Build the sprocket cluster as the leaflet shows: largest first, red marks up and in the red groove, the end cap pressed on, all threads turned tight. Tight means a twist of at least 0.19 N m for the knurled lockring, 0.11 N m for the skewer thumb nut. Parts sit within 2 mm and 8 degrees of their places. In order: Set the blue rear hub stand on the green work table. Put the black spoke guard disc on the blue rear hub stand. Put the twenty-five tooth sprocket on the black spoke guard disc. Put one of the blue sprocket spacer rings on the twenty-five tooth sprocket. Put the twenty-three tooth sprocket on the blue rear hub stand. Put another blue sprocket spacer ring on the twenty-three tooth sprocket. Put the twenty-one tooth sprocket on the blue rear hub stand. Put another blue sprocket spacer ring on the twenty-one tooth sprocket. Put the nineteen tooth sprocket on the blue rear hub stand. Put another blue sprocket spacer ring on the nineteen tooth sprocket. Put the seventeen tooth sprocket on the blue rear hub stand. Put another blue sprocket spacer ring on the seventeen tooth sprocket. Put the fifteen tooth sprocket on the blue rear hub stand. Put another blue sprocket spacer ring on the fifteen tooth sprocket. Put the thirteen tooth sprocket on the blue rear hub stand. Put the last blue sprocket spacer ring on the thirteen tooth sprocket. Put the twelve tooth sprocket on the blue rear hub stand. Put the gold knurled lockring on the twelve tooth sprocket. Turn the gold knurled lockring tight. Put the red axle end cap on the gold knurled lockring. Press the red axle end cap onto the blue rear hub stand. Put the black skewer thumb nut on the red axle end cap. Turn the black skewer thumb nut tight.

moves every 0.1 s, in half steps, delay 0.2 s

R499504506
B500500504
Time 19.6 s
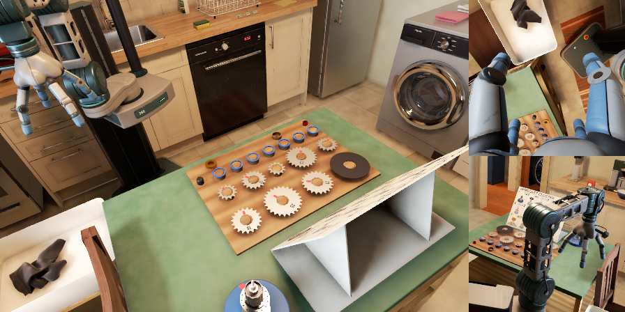C542 R375593416500600501562499578160t500407658i593500658m500593658r407500658e360536493

B501500516
R502504505 B503500532
R504504506 B504500547
R506504507 B505500558
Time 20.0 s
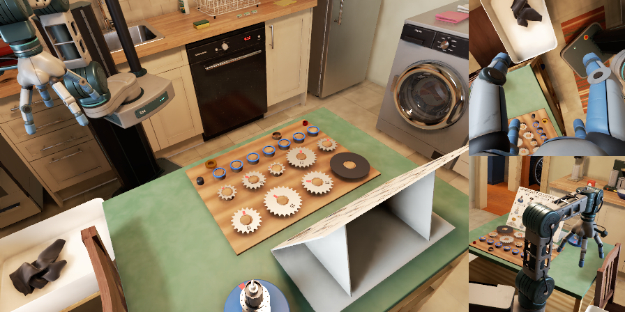C542 R381593417500600501559499581160t500407658i593500658m500593658r407500658e363536493

B506500565
B506501569
R502502505 B506501571
B505501568
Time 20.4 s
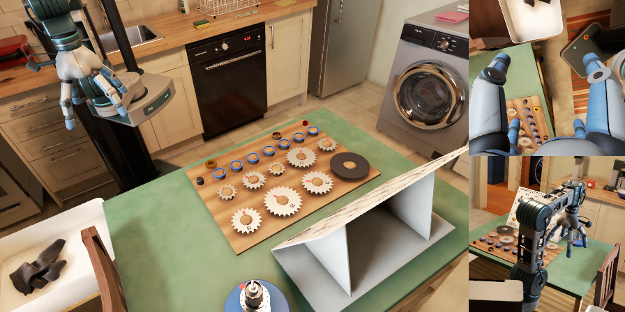C542 R407593422500600501542499591160t500407658i593500658m500593658r407500658e374536493

B505501561
B505501551
R496506505 B504501538
B502501523
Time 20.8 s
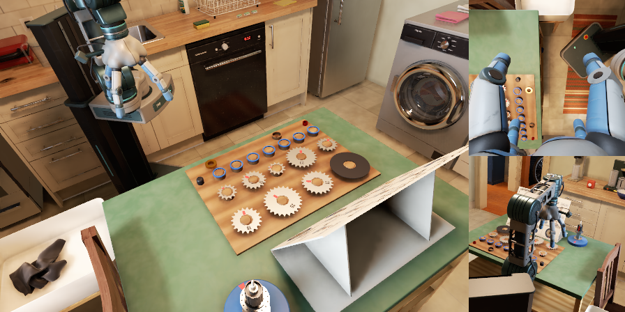C542 R430592432500600501524499597160t500407658i593500658m500593658r407500658e384536495

B501501509
R494504504 B508501501
B521501501
B535501501
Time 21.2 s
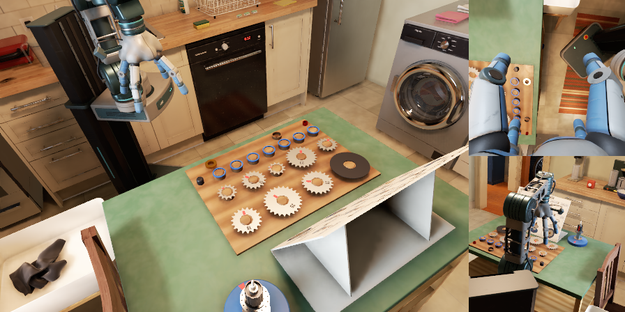C542 R435592435500600501520499598160t500407658i593500658m500593658r407500658e388536496

R509510495 B546500500
B554500500
B558500502
B559500504
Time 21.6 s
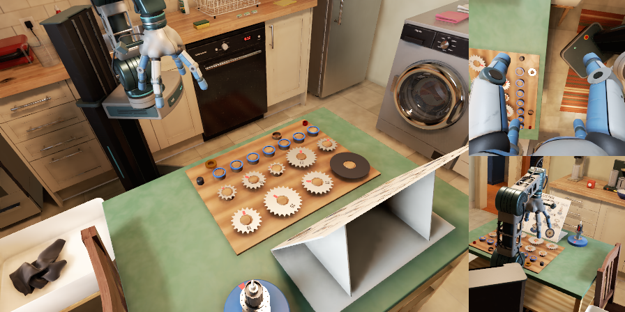C542 R455591434500600500518500598160t500407658i593500658m500593658r407500658e410536489

B556500505
R494500508498500499500 B549500505
B539500504
R477486540 B525500502
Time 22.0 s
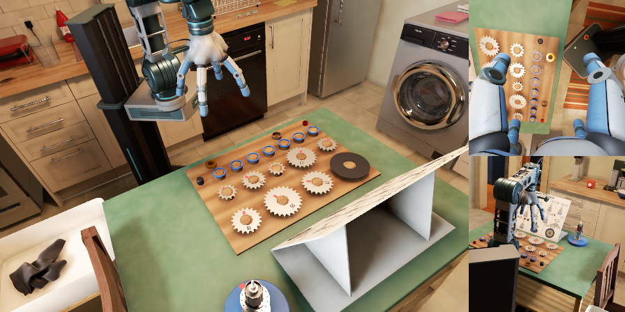C542 R484595424499600502517498599160t500407658i593500658m500593658r407500658e434536486

B511500500
B503500495
B502500488
B505500477
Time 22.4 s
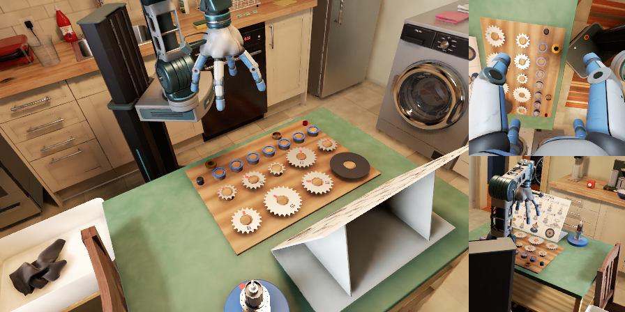C542 R488592426500600501517499598160t500407658i593500658m500593658r407500658e438536488

B507500465
B509500454
R496506503 B511499446
R496504505 B512499438
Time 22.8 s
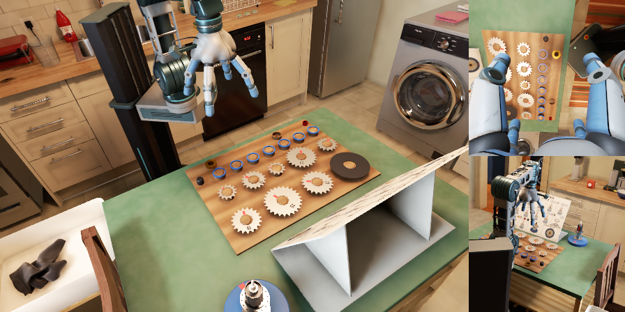C542 R480592420500600500527500596160t500407658i593500658m500593658r407500658e437536485

R490502484 B513499432
R480506462 B515499426
B516498421
R501486512498500499500 B516498420
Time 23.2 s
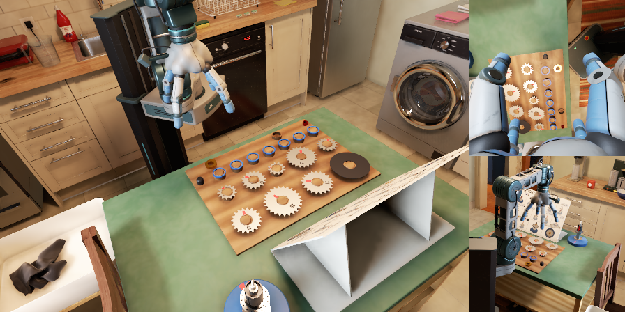C542 R462594406500600501546500589160t500407658i593500658m500593658r407500658e434536476

R496486503 B516498421
R495490497 B516498422
R500488504 B515498425
B514498430
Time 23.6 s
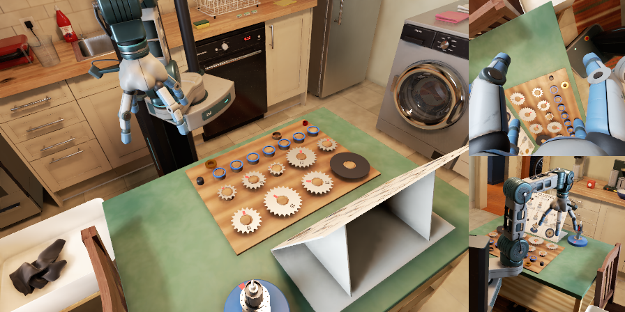C542 R439593397499600500566500575160t500407658i593500658m500593658r407500658e428536471

R498490504 B513498436
R498490504 B512498442
B511498451
B508499461
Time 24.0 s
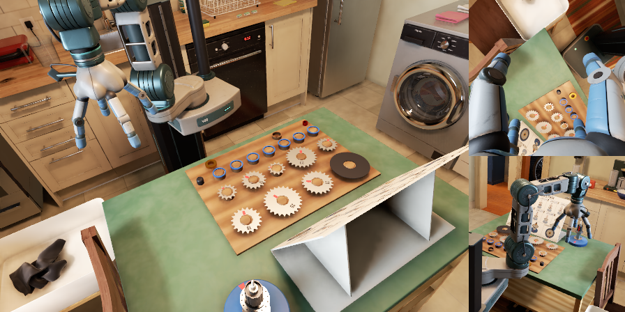C542 R418593393499600500580501560160t500407658i593500658m500593658r407500658e422536468

R499492502 B505499472
R500490504 B503499480
B502499488
hold
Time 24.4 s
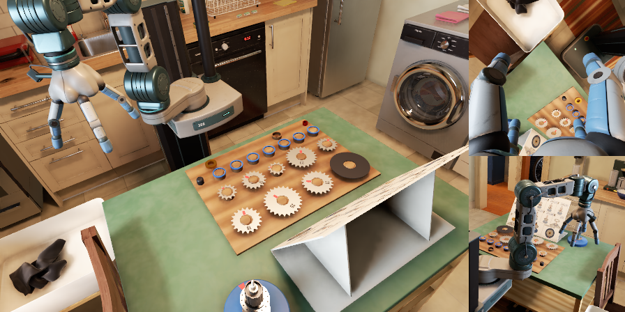C542 R408592393499600500585501552160t500407658i593500658m500593658r407500658e419536467

hold
R512506493487500498500t500502500i498500500m500498500r502500500 B500500500
R531516477478500499500t500512500i488500500m500488500r512500500
R550520464478500499500e519500489
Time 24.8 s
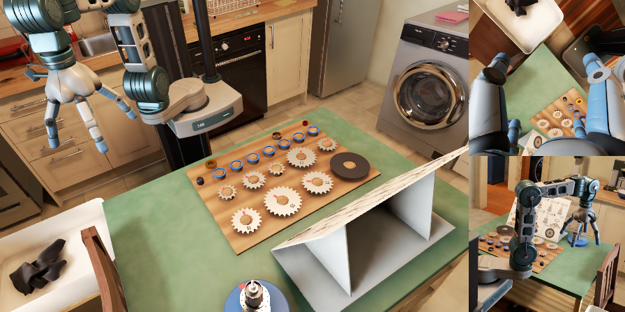C542 R408594392500600497586502552160t500407658i593500658m500593658r407500658e419536468

R562528452483502499500t500511500i489500500m500489500r511500500
R571536443486512498500t500511499i490500499m500490499r510500499
R576536443486522493500t500511500i489500500m500489500r511500500
R575536445485530490500t500511500i489500500m500489500r511500500
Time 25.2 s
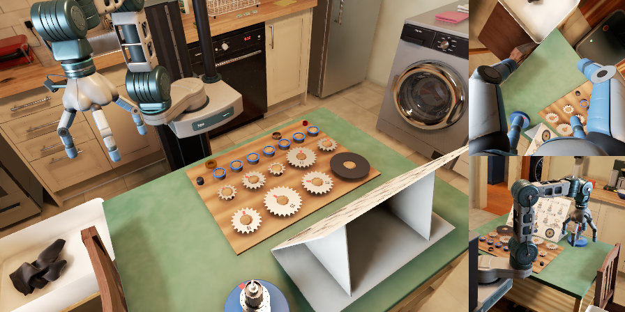C542 R421599381500599484587508548138t500422658i579500658m500579658r421500658e422536468

R571536443485532489500t500512500i489500500m500489500r511500500
R573536444489534486500t500512500i489500500m500489500r511500500
R576536443492534485500t500511500i489500500m500489500r511500500
R574534442493534486500t500512500i489500500m500489500r511500500
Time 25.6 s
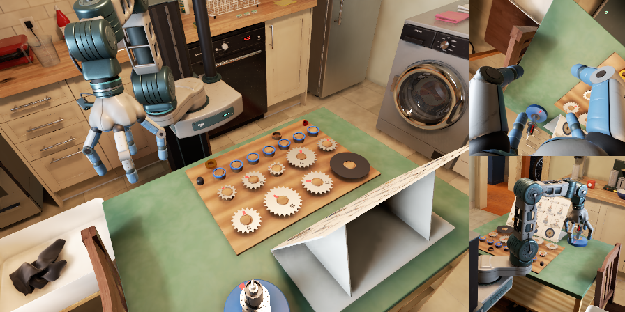C542 R437606369503597476596504527109t500437658i566500658m500566658r434500658e427536460

R574530442493532486500t500512500i489500500m500489500r511500500
R577524441494532484500t500510500i488500500m500488500r512500500
R575518440494532484500t500505500i489500500m500489500r511500500
R576516438494534484500t500503500i495500500m500495500r505500500
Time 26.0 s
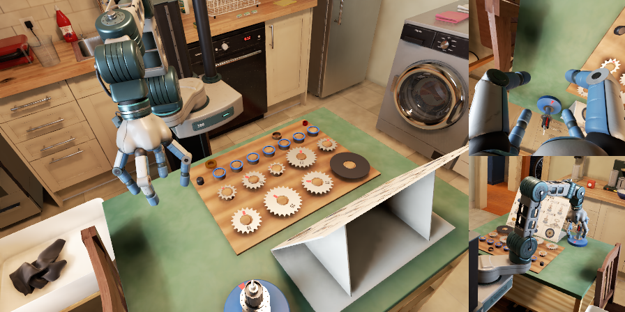C542 R453612356506596471600494503082t500452658i553500658m500553658r447500658e434537449

R577514439494534484500t500503499i497500499m500497499r503500499
R579512440494532484500t500506499i492500498m500492498r508500498
R577510441492532483500t500501500i498500500m500498500r502500500
R577512441489532481500t500498500
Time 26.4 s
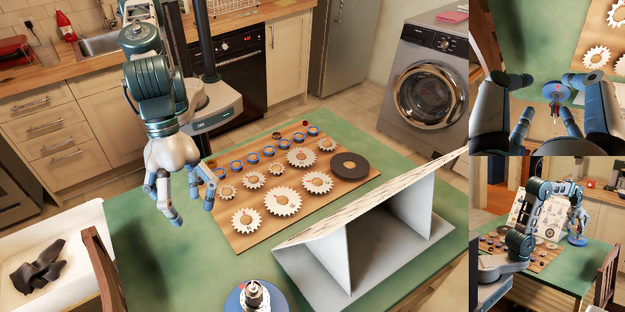C542 R469615342509594466596483480071t500456657i546500657m500546657r454500657e443541437

R577512441489530481500
R571514443490524484500
R565516447492518489500
R549518457494510493500
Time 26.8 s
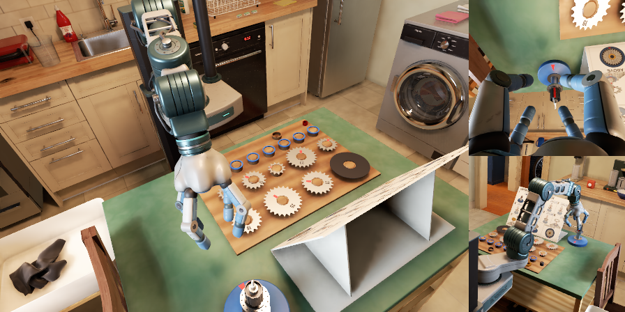C542 R485617329512590459587470461072t500454657i545500658m500545658r455500658e453546427

R533518472
R513512486
hold
hold
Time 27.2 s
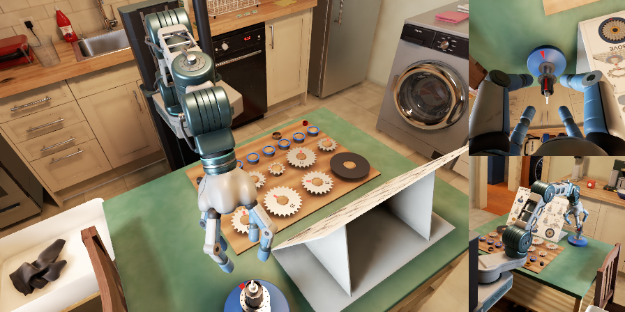C542 R494620321513589457585467458072t500454657i545500658m500545658r455500658e459551421

hold
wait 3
R497500507
hold
hold
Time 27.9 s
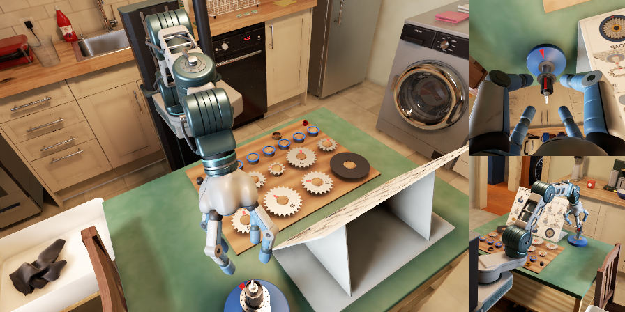C542 R494620321513589456585467458072t500454657i545500658m500545658r455500658e459551421

R497502505
hold
hold
R501522494
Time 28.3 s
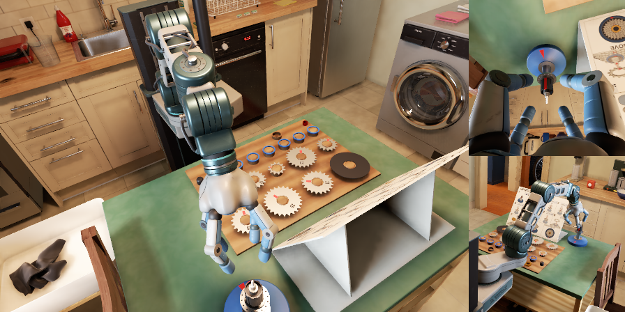C542 R493620322513589456585467458072t500454657i545500658m500545658r455500658e459551421

R504548482
R507568472499500502500
R507572470
R509574471
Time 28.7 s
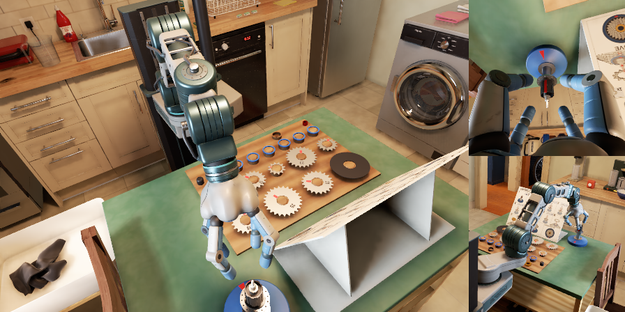C542 R494627318513589456585467458072t500454657i545500658m500545658r455500658e461555417

R509574471
R507562477
R503546484
R501524494
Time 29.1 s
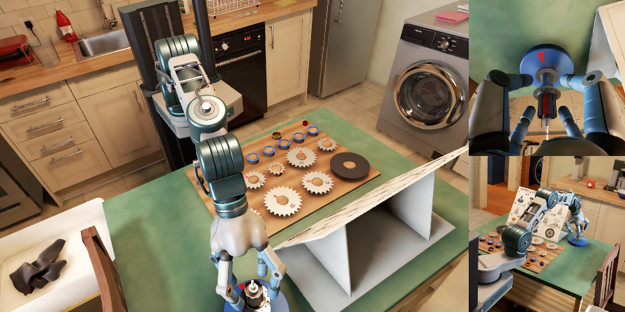C542 R496642311512589456585468458072t500454657i545500658m500545658r455500658e464565409

hold
hold
R497500507t500504501i494500500m500495500r506500500
hold
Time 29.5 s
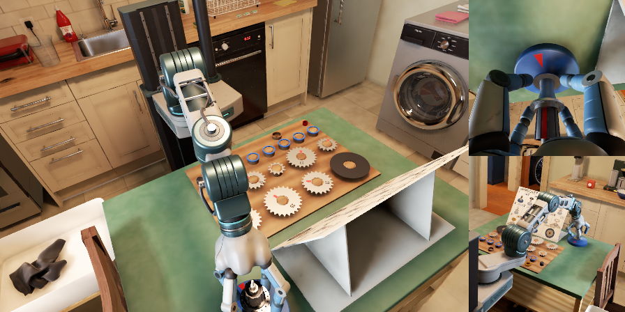C542 R497646309513589456585467458072t500454657i545500658m500545658r455500658e465567407

Rt500505500m500495500
Rt500506500i494500500m500494500r506500500
Rt500506500i494500500m500494500r506500500
Rt500505500m500500499r501500500
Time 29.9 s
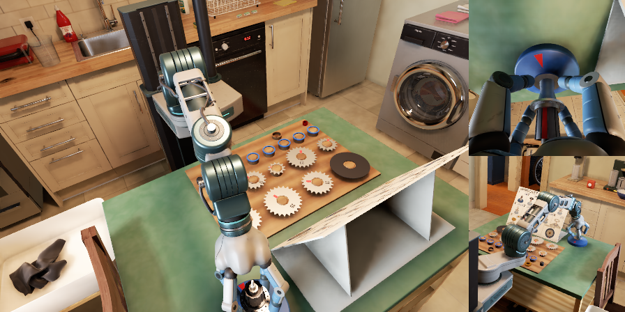C542 R497646309513589456585467458063t500459658i539500658m500541658r460500658e465567407

Rt500506500i494500500
Rt500506500i495500500
Rt500505500i495500500m500499500
Rt500506500i494500500m500500501
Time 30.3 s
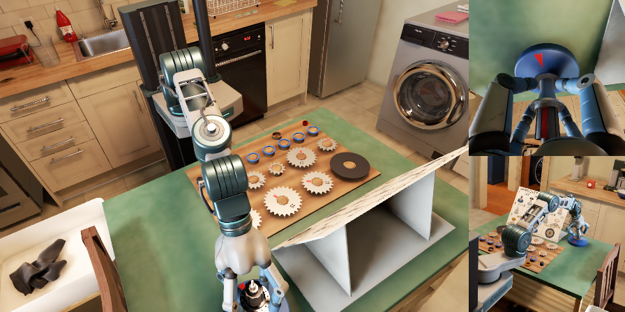C542 R497646309513589456585467458055t500466658i533500658m500541657r461500658e465567407

Rt500506500i495500500m500501500
Rt500506500i495500500
Rt500506500i494500500
Rt500506500i495500500
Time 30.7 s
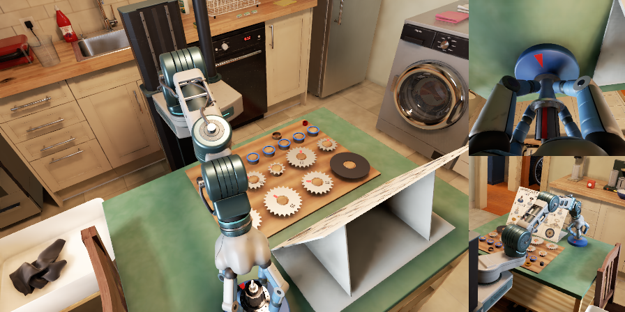C542 R497646309513589456585467458049t500474658i527500658m500541658r461500658e465567407

Rt500506500i494500500
Rt500504498i494500497m500495499r507500498
Rt500511494i482500491m500481495r521500493
Rt500518489i471500482m500469488r532500486
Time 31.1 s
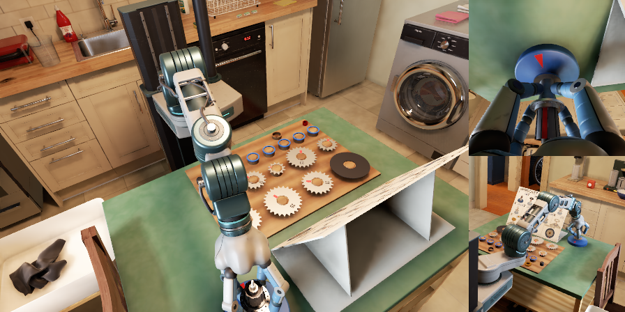C542 R497646309513589456585467458044t500479658i522500658m500542657r461500658e465567407

Rt500520488i468500480m500468486r535500484
hold
Ri470500482m500470487r533500484
Rt500518490
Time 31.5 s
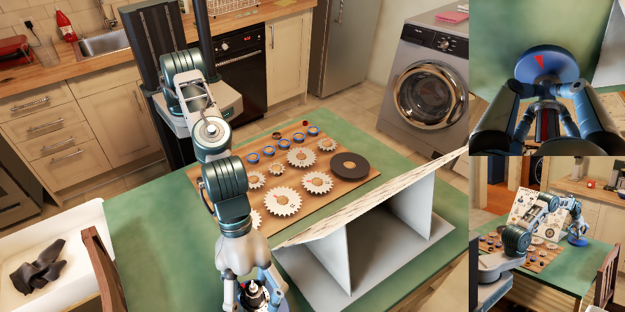C542 R497647309512589457585468458037t500481656i520500656m500537657r465500657e465568407

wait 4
R500490504
R500488504
hold
hold
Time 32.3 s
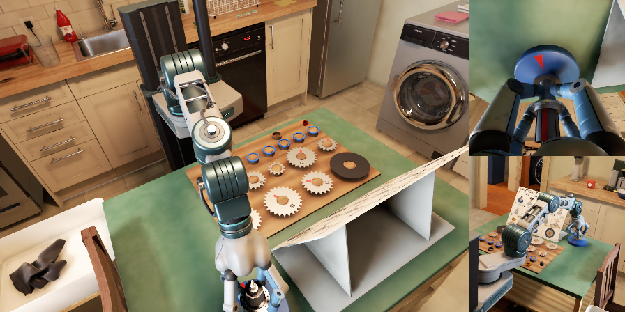C542 R497647309512590458585469458037t500481656i520500656m500537657r465500657e465568407

R496470509
R492450512494500499500
R487420518
R483396523
R478398527496500498500
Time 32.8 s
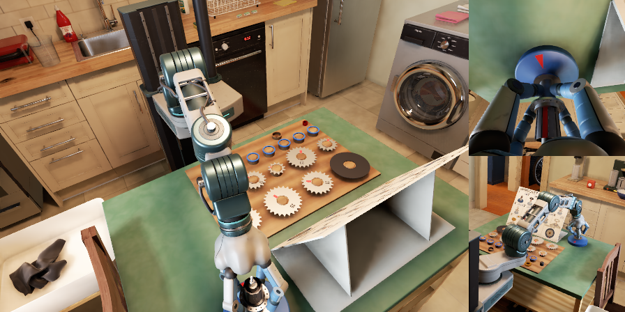C542 R496643310512590458585470458037t500481656i521500657m500537657r466500657e464565409

R471402542505500503500
R464432554515500505500
R453452562521502508500
R443476575527500508500
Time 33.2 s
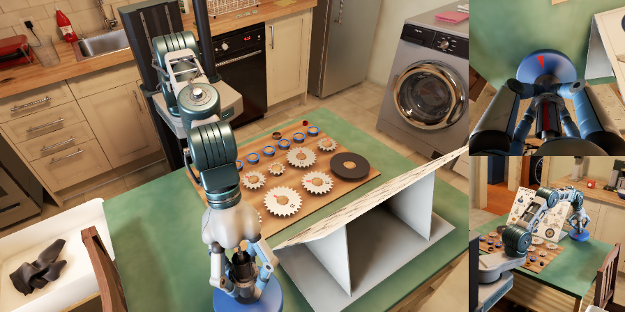C542 R491628316510593464586474456036t500481656i520500657m500536657r467500657e461558413

R438480579531500510500
R438480579531500508500
R438480579530500507500
R438482579520500505500e477496498
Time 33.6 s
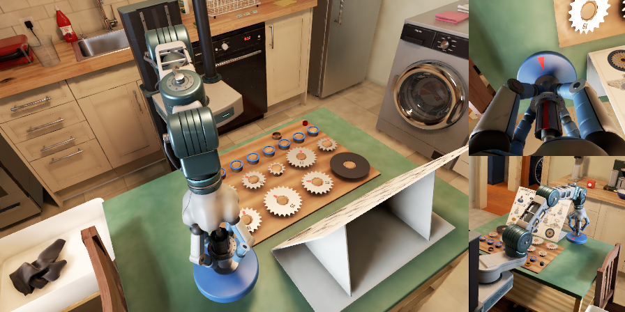C542 R480628331503599485587490452035t500481656i520500657m500535656r468500656e457556414

R437482581510500502500
R436482585
R438482584
R439484582
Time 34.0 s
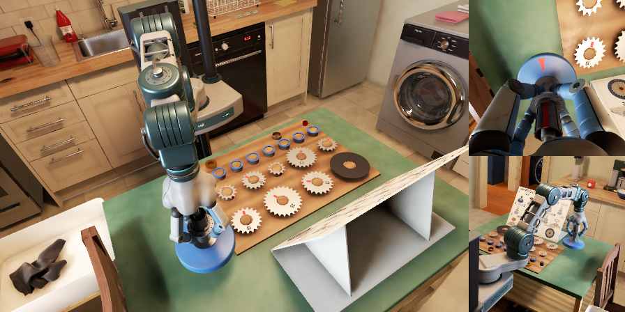C542 R467629346501600495587497451034t500482656i520500657m500535656r469500656e449548423

R440484580
R441488578
R447494570
R463506551
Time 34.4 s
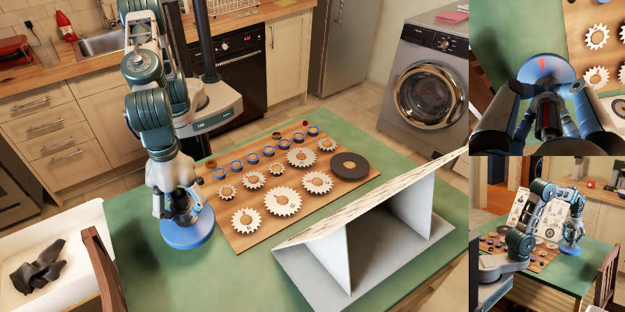C542 R455631362501600495587497451034t500482656i520500657m500534656r469500656e441541437

R478518532
R490534515499500502500
R496542509
R499534506
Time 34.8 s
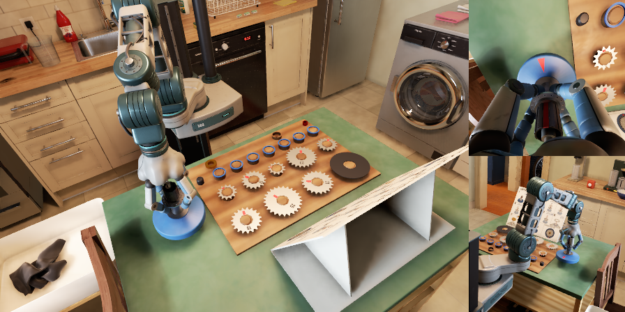C542 R450638368501600495587497451034t500482656i520500657m500534656r469500656e438540440

R499516506
R500496504
Ri471500481r527500487
hold
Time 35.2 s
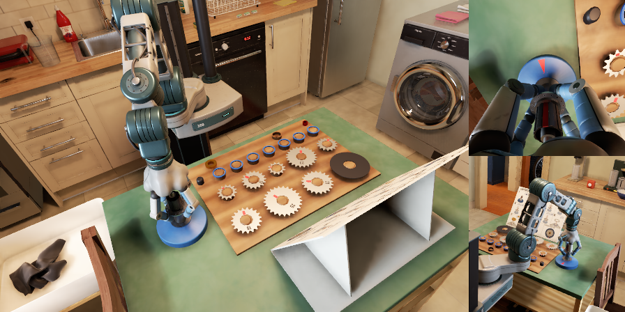C542 R449646369500600495587498451031t500482655i519500657m500532655r470500655e439541436

hold
hold
R499498506t500513493i478500487m500482492r520500491
Rt500504498i492500497m500494498r507500498
Rt500498500i502500500m500502500r498500500
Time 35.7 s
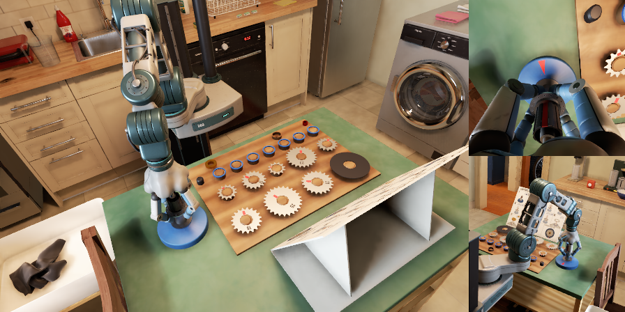C542 R449647369500600495587497451030t500483655i518500656m500531655r471500655e439541435

Rt500496501i504500501m500504501r497500500
Rt500495500i505500500m500505500r495500500
Rt500479501i523500500m500518501r483500501
Rt500475500i526500499m500520501r480500500
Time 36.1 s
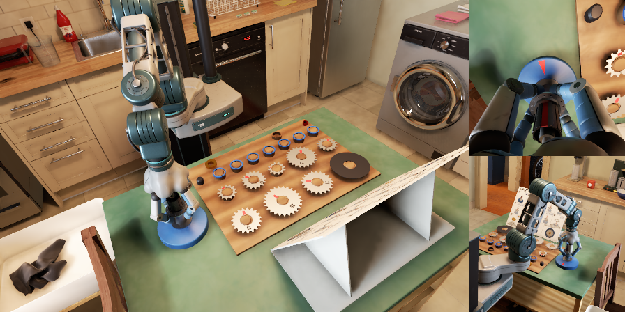C542 R450646368500600495587497451036t500479656i522500657m500534656r467500656e439541436

R497502505t500481501i519500500m500512501r486500501
Rt500494501i506500501m500501501r498500501
Rt500501501i499500501m500494501r507500501
Rm500492500
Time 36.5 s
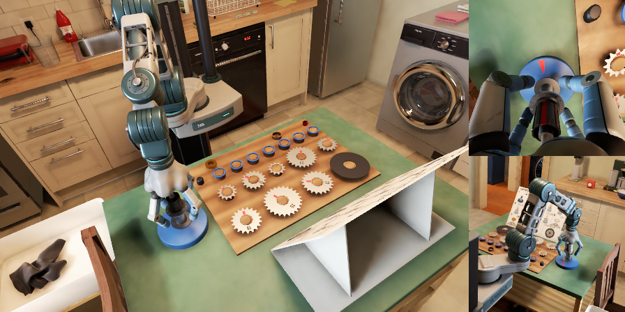C542 R450646369500600495587497451077t500455657i545500657m500551657r450500657e439541436

Rm500494500
Rt500501500
hold
hold
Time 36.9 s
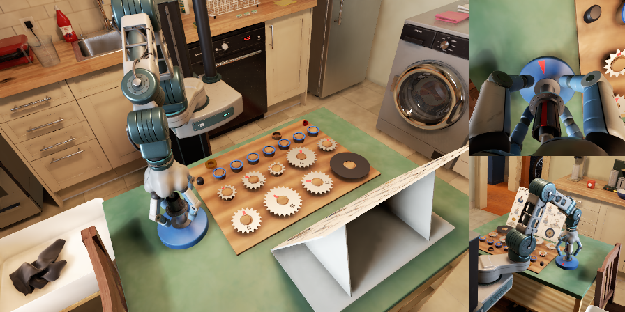C542 R450646369500600495587497451067t500457658i543500657m500543657r457500658e439541436

hold
hold
R498502504
R498504504
R498504504
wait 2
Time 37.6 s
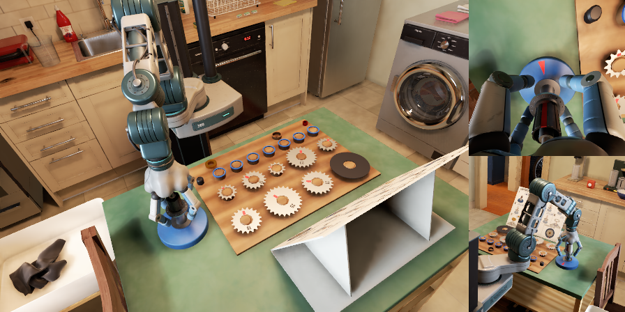C542 R449647369500600495587497451066t500458657i543500657m500543657r457500658e439541436

R498482504t500494500i506500500m500506500r494500500
R498458504t500482500i518500500m500518500r482500500
R498430504t500471500i528500500m500529500r472500500
R498414504t500477500
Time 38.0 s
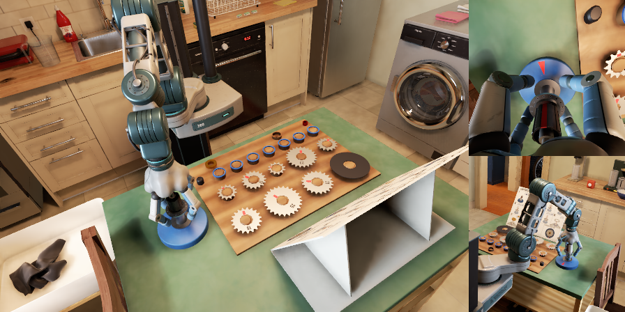C542 R449644369500600495587497451072t500454658i545500658m500545657r455500658e439540438

R501406503
R506408505
R518428509
R532450513
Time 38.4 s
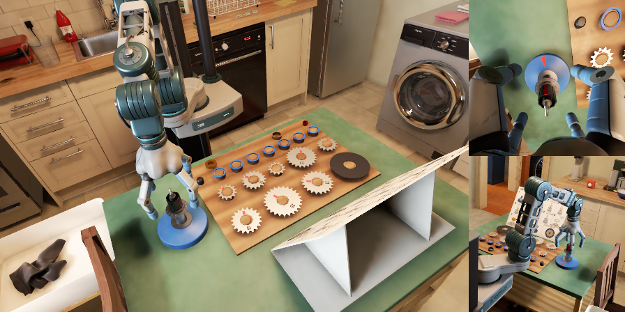C542 R450626369500600494587497451123t500428658i570500658m500571657r430500658e438538445

R551474519i501500500r499500500
R568490525503498499500
R585498531503496499500
R596502535502494501500
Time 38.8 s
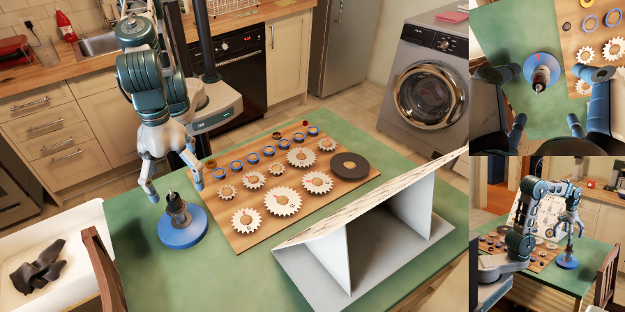C542 R458617372500600495587497451125t500428658i571500658m500572657r429500658e442537449

R602508537500494500500
R604512538500494500500
R602516537
R602518537503496499500
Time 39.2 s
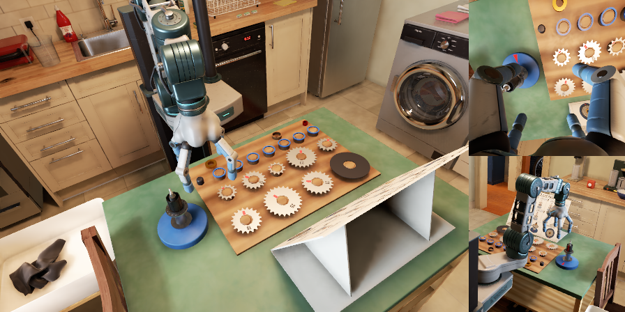C542 R478618378500600496589498454125t500428658i572500658m500572657r428500658e450537450

R602520537503494499500
R602520537501494498500
R601520539501494498500
R601520539
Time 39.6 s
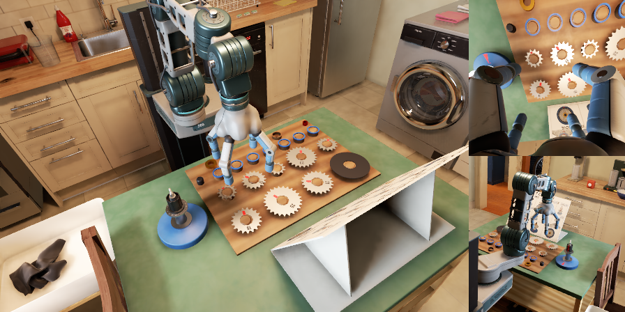C542 R500622385500600497590499457125t500428658i572500658m500572657r428500658e460538449

R602520537500494500500
R602520537500494500500
R602520537501494498500
R600520536501496498500
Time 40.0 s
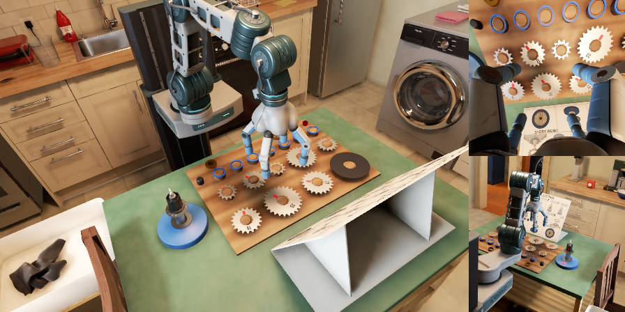C542 R522626393500600498592499461125t500428658i572500658m500572657r428500658e473540447

R600522536501496498500
R599522538501494498500
R599522538501494498500
R597524537501496498500
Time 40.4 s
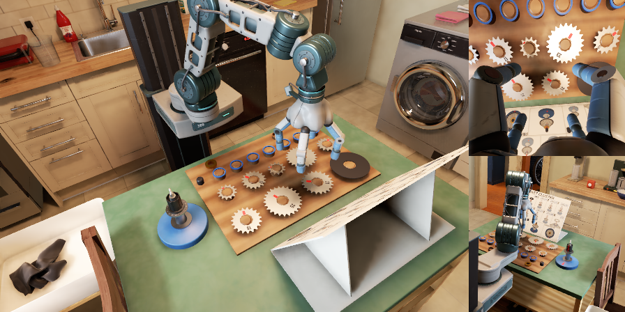C542 R544630400500600499593500464125t500428658i572500658m500572657r428500658e489544446

R596532535500496500500
R592542535500494500500
R573554528
R551560522
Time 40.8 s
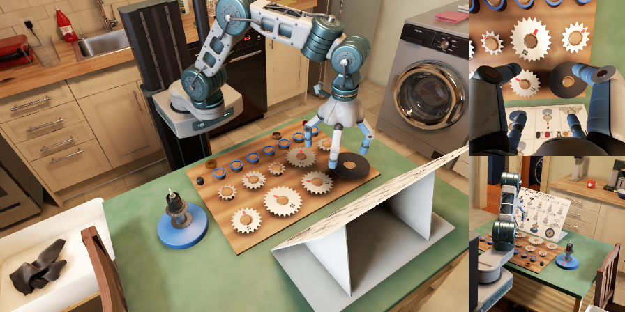C542 R565636407499600500594501467125t500428658i572500658m500572657r428500658e505553447

R527554513
R510544507
R500526504
R496512503
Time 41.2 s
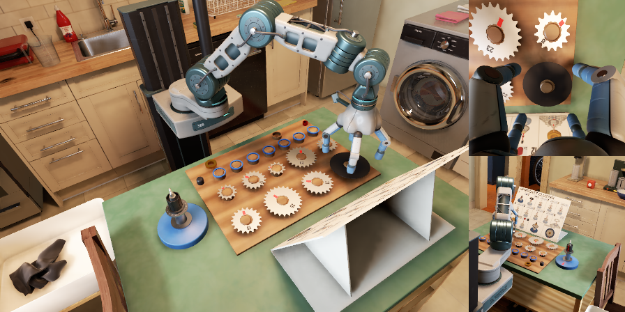C542 R575647410499600500595501468125t500428658i572500658m500572657r428500658e513559446

hold
R496502503
hold
hold
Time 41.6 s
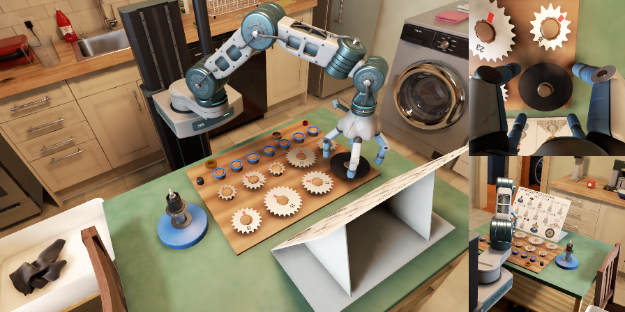C542 R575650410500600500595500468125t500428658i572500658m500572657r428500658e514560446

R495514502
R495526502
R495532502
R495526502
R495518502
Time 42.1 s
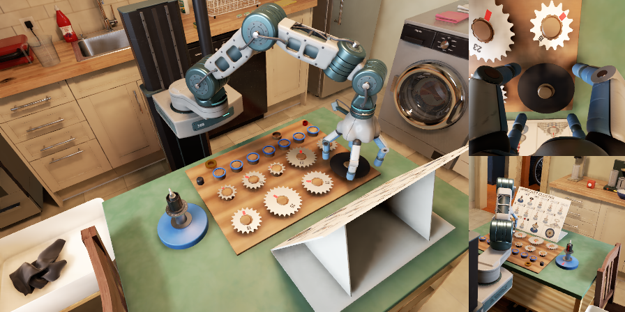C542 R575653410500600500595500468125t500428658i572500658m500572657r428500658e514561445

R496510503
hold
hold
Rt500504500i495500500m500494500r504500500
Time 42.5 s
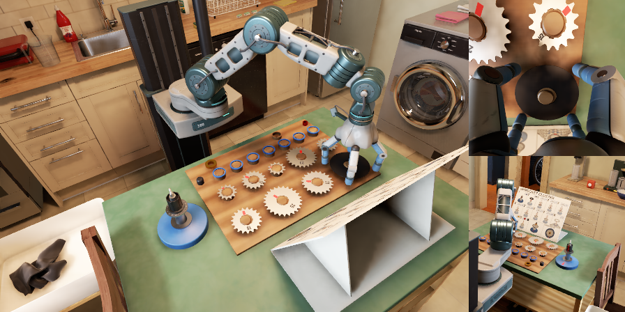C542 R575656409500600500595500468125t500428658i572500658m500572657r428500658e515562445

hold
Rt500504500
Rt500504500i495500500m500495500r504500500
Rt500504500r504500500
Rt500504500r504500500
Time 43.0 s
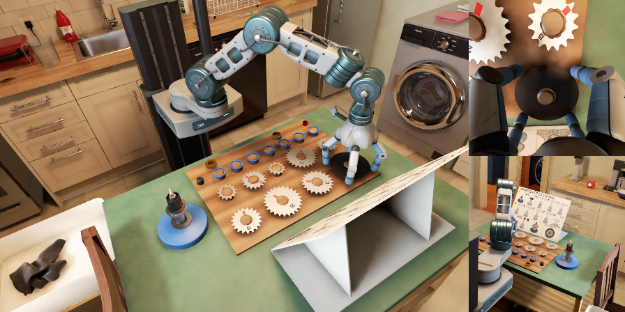C542 R575656409500600500595500468113t500433658i566500658m500566657r433500658e515562445

Rt500502500i496500500m500494500r504500500
Rt500503500i493500500m500492500r506500500
Rr505500500
R496488503i494500500
R495474502
R487452500
R477434498
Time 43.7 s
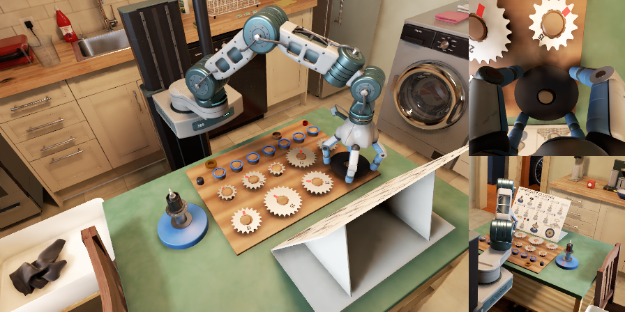C542 R575654409500600500595500468112t500434658i565500657m500565657r434500658e514561445

R460428492
R441434483e459484479
R421448476e448482473
R404460470
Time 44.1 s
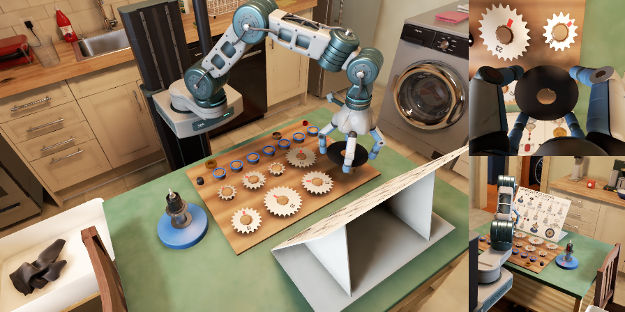C542 R568640407500600499595500468112t500434658i565500657m500565657r434500658e505553446

R397470469
R396476468
R394478467
R394478467
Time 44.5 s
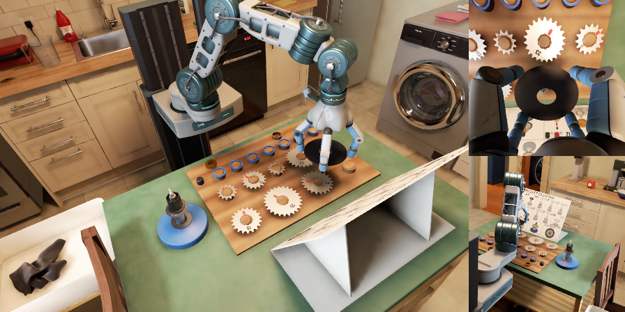C542 R547633400500600499595499468112t500434658i565500657m500565657r434500658e489545445

R394478467
R394478467
R394478467
R394478467
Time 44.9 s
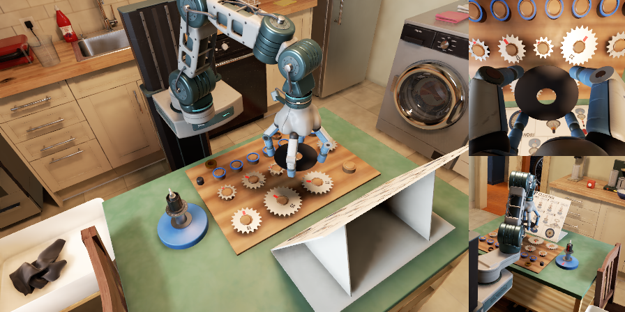C542 R525628393501600500595499468112t500434658i565500657m500565657r434500658e473541445

R395478466
R395478466
R394478467
R394478467
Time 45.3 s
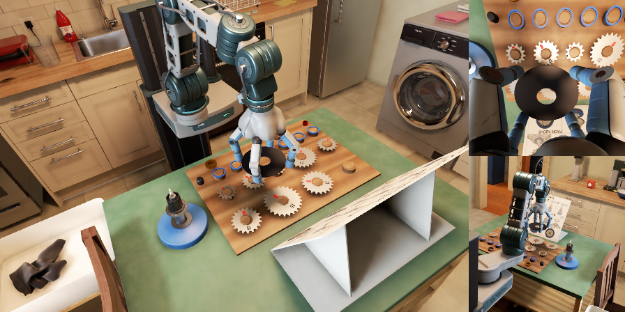C542 R503623385500600500595500468112t500434658i565500657m500565657r434500658e460539446

R394478467
R396480468
R396484468
R398488467
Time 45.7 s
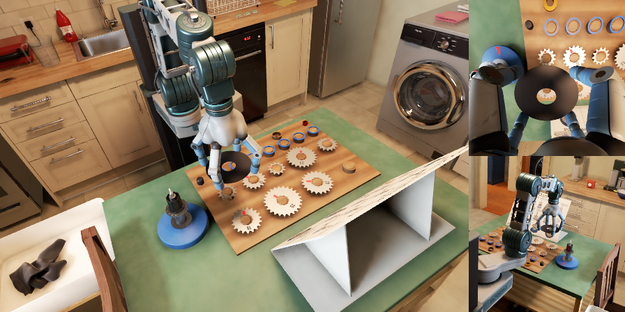C542 R481619378500600500595500468112t500434658i565500657m500565657r434500658e450538446

R400494468
R405500471
R418508477
R436518481
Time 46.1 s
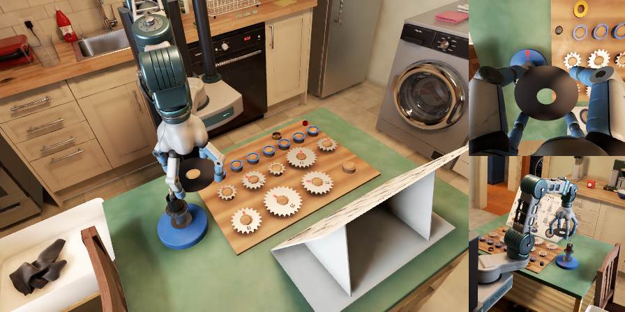C542 R460617371500600500595500468112t500434658i565500657m500565657r434500658e442538444

R457536488
R474550494
R487546500
R495536502
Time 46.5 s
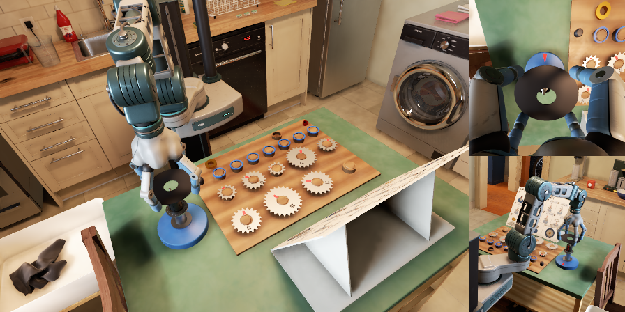C542 R450624367500600500595500468112t500434658i565500657m500565657r434500658e438539440

R498520504
R500510504
R498504504
hold
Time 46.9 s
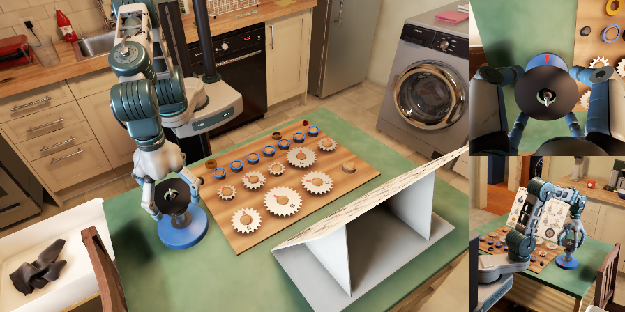C542 R450629367500600500595500468112t500434658i565500657m500565657r434500658e438540439

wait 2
R501502503
R501506503
R501508503
R500508504
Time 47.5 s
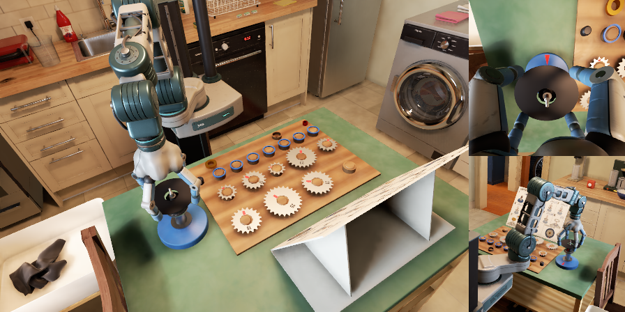C542 R450629367500600500595500468112t500434658i565500657m500565657r434500658e439540439

R498506504
R498506504
hold
hold
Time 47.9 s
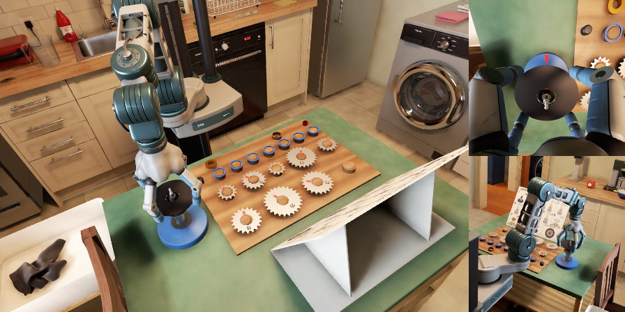C542 R450631367500600500595500468112t500434658i565500657m500565657r434500658e439540438

hold
R498510504
R498522504
R498528504
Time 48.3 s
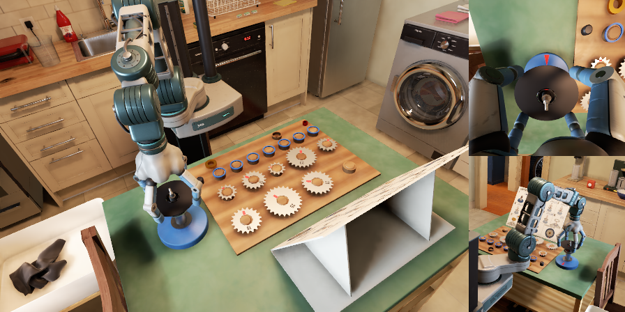C542 R450631367500600500595500468112t500434658i565500657m500565657r434500658e439540438

R498530504
R498528504
R499524502i496499500m500495500r504499500
R499514502t500501500i499500500m500498500r501500500
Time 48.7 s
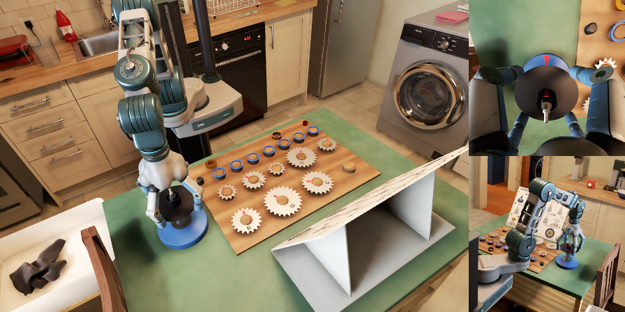C542 R450638367500600500595500468112t500434658i565500657m500565657r434500658e439541436

R498506504t500499500i501500500m500501500r499500500
Rt500497500i503500500m500503500r497500500
Rt500495500i504500500m500504500r495500500
Rt500496500m500504500r496500500
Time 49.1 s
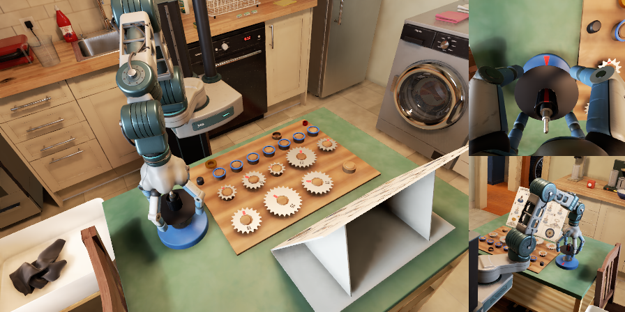C542 R450639367500600500595500468115t500432658i567500657m500566657r433500658e439541435

Rt500498500i503500500m500504500r498500500
Ri502500500r499500500
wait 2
R498480504
R498456504t500504500i496500500m500496500r504500500
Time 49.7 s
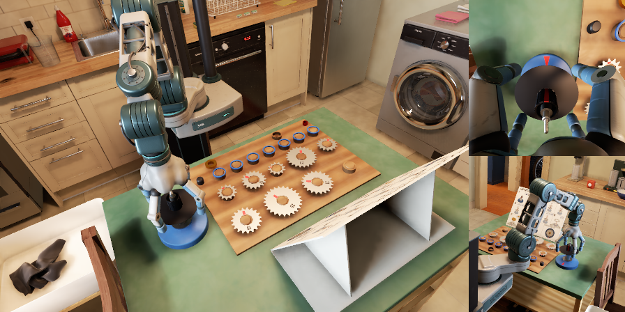C542 R450639367500600500595500468123t500429658i570500657m500571657r429500658e439541435

R501428503498498499500t500503500i494500500m500494500r505500500
R503416504500494500500t500504500i497500500m500496500r504500500
R514422507500492500500t500503500i495500500m500495500r504500500
R529440509500492500500t500501500i501500500m500500501r501500500
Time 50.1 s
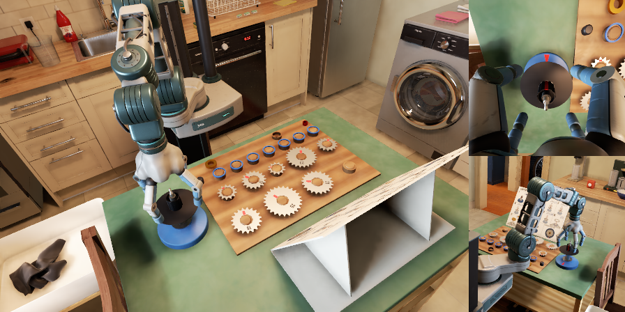C542 R450626367500600499595500470115t500432658i566500657m500567657r433500658e439539440

R550466511500490500500i501500500m500501500
R565484513502490501500r499500500
R578496517502488501500
R586502519500488500500
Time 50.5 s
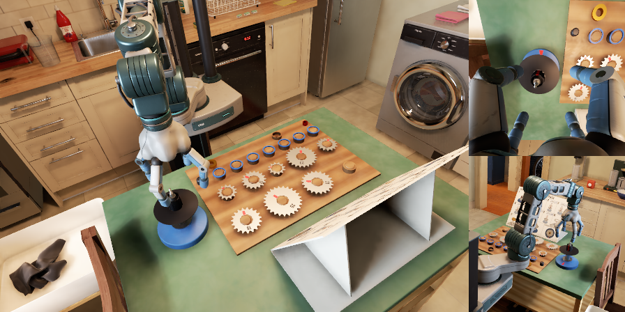C542 R460617369500600499597500476114t500433658i566500657m500566657r434500658e442539442

R590512520500488500500
R593524519500488500500
R599534520500486500500
R602540522501484498500
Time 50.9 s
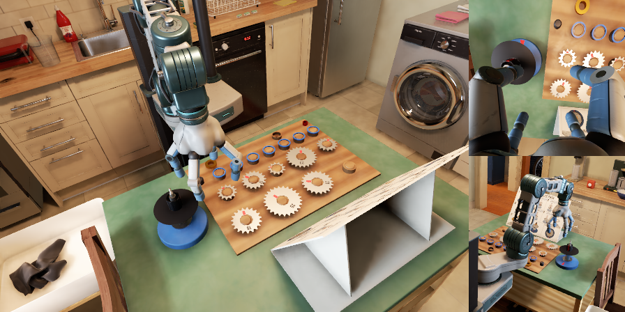C542 R479619372499600500599501485115t500433658i567500657m500567657r434500658e451539442

R604546523501484498500
R602550522498486499500
R598556522498484499500
R592562521499484497500
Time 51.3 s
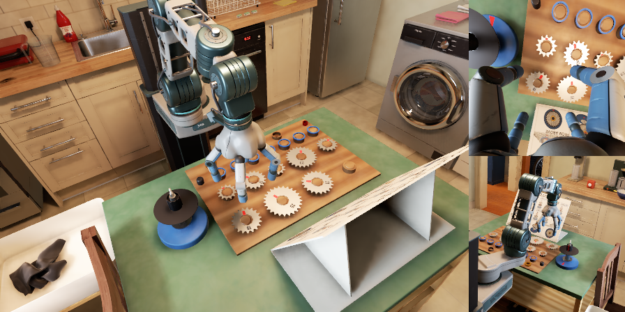C542 R501629376499600500600501496115t500433658i567500657m500567657r434500658e462541438

R576570516501488498500
R559574515500490500500
R535566510498494499500
R513552506e528536465
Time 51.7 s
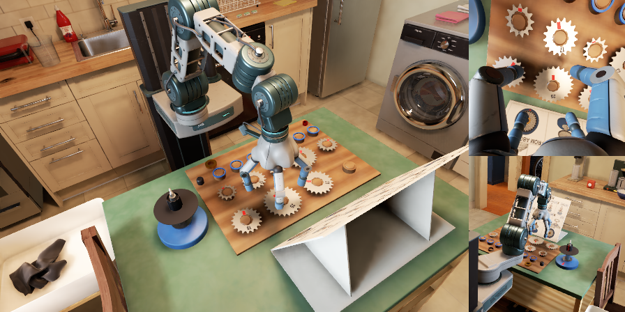C542 R518643379499600501600501505115t500433658i567500657m500567657r434500658e475547433

R498530504
R495514502
hold
hold
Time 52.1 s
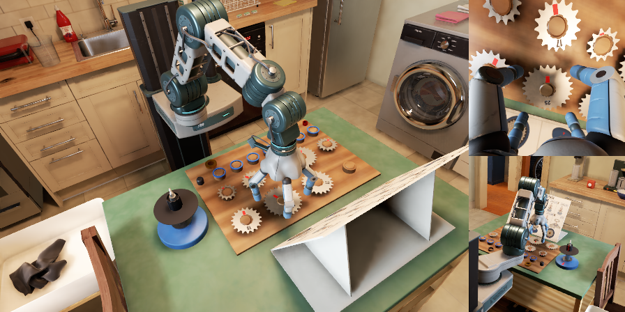C542 R520650379500600500600500506115t500433658i567500657m500567657r434500658e477549431

hold
hold
hold
R498512504
R498522504
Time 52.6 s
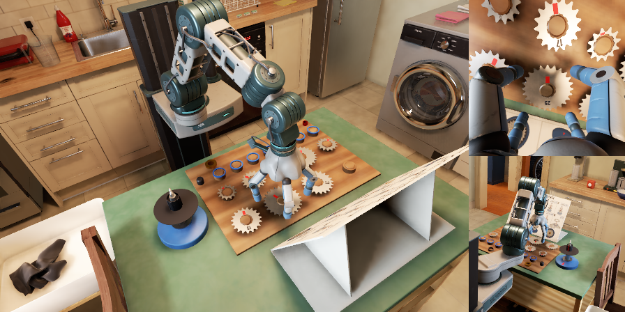C542 R520650379500600500600500506115t500433658i567500657m500567657r434500658e476549431

R500528504
R500524504
R500516504
R498510504
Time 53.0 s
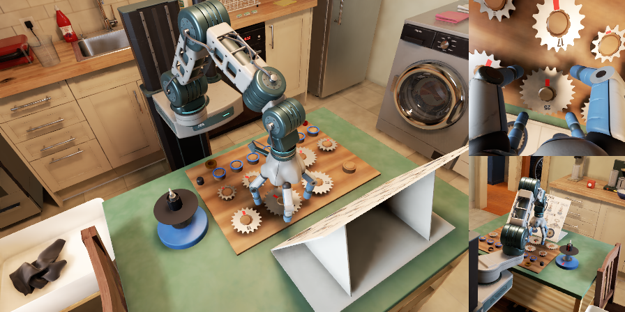C542 R520655379500600500600500506115t500433658i567500657m500567657r434500658e478551429

hold
hold
Rt500505500i495500500m500494500r505500500
hold
Rt500505500i495500500
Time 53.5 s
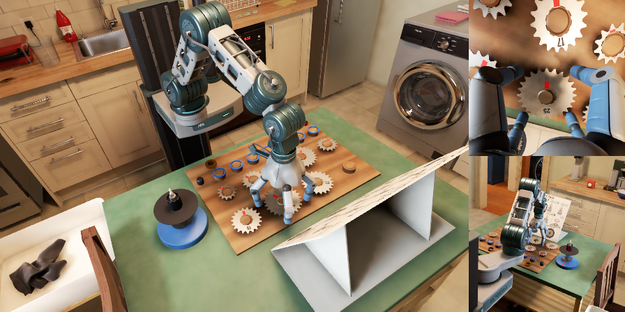C542 R520656379500600500600500506114t500433658i567500657m500567657r434500658e478551429

Rt500505500i495500500m500495500r505500500
Rt500502500i497500500r503500500
Rt500504500i493500500m500493500r507500500
R498498504m500493500
R498488504
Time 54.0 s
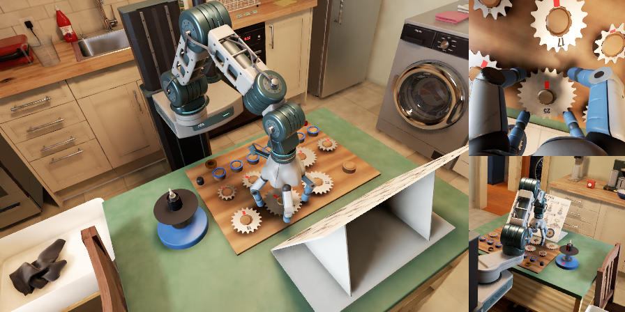C542 R520656379500600500600500506102t500439658i561500658m500561657r439500658e478551429

R496472503r505500500
R488446501500504500500
R476426500500508500500
R455416497500512500500
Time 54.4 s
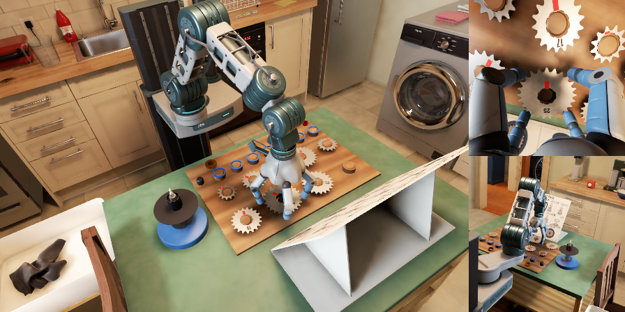C542 R519650379500600500600500505102t500439658i561500658m500560657r440500658e476549431

R437416492500514500500
R417426487500514500500
R403438485500514500500
R397448484502516501500
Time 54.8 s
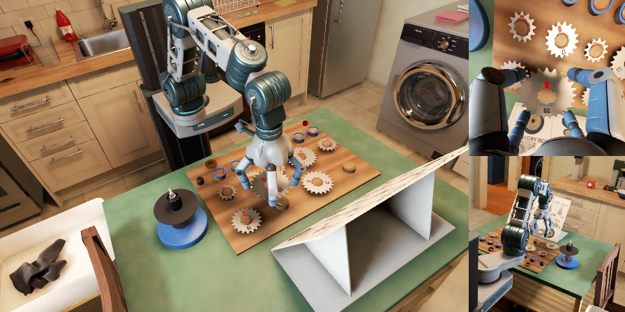C542 R507633377500600499600500496102t500439658i561500658m500560657r440500658e465543437

R395452484502516501500
R395454484502516501500
R394456485500516500500
R400466486500514500500
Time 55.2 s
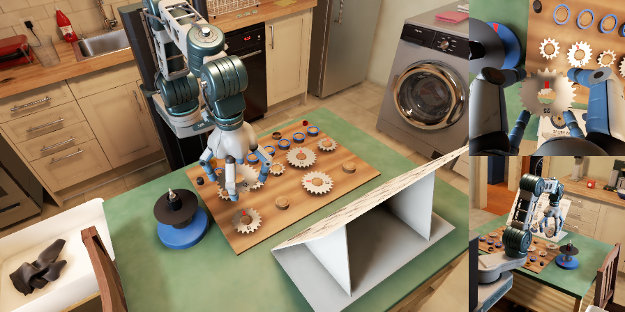C542 R486623373500600500599500485102t500439658i561500658m500560657r440500658e453540440

R408476488500512500500
R411488487499512502500
R411496487499512502500
R419506488500510500500
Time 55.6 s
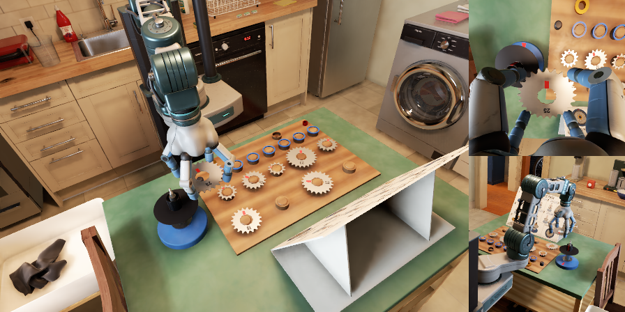C542 R466617370500600500597499475102t500439658i561500658m500560657r440500658e444539443

R432516490500510500500
R452534495
R470550499499504502500
R484548501
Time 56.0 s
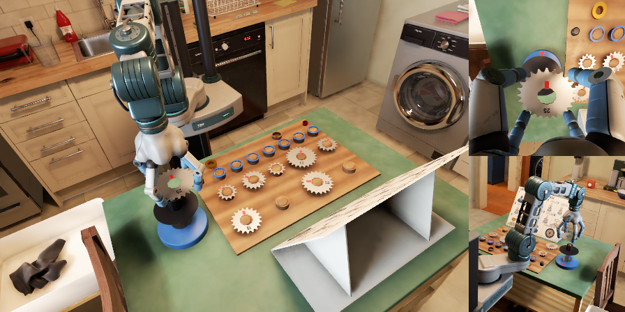C542 R452620367501600500595499469102t500439658i561500658m500560657r440500658e439539441

R494536504
R498520504500500500500
R498512504
hold
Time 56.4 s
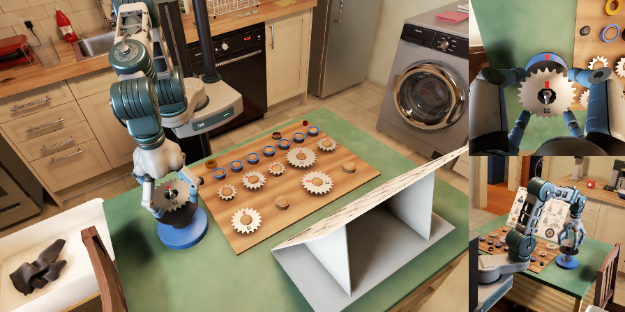C542 R450628367500600500595500468102t500439658i561500658m500560657r440500658e438540439

hold
hold
R500502504
R500506504498502499500
R500508504
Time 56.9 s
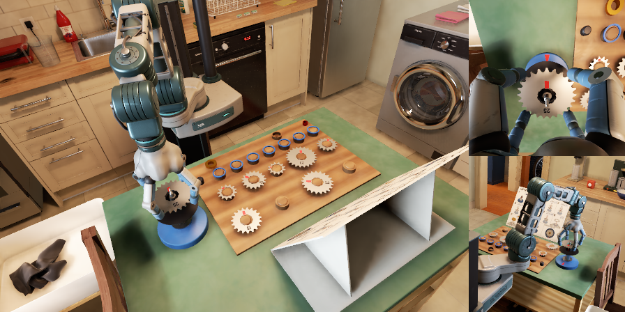C542 R450629367500600500595500468102t500439658i561500658m500560657r440500658e438540439

R498508504
hold
hold
hold
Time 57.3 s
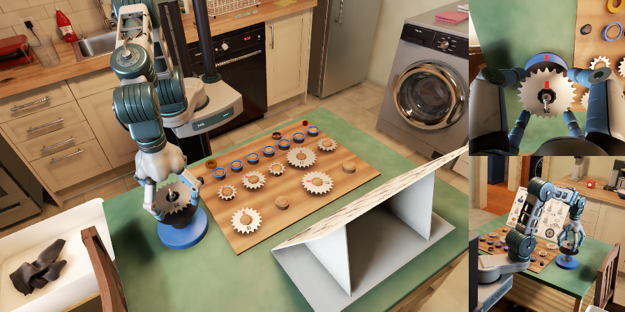C542 R450631367500600499594500467102t500439658i561500658m500560657r440500658e438540439

R498512504
R498522504
R498528504
R498526504t500503500i496499500m500496500r504499500
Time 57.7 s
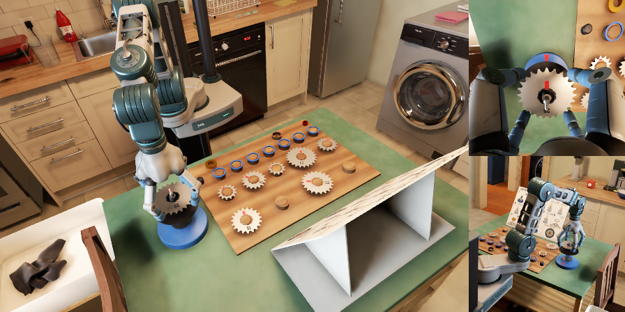C542 R450632367500600499594500467102t500439658i561500658m500560657r440500658e439540438

R498518504t500501500i499500500m500499500r501500500
Rt500499500i501500500m500501500r499500500
Rt500496500i503500500m500503500r497500500
Rt500495500i504500500m500504500r496500500
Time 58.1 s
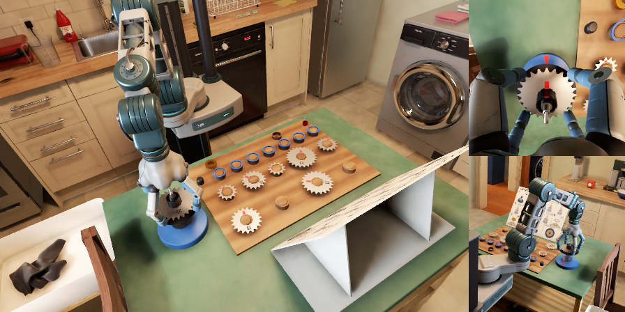C542 R450637367500600499594500467103t500439658i561500658m500561657r439500658e439541436

Rt500497500m500504500r496500500
Rm500503500
hold
hold
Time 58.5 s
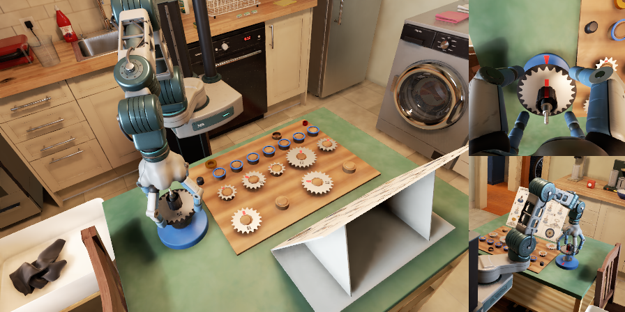C542 R450636367500600499594500467111t500435658i565500658m500565658r435500658e439541436

hold
R499482502
R498460504t500505500i494500500m500494500r505500500
R500438504t500512500i488500500m500488500r511500500
R500426509m500488500r511500500
R507432519t500512500i488500500m500488500r511500500
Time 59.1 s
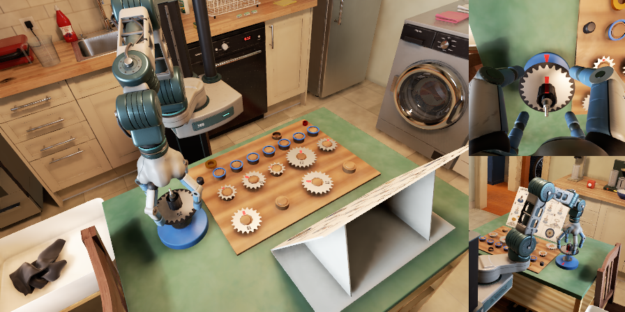C542 R450631367500600499594499467106t500437658i563500658m500563658r437500658e438540439

R513448528t500512500i488500500m500488500r512500500
R522470543t500512500i488500500m500488500r512500500
R527488555t500513500i488500500m500488500r513500500
R530502563t500502499i498500499m500498499r503500499
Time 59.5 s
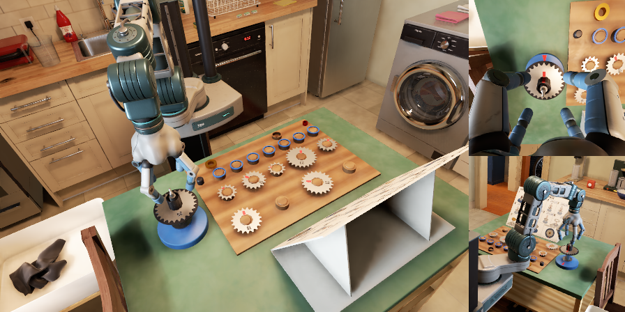C542 R452618371500600499594499467076t500453658i548500658m500548658r451500658e439537447

R533512566t500505498i492500498m500493498r508500498
R536526574502498501500t500503500i495500500m500495500r506500500e507498519
R539540581t500504500i495500499m500496499r505500499
R539550585t500503500i496500499m500496499r505500499
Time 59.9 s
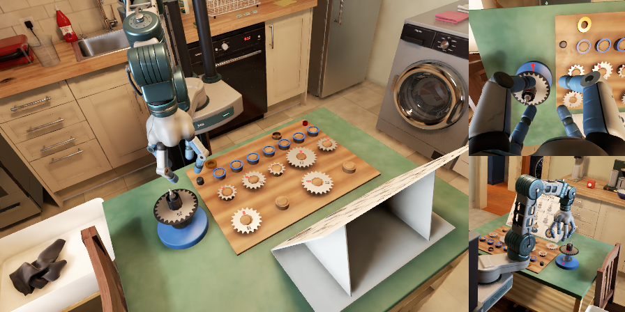C542 R459619384500600499595500467059t500461657i539500657m500540657r460500657e439536458

R542554584t500501500i499500500m500499500r501500500
R540562579t500502500i497500500m500497500r503500500
R535568572t500502499i496500499m500496499r504500499
R527574559t500501500i500500501m500500501r501500500
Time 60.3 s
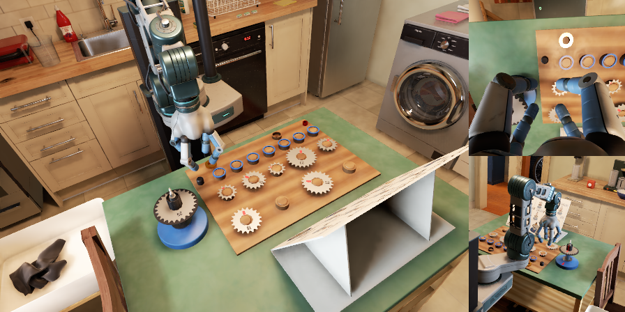C542 R468630401499600499595500468052t500465657i535500656m500536656r465500657e438536466

R519574544t500499501i502500501r498500501
R510562527
R503546512
R500526504e524500449
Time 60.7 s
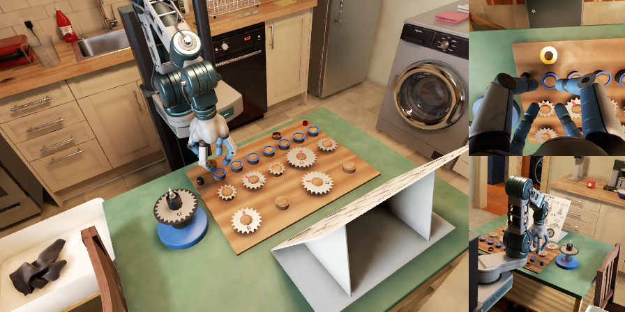C542 R474645411499600500595501468051t500465657i535500657m500535657r466500657e442536464

R499510502e513502458
R498502504
R498500504
hold
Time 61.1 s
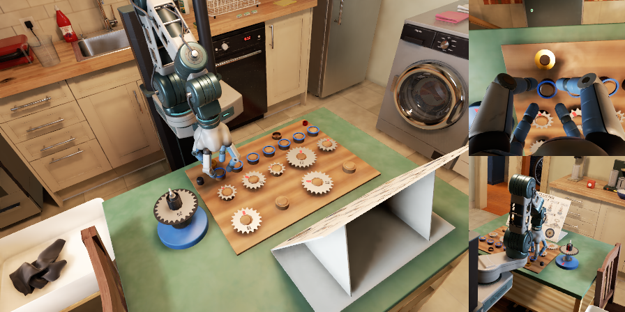C542 R474650412500600500595500468052t500465658i535500657m500536657r465500657e442536460

hold
hold
R498510504
R500522504
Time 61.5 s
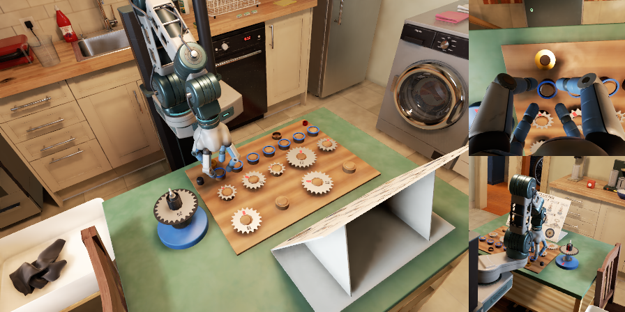C542 R474650412500600500595500468052t500465658i535500657m500536657r465500657e442536460

R501528503e528504449
R501524503e524504449
R496516503e521504457
R498508504e518504467
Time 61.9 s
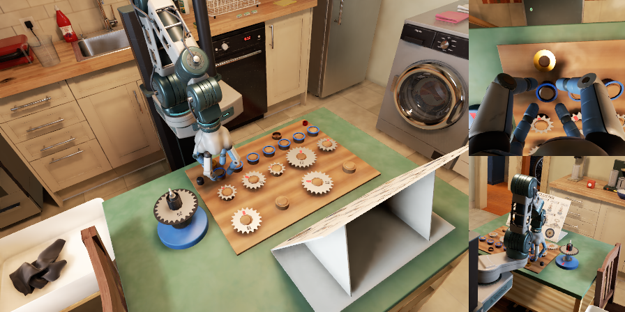C542 R474654412500600500595500468052t500465658i535500657m500536657r465500657e444536456

hold
hold
hold
Rt500506500i496500500m500495500r505500500
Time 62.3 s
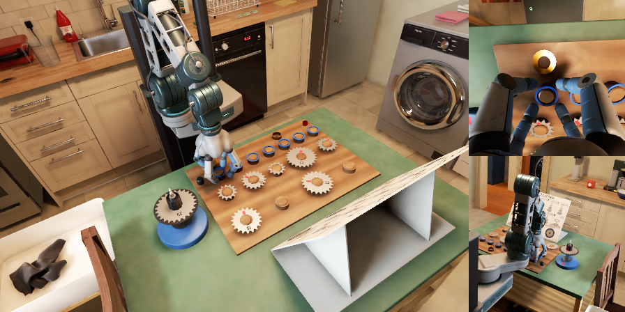C542 R474656412500600500595500468052t500465658i535500657m500536657r465500657e443536454

hold
Rt500506500i496500500m500495500r505500500
Rt500504500i496500500m500495500r505500500
Ri496500500
Rt500502499i499500499m500498499r502500499
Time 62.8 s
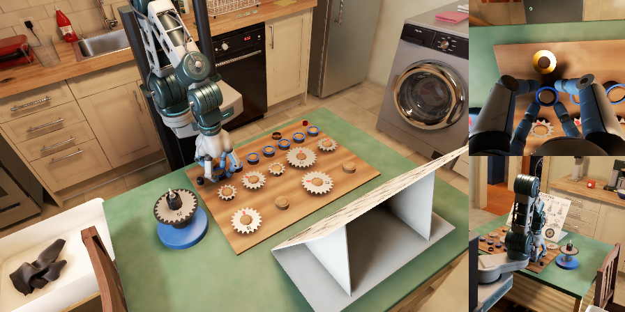C542 R474656412500600500595500468041t500471658i532500657m500531657r470500657e443536454

Rt500504498i497500498m500495498r504500498
R499502502
R499496502
R498484504
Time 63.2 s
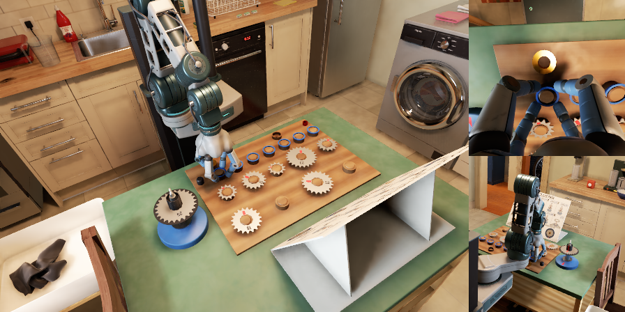C542 R474656412500600500595500468039t500472657i530500657m500530658r471500657e444536454

R496464500e491502496
R494442495e480500504
R488424483
R482414467
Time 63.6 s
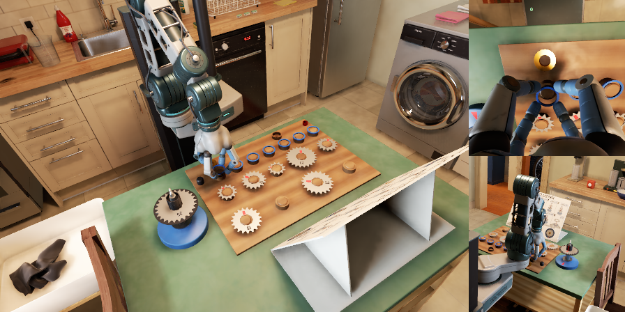C542 R474649411500600499595500468039t500472657i530500656m500530658r471500657e438536458

R472414451
R464422436
R457434427
R455442421
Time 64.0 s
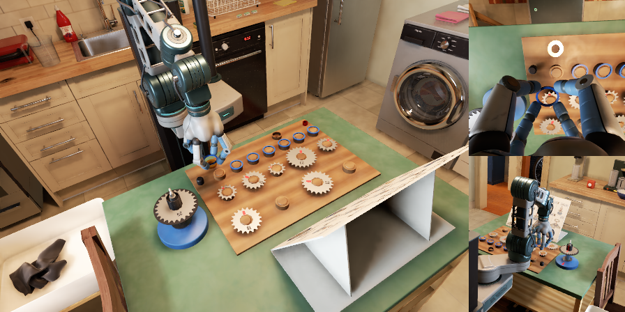C542 R469631401500600499595500468039t500472657i530500656m500530658r471500657e433536462

R454448420
R454454420
R457466427500500500500
R462482436
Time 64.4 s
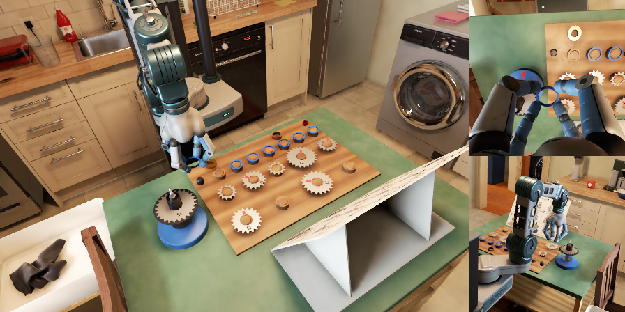C542 R460620384500600500595500468039t500472657i530500656m500530658r471500657e434536454

R467498443
R471512449
R475528459
R482544474
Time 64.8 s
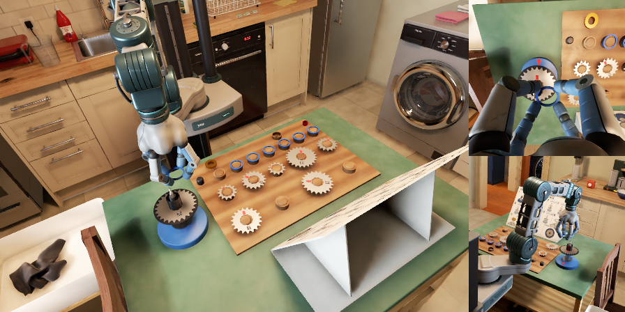C542 R453618372500600501595500468039t500472657i530500656m500530658r471500657e434538444

R489548486
R495540496
R497526501
R498514504
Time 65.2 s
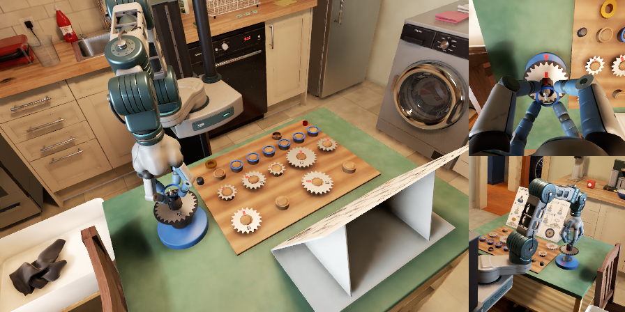C542 R450627367500600500595500468039t500472657i530500656m500530658r471500657e435540439

R498506504
hold
R498502504
Ri498501500m500494498r503501499
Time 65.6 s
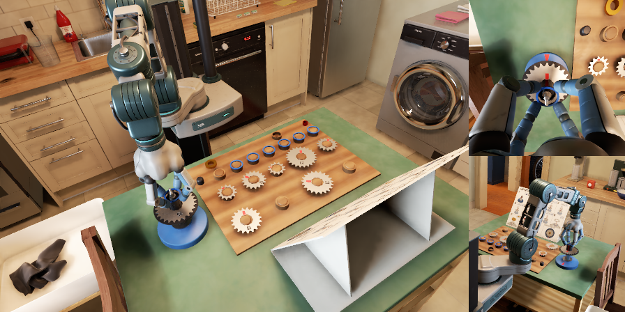C542 R450628367500600500595500468039t500472657i530500656m500530658r471500657e435540438

hold
hold
R497502505498500499500
R496506505495500497500
R496506505
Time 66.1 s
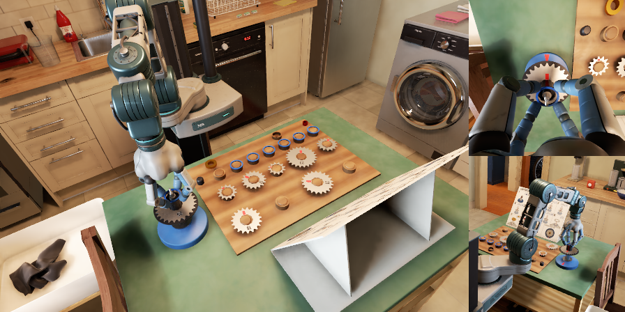C542 R450629367500600500595500468039t500472657i530500657m500530657r471500657e434540439

R498506504
R499506502
R498506504
R498504504
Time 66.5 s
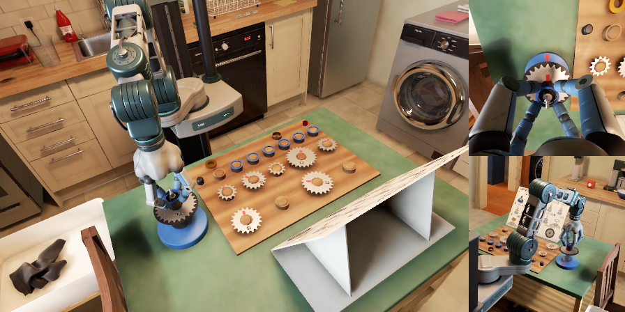C542 R450630367501600498595498468039t500472657i530500657m500530657r471500657e434540439

hold
hold
R498512504
R498520504
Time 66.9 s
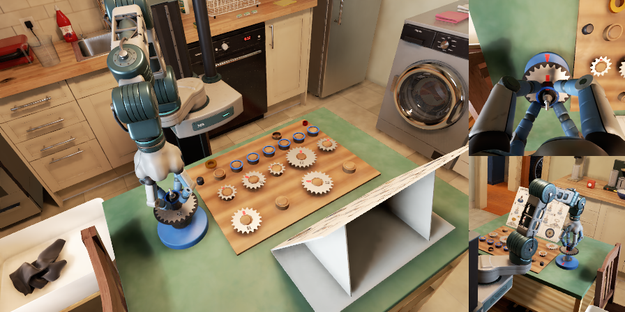C542 R450630367501600498595498468039t500472657i530500657m500530657r471500657e434540439

R498526504
R498524504t500502499i498501499m500496498r502501499
R498516504t500501500i499500500m500499500r501500500
Rt500499500i501500500m500501500r499500500
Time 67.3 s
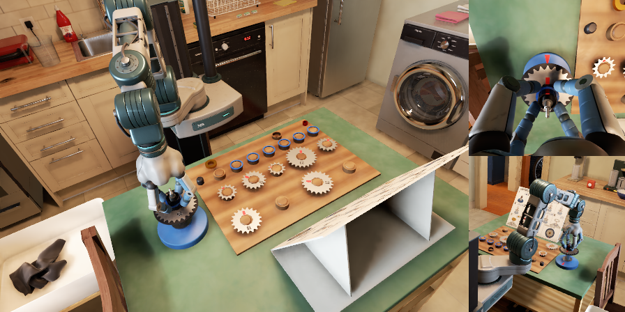C542 R450635367501600498595498468039t500472657i530500657m500530657r471500657e434541438

Rt500497500i504500500m500503500r497500500
Rt500496500i505500500m500504500r496500500
Ri503500500
Rt500497500i501500500r497500500
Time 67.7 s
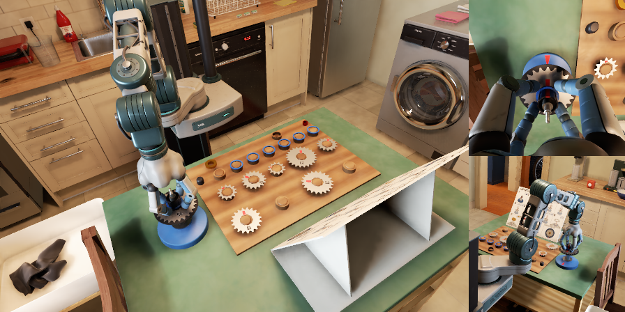C542 R450636367501600498595498468045t500469657i533500657m500533658r469500657e434541437

Rt500498500
Rt500498500
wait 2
R499480502t500488500i512500500m500511500r488500500
R499458502t500476500i524500500m500523500r476500500
R502438505t500474500i526500500m500526500r474500500
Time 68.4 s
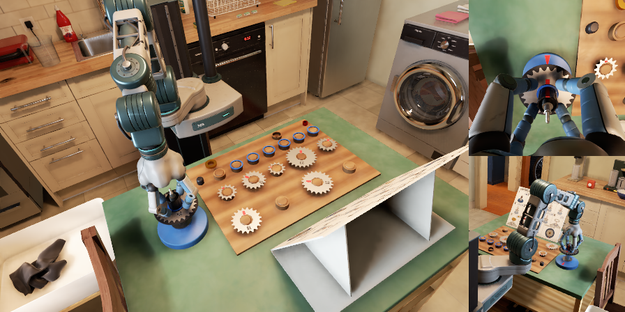C542 R450635367501600498595498468051t500465658i535500657m500535658r465500657e434541438

R505428509r481500500
R516436514500502500500
R526454519500506500500i504500500
R544474529502506501500
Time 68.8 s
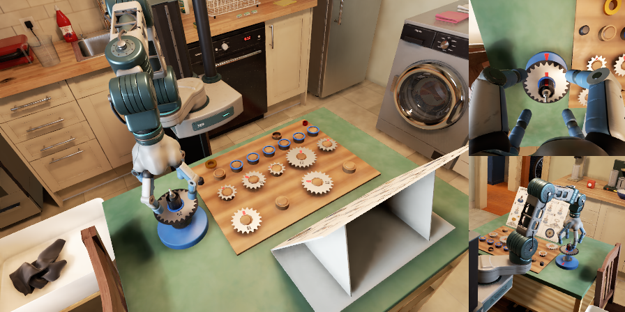C542 R451622368501600497595498468103t500438658i560500657m500560658r440500658e434539443

R559490539503506499500
R570500549503508499500
R579504553500510500500
R586510556500510500500e538502494
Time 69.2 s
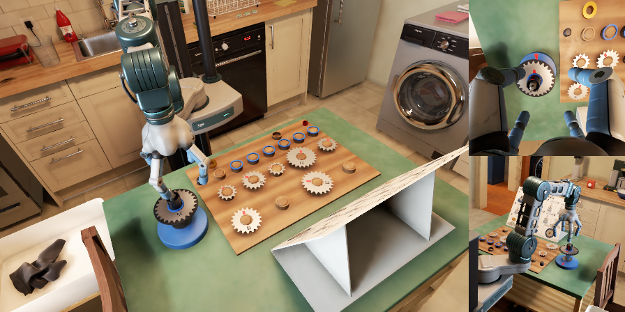C542 R461617374501600498593498463106t500437658i562500657m500562658r438500658e438537448

R589518560502510501500
R589522560503510499500
R592524559501510498500
R591524561501510498500
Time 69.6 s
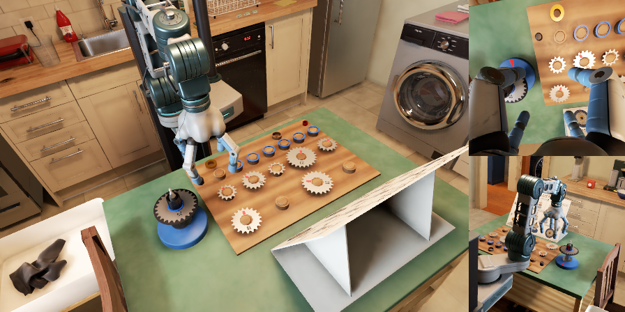C542 R479620385500600498590499456106t500437658i562500657m500562658r437500658e443537452

R589526560502510501500
R590526558500510500500
R589526560501510498500
R589524560501510498500
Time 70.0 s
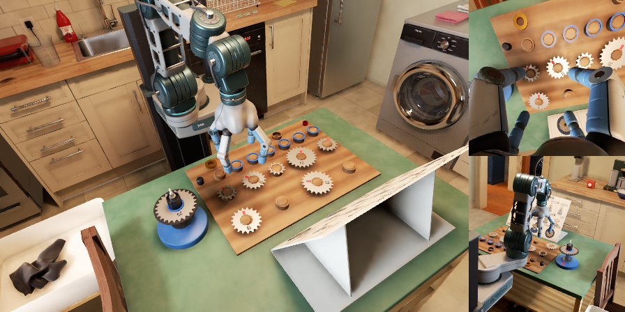C542 R499625397500600499586500449106t500437658i562500657m500562658r437500658e452537453

R589526560503510499500
R590528558500510500500
R587530559500510500500
R585536558501508498500
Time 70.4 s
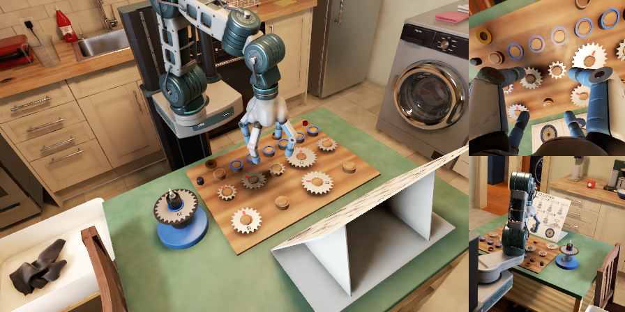C542 R518630409500600500582500443106t500437658i562500657m500562658r437500658e464537453

R581546554501508498500
R564558543501506498500
R546562533501504498500
R525556518
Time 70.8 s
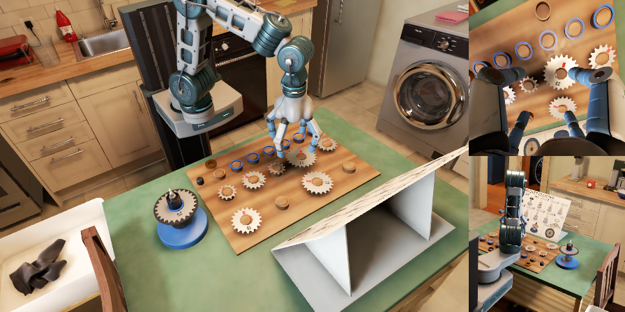C542 R536639420499600500578500437106t500437658i562500657m500562658r437500658e479540453

R509544509
R500526504
R498512504
hold
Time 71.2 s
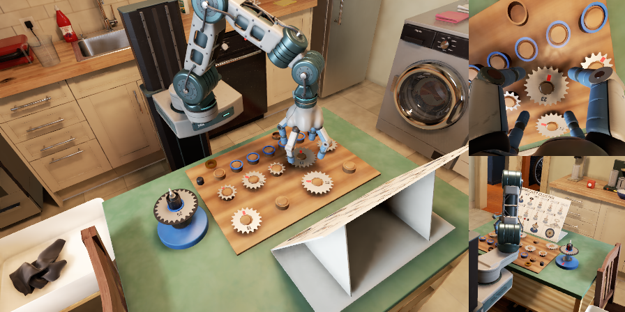C542 R541649423500600500577500436106t500437658i562500657m500562658r437500658e485542452

hold
hold
R496512503
R496524503
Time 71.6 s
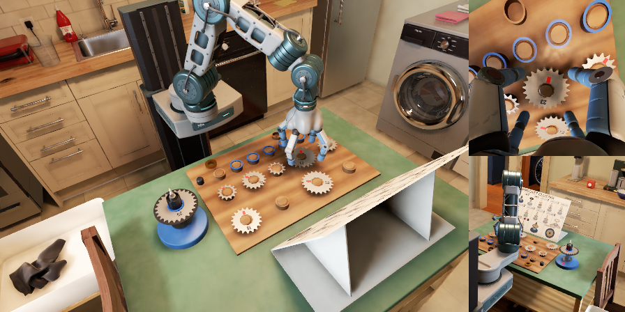C542 R541650423500600500577500437106t500437658i562500657m500562658r437500658e485542452

R497528501
R497526501
R496518503
R496510503
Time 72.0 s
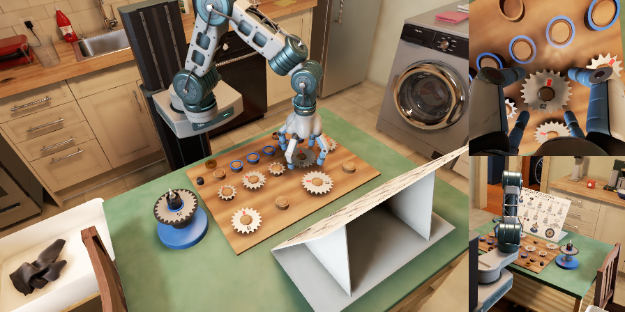C542 R541655423500600500577500437106t500437658i562500657m500562658r437500658e488544450

hold
hold
Rt500505500i495500500m500496500r505500500
hold
Rt500505500i495500500m500496500
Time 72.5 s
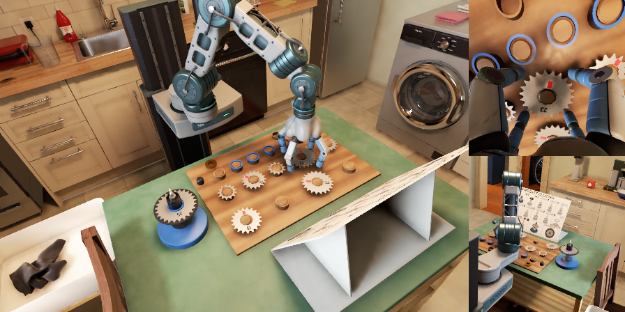C542 R540656423500600500577500437106t500437658i562500657m500562658r438500658e488544450

Rt500505500i495500500m500495500r505500500
Ri496500500m500495500
Ri495500500r504500500
R498498504t500504499i493500499m500494499r506500499
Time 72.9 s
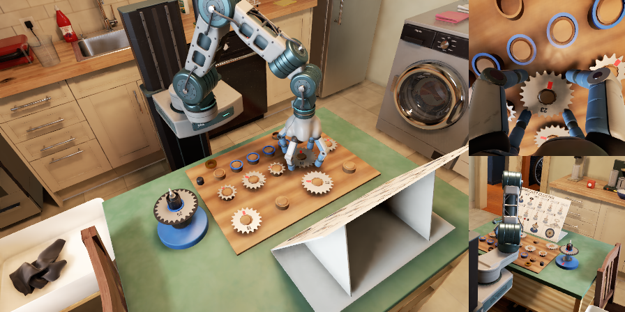C542 R540656423500600500577500437094t500444658i557500658m500557658r443500658e488544450

R498488504
R496474503
R490452498500498500500t500503500
R482432491500496500500
R465426481500492500500
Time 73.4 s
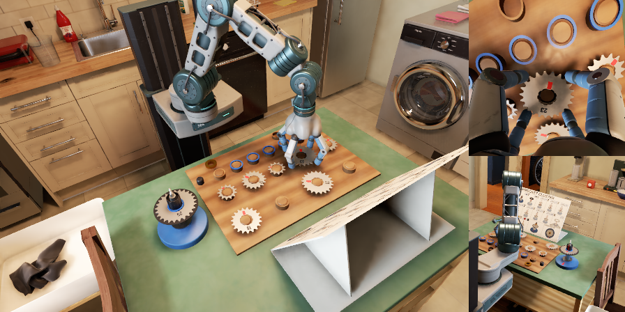C542 R540653423500600500577500437093t500444657i556500657m500556657r444500657e485542451

R449430472500488500500
R432444461499484502500e451496481
R418456453499484502500
R408466447500484500500
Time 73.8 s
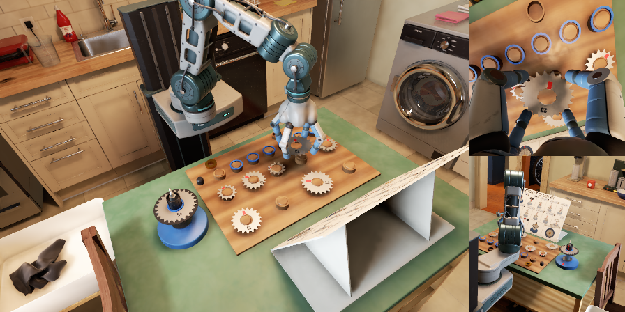C542 R532638418501600500582500442093t500444657i556500657m500556657r444500657e472539453

R406470447500484500500
R407472445499484502500
R406472447499484502500
R408472446500484500500
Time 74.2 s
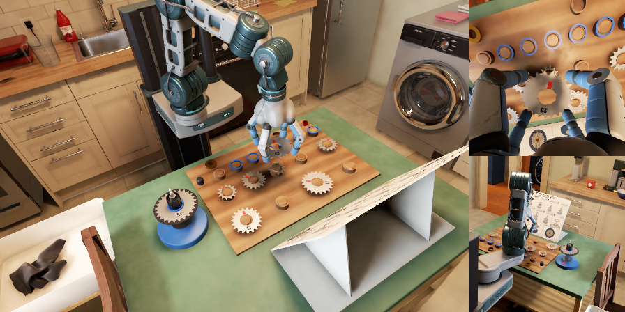C542 R513630406501600500588499453093t500444657i556500657m500556657r444500657e457537452

R407472445500484500500
R407472445499486502500
R408472447499486502500
R408472447499484502500
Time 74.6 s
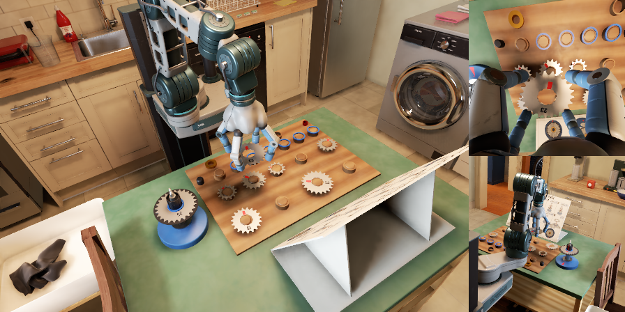C542 R494624394501600500593499464093t500444657i556500657m500556657r444500657e447537452

R406476447499484502500
R408480446499484502500
R410484446500486500500
R413490450500486500500
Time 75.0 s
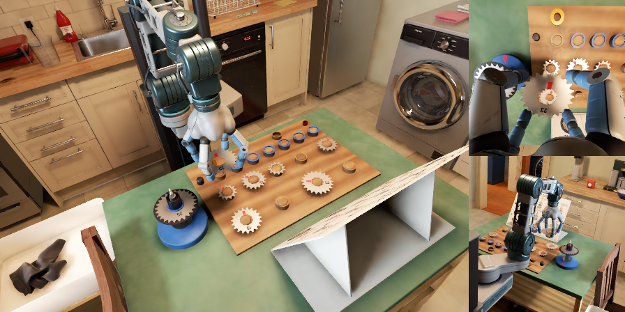C542 R475619382500600500597500475093t500444657i556500657m500556657r444500657e441537449

R418498454499486502500
R432508461499488502500
R447518471497492501500
R463536480
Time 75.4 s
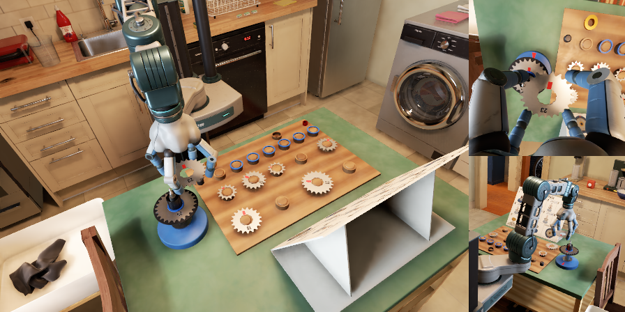C542 R457617372500600501599500485093t500444657i556500657m500556657r444500657e436539443

R476548491
R488546497500500500500
R496536500
R498520504
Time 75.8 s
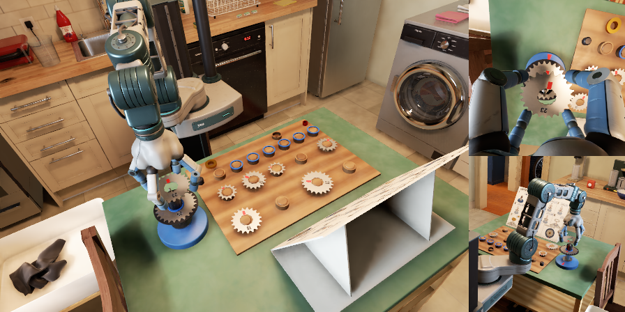C542 R450625367500600500599500488093t500444657i556500657m500556657r444500657e434540439

R498510504
hold
hold
hold
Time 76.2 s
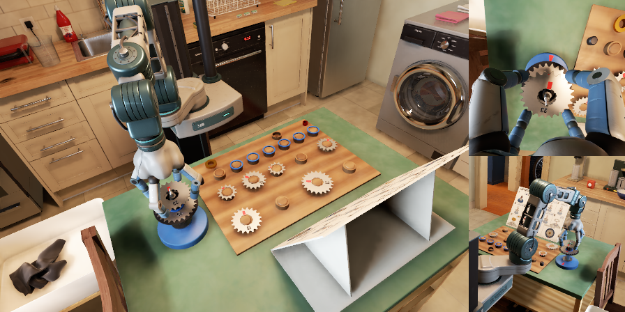C542 R450629367500600500599500488093t500444657i556500657m500556657r444500657e434541438

R500502504
R498506504500502500500
R498508504
R498506504
R498506504
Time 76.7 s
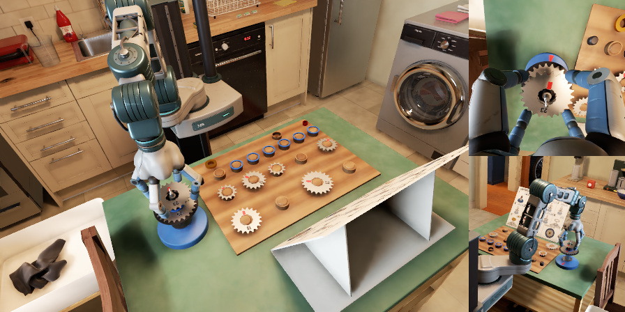C542 R450630367500600500599500487093t500444657i556500657m500556657r444500657e434541438

R498506504
hold
hold
hold
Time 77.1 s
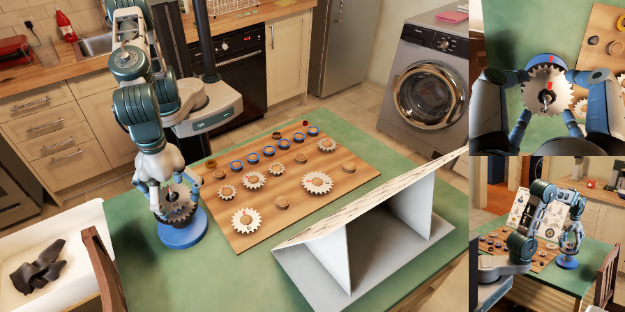C542 R450631367500600500599500487093t500444657i556500657m500556657r444500657e434541438

R499510502
R498520504
R500526504
R500524504t500502500i496499500m500496500r504499500
R498516504t500501500i499500500m500499500r501500500
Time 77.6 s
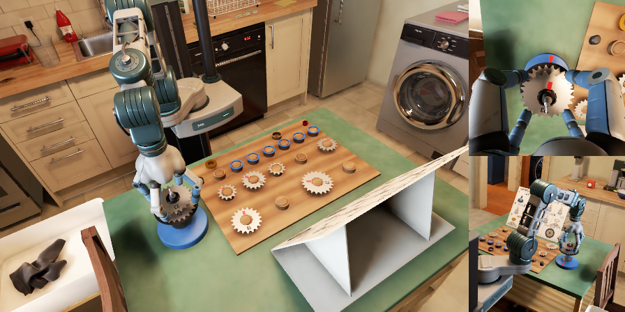C542 R450633367500600500599500487093t500444657i556500657m500556657r444500657e435541437

Rt500499500i501500500m500501500r499500500
Rt500497500i503500500m500503500r497500500
Rt500495500i505500500m500505500r495500500
Rm500504500
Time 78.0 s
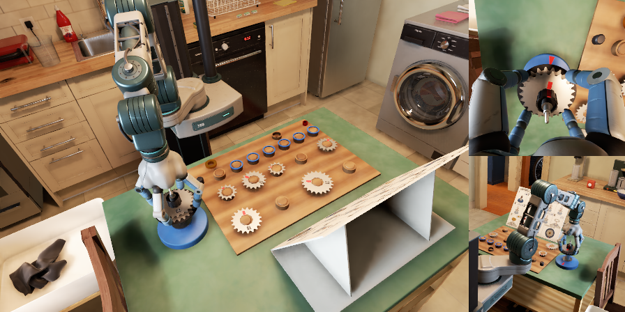C542 R450636367500600500599500487095t500443657i557500657m500557658r443500657e435542436

hold
hold
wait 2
R499482502
R501462503t500506500i494500500m500494500r506500500
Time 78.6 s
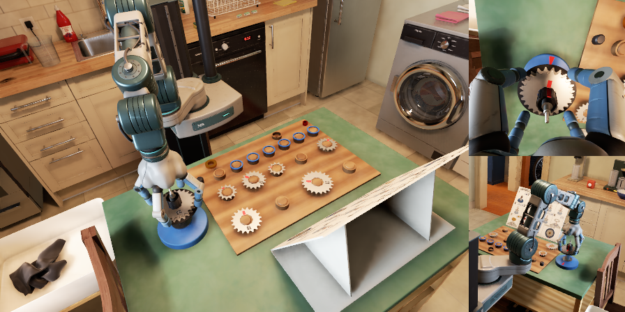C542 R450636367500600500599500487103t500439657i561500657m500561657r439500657e435542436

R500440504t500512500i488500500m500488500r512500500
R502428510500502500500t500512500i488500500m500488500r512500500
R508434517500504500500t500512500i488500500m500488500r512500500e507502499
R514450527500504500500t500512500i488500500m500488500r512500500
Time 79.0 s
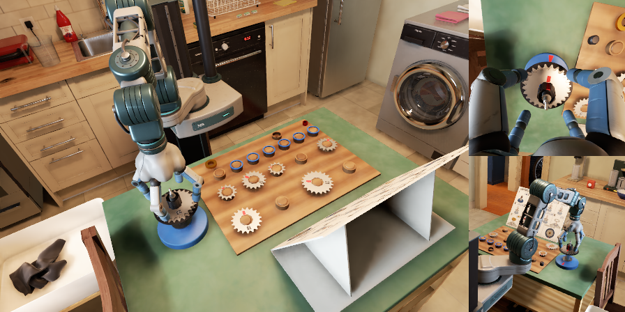C542 R450627367500600500599500487088t500447658i554500657m500554658r446500658e435540440

R523472540500504500500t500512500i488500500m500488500r512500500
R535488552500506500500t500501500i498500500m500498500r502500500
R542502562500506500500t500504499i493500499m500493499r507500499
R544510565500506500500t500503500i495500500m500495500r505500500
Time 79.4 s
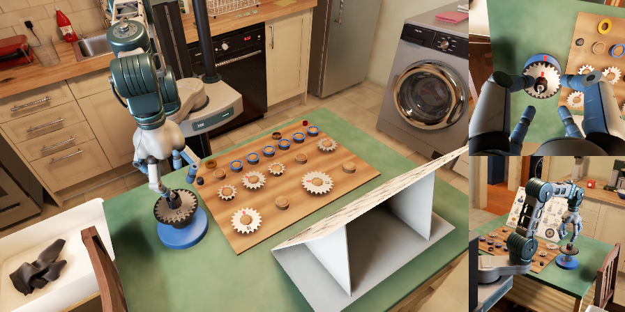C542 R454617373500600499599500484060t500461658i541500657m500541658r459500658e434538447

R550520572503506499500t500504499i496500499m500496499r504500499
R555530579503506499500t500504499i495500498m500494498r506500498
R556538584501508498500t500501500i498500500m500498500r502500500
R556540584500508500500t500503500i495500499m500494499r505500499
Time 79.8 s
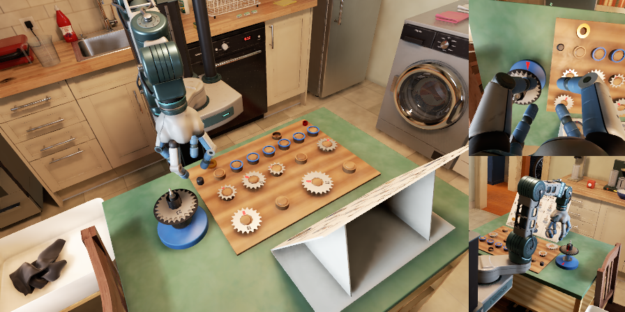C542 R465620387500600500598500479054t500464657i537500657m500536657r463500657e435536457

R556542582500508500500t500499501i501500501m500501501r499500501
R557544580501506498500t500502500i498500500m500498500r502500500
R552550578501506498500t500499500i502500501m500503501r498500501
R547558573503508499500t500499500r498500501
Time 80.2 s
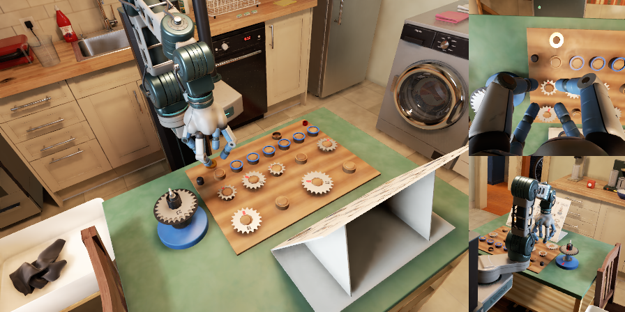C542 R477629404500600499596500473048t500466657i534500656m500533657r467500656e436536463

R540566561
R530568545501504498500e553498454
R514558527e546500449
R503544512e540504453
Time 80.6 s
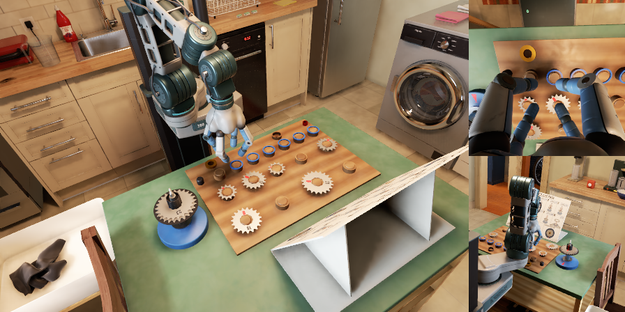C542 R487642417500600500595500469051t500465657i535500657m500535657r465500657e441536461

R500526504e531506462
R498512504500500500500e523506469
hold
hold
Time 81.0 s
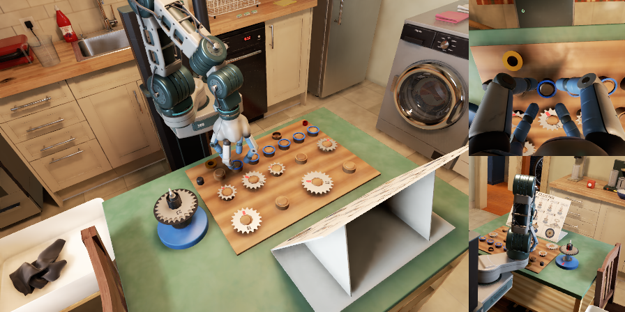C542 R488650419500600500595500468051t500465657i535500657m500535657r465500657e443536457

hold
R498512504
R498522504
R501526503
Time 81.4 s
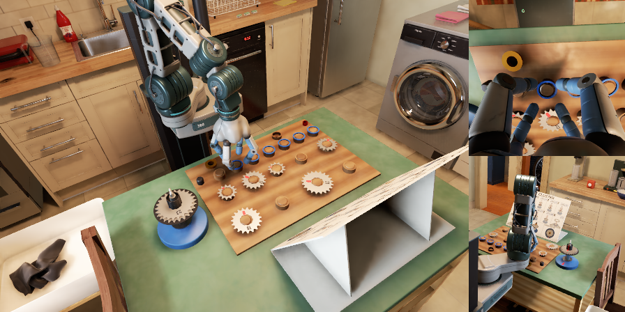C542 R488650419500600500595500468051t500465657i535500657m500535657r465500657e444537456

R501524503
R498518504e526510468
R498510504
hold
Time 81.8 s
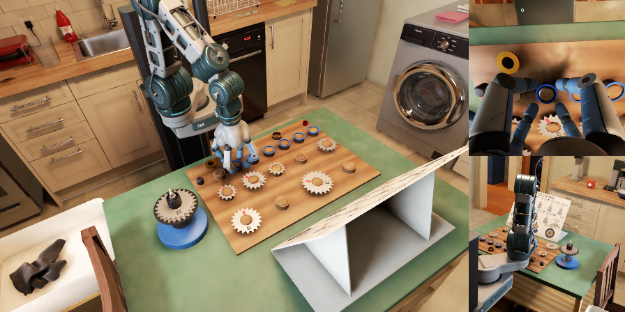C542 R488655419500600500595500468051t500465657i535500657m500535657r465500657e447537453

hold
Rt500504500i496500500m500495500r505500500
hold
Rt500504500i496500500r505500500
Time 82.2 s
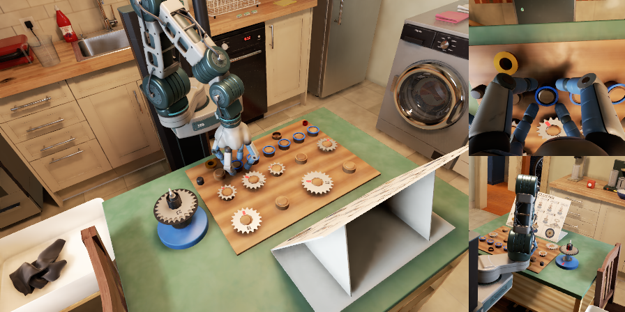C542 R488656419500600500595500468051t500465657i535500657m500535657r465500658e447537453

Rt500504500i496500500m500495500r505500500
Rt500504500i496500500
Rt500500499i499500500m500499500r502500500
R499498502t500501499i496500498m500496498r504500498
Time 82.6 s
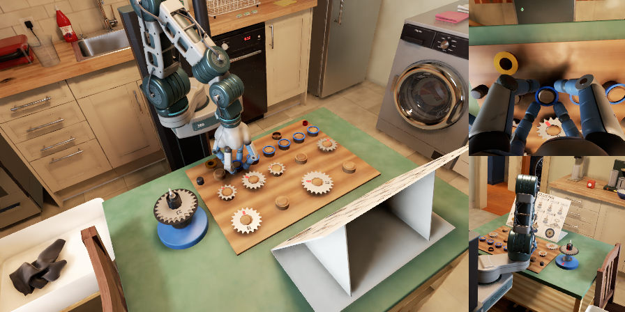C542 R488656419500600500595500468041t500470657i531500657m500530657r470500658e447537453

R499490502
R497476501
R495454497i497500499m500498499
R489434490
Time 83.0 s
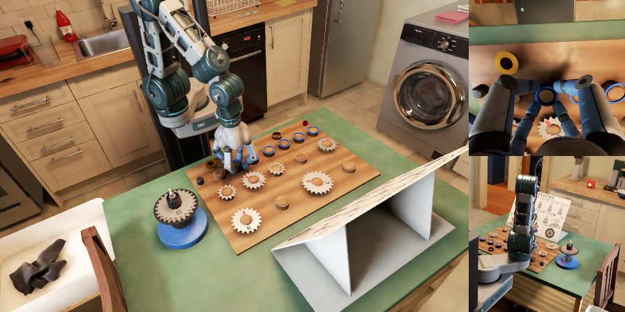C542 R488655419500600500595500468040t500470657i530500657m500529657r471500657e445537454

R478422476
R468420460m500497499
R458430445
R450440432
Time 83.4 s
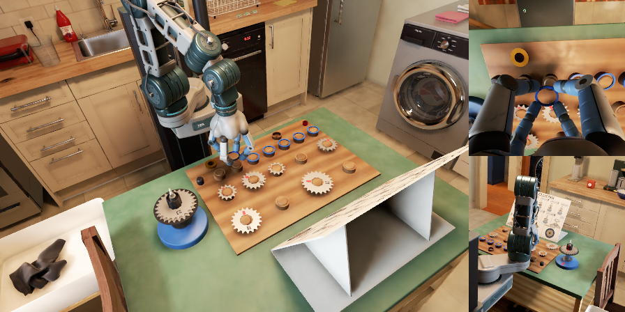C542 R485640415500600500595500468040t500470657i530500657m500529657r471500657e436536460

R443450424
R439454423
R439458423
R439460423
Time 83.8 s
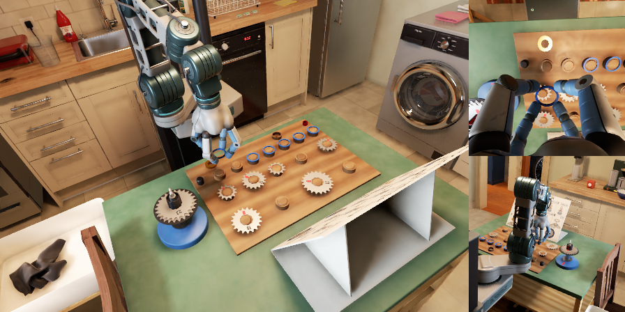C542 R475628400500600500595500468040t500470657i530500657m500529657r471500657e433536458

R440462421
R441468423
R448480431
R455492441
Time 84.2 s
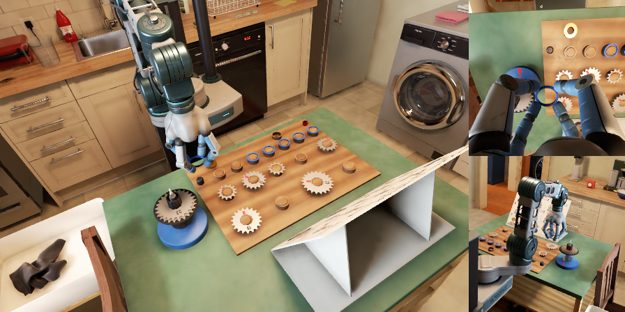C542 R462619384500600501595500468040t500470657i530500657m500529657r471500657e432537451

R460506450
R466518460r503499499
R476534471i497499499r503499499
R484546482i497499499r503499499
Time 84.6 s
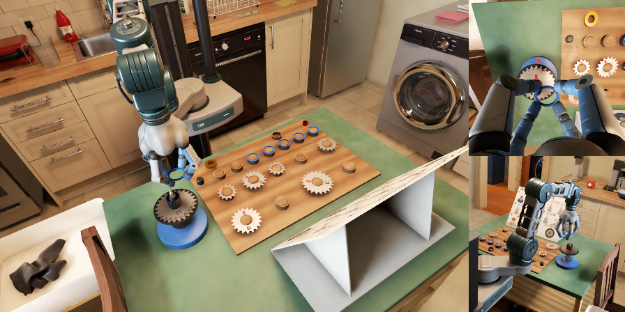C542 R453618371500600501595500468040t500470657i530500657m500529657r471500657e432540442

R492546494i497499499r503499499
R496534500i497499499r503499499
R498520504i497499499r503499499
R498510504i497499499r503499499
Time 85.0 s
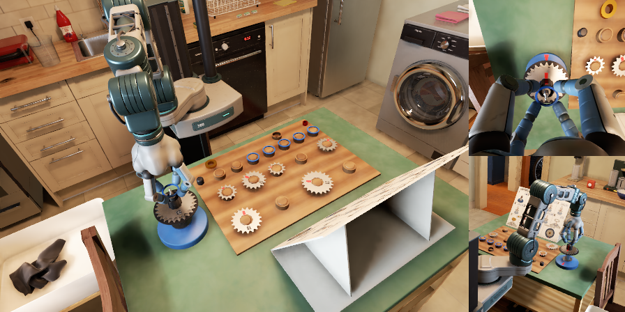C542 R450627367500600501595500468040t500470657i530500657m500529657r471500657e432541438

Ri497499499r503499499
Ri497499499r503499499
Ri497499499r503499499
R499502502i497499499r503499499
Ri497499499r503499499
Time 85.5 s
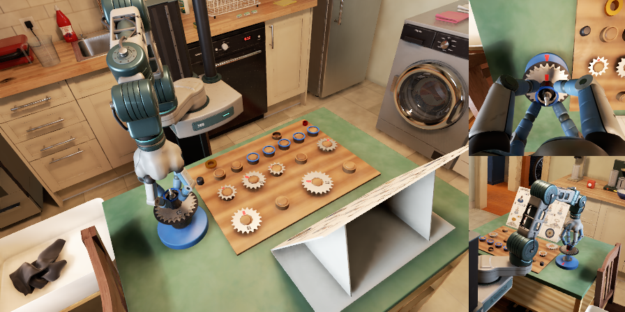C542 R450628367500600500595500468040t500470657i530500657m500529657r471500657e432541438

Ri497499499r503499499
R498504504i497499499r503499499
R498508504i497499499r503499499
R498508504i497499499r503499499
R500508504i497499499r503499499
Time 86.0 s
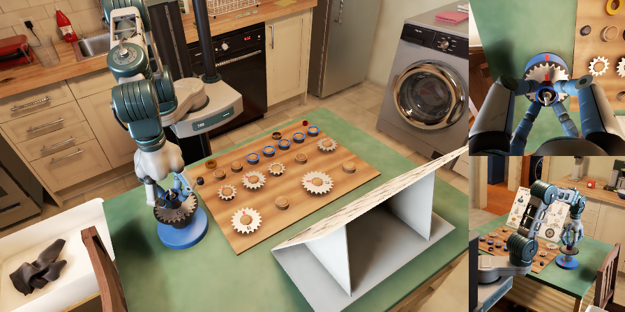C542 R450629367500600500595500468040t500470657i530500657m500529657r471500657e432541438

R500508504i497499499r503499499
R498506504i497499499r503499499
Ri497499499r503499499
Ri497499499r503499499
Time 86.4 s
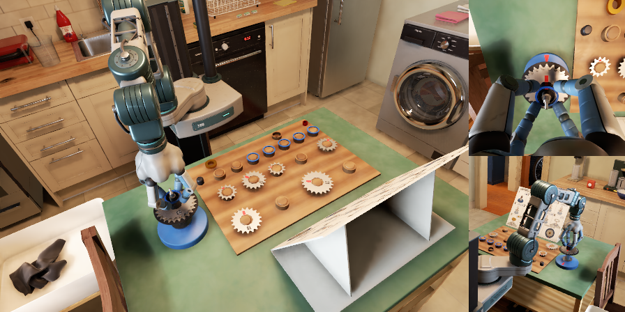C542 R450631367500600500595500468040t500470657i530500657m500529657r471500657e432542437

Ri497499499r503499499
Ri497499499r503499499
R499502502i497499499r503499499
R499508502i497499499r503499499
R498516504t500502500i497499499m500498499r503499499
R498518504i497499499r503499499
R498518504i498499499r502499499
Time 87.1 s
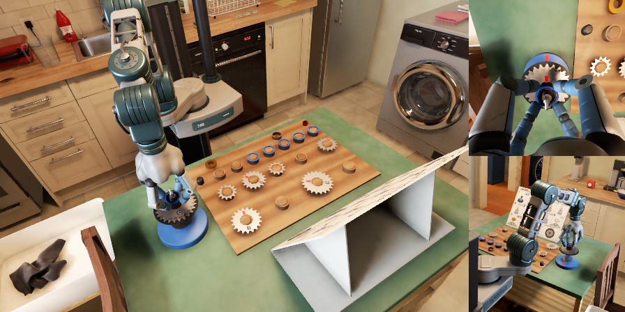C542 R450632367500600500595500468040t500470657i530500657m500529657r471500657e433542437

Rt500500499i499500500m500499500r501500500
Rt500499500i501500500m500501500r499500500
Rt500497500i503500500m500503500r497500500
Rt500497500
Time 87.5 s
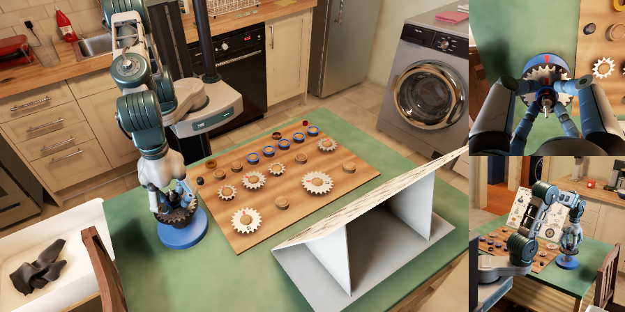C542 R450634367500600500595500468041t500470657i530500657m500529657r471500657e433542436

Rt500498500
Rt500499500m500502500r497500500
Ri501500500m500502500
Rt500499500
hold
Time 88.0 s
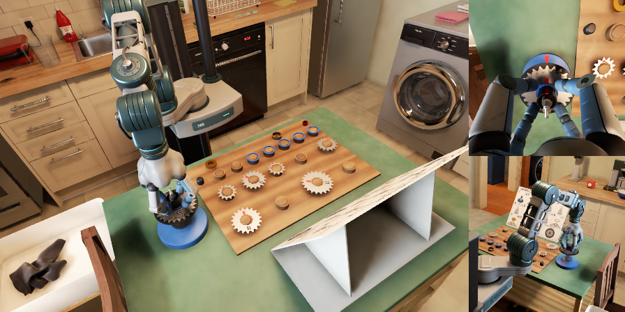C542 R450634367500600500595500468049t500466657i534500657m500534657r466500657e433542436

Ri501500500
hold
R498490504t500487500i513500500m500513500r487500500
R498472504t500475500i525500500m500525500r476500500
R501450503
R506430505500498500500t500487500m500515500
R516432508500494500500i506500500m500506500r494500500
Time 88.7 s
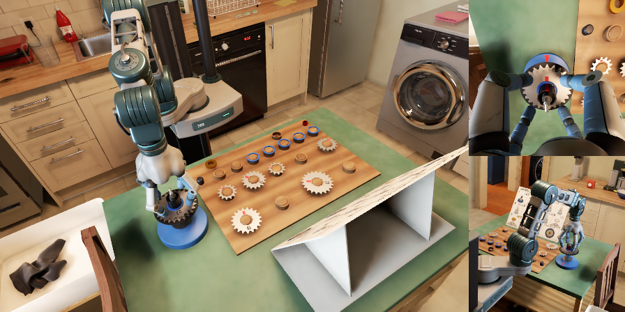C542 R450629367500600500595500468089t500445657i553500657m500553657r448500658e432541438

R532448513500490500500
R550472517500484500500e527510480
R569488524500480500500
R582500528500478500500
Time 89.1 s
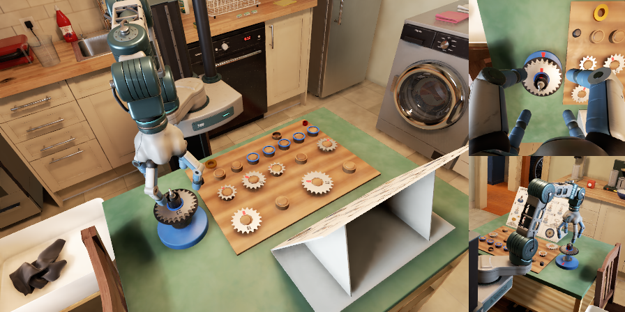C542 R457617369500600500597500475098t500441657i559500657m500558657r442500658e434540441

R592506530500476500500
R598514531501474498500
R600520532501472498500
R604526534500470500500
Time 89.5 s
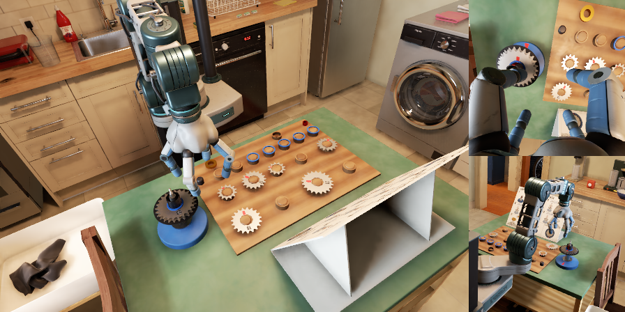C542 R475618374500600500600500492098t500441657i559500657m500558657r442500658e441540442

R605528534500470500500
R605528534500472500500
R604528534500472500500
R605528534500472500500
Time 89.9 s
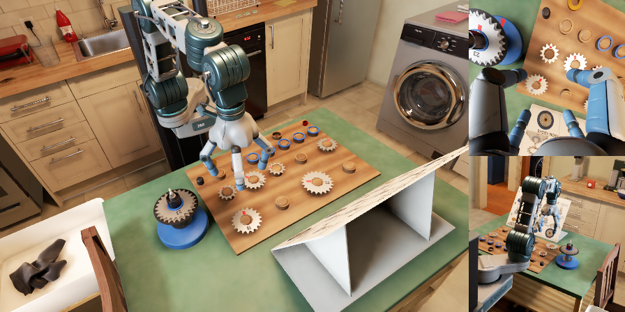C542 R498624380500600500599500513098t500441657i559500657m500558657r442500658e453542440

R604528534499472497500
R604528534499472497500
R602530533499470497500
R602536533500470500500
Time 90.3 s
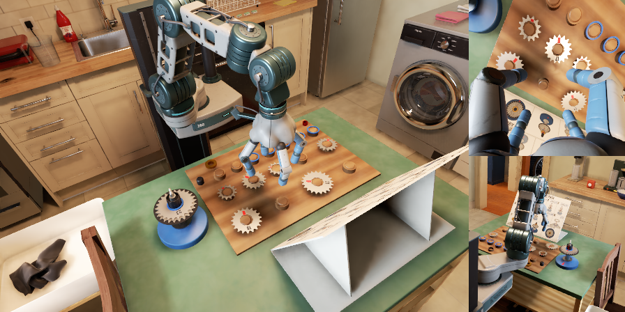C542 R520629386500600500594500533098t500441657i559500657m500558657r442500658e467545438

R598544531500472500500
R586552528498476499500
R569562524499484497500
R542562518499492497500e556550476
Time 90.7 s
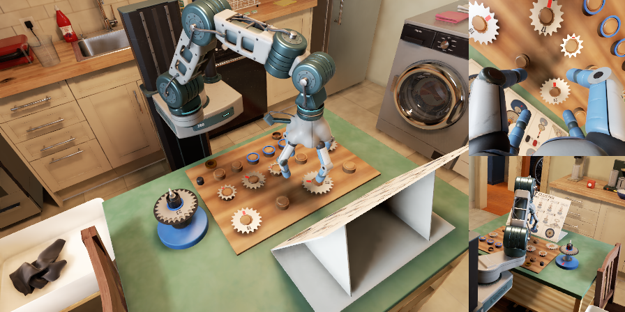C542 R541638392499600500586501552098t500441657i559500657m500558657r442500658e483551436

R520554509e536546475
R503538504
R498520504
R498508504
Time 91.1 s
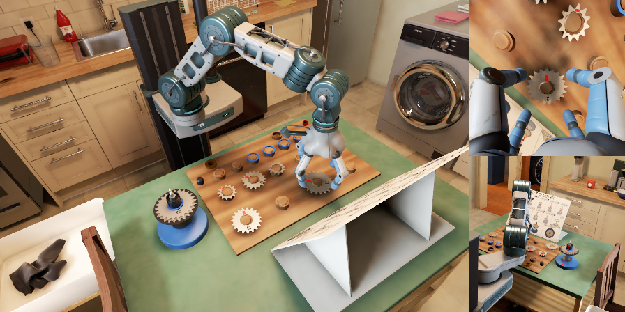C542 R547649394500600500584500555098t500441657i559500657m500558657r442500658e489557434

hold
hold
hold
R496512503500498500500
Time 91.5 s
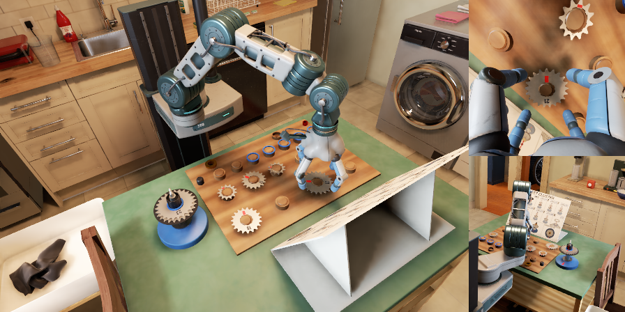C542 R547650394500600500584500555098t500441657i559500657m500558657r442500658e489557434

R496524503
R498528504
R498526504
R497518505
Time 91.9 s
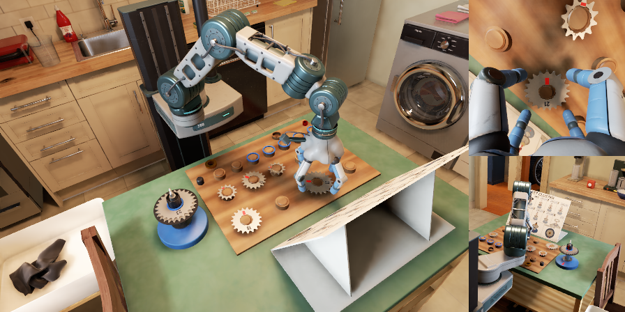C542 R547654394500600500583500556098t500441657i559500657m500558657r442500658e490558434

R498510504
hold
hold
Rt500505500i495500500m500495500r505500500
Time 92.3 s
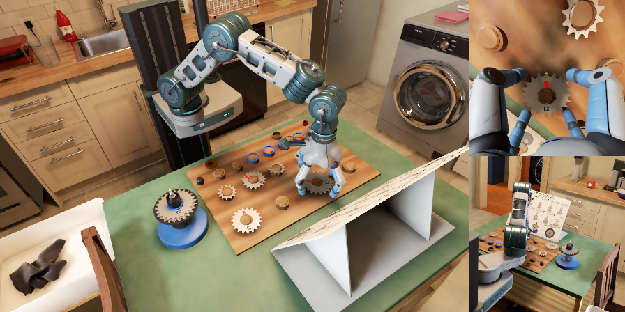C542 R547656394500600500583500555098t500441657i559500657m500558657r442500658e490559433

R496500503
Rt500505500i495500500m500495500r505500500
Rt500505500i495500500m500495500r505500500
Rt500502500i497500500m500498500r503500500
Rt500504499i493500499m500493499r507500499
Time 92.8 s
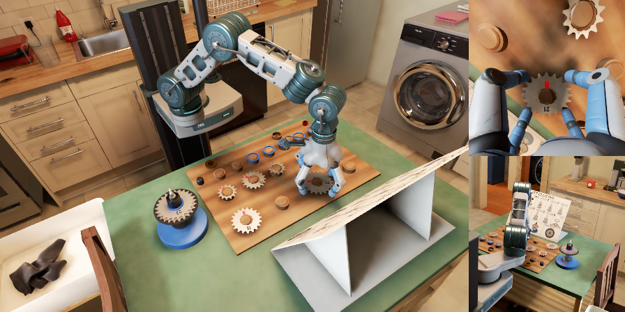C542 R547656394500600500583500555088t500447657i554500657m500553657r447500658e490559433

R498498504
R498488504
R495472502500502500500t500503500
R487448500500506500500
R475428497500510500500
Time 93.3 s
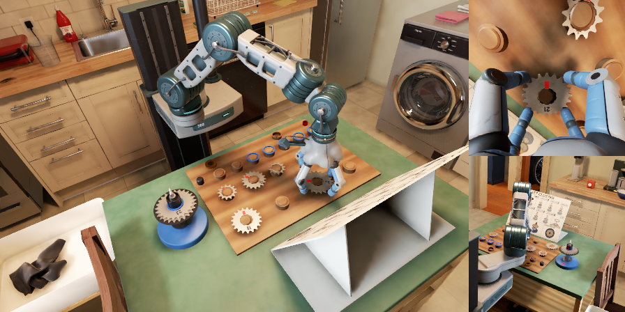C542 R547655394500600500583500555086t500448657i553500657m500552657r448500657e489558434

R456422490500516500500
R436428485500522500500
R415444479500526500500
R399456474500528500500
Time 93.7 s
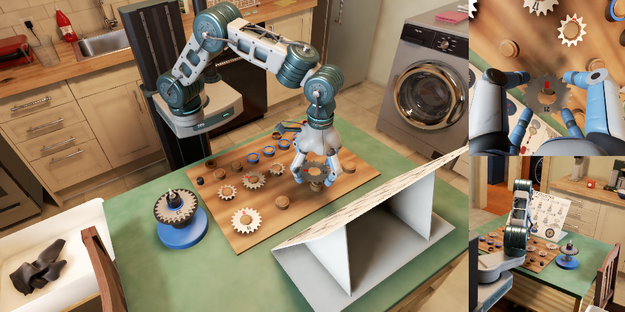C542 R541640392500600500588500547086t500447657i553500657m500552657r448500657e480551436

R391464473500528500500
R389468472502528501500
R391470473501530503500
R391470473501530503500
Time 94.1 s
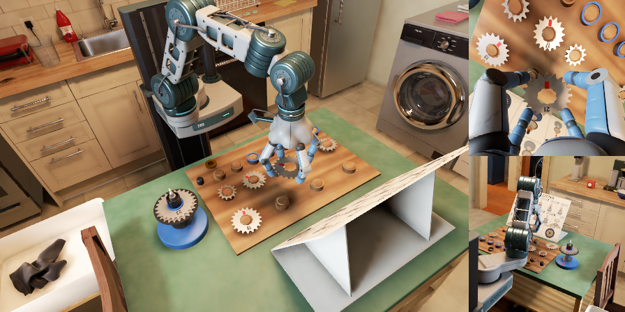C542 R520631387501600500596499529086t500447657i553500657m500552657r448500657e464544438

R391470473500528500500
R389470472500528500500
R389470472499528502500
R391470473501528503500
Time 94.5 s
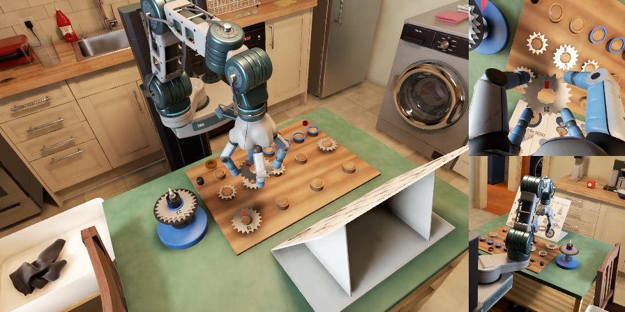C542 R497624380501600500600499508086t500447657i553500657m500552657r448500657e451541440

R391472473502528501500e464508478
R389476472500528500500
R395488475500526500500
R406496475500524500500
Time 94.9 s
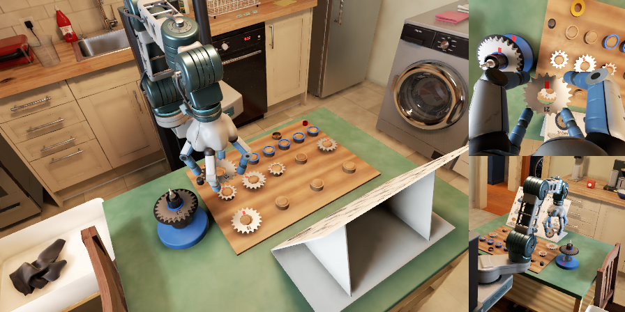C542 R475618374500600500599500487086t500447657i553500657m500552657r448500657e439540442

R419506479499522502500
R430516485499518502500
R451534490499510502500
R469550494500504500500
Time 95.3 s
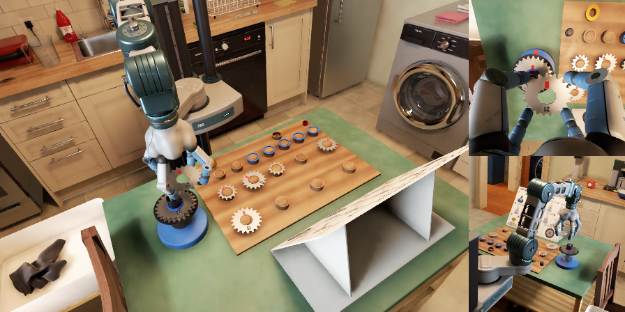C542 R456618369500600500596500471086t500447657i553500657m500552657r448500657e433540441

R485548499
R492536503
R498522504
R500512504
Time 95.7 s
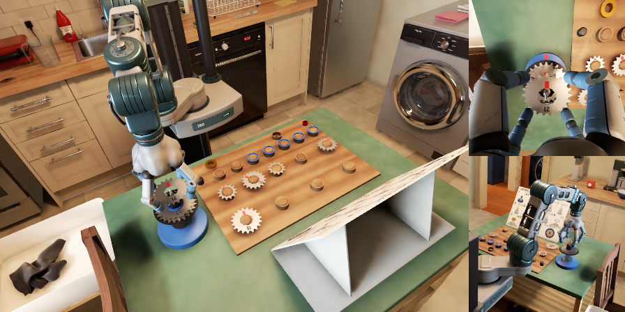C542 R450627367500600501595500468086t500447657i553500657m500552657r448500657e432541438

R501504503
hold
hold
R498502504
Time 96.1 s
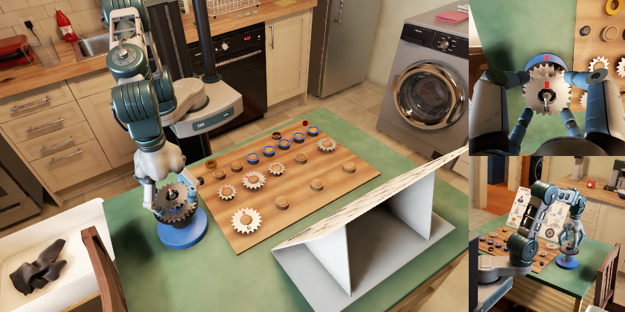C542 R450629367500600500595500468086t500447657i553500657m500552657r448500657e432542438

R498504504
R498506504
R498508504
R498506504
R498506504
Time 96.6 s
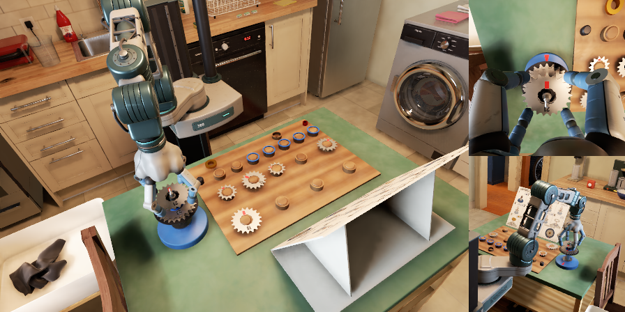C542 R450630367500600500595500468086t500447657i553500657m500552657r448500657e432542437

hold
hold
hold
R499508502
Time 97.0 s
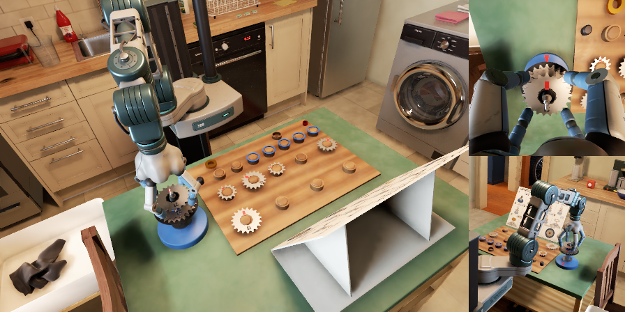C542 R450631367500600500595500468086t500447657i553500657m500552657r448500657e432542437

R499518502
R498522504
R498520504t500503500i496499500m500496500r504499500
R498512504t500501500i499500500m500499500r501500500
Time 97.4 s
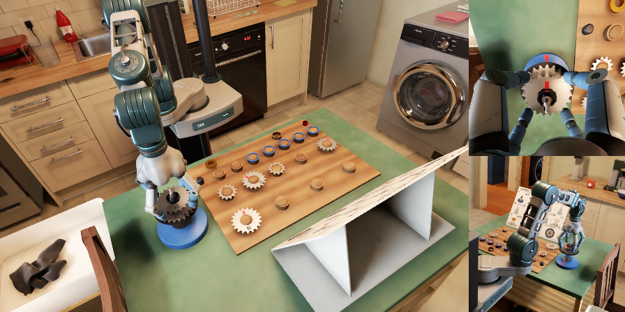C542 R450634367500600500595500468086t500447657i553500657m500552657r448500657e432542436

Rt500499500i501500500m500501500r499500500
Rt500497500i503500500m500503500r497500500
Rt500496500i504500500m500504500r496500500
Rr496500500
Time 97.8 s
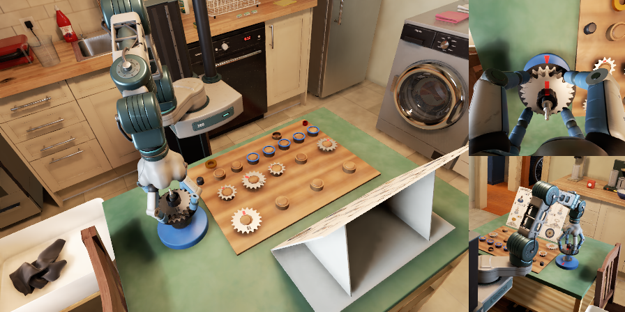C542 R450635367500600500595500468088t500446657i554500657m500554657r447500658e432542436

Rm500503500
Rt500499500r498500500
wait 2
R500480504
R500456504t500506500i494500500m500494500r506500500
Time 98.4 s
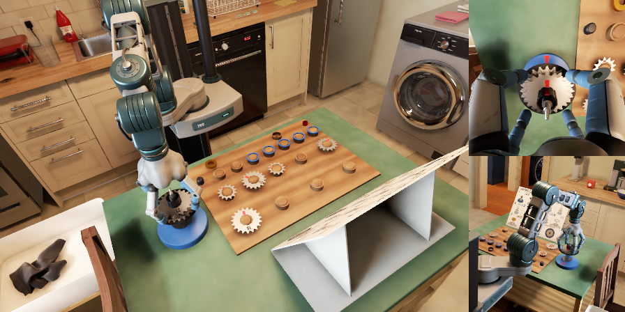C542 R450635367500600500595500468095t500443657i557500657m500557657r443500658e432542436

R502434505t500512500i488500500m500488500r512500500
R506426510t500512500i488500500m500488500r512500500
R516438523t500512500i488500500m500488500r512500500
R525460536t500512500i488500500m500488500r512500500
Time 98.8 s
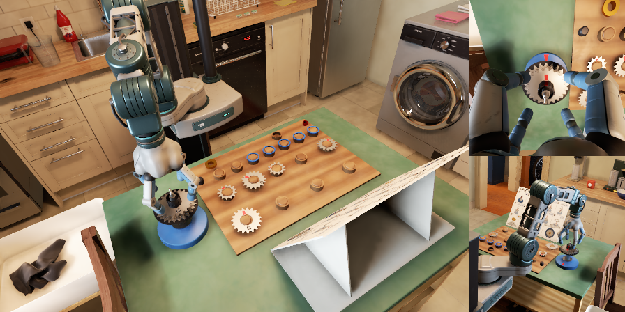C542 R451623368500600500595500468076t500453657i548500657m500548657r452500658e432540440

R539480549t500502499i497500499m500497499r504500499
R549496561500498500500t500504499i493500498m500493498r508500498
R559510572t500501500i499500500m500499500r502500500
R565522582t500505500i494500499m500494499r506500499e518498513
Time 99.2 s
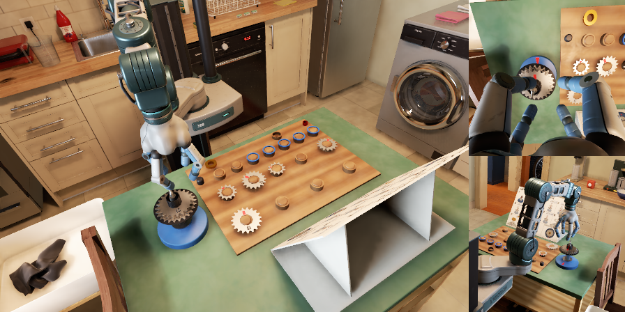C542 R459617377500600500595500468060t500461657i540500657m500540657r461500657e433538448

R570530586i495500499r505500499
R571532589t500499500i500500501m500501500r500500501
R573534588t500502500i497500500m500497500r504500500
R572534587t500500501i501500501m500500501r498500501
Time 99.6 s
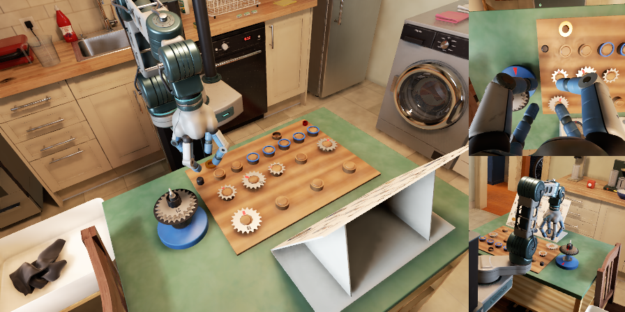C542 R473623394500600499595500468051t500465657i535500656m500535656r466500656e434537456

R570536586t500502499i498500499m500498500r503500499
R569538588t500499501i501500501m500501502r498500501
R570544586m500501501
R565552582t500499501
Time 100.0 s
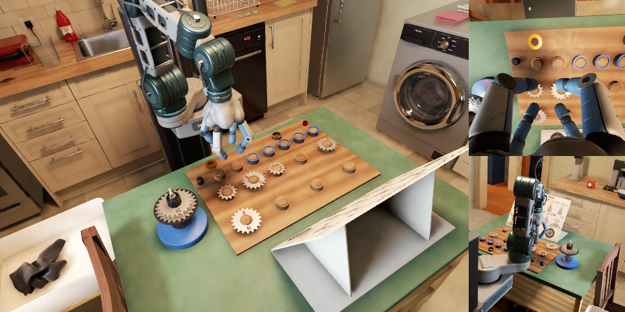C542 R488630411500600499595500468050t500466657i534500656m500535657r467500657e437536460

R554562568
R541568553r499500500
R522562533
R508550515
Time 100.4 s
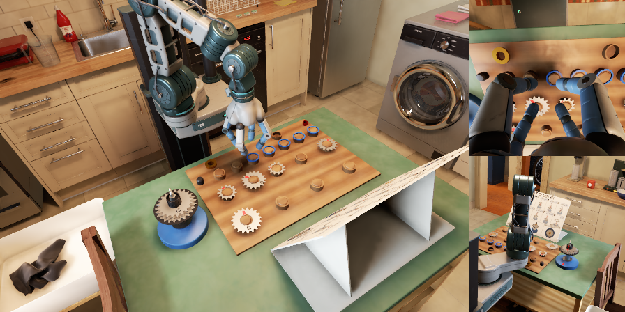C542 R500643425499600500595500468052t500464658i535500658m500536658r465500658e446536458

R500530504
R498514504
hold
hold
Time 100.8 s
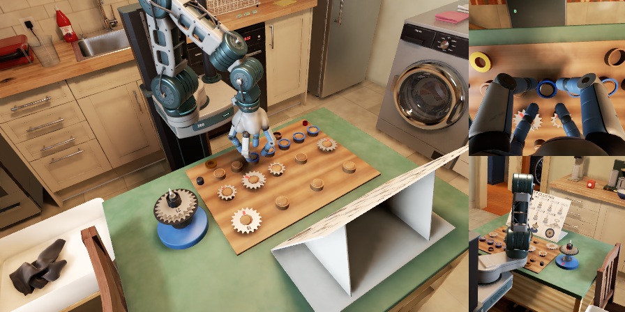C542 R502650427500600500595500468052t500464658i535500658m500536658r464500658e451537456

hold
R499510502
R498522504
R498528504
R498524504
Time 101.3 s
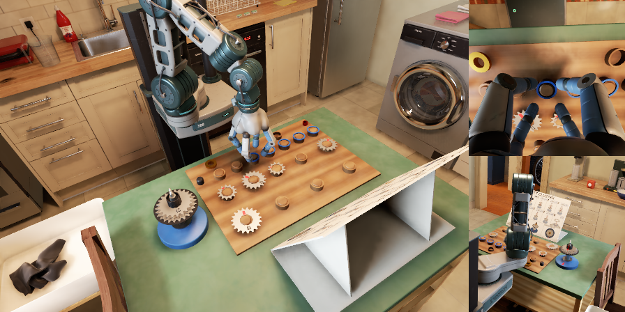C542 R502651427500600500595500468052t500464658i535500658m500536658r464500658e453537455

R498516504
R499510502
hold
hold
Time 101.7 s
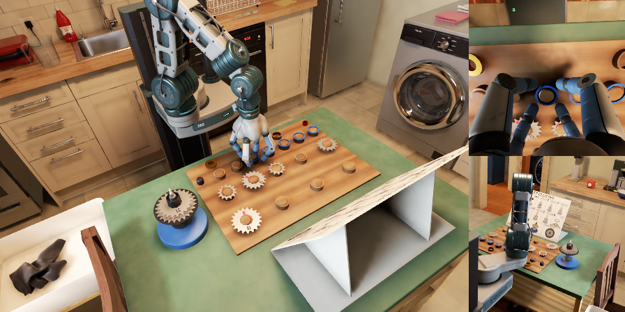C542 R502656427500600500595500468052t500464658i535500658m500536658r464500658e456538454

hold
Rt500506500i495500500m500495500r506500500
hold
Rt500506500i495500500m500495500
Rt500504500i495500500m500495500r505500500
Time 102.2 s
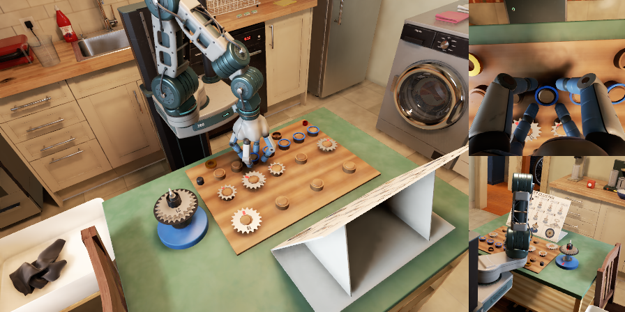C542 R502656427500600500595500468047t500467658i533500658m500534658r467500658e456538453

R498500504t500503499i496500499m500496499r504500499
Rt500503498i495500498m500495498r505500498
R498494504
R498484504
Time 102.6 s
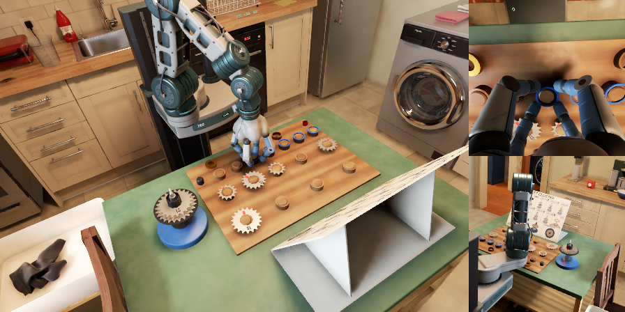C542 R502656427500600500595500468040t500471658i530500658m500530658r471500658e456538453

R496464500
R492442494
R482428483
R469424468
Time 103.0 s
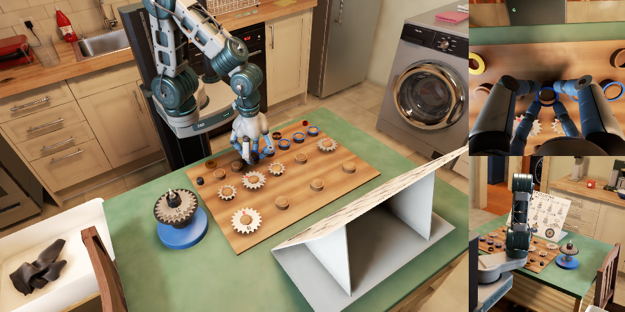C542 R501651426500600500595500468039t500471657i530500657m500530657r471500657e450537456

R456432453
R444442440
R436454430
R431460425
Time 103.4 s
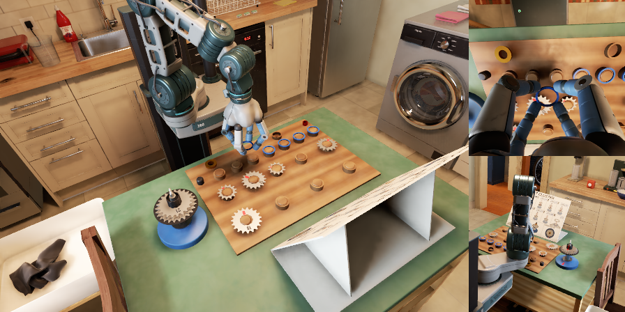C542 R494636418501600500595499468039t500471657i530500657m500530657r471500657e439536460

R430464423e501502461
R430466423
R429468425
R431466425
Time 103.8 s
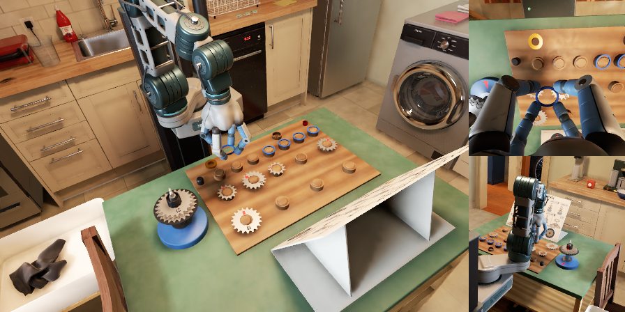C542 R481627402500600500595500469039t500471657i530500657m500530657r471500657e435536457

R431468425
R431470425
R435476427
R440486434
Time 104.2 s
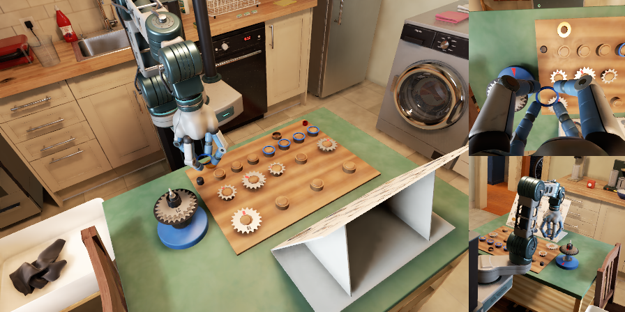C542 R466620386500600500595500469039t500471657i530500657m500530657r471500657e433537452

R449500445
R455512454
R468526465
R478542476
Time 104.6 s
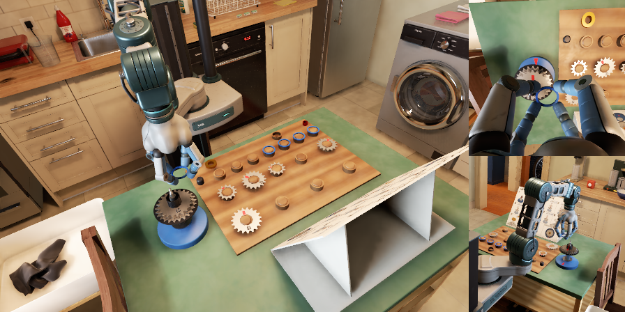C542 R454618372500600501595500469039t500471657i530500657m500530657r471500657e432539443

R487548490
R492540498
R497526501
R498516504
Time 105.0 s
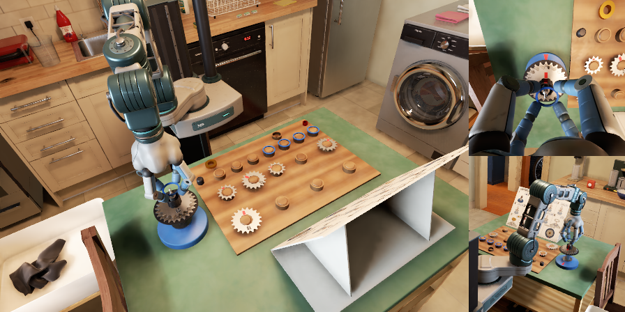C542 R450626367500600500595500468039t500471657i530500657m500530657r471500657e432541438

R500508504
hold
hold
R498504504499500497500
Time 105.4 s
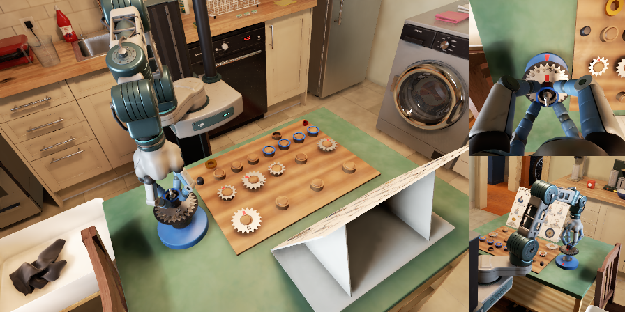C542 R450629367500600500595500468039t500471657i530500657m500530657r471500657e432541438

R496506503
R496508505499500497500
R498508504
R498508504
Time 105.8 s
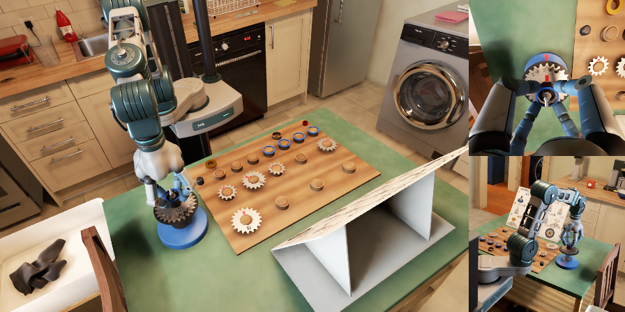C542 R450629367501600500595499468039t500471657i530500657m500530657r471500657e431541438

R498506504
R498504504
hold
hold
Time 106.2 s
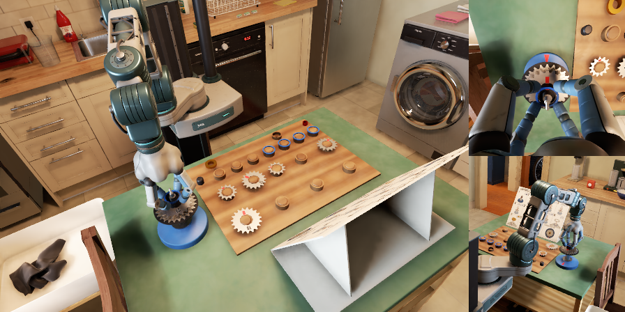C542 R450631367502600499595498468039t500471657i530500657m500530657r471500657e431541438

R499512502
R499520502t500501500i497500499m500497499r503500499
R498516504i499500500m500499500r501500500
Rt500499500i501500500m500501500r499500500
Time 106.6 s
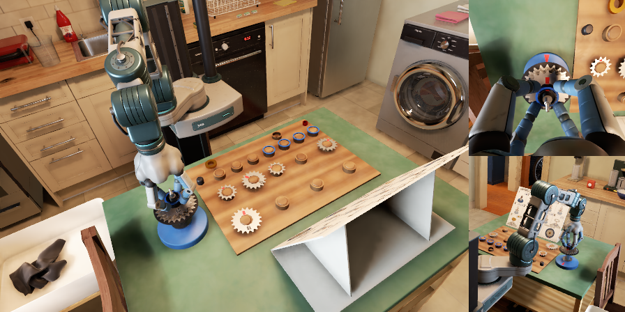C542 R450633367502600500595498468040t500471657i530500657m500530657r471500657e431542437

Rt500497500i503500500m500503500r497500500
Rt500496500i504500500m500504500r496500500
hold
Rt500498500r497500500
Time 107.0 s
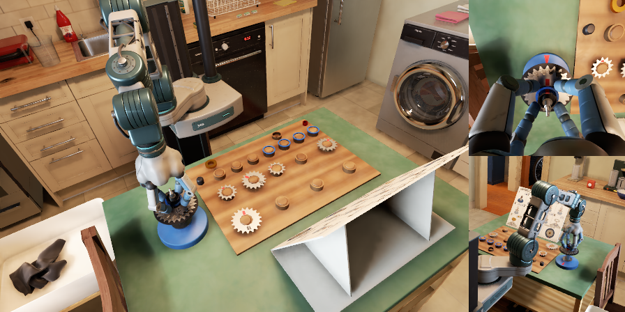C542 R450633367502600499595498468045t500468657i532500657m500532657r469500657e431542437

hold
Rt500499500
hold
Rt500499500
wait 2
R498480504t500488500i512500500m500512500r488500500
R501458503t500480500i520500500m500520500r480500500
R505438503500502500500
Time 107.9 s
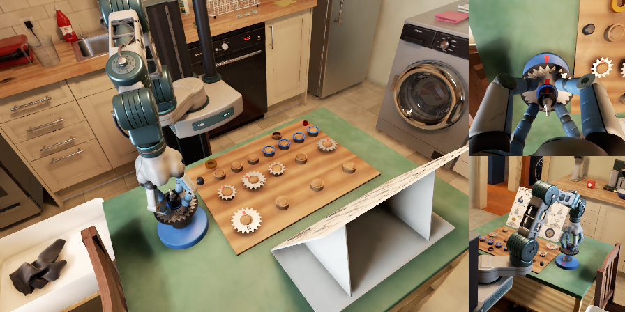C542 R450633367502600500595498468050t500465657i534500658m500535658r465500658e431541438

R514434502500506500500
R528446502500506500500i505500500
R544466501502506501500
R563484499502508501500
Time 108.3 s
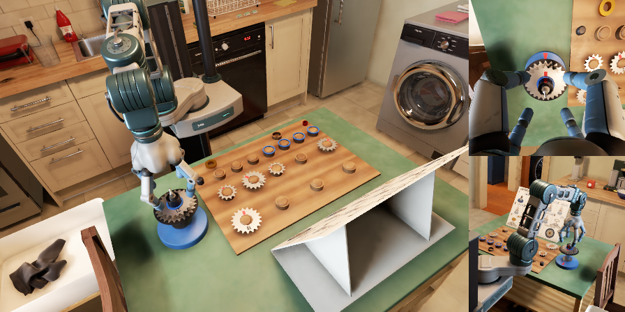C542 R452620367502600499594498466088t500446657i553500658m500553658r447500658e433540440

R578498499500508500500
R580510500500508500500
R575520500500508500500
R578540499500510500500e557530450
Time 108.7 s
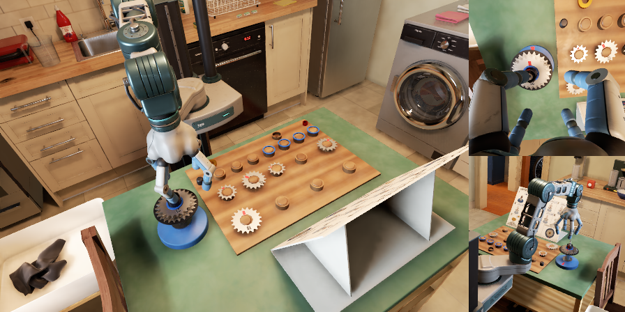C542 R466617366501600500592499461089t500446657i554500658m500554658r446500657e441541437

R582560499500510500500
R580576500500512500500
R572584501500512500500
R555588501499510502500
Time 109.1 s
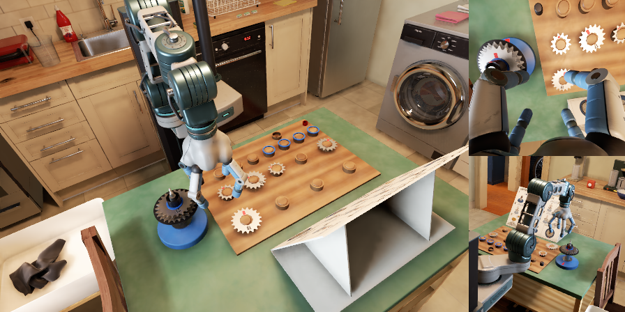C542 R483627365501600500589500454089t500446657i554500658m500554658r446500657e450545431

R537588502498508499500
R519574502
R505552503498502499500
R498528504
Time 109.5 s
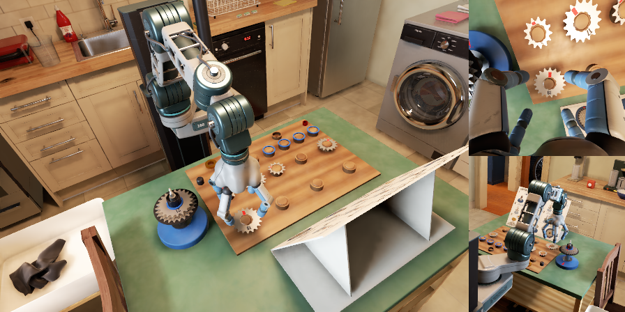C542 R494645365500600501585501448089t500446657i554500658m500554658r446500657e459550425

R498514504
hold
hold
hold
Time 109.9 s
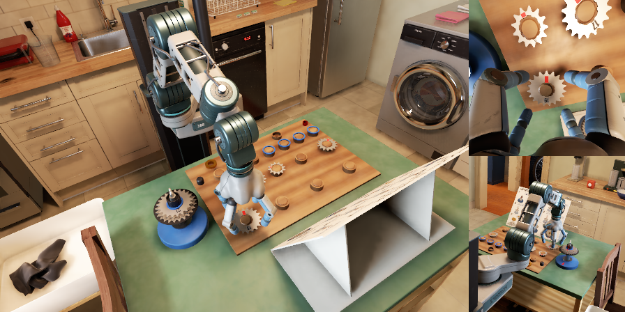C542 R494650365500600500585500448089t500446657i554500658m500554658r446500657e460551424

R498510504
R498522504
R498528504
R498524504
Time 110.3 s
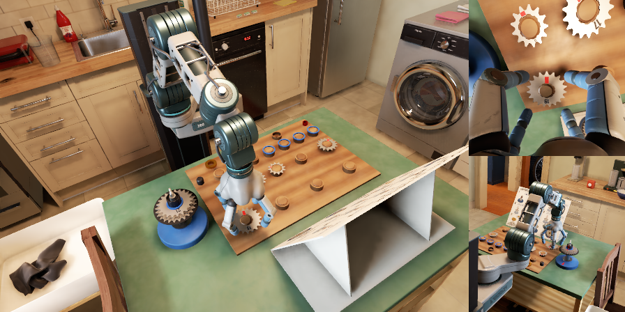C542 R494652365500600500585500448089t500446657i554500658m500554658r446500657e460552423

R498518504
hold
R498504504
hold
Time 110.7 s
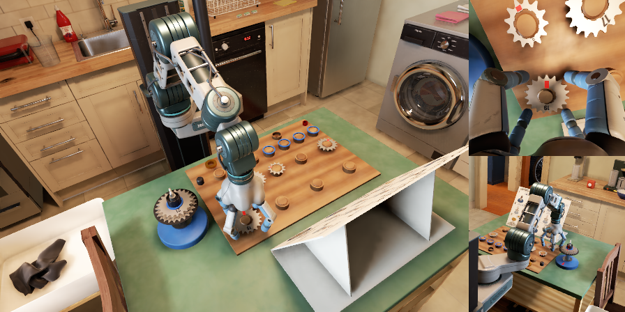C542 R494656365500600500585500448089t500446657i554500658m500554658r446500657e461553422

Rt500505500i495500500m500495500r505500500
hold
Rt500505500i495500500m500495500r505500500
Rt500505500i495500500m500495500r505500500
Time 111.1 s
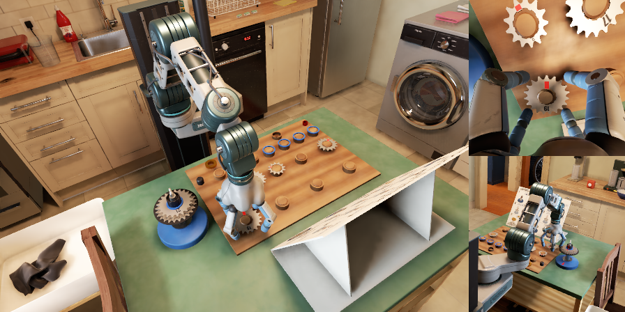C542 R494656365500600500585500448083t500449657i551500658m500551658r449500658e461553422

Rt500503500i495500499m500495499r505500499
R499500502t500504500i493500499m500493499r507500499
R499494502
R498482504t500503499
R496464505500498500500
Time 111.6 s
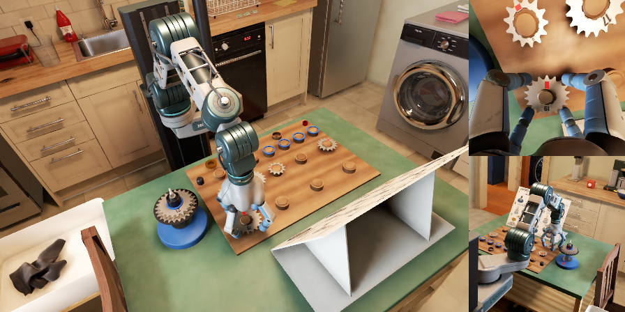C542 R494656365500600500585500448078t500452658i548500658m500548657r452500657e461553422

R491442505500496500500
R480424504500494500500
R469410505500492500500
R454408505500490500500
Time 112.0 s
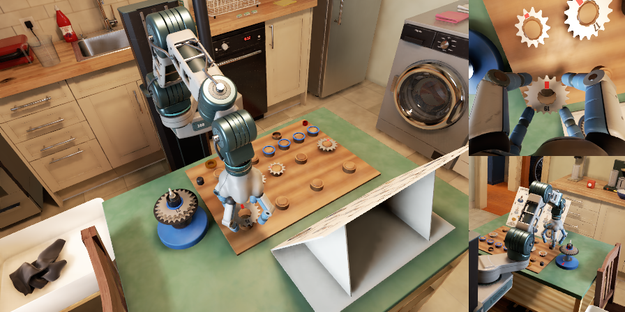C542 R493645365500600500587500450078t500452657i548500658m500548657r452500657e458549426

R438412506500490500500
R427422505500490500500
R420430506502490501500
R421444507502490501500
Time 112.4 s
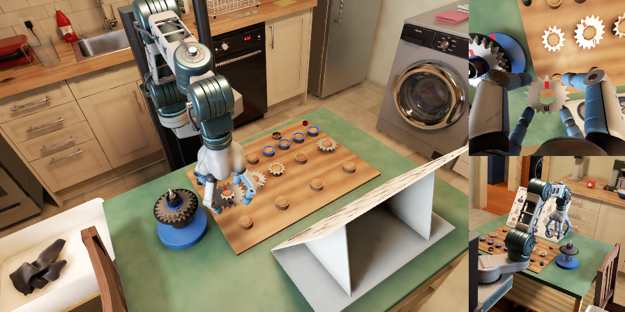C542 R481626365500600499590499456078t500452657i548500658m500548657r452500657e448543433

R428462508502492501500e471504491
R430480507500492500500
R427492505500492500500
R429504506500494500500
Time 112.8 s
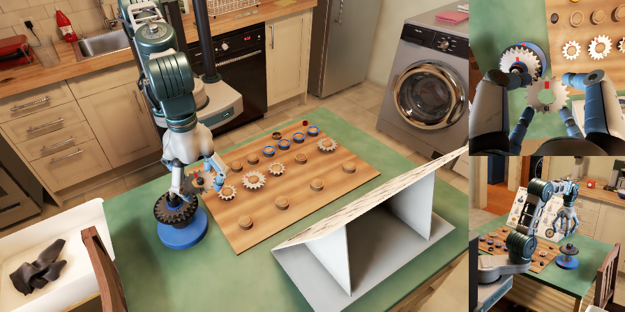C542 R465617366500600500593500463078t500452657i548500658m500548657r452500657e439541438

R438514506502494501500
R451528506
R467546504499496502500
R480548504
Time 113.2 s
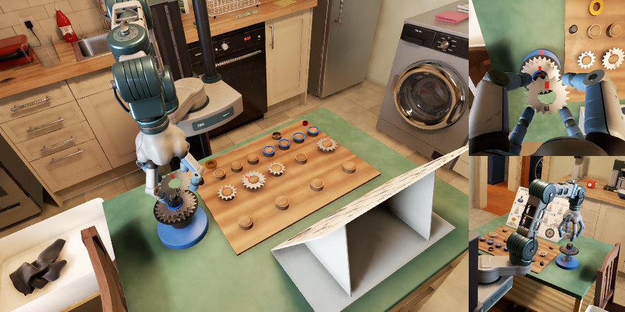C542 R452620367500600501594500467077t500452657i548500658m500548657r452500657e433541439

R491538505
R496526503500500500500
R498516504
R498508504
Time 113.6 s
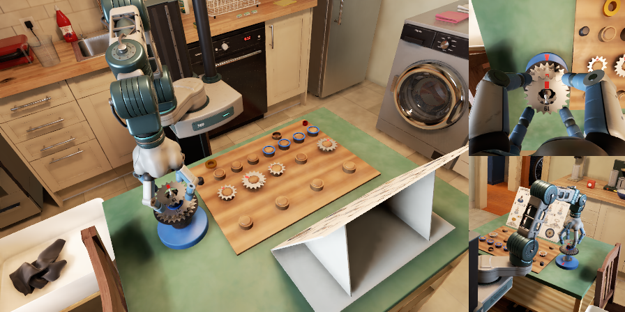C542 R450628367500600500595500468077t500452657i548500658m500548657r452500657e432541438

hold
hold
R501502503
R498504504498500499500
R498506504
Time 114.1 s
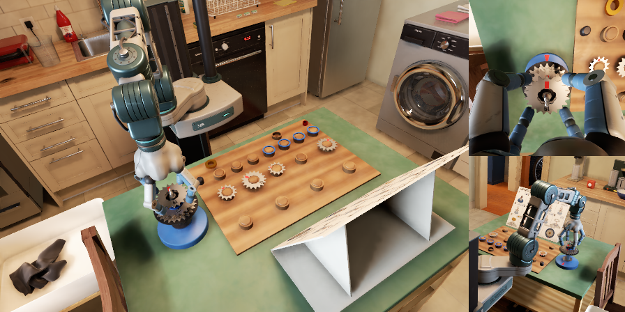C542 R450629367500600500595500468077t500452657i548500658m500548657r452500657e432541438

R498508504
R498508504
R498506504
R498504504
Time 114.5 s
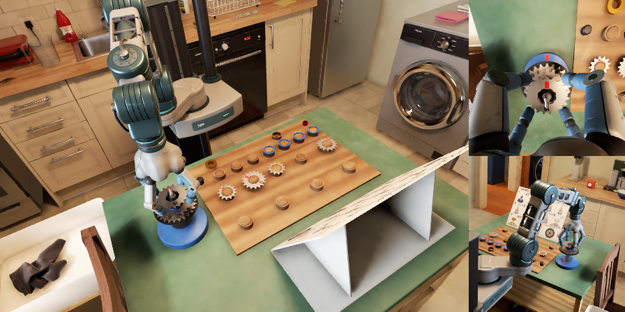C542 R450630367500600500595500468077t500452657i548500658m500548657r452500657e432542438

hold
hold
hold
hold
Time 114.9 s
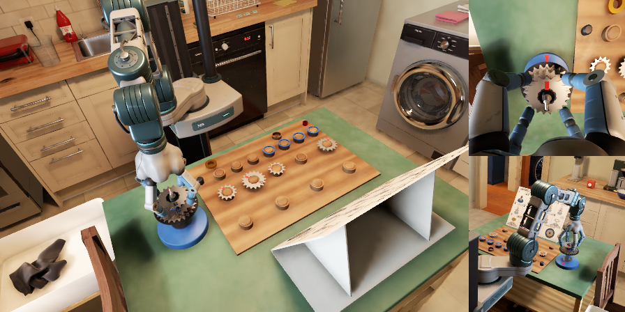C542 R450631367500600500595500468077t500452657i548500658m500548657r452500657e432542438

R499506502
R499512502
R498516504
R498516504i496499499m500496499r504499499
Rt500501500i499500500m500499500r501500500
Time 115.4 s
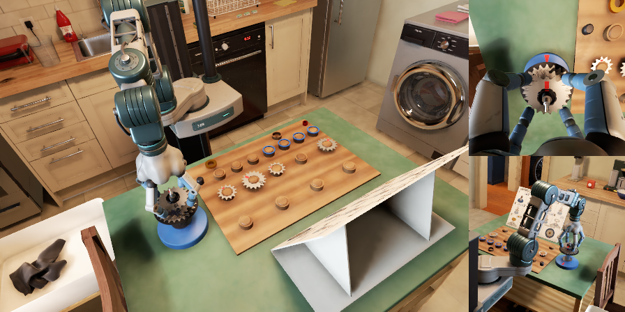C542 R450633367500600500595500468077t500452657i548500658m500548657r452500657e432542437

Rt500499500i501500500m500501500r499500500
Rt500497500i503500500m500503500r497500500
Rt500496500i504500500m500504500r496500500
hold
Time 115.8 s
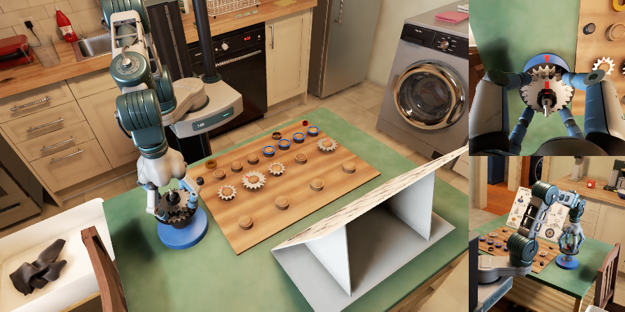C542 R450634367500600500595500468080t500450657i550500658m500550658r450500658e432542437

Ri503500500m500503500r497500500
hold
Rt500499500i501500500
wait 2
R498480504
R500456504t500506501i494500500m500494500r506500500
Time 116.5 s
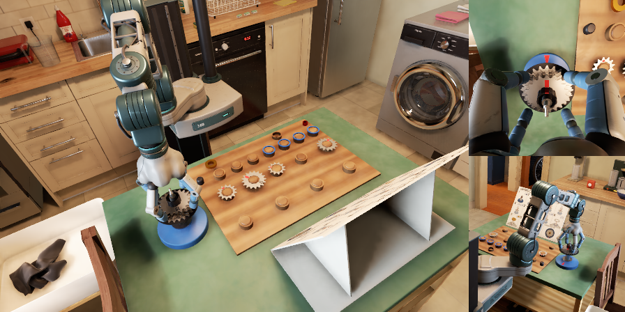C542 R450634367500600500595500468088t500447657i553500658m500553657r447500657e432542437

R503436508t500512501i488500500m500488500r512500500
R509430513t500512500i488500500m500488500r512500500
R520442523t500512500i487500500m500488500r512500500
R529464536t500503499i496500499m500496499r504500499
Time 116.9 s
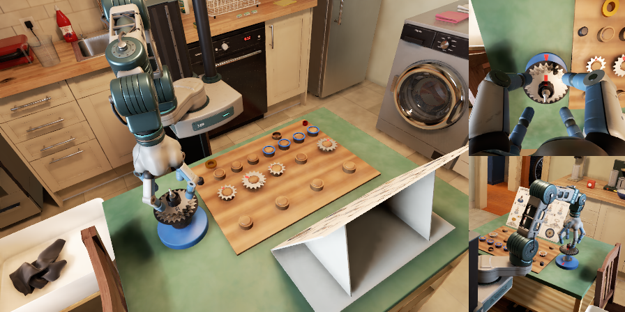C542 R451622368500600499595500468069t500457658i545500658m500544658r456500658e432540441

R545486550t500505498i493500498m500493498r507500498
R559500563t500501500i498500500m500498500r501500500
R569512575t500505500i494500499m500494499r506500499
R574520582i495500499
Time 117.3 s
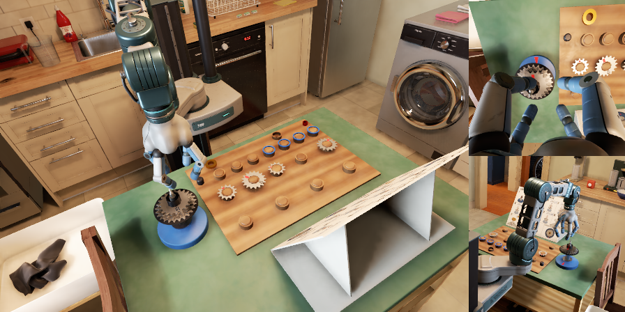C542 R460617377500600499595500468055t500463656i537500657m500537656r463500656e434538448

R577524585t500501500i499500500m500499500r500500501
R577526585t500503499i495500499m500495499r504500499
R577528585t500498500i502500501m500502501r499500501e529502494
R578528583m500502501r499500501
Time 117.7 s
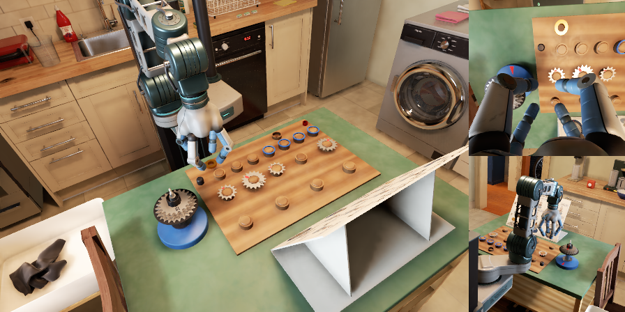C542 R476622394500600499595500468049t500466657i533500656m500534656r465500657e436536456

R576528582t500498501
R578530583
R577530585
R577532585
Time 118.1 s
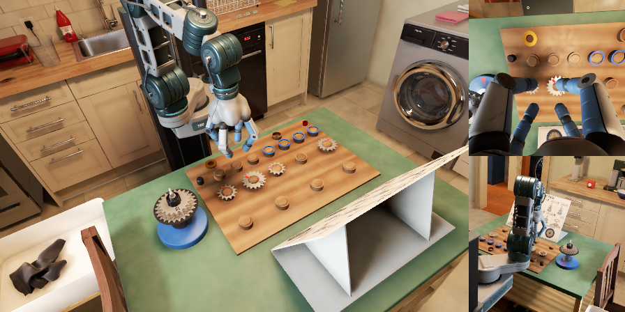C542 R493628411499600499595500468052t500465657i535500657m500535657r465500658e440536459

R574538582
R570546577
R558558565
R544566552
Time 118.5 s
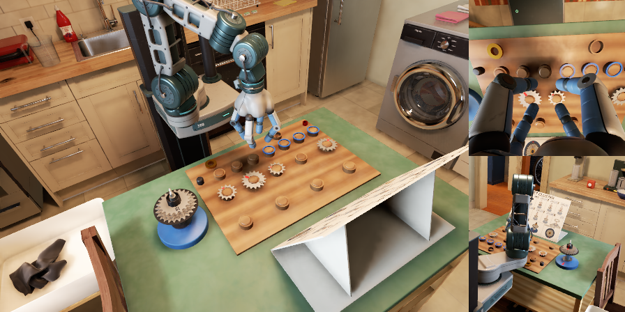C542 R509636427499600499595500468052t500465657i535500657m500535657r465500658e449536458

R525560532
R510548516501498498500
R499530506
R499514502501500498500
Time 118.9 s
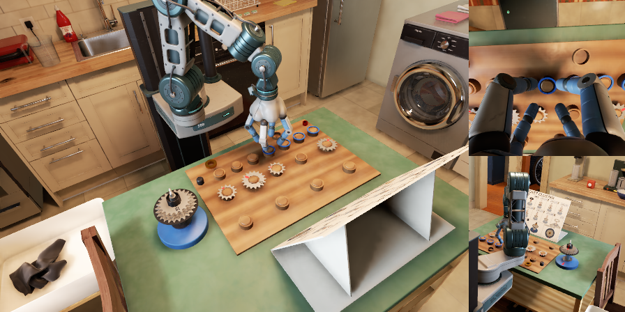C542 R516648434499600499595500468052t500465657i535500657m500535657r465500658e460537457

hold
hold
hold
R496512503
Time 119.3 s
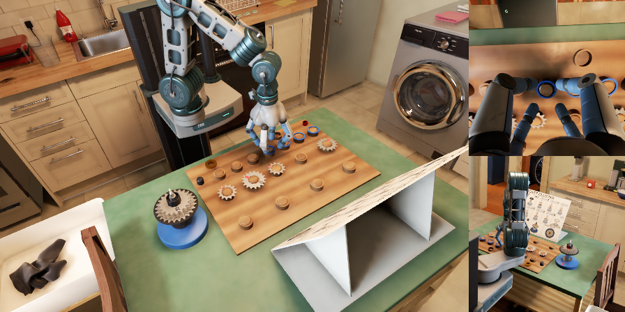C542 R516650434500600500595500468052t500465657i535500657m500535657r465500658e461538456

R496524503
R498528504
R498524504
R498516504
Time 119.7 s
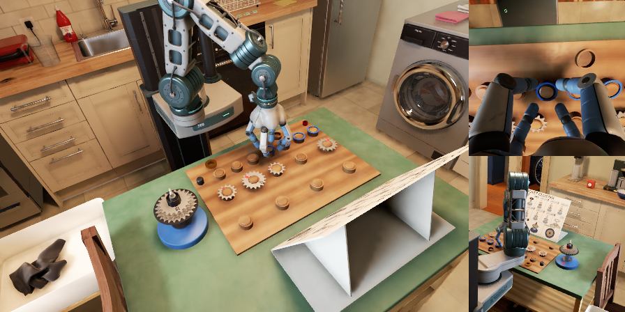C542 R516654434500600500595500468052t500465657i535500657m500535657r465500658e464538455

R498510504
R498504504
hold
Rt500505500i496500500m500496500r505500500
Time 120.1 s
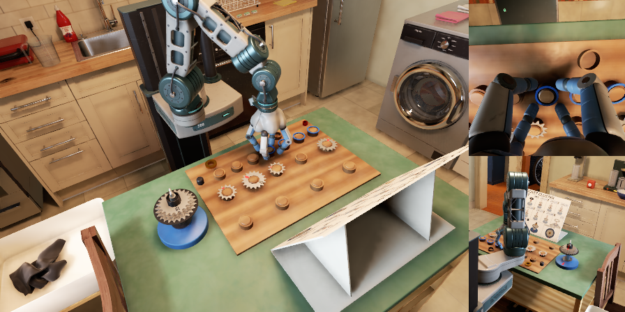C542 R516656434500600500595500468052t500465657i535500657m500535657r465500658e466539455

hold
Rt500505500i496500500m500496500r506500500
Rt500505500i496500500m500496500r505500500
Ri496500500m500496500r504500500
Rt500501500i499500500m500498500r501500500
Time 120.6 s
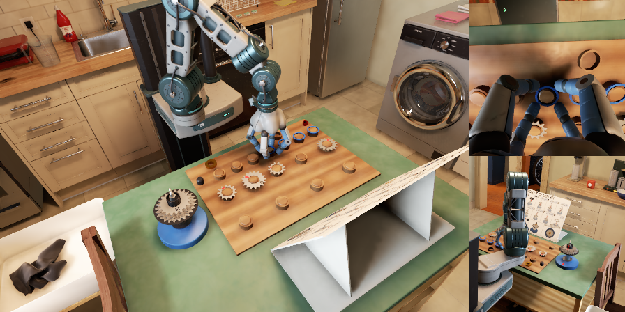C542 R516656434500600500595500468043t500470657i531500657m500532657r470500658e466539455

Rt500503499i496500499m500496499r505500498
Ri496500498m500496498
R498500504
R498490504
R497474501
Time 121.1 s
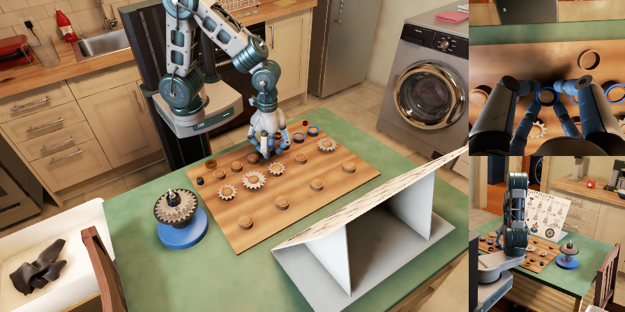C542 R516656434500600500595500468040t500472658i530500657m500530657r471500658e466539455

R491452496
R485434489
R472428476
R458430462
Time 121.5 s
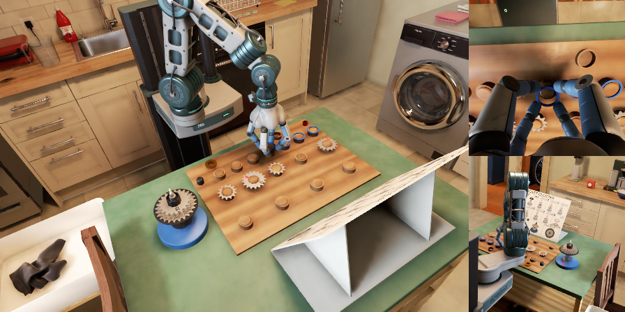C542 R515649433500600500595500468040t500472658i530500657m500530657r472500658e458537457

R443442447
R433454435
R428464428
R424468427
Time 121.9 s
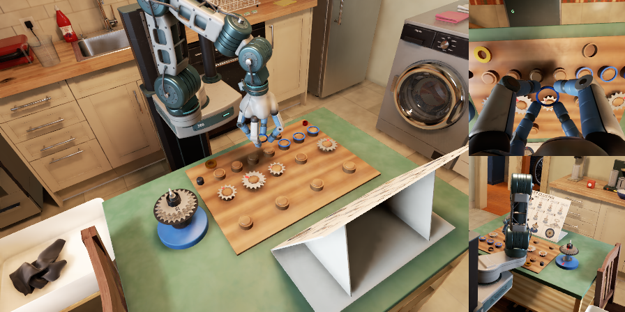C542 R506635424501600500595499468040t500472658i530500657m500530657r472500658e445536459

R422472426
R424472427
R424472427
R424472427e501506456
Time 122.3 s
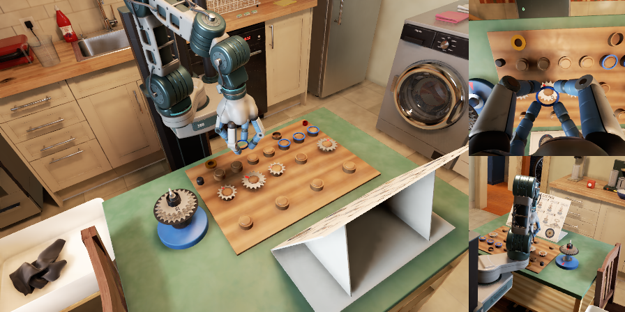C542 R490628408501600500595499468040t500472658i530500657m500530657r472500658e439536458

R424472427e502508450
R424472427
R427474426
R427476426
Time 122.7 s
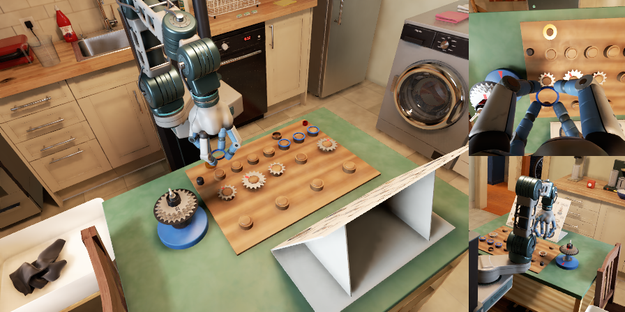C542 R474622392501600500595500468040t500472658i530500657m500530657r472500658e435537454

R429482431
R432492437
R445504448
R456516457
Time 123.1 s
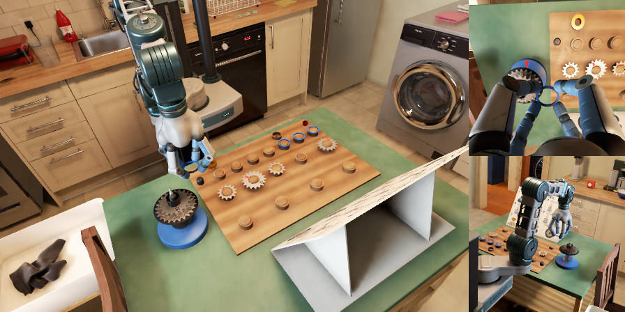C542 R459617376501600501595500468040t500472658i530500657m500530657r472500658e433539446

R469534472
R481548484
R489546495
R496534500
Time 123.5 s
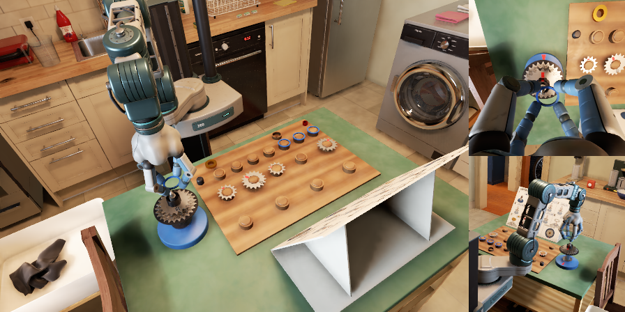C542 R451622368500600501595500468040t500472658i530500657m500530657r472500658e432541439

R498520504
R500512504
hold
hold
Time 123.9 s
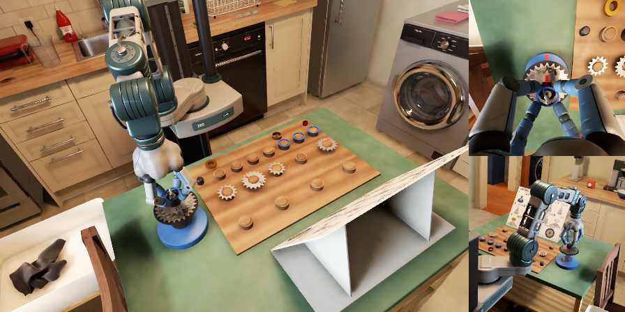C542 R450628367500600500595500468040t500472658i530500657m500530657r472500658e432541438

hold
R496504503499500502500
R496506503
R498508504
R498506504
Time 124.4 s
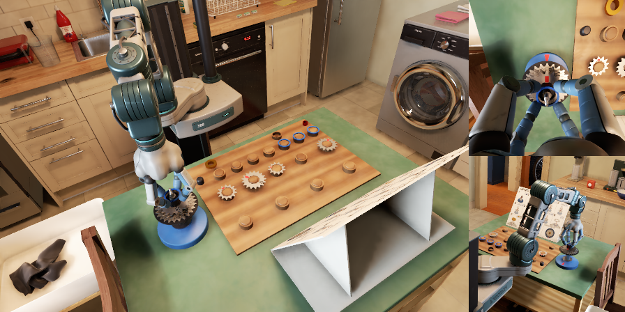C542 R450629367500600500595500468040t500472658i530500657m500530657r472500658e432541438

R498506504
R498506504
hold
R498502504
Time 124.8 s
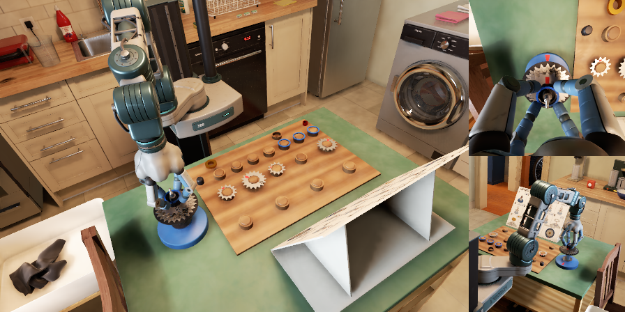C542 R450630367499600500595501468040t500472658i530500657m500530657r472500658e432542438

hold
hold
R498508504
R498512504t500502499i498500500m501498500r503500499
R499510502t500501500i499500500m500499500r501500500
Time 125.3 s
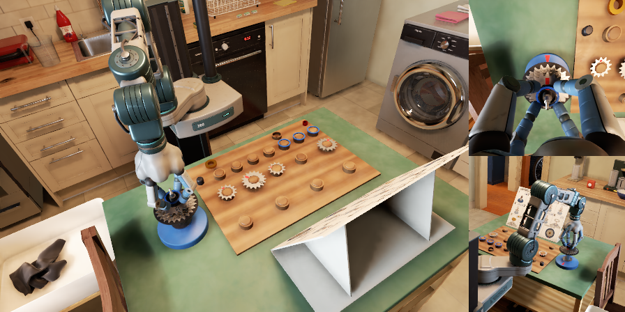C542 R450631367499600500595501468040t500472658i530500657m500530657r472500658e432542438

Rt500499500i501500500m500501500r499500500
Rt500496500i503500500m500503500r497500500
Rt500495500i505500500m500505500r495500500
Rm500504500
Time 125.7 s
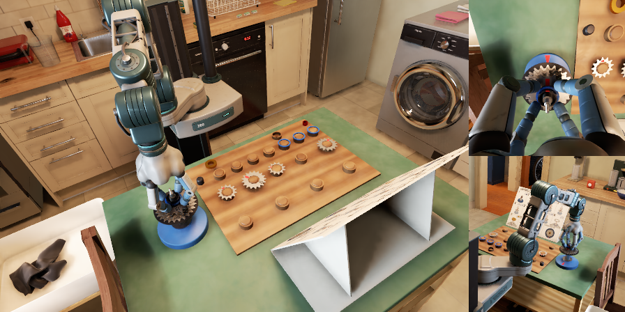C542 R450632367499600500595501468043t500470658i531500657m500532657r470500658e432542437

Rt500497500i501500500m500501500
hold
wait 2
R498482504t500489500i511500500m500511500r488500500
R498460504t500484500i516500500m500516500r483500500
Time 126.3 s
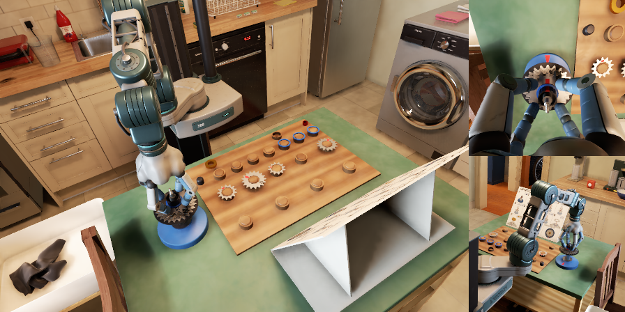C542 R450632367499600500595501468050t500465658i534500657m500535657r466500658e432542437

R505440509500496500500
R511438514502494501500
R526450521500490500500
R539470530500488500500
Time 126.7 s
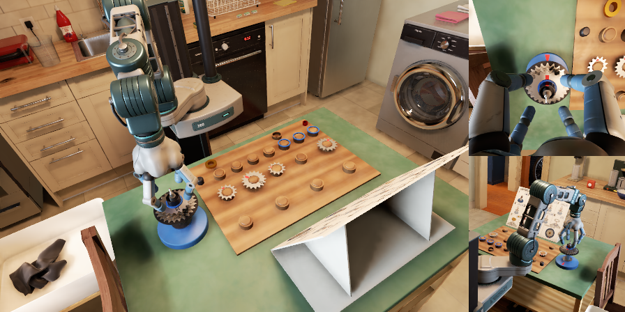C542 R450623368499600500595500470079t500451658i548500657m500549657r451500658e433540441

R555486539500486500500i501500500
R565498546500486500500
R567510550501484498500
R569520550503482499500
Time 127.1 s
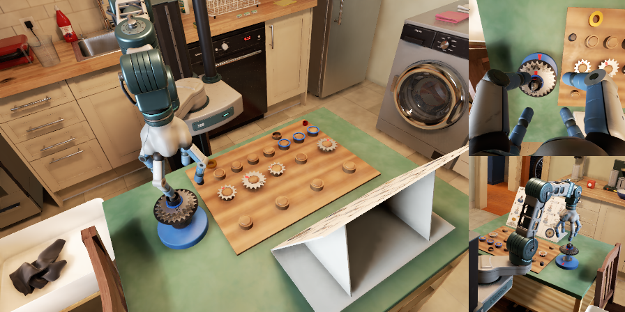C542 R460617374499600499598501478082t500450658i550500657m500550657r449500658e435538446

R574532555502480501500e535506483
R581542558500478500500
R582548561501478498500
R583552559501478498500
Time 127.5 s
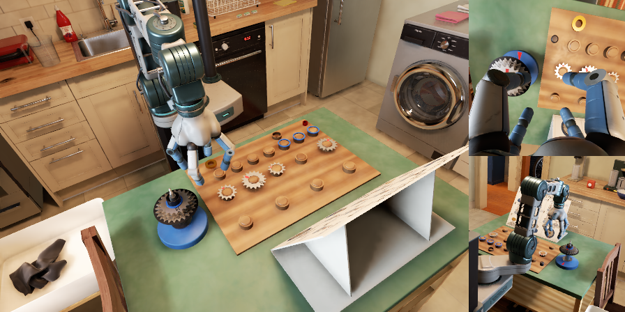C542 R475622384499600500600501492082t500450658i550500657m500550657r449500658e439538449

R580558556501478498500
R572564554499478497500
R558572545499482497500
R544576534500486500500
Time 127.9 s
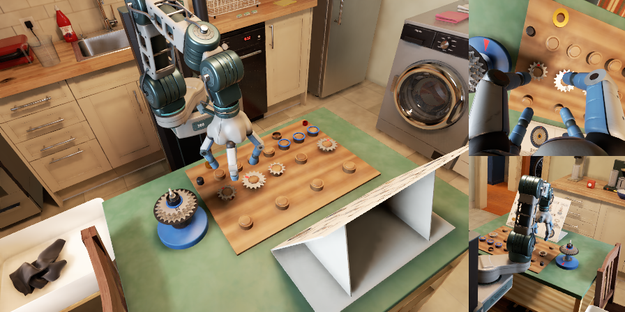C542 R493633396499600500600501508082t500450658i550500657m500550657r449500658e447539448

R524566520500492500500
R510548511
R500528504
R499512502
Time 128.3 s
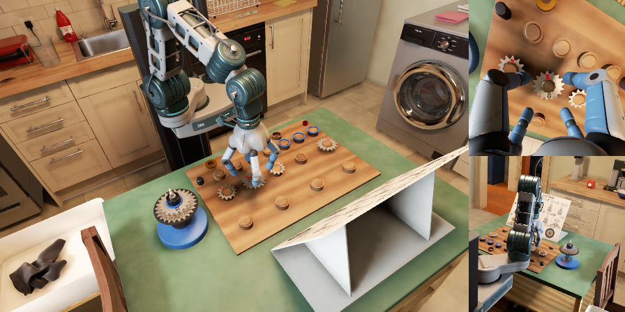C542 R501648401499600500599501516082t500450658i550500657m500550657r449500658e455541444

hold
hold
R498512504
R498524504
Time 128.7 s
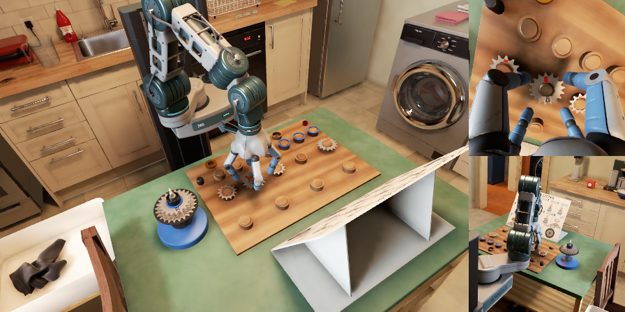C542 R501650401500600500599500516082t500449658i550500657m500550657r449500658e456541444

R498528504
R498524504
R498516504
R498510504
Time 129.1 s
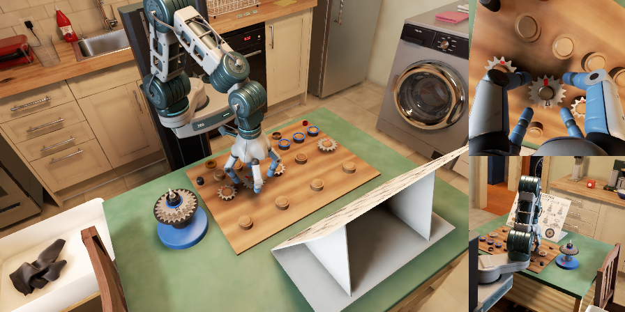C542 R501654401500600500599500516082t500450658i550500657m500550657r449500658e458542442

hold
hold
hold
Rt500505500i495500500m500495500r506500500
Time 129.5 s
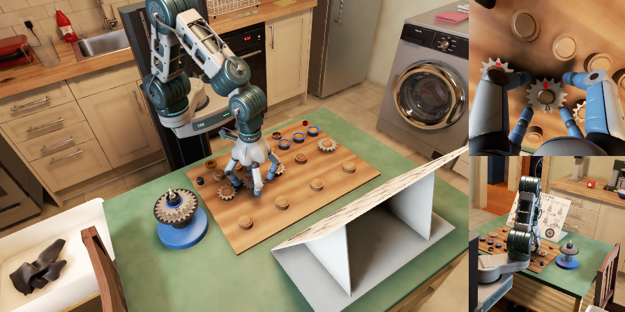C542 R501656401500600500599500516082t500449658i550500657m500550657r449500658e458543441

hold
Rt500506500i495500500m500495500
Rt500505500i495500500m500495500r505500500
Rt500503499i496500499r505500499
Rt500504499i493500499m500493499r508500498
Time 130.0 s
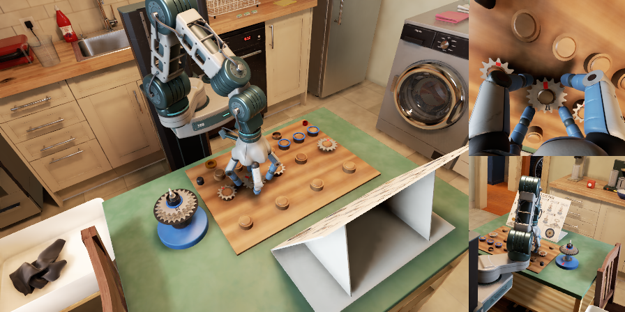C542 R501656401500600500599500516071t500456658i545500657m500545657r455500658e458543441

R499494502
R499482502t500504499
R496464500500502500500
R490444498500506500500
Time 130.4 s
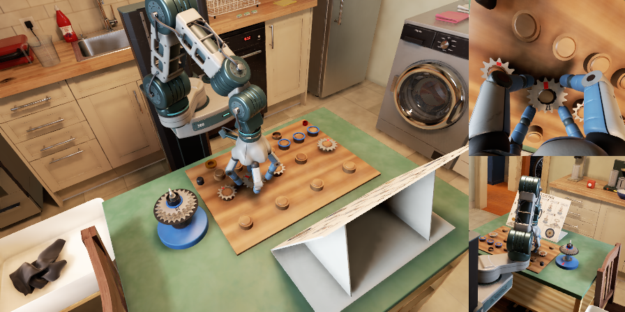C542 R501655401500600500599500516069t500456657i544500657m500544658r456500658e458542442

R478428490500512500500
R463418480500518500500
R448418469500522500500
R435428460500524500500
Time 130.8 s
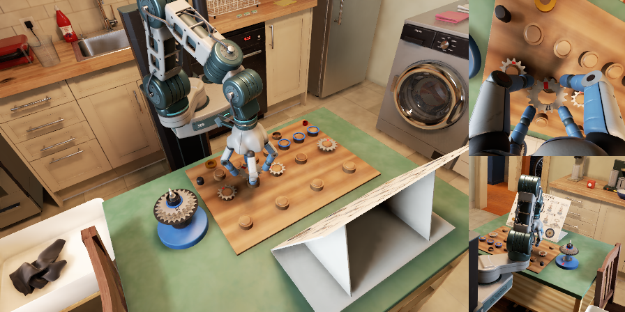C542 R497640399500600500600500508069t500457657i544500657m500544658r456500658e450539447

R427440452500524500500
R420448449502522501500
R418452448502522501500
R418454448500522500500
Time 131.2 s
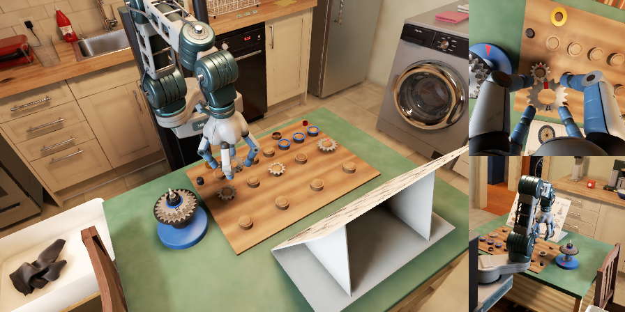C542 R482627389500600500600500491069t500457657i544500657m500544658r456500658e441538449

R422460450499522502500
R427470454499520502500e492514456
R431482459500518500500
R433492459500518500500
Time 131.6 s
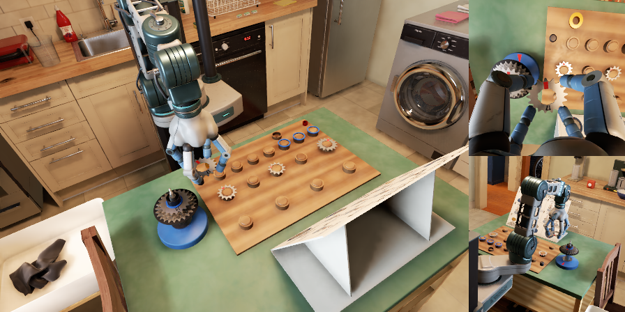C542 R466618378500600500597500476069t500457657i544500657m500544658r456500658e436538447

R442504464500516500500
R450516470499514502500
R459528479497510501500
R472544485497508501500
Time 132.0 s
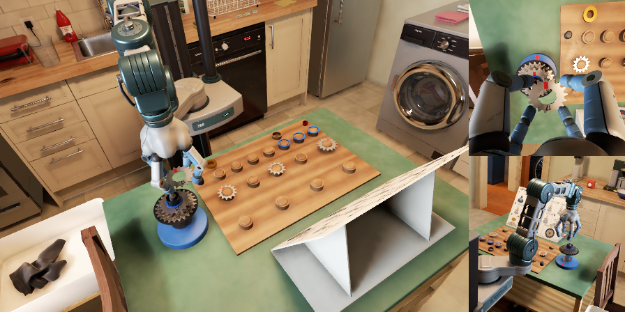C542 R454618370500600501594500465069t500457657i544500657m500544658r456500658e433540442

R486548493
R494540499
R496526503
R498516504
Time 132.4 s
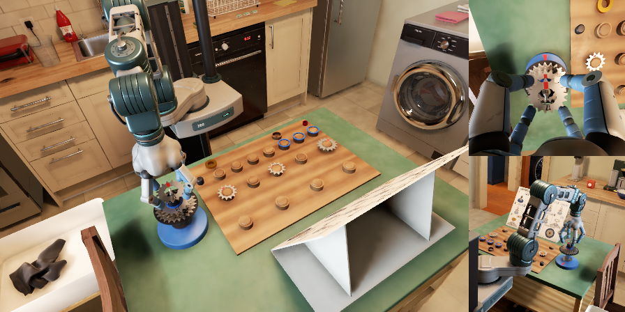C542 R450627367500600500592500461069t500457657i544500657m500544658r456500658e432541438

hold
hold
hold
R498504504499502497500
R498506504
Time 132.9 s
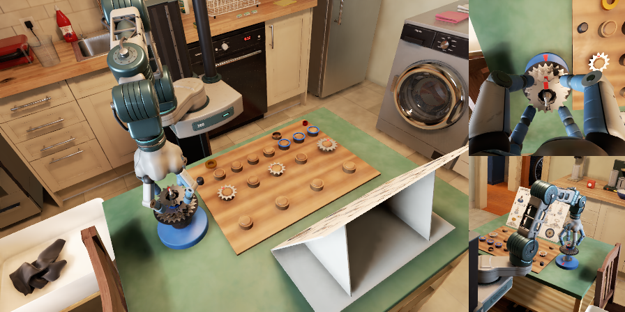C542 R450629367500600500592500462069t500457657i544500657m500544658r456500658e432541438

R496506505501502498500
R498506504
R498508504
R498508504t500503500m501493498r505500499
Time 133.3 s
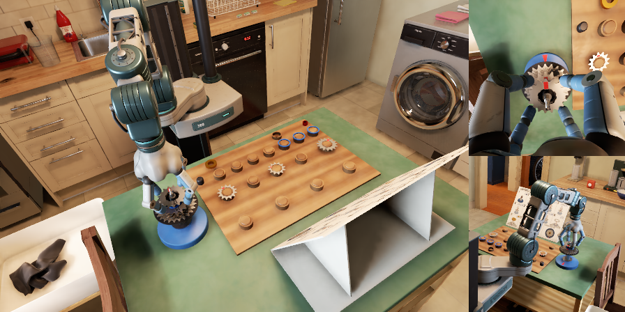C542 R450630367501600500592499460069t500457657i544500657m500544658r456500658e432542438

hold
hold
hold
R498508504
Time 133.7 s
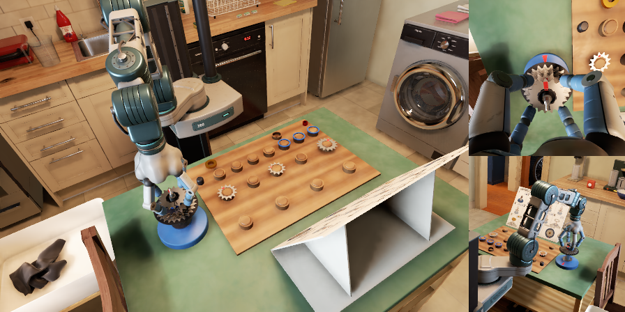C542 R450631367501600500592499460069t500456658i544500657m500544657r456500658e432542437

R498514504t500503499i496500499m501496499r504500499
R498512504t500501500i499500500m500499500r501500500
Rt500499500i501500500m500501500r499500500
Rt500496500i503500500m500503500r497500500
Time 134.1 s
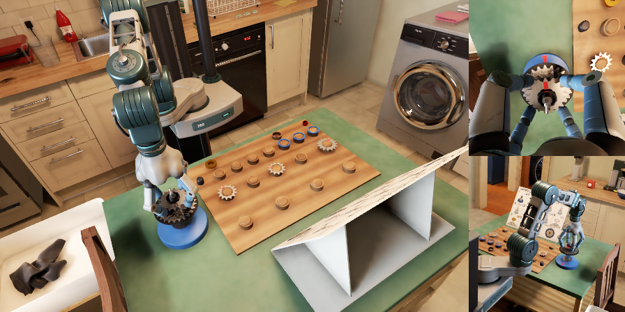C542 R450633367501600500592499460069t500456658i544500657m500545657r456500658e432542437

Rt500495500i505500500m500505500r495500500
hold
Rt500497500m500502500
hold
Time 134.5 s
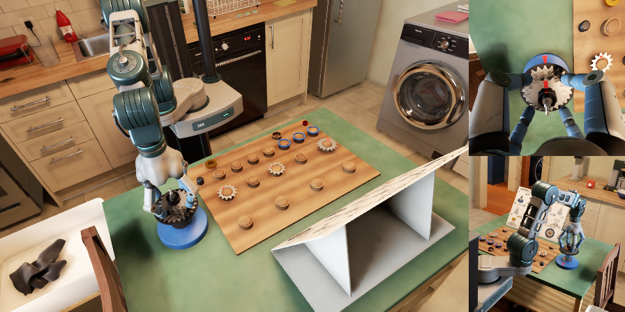C542 R450633367501600500592499460079t500451658i549500658m500549657r451500658e432542437

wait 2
R499482502
R501460503t500506500i494500500m500494500r506500500
R503442508t500512500i488500500m500488500r512500500
R507436514t500512500i488500500m500488500r512500500
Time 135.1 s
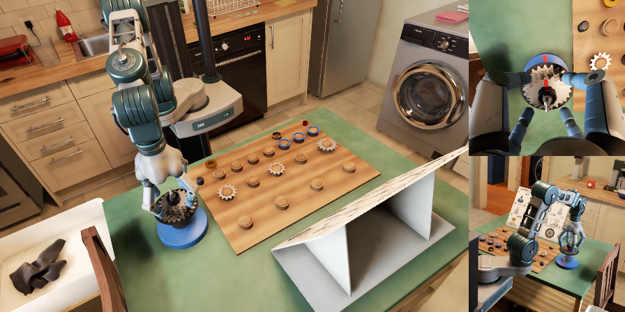C542 R450629367501600500592499460078t500451658i549500658m500548657r451500658e432541438

R517446521t500503499i496500499m500497499r504500499
R529466532500498500500t500505498i493500498m500493498r508500498
R546484544t500502500i498500500m500498500r502500500
R555496557t500506499i493500499m500493499r507500499
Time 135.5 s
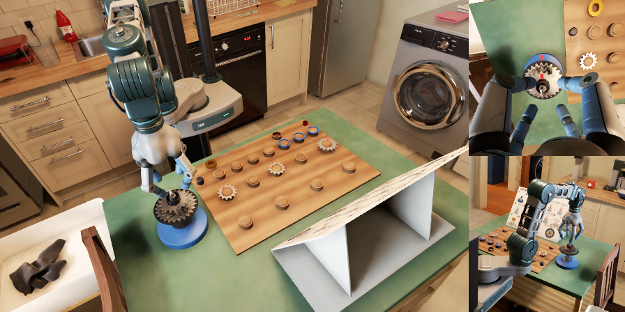C542 R454618371501600500592499461059t500461657i538500657m500539657r462500657e432539444

R564508566500498500500
R572514572t500499501i501500501m500502501r499500501
R577518576t500501500i498500500m500498500r503500500
R576520578503496499500t500499501i503500501m500502501r497500501
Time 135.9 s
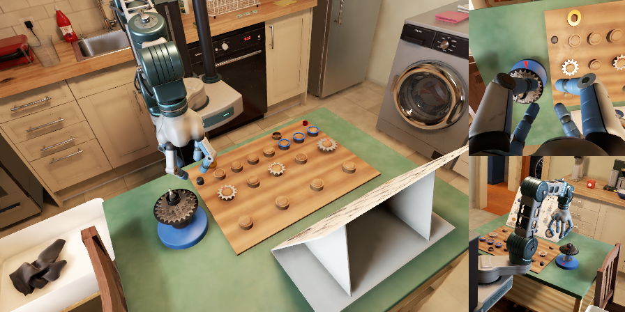C542 R467619383501600499592499462048t500466656i533500656m500533656r467500656e435537452

R574522577
R575524575500496500500
R577524576
R577522576e542502482
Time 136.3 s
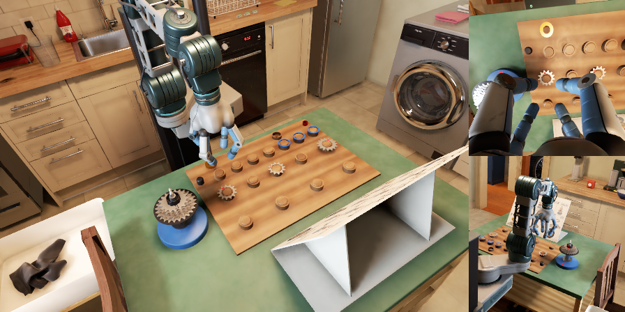C542 R483623399500600500593499464051t500465657i535500657m500535657r465500657e438536457

R577522576503498499500
R574522577503496499500
R576524578
R577522576500498500500
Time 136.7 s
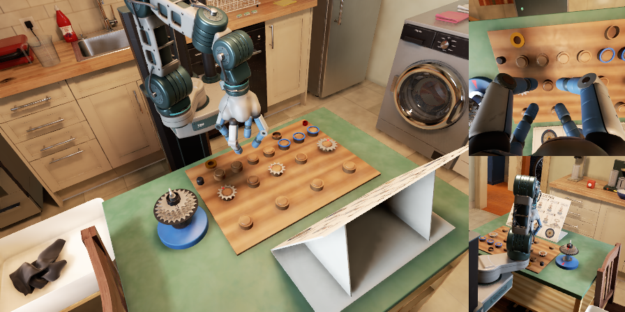C542 R500628414500600500594500465051t500465657i536500657m500535657r465500657e443536458

R575524575500498500500
R575528575501496498500
R571536574
R567544569500498500500
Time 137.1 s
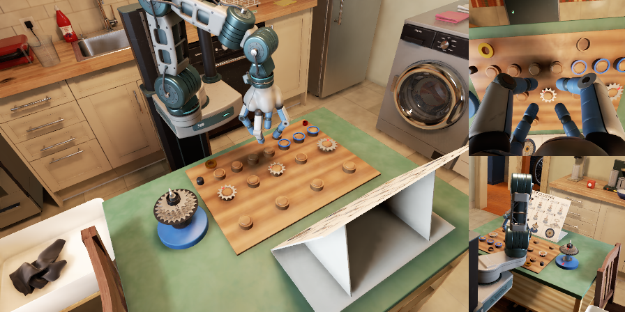C542 R516633429500600500594500467051t500465657i536500657m500535657r464500657e453536458

R555554557500498500500
R539560543
R519554525
R508542511
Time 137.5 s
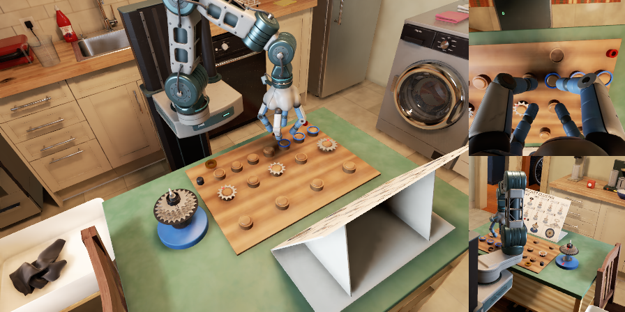C542 R528644441499600500595501468051t500465657i536500657m500535657r464500657e468538458

R501526503
R496514503
R496504503
hold
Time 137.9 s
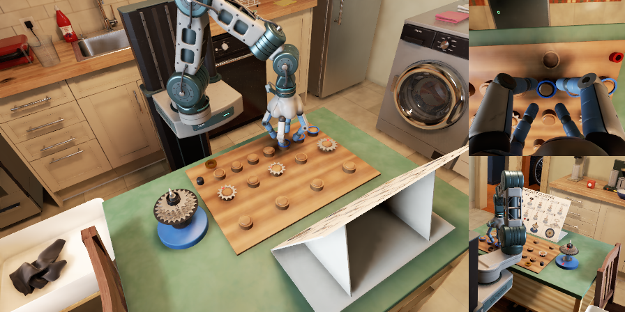C542 R529650442500600500595500468051t500465657i536500657m500535657r464500657e472539458

hold
R499512502
R498524504
R496528503
R499524502
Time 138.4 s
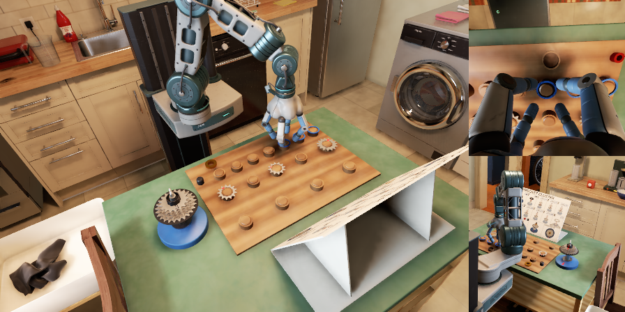C542 R529651442500600500595500468051t500465657i536500657m500535657r464500657e474539457

R497516501
R498510504
R498504504
hold
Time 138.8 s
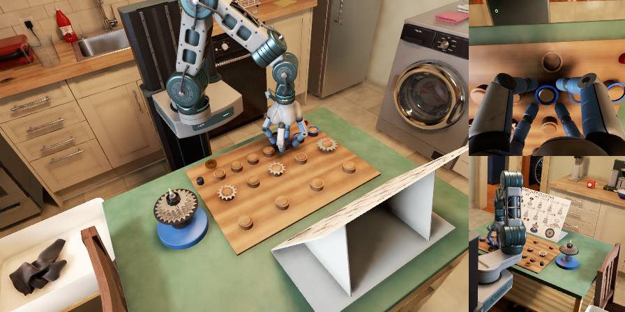C542 R529656442500600500595500468051t500465657i536500657m500535657r464500657e476540457

Rt500505500i495500500m500496500r505500500
hold
Rt500505500m500496500r505500500
Rt500505500i495500500m500496500r505500500
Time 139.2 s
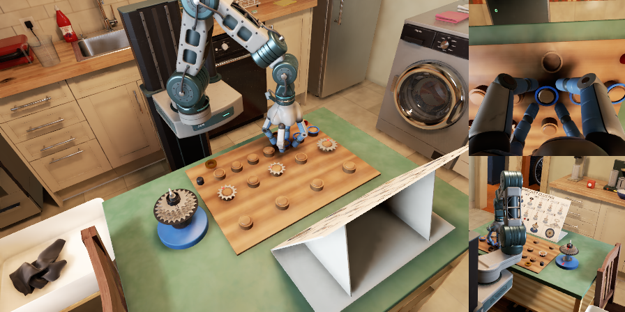C542 R529656442500600500595500468045t500468657i533500657m500533657r468500657e476540457

Ri496500500m500496500r504500500
Rt500501500i499500500m500499500r501500500
R498498504t500502498i496500498m500496498r504500498
R498488504
R497474501t500502499
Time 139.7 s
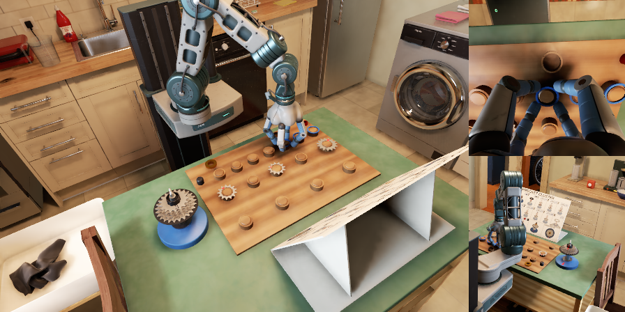C542 R529656442500600500595500468041t500471658i530500658m500531658r470500658e476540457

R491452496i497500499
R484434488m500497499
R469428477
R454434461
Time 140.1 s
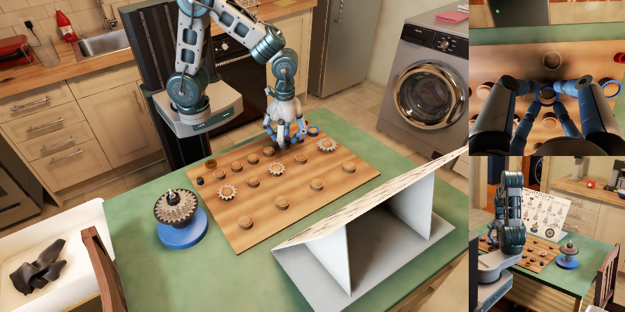C542 R528648441500600500595500468040t500471657i530500657m500530657r471500657e469538458

R439446447
R427458434
R421470429
R419474428
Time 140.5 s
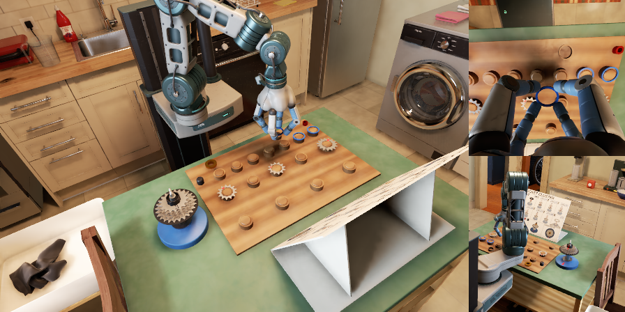C542 R518635431500600500595500468040t500471657i530500657m500530657r471500657e454536458

R419476428
R420474427
R420476427
R420476427
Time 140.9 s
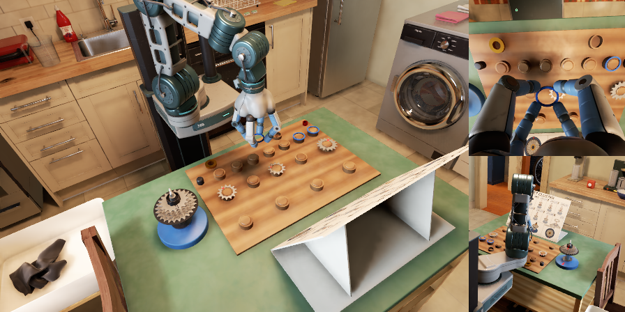C542 R502630416501600500595500468040t500471657i530500657m500530657r471500657e444536458

R419476428e493506463
R419476428
R419476428
R421476427
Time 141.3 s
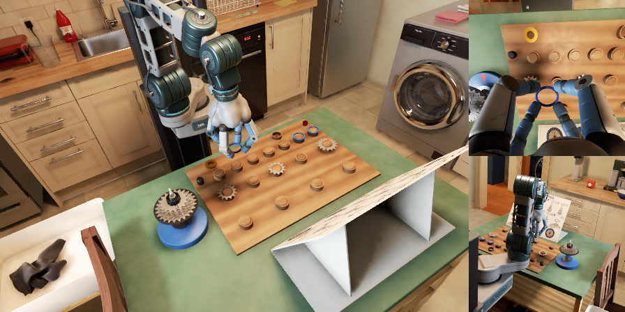C542 R485624400500600500595500468040t500471657i530500657m500530657r471500657e438537456

R421478427
R419480428
R422484430
R427490434
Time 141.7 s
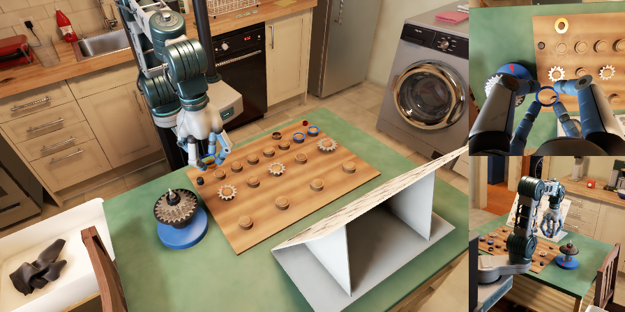C542 R468619384500600501595500468040t500471657i530500657m500530657r471500657e435537450

R437504446
R452516457
R467534471
R479548483
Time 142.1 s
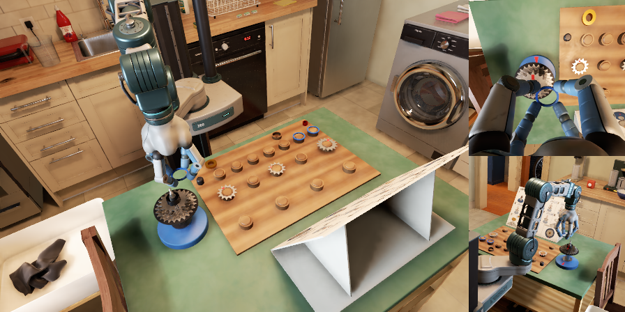C542 R454618371500600501595500468040t500471657i530500657m500530657r471500657e433540442

R487546494
R496534500
R500522504
R500512504
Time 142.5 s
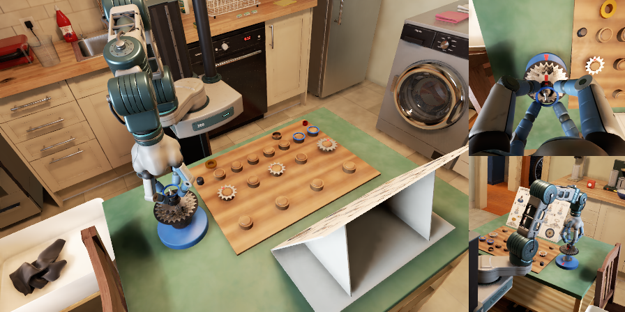C542 R450626367500600501595500468040t500471657i530500657m500530657r471500657e432541438

hold
hold
R498504504
R496506503
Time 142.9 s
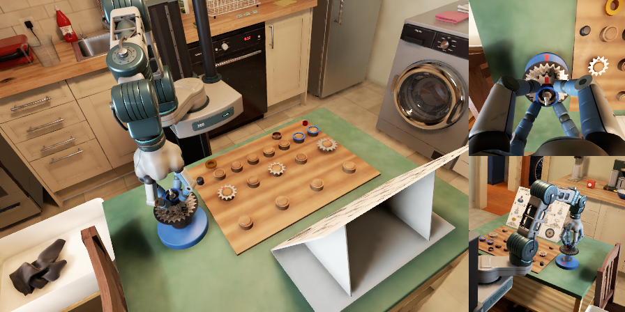C542 R450629367500600500595500468040t500471657i530500657m500530657r471500657e432541438

R496508503
R498508504
R499508506
R498506504
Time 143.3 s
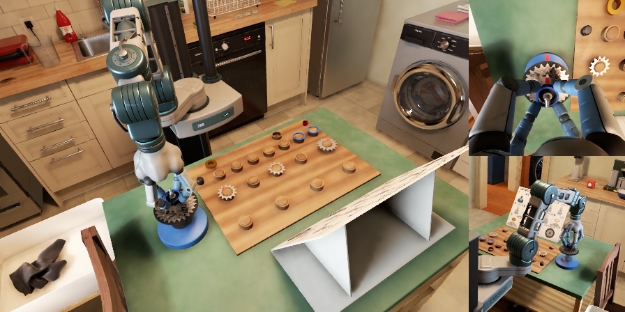C542 R450630367500600500595500468040t500471657i530500657m500530657r471500657e432541438

hold
hold
hold
Rm500498499r502500499
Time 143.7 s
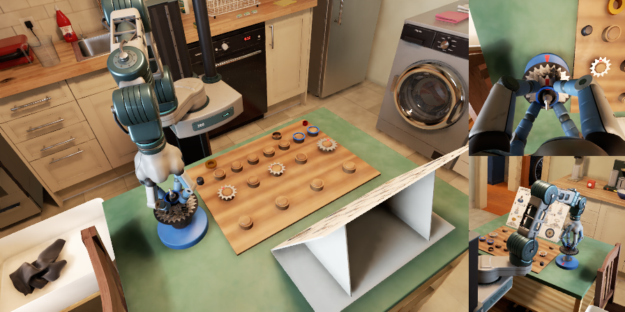C542 R450631367500600500595500468041t500471657i530500657m500531657r470500657e432542437

Rt500501500i499500500m500499500r501500500
Rt500499500i501500500m500501500r499500500
Rt500496500i503500500m500503500r497500500
Ri504500500m500503500r496500500
Rm500503500r497500500
Rt500498500m500501500r498500500
Rm500501500
Rr499500500
Rt500499500
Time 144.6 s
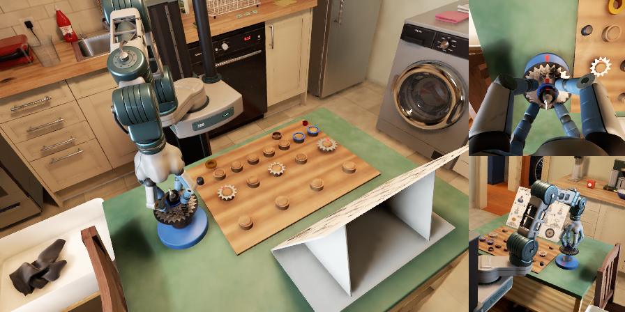C542 R450631367500600500595500468049t500466657i534500657m500534657r466500657e432542437

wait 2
R500480504t500488500i512500500m500512500r487500500
R502460505
R508444511
R517444515i505500500m500505500
R533458524503504499500
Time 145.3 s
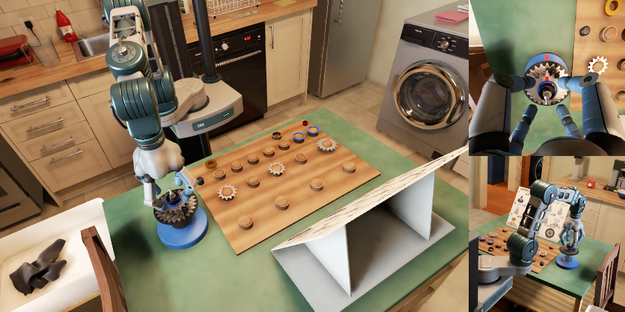C542 R450625367500600500595500468069t500455657i544500658m500544657r456500657e432540440

R546476533503508499500
R565492544500512500500
R583502555500516500500e537500497
R593510560500520500500
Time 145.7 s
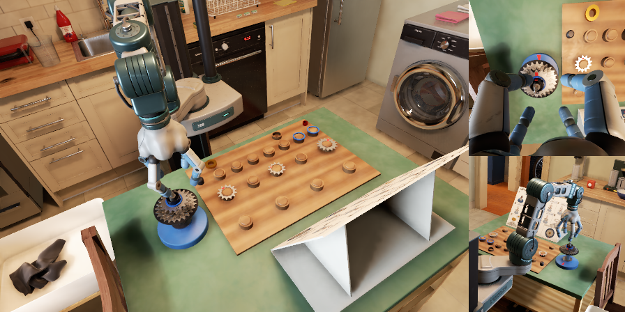C542 R458617372500600501593500464074t500454657i546500658m500546657r453500657e436539445

R595516561500522500500
R597518561500522500500
R596518563501522498500
R594520562501520498500
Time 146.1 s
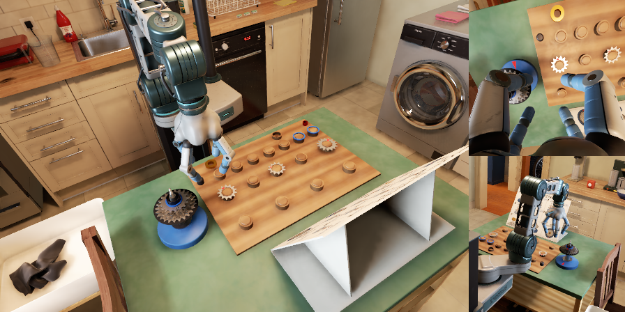C542 R478619384500600500587500451074t500454657i546500658m500546657r453500657e442537449

R595520561501520498500
R597520561500522500500
R594520562500522500500
R594520562501520498500
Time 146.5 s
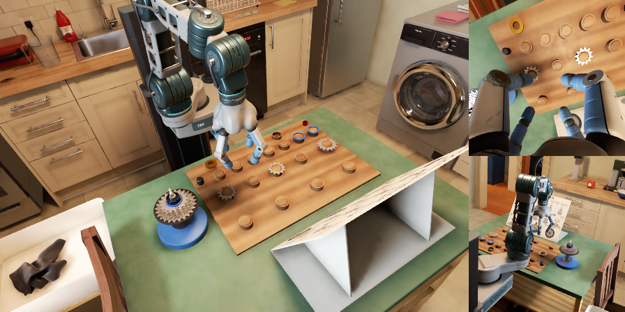C542 R499623396500600500578500438074t500454657i546500658m500546657r453500657e451537451

R594520562501520498500
R594520562500522500500
R597520561500522500500
R595520561501522498500
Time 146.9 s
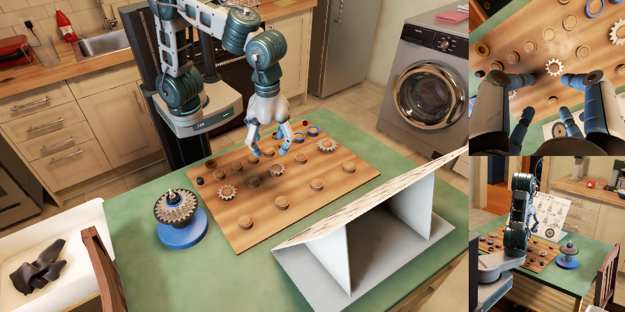C542 R519627409500600500567501426074t500454657i546500658m500546657r453500657e463538452

R594520562499522497500e587522488
R593520562499520497500
R593522562501520498500
R593532560501522498500
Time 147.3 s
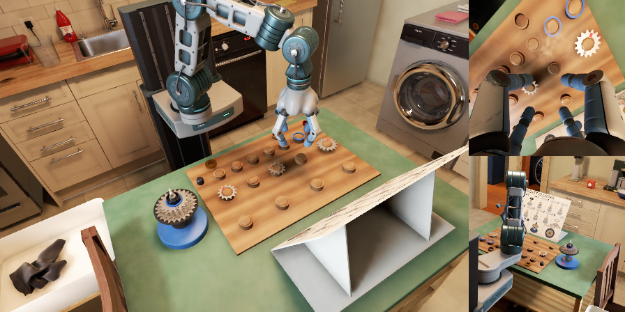C542 R539631421500600500554500416074t500454657i546500658m500546657r453500657e478540453

R588542557498520499500
R571552547498514499500
R552558536
R528556520501502498500
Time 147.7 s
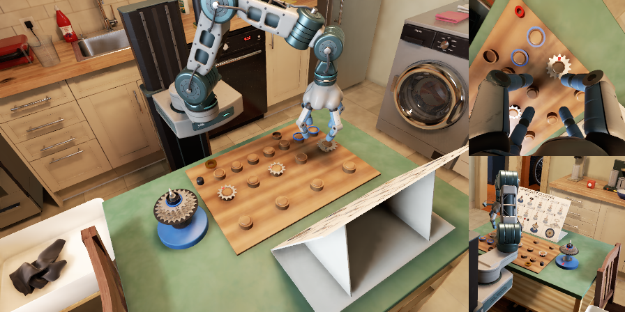C542 R559639432499600500542500409074t500454657i546500658m500546657r453500657e495545456

R509546509
R500530504
R496514503
hold
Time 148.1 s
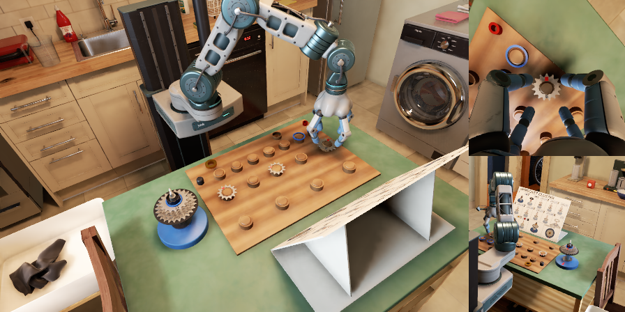C542 R564649436499600500540501408074t500454657i546500658m500546657r453500657e502549456

hold
hold
hold
R499512502
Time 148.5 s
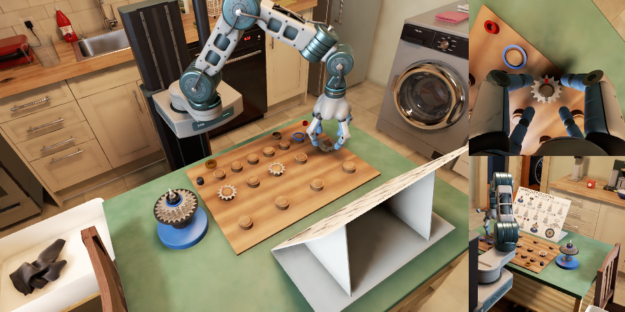C542 R564650436500600500540500408074t500454657i546500658m500546657r453500657e501549456

R497524501
R496530503
R496526503
R498516504
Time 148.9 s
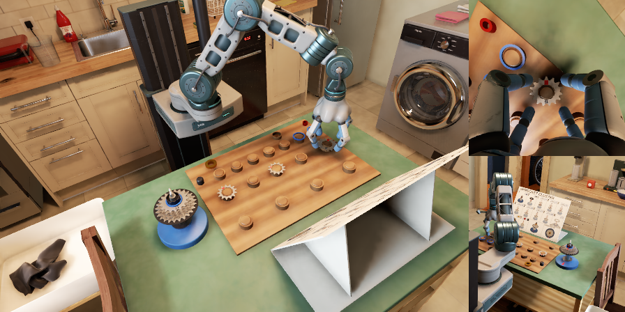C542 R564654436500600500540501408074t500454657i546500658m500546657r453500657e503550455

R499510502
hold
hold
Rt500505500i495500500m500496500r505500500
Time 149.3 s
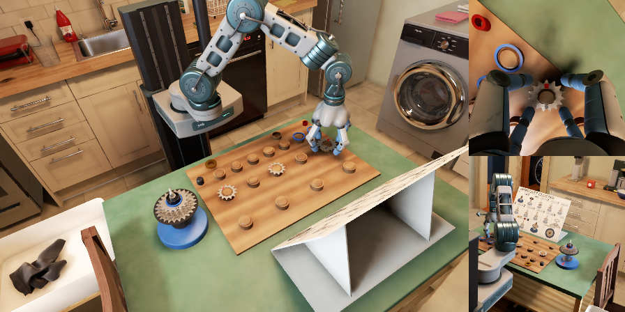C542 R564656436500600500540500408074t500454657i546500658m500546657r453500657e504551455

hold
Ri495500500m500496500
Rt500504500i495500500m500496500r505500500
Rt500504500i496500500m500496500r505500500
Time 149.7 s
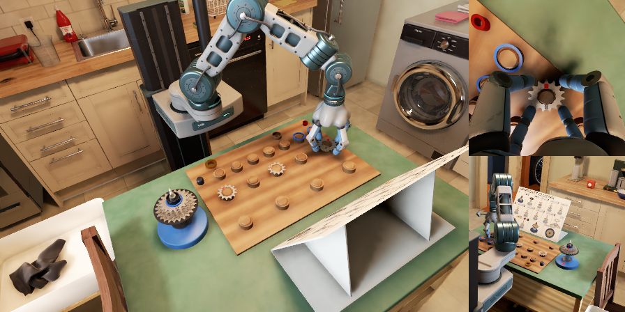C542 R564656436500600500540500408066t500458657i542500657m500543657r457500657e504551455

Rm500496500r504500500
Rt500502499i495500499m500496499r504500499
Rt500503499i493500498m500494498r506500498
R496498503
R496488503m500495499
R495474502
R490452498500498500500
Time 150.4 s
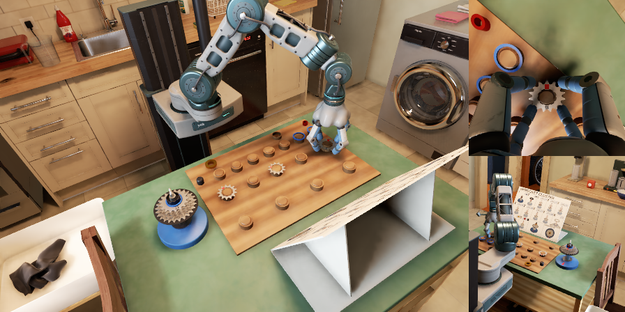C542 R564656436500600500540500408061t500460657i540500657m500541657r459500657e503550455

R480434491500496500500
R462428482500492500500
R447434473500486500500
R428450460500482500500
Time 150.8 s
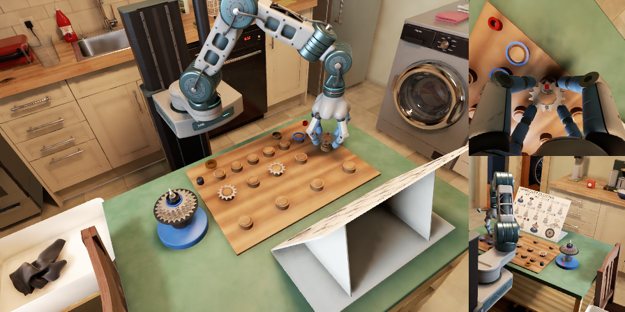C542 R562645434500600500542500409062t500460657i540500657m500541657r459500657e496546456

R415464451499480502500
R406474447499480502500
R403478448499480502500
R404480446500482500500
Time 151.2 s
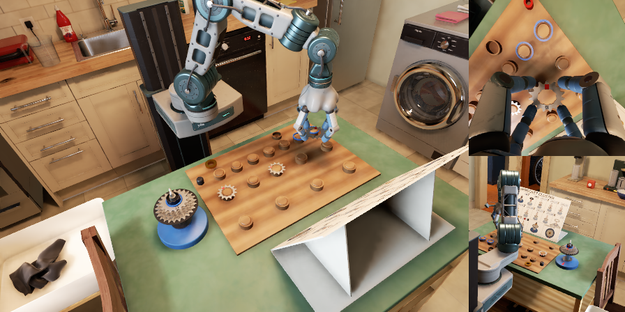C542 R546635425500600500554500416062t500460657i540500657m500541657r459500657e480541453

R404480446500482500500
R404480446499480502500
R404478446499480502500e456504472
R404478446499480502500
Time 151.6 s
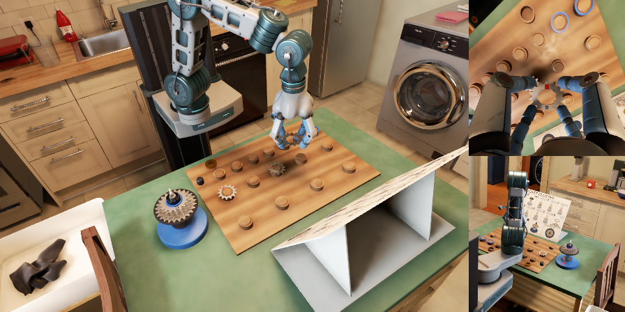C542 R526630413501600500565499424062t500460657i540500657m500541657r459500657e464538452

R402480445499480502500
R404480446501480503500
R406480447502480501500
R405480444500482500500
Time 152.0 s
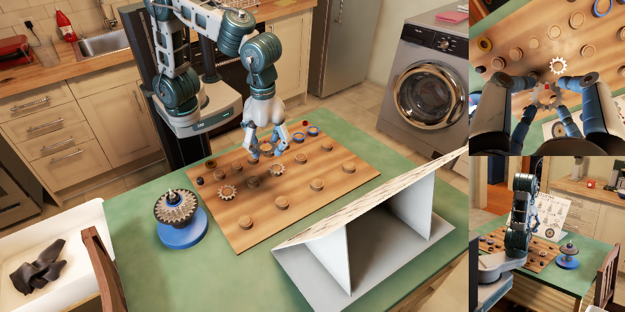C542 R506626401500600500576500435062t500460657i540500657m500541657r459500657e452537451

R402480445497482501500
R404480446499480502500
R404480446500480500500
R404482446500480500500
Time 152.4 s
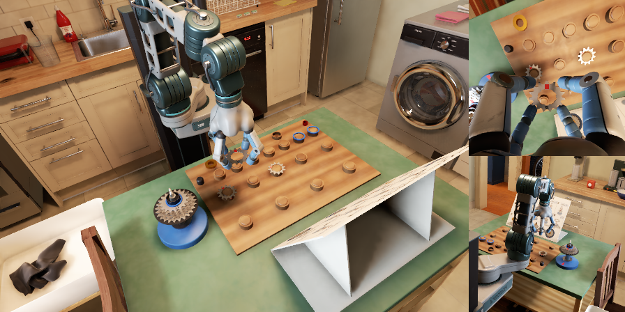C542 R486621389500600500584500447062t500460657i540500657m500541657r459500657e443537450

R404484446499480502500
R408490447499482502500
R413496450499484502500
R427506459497486501500
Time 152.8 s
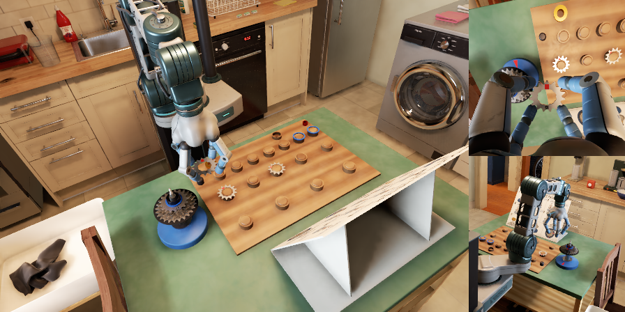C542 R466617377500600500592500460062t500460657i540500657m500541657r459500657e437538445

R444516469497492501500
R463534480500496500500
R476548489
R486548496
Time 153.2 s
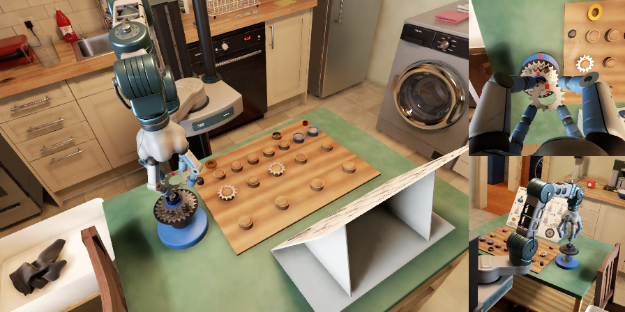C542 R452619368500600500595500468062t500460657i540500657m500541657r459500657e433540440

R495536502
R498522504
R498510504
R498504504
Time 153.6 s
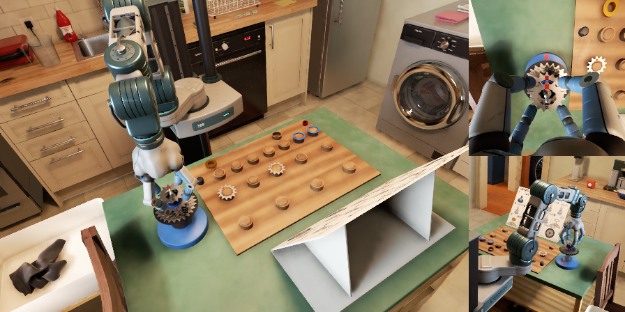C542 R450628367500600501595500468062t500460657i540500657m500541657r459500657e433541438

hold
hold
R499504506
R497506505
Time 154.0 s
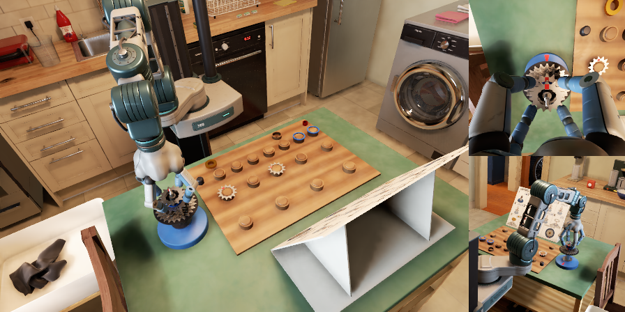C542 R450629367500600501595500468062t500460657i540500657m500541657r459500657e433541438

R497506505
R498506504
R498506504
R498506504
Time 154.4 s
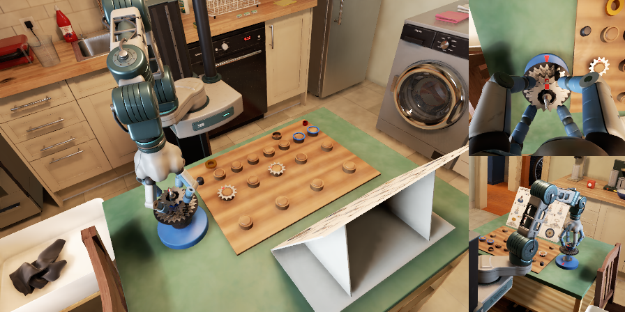C542 R450630367500600501595500468062t500460657i540500657m500541657r459500657e433541438

hold
hold
R498502504
hold
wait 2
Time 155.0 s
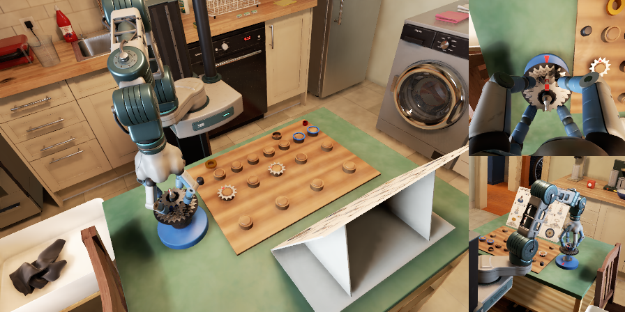C542 R450631367500600501595500468062t500460657i540500657m500541657r459500657e433541438

R499504502
R499506502t500502499i496500499m500496499r504500499
Rt500501500i499500500m500499500r501500500
R500502504t500499500i501500500m500501500r499500500
Rt500497500i503500500m500503500r497500500
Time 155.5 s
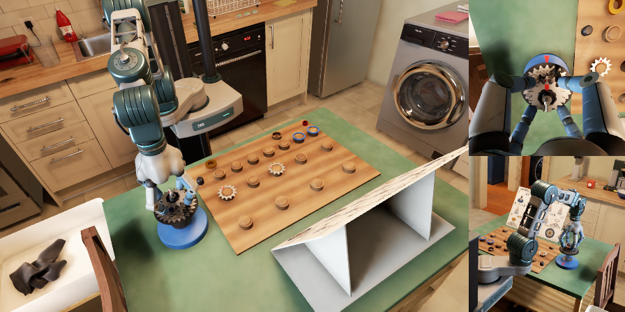C542 R450632367500600501595500468062t500460657i540500657m500541657r459500657e433542437

Rt500496500i504500500m500504500r496500500
hold
Rt500497500i503500500
hold
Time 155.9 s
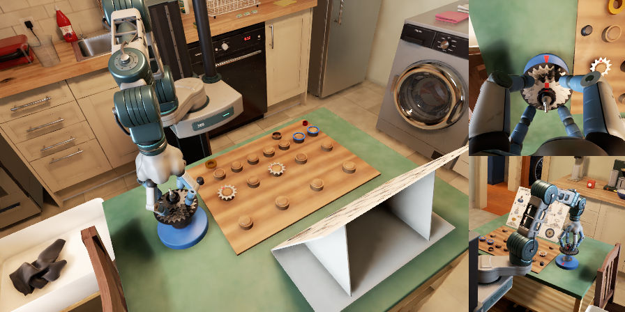C542 R450632367500600501595500468071t500455657i544500658m500545657r455500657e433541437

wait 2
R498482504
R498460504t500505500i495500500m500494500r505500500
R505444509t500510500m500490500
R511440514t500504500i495500500m500495500r505500500e509502495
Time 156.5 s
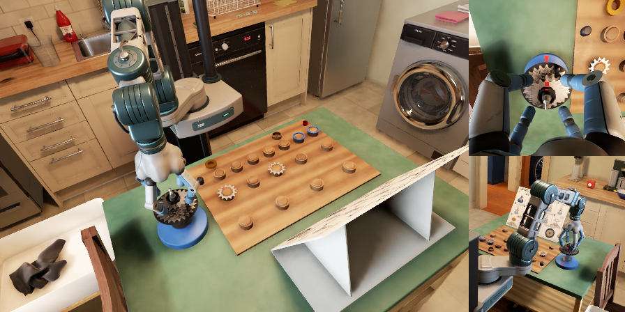C542 R450628367500600500595500468070t500456657i545500658m500545657r455500657e433541439

R522452524t500504500i495500500m500495500r505500500
R532470535t500503500i495500500m500497500r505500500
R550488548t500501500i498500500r502500500
R565500559t500504499i494500498m500493498r506500498
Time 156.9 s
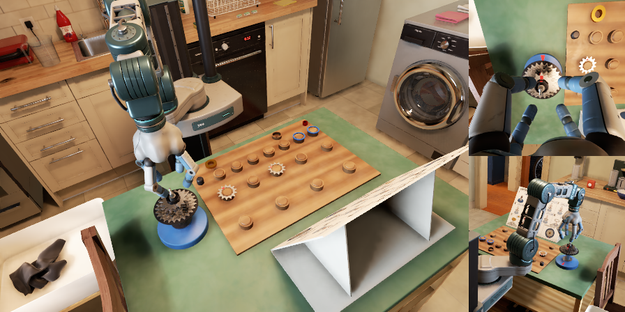C542 R454618372500600500595500468055t500463657i538500658m500537657r462500657e433539444

R572508567t500501500i497500499m500498499r503500499
R576514573t500504499i493500498m500495498r506500498
R579518575t500500501i499500500m500500501r500500501
R579520575i502500501m500503501r498500501
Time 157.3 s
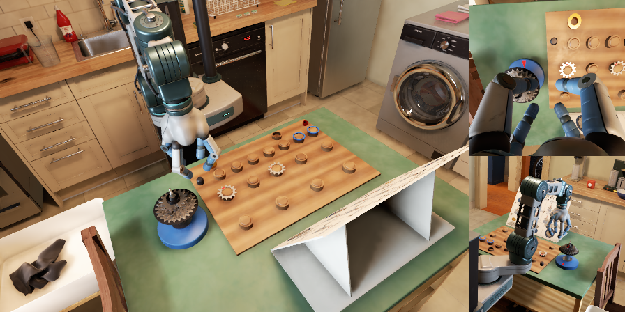C542 R469619384500600500595500468048t500465657i533500656m500533656r466500656e436537451

R580520573t500498501
R579520575
R579518575
R579520575
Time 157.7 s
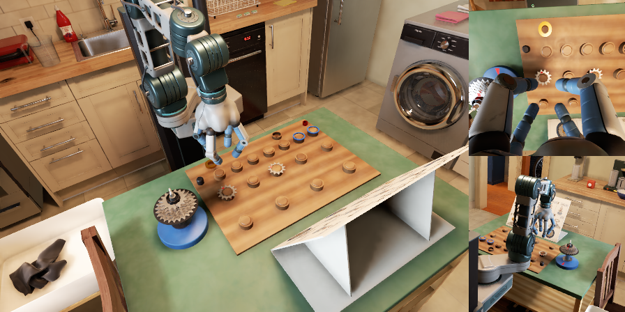C542 R487623399500600500595500468051t500465658i535500657m500535657r465500657e440536456

R579520575
R579520575
R579518575
R579520575
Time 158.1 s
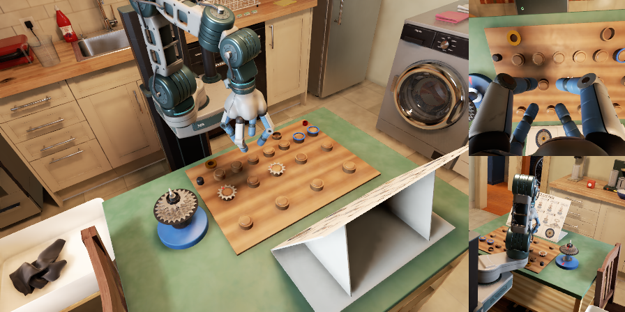C542 R504627414500600500595500468052t500464658i535500657m500535657r465500657e446536458

R579520575
R578520574e576508485
R578522574
R577524572
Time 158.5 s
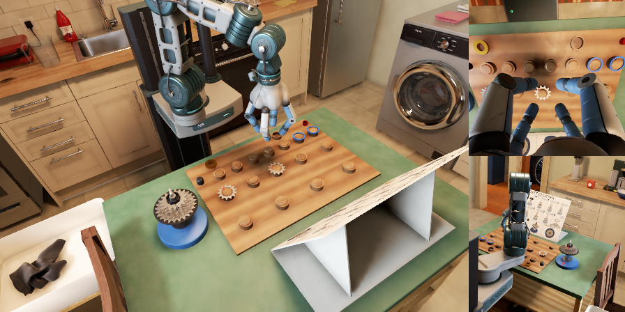C542 R521631430499600500595501468052t500464658i535500657m500535657r465500657e457537458

R577532572
R572542567
R558552556
R540558541
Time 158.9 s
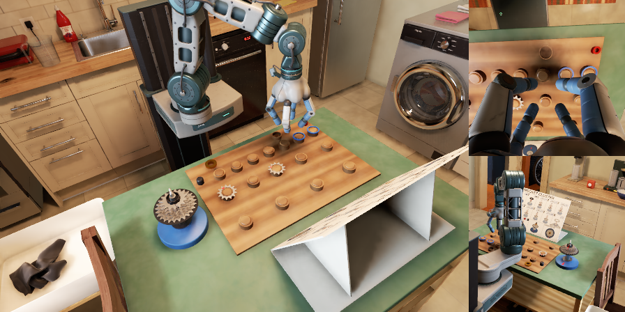C542 R537637444499600500595501468052t500464658i535500657m500535657r465500657e472538459

R522554524
R508544511
R498528504
R496514503
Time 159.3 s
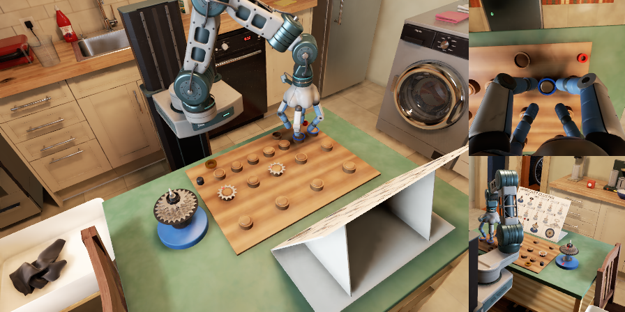C542 R543648449499600500595501468052t500464658i535500657m500535657r465500657e483541460

hold
hold
hold
R497512501
R497524501
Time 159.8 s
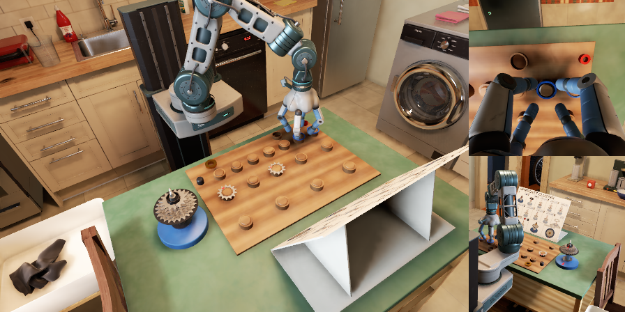C542 R543650449500600500595500468052t500464658i535500657m500535657r465500657e483541460

R499528502
R498524504
R498518504
hold
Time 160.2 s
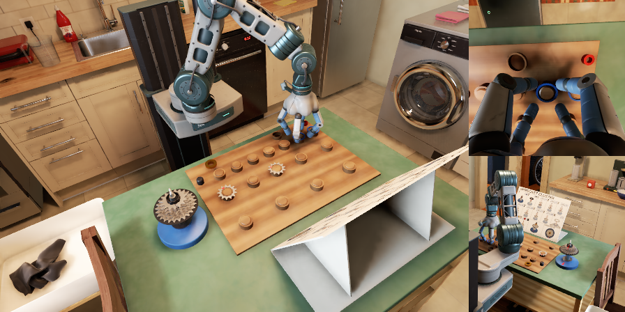C542 R543654449500600500595500468052t500464658i535500657m500535657r465500657e486542460

R499504502
hold
Rt500505500i495500500m500496500r504500500
hold
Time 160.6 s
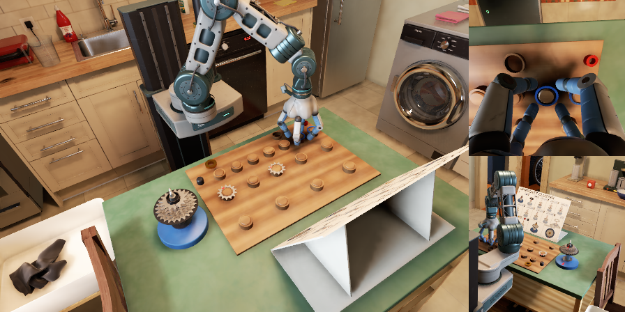C542 R543656449500600500595500468052t500464658i535500657m500535657r465500657e487543460

Rt500506500
Rt500505500i495500500m500496500r504500500
Rm500496500r504500500
hold
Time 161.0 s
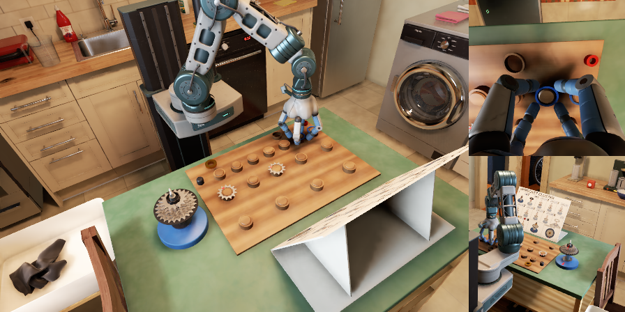C542 R543656449500600500595500468043t500470658i531500657m500532657r468500657e487543460

Rt500503499i497500499r502500499
Rt500504498i495500498m500496498r503500498
R498494504
R496482503i496500498
R494462499
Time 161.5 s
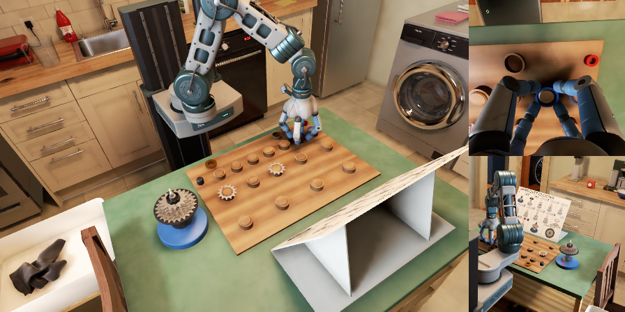C542 R543656449500600500595500468039t500472657i529500657m500531657r470500657e487543460

R486440491
R475428482
R460430468
R444442454
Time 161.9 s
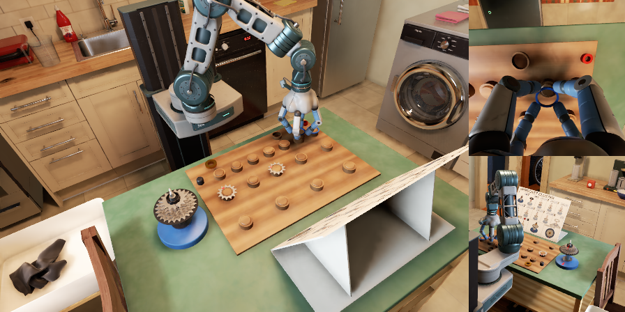C542 R542646448500600500595500468039t500472657i529500657m500531657r470500657e478539460

R428458442
R419470433
R414476429
R414478429
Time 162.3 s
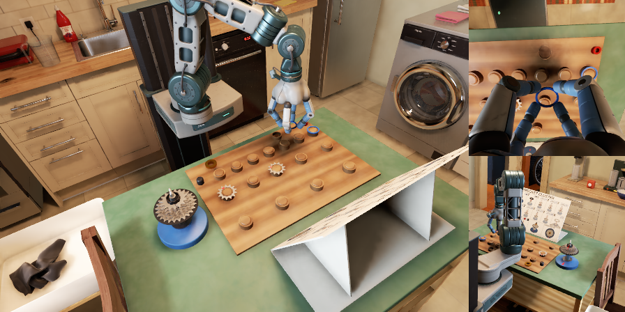C542 R529635437501600500595500468039t500472657i529500657m500531657r470500657e463537458

R414478429
R414478429
R414478429
R416478429
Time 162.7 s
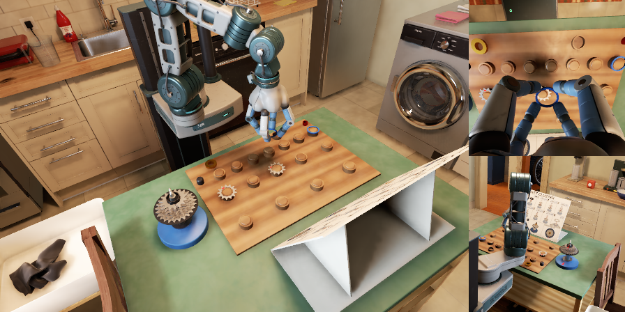C542 R512630421501600501595500468039t500472657i529500657m500531657r470500656e450536458

R416478429497500501500e483504470
R415480427
R414480429
R416480429
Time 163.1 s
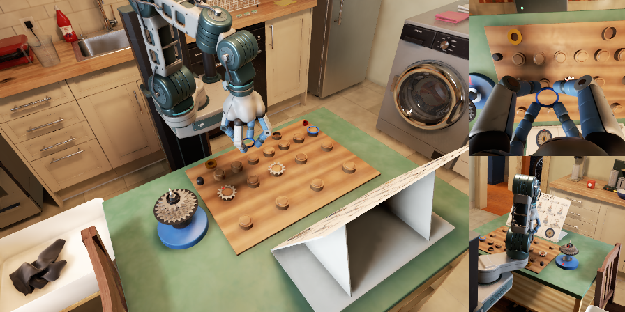C542 R494625406500600500595500468039t500472657i529500657m500531657r470500656e441536456

R416478429
R414478429
R414480429
R416484429
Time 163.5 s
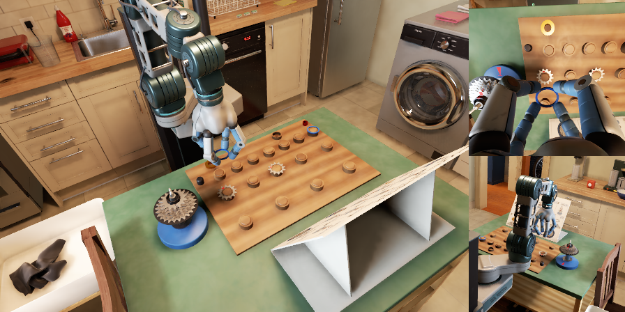C542 R476621390501600500595500468039t500472657i529500657m500531657r470500656e436537453

R418488430
R427498439
R440508449
R457524464
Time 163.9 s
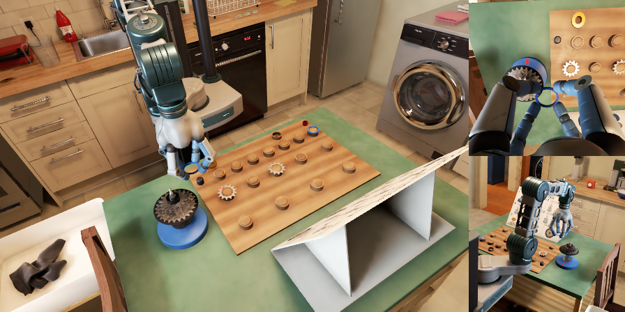C542 R459617375501600500595500468039t500472657i529500657m500531657r470500656e434539445

R471542477
R483548490
R491542496
R497528501
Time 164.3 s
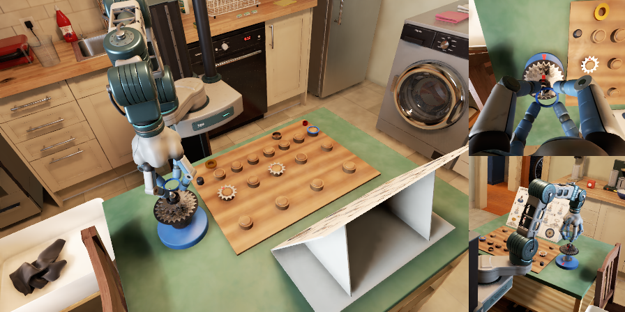C542 R451623367500600500595500468039t500472657i529500657m500531657r470500656e432541439

R500516504
R500508504
Rt500502499i496501499m500495498r503501499
hold
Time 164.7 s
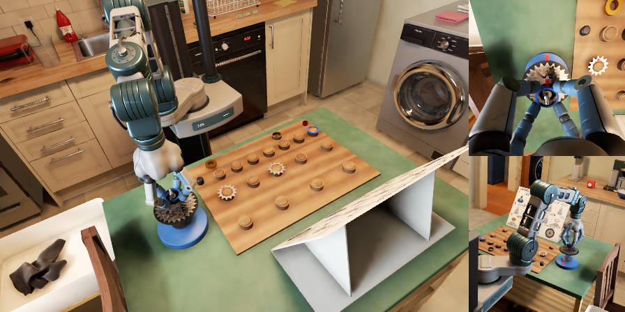C542 R450628367500600500595500468039t500472657i529500657m500531657r470500656e432541438

hold
R497502505
R497506507501500498500
R497508507
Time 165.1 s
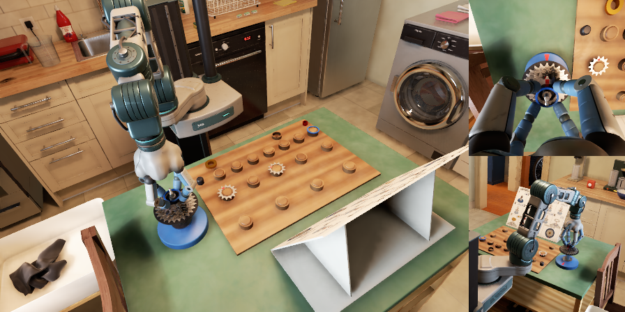C542 R450629367500600500595500468039t500472657i529500657m500530657r470500656e432541438

R496508505
hold
hold
hold
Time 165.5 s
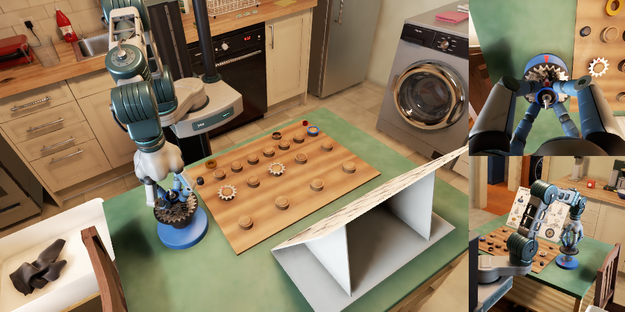C542 R450630368501600500595499468039t500472657i529500657m500530657r470500656e432541438

R499500502
R499500502502500501500
hold
hold
R500502504
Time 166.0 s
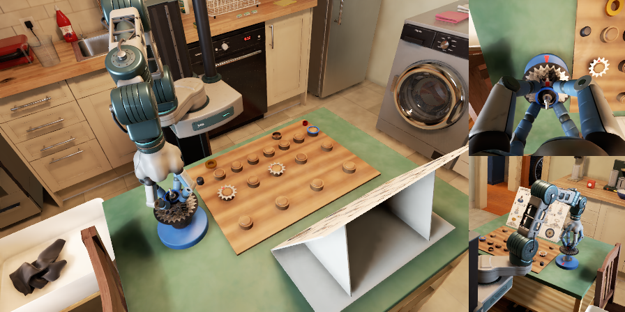C542 R450630367501600501595500468039t500472657i529500657m500530657r470500656e432541437

hold
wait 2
Rt500502500i497501499m500497499r502501500
Rt500501500i499500500m500499500r501500500
Rt500499500i501500500m500501500r499500500
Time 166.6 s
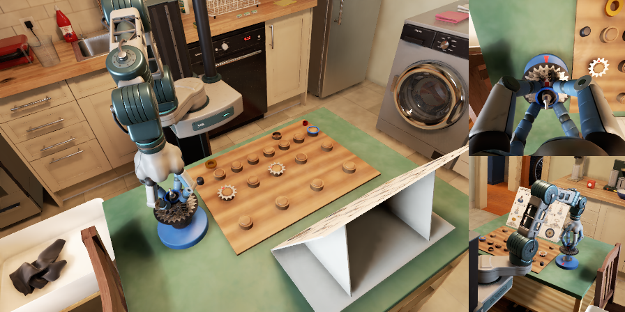C542 R450630367501600501595500468039t500472657i529500657m500530657r470500656e432541437

Rt500497500i503500500m500503500r497500500
Rt500496500i504500500m500504500r496500500
Rm500503500r497500500
Rt500497500i503500500m500501500r499500500
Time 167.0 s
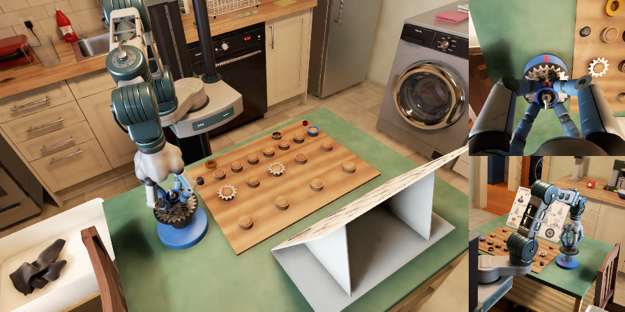C542 R450630367501600501595500468043t500470657i530500657m500532657r468500657e432541437

hold
hold
Rt500499500i501500500
Rr500500501
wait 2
R498482504t500492500i508500500m500508501r492500500
R500464504
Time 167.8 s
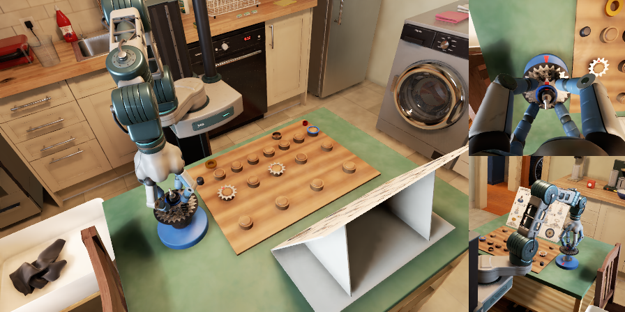C542 R450630367501600501595500468050t500466658i534500657m500534657r466500658e432541437

R505450509500498500500
R514446513500496500500
R525458523500494500500
R535474530500494500500r499500500
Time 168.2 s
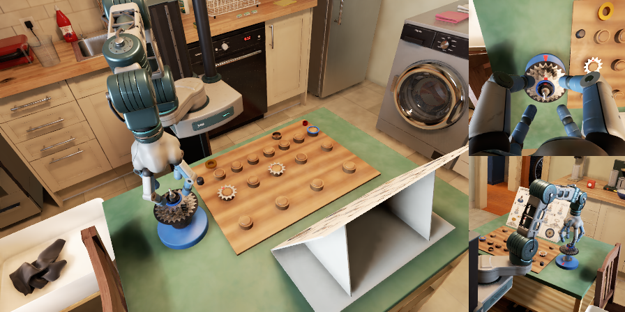C542 R451621369501600501595500469065t500458658i542500657m500542658r458500658e433540441

R546490539500494500500
R552500544500492500500
R554512545500492500500e522504495
R554528545500492500500
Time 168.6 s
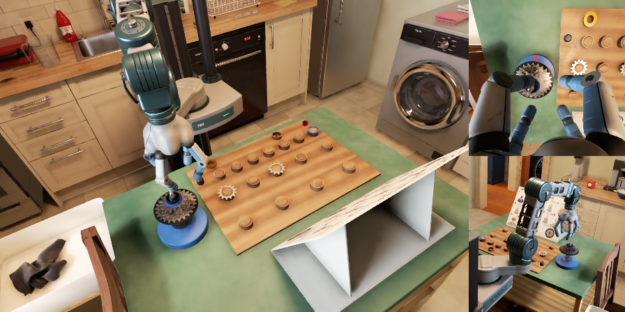C542 R460617376500600501597500474065t500458658i542500657m500542658r458500658e435538446

R554548545500490500500
R557564547500488500500
R554576545500488500500
R546584539498490499500
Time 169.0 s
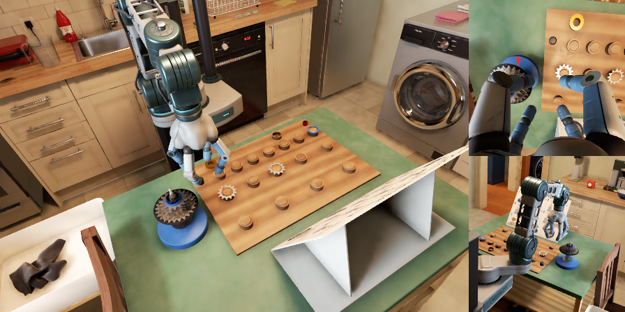C542 R472626384500600500598501481065t500458658i542500657m500542658r458500658e438538448

R533584529499490497500
R521580521499492497500
R509564513
R504546506500498500500
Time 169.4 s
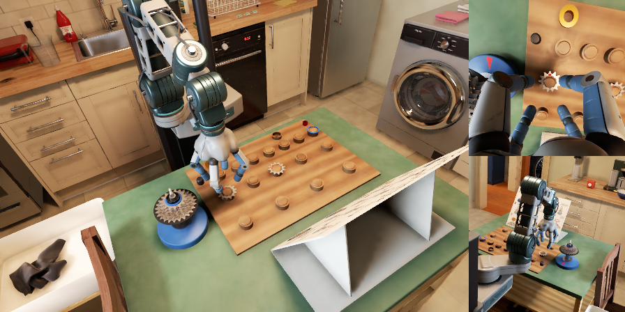C542 R480644390500600500599500488065t500458658i542500657m500542658r458500658e443539445

R501524503
R499512502
R496504503
hold
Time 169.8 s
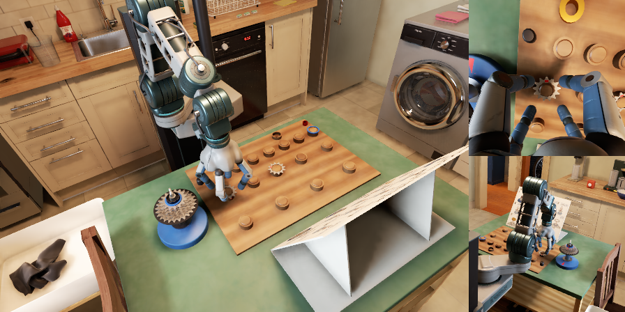C542 R481650391500600500599500489065t500458658i542500657m500542658r458500658e446541442

hold
hold
R498510504
R500522504
R500528504
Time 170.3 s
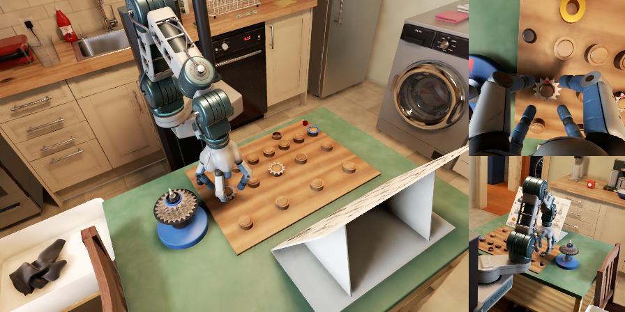C542 R481651391500600500599500489065t500458658i542500657m500542658r458500658e446541441

R499524502
R499516502
R499508502
R498504504
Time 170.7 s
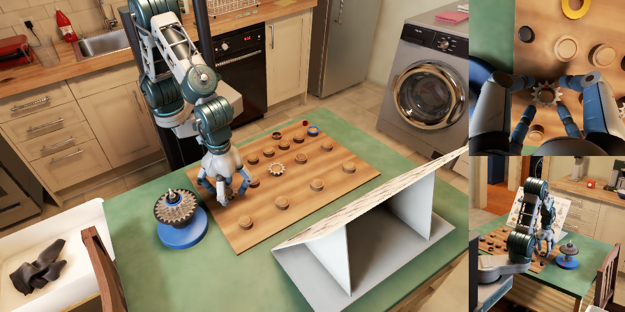C542 R481656391500600500599500489065t500458658i542500657m500542658r458500658e448542439

hold
hold
Rt500505500i495500500m500494500r505500500
hold
Rt500505500i495500500m500494500r505500500
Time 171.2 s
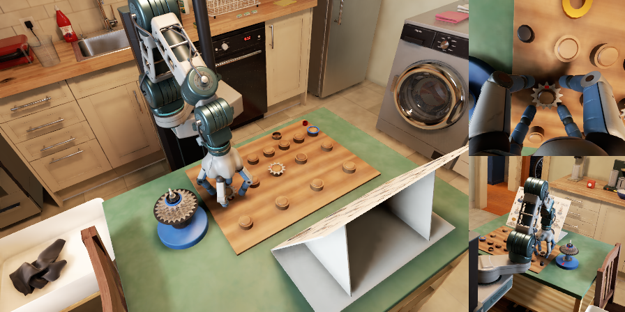C542 R481656391500600500599500489065t500458658i542500657m500542658r458500658e448542439

Rt500505500i495500500m500496500r505500500
Rt500503499i497500499m500495499r504500499
Rt500504498i494500498m500492497r506500498
R499498502
R499488502
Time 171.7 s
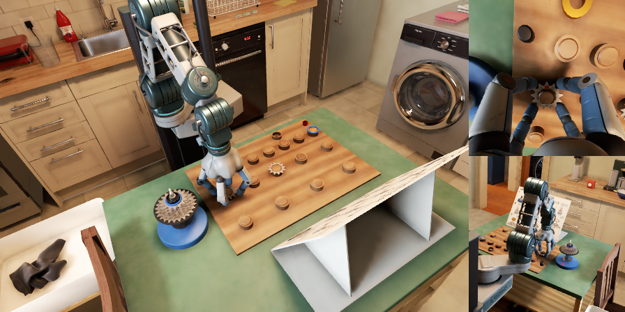C542 R481656391500600500599500489054t500463657i537500657m500536658r464500657e448542439

R497472501m500494498
R494448499500504500500i496500499
R488426497500506500500
R479408488500508500500
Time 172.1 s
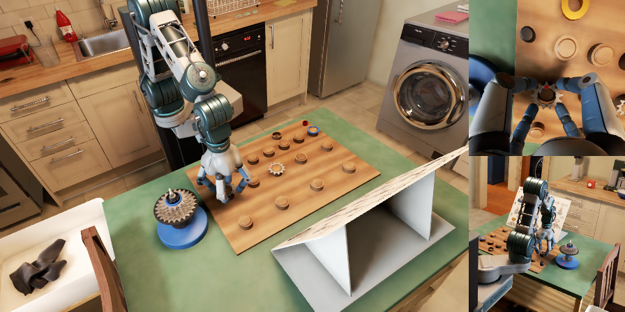C542 R480650390500600500599500488053t500463657i536500657m500535657r464500657e446541441

R468400478500510500500
R454404467500512500500
R442414459500512500500
R435428454500512500500
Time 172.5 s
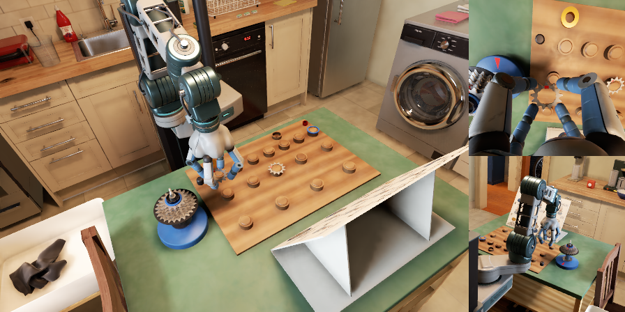C542 R474630386500600500598500481053t500463657i536500657m500535657r464500657e439538448

R434440453502510501500
R438464458502508501500
R444486460499508502500
R445504461499508502500
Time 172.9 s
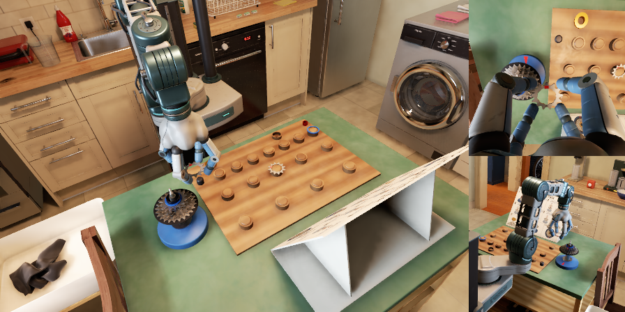C542 R462617376501600500597500474053t500463657i536500657m500535657r464500657e435538447

R451514463500506500500
R460534472500506500500e499522446
R472550485
R486548496
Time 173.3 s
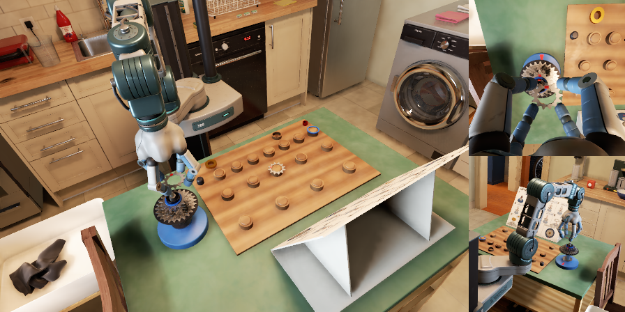C542 R452620368500600501595500469053t500463657i536500657m500535657r464500657e433540440

R497536501498502499500
R499522502
R496512503
R498504504
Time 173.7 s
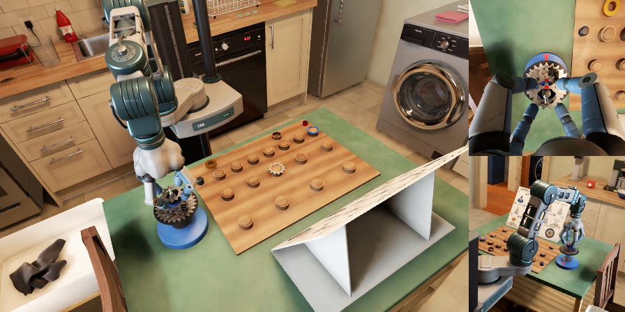C542 R450628367500600500595500468053t500463657i536500657m500535657r464500657e432541438

hold
hold
hold
R498504504
R498506504
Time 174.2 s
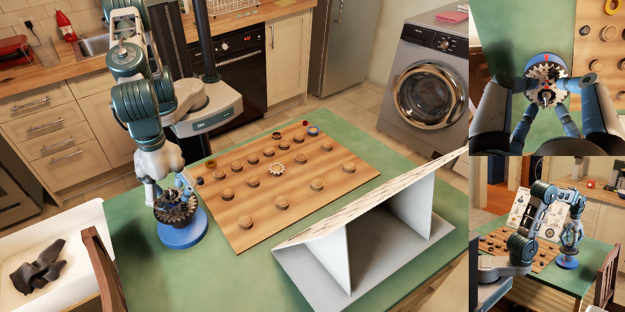C542 R450629367500600500595500468053t500463657i536500657m500535657r464500657e432541438

R498508504
R498506504
R498506504
R498506504
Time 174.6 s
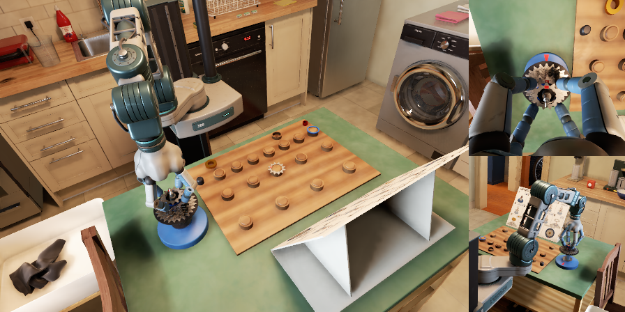C542 R450630367500600500595500468053t500463657i536500657m500535657r464500657e432542438

hold
hold
Ri495499499r505499499
hold
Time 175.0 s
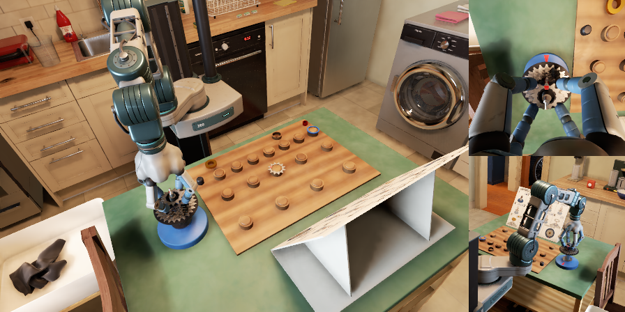C542 R450630367500600500595500468054t500463657i536500657m500536657r463500657e432542438

hold
Rt500502500i497500499m500497499r502500499
Rt500501500i500500499m500499500r500500499
Rt500498500i502500500m500502500r498500500
Rt500496500i504500500m500504500r497500500
Rm500503500
R498502504t500499500m500504500r497500500
Rt500499500
Ri501500500
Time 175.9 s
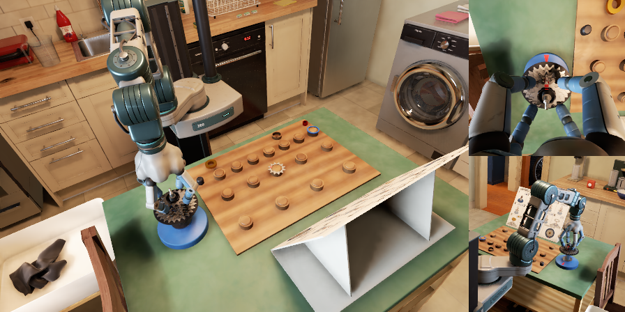C542 R450631367500600500595500468062t500459657i540500657m500540658r460500657e432542438

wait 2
R499482502
R500460504t500504500i496500500m500495500r504500500
R506444510502500501500
R516442518t500504500i496500500m500495500r504500500
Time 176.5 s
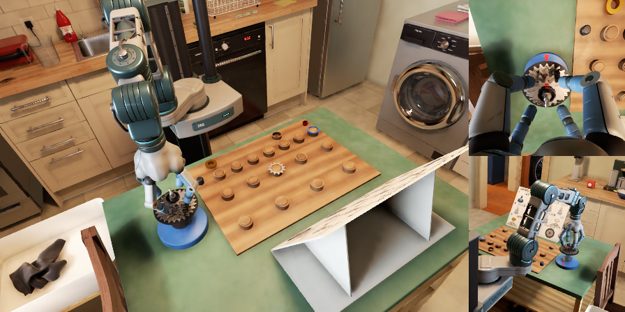C542 R450627367500600500595500468062t500459657i540500657m500541658r460500657e432541439

R527458526t500501500m500497500
R538476536t500504499i494500499m500494498r506500499
R556492551500500500500t500501500i498500500m500498500r501500500
R569502564t500504499i495500498m500494498r505500498
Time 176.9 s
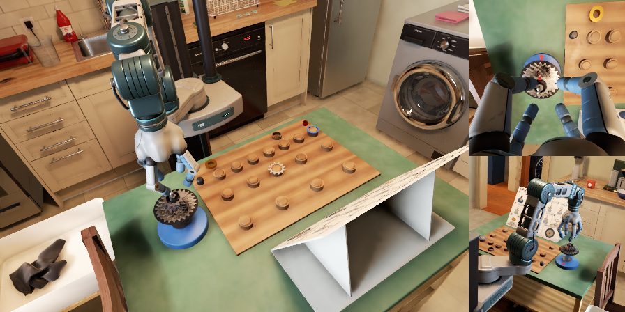C542 R456617372500600501595500468053t500463657i536500657m500535657r464500657e434539444

R579510571t500500501i501500501m500502501r499500501
R580514573
R582516574
R582516574
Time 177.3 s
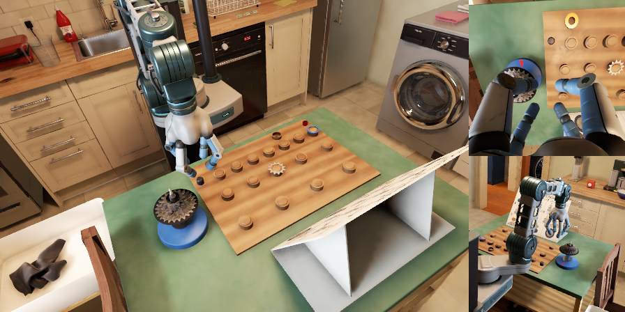C542 R472619385500600500595500467049t500465657i534500657m500534657r466500657e437537452

R582518574
R582518574e539502488
R584518575
R582518574
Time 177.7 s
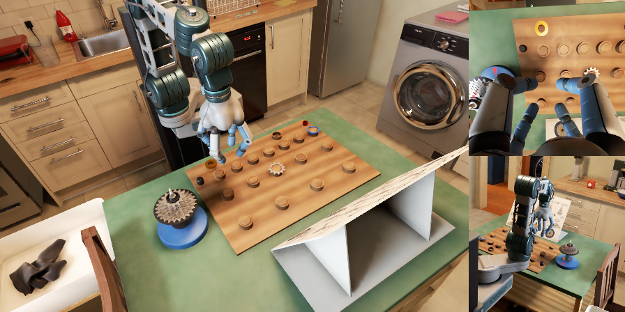C542 R489622400500600500594500467051t500465658i535500658m500535658r465500658e441537456

R583518572
R582518574
R582518574
R582518574
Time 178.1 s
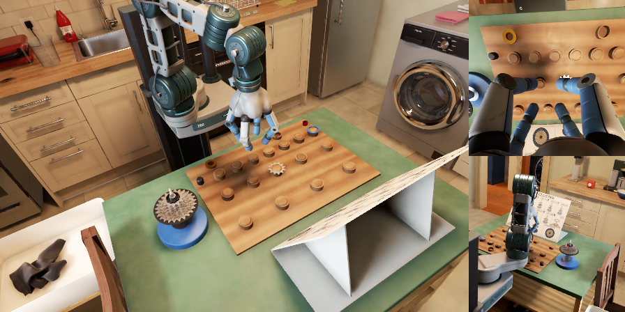C542 R507626415499600500594501467051t500465658i535500658m500535658r465500658e448536457

R582518574
R582516574
R582516574
R582518574
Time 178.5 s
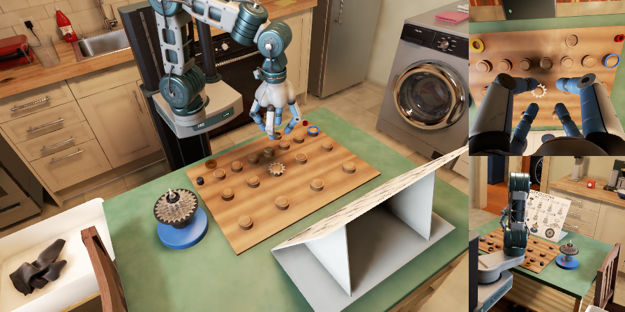C542 R525630430499600500594501467051t500465658i535500658m500535658r465500658e460537457

R580520573499498497500
R581522572
R579530571
R574540568500500500500
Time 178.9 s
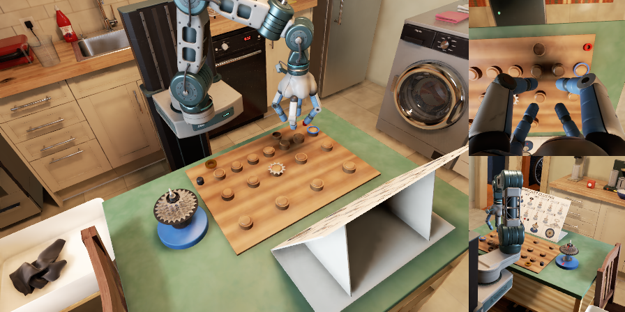C542 R542633444500600500595500468051t500465658i535500658m500535658r465500658e475538460

R560552555
R543558540
R522554524
R508544511
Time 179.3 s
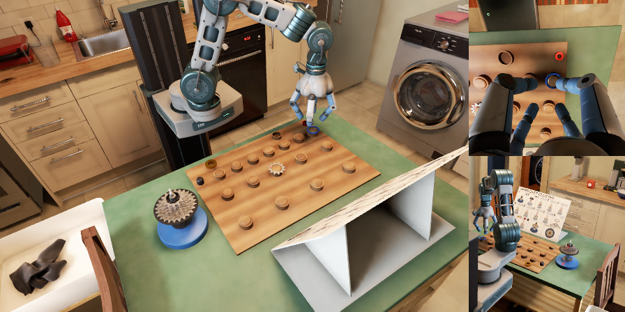C542 R556644456499600500595501468051t500465658i535500658m500535658r465500658e491542464

R500526504
R499512502
hold
hold
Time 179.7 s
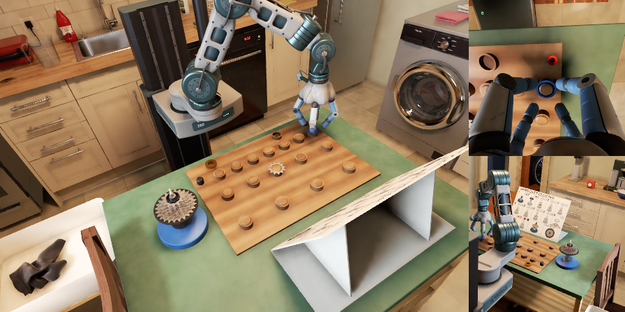C542 R557650457500600500595500468051t500465658i535500658m500535658r465500658e495544464

hold
R496512503
R496524503
R496530503
R497526501
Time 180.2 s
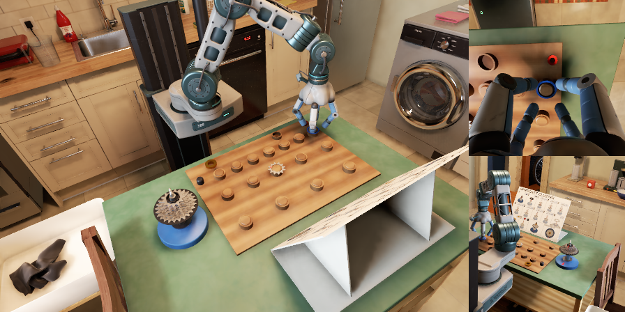C542 R557651457500600500595500468051t500465658i535500658m500535658r465500658e496545464

R497518501
R499508502
hold
R498502504
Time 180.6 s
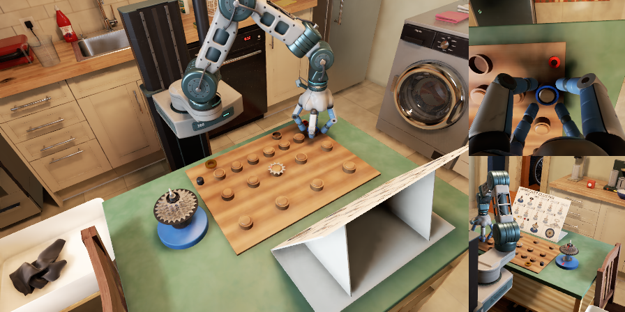C542 R557656457500600500595500468051t500465658i535500658m500535658r465500658e498546464

Rt500506500i494500500m500495500r505500500
hold
Rt500506500i494500500m500495500r506500500
Rt500502500i498500500r503500500
Rt500504498i495500498m500495498r505500498
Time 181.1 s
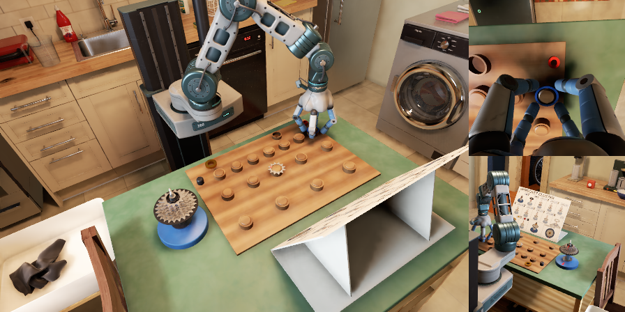C542 R557656457500600500595500468042t500470658i531500658m500531658r469500658e498546464

Ri495500498
R496494503t500504499i494500498m500494498r505500498
R496482503
R492460498
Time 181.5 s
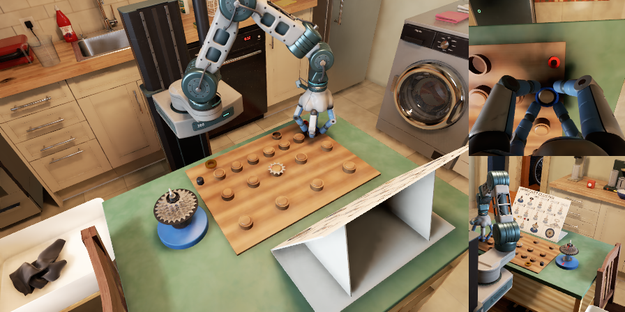C542 R557656457500600500595500468039t500472657i529500657m500530657r471500657e498546464

R488438492
R474430481
R458432467
R440444454
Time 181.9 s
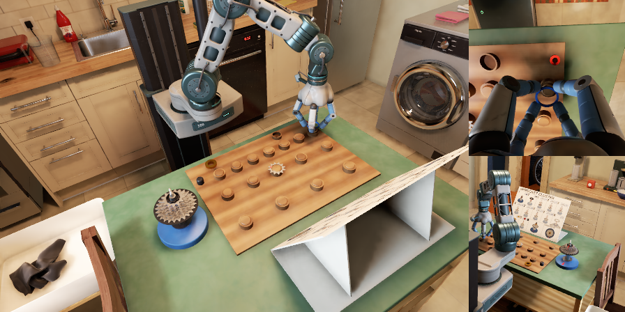C542 R555646455500600500595500468039t500472658i529500657m500530657r471500657e490542464

R424460442
R414472433e439496465
R412478429
R412480429
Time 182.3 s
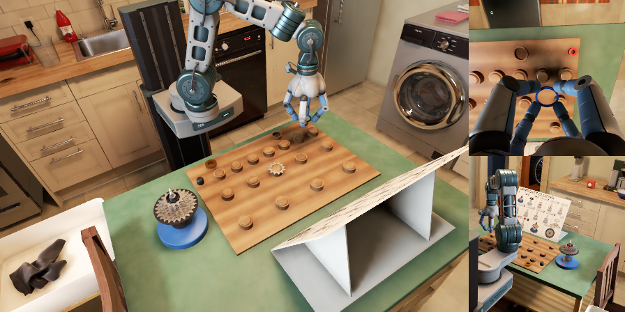C542 R542635445500600500595500468039t500472658i529500657m500530657r471500657e473538460

R413482430
R412482429
R410480429
R410480429
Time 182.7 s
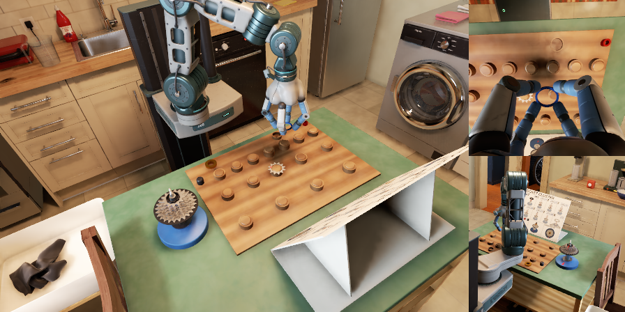C542 R524631429501600500595500468039t500472658i529500657m500530657r471500657e458537457

R412482429
R412482429
R413480430
R412480429
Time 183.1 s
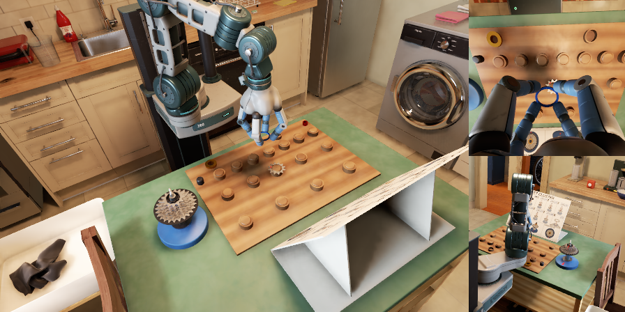C542 R505627414501600500595500468039t500472658i529500657m500530657r471500657e446536457

R412482429
R412482429
R413482428
R412482429
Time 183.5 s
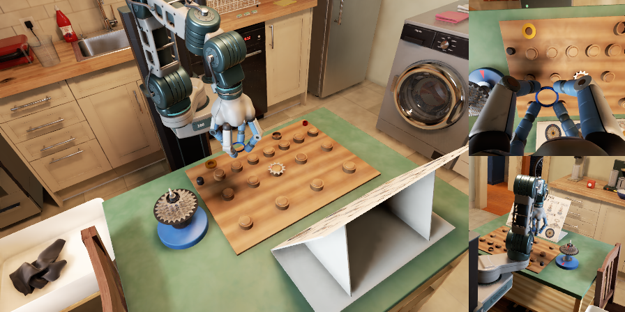C542 R487623398501600500595500468039t500472658i529500657m500530657r471500657e440537455

R412482429
R413484430
R413488430
R422496436
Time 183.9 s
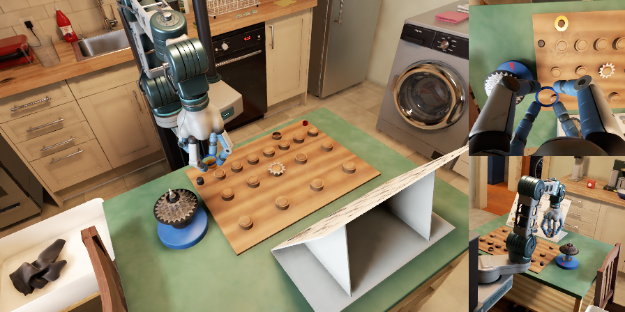C542 R469618383501600500595500468039t500472658i529500657m500530657r471500657e436538449

R434506449
R451522463
R467540476e501520447
R482546487
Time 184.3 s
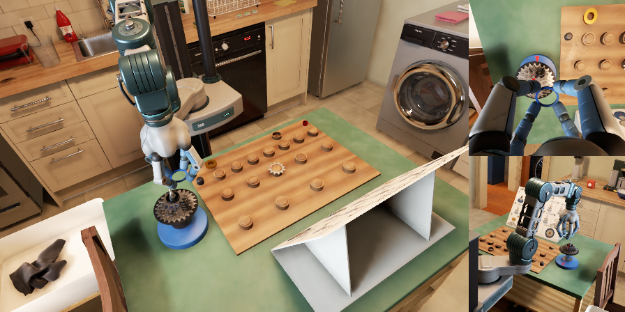C542 R453618370500600501595500468039t500472658i529500657m500530657r471500657e433540442

R491542496
R499528502
R500516504
R498508504
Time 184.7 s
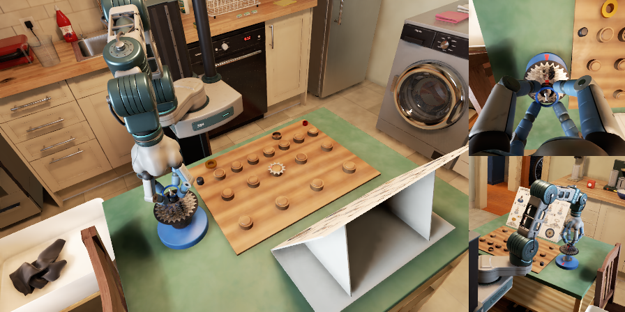C542 R450627367500600500595500468039t500472658i529500657m500530657r471500657e432541438

hold
hold
R498500504
hold
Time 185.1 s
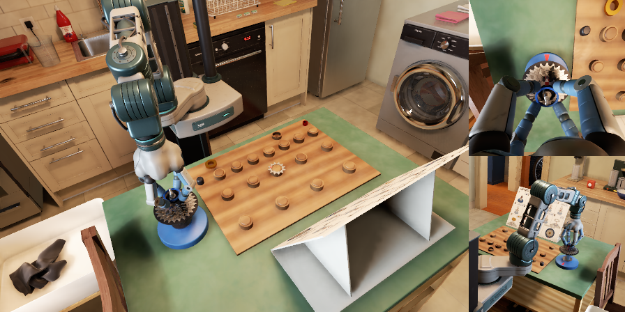C542 R450628367500600500595500468039t500472658i529500657m500530657r471500657e432541438

hold
R497504505
R497506505
R497506505502500501500
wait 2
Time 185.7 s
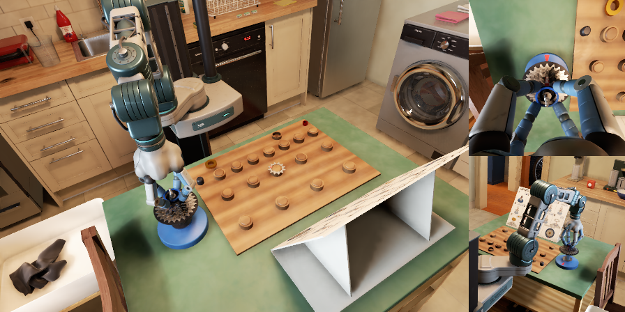C542 R450629367500600501595500468039t500472658i529500657m500530657r471500657e432541438

hold
Rt500503499i496500499m500496499r503500499
Rt500501500i499500500m500499500r501500500
Rt500499500i501500500m500501500r499500500
Rt500497500i503500500m500503500r497500500
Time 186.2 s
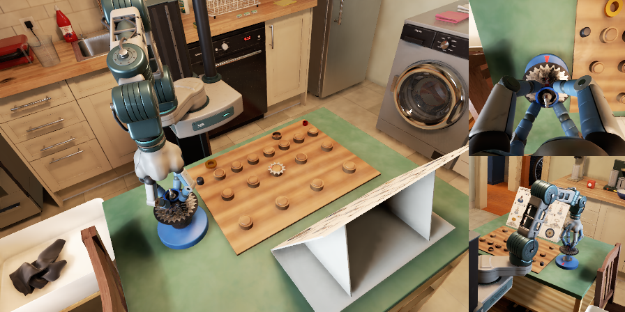C542 R450629367500600501595501468040t500471658i529500658m500530658r470500657e432541438

Rt500495500i505500500m500505500r495500500
hold
Rt500497500m500501500r498500500
hold
hold
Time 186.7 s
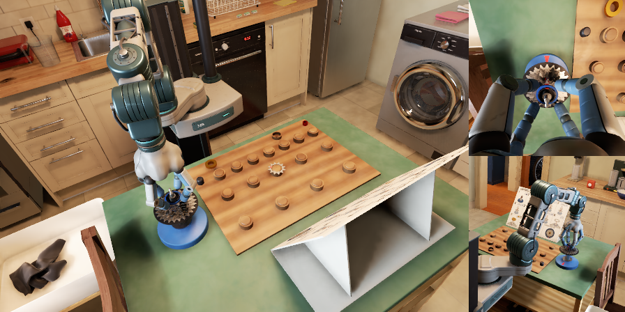C542 R450629367500600501595501468049t500466658i535500658m500534657r466500657e432541438

Rm500500499
Rm500501500
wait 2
R498480504t500494500i506500500m500506500r494500500
R502460505
R510448511498498499500
R523450517500496500500
R538464527500490500500
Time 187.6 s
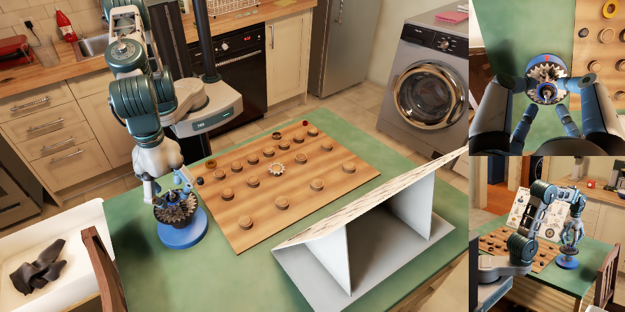C542 R450624368500600501595500468059t500461658i539500658m500539657r461500657e432540440

R552484536500484500500
R563498545500480500500
R573508552500478500500
R582518556500476500500
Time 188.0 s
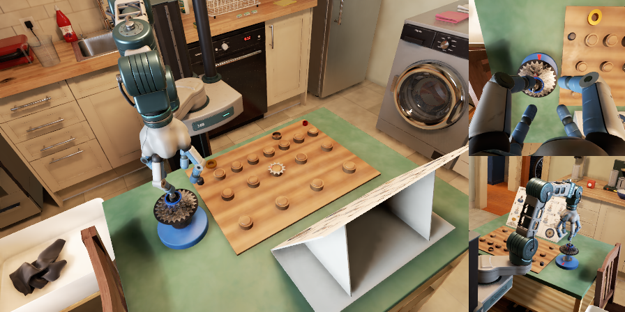C542 R459617373500600500597500476061t500460658i540500658m500540657r460500657e435538445

R586526561501474498500
R590530562501472498500
R590532562500472500500
R590532562500472500500
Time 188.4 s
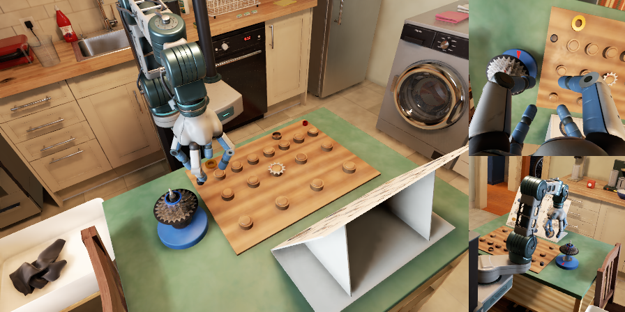C542 R477621385500600500600500494062t500460658i540500658m500540657r460500657e440537449

R590534562501472498500
R588534562501472498500
R589538560500470500500
R587544559500470500500
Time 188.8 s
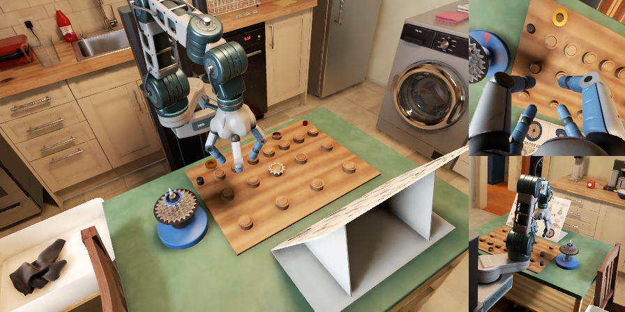C542 R496628397500600500599500515062t500460658i540500658m500540657r460500657e448538450

R580552556501472498500e574522471
R565562546501478498500
R547566536499484497500
R529560523
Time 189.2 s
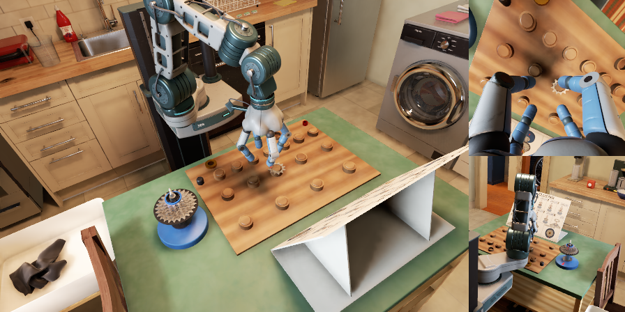C542 R514638408499600500594500535062t500460658i540500658m500540657r460500657e460540448

R512548512
R500528504500500500500
R499512502
R499504502
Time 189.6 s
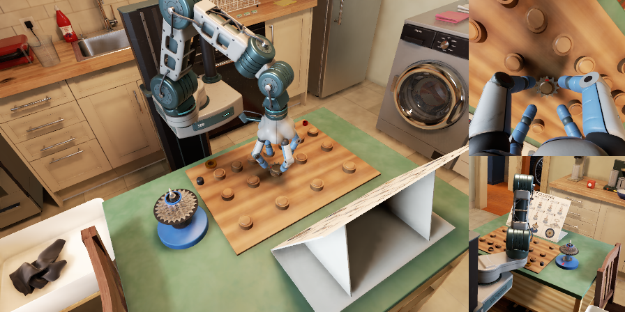C542 R519649412500600500592500540062t500460658i540500658m500540657r460500657e467542446

hold
hold
hold
R498510504
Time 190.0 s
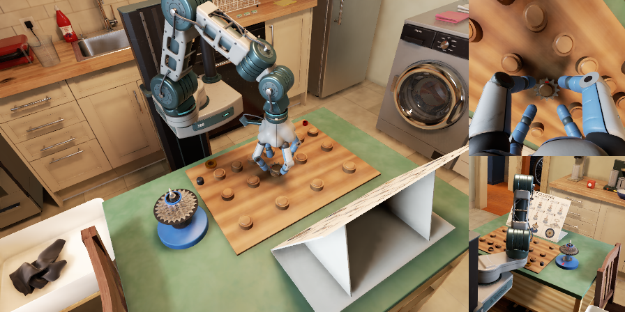C542 R520650412500600500592500540062t500460658i540500658m500540657r460500657e467543446

R498522504
R498528504
R498526504
R498516504
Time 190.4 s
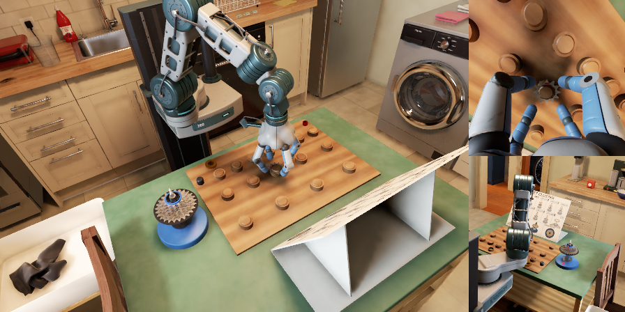C542 R520654412500600500592500540062t500460658i540500658m500540657r460500657e469543445

R499508502
R498504504
hold
hold
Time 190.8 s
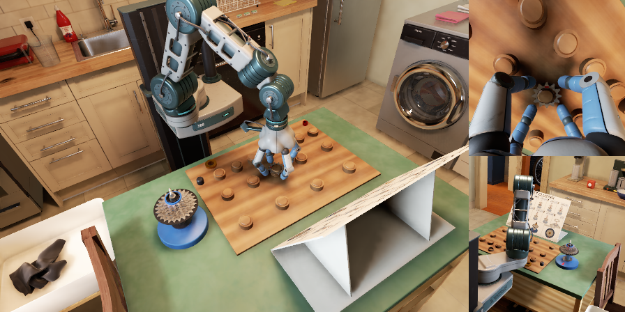C542 R520656412500600500592500540062t500460658i540500658m500540657r460500657e470544444

Rt500506500i494500500m500495500r505500500
hold
Rt500506500i494500500m500495500r505500500
Rt500504500i495500500m500495500r505500500
Rt500503499i496500499m500498499r502500499
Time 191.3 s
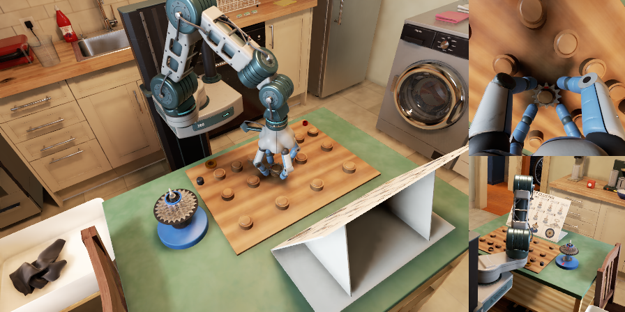C542 R520656412500600500592500540053t500465658i536500658m500537657r464500657e470544444

Rt500505498i493500497m500494498r506500498
R499498502
R499488502
R497474501
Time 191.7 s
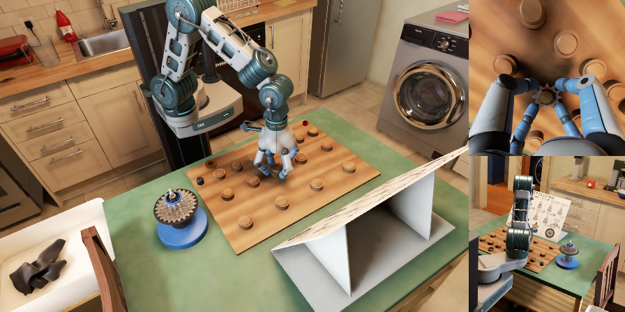C542 R519656412500600500592500540049t500467657i534500657m500535657r465500657e470544444

R490452498500504500500t500503499i495500499
R482432491500510500500
R465424481500516500500
R449426472500522500500
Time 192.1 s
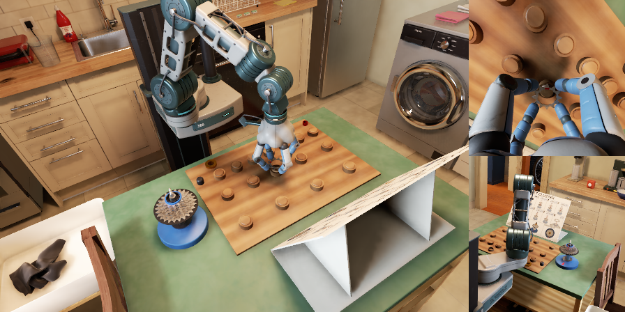C542 R518647411500600500593500537049t500467657i534500657m500535657r465500657e464541446

R431438459500524500500
R417450450500526500500
R410458446500526500500
R410462446500526500500
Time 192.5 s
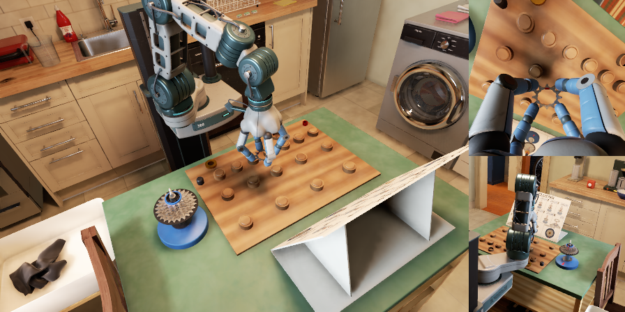C542 R505633402501600500598500521049t500467657i534500657m500535657r465500657e452538449

R411466445499526502500
R409466444501526503500
R408468446502526501500
R408468446500526500500
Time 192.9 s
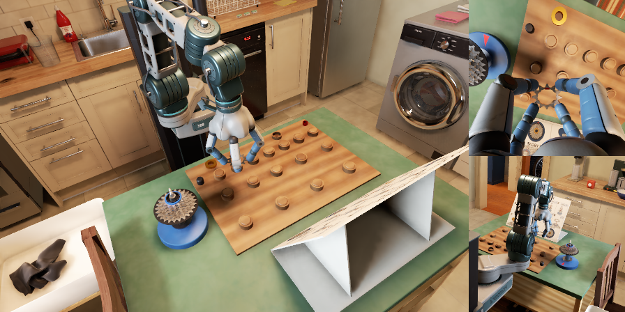C542 R486625390500600500600500502049t500467657i534500657m500535657r465500657e443538450

R408468446499524502500e485512457
R411472445499524502500e487514452
R416482449500522500500
R424492455500522500500
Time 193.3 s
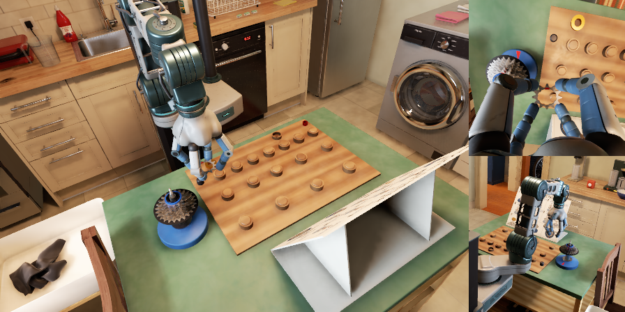C542 R467618378500600500599500484049t500467657i534500657m500535657r465500657e436538446

R436504463499518502500
R448516469497514501500
R464536478497510501500
R475548488
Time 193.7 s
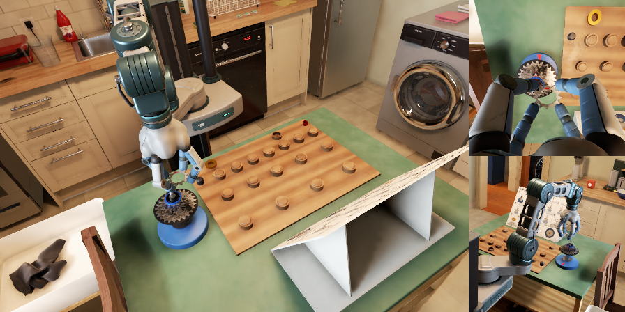C542 R453618369500600501596500471049t500467657i534500657m500535657r465500657e433540441

R486546496500502500500
R495536502
R498522504
R500510504
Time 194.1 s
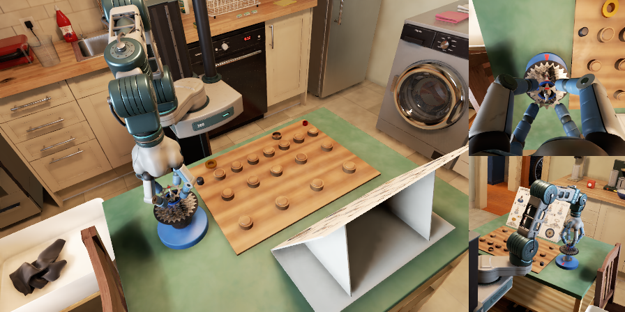C542 R450627367500600501595500468049t500467657i534500657m500535657r465500657e432541438

R498504504
hold
hold
hold
R498502504498498499500
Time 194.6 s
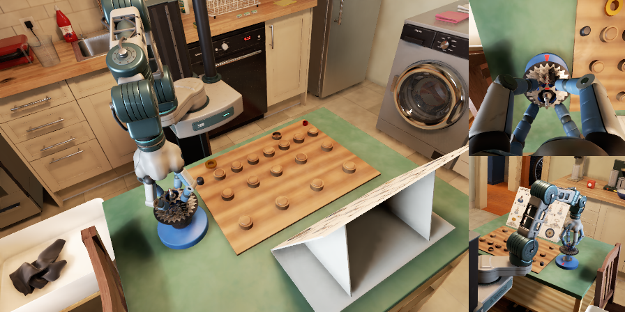C542 R450629367500600500595500468049t500467657i534500657m500535657r465500657e432541438

R497506505496498498500
R497506505496498498500
R497506505
hold
hold
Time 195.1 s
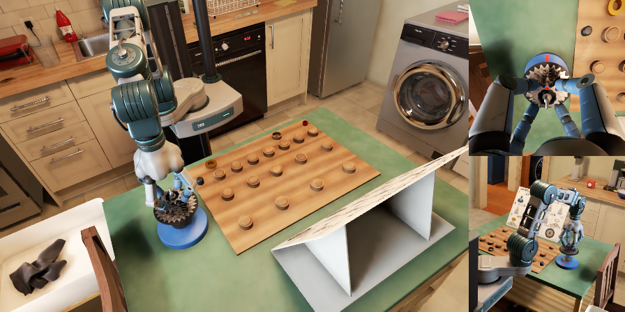C542 R450630367501600498595499469049t500467657i534500657m500535657r465500657e432541439

hold
Rt500501499i497500499m500497499r503500499
Rt500501500i499500500m500501500r499500500
Rt500498500i502500500m500502500r498500500
Rt500496500i505500500m500504500r496500500
Rt500496500m500504500r496500500
Rt500496500i504500500m500502500r498500500
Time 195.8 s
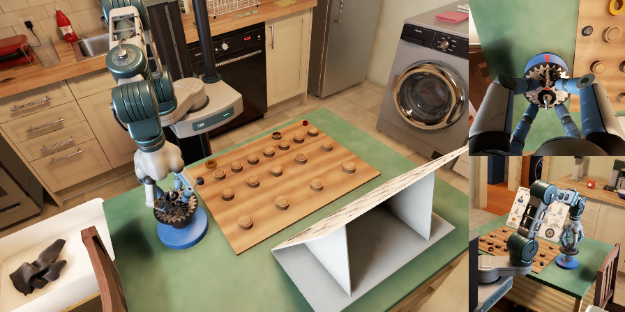C542 R450630367501600498595499469052t500465657i535500658m500537657r463500657e432541439

Rr499500500
hold
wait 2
R498480504
R499458506t500505500i495500500m500495500r505500500
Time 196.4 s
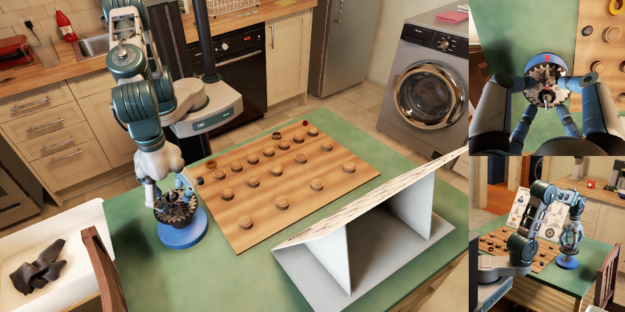C542 R450630367501600498595499469060t500461657i539500658m500540657r461500657e432541439

R502446514500492500500
R505446527500482500500
R511462543500472500500t500502499i495500499m500496499r504500499
R513480557500466500500t500499500i499500500m500500501r501500500
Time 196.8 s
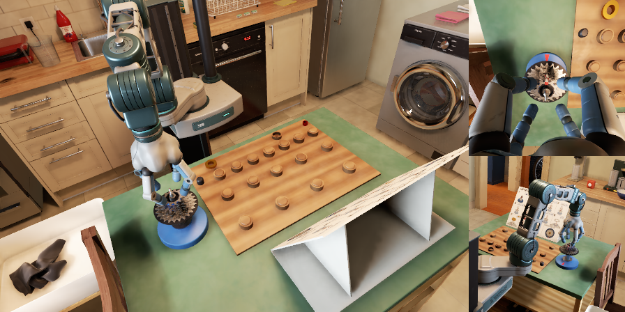C542 R450621369501600498596499473052t500465657i536500658m500536657r465500657e431539444

R516496565502464501500t500500501m500499500
R518506568502462501500
R518516568502462501500t500501500
R517522568500462500500
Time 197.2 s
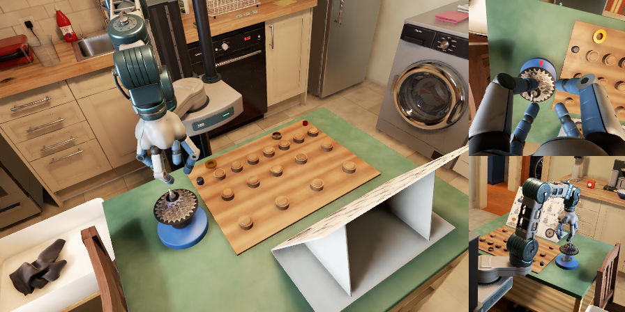C542 R453617380501600499600499497050t500465658i534500657m500534657r466500657e429537454

R516528565500462500500
R516530565502460501500
R517530563502460501500
R517530563500462500500
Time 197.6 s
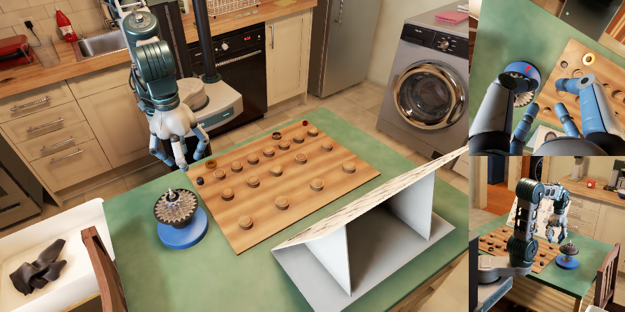C542 R457622394501600499597500525049t500466657i534500657m500534657r466500657e425536462

R517532563500462500500
R517532563502462501500
R517536563502462501500
R516538560500462500500
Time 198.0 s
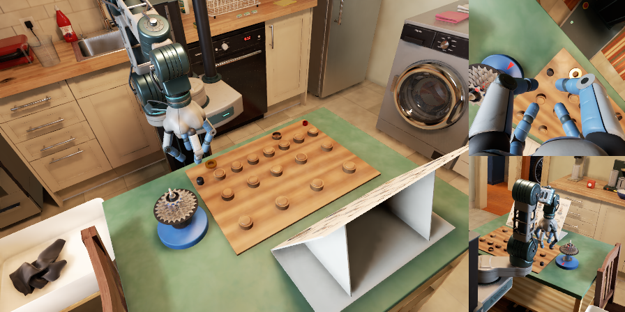C542 R461629407500600499586500552049t500466657i534500657m500534657r466500657e422536468

R513542557500462500500
R513548553503462499500e517496468
R512554545503464499500e524496458
R508560539500470500500e535498455
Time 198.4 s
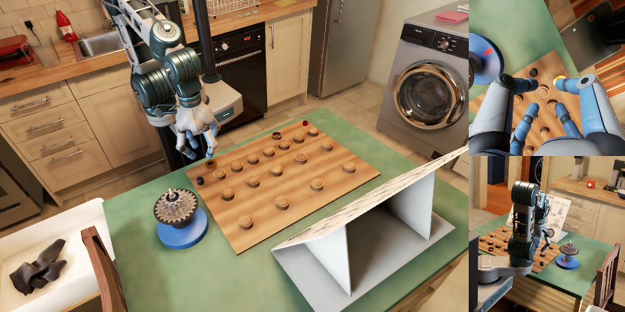C542 R464637418500600499568501573049t500466657i534500658m500534657r466500657e420536469

R505556527500482500500e541502455
R502546514
R499528506
R498512504
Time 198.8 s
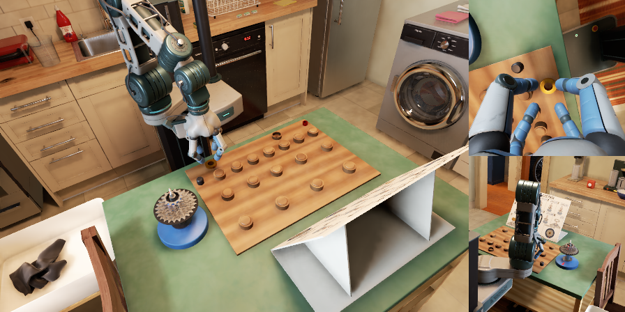C542 R466649425499600500553500584049t500466657i534500658m500534657r466500657e424536463

R498504504
hold
hold
hold
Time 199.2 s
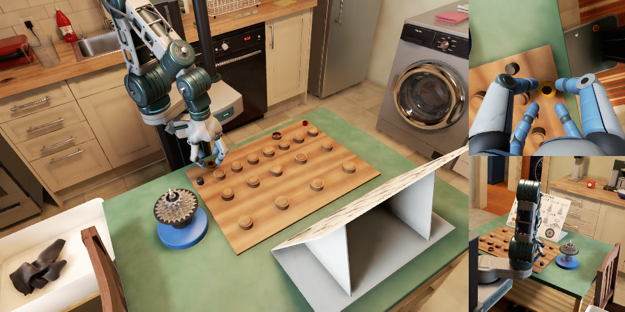C542 R466652425500600500554500584049t500466657i534500658m500534657r466500657e425536462

R498512504
R498522504
R501526503e531514468
R501524503e527514471
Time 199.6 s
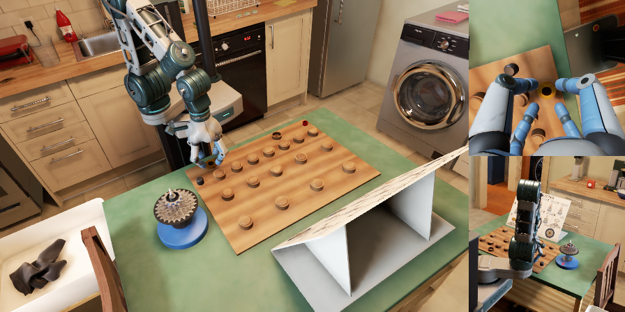C542 R466654425500600500554500584049t500466657i534500658m500534657r466500657e426537461

R497518505
R501510503
hold
hold
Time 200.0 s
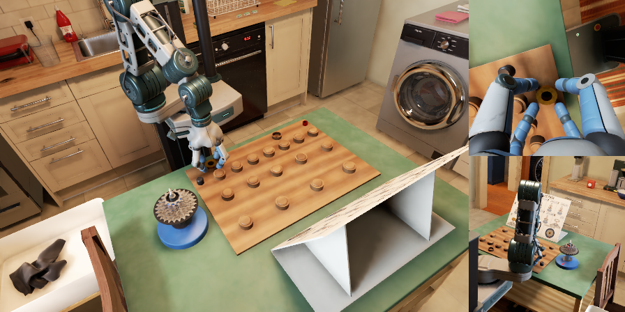C542 R467658425500600500554500584049t500466657i534500658m500534657r466500657e428538459

Rt500505500i495500500m500496500r505500500
hold
Ri495500500m500496500
Rt500505500i495500500m500496500r505500500
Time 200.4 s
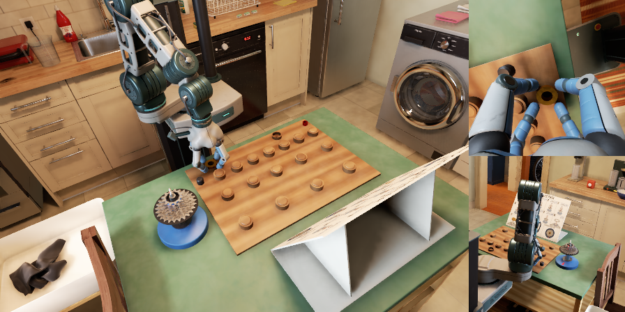C542 R467658425500600500554500584043t500470657i531500658m500531657r469500657e428538459

Ri496500500m500496500r504500500
Rt500501500i498500500m500499500r501500500
Rt500503499i494500498m500494498r505500498
Rt500504498i492500497m500493497r507500497
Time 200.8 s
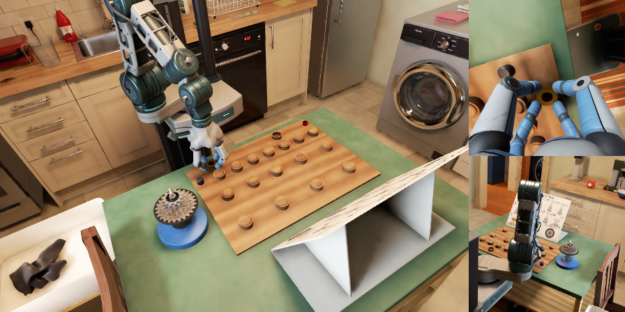C542 R467658425500600500554500584035t500474658i527500658m500528657r473500657e428538459

R498500504t500505498i491500497m500492497r508500497
R498488504i492500497
R497474501m500494498
R496450494498494499500
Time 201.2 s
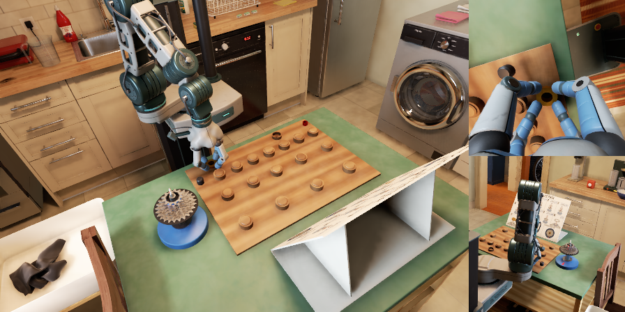C542 R466657425500600500554500584033t500475657i525500657m500526657r474500657e427538460

R494430484500488500500
R489416466500482500500
R483414448500478500500
R478422430500476500500
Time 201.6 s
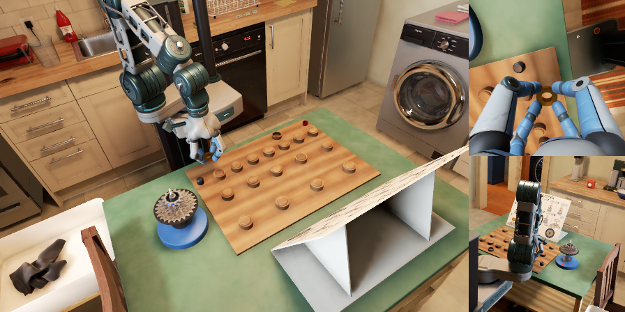C542 R465643421500600500547500588033t500475657i525500657m500526657r474500657e420536465

R474434415500476500500
R473444408499476502500
R472448405499474502500
R472450405499474502500
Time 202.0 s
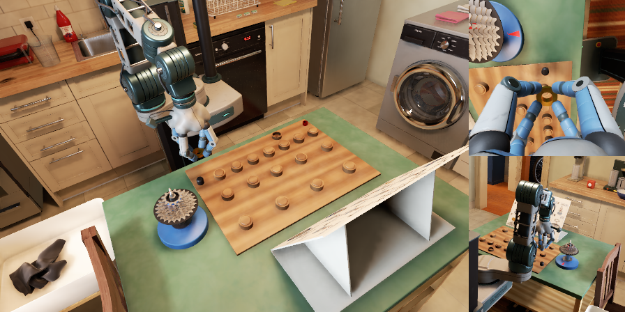C542 R461628404501600500531500595033t500475657i525500657m500526657r474500657e419537463

R472454405500476500500
R473462412500478500500
R475474417499480502500
R478490425497484501500
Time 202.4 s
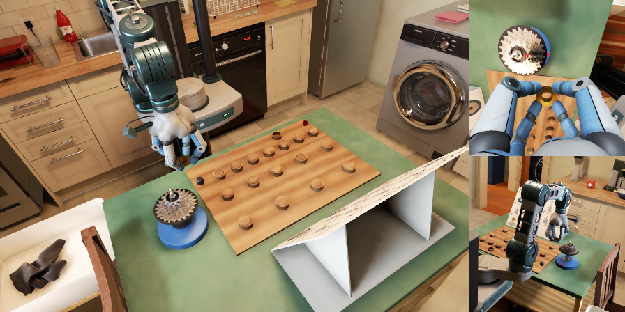C542 R455618384501600501514499599033t500475657i525500657m500526657r474500657e423539452

R481506433497486501500
R485524448497488501500
R488536465
R493538481498498499500
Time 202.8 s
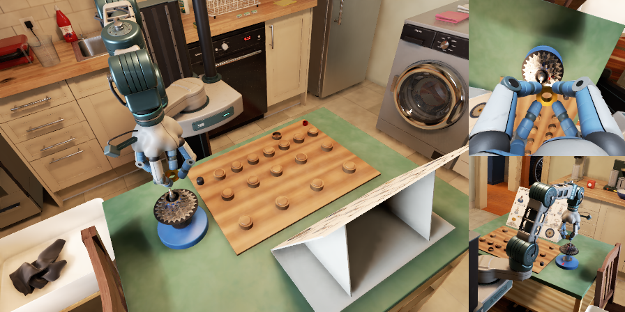C542 R451618370500600501503499600033t500475657i525500657m500526657r474500657e426542441

R496532494
R497522501
R498512504
hold
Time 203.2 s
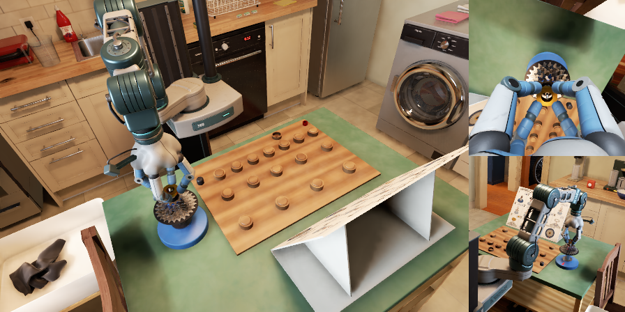C542 R450625367500600500502500600033t500475657i525500657m500526657r474500657e427544438

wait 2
R498504504
R498506504
R498508504
R498510504
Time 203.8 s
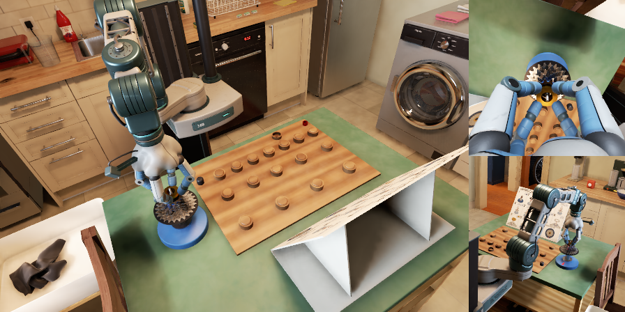C542 R450626367500600500502500600033t500475657i525500657m500526657r474500657e427544438

R498510504
R498508504
R498506504
hold
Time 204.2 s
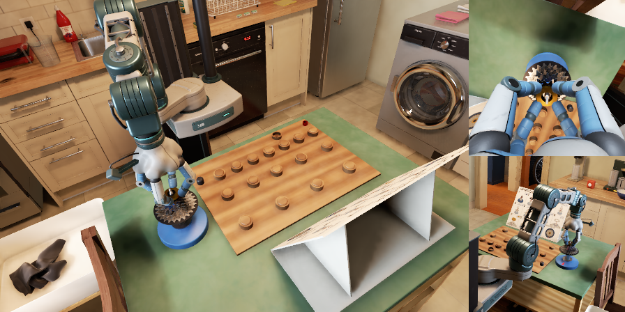C542 R450627367500600500502500600033t500475657i525500657m500526657r474500657e427544438

hold
Rt500502499i496500498m500497499r503500499
Rt500501500i501500500m500501500r501500500
Rt500498500i502500500m500502500r498500500
Rt500497500i503500500m500503500r497500500
Ri502500500
Rm500501500r499500500
R498492504t500499500i502500500r499500500
R500476504t500499500
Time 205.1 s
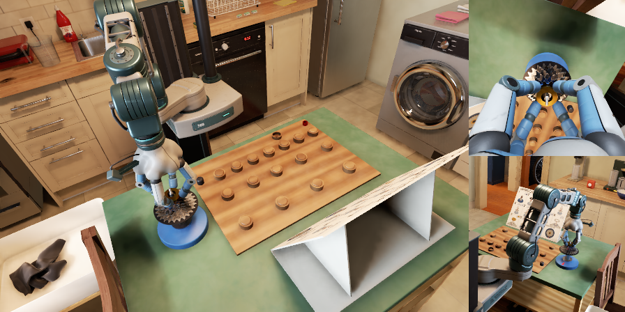C542 R450628367500600500502500600039t500472657i528500657m500529657r471500657e427544438

R500474504t500504500i495500500m500491500r504500500
R498486504t500504500i495500500r506500500
Rm500496500r504500500
Rt500504500i495500500m500497500r504500500
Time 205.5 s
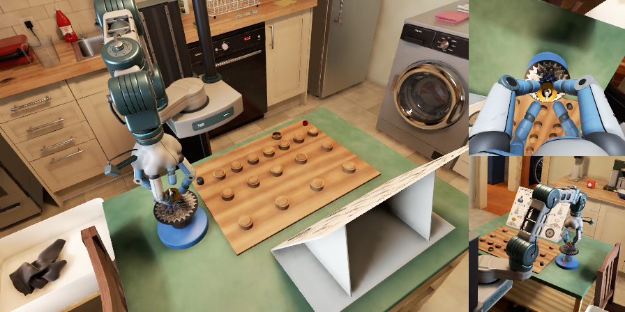C542 R450624367500600500502500600034t500473657i528500657m500526657r472500657e427544439

Ri495500500r504500500
Rt500504500
Rt500502500i496500499m500496499r503500499
Rt500507497i488500494m500488495r511500495
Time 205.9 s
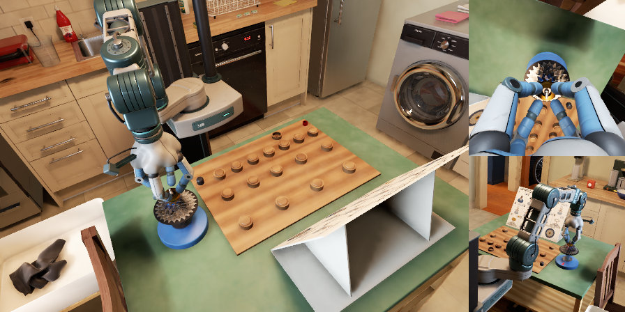C542 R450624367500600500502500600025t500477657i522500657m500522657r477500657e427544439

Rt500501500i496500499m500497499r503500499
Rt500505498i491500496m500493497r509500497
R499508502t500498501i503500502m500502502r498500502
R499518502t500498502i507500503m500506503r495500503
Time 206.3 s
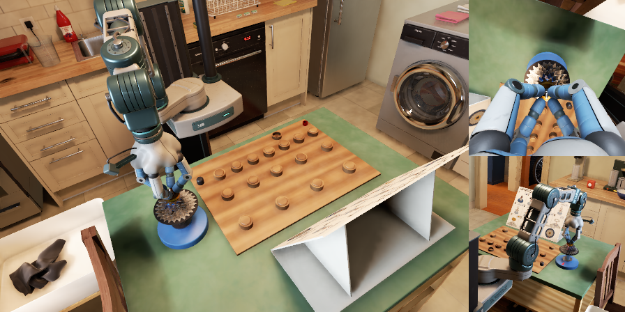C542 R450624367500600500502500600014t500482656i514500655m500515655r484500655e427544439

R498520504500524500500e513520468
R498512504500566500500i505500502
R498512504500600500500i506500502m500506502r495500502
R500512504502612501500i507500503m500507503r494500503
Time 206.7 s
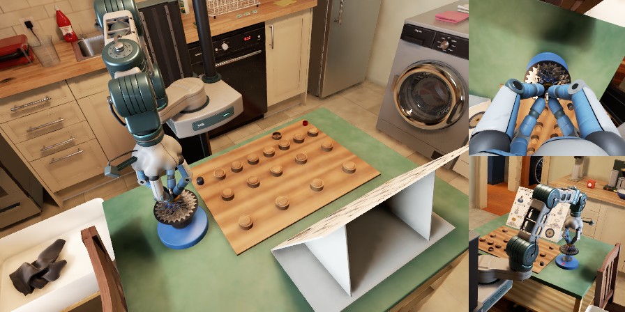C542 R450625367500600499514500599017t500480658i516500655m500516655r484500656e426544438

R500512504502614501500m500508503
R500512504502612501500i508500504m500508504r492500504
R500512504500612500500i509500504m500509504
R498512504500614500500i510500504m500510504r491500504
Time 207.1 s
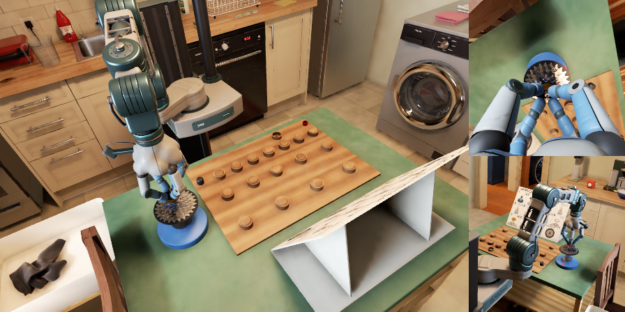C542 R450625367500600500581500559018t500480658i516500655m500516655r484500656e428543438

R498514504501614498500i510500504m500510504r490500504
R500514504503614499500i511500504m500510504e516512470
R500514504503612499500m500510504r489500503
R500514504502612501500i512500505m500511505r498500501
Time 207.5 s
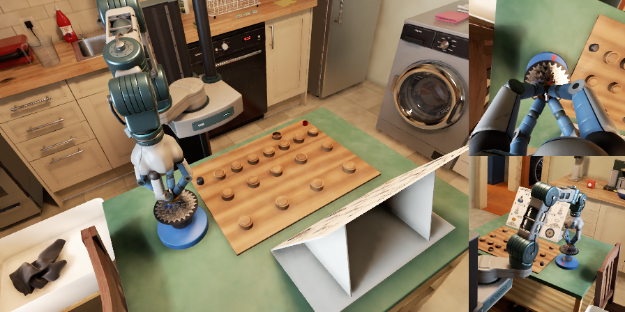C542 R450625367501600499598499482019t500480658i517500656m500518656r482500657e429542439

R501514503502612501500i512500505r504500499
R501514503502614501500i513500505m500512505r506500498
R501514503502614501500i513500505
R501514503502612501500i514500505m500513505
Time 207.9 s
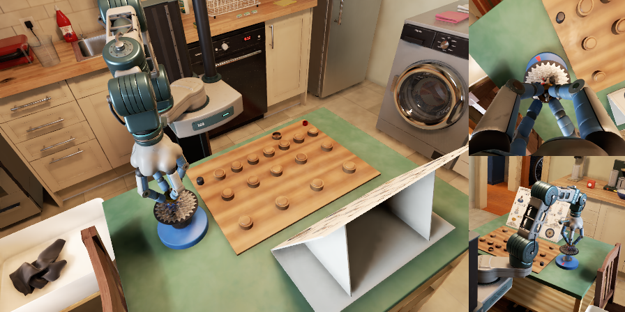C542 R450625367500600500555499416019t500480658i518500656m500518656r476500659e430541439

R501514503500612500500
R501514503500614500500i514500505m500514505e520512472
R499514502503614499500i515500506e521512470
R496514503503614499500i501500500m500514505e523510469
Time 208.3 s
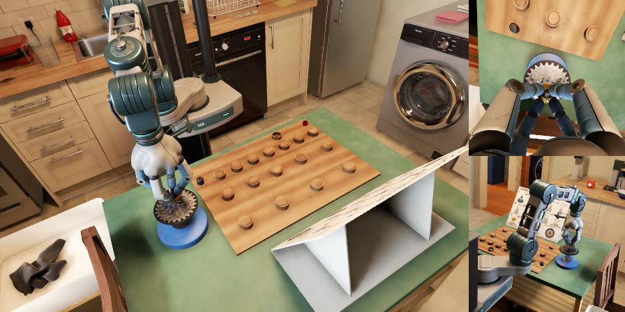C542 R450625367500600499477499403020t500480658i520500657m500518657r479500658e433541439

R496514503503614499500i492500497m500515505
R496514505503612499500i490500497
R496514505503612499500i493500498
R496514505501614498500m500515506
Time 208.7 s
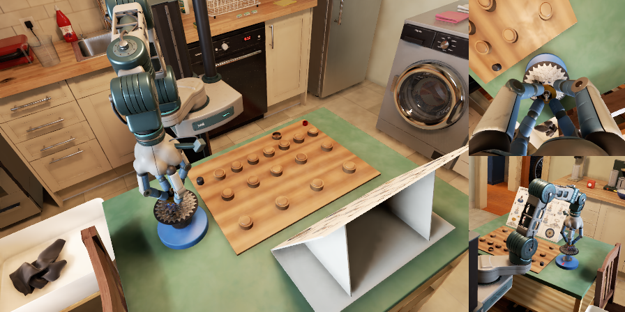C542 R451625367500600499413499450021t500480658i526500659m500519656r479500658e435540439

R496514505501614498500i498500499m500515506
R497514507501614498500m500515506
R497514505503614499500e520510472
R497514505501614498500m500516507
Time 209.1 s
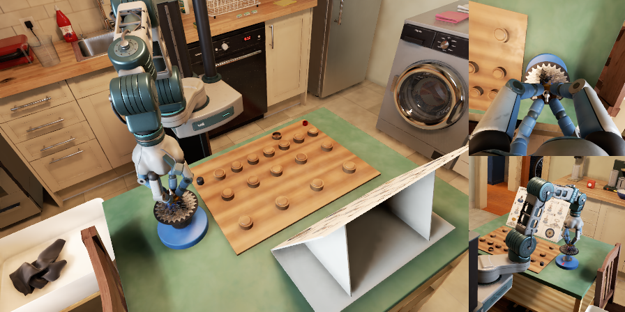C542 R450625367500600499404500528021t500480658i521500658m500519656r479500658e439539440

R497508507501590498500t500497500i503500500m500519506r498500500
R498496508501546498500m500520506
R499492506i502500500m500514504r498500500
R498490504m500494498
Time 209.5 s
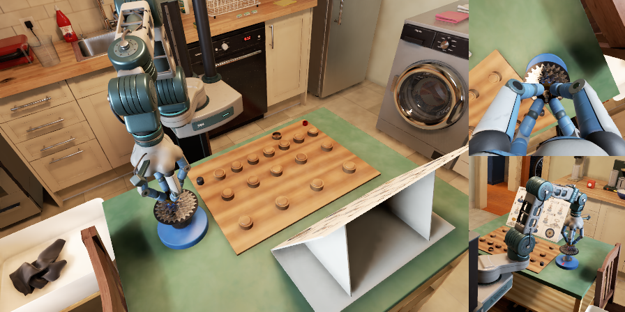C542 R450626367500600500444499583031t500478658i521500658m500529660r479500658e440539440

Rm500488496
R499500502m500488496
hold
R498500504500492500500t500502499i499500499m500495498r501500499
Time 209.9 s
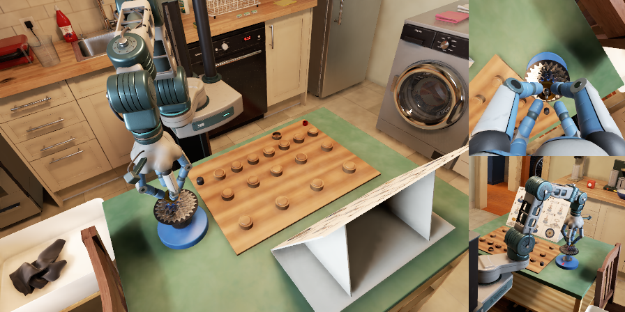C542 R450624367500600500446500584032t500477658i523500658m500528660r477500658e440539440

R498502504500454500500t500505498i494500498m500492497r506500498
R498502504500412500500t500501500i499500500m500498500r501500500
R496502503500392500500t500504499i494500498m500494498r506500498
R499500502500388500500t500507497i489500495m500489495r511500495
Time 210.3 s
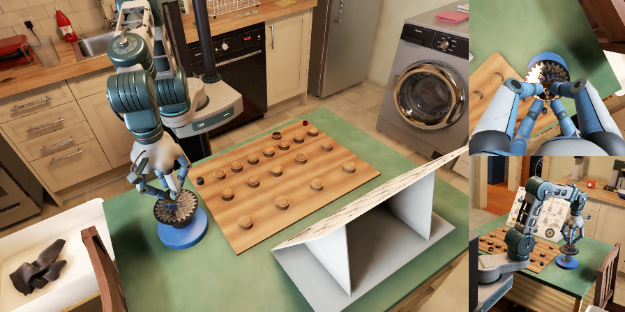C542 R450624367500600500429500570021t500480657i520500657m500520657r480500657e439539440

R498500504500386500500t500501499i498500499m500497499r502500499
R498502504498386499500t500497501i504500502m500504502r496500502e491512472
R498502504498386499500
R498502504500388500500
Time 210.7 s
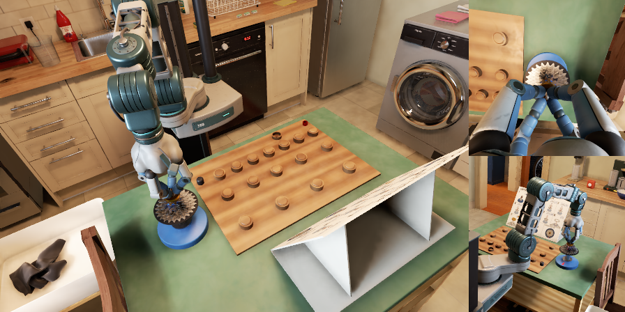C542 R450624367500600500400500496012t500483655i514500654m500514654r486500654e436540440

R499500502500388500500t500499501
R498500504500386500500
R496500505500386500500
R498502504500386500500
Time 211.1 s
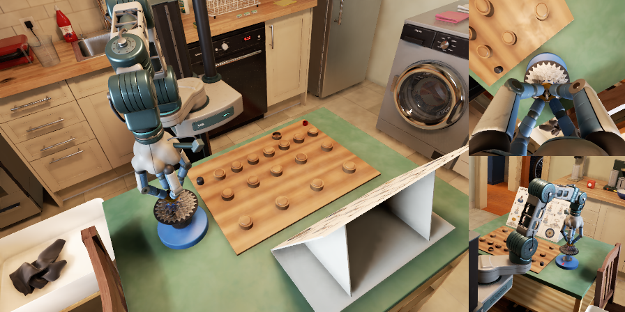C542 R450624367500600500435500424021t500479657i520500657m500520657r480500657e434540440

R501502503500388500500
R498502504500388500500e499518469
R498502504500386500500
R498500504500386500500
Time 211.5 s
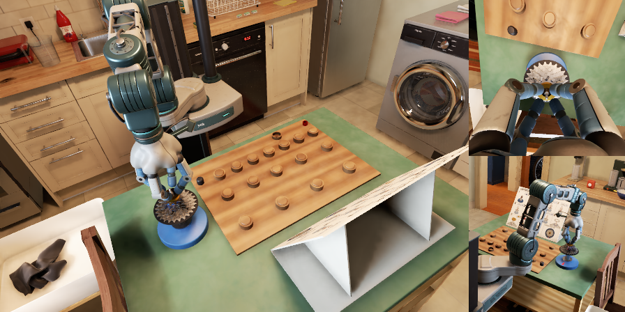C542 R450624367500600500512500401022t500479658i520500657m500520657r480500657e431541439

R501502503500386500500
R501502503500388500500
R496502503500388500500
R498500504499386502500
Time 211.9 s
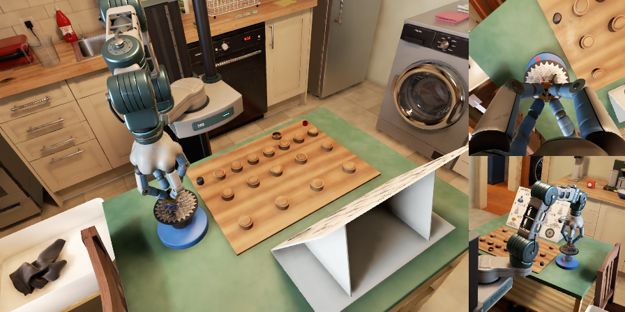C542 R450624367500600500581500442022t500479658i520500657m500520657r480500657e429542439

R498500504497386501500
R500500504500386500500
R498502504500388500500
R499502502500388500500e504520473
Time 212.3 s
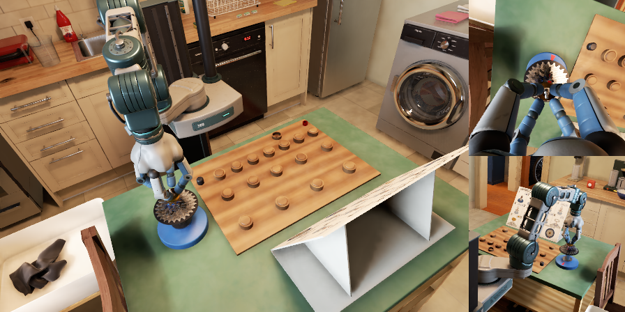C542 R450624367500600500598500520022t500479658i520500657m500520657r480500657e428543439

R498502504500386500500
R496502505500386500500
R498502504498386499500
R501502503498394499500
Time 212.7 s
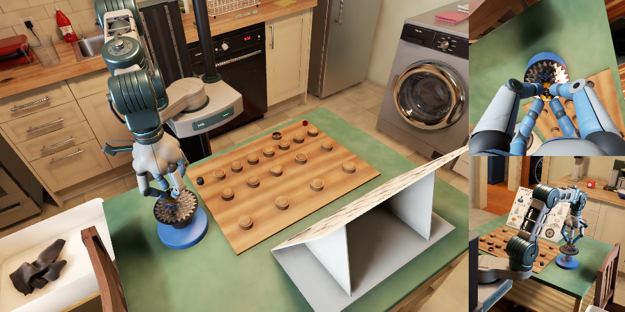C542 R450624367500600501552500586022t500479658i520500657m500520657r480500657e427544438

R498512504500432500500
R498522504500482500500
R498518504500542500500
R498510504500588500500
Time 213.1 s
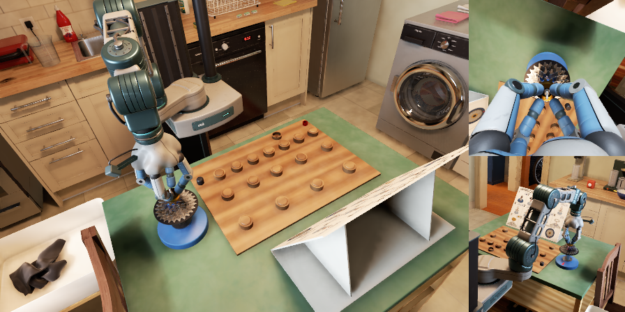C542 R450626367500600501494499600022t500479658i520500657m500520657r480500657e426544438

R499510502500612500500
R498510504500616500500i501500501r499500501
R498510504500616500500m500501501e517514473
R498510504500616500500
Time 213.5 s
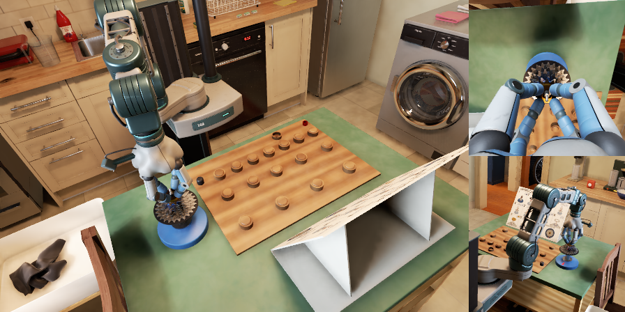C542 R450626367500600500552500585021t500479657i520500657m500520657r480500657e427543438

R498510504501616498500
R498512504501616498500i502500501
R498512504502616501500
R498512504502618501500m500502500
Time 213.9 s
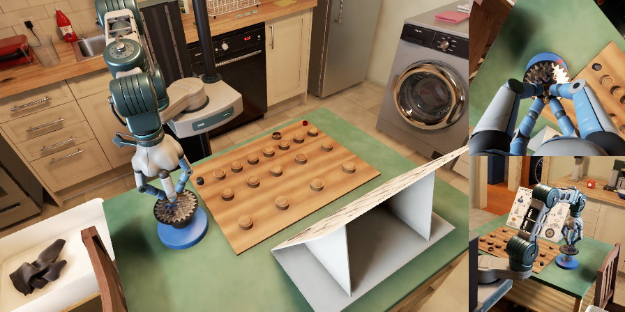C542 R450626367500600499598500520021t500479657i520500657m500520657r480500657e428543438

R498512504502618501500
R498510504500616500500i503500501
R498510504501616498500i503500502m500502501r498500501
R498510504501616498500e518512471
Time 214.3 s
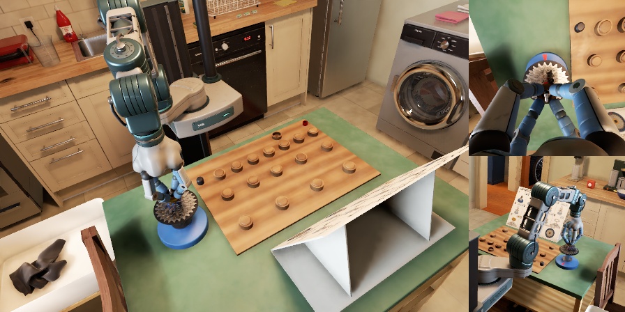C542 R450626367500600500581500441022t500479657i520500657m500520657r480500657e430542439

R498510504500616500500m500500501e518512471
R498512504500616500500m500499500
R498512504501616498500
R498512504501616498500i504500502
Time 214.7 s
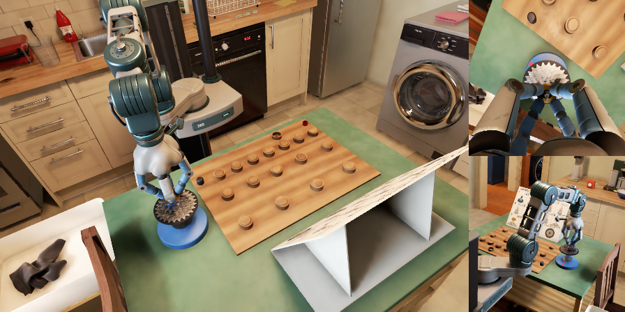C542 R450626367500600499512499401023t500479657i520500657m500522658r480500657e431541439

R499512502502616501500
R499510502502616501500
R498512504500616500500r497500501
R498512504500616500500t500501500m500499499
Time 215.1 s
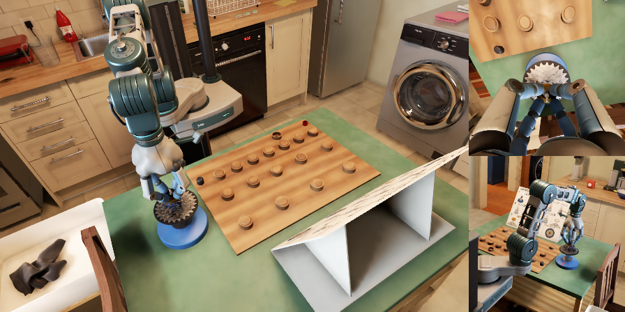C542 R450626367500600500435500424023t500479657i520500657m500521658r480500657e434541439

R498510504500616500500i505500502m500498499e522508473
R498510504501616498500
R498510504501616498500
R498510504502616501500
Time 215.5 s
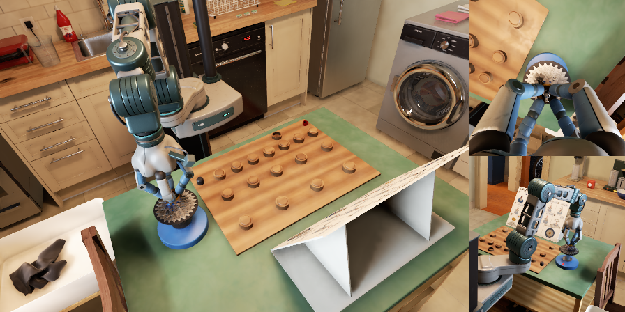C542 R450626367500600500400500496022t500480657i520500657m500521657r480500657e436540439

R498510504502616501500
R498510504500610500500t500497500i508500502m500501500r495500501
R498500504500570500500i509500502m500502500r495500501
R498490504500528500500t500496501
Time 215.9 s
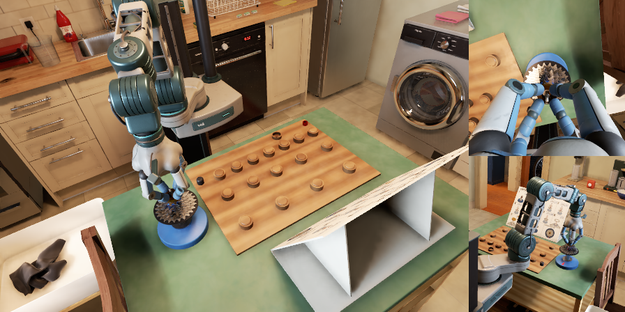C542 R450626367500600500429500571022t500480657i520500657m500521657r479500658e440539440

R498488504t500498500m500502500r500500499
R498492504500502500500i498500499r502500499
Rt500501499i496500498
Rt500501500
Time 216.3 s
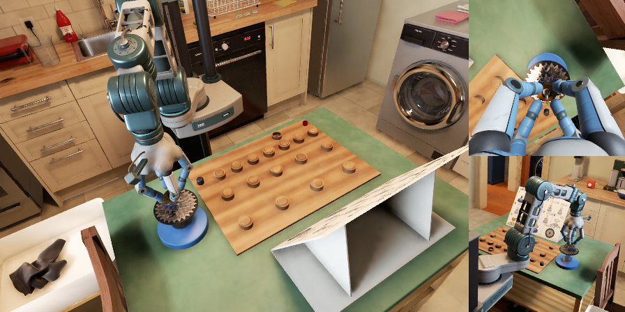C542 R450624367500600499446500584027t500476658i528500659m500522657r475500658e440539441

Ri497500499
R498502504500476500500t500502500i496500499m500497499r504500499
R498502504500432500500t500507497i487500495m500488495r513500495e494512471
R498502504500398500500t500502499i497500499m500497499r504500499
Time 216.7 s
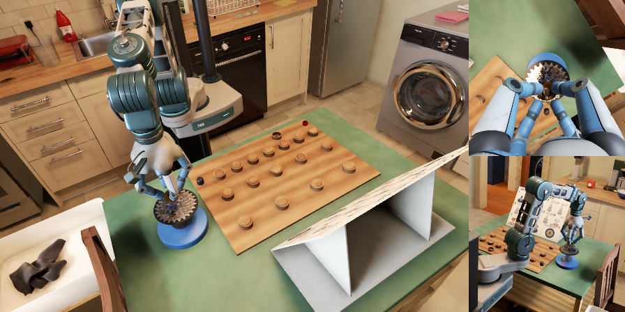C542 R450624367500600500445500583027t500477657i524500657m500523657r477500657e440539440

R496500503500388500500t500507497i490500496m500490496r510500496
R499500502500386500500t500499501i501500501m500501501r499500501
R500502504500386500500t500504498i494500497m500494497r507500497
R498502504500386500500t500496502i506500503m500507503r493500503
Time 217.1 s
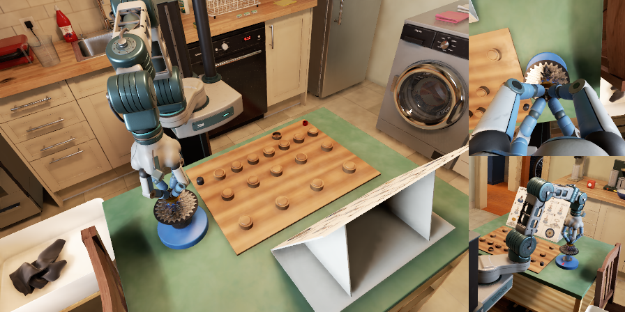C542 R450624367500600500404500527012t500483655i515500654m500514654r486500654e437540440

R498500504500388500500m500506503
R498500504500388500500
R498502504500386500500m500503502e494516471
R498502504500386500500
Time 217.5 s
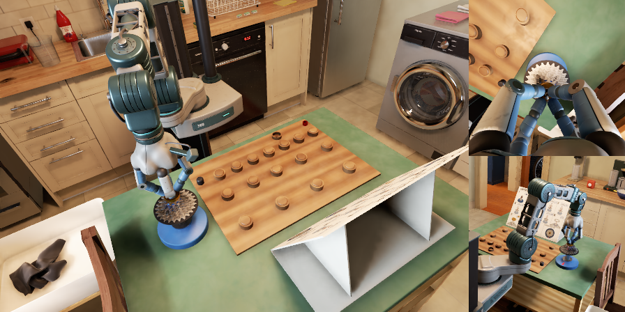C542 R450624367500600500415500447019t500480657i519500656m500518656r482500656e434540440

R496500503500388500500
R498500504500388500500
R499502502500386500500
R499502502500386500500
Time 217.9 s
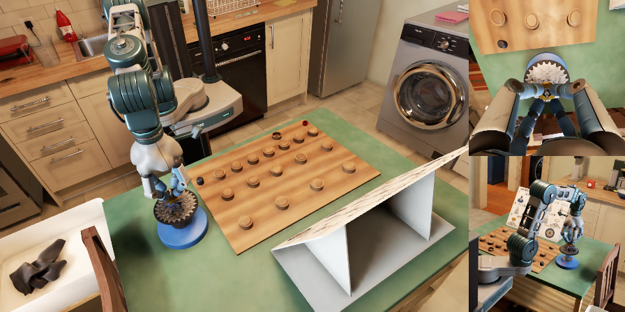C542 R450624367500600500481500402022t500480657i520500657m500520657r480500657e431541439

R498502504500386500500
R500500504500386500500
R498500504500388500500
R498502504500388500500
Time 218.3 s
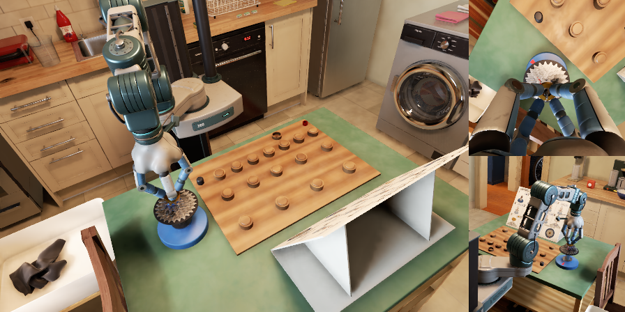C542 R450624367500600500560500420022t500480657i520500657m500520657r480500657e430542439

R498502504500386500500
R500500504499386502500e505520471
R498502504499388502500
R498502504500388500500
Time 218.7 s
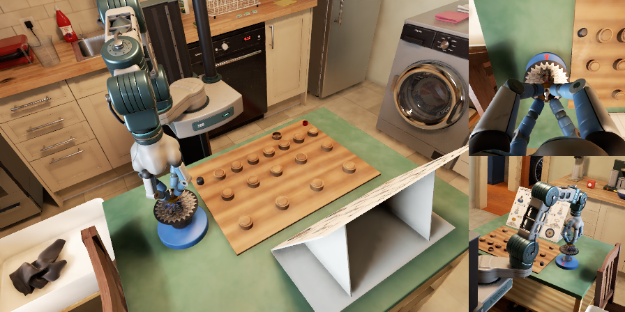C542 R450624367500600500599500489022t500480657i520500657m500520657r480500657e428543439

R499502502500386500500
R499500502498386499500
R498500504498386499500
R498502504500386500500
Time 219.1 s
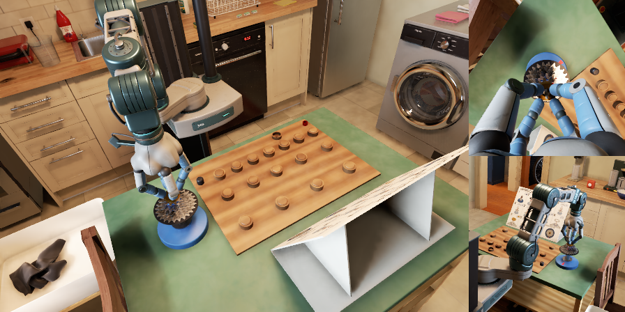C542 R450624367500600500575500566022t500480657i520500657m500520657r480500657e427544438

R498502504500386500500
R498508504500412500500
R498518504500456500500
R498520504500512500500
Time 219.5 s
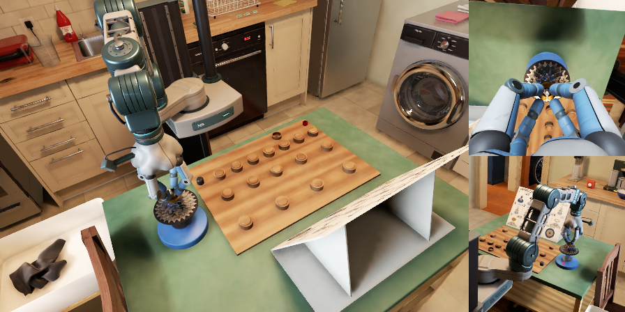C542 R450624367500600500504500600022t500480657i520500657m500520657r480500657e426544438

R498512504498568499500
R498512504500602500500t500500501e516514475
R499510502500614500500i501500501e517514473
R499510502500616500500
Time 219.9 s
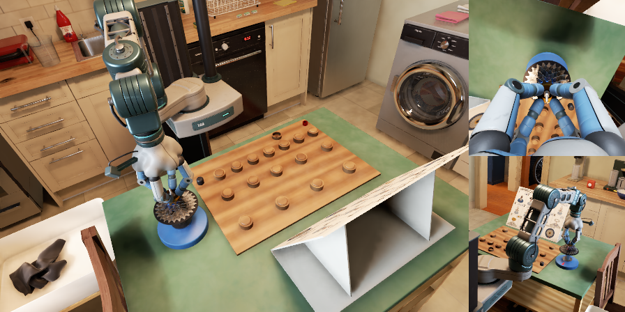C542 R450626367500600500524500597021t500480657i520500657m500520657r480500657e426544438

R498512504500618500500r500500501
R498512504501618498500
R498512504503616499500t500499500
R498512504503616499500i501500501
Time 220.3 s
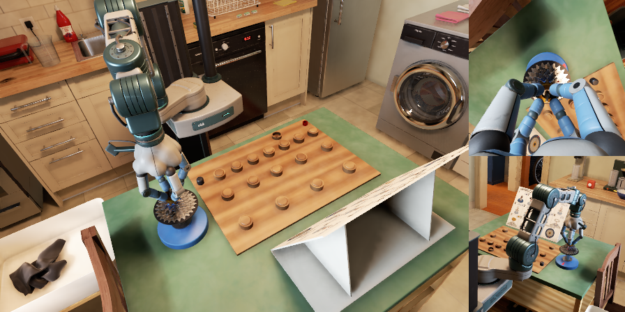C542 R450626367500600499588500548021t500480657i520500657m500520657r480500657e427543438

R498512504502616501500
R498512504500616500500t500498501r499500500
R498512504500616500500e517512473
R498512504501616498500
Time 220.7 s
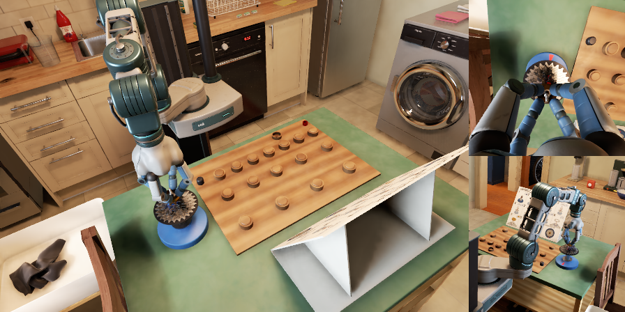C542 R450626367500600500595500469021t500480657i520500657m500520657r480500658e429542438

R498512504501616498500i502500501
R499512502503616499500
R499512502502616501500
R498512504500616500500
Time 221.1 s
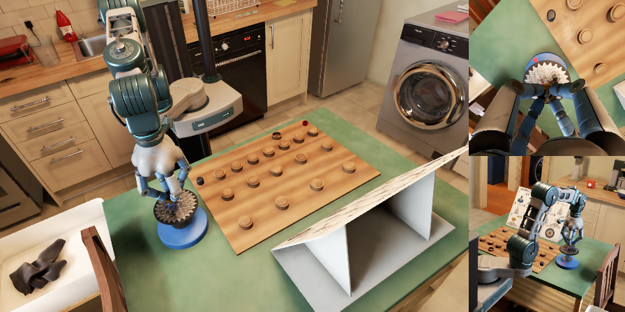C542 R450626367500600500541500409021t500480657i520500657m500520657r480500657e430542438

R498512504500616500500m500501500
R498512504500616500500
R499512502500616500500i502500502m500501501
R499512502500616500500e520510472
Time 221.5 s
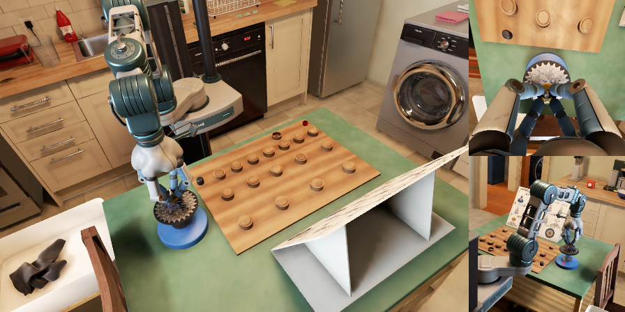C542 R450626367500600500461500408021t500480657i520500657m500520657r480500657e433541439

R499512502500616500500
R498512504500616500500t500498501
R498512504500618500500i503500501
R498512504501618498500t500498501
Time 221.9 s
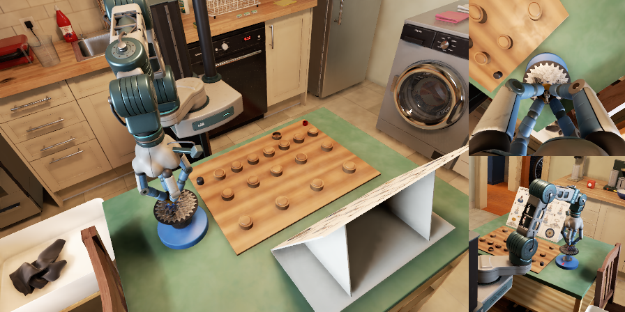C542 R450626367500600499406500466022t500480657i519500658m500520658r479500657e435540439

R498512504501616498500i504500501
R498512504503616499500
R499512502502616501500e525510470
R499506502500592500500t500496501i507500502m500504501r497500501
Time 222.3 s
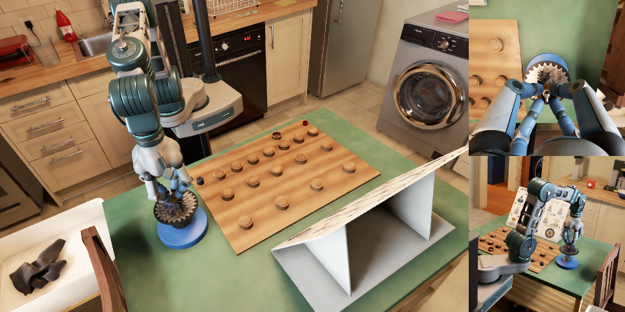C542 R450626367500600499411501546022t500479658i520500657m500520657r479500657e438540439

R498494504500548500500i507500501m500505500r496500500
R500488504t500496500i504500500
Rt500500499i499500499m500502500r498500500
Ri497500499m500499500r501500500
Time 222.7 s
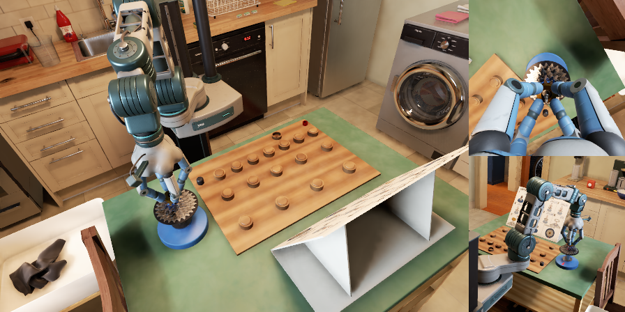C542 R450625367500600500446500584029t500476659i526500659m500523658r477500658e439539440

Rt500502499r501500500
hold
R498500504500492500500
R499500502500454500500t500504498i492500497m500493497r507500497
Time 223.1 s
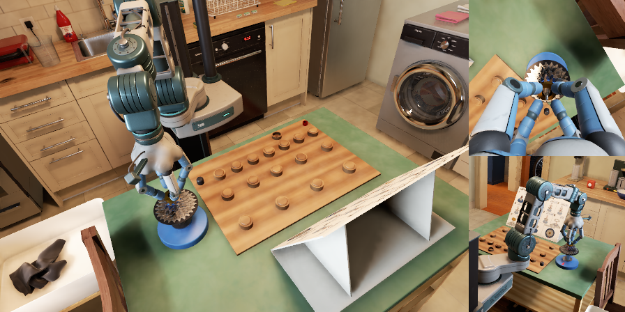C542 R450624367500600500446500584028t500477657i524500658m500523658r477500658e439539440

R499502502500414500500t500503500i497500500m500497500r503500500
R496502503500392500500t500505498i491500496m500491496r509500496
R498500504500386500500t500510495i484500492m500484492r516500492
R498500504500386500500t500501500i497500499m500497499r503500499
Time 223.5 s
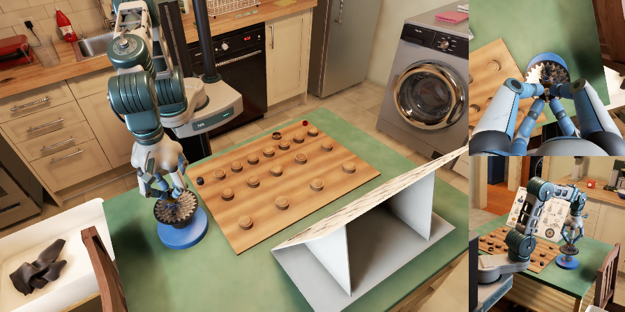C542 R450624367500600500411500546019t500480656i519500656m500519656r481500656e438540440

R498502504500386500500t500503499i495500498m500495498r505500498e491514472
R498502504500386500500t500494503i506500504m500506504r493500504
R498502504501388498500t500496502i508500504m500509504r491500504
R501500503501388498500t500496503
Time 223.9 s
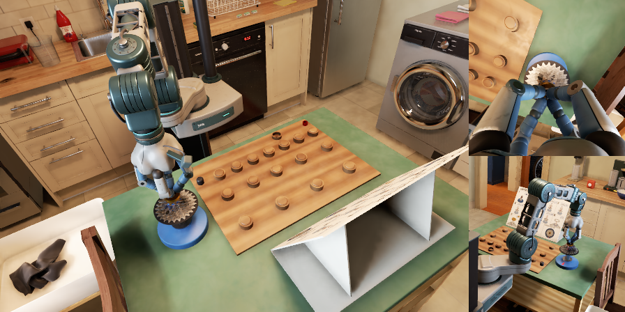C542 R450624367499600500406499466009t500484655i512500654m500512654r488500653e434540439

R498502504500386500500r495500502
R496502503500386500500m500502501
R498502504500386500500
R498500504500388500500
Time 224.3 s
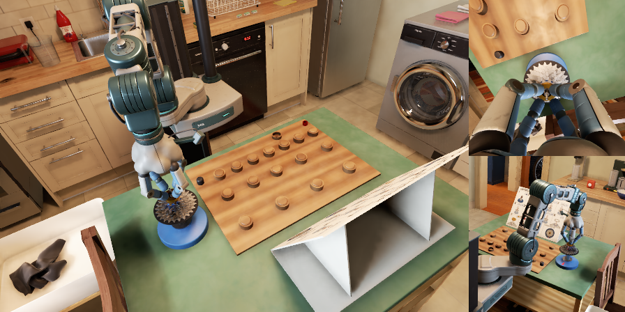C542 R450624367500600500462500408022t500480658i520500657m500520657r480500657e432541439

R498500504500388500500
R498500504500386500500
R499502502500386500500e502520472
R499502502500386500500
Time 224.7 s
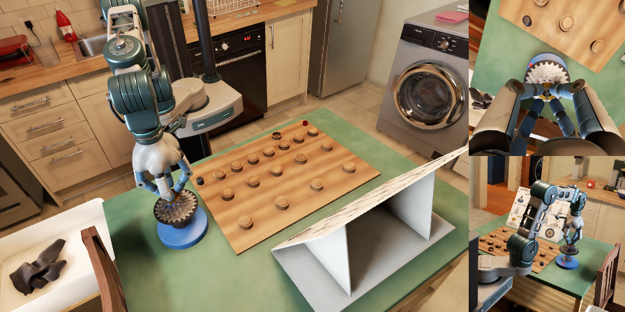C542 R450624367500600500542500409022t500480658i520500657m500521658r480500657e430541439

R498502504500388500500
R500502504500388500500
R500500504500386500500
R498500504500386500500
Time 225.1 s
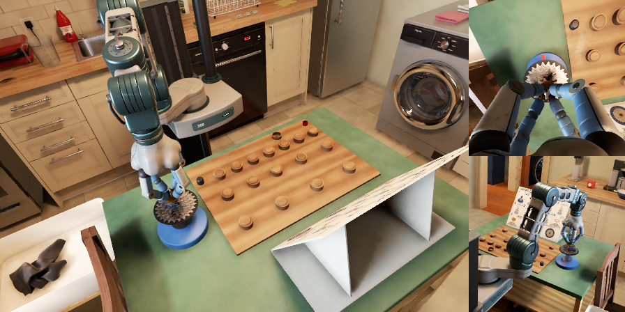C542 R450625367500600500595500469022t500480658i520500657m500521658r480500657e428543438

R498502504498386499500
R498502504498386499500
R496500503500388500500
R498500504500388500500
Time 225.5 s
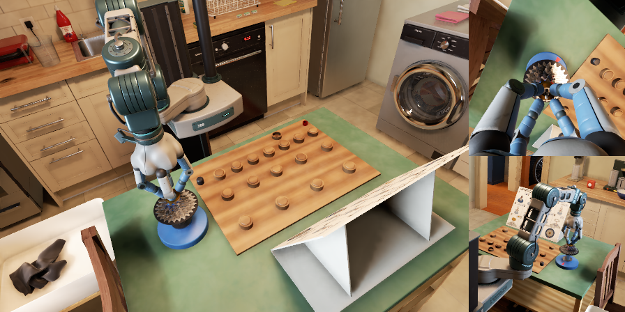C542 R450624367500600500587500549022t500480658i520500657m500521658r480500657e427543439

R499502502500386500500
R498502504497386501500e508520475
R500504504497394501500
R498512504500432500500
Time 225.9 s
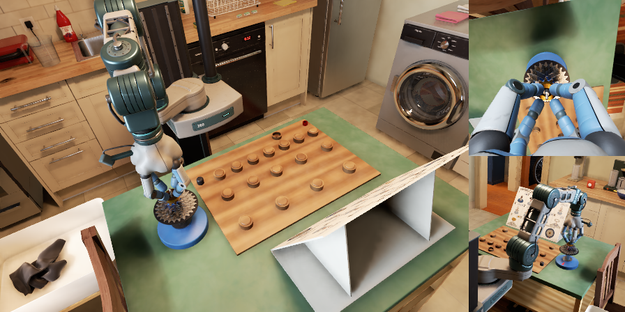C542 R450624367500600500523500597022t500480658i520500657m500521658r480500657e426544438

R499520502500482500500
R499518502500542500500
R498512504500588500500t500499500
R498512504500612500500i501500500
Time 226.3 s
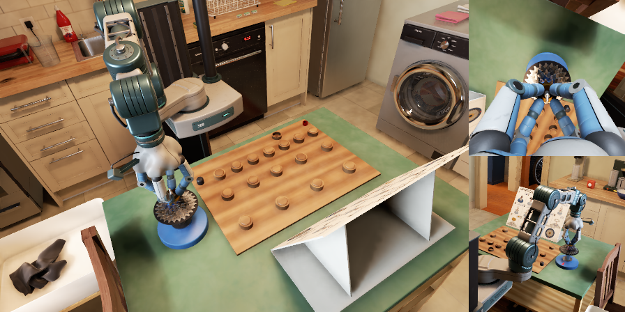C542 R450626367500600500505500600022t500480658i520500657m500521657r480500657e426545438

R498512504500616500500
R498512504501616498500
R498512504501616498500
R498512504500616500500i501500501e517512473
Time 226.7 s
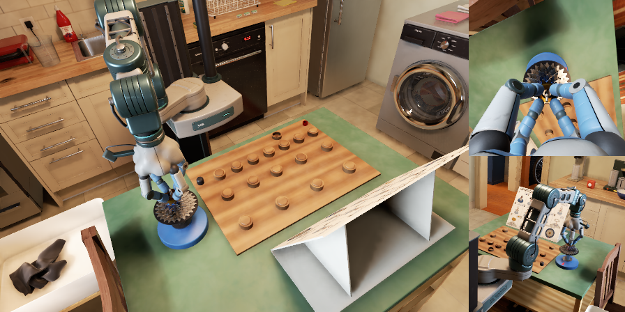C542 R450626367500600500576500566022t500480657i520500657m500520657r480500657e427544438

R498512504502616501500r500500501
R498512504503616499500
R498512504501616498500
R500512504500616500500i502500501
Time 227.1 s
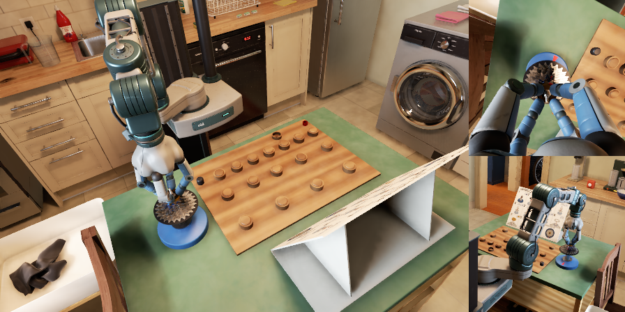C542 R450626367500600500599500489022t500480657i520500657m500520657r480500657e428543438

R500512504502616501500r499500500
R500512504503616499500
R498512504501616498500
R498512504500616500500e520512472
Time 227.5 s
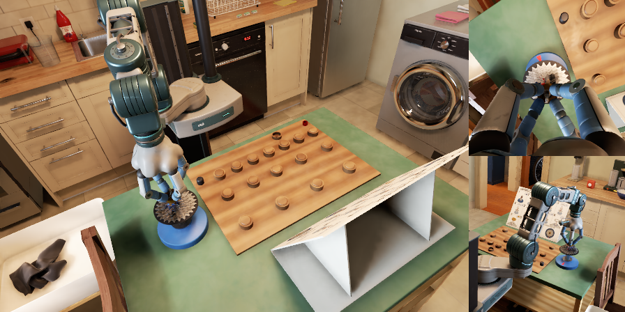C542 R450626367500600500559500419022t500480657i520500657m500520657r480500657e430542438

R501512503502616501500t500499501
R499512502501616498500
R499512502501616498500r499500501
R501512503500616500500
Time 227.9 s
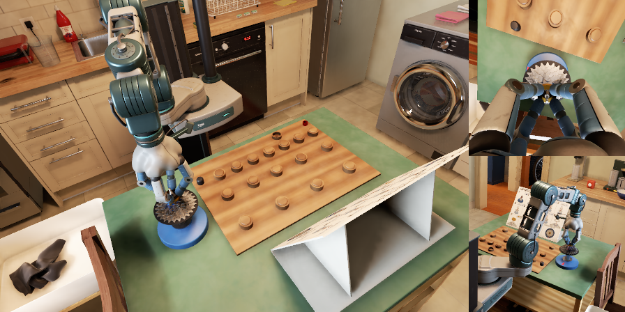C542 R450626367500600500481500402022t500480657i520500657m500520657r480500657e431542438

R501512503500616500500
R499512502500616500500
R499512502500616500500i503500502e520508472
R499512502500616500500
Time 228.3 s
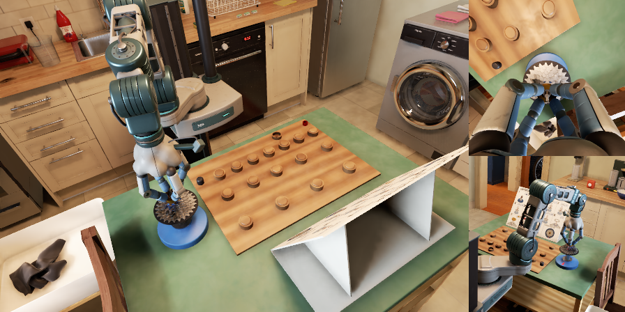C542 R450626367500600500415500448022t500480657i520500657m500520657r480500657e434541439

R499512502500616500500
R499512502500616500500m500501501
R499512502500616500500
R499512502500616500500t500498501r498500501
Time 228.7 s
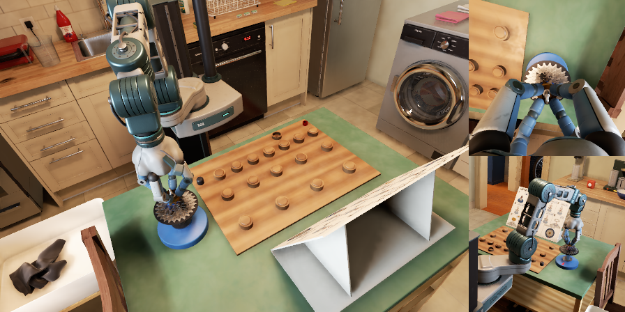C542 R450626367500600500404500527021t500480658i520500658m500520657r480500657e436540439

R499510502500608500500t500496500i506500501m500504500r496500500
R499500502500570500500t500495500i507500501r495500500
R498490504500528500500m500505500
Rt500499500m500503500r498500500
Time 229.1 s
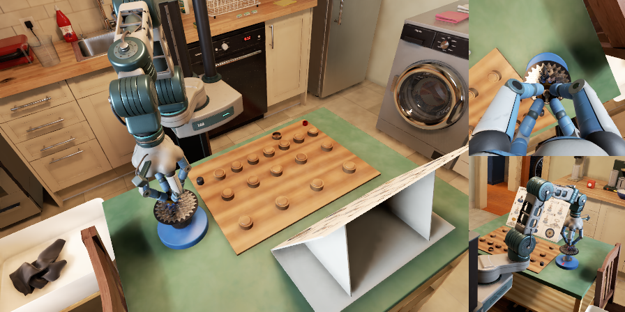C542 R450626367500600500444500583026t500477658i522500658m500522657r477500657e439539439

R497494505500502500500t500501500i499500499m500500501r501500500
Rt500502500i497500499m500499500
hold
hold
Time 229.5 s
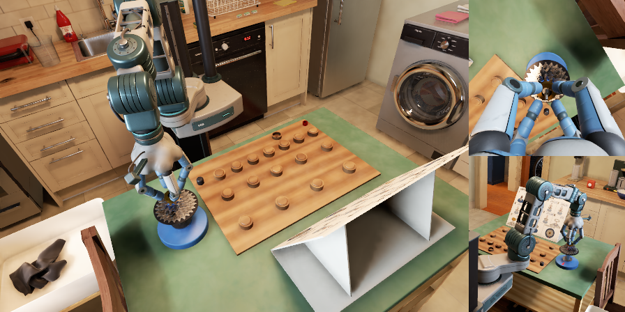C542 R450625367500600500446500584029t500476658i525500658m500524658r476500657e439539440

R499500502500458500500t500502499i496500499m500496499r503500499e498512471
R499502502500416500500t500507497i490500496m500489496r510500496
R496502503500398500500t500503499i496500499m500496499r504500499
R500502504500398500500t500506498i490500496m500491496r510500496
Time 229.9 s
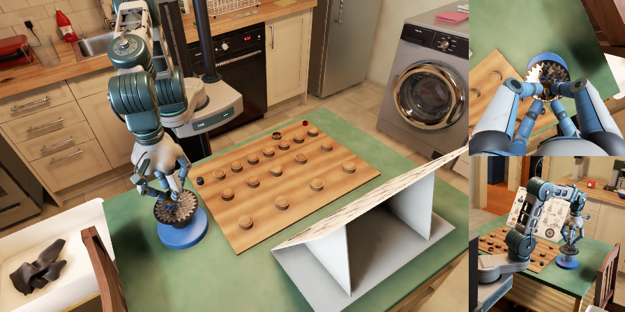C542 R450625367500600500424500565022t500479657i520500657m500520657r479500656e437540440

R500500504500396500500t500499500i500500501m500499500r500500501
R496500503500396500500t500504498i493500497m500493497r506500497
R496502503501398498500t500496502i506500503m500506503r494500503
R499502502501398498500t500497502
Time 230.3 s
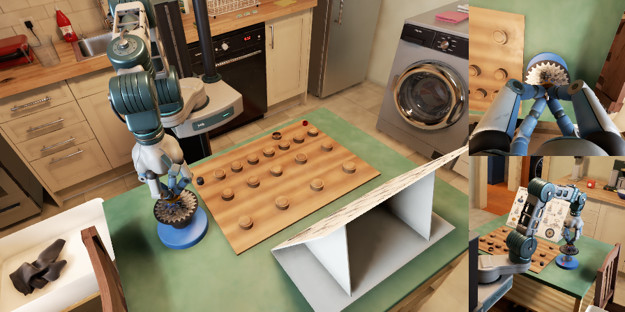C542 R450625367499600500400499496013t500483655i515500655m500514654r485500655e435540440

R500500504500396500500e498516472
R498500504498396499500
R498502504500398500500
R499502502500398500500
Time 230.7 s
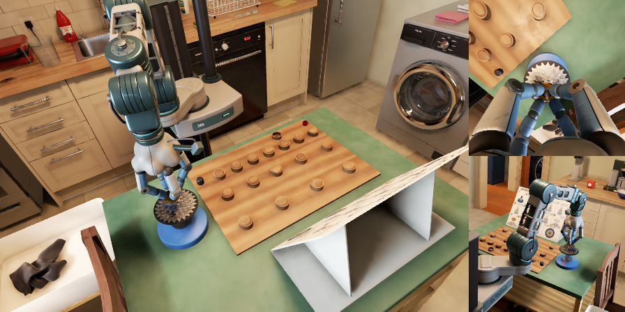C542 R450624367500600500430500429021t500480657i520500657m500520657r480500657e432541439

R499502502500396500500
R498500504500396500500
R497502505500398500500
R500502504500398500500
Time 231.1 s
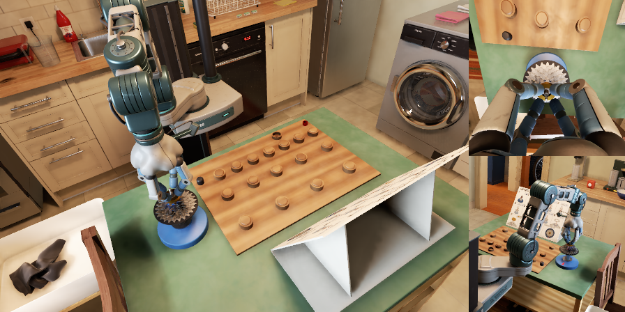C542 R450625367500600500498500400021t500480657i520500657m500520657r480500657e431541439

R498500504500398500500
R499500502500396500500
R499502502500396500500e502518472
R498504504500404500500
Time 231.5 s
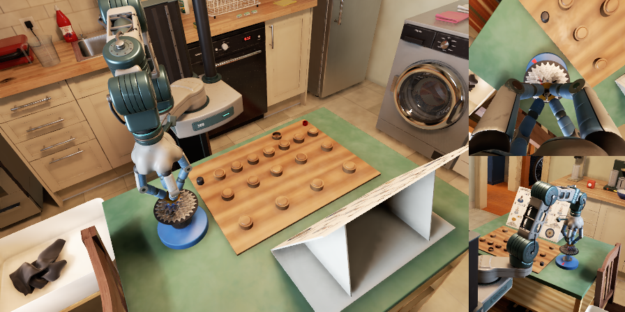C542 R450625367500600500566500425021t500480657i520500657m500520657r480500657e430542439

R496518505500440500500
R500532504500484500500
R501528503500540500500
R499524502500586500500
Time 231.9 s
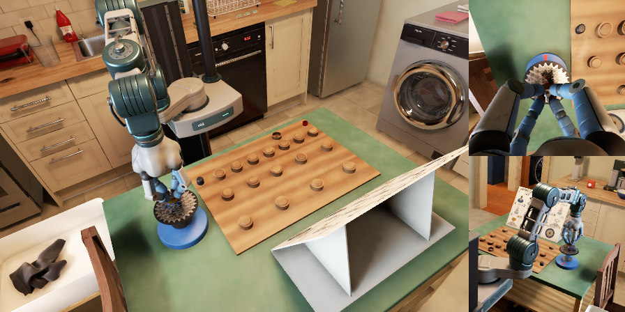C542 R450626367500600500592500461021t500480657i520500657m500520657r480500657e428543438

R499524502502608501500
R499526502502612501500t500500501i501500501m500501501r499500501
R499526502503614499500
R499526502503614499500
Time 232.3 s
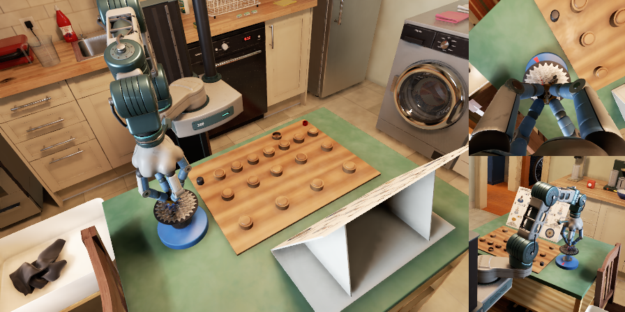C542 R450627367500600499547499412021t500480657i520500657m500520657r480500657e430542438

R499528502503612499500e519514469
R499528502502612501500t500499501m500502502e519514469
R499530502502612501500
R499530502503614499500i502500502r499500502
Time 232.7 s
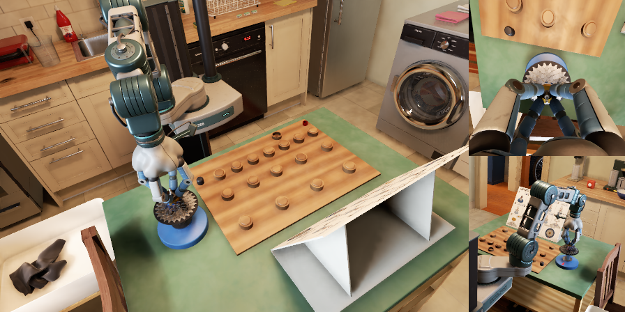C542 R450627367500600499470499405021t500480657i520500657m500520657r480500657e431542438

R499532502501614498500
R498532504501614498500r498500502
R499532502503612499500
R499532502503612499500t500498500
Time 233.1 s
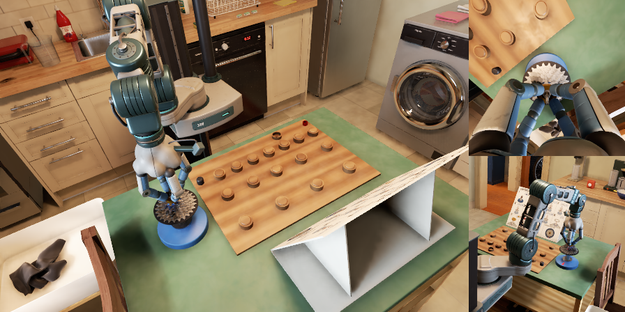C542 R450627367500600499410500456021t500480658i520500658m500520657r480500657e433540439

R498532504503614499500m500503502
R498532504503614499500i503500501e522512468
R501532503503614499500e522514468
R501532503500610500500m500505503e523512469
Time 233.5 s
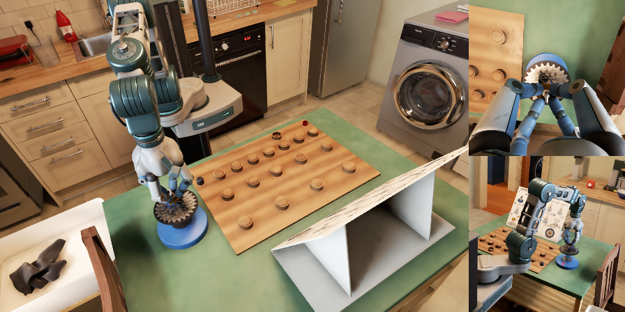C542 R450627367500600499406500533021t500479657i519500657m500519657r480500657e436540439

R501532503502588501500i504500502r497500503
R500530500502560501500t500493501i510500502m500513503r490500503
R500516500502532501500t500492501i511500502m500514503r487500503
R500500500500514500500t500491502i512500502m500515502r485500503
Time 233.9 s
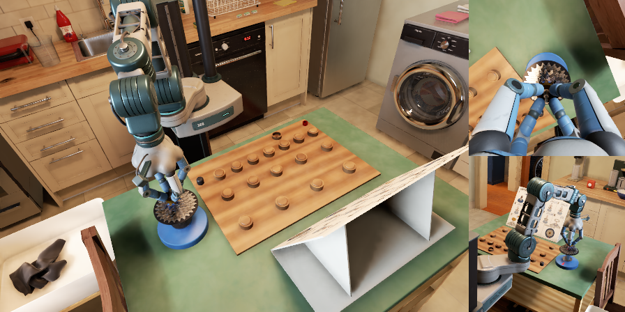C542 R450627368500600500441500581022t500479657i520500657m500519657r482500657e438540439

R500488500t500494501i509500501m500503499r484500504
R500482504t500499500i500500499m500497498r490500502
R500486504t500502499i496500499m500495498r501500499
R499496502t500503499m500496499r506500498
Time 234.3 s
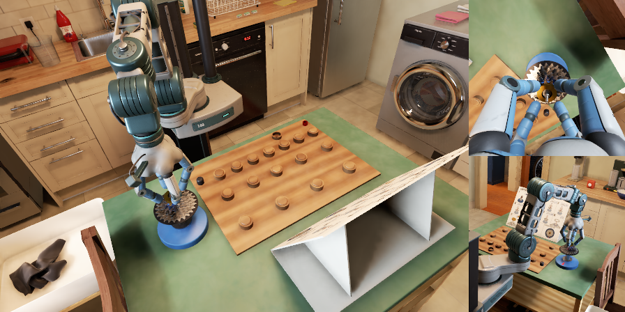C542 R450625367500600500446500584041t500470658i531500658m500531658r467500659e438540440

hold
hold
Ri499500500
hold
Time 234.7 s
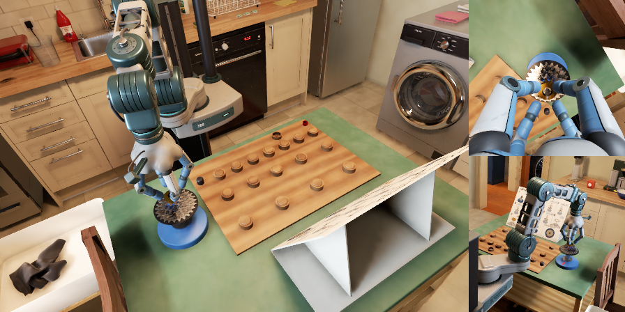C542 R450624367500600500446500584035t500473657i527500658m500527657r473500657e438539440

hold
R498502504
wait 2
R501484507
R507468512t500503500i497500500m500497500r503500500
R519466525t500504498i492500497m500492497r508500497
R533476538500498500500t500503500i497500500m500497500r503500500
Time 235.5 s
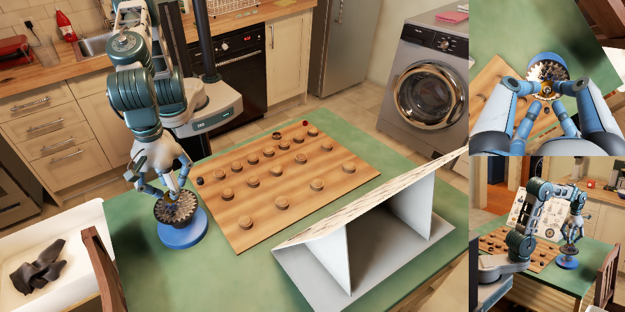C542 R451621368500600500446500584033t500474657i526500658m500526657r474500657e438539442

R548490554500490500500t500505498i491500496m500492497r508500497
R557500562500482500500t500500501i502500501m500502501r498500501
R558508565500472500500t500503499i494500498m500494498r506500498
R558512565502466501500t500498502i504500502m500504502r496500502
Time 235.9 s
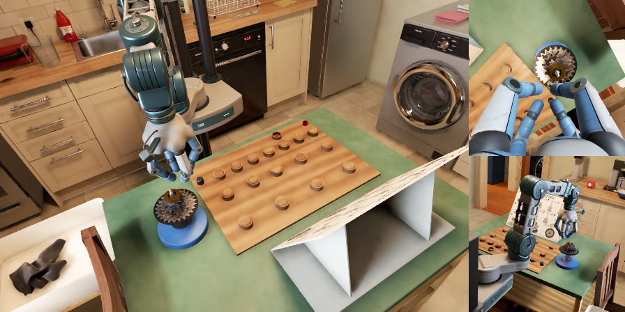C542 R460618377500600499441501581022t500478656i519500656m500520656r480500656e440537450

R558512565503462499500e514500502
R559512563501462498500t500498501r496500502
R557514562500462500500
R559514563500462500500
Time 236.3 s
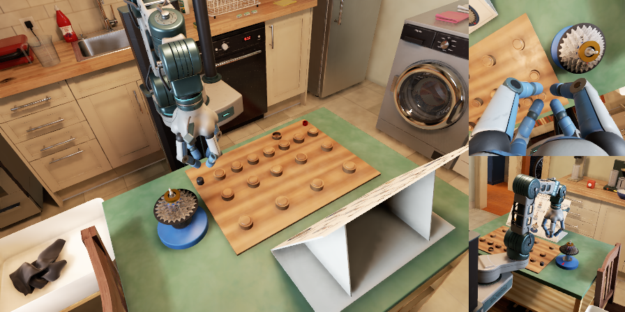C542 R473620390500600500422500562027t500477658i522500657m500523657r477500657e441536458

R559514563501460498500i501500500
R556514564503460499500
R556514564502462501500
R559514563500462500500
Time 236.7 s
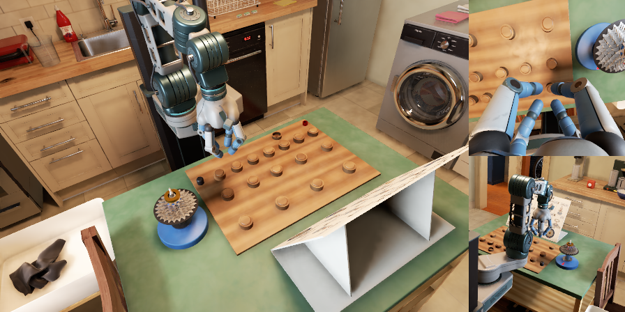C542 R485623403500600500407500537028t500477657i523500657m500523658r477500658e442536462

R558514565501460498500
R556514564501460498500
R557514562500462500500e537498478
R559512563500462500500
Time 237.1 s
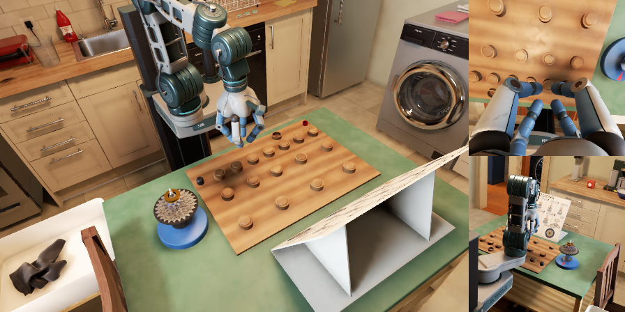C542 R498626416500600500400500510028t500477657i523500657m500523658r477500658e444536464

R558512565501462498500
R558514565501462498500
R556514564500462500500
R556514564500462500500
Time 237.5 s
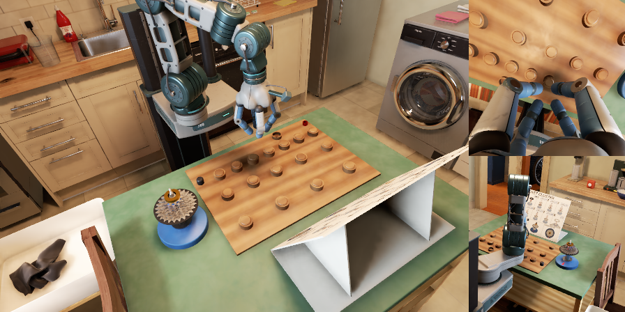C542 R510628428500600500402500482028t500477657i523500657m500523658r477500658e448536463

R559514563500460500500
R559514563500460500500
R557514562501462498500
R556514564501462498500
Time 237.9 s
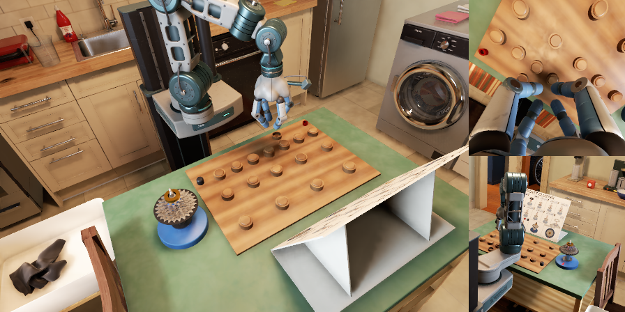C542 R523631441499600499411499454028t500477657i523500657m500523658r477500658e457536463

R556514564500462500500
R556514564500462500500
R557516562501462498500
R557520562501462498500
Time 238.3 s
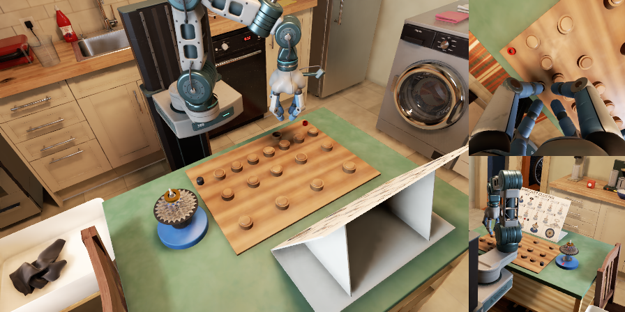C542 R535634454499600500427499432028t500477657i523500657m500523658r477500658e469536465

R555526561500460500500
R552534558500462500500
R547546551501476498500
R538556542501490498500
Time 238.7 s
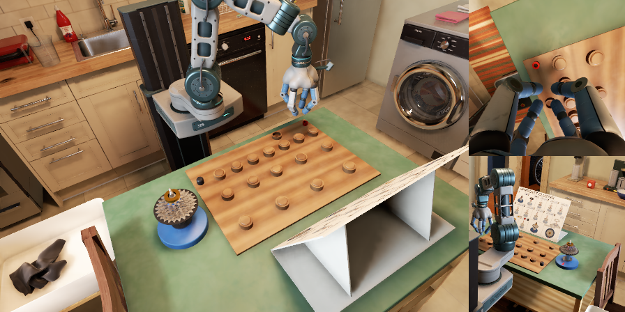C542 R547639466499600500449499414028t500477657i523500657m500523658r477500658e482538468

R522556528
R508546515
R500530504
R497514501
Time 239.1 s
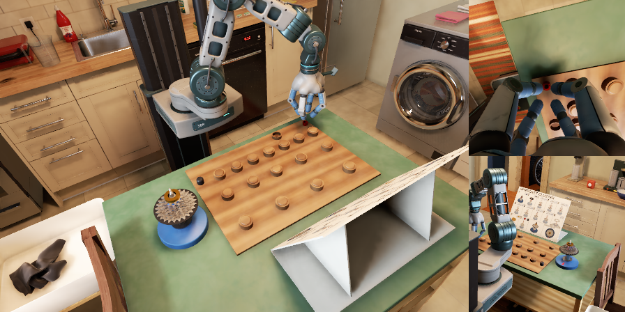C542 R553650472499600500453500412028t500477657i523500657m500523658r477500658e493541471

hold
R496500503
hold
hold
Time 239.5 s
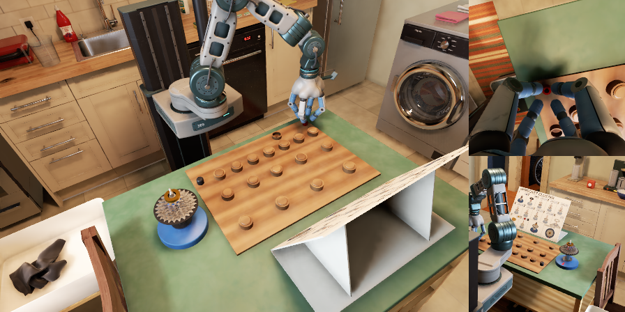C542 R553652472500600500453500412028t500477657i523500657m500523658r477500658e494542471

R498512504
R496522503
R497526501
R497522501e520518485
R497516501
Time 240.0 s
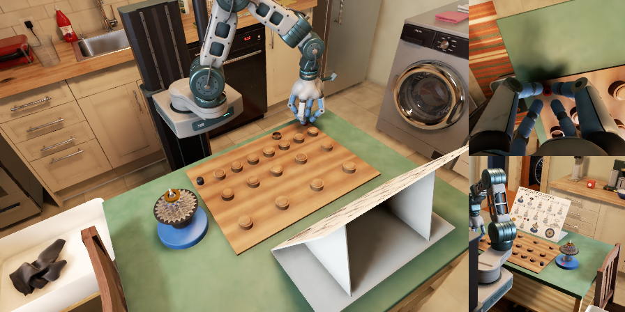C542 R553655472500600500453500412028t500477657i523500657m500523658r477500658e496542471

R496510503
R498504504
hold
Rt500505500i495500500m500495500r505500500
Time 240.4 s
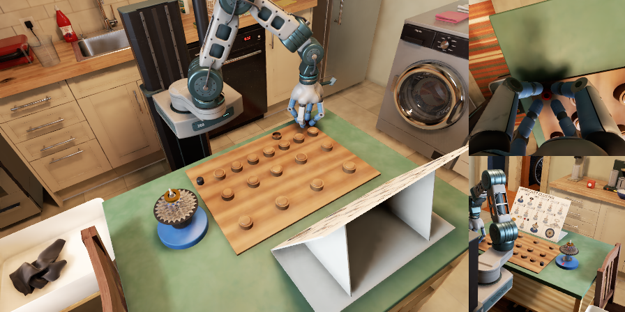C542 R553658472500600500453500412028t500477657i523500657m500523658r477500658e497544471

hold
Rt500505500m500495500r505500500
Rt500504500i495500500m500495500r505500500
Rt500503499i495500498m500495498r505500498
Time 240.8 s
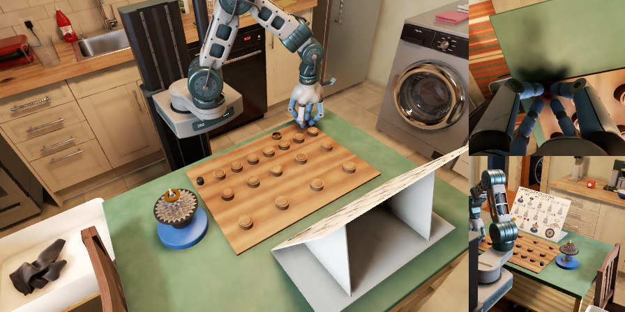C542 R553657472500600500453500412020t500481657i520500657m500520658r481500658e497544471

Rt500504498i494500497m500494497r507500497
Rr506500497
R497490501
R496474500
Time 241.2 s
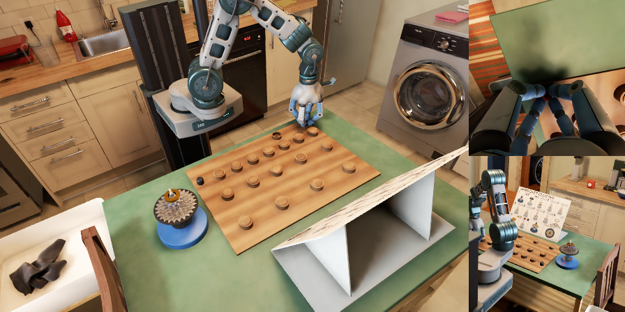C542 R553657472500600500453500412014t500483657i517500657m500517657r484500657e497544471

R491452496500498500500
R485436489500494500500
R472432476500488500500
R456436462500480500500
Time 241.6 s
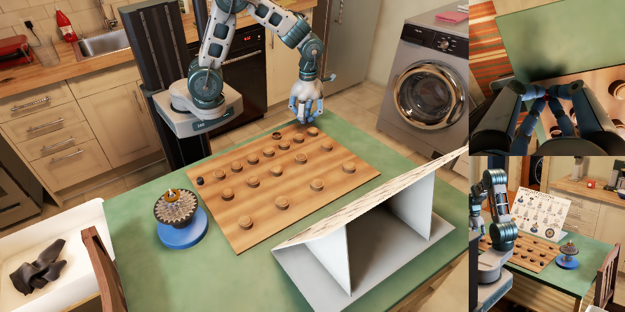C542 R552650471500600500454500411014t500483657i517500657m500517657r484500657e490541470

R442450446499476502500
R431464434499474502500
R426476427499472502500
R423480424500472500500
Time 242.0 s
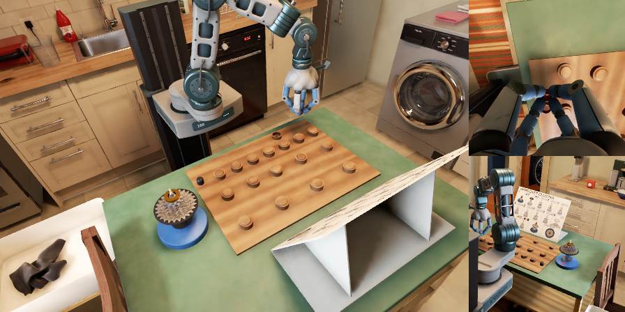C542 R542638461500600500467500405014t500483657i517500657m500517657r484500657e474537465

R421482423500472500500
R421482425499472502500
R422480426499472502500
R422480426499472502500
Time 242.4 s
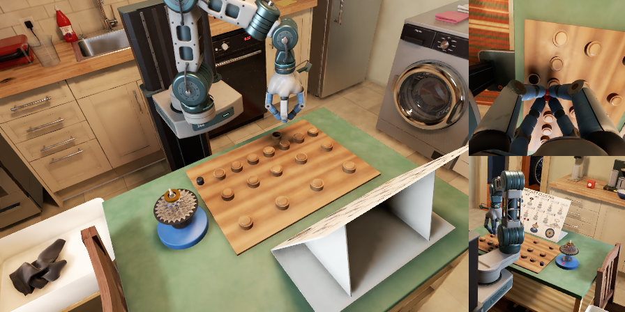C542 R526633445501600501488501401014t500483657i517500657m500517657r484500657e458536461

R423482424497472501500
R423482424497472501500
R423482424499472502500
R421480423499472502500
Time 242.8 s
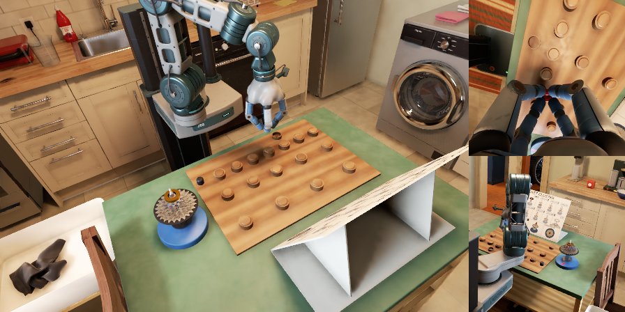C542 R510629428501600500508500400014t500483657i517500657m500517657r484500657e446536461

R421482425499472502500
R422482426499472502500
R422482426500472500500e496502461
R423482424498472499500
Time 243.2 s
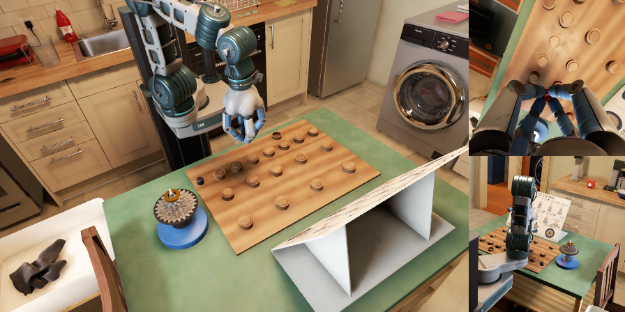C542 R494625412500600501529500404014t500483657i517500657m500517657r484500657e439536460

R421482425497472501500
R424482427499470502500
R425482425499470502500
R421482423497472501500
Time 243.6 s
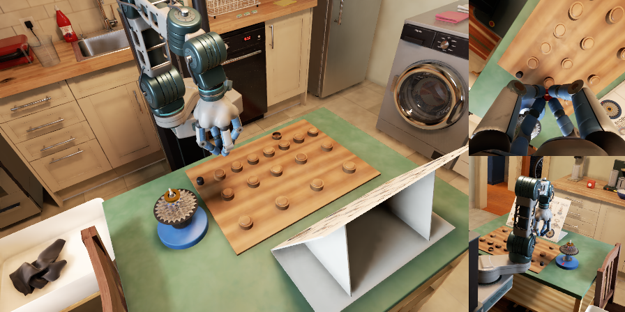C542 R478621396500600500548500412014t500483657i517500657m500517657r484500657e435537455

R421484423497474501500
R424486427500476500500
R432494433500484500500
R441502443
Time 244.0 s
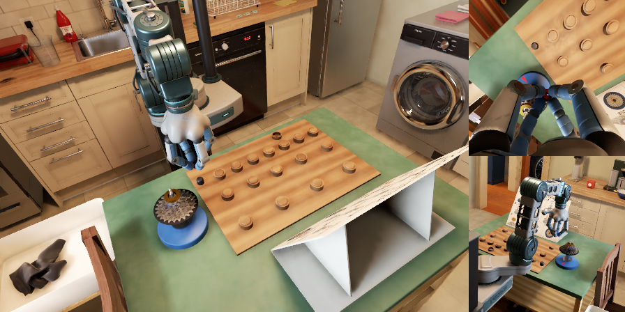C542 R462617379500600500564500424014t500483657i517500657m500517657r484500657e433538447

R458508462497500501500
R474510479
R490510493
R498508499
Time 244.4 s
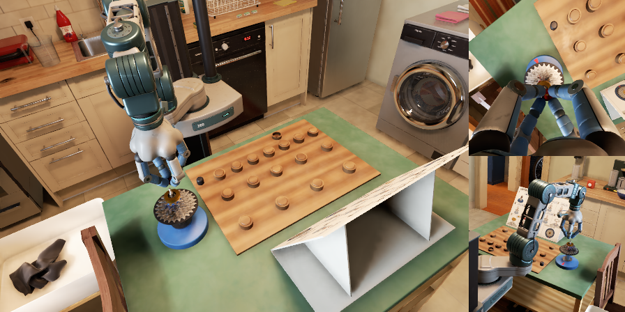C542 R451617368500600501568500427014t500483657i517500657m500517657r484500657e431540440

hold
hold
hold
hold
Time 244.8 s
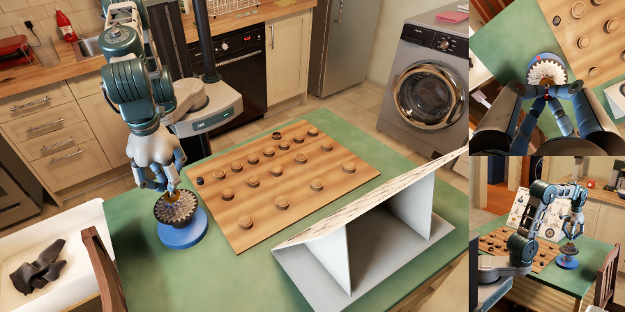C542 R450618367500600500568500426014t500483657i517500657m500517657r484500657e431541440

hold
R498504504
R498508504
R498514504
R498518504
R498520504
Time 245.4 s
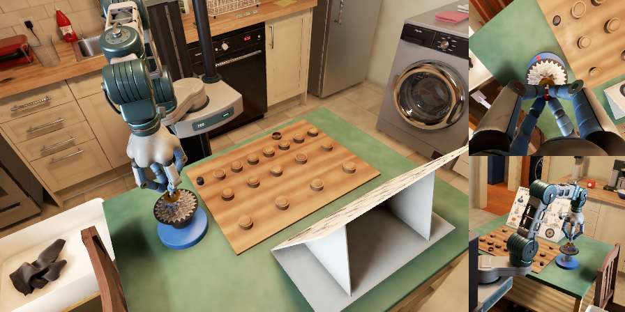C542 R450619367500600500568500427014t500483657i517500657m500517657r484500657e431541440

R498520504
R498516504
R498512504
R498512504
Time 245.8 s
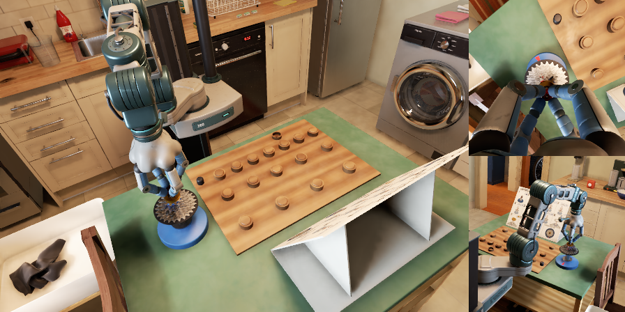C542 R450623367500600500568500427014t500483657i517500657m500517657r484500657e431541439

R499512502
R499510502
R498508504i496500499r506500497
R498506504
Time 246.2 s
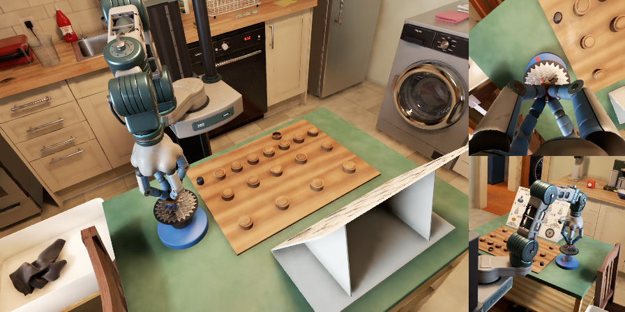C542 R450626367500600500568500427014t500483657i517500657m500517657r484500657e431541439

hold
hold
Rt500501499i498500499m500498499r503500498
Rt500500499i501500500m500499500r501500500
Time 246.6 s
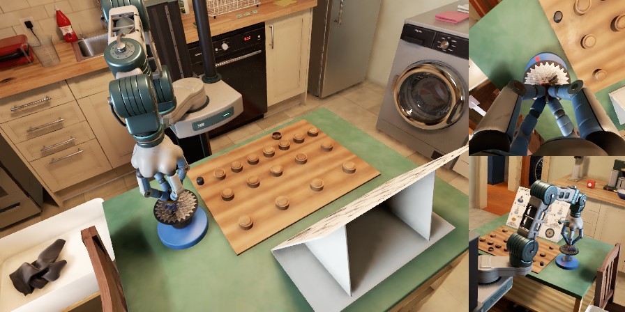C542 R450626367500600500568500427014t500483657i517500657m500517657r484500657e431541439

Rt500498500i502500500m500502500r498500500
Rt500497500i504500500m500504500r496500500
hold
hold
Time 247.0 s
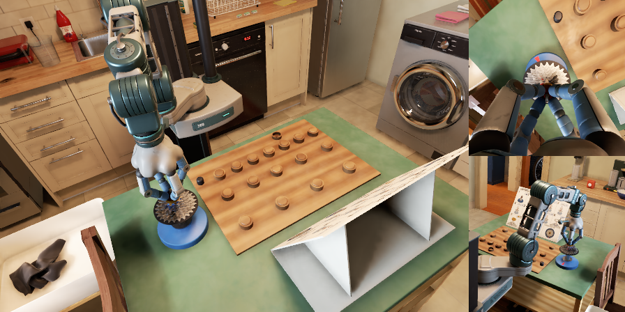C542 R450626367500600500568500427017t500481657i518500657m500518657r483500657e431541439

R498496504t500499500r498500500
R498484504t500499501m500501501r498500501
R498482504t500503501i496500501m500496501r503500501
R498490504
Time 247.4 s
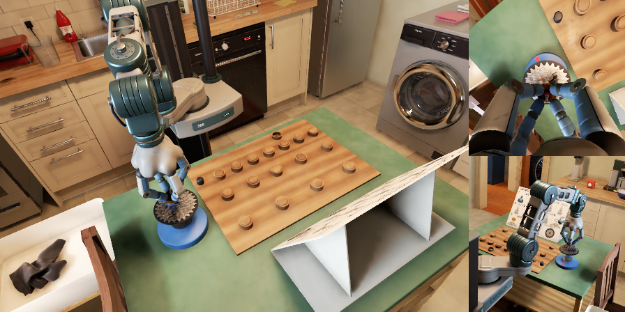C542 R450625367500600500568500427022t500480657i521500657m500521657r479500657e431541439

Rt500505500m500495500r505500500
Rt500501499i498500499m500498499r502500499
Rt500506497i491500495m500490495r509500495
Rt500502500i497500500m500498500r503500500
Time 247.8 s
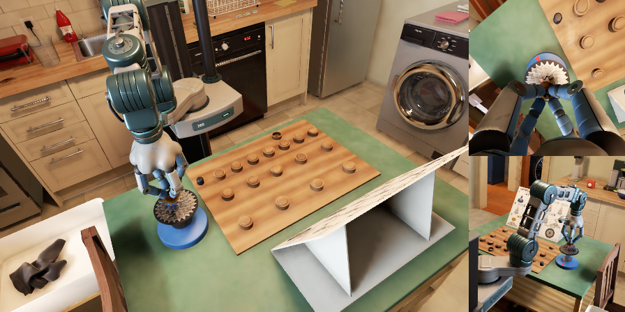C542 R450624367500600500568500427013t500484657i517500658m500516658r483500657e431541439

Rt500505499i492500497m500492497r508500497
Rt500509495i485500492m500485492r515500492
Rt500498501i502500501m500502501r498500501
Rt500499500i500500501m500501500r500500501
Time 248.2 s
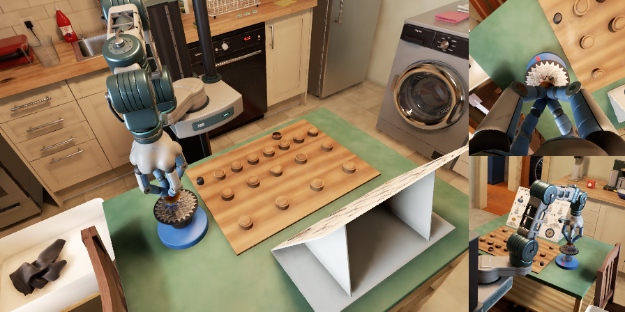C542 R450624367500600500568500427002t500489655i510500655m500510655r490500655e431541439

R498502504t500501500i496500498m500496498r503500499
R498508504t500506497i491500495m500491495r509500495
R498514504
R498516504t500503499i493500497m500494497r506500497
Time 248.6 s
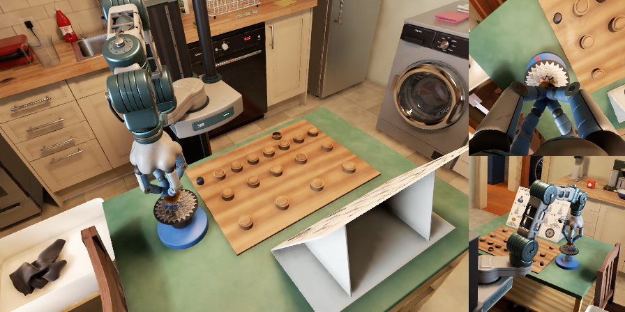C542 R450624367500600500568500427001t500489655i510500655m500509655r490500655e431541439

R498520504i494500497
R498526504
R498530504
R496532503t500502499i496500498m500497499r504500498
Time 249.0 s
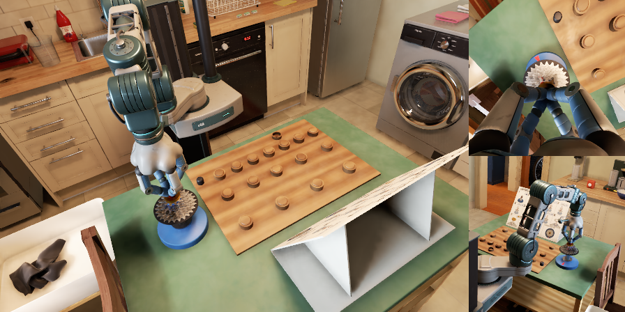C542 R450625367500600499568499427000t500489655i510500655m500508654r490500655e431541439

R496534503i495500498
Rt500503499i494500497m500495499r506500497
R496530503t500505498i492500495m500493497r508500495
R496522503i490500495m500492497r509500495
R498514504
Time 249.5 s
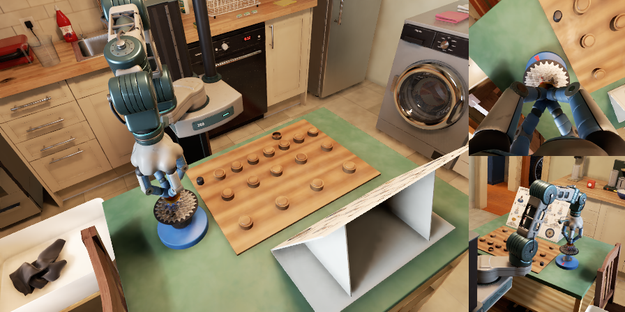C542 R450625367500600499568499427000t500489655i510500655m500508653r490500655e431541439

R497506505t500506497m500491496
R497502505t500503498i495500497m500496498r505500497
Rt500500499i500500499m500500499r500500499
Rt500498500i502500500m500502500r498500500
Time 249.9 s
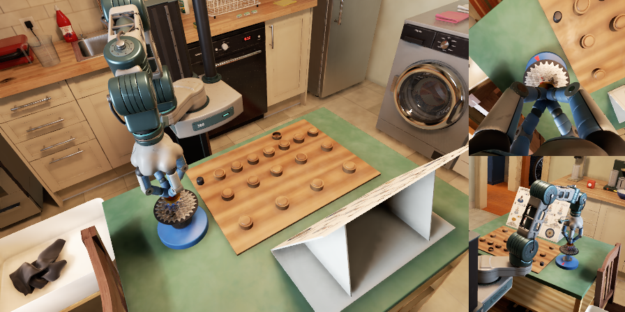C542 R450625367500600500568500427000t500489655i510500655m500508654r490500655e432541439

Rt500495500i505500500m500504500r496500500
R498502504t500492501i508500501m500508501r492500501
Rt500492502i509500502m500511502r491500502
Rt500494502i507500502m500509503r492500502
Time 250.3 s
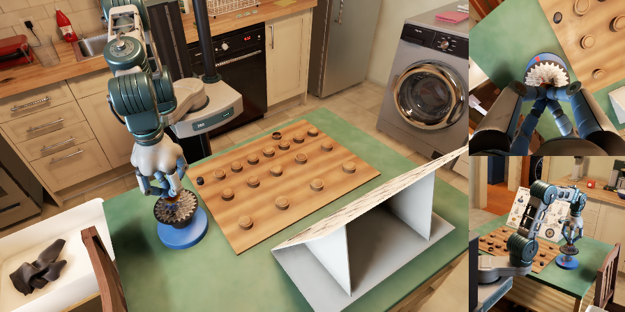C542 R450625367500600500568500426009t500484655i514500655m500513654r486500655e432541439

Ri505500501
R498504504t500498501i503500501r497500501
R498508504
R498508504m500501501
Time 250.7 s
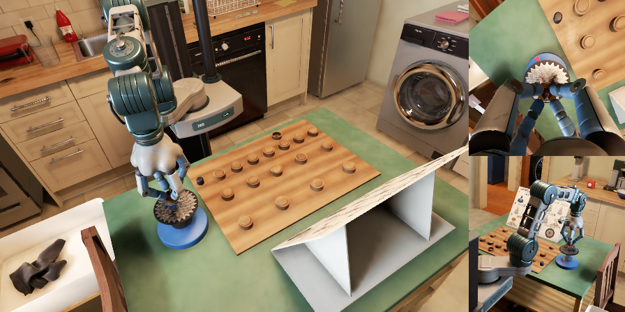C542 R450625367500600500568500427024t500479657i522500657m500521657r479500657e432541439

R499506502
hold
hold
hold
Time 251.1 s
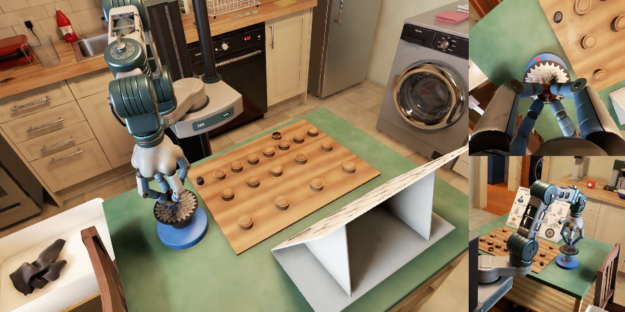C542 R450626367500600500568500427025t500478657i522500657m500522658r478500657e432541438

Rt500505500i495500500m500494499r504500500
hold
Rt500505500i495500500m500495500r504500500
Rt500501500i499500500m500499500r501500500
Rt500503498i495500497m500495497r504500498
Rt500504498
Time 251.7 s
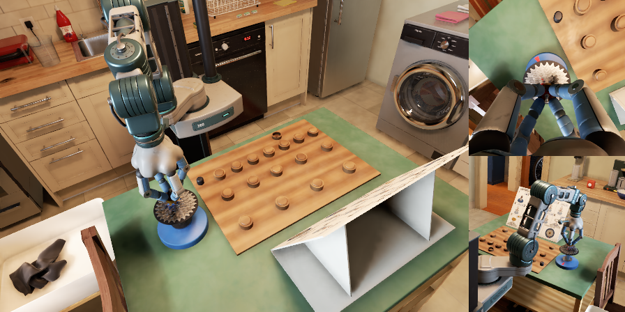C542 R450626367500600500568500426017t500481658i518500657m500518657r482500657e432541439

Rt500504498
R498500504t500503498
R498498504t500504498r504500498
R498496504
hold
R498496504
Rt500501500i499500500m500499500r501500500
hold
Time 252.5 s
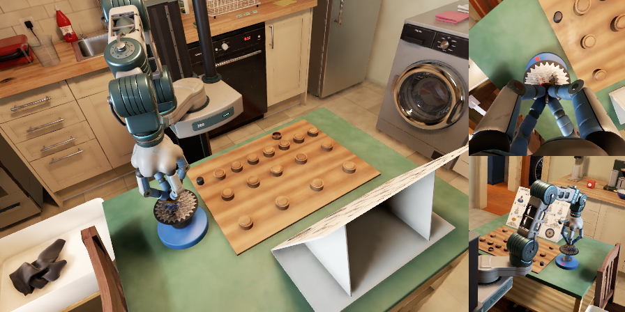C542 R450625367500600500568500426011t500485656i515500656m500515655r485500655e432541439

hold
R499482506t500499500m500501500r499500500
R501466512500498500500t500495501i504500501m500505501r495500501
R503460526500488500500t500491501i509500502m500509502r491500502e504502497
R505470540500478500500t500491501i510500502m500510502r491500502
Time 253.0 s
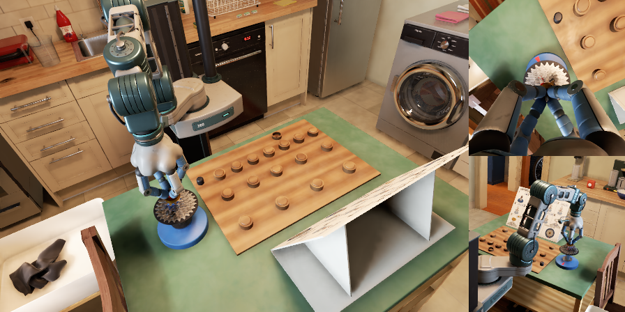C542 R450623367500600500568500427011t500484656i515500656m500515655r485500656e431540440

R507482550500470500500i507500501
R511496556500464500500
R511508556500462500500
R509516555500462500500r499500500
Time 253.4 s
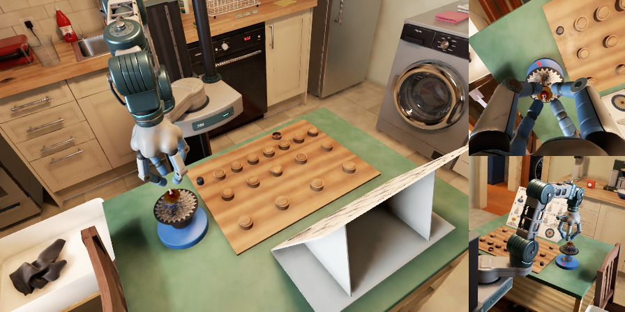C542 R452617375500600500580500440031t500475657i524500658m500524657r476500658e429538449

R509524551502462501500
R510528549502464501500
R508532548501464498500
R508532548501462498500
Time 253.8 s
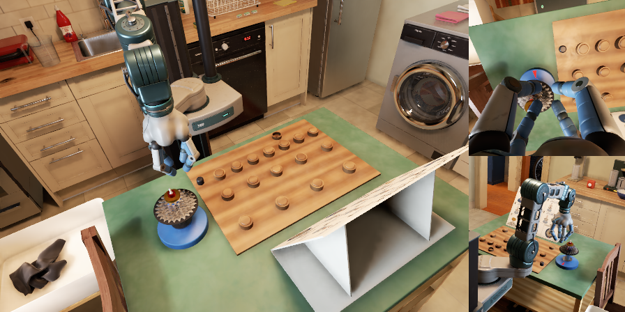C542 R454621386499600500593500464032t500474657i525500658m500525658r475500658e426537456

R509534546500462500500
R508536544500462500500
R506538543500464500500
R505540540500464500500
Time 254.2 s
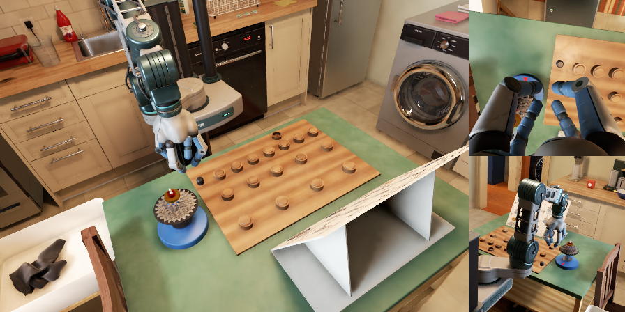C542 R457628395500600500600500491032t500474657i525500658m500525658r475500658e424536460

R507544537500462500500
R507548532500462500500
R503550526500464500500
R501552521500468500500
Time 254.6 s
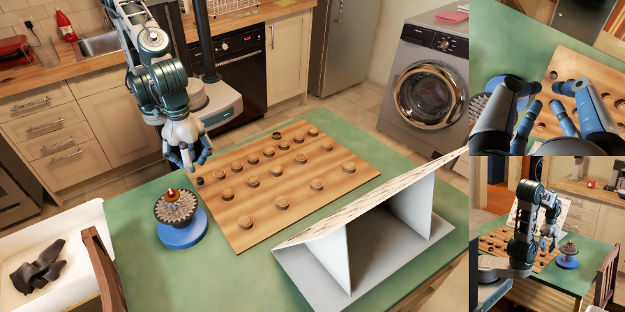C542 R458637403500600500598500518032t500474657i525500658m500525658r475500658e424536461

R502550514501480498500
R500544509
R498526504
R498512504
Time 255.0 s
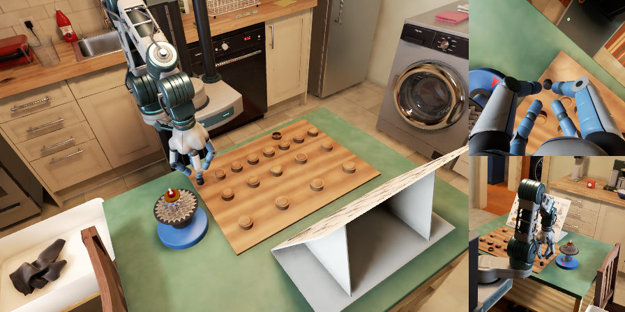C542 R459647406500600500593500536032t500474657i525500658m500525658r475500658e426537457

hold
hold
hold
hold
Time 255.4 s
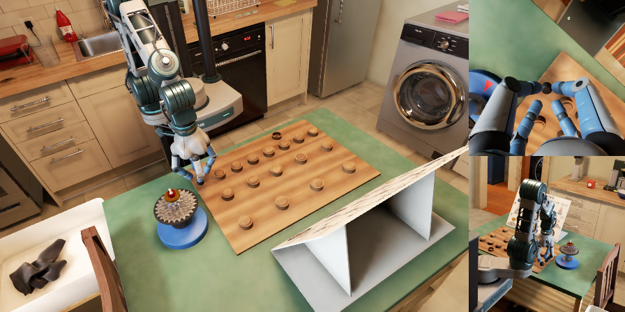C542 R459650406500600500593500536032t500474657i525500658m500525658r475500658e427537456

hold
R499500502
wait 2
R499514502
R501528503
R500534504
R500532504
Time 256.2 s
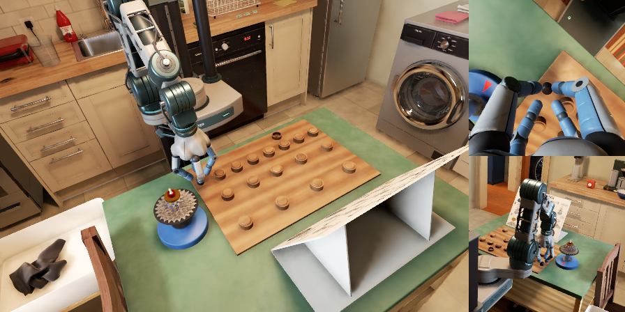C542 R459653406500600500593500536032t500474657i525500658m500525658r475500658e428538454

R498522504
R499512502
hold
hold
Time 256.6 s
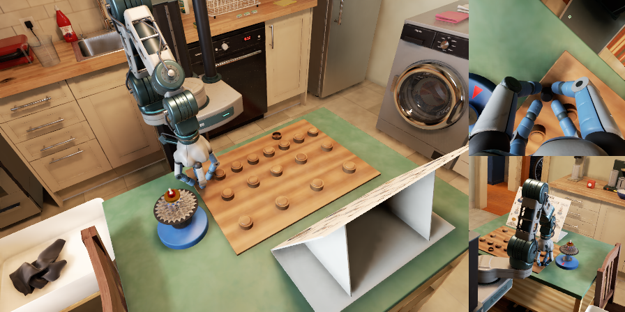C542 R459657406500600500593500536032t500474657i525500658m500525658r475500658e430539451

Rt500505500i495500500m500495500r505500500
hold
Rt500505500i495500500m500495500r505500500
Rt500505500i494500500m500495500r506500500
Rt500502499i496500498m500496498r504500498
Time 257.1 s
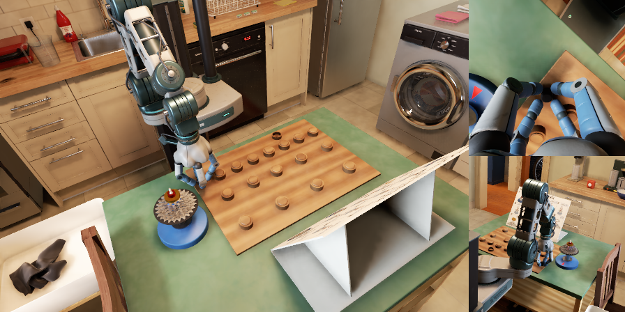C542 R459657406500600500593500536024t500479657i521500658m500522658r478500658e430539451

Rt500505497i492500496m500492496r508500496
R498498504t500505497i491500495m500491495r509500495
R498488504
R499474502500496500500m500493497
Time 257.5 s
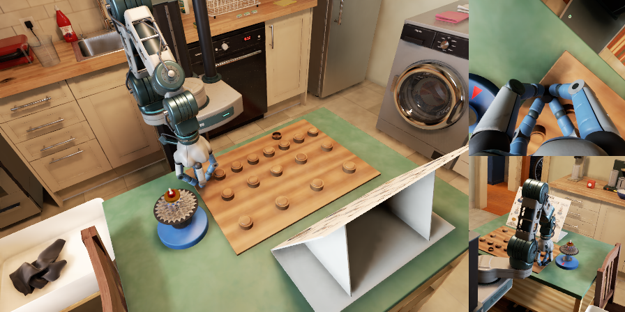C542 R459657406500600500593500536018t500481657i518500657m500518657r482500657e430539451

R498458499500486500500
R496446494500474500500
R495442491500466500500
R495442487500462500500
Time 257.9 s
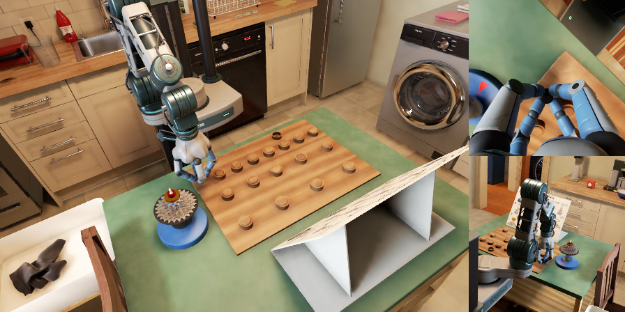C542 R459651406500600500591500542017t500482656i518500657m500518657r482500657e427537456

R494444480499462502500
R492448474499462502500
R491450472500462500500
R491452467500462500500
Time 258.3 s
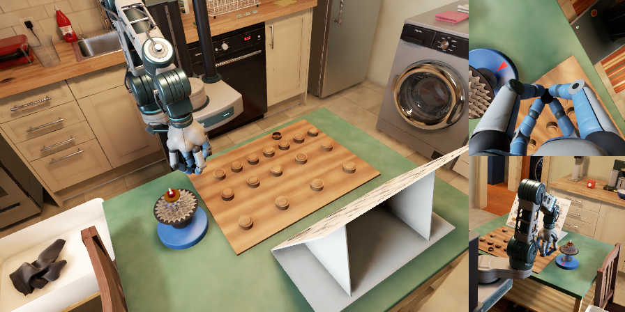C542 R458638402500600500576500565017t500482656i518500657m500518657r482500657e424537460

R489456462500462500500
R490460460500462500500
R488462459500462500500
R489462457499462502500
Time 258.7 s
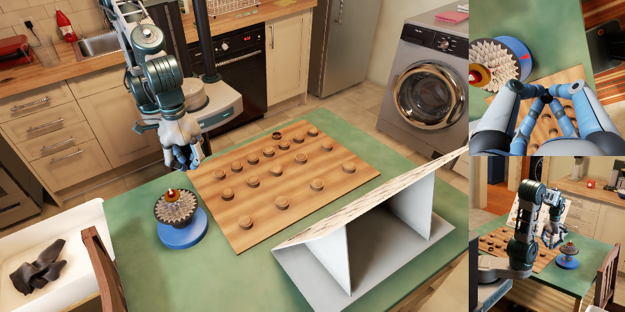C542 R456628394500600500555500584017t500482656i518500657m500518657r482500657e424537458

R488464455499462502500
R488466455500462500500
R486472454500464500500
R486478449500464500500
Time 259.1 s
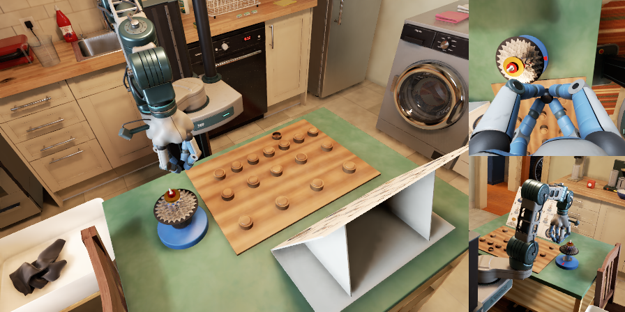C542 R454620384500600500529500596017t500482656i518500657m500518657r482500657e425538452

R486490445500468500500
R485500447498472499500
R488508459497484501500
R492512474
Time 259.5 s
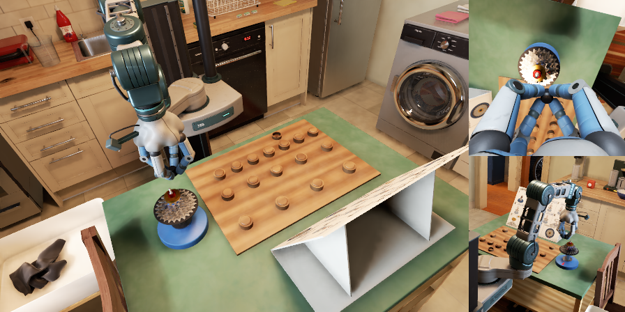C542 R451616373500600501505499600017t500482656i518500657m500518657r482500657e427541443

R497512488
R497508496
hold
hold
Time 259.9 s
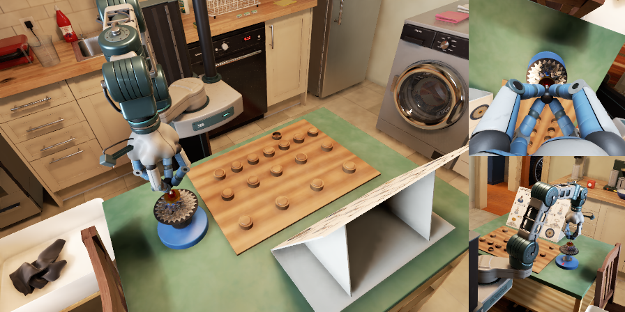C542 R450618367500600500500500600017t500482656i518500657m500518657r482500657e428542439

R497504505
R497506505
R497510505
R498514504
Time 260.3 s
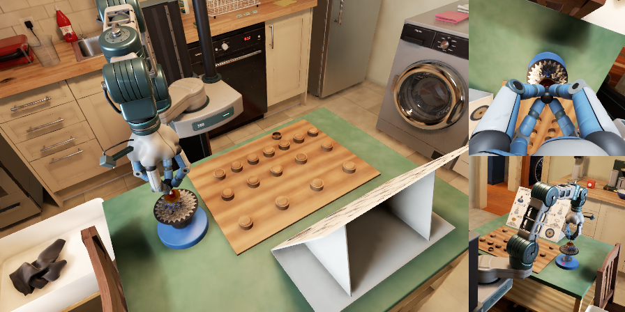C542 R450618367500600500500500600017t500482656i518500657m500518657r482500657e428542440

R498516504
R498514504
R498514504
R498514504
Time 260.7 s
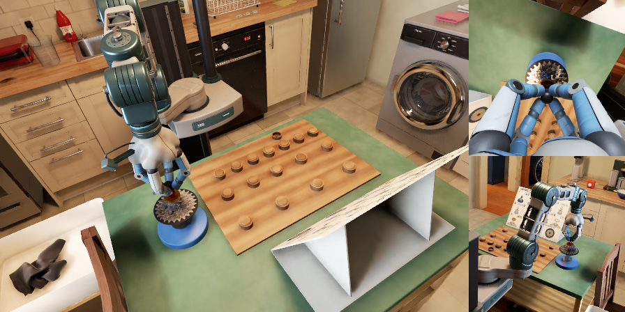C542 R450621367500600500500500600017t500482656i518500657m500518657r482500657e428542439

hold
R498504504
hold
hold
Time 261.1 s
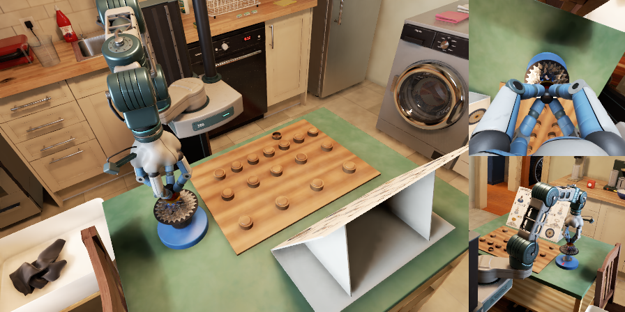C542 R450623367500600500500500600017t500482656i518500657m500518657r482500657e428542439

R498504504500546500500t500506498i490499496m500491496r510499496e511516472
R498504504501590498500i489499495m500490495r510499495
R498504504501612498500i489499495r511499495
R498504504500614500500t500506497i490499495r511499495
R498502504500614500500i490499495r511499495
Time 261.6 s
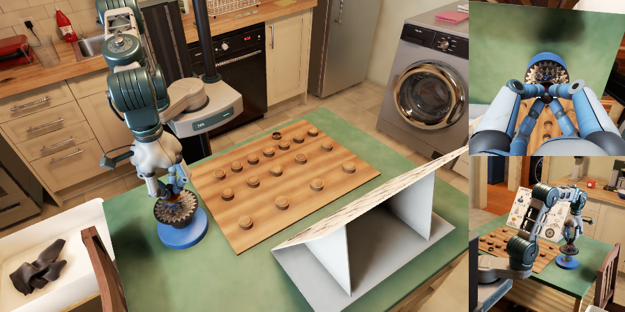C542 R450623367500600500540500592017t500482657i518500657m500518656r482500657e428543439

R498502504500614500500
R498502504500614500500
R498502504500614500500
R498502504500614500500
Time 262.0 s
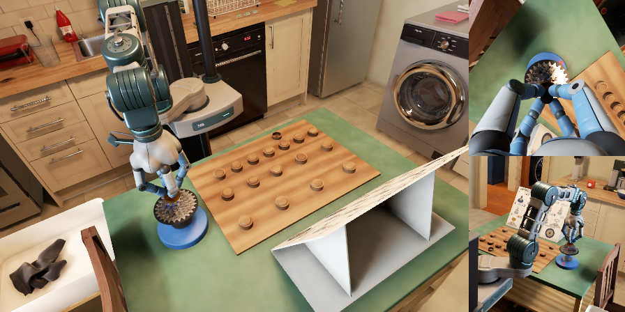C542 R450623367500600500595500533017t500482656i518500657m500518656r482500657e430541439

R498502504501612498500
R498502504501612498500
R498502504500612500500
R498502504500612500500e520510472
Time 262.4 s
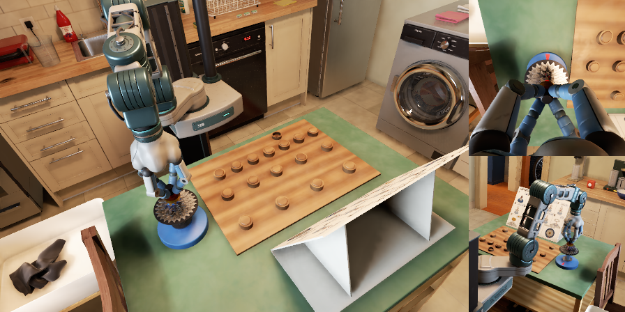C542 R450623367500600500588500453017t500482656i518500657m500518656r482500657e432540440

R498502504500612500500
R498502504500614500500
R498502504500614500500
R498502504500612500500
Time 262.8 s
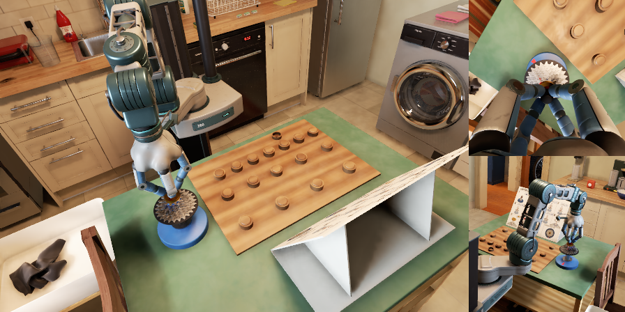C542 R450623367500600500526500403017t500482656i518500657m500518656r482500657e434540440

R498502504501612498500
R498502504500614500500
R498502504500612500500
R498502504498612499500
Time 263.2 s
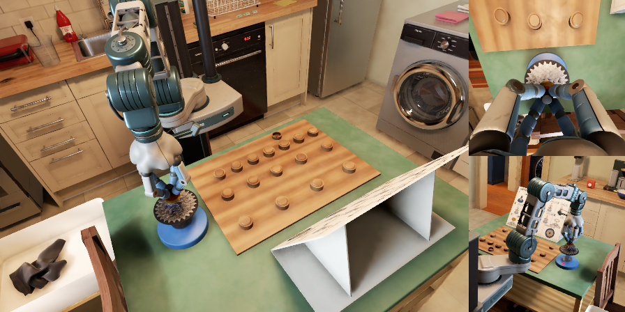C542 R450623367500600500447500415017t500482656i518500657m500518656r482500657e438540440

R498502504498612499500e520508476
R498502504500614500500
R498502504500614500500i489499495r510499495
R498502504500612500500
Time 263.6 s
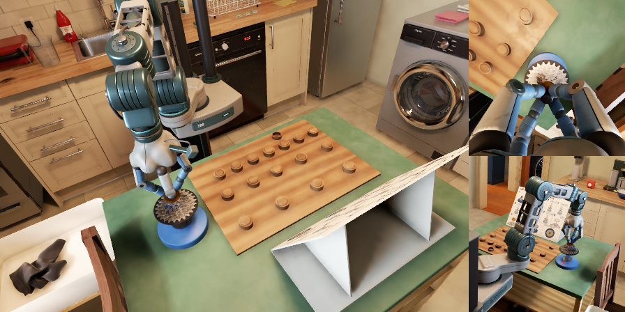C542 R450623367500600500402500481017t500482656i518500657m500518656r482500657e440539441

R498502504500612500500
R498502504500612500500
R498502504500606500500t500504498i492499496m500493497r508499496
R498502504500568500500t500501499i497500499m500498499r503500499
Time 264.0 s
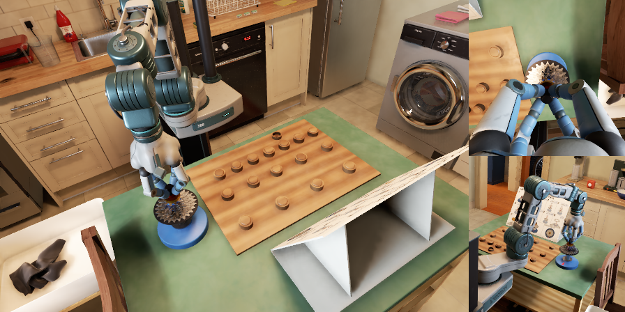C542 R450623367500600500419500559017t500482656i518500657m500518656r482500657e444539441

Rt500499500i501500500m500501500r499500500
Rt500497500i503500500m500503500r497500500
Rt500497500i503500500m500503500r497500500
hold
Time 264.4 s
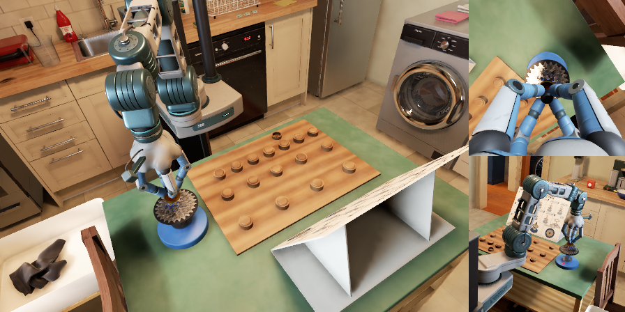C542 R450623367500600500449500586019t500481657i519500657m500519657r481500657e446539441

R499500502500492500500i502500500r498500500
R499500502500454500500t500499500i502500500m500502500r498500500e495508473
R498500504500414500500t500498501m500502501
R496500505498392499500r498500501
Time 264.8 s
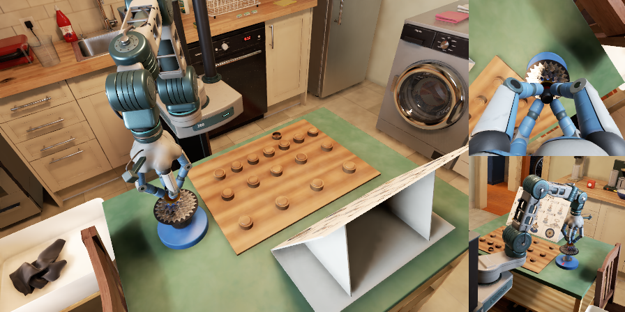C542 R450623367500600500444500583024t500478656i522500657m500521657r478500657e445539441

R498500504498386499500i501500501
R501500503500386500500m500501500
R499502502500386500500
R498502504500386500500
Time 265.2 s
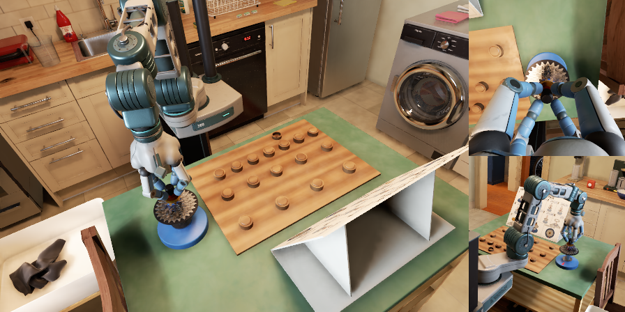C542 R450623367500600500402500520028t500476657i523500657m500523657r476500658e442539441

R498500504500386500500
R498500504500388500500e490512471
R498502504500388500500
R496502503500388500500
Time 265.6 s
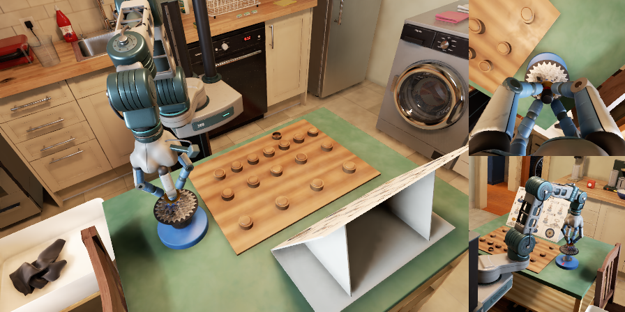C542 R450623367500600500419500441029t500476657i524500658m500524657r476500658e438539440

R499500502500386500500
R501500503500386500500
R498500504500386500500
R498502504500388500500
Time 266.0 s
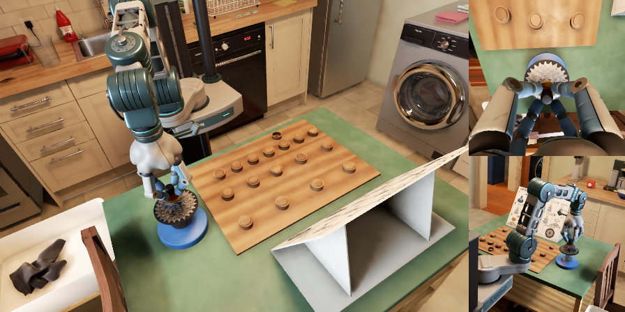C542 R450623367500600500488500401029t500476657i524500658m500524657r476500658e435540440

R498502504500388500500
R498500504500386500500
R498500504500386500500
R498502504500386500500
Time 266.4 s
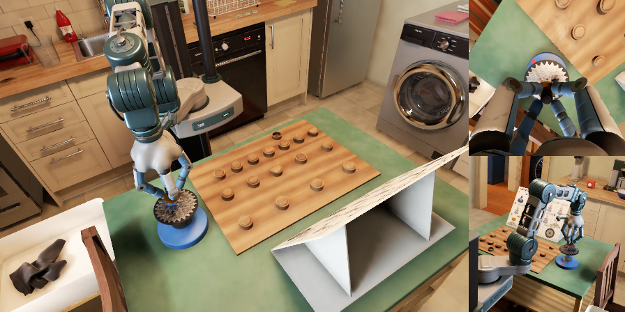C542 R450623367500600500565500424029t500476657i524500658m500524657r476500658e433540440

R499502502500388500500e498518471
R498500504500388500500
R498500504500386500500
R500502504500386500500
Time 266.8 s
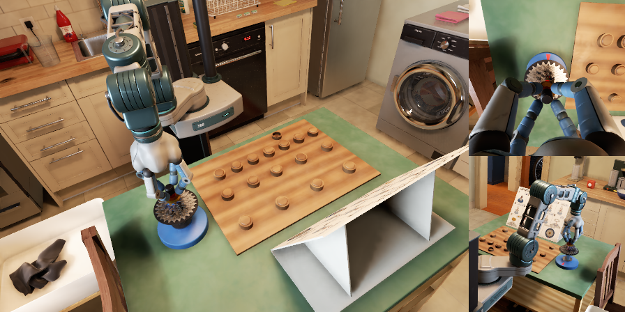C542 R450623367500600500600500496029t500476657i524500658m500524657r476500658e430542439

R499502502498388499500
R498500504498388499500
R498500504500386500500
R500502504500386500500
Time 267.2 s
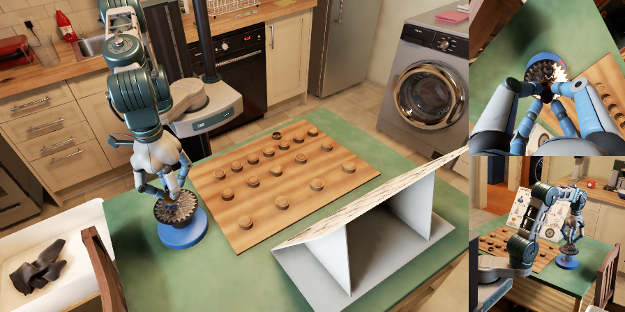C542 R450623367500600500571500571029t500476657i524500658m500524657r476500658e429542439

R498502504498394499500
R496500503498432499500
R498500504
hold
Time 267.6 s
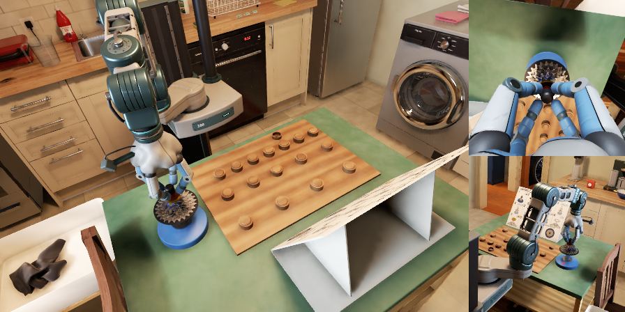C542 R450623367500600500501500600029t500476657i524500658m500524657r476500658e428543439

R498502504t500505500i494500499m500496500r506500499
hold
Rt500505500i494500500m500495500r505500500
Rt500504500m500495500r504500500
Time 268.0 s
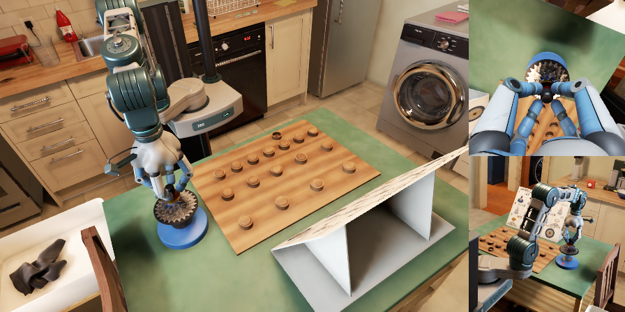C542 R450623367500600500497500600025t500479657i521500658m500522657r478500657e428543439

Rt500502499i497500499m500498499r502500499
Rt500504497i493500496m500495497r507500496
Rt500507496i489500494m500491495r510500494
Rt500505497i492500495m500494496r508500496
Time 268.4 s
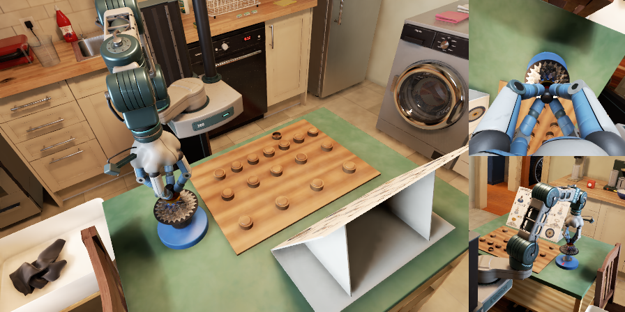C542 R450623367500600500497500600019t500481657i519500658m500519657r481500657e428543439

Ri492500496m500494497r507500497
Rm500495498
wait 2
R498500504500544500500t500507497i488500494m500490495r511500494
R498500504500590500500t500509496i485500493m500487494r514500493
R498500504500612500500t500510496i484500492m500486493r515500492
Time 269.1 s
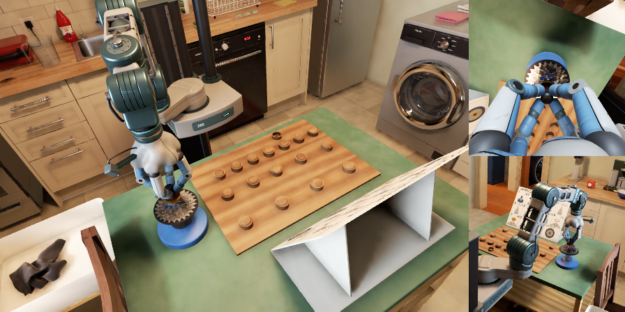C542 R450623367500600500500500600018t500482657i518500657m500518656r482500657e428543439

R498500504500614500500t500511495i482500490m500485492r517500491e519510474
R498500504500614500500t500512494i480500489m500483491r519500490
R498500504500612500500t500513493i479500488m500482490r520500489
R500500504500612500500
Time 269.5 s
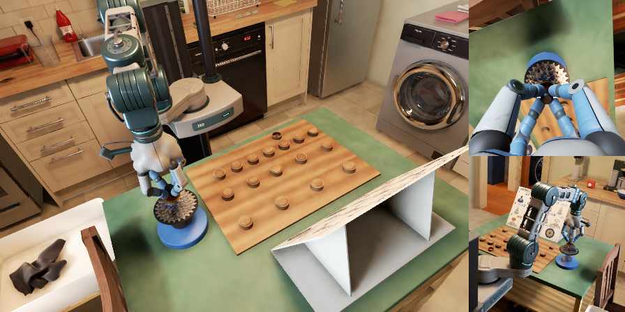C542 R450623367500600500572500570016t500483656i518500657m500518656r482500656e429542439

R500498504500614500500
R498498504500614500500
R498500504500612500500
R498500504500612500500e517508473
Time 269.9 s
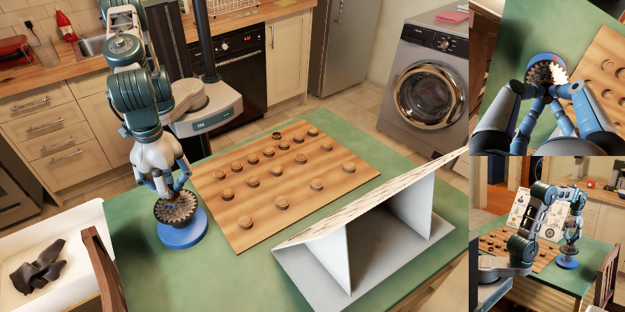C542 R450623367500600500600500495016t500483656i517500657m500518656r483500656e431541440

R498498504501614498500
R498498504501614498500
R498500504500612500500
R498500504500612500500
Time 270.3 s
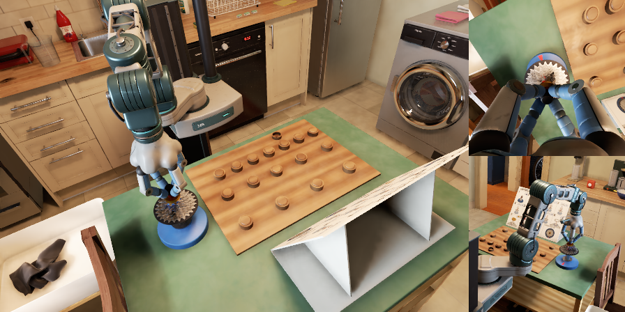C542 R450623367500600500564500423016t500483656i517500657m500518656r483500656e432540439

R498500504500614500500
R498498504500614500500
R498498504500612500500
R498500504500612500500
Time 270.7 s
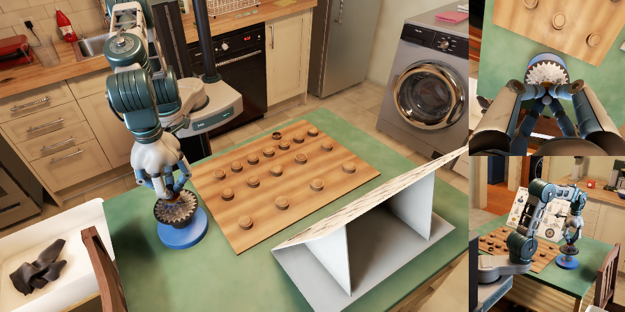C542 R450623367500600500487500401016t500483656i517500657m500518656r483500656e436540440

R498500504500614500500
R498498504498614499500e522508477
R498498504498612499500
R498500504500612500500
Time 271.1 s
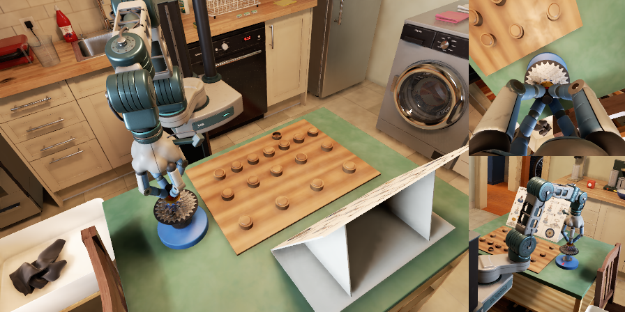C542 R450623367500600500419500442016t500483656i517500657m500518656r483500656e439539440

R498500504500614500500
R498498504500614500500
R498498504500612500500
R498500504500612500500e521508474
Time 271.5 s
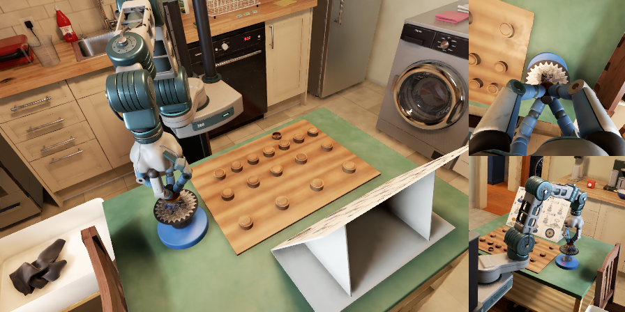C542 R450623367500600500402500520016t500483656i517500657m500518656r483500656e442539441

R498500504500606500500t500509496i484500491m500486493r516500492
R498498504500568500500t500503499i494500498m500495498r505500498
Rt500499500i501500500m500501500r499500500
R498500504t500497500i503500500m500503500r497500500
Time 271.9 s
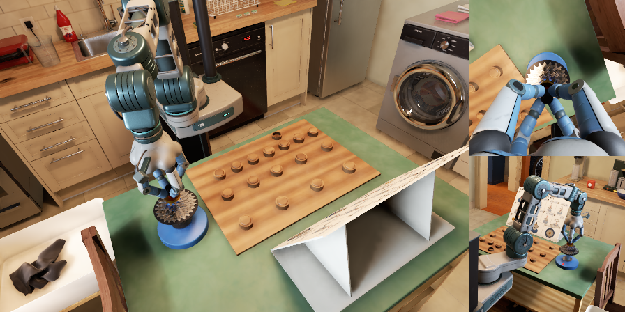C542 R450623367501600500443500582016t500483656i518500657m500518656r483500656e445539441

Rt500497499i503500499m500503499r497500499
R498500504500500500500
Rt500499500i502500500m500501500r498500500
Rt500498501i502500501m500502501r498500501
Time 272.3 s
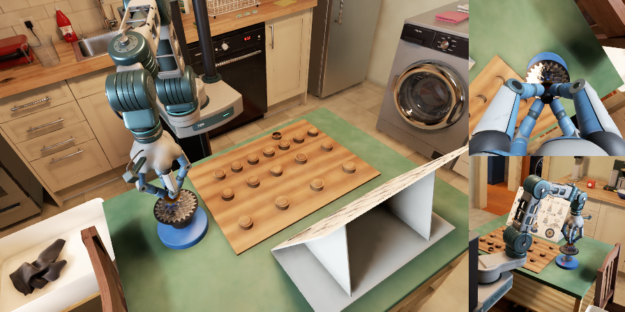C542 R450623367500600500447500585022t500479656i521500657m500521656r480500656e445539441

R498502504500492500500t500498501i502500501r498500501
R498502504500454500500t500498501m500502501r498500501
R498502504500412500500
R498500504500392500500i501500500
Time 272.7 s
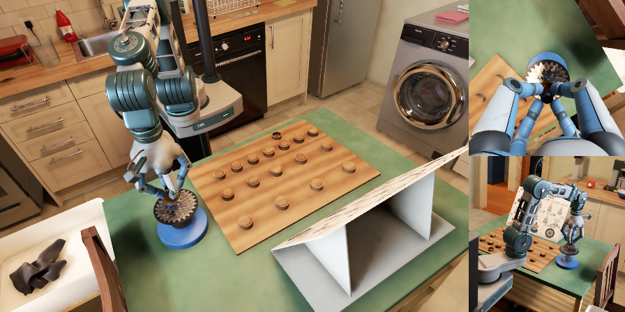C542 R450623367500600500436500577026t500477657i523500657m500523657r477500657e445539441

R498500504500388500500
R499500502498386499500
R499502502498386499500
R498500504500386500500e487512472
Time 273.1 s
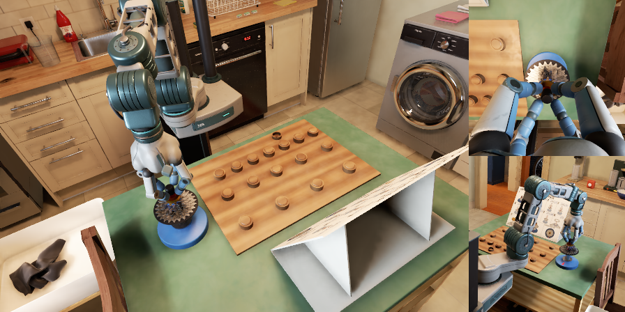C542 R450623367500600500400500508028t500476657i524500657m500523657r477500657e442539441

R498500504500386500500
R496500503500388500500
R498502504500388500500
R500502504500386500500
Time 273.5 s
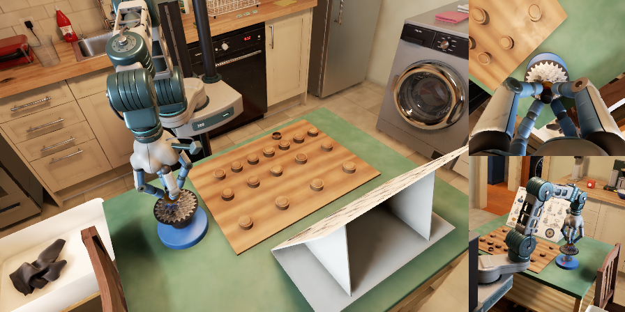C542 R450623367500600500427500432028t500476657i524500657m500523657r477500657e437539440

R498500504500386500500
R498500504500386500500
R498502504500388500500
R498502504500388500500
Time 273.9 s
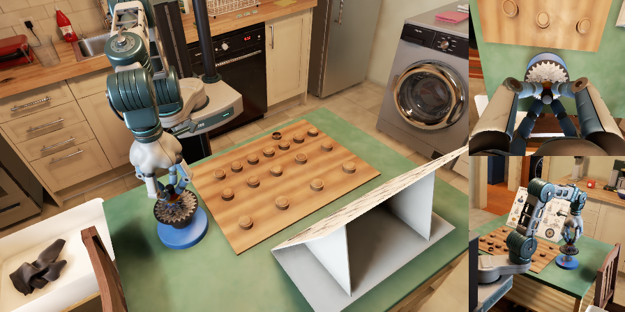C542 R450623367500600500501500400028t500476657i524500657m500523657r477500657e435540440

R499500502500386500500
R499500502500386500500
R498502504500388500500
R498502504500388500500e498516471
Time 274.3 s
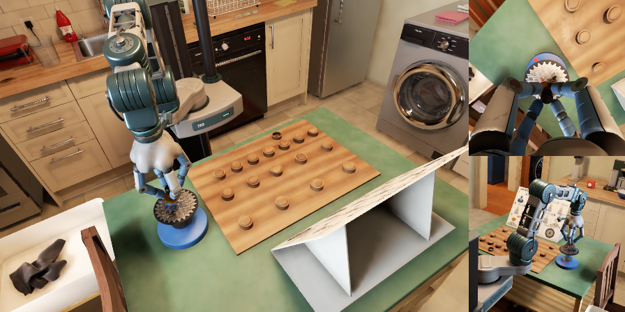C542 R450623367500600500574500433028t500476657i524500657m500523657r477500657e433541439

R498500504500386500500
R498500504500386500500
R500502504500386500500
R500502504498386499500
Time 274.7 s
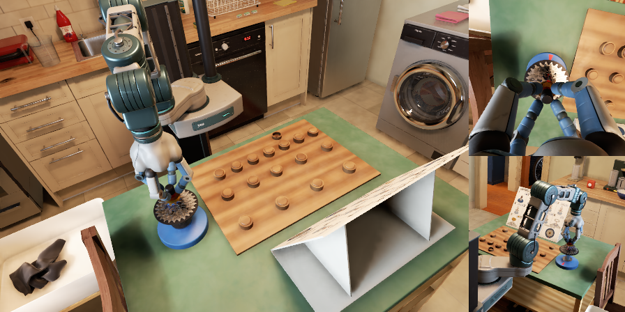C542 R450623367500600501600500509028t500476657i524500657m500523657r477500657e430542439

R498500504498388499500
R498500504498388499500
R499502502499388502500
R499502502499386502500
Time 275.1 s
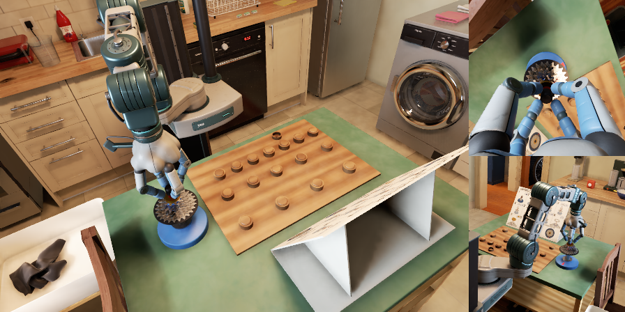C542 R450623367500600500561500579028t500476657i524500657m500523657r477500657e428542439

R498500504500394500500
R496500503500432500500
hold
hold
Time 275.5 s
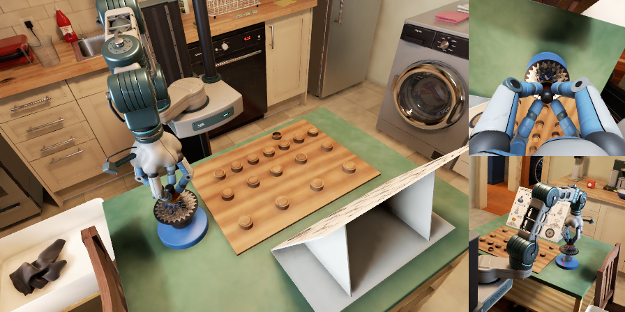C542 R450623367500600500496500600028t500476657i524500657m500523657r477500657e428543439

Rt500505500i496500500m500496500r504500500
hold
Rt500505500i496500500m500496500r504500500
Rt500501500i495500500m500496500r504500500
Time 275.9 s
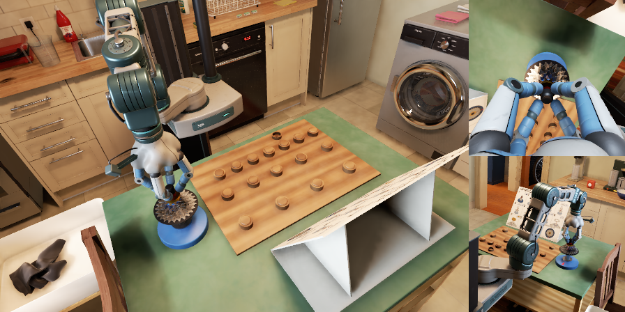C542 R450623367500600500495500600022t500480658i521500657m500521657r479500657e428543439

Rt500503498i495500498m500495498r505500498
Rt500509495i488500493m500487493r513500493
Rt500514492i480500488m500480488r520500488
Rt500514493i480500488m500479488r521500488
hold
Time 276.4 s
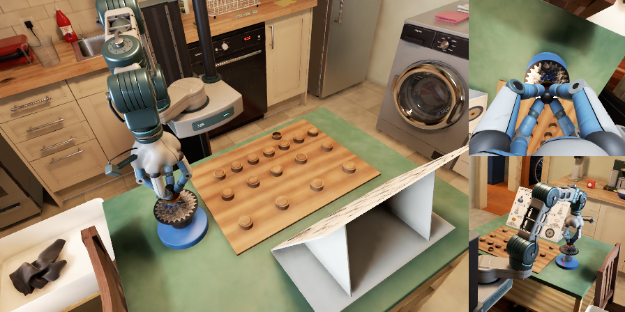C542 R450623367500600500495500600017t500482656i518500656m500518656r482500656e428543438

Rm500480489
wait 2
R498500504498544499500
R498500504498590499500e514512476
R500500504500612500500
R500500504500614500500
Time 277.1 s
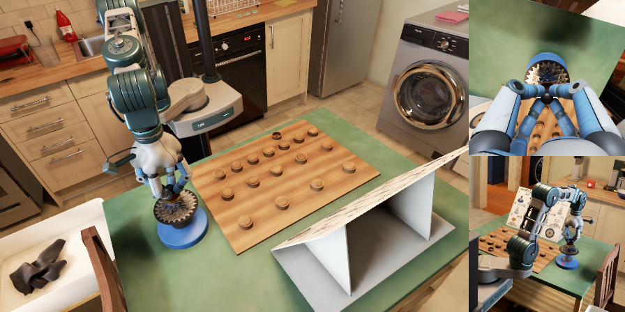C542 R450623367500600500526500597017t500482656i518500656m500518656r482500656e428543439

R500500504500614500500
R498500504500614500500
R498500504500614500500
R498500504500614500500
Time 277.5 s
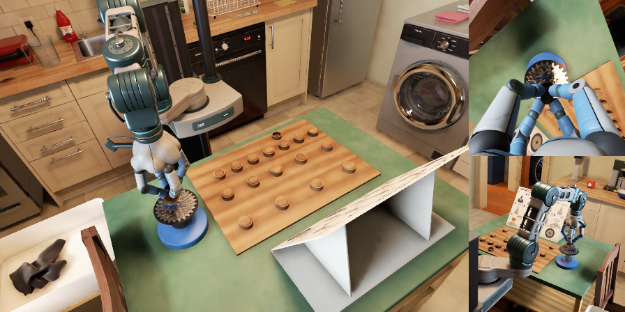C542 R450623367500600500589500546017t500482656i518500656m500518656r482500656e429542439

R498500504500612500500
R500500504500612500500
R500500504500614500500
R498500504500614500500
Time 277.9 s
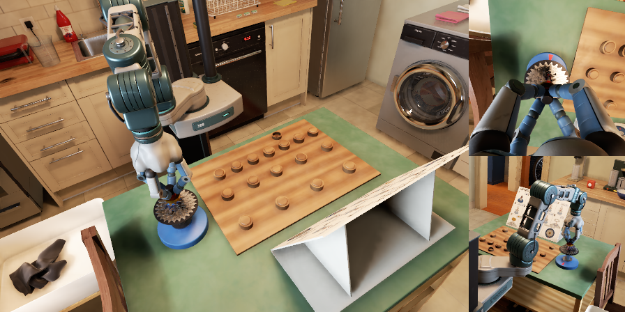C542 R450624367500600500594500467017t500482656i518500656m500518656r482500656e432541439

R498500504500614500500e517510473
R498500504498614499500
R498500504498612499500
R499500502501614498500
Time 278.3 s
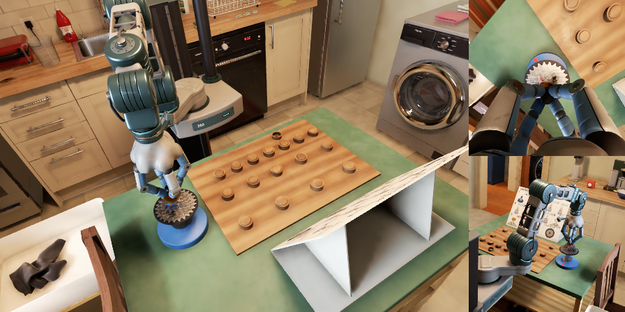C542 R450624367500600500539500408017t500482656i518500656m500518656r482500656e433540440

R499500502501614498500
R498500504500614500500
R498500504500612500500
R498500504500612500500
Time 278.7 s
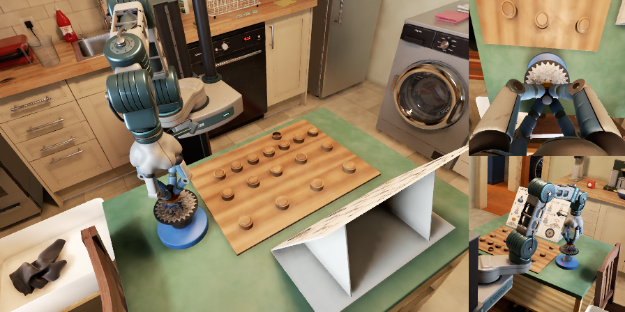C542 R450624367500600500459500409017t500482656i518500656m500518656r482500656e436540440

R498500504500614500500
R498500504500614500500
R498500504500614500500e520508476
R498500504500614500500
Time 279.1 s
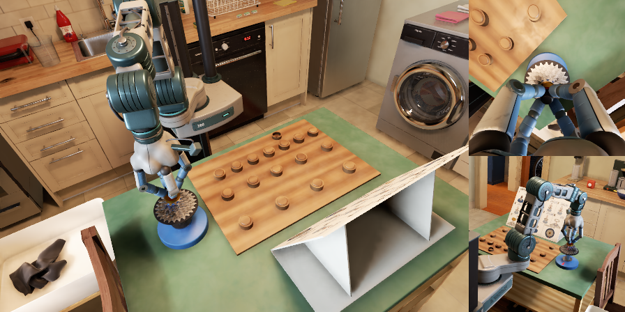C542 R450624367500600501405500468017t500482656i518500656m500518656r482500656e440539440

R498500504500612500500
R498500504499612502500
R498500504499614502500
R498500504498606499500t500509496i486500493m500484492r515500492
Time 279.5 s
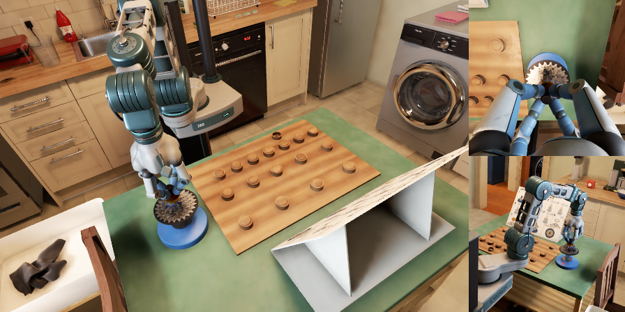C542 R450624367500600501412500548017t500482656i518500656m500518656r482500656e443539440

R498500504498568499500t500503499i495500498m500495498r505500498
R498500504500526500500t500499500i501500500m500501500r499500500
R498500504t500497500i503500500m500503500r497500500
hold
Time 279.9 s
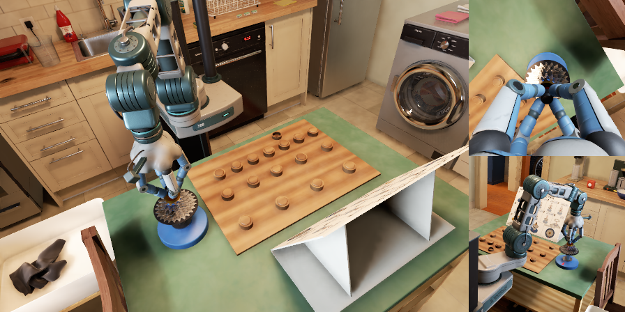C542 R450623367500600500447500585019t500481657i519500657m500519657r481500657e445539441

hold
R498500504500492500500
R498500504500454500500t500499500i501500500m500501500r498500500
R498500504500412500500t500498500i502500500m500502500
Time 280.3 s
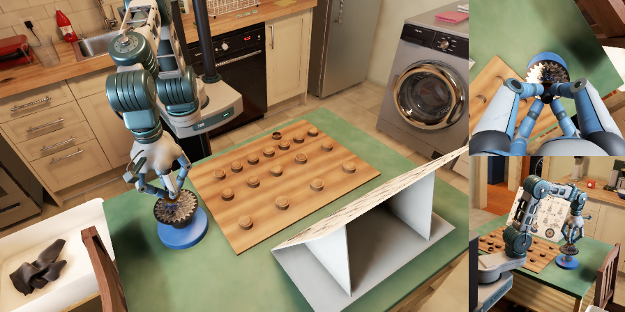C542 R450623367500600500446500584024t500479657i521500656m500521657r479500657e445539441

R498502504500390500500i502500501m500502501r498500501e487510472
R499502502498386499500t500498501
R498500504498388499500
R498500504500388500500
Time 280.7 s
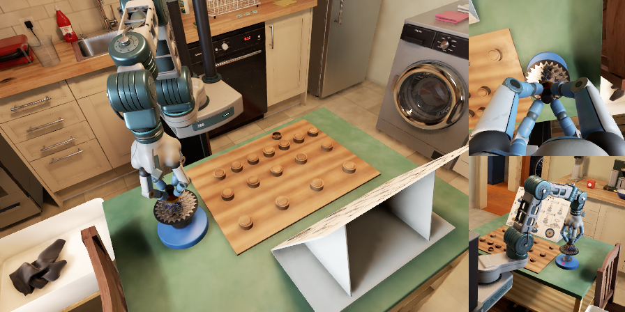C542 R450624367500600500404500528028t500477657i523500657m500523657r477500657e442539441

R498500504500386500500
R497502501500386500500
R498502504500386500500
R500500504500388500500
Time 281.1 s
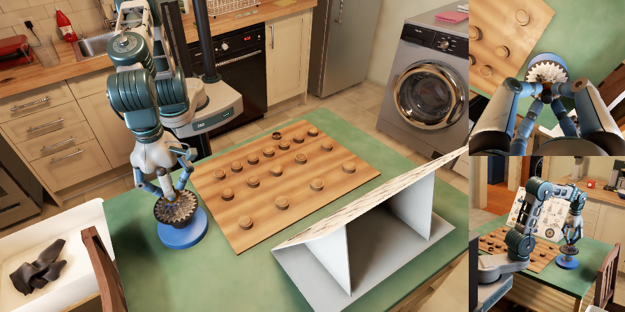C542 R450623367500600500415500448029t500476658i524500657m500524658r476500658e439539440

R498500504500388500500e492512470
R498500504500386500500
R496502503500386500500
R498502504500388500500
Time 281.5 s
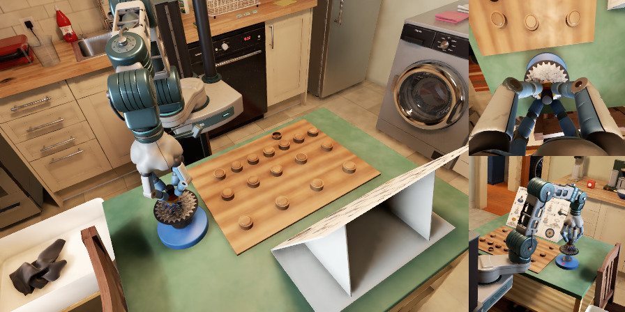C542 R450623367500600500480500402029t500476658i524500657m500524658r476500658e435540440

R498502504500388500500
R498500504500386500500
R499500502500386500500
R501500503500386500500
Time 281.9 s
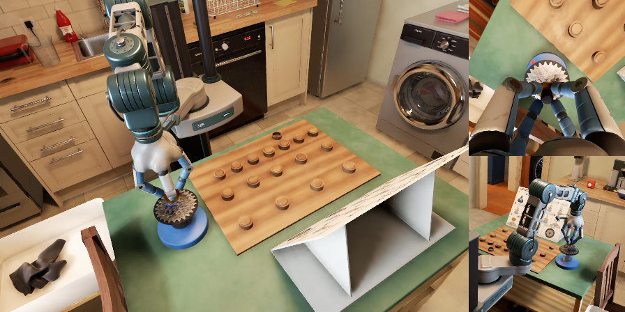C542 R450623367500600500558500419029t500476658i524500657m500524658r476500658e433540440

R498502504500388500500
R498500504500388500500
R498500504500386500500
R498502504500386500500e501518474
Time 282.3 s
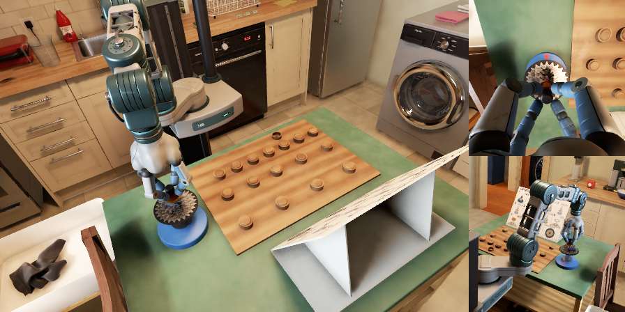C542 R450623367500600500599500488029t500476658i524500657m500524658r476500658e431541439

R498502504498386499500
R498502504498388499500
R499500502498388499500
R501502503499386502500
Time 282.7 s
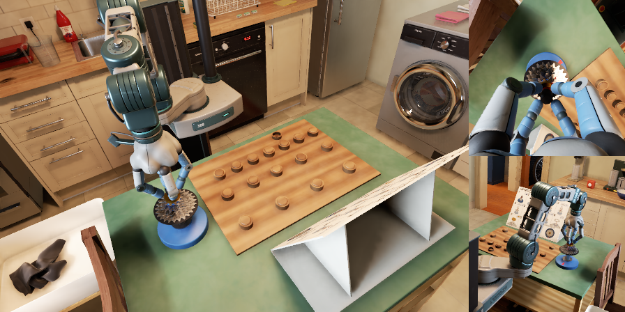C542 R450623367500600500576500565029t500476658i524500657m500524658r476500658e429542439

R498500504499386502500
R498500504500394500500
R498500504500434500500
R498502504498474499500
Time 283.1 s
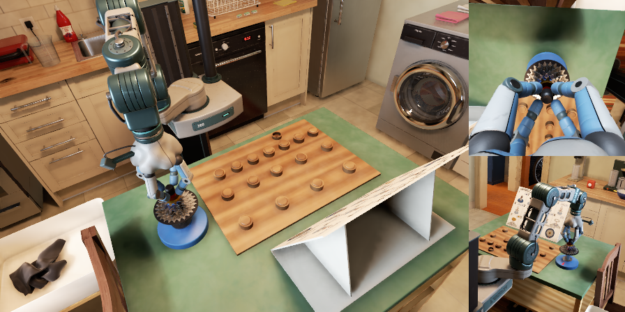C542 R450623367500600500506500600029t500476658i524500657m500524658r476500658e428543439

hold
Rt500506500i495500500m500495500r505500500
hold
Rt500506500i495500500m500495500r505500500
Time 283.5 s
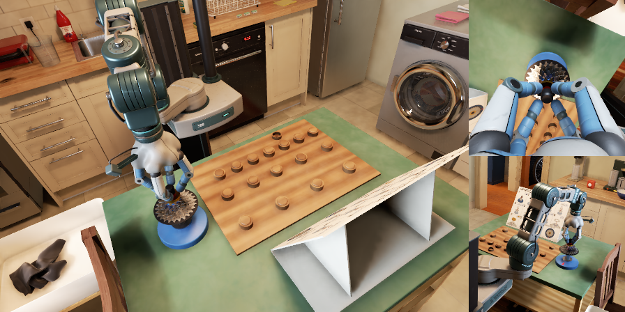C542 R450623367500600500494500600027t500477658i523500658m500523658r477500658e427543439

Rt500502499i498500499m500497499r503500499
Rt500506497i492500496m500492496r508500496
Rt500509495i486500493m500486493r513500493
Rt500509495i486500493r513500493
R498500504t500510495i485500492m500485492r514500493
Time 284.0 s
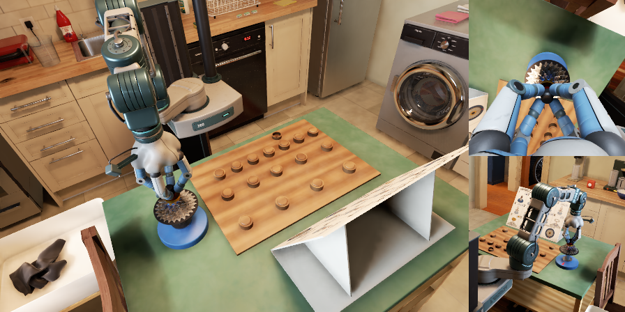C542 R450624367500600500494500600018t500482657i519500657m500518657r482500657e427543439

Ri485500492m500485492r515500493
hold
Rt500510495i485500492m500485492
hold
R498500504500526500500
R498500504500570500500
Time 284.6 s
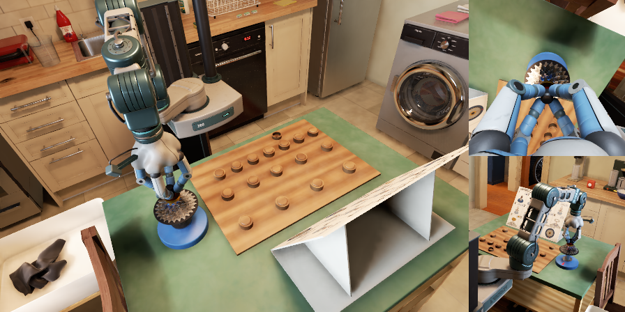C542 R450624367500600500494500600016t500482657i518500657m500518657r483500657e427543439

R498500504500600500500i483500491m500484491r516500491
R498498504500612500500t500512494i481500490m500482490r518500490e517510473
R498498504500614500500t500513493i480500489m500480489r520500489
R498500504500614500500
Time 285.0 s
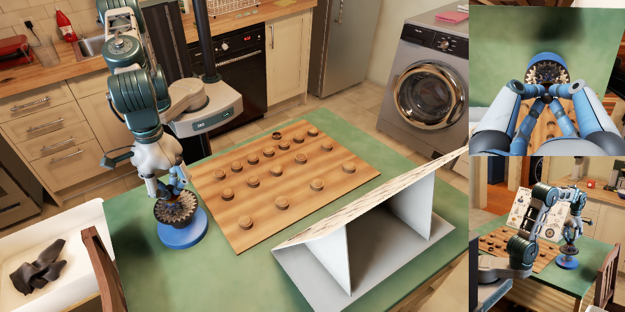C542 R450624367500600500545500589016t500482657i518500657m500518657r483500657e428542439

R498498504500614500500
R498498504500614500500
R498498504500614500500
R498498504500612500500
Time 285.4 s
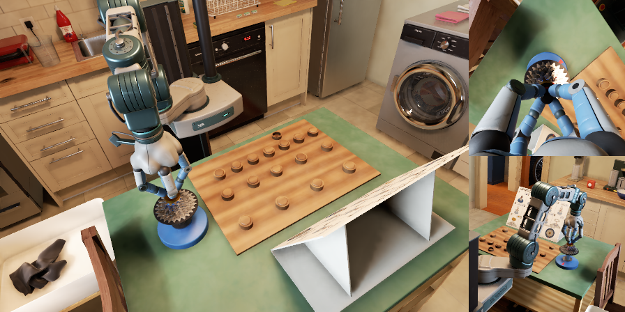C542 R450624367500600500596500527016t500483656i518500657m500518657r483500657e430542439

R498498504500612500500
R500498504500614500500
R500498504500614500500
R500498504498614499500e518510475
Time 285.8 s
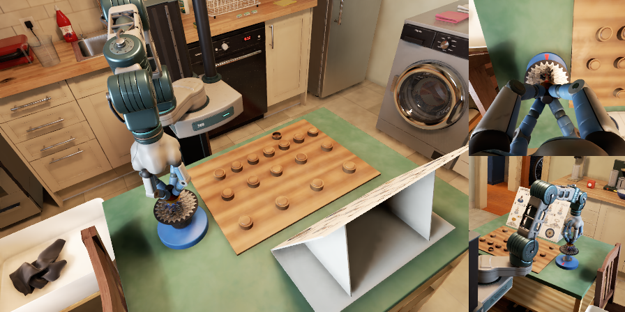C542 R450624367500600500585500448016t500483656i518500657m500518657r483500657e432541439

R500498504498614499500
R498498504501612498500
R498498504501612498500
R498498504500614500500
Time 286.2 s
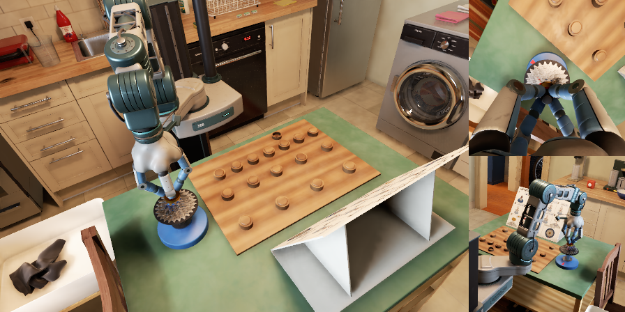C542 R450624367500600500519500402016t500483656i518500657m500517657r483500657e434540440

R500498504500614500500
R500498504500614500500
R498498504500612500500
R498498504498612499500
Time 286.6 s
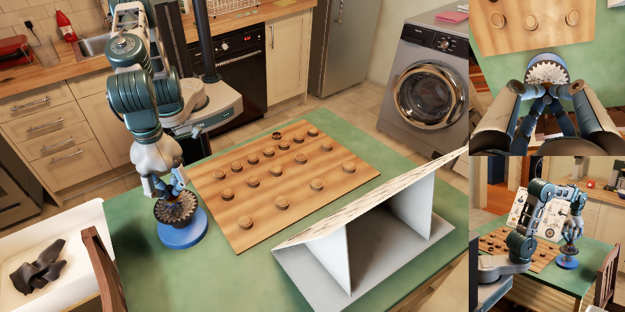C542 R450624367500600500441500419016t500483656i518500657m500517657r483500657e437540440

R498498504498614499500e520506476
R499498502500614500500
R499498502500614500500
R498498504500614500500
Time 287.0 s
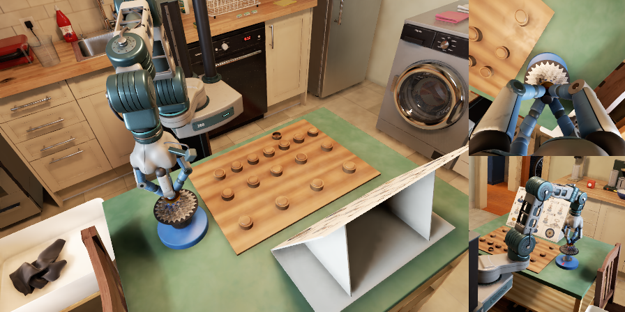C542 R450624367500600500401500488016t500483656i518500657m500517657r483500657e440539440

R498498504500614500500
R498498504500614500500
R498498504499588502500t500506497i489500495m500489495r510500495
R498498504499544502500t500499500i499500500m500501500r499500500
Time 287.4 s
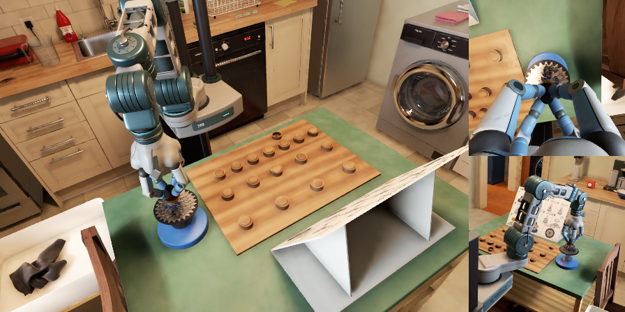C542 R450624367501600501424500565016t500483656i518500657m500517657r483500657e444539440

Rt500498500i502500500m500502500r498500500
Rt500496500i504500500m500504500r496500500
hold
hold
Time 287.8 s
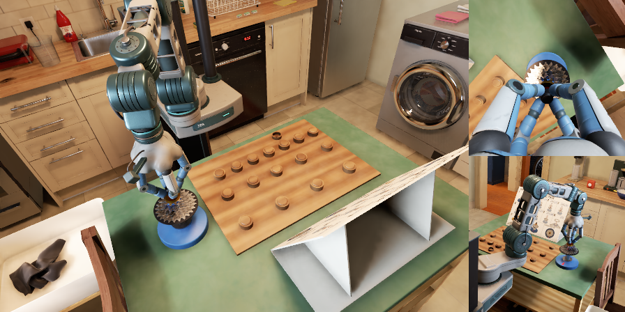C542 R450624367500600500447500585020t500480657i520500657m500520657r481500657e445539441

Rt500499500m500502500r498500500
Rt500499500i501500500r498500500
R498500504500478500500i501500500
R498500504500438500500t500499500i501500500m500501500
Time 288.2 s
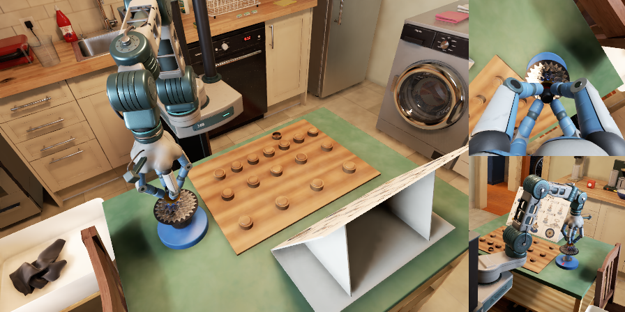C542 R450623367500600500447500585026t500478657i522500657m500523657r478500657e445539441

R498500504500408500500t500499501e487510472
R498502504500398500500
R496502503501396498500i501500500
R499500502501396498500
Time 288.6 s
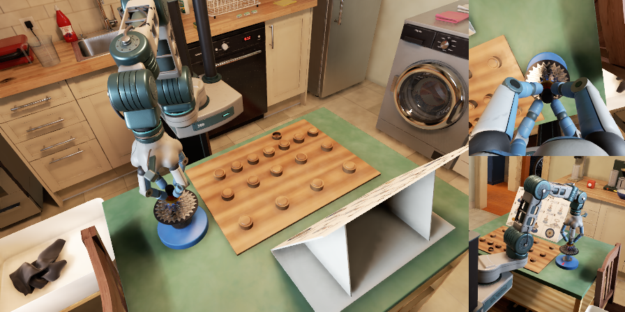C542 R450623367499600500410499543028t500476657i523500657m500523657r477500657e442539441

R498500504500396500500r499500501
R498502504498396499500
R498502504500396500500
R498500504500396500500
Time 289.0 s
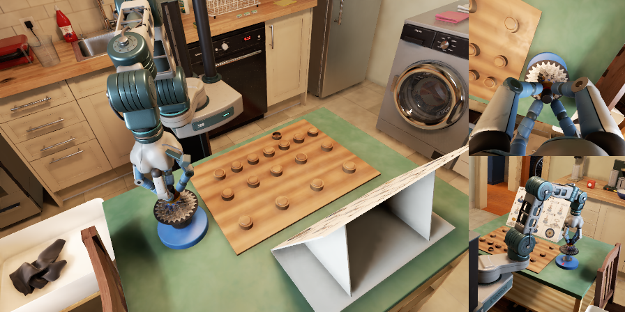C542 R450623367500600500405500469028t500476658i524500657m500524657r476500658e439539440

R498500504500396500500
R498500504500396500500
R498502504500396500500
R499502502500396500500e495514469
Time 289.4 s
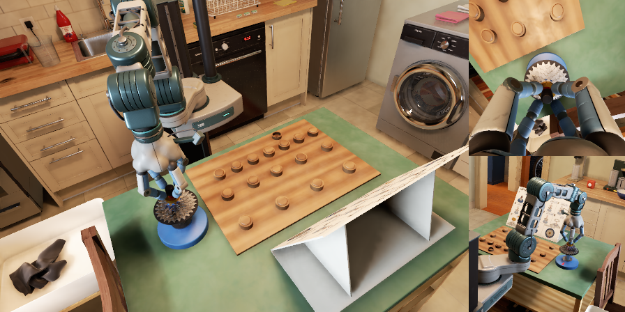C542 R450623367500600500453500412028t500476658i524500657m500524657r476500658e437540440

R498500504500396500500
R498500504500396500500
R499500502500420500500
R498500504500460500500
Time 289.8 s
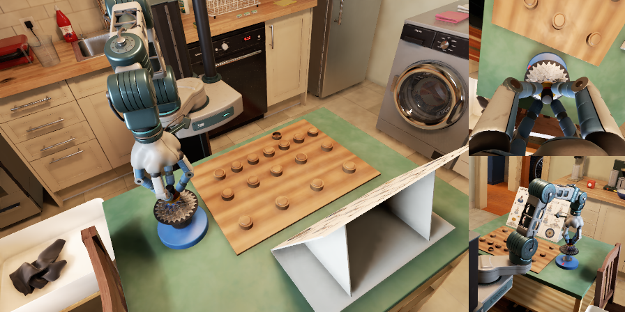C542 R450623367500600500527500404028t500476658i524500657m500524657r476500658e433540440

R498502504
hold
Rt500506500i496500501m500496501r506500500
hold
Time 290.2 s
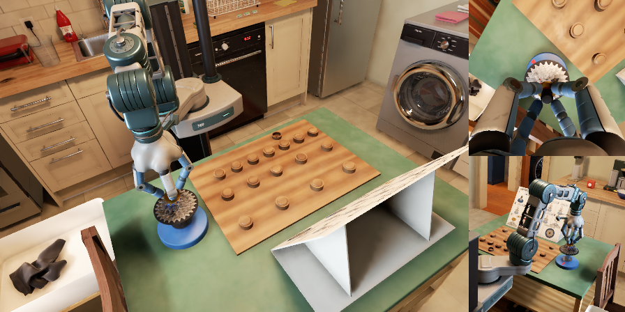C542 R450623367500600500543500410028t500476658i524500657m500524657r476500658e433540440

Rt500506499i495500500m500496500r506500499
Rt500502499i498500499m500499499r502500499
Rt500505497i492500496m500492496r508500496
Rt500509495i487500493m500486493r514500493
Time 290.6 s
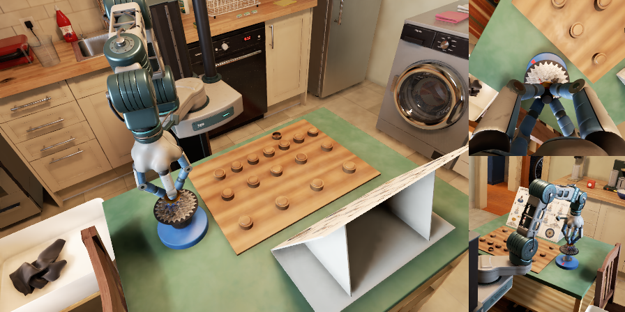C542 R450623367500600500543500410020t500481658i520500658m500520658r480500658e433540440

Ri488500494m500487494
Rt500510495i487500493m500486493r515500492
hold
hold
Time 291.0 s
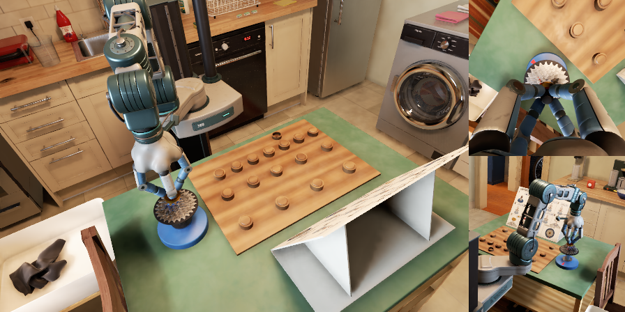C542 R450624367500600500543500410017t500482657i518500656m500518657r482500657e433540440

R498498504500544500500
R498498504500590500500
R498498504500610500500t500510495i486500493m500485492r516500492
R498498504500610500500t500512494i484500491m500483491r518500490
R498498504500612500500t500513493i482500490m500481490r520500489
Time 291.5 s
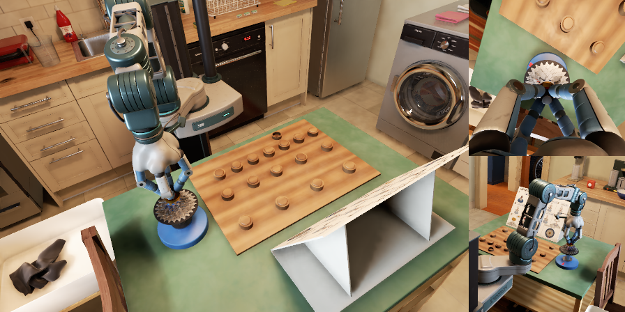C542 R450624367500600500503500400017t500482657i518500656m500518657r482500657e435540440

R498498504498612499500t500514493i481500489m500480489r521500488e518508475
R498498504498612499500i481500490
R498498504498610499500
R498498504500610500500
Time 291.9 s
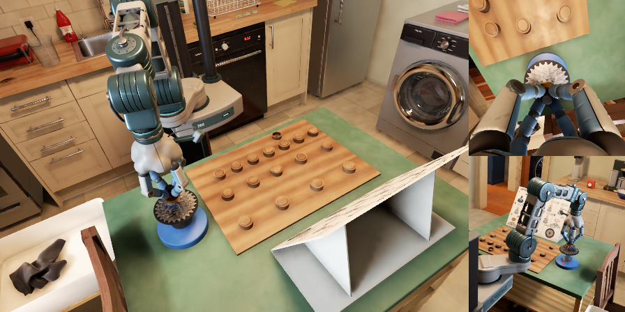C542 R450624367500600500430500428016t500483656i518500656m500518656r482500657e437540440

R498498504500610500500
R498498504500612500500
R498498504500612500500
R498498504498612499500t500509496i488500494m500487494r514500493
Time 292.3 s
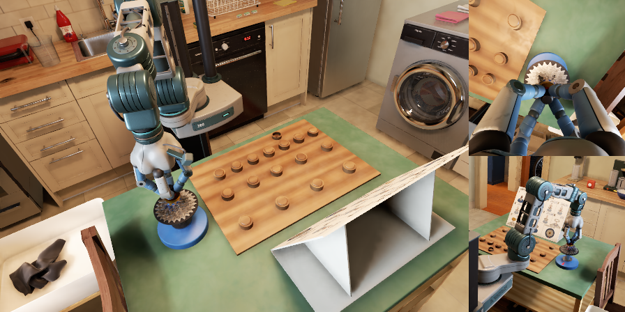C542 R450624367500600500400500501016t500483656i518500656m500518656r482500657e441539440

R498498504498608499500t500510495i486499493m500485492r516499492
R498498504500590500500t500509496i487499494m500486493r514499493
R498498504500566500500t500507497i490500495m500490495r510500495e513510473
R498498504500538500500t500502499i497500498m500497498r503500498
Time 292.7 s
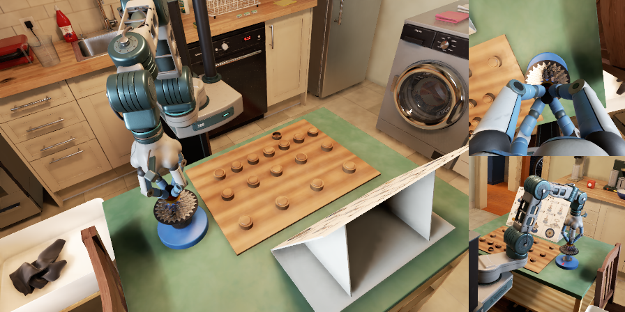C542 R450624367500600500429500570016t500483656i518500657m500518657r483500656e445539441

Rt500499500i501500500m500501500r499500500
Rt500497500i502500500m500502500r497500500
Rt500495500i504500500m500504500r495500500
Rt500488500i511500500m500511500r488500500
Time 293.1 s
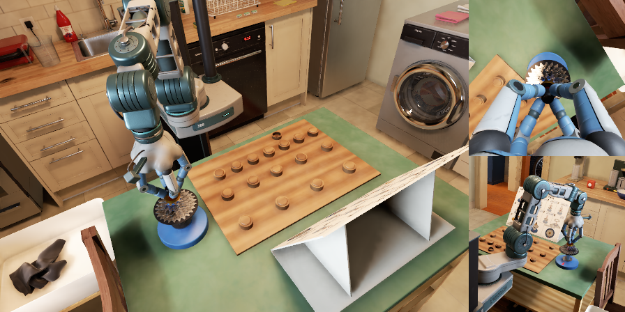C542 R450623367500600500447500585020t500481657i520500657m500521657r481500657e444539441

R498502504i509500500m500509500r490500500
hold
Rt500498500
hold
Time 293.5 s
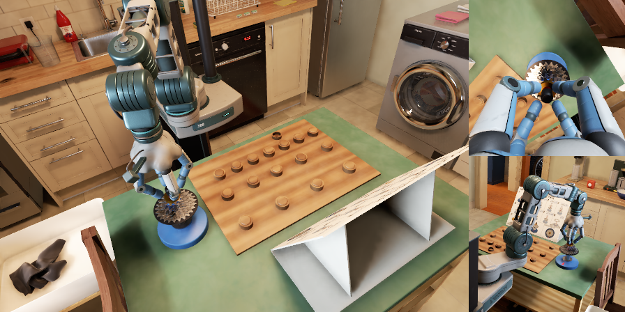C542 R450623367500600500447500585040t500470657i529500657m500529657r471500657e444539441

hold
hold
R498482504t500487500i513500500m500513500r487500500
R498462504t500481500i519500500m500519500r481500500
R498454510
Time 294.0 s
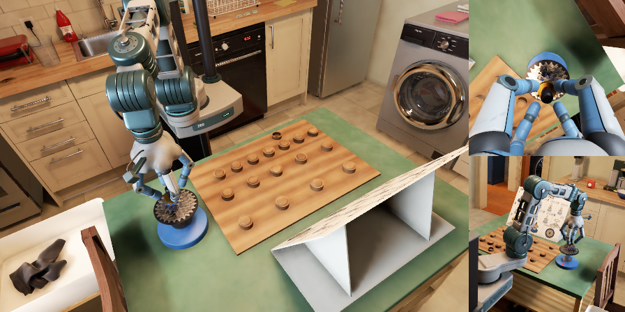C542 R450622367500600500447500585047t500467657i532500657m500533657r467500657e444539441

R497456521t500492500i510500500
R497462543r496500500
R494466568
R492472591
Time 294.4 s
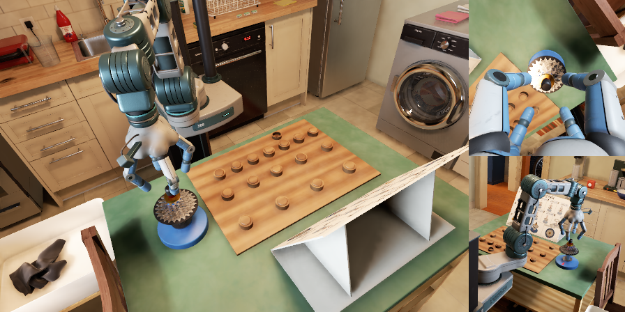C542 R450613371500600500447500585079t500451657i549500657m500549657r451500657e444538447

R491476604
R492478607
R491480602e494506568
R492484587e491508551
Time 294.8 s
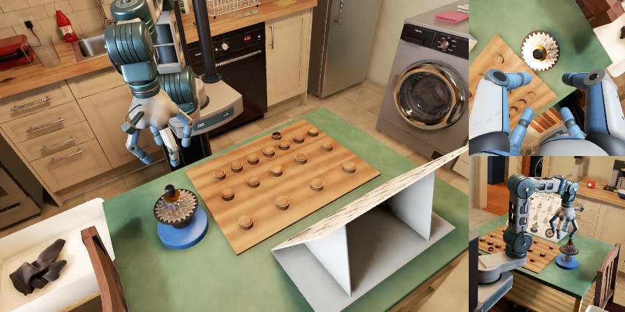C542 R449608391500600499447501585080t500451657i549500657m500549657r451500657e444537467

R493488567
R495494538
hold
hold
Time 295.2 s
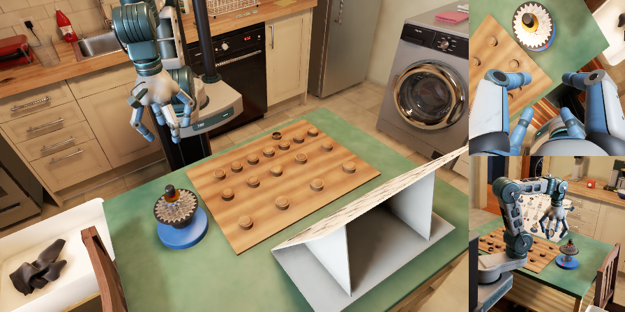C542 R448605405500600499447501585080t500451657i549500657m500549657r451500657e442540481

hold
hold
hold
hold
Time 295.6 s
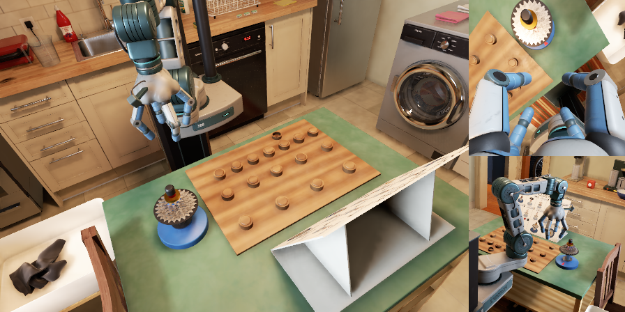C542 R448605405500600500447500585080t500451657i549500657m500549657r451500657e443540481

hold
hold
hold
hold
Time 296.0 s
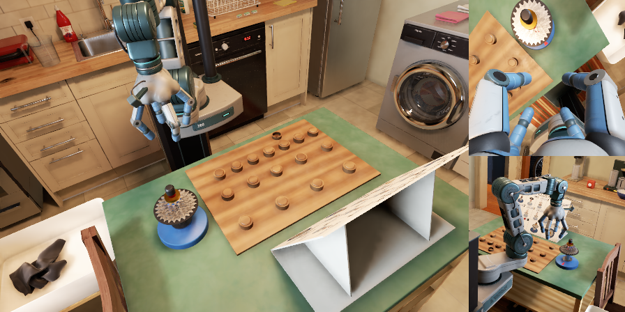C542 R448605405500600500447500585080t500451657i549500657m500549657r451500657e443539481

hold
hold
hold
hold
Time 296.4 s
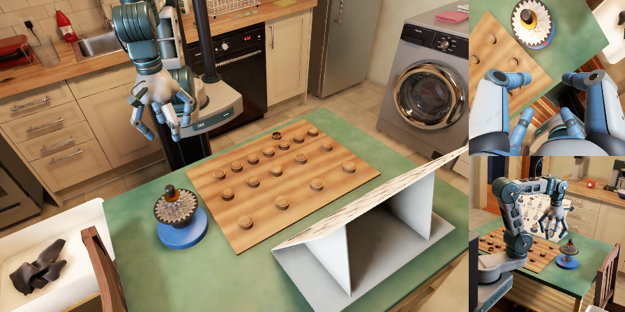C542 R448605405500600500447500585080t500451657i549500657m500549657r451500657e442539481

done
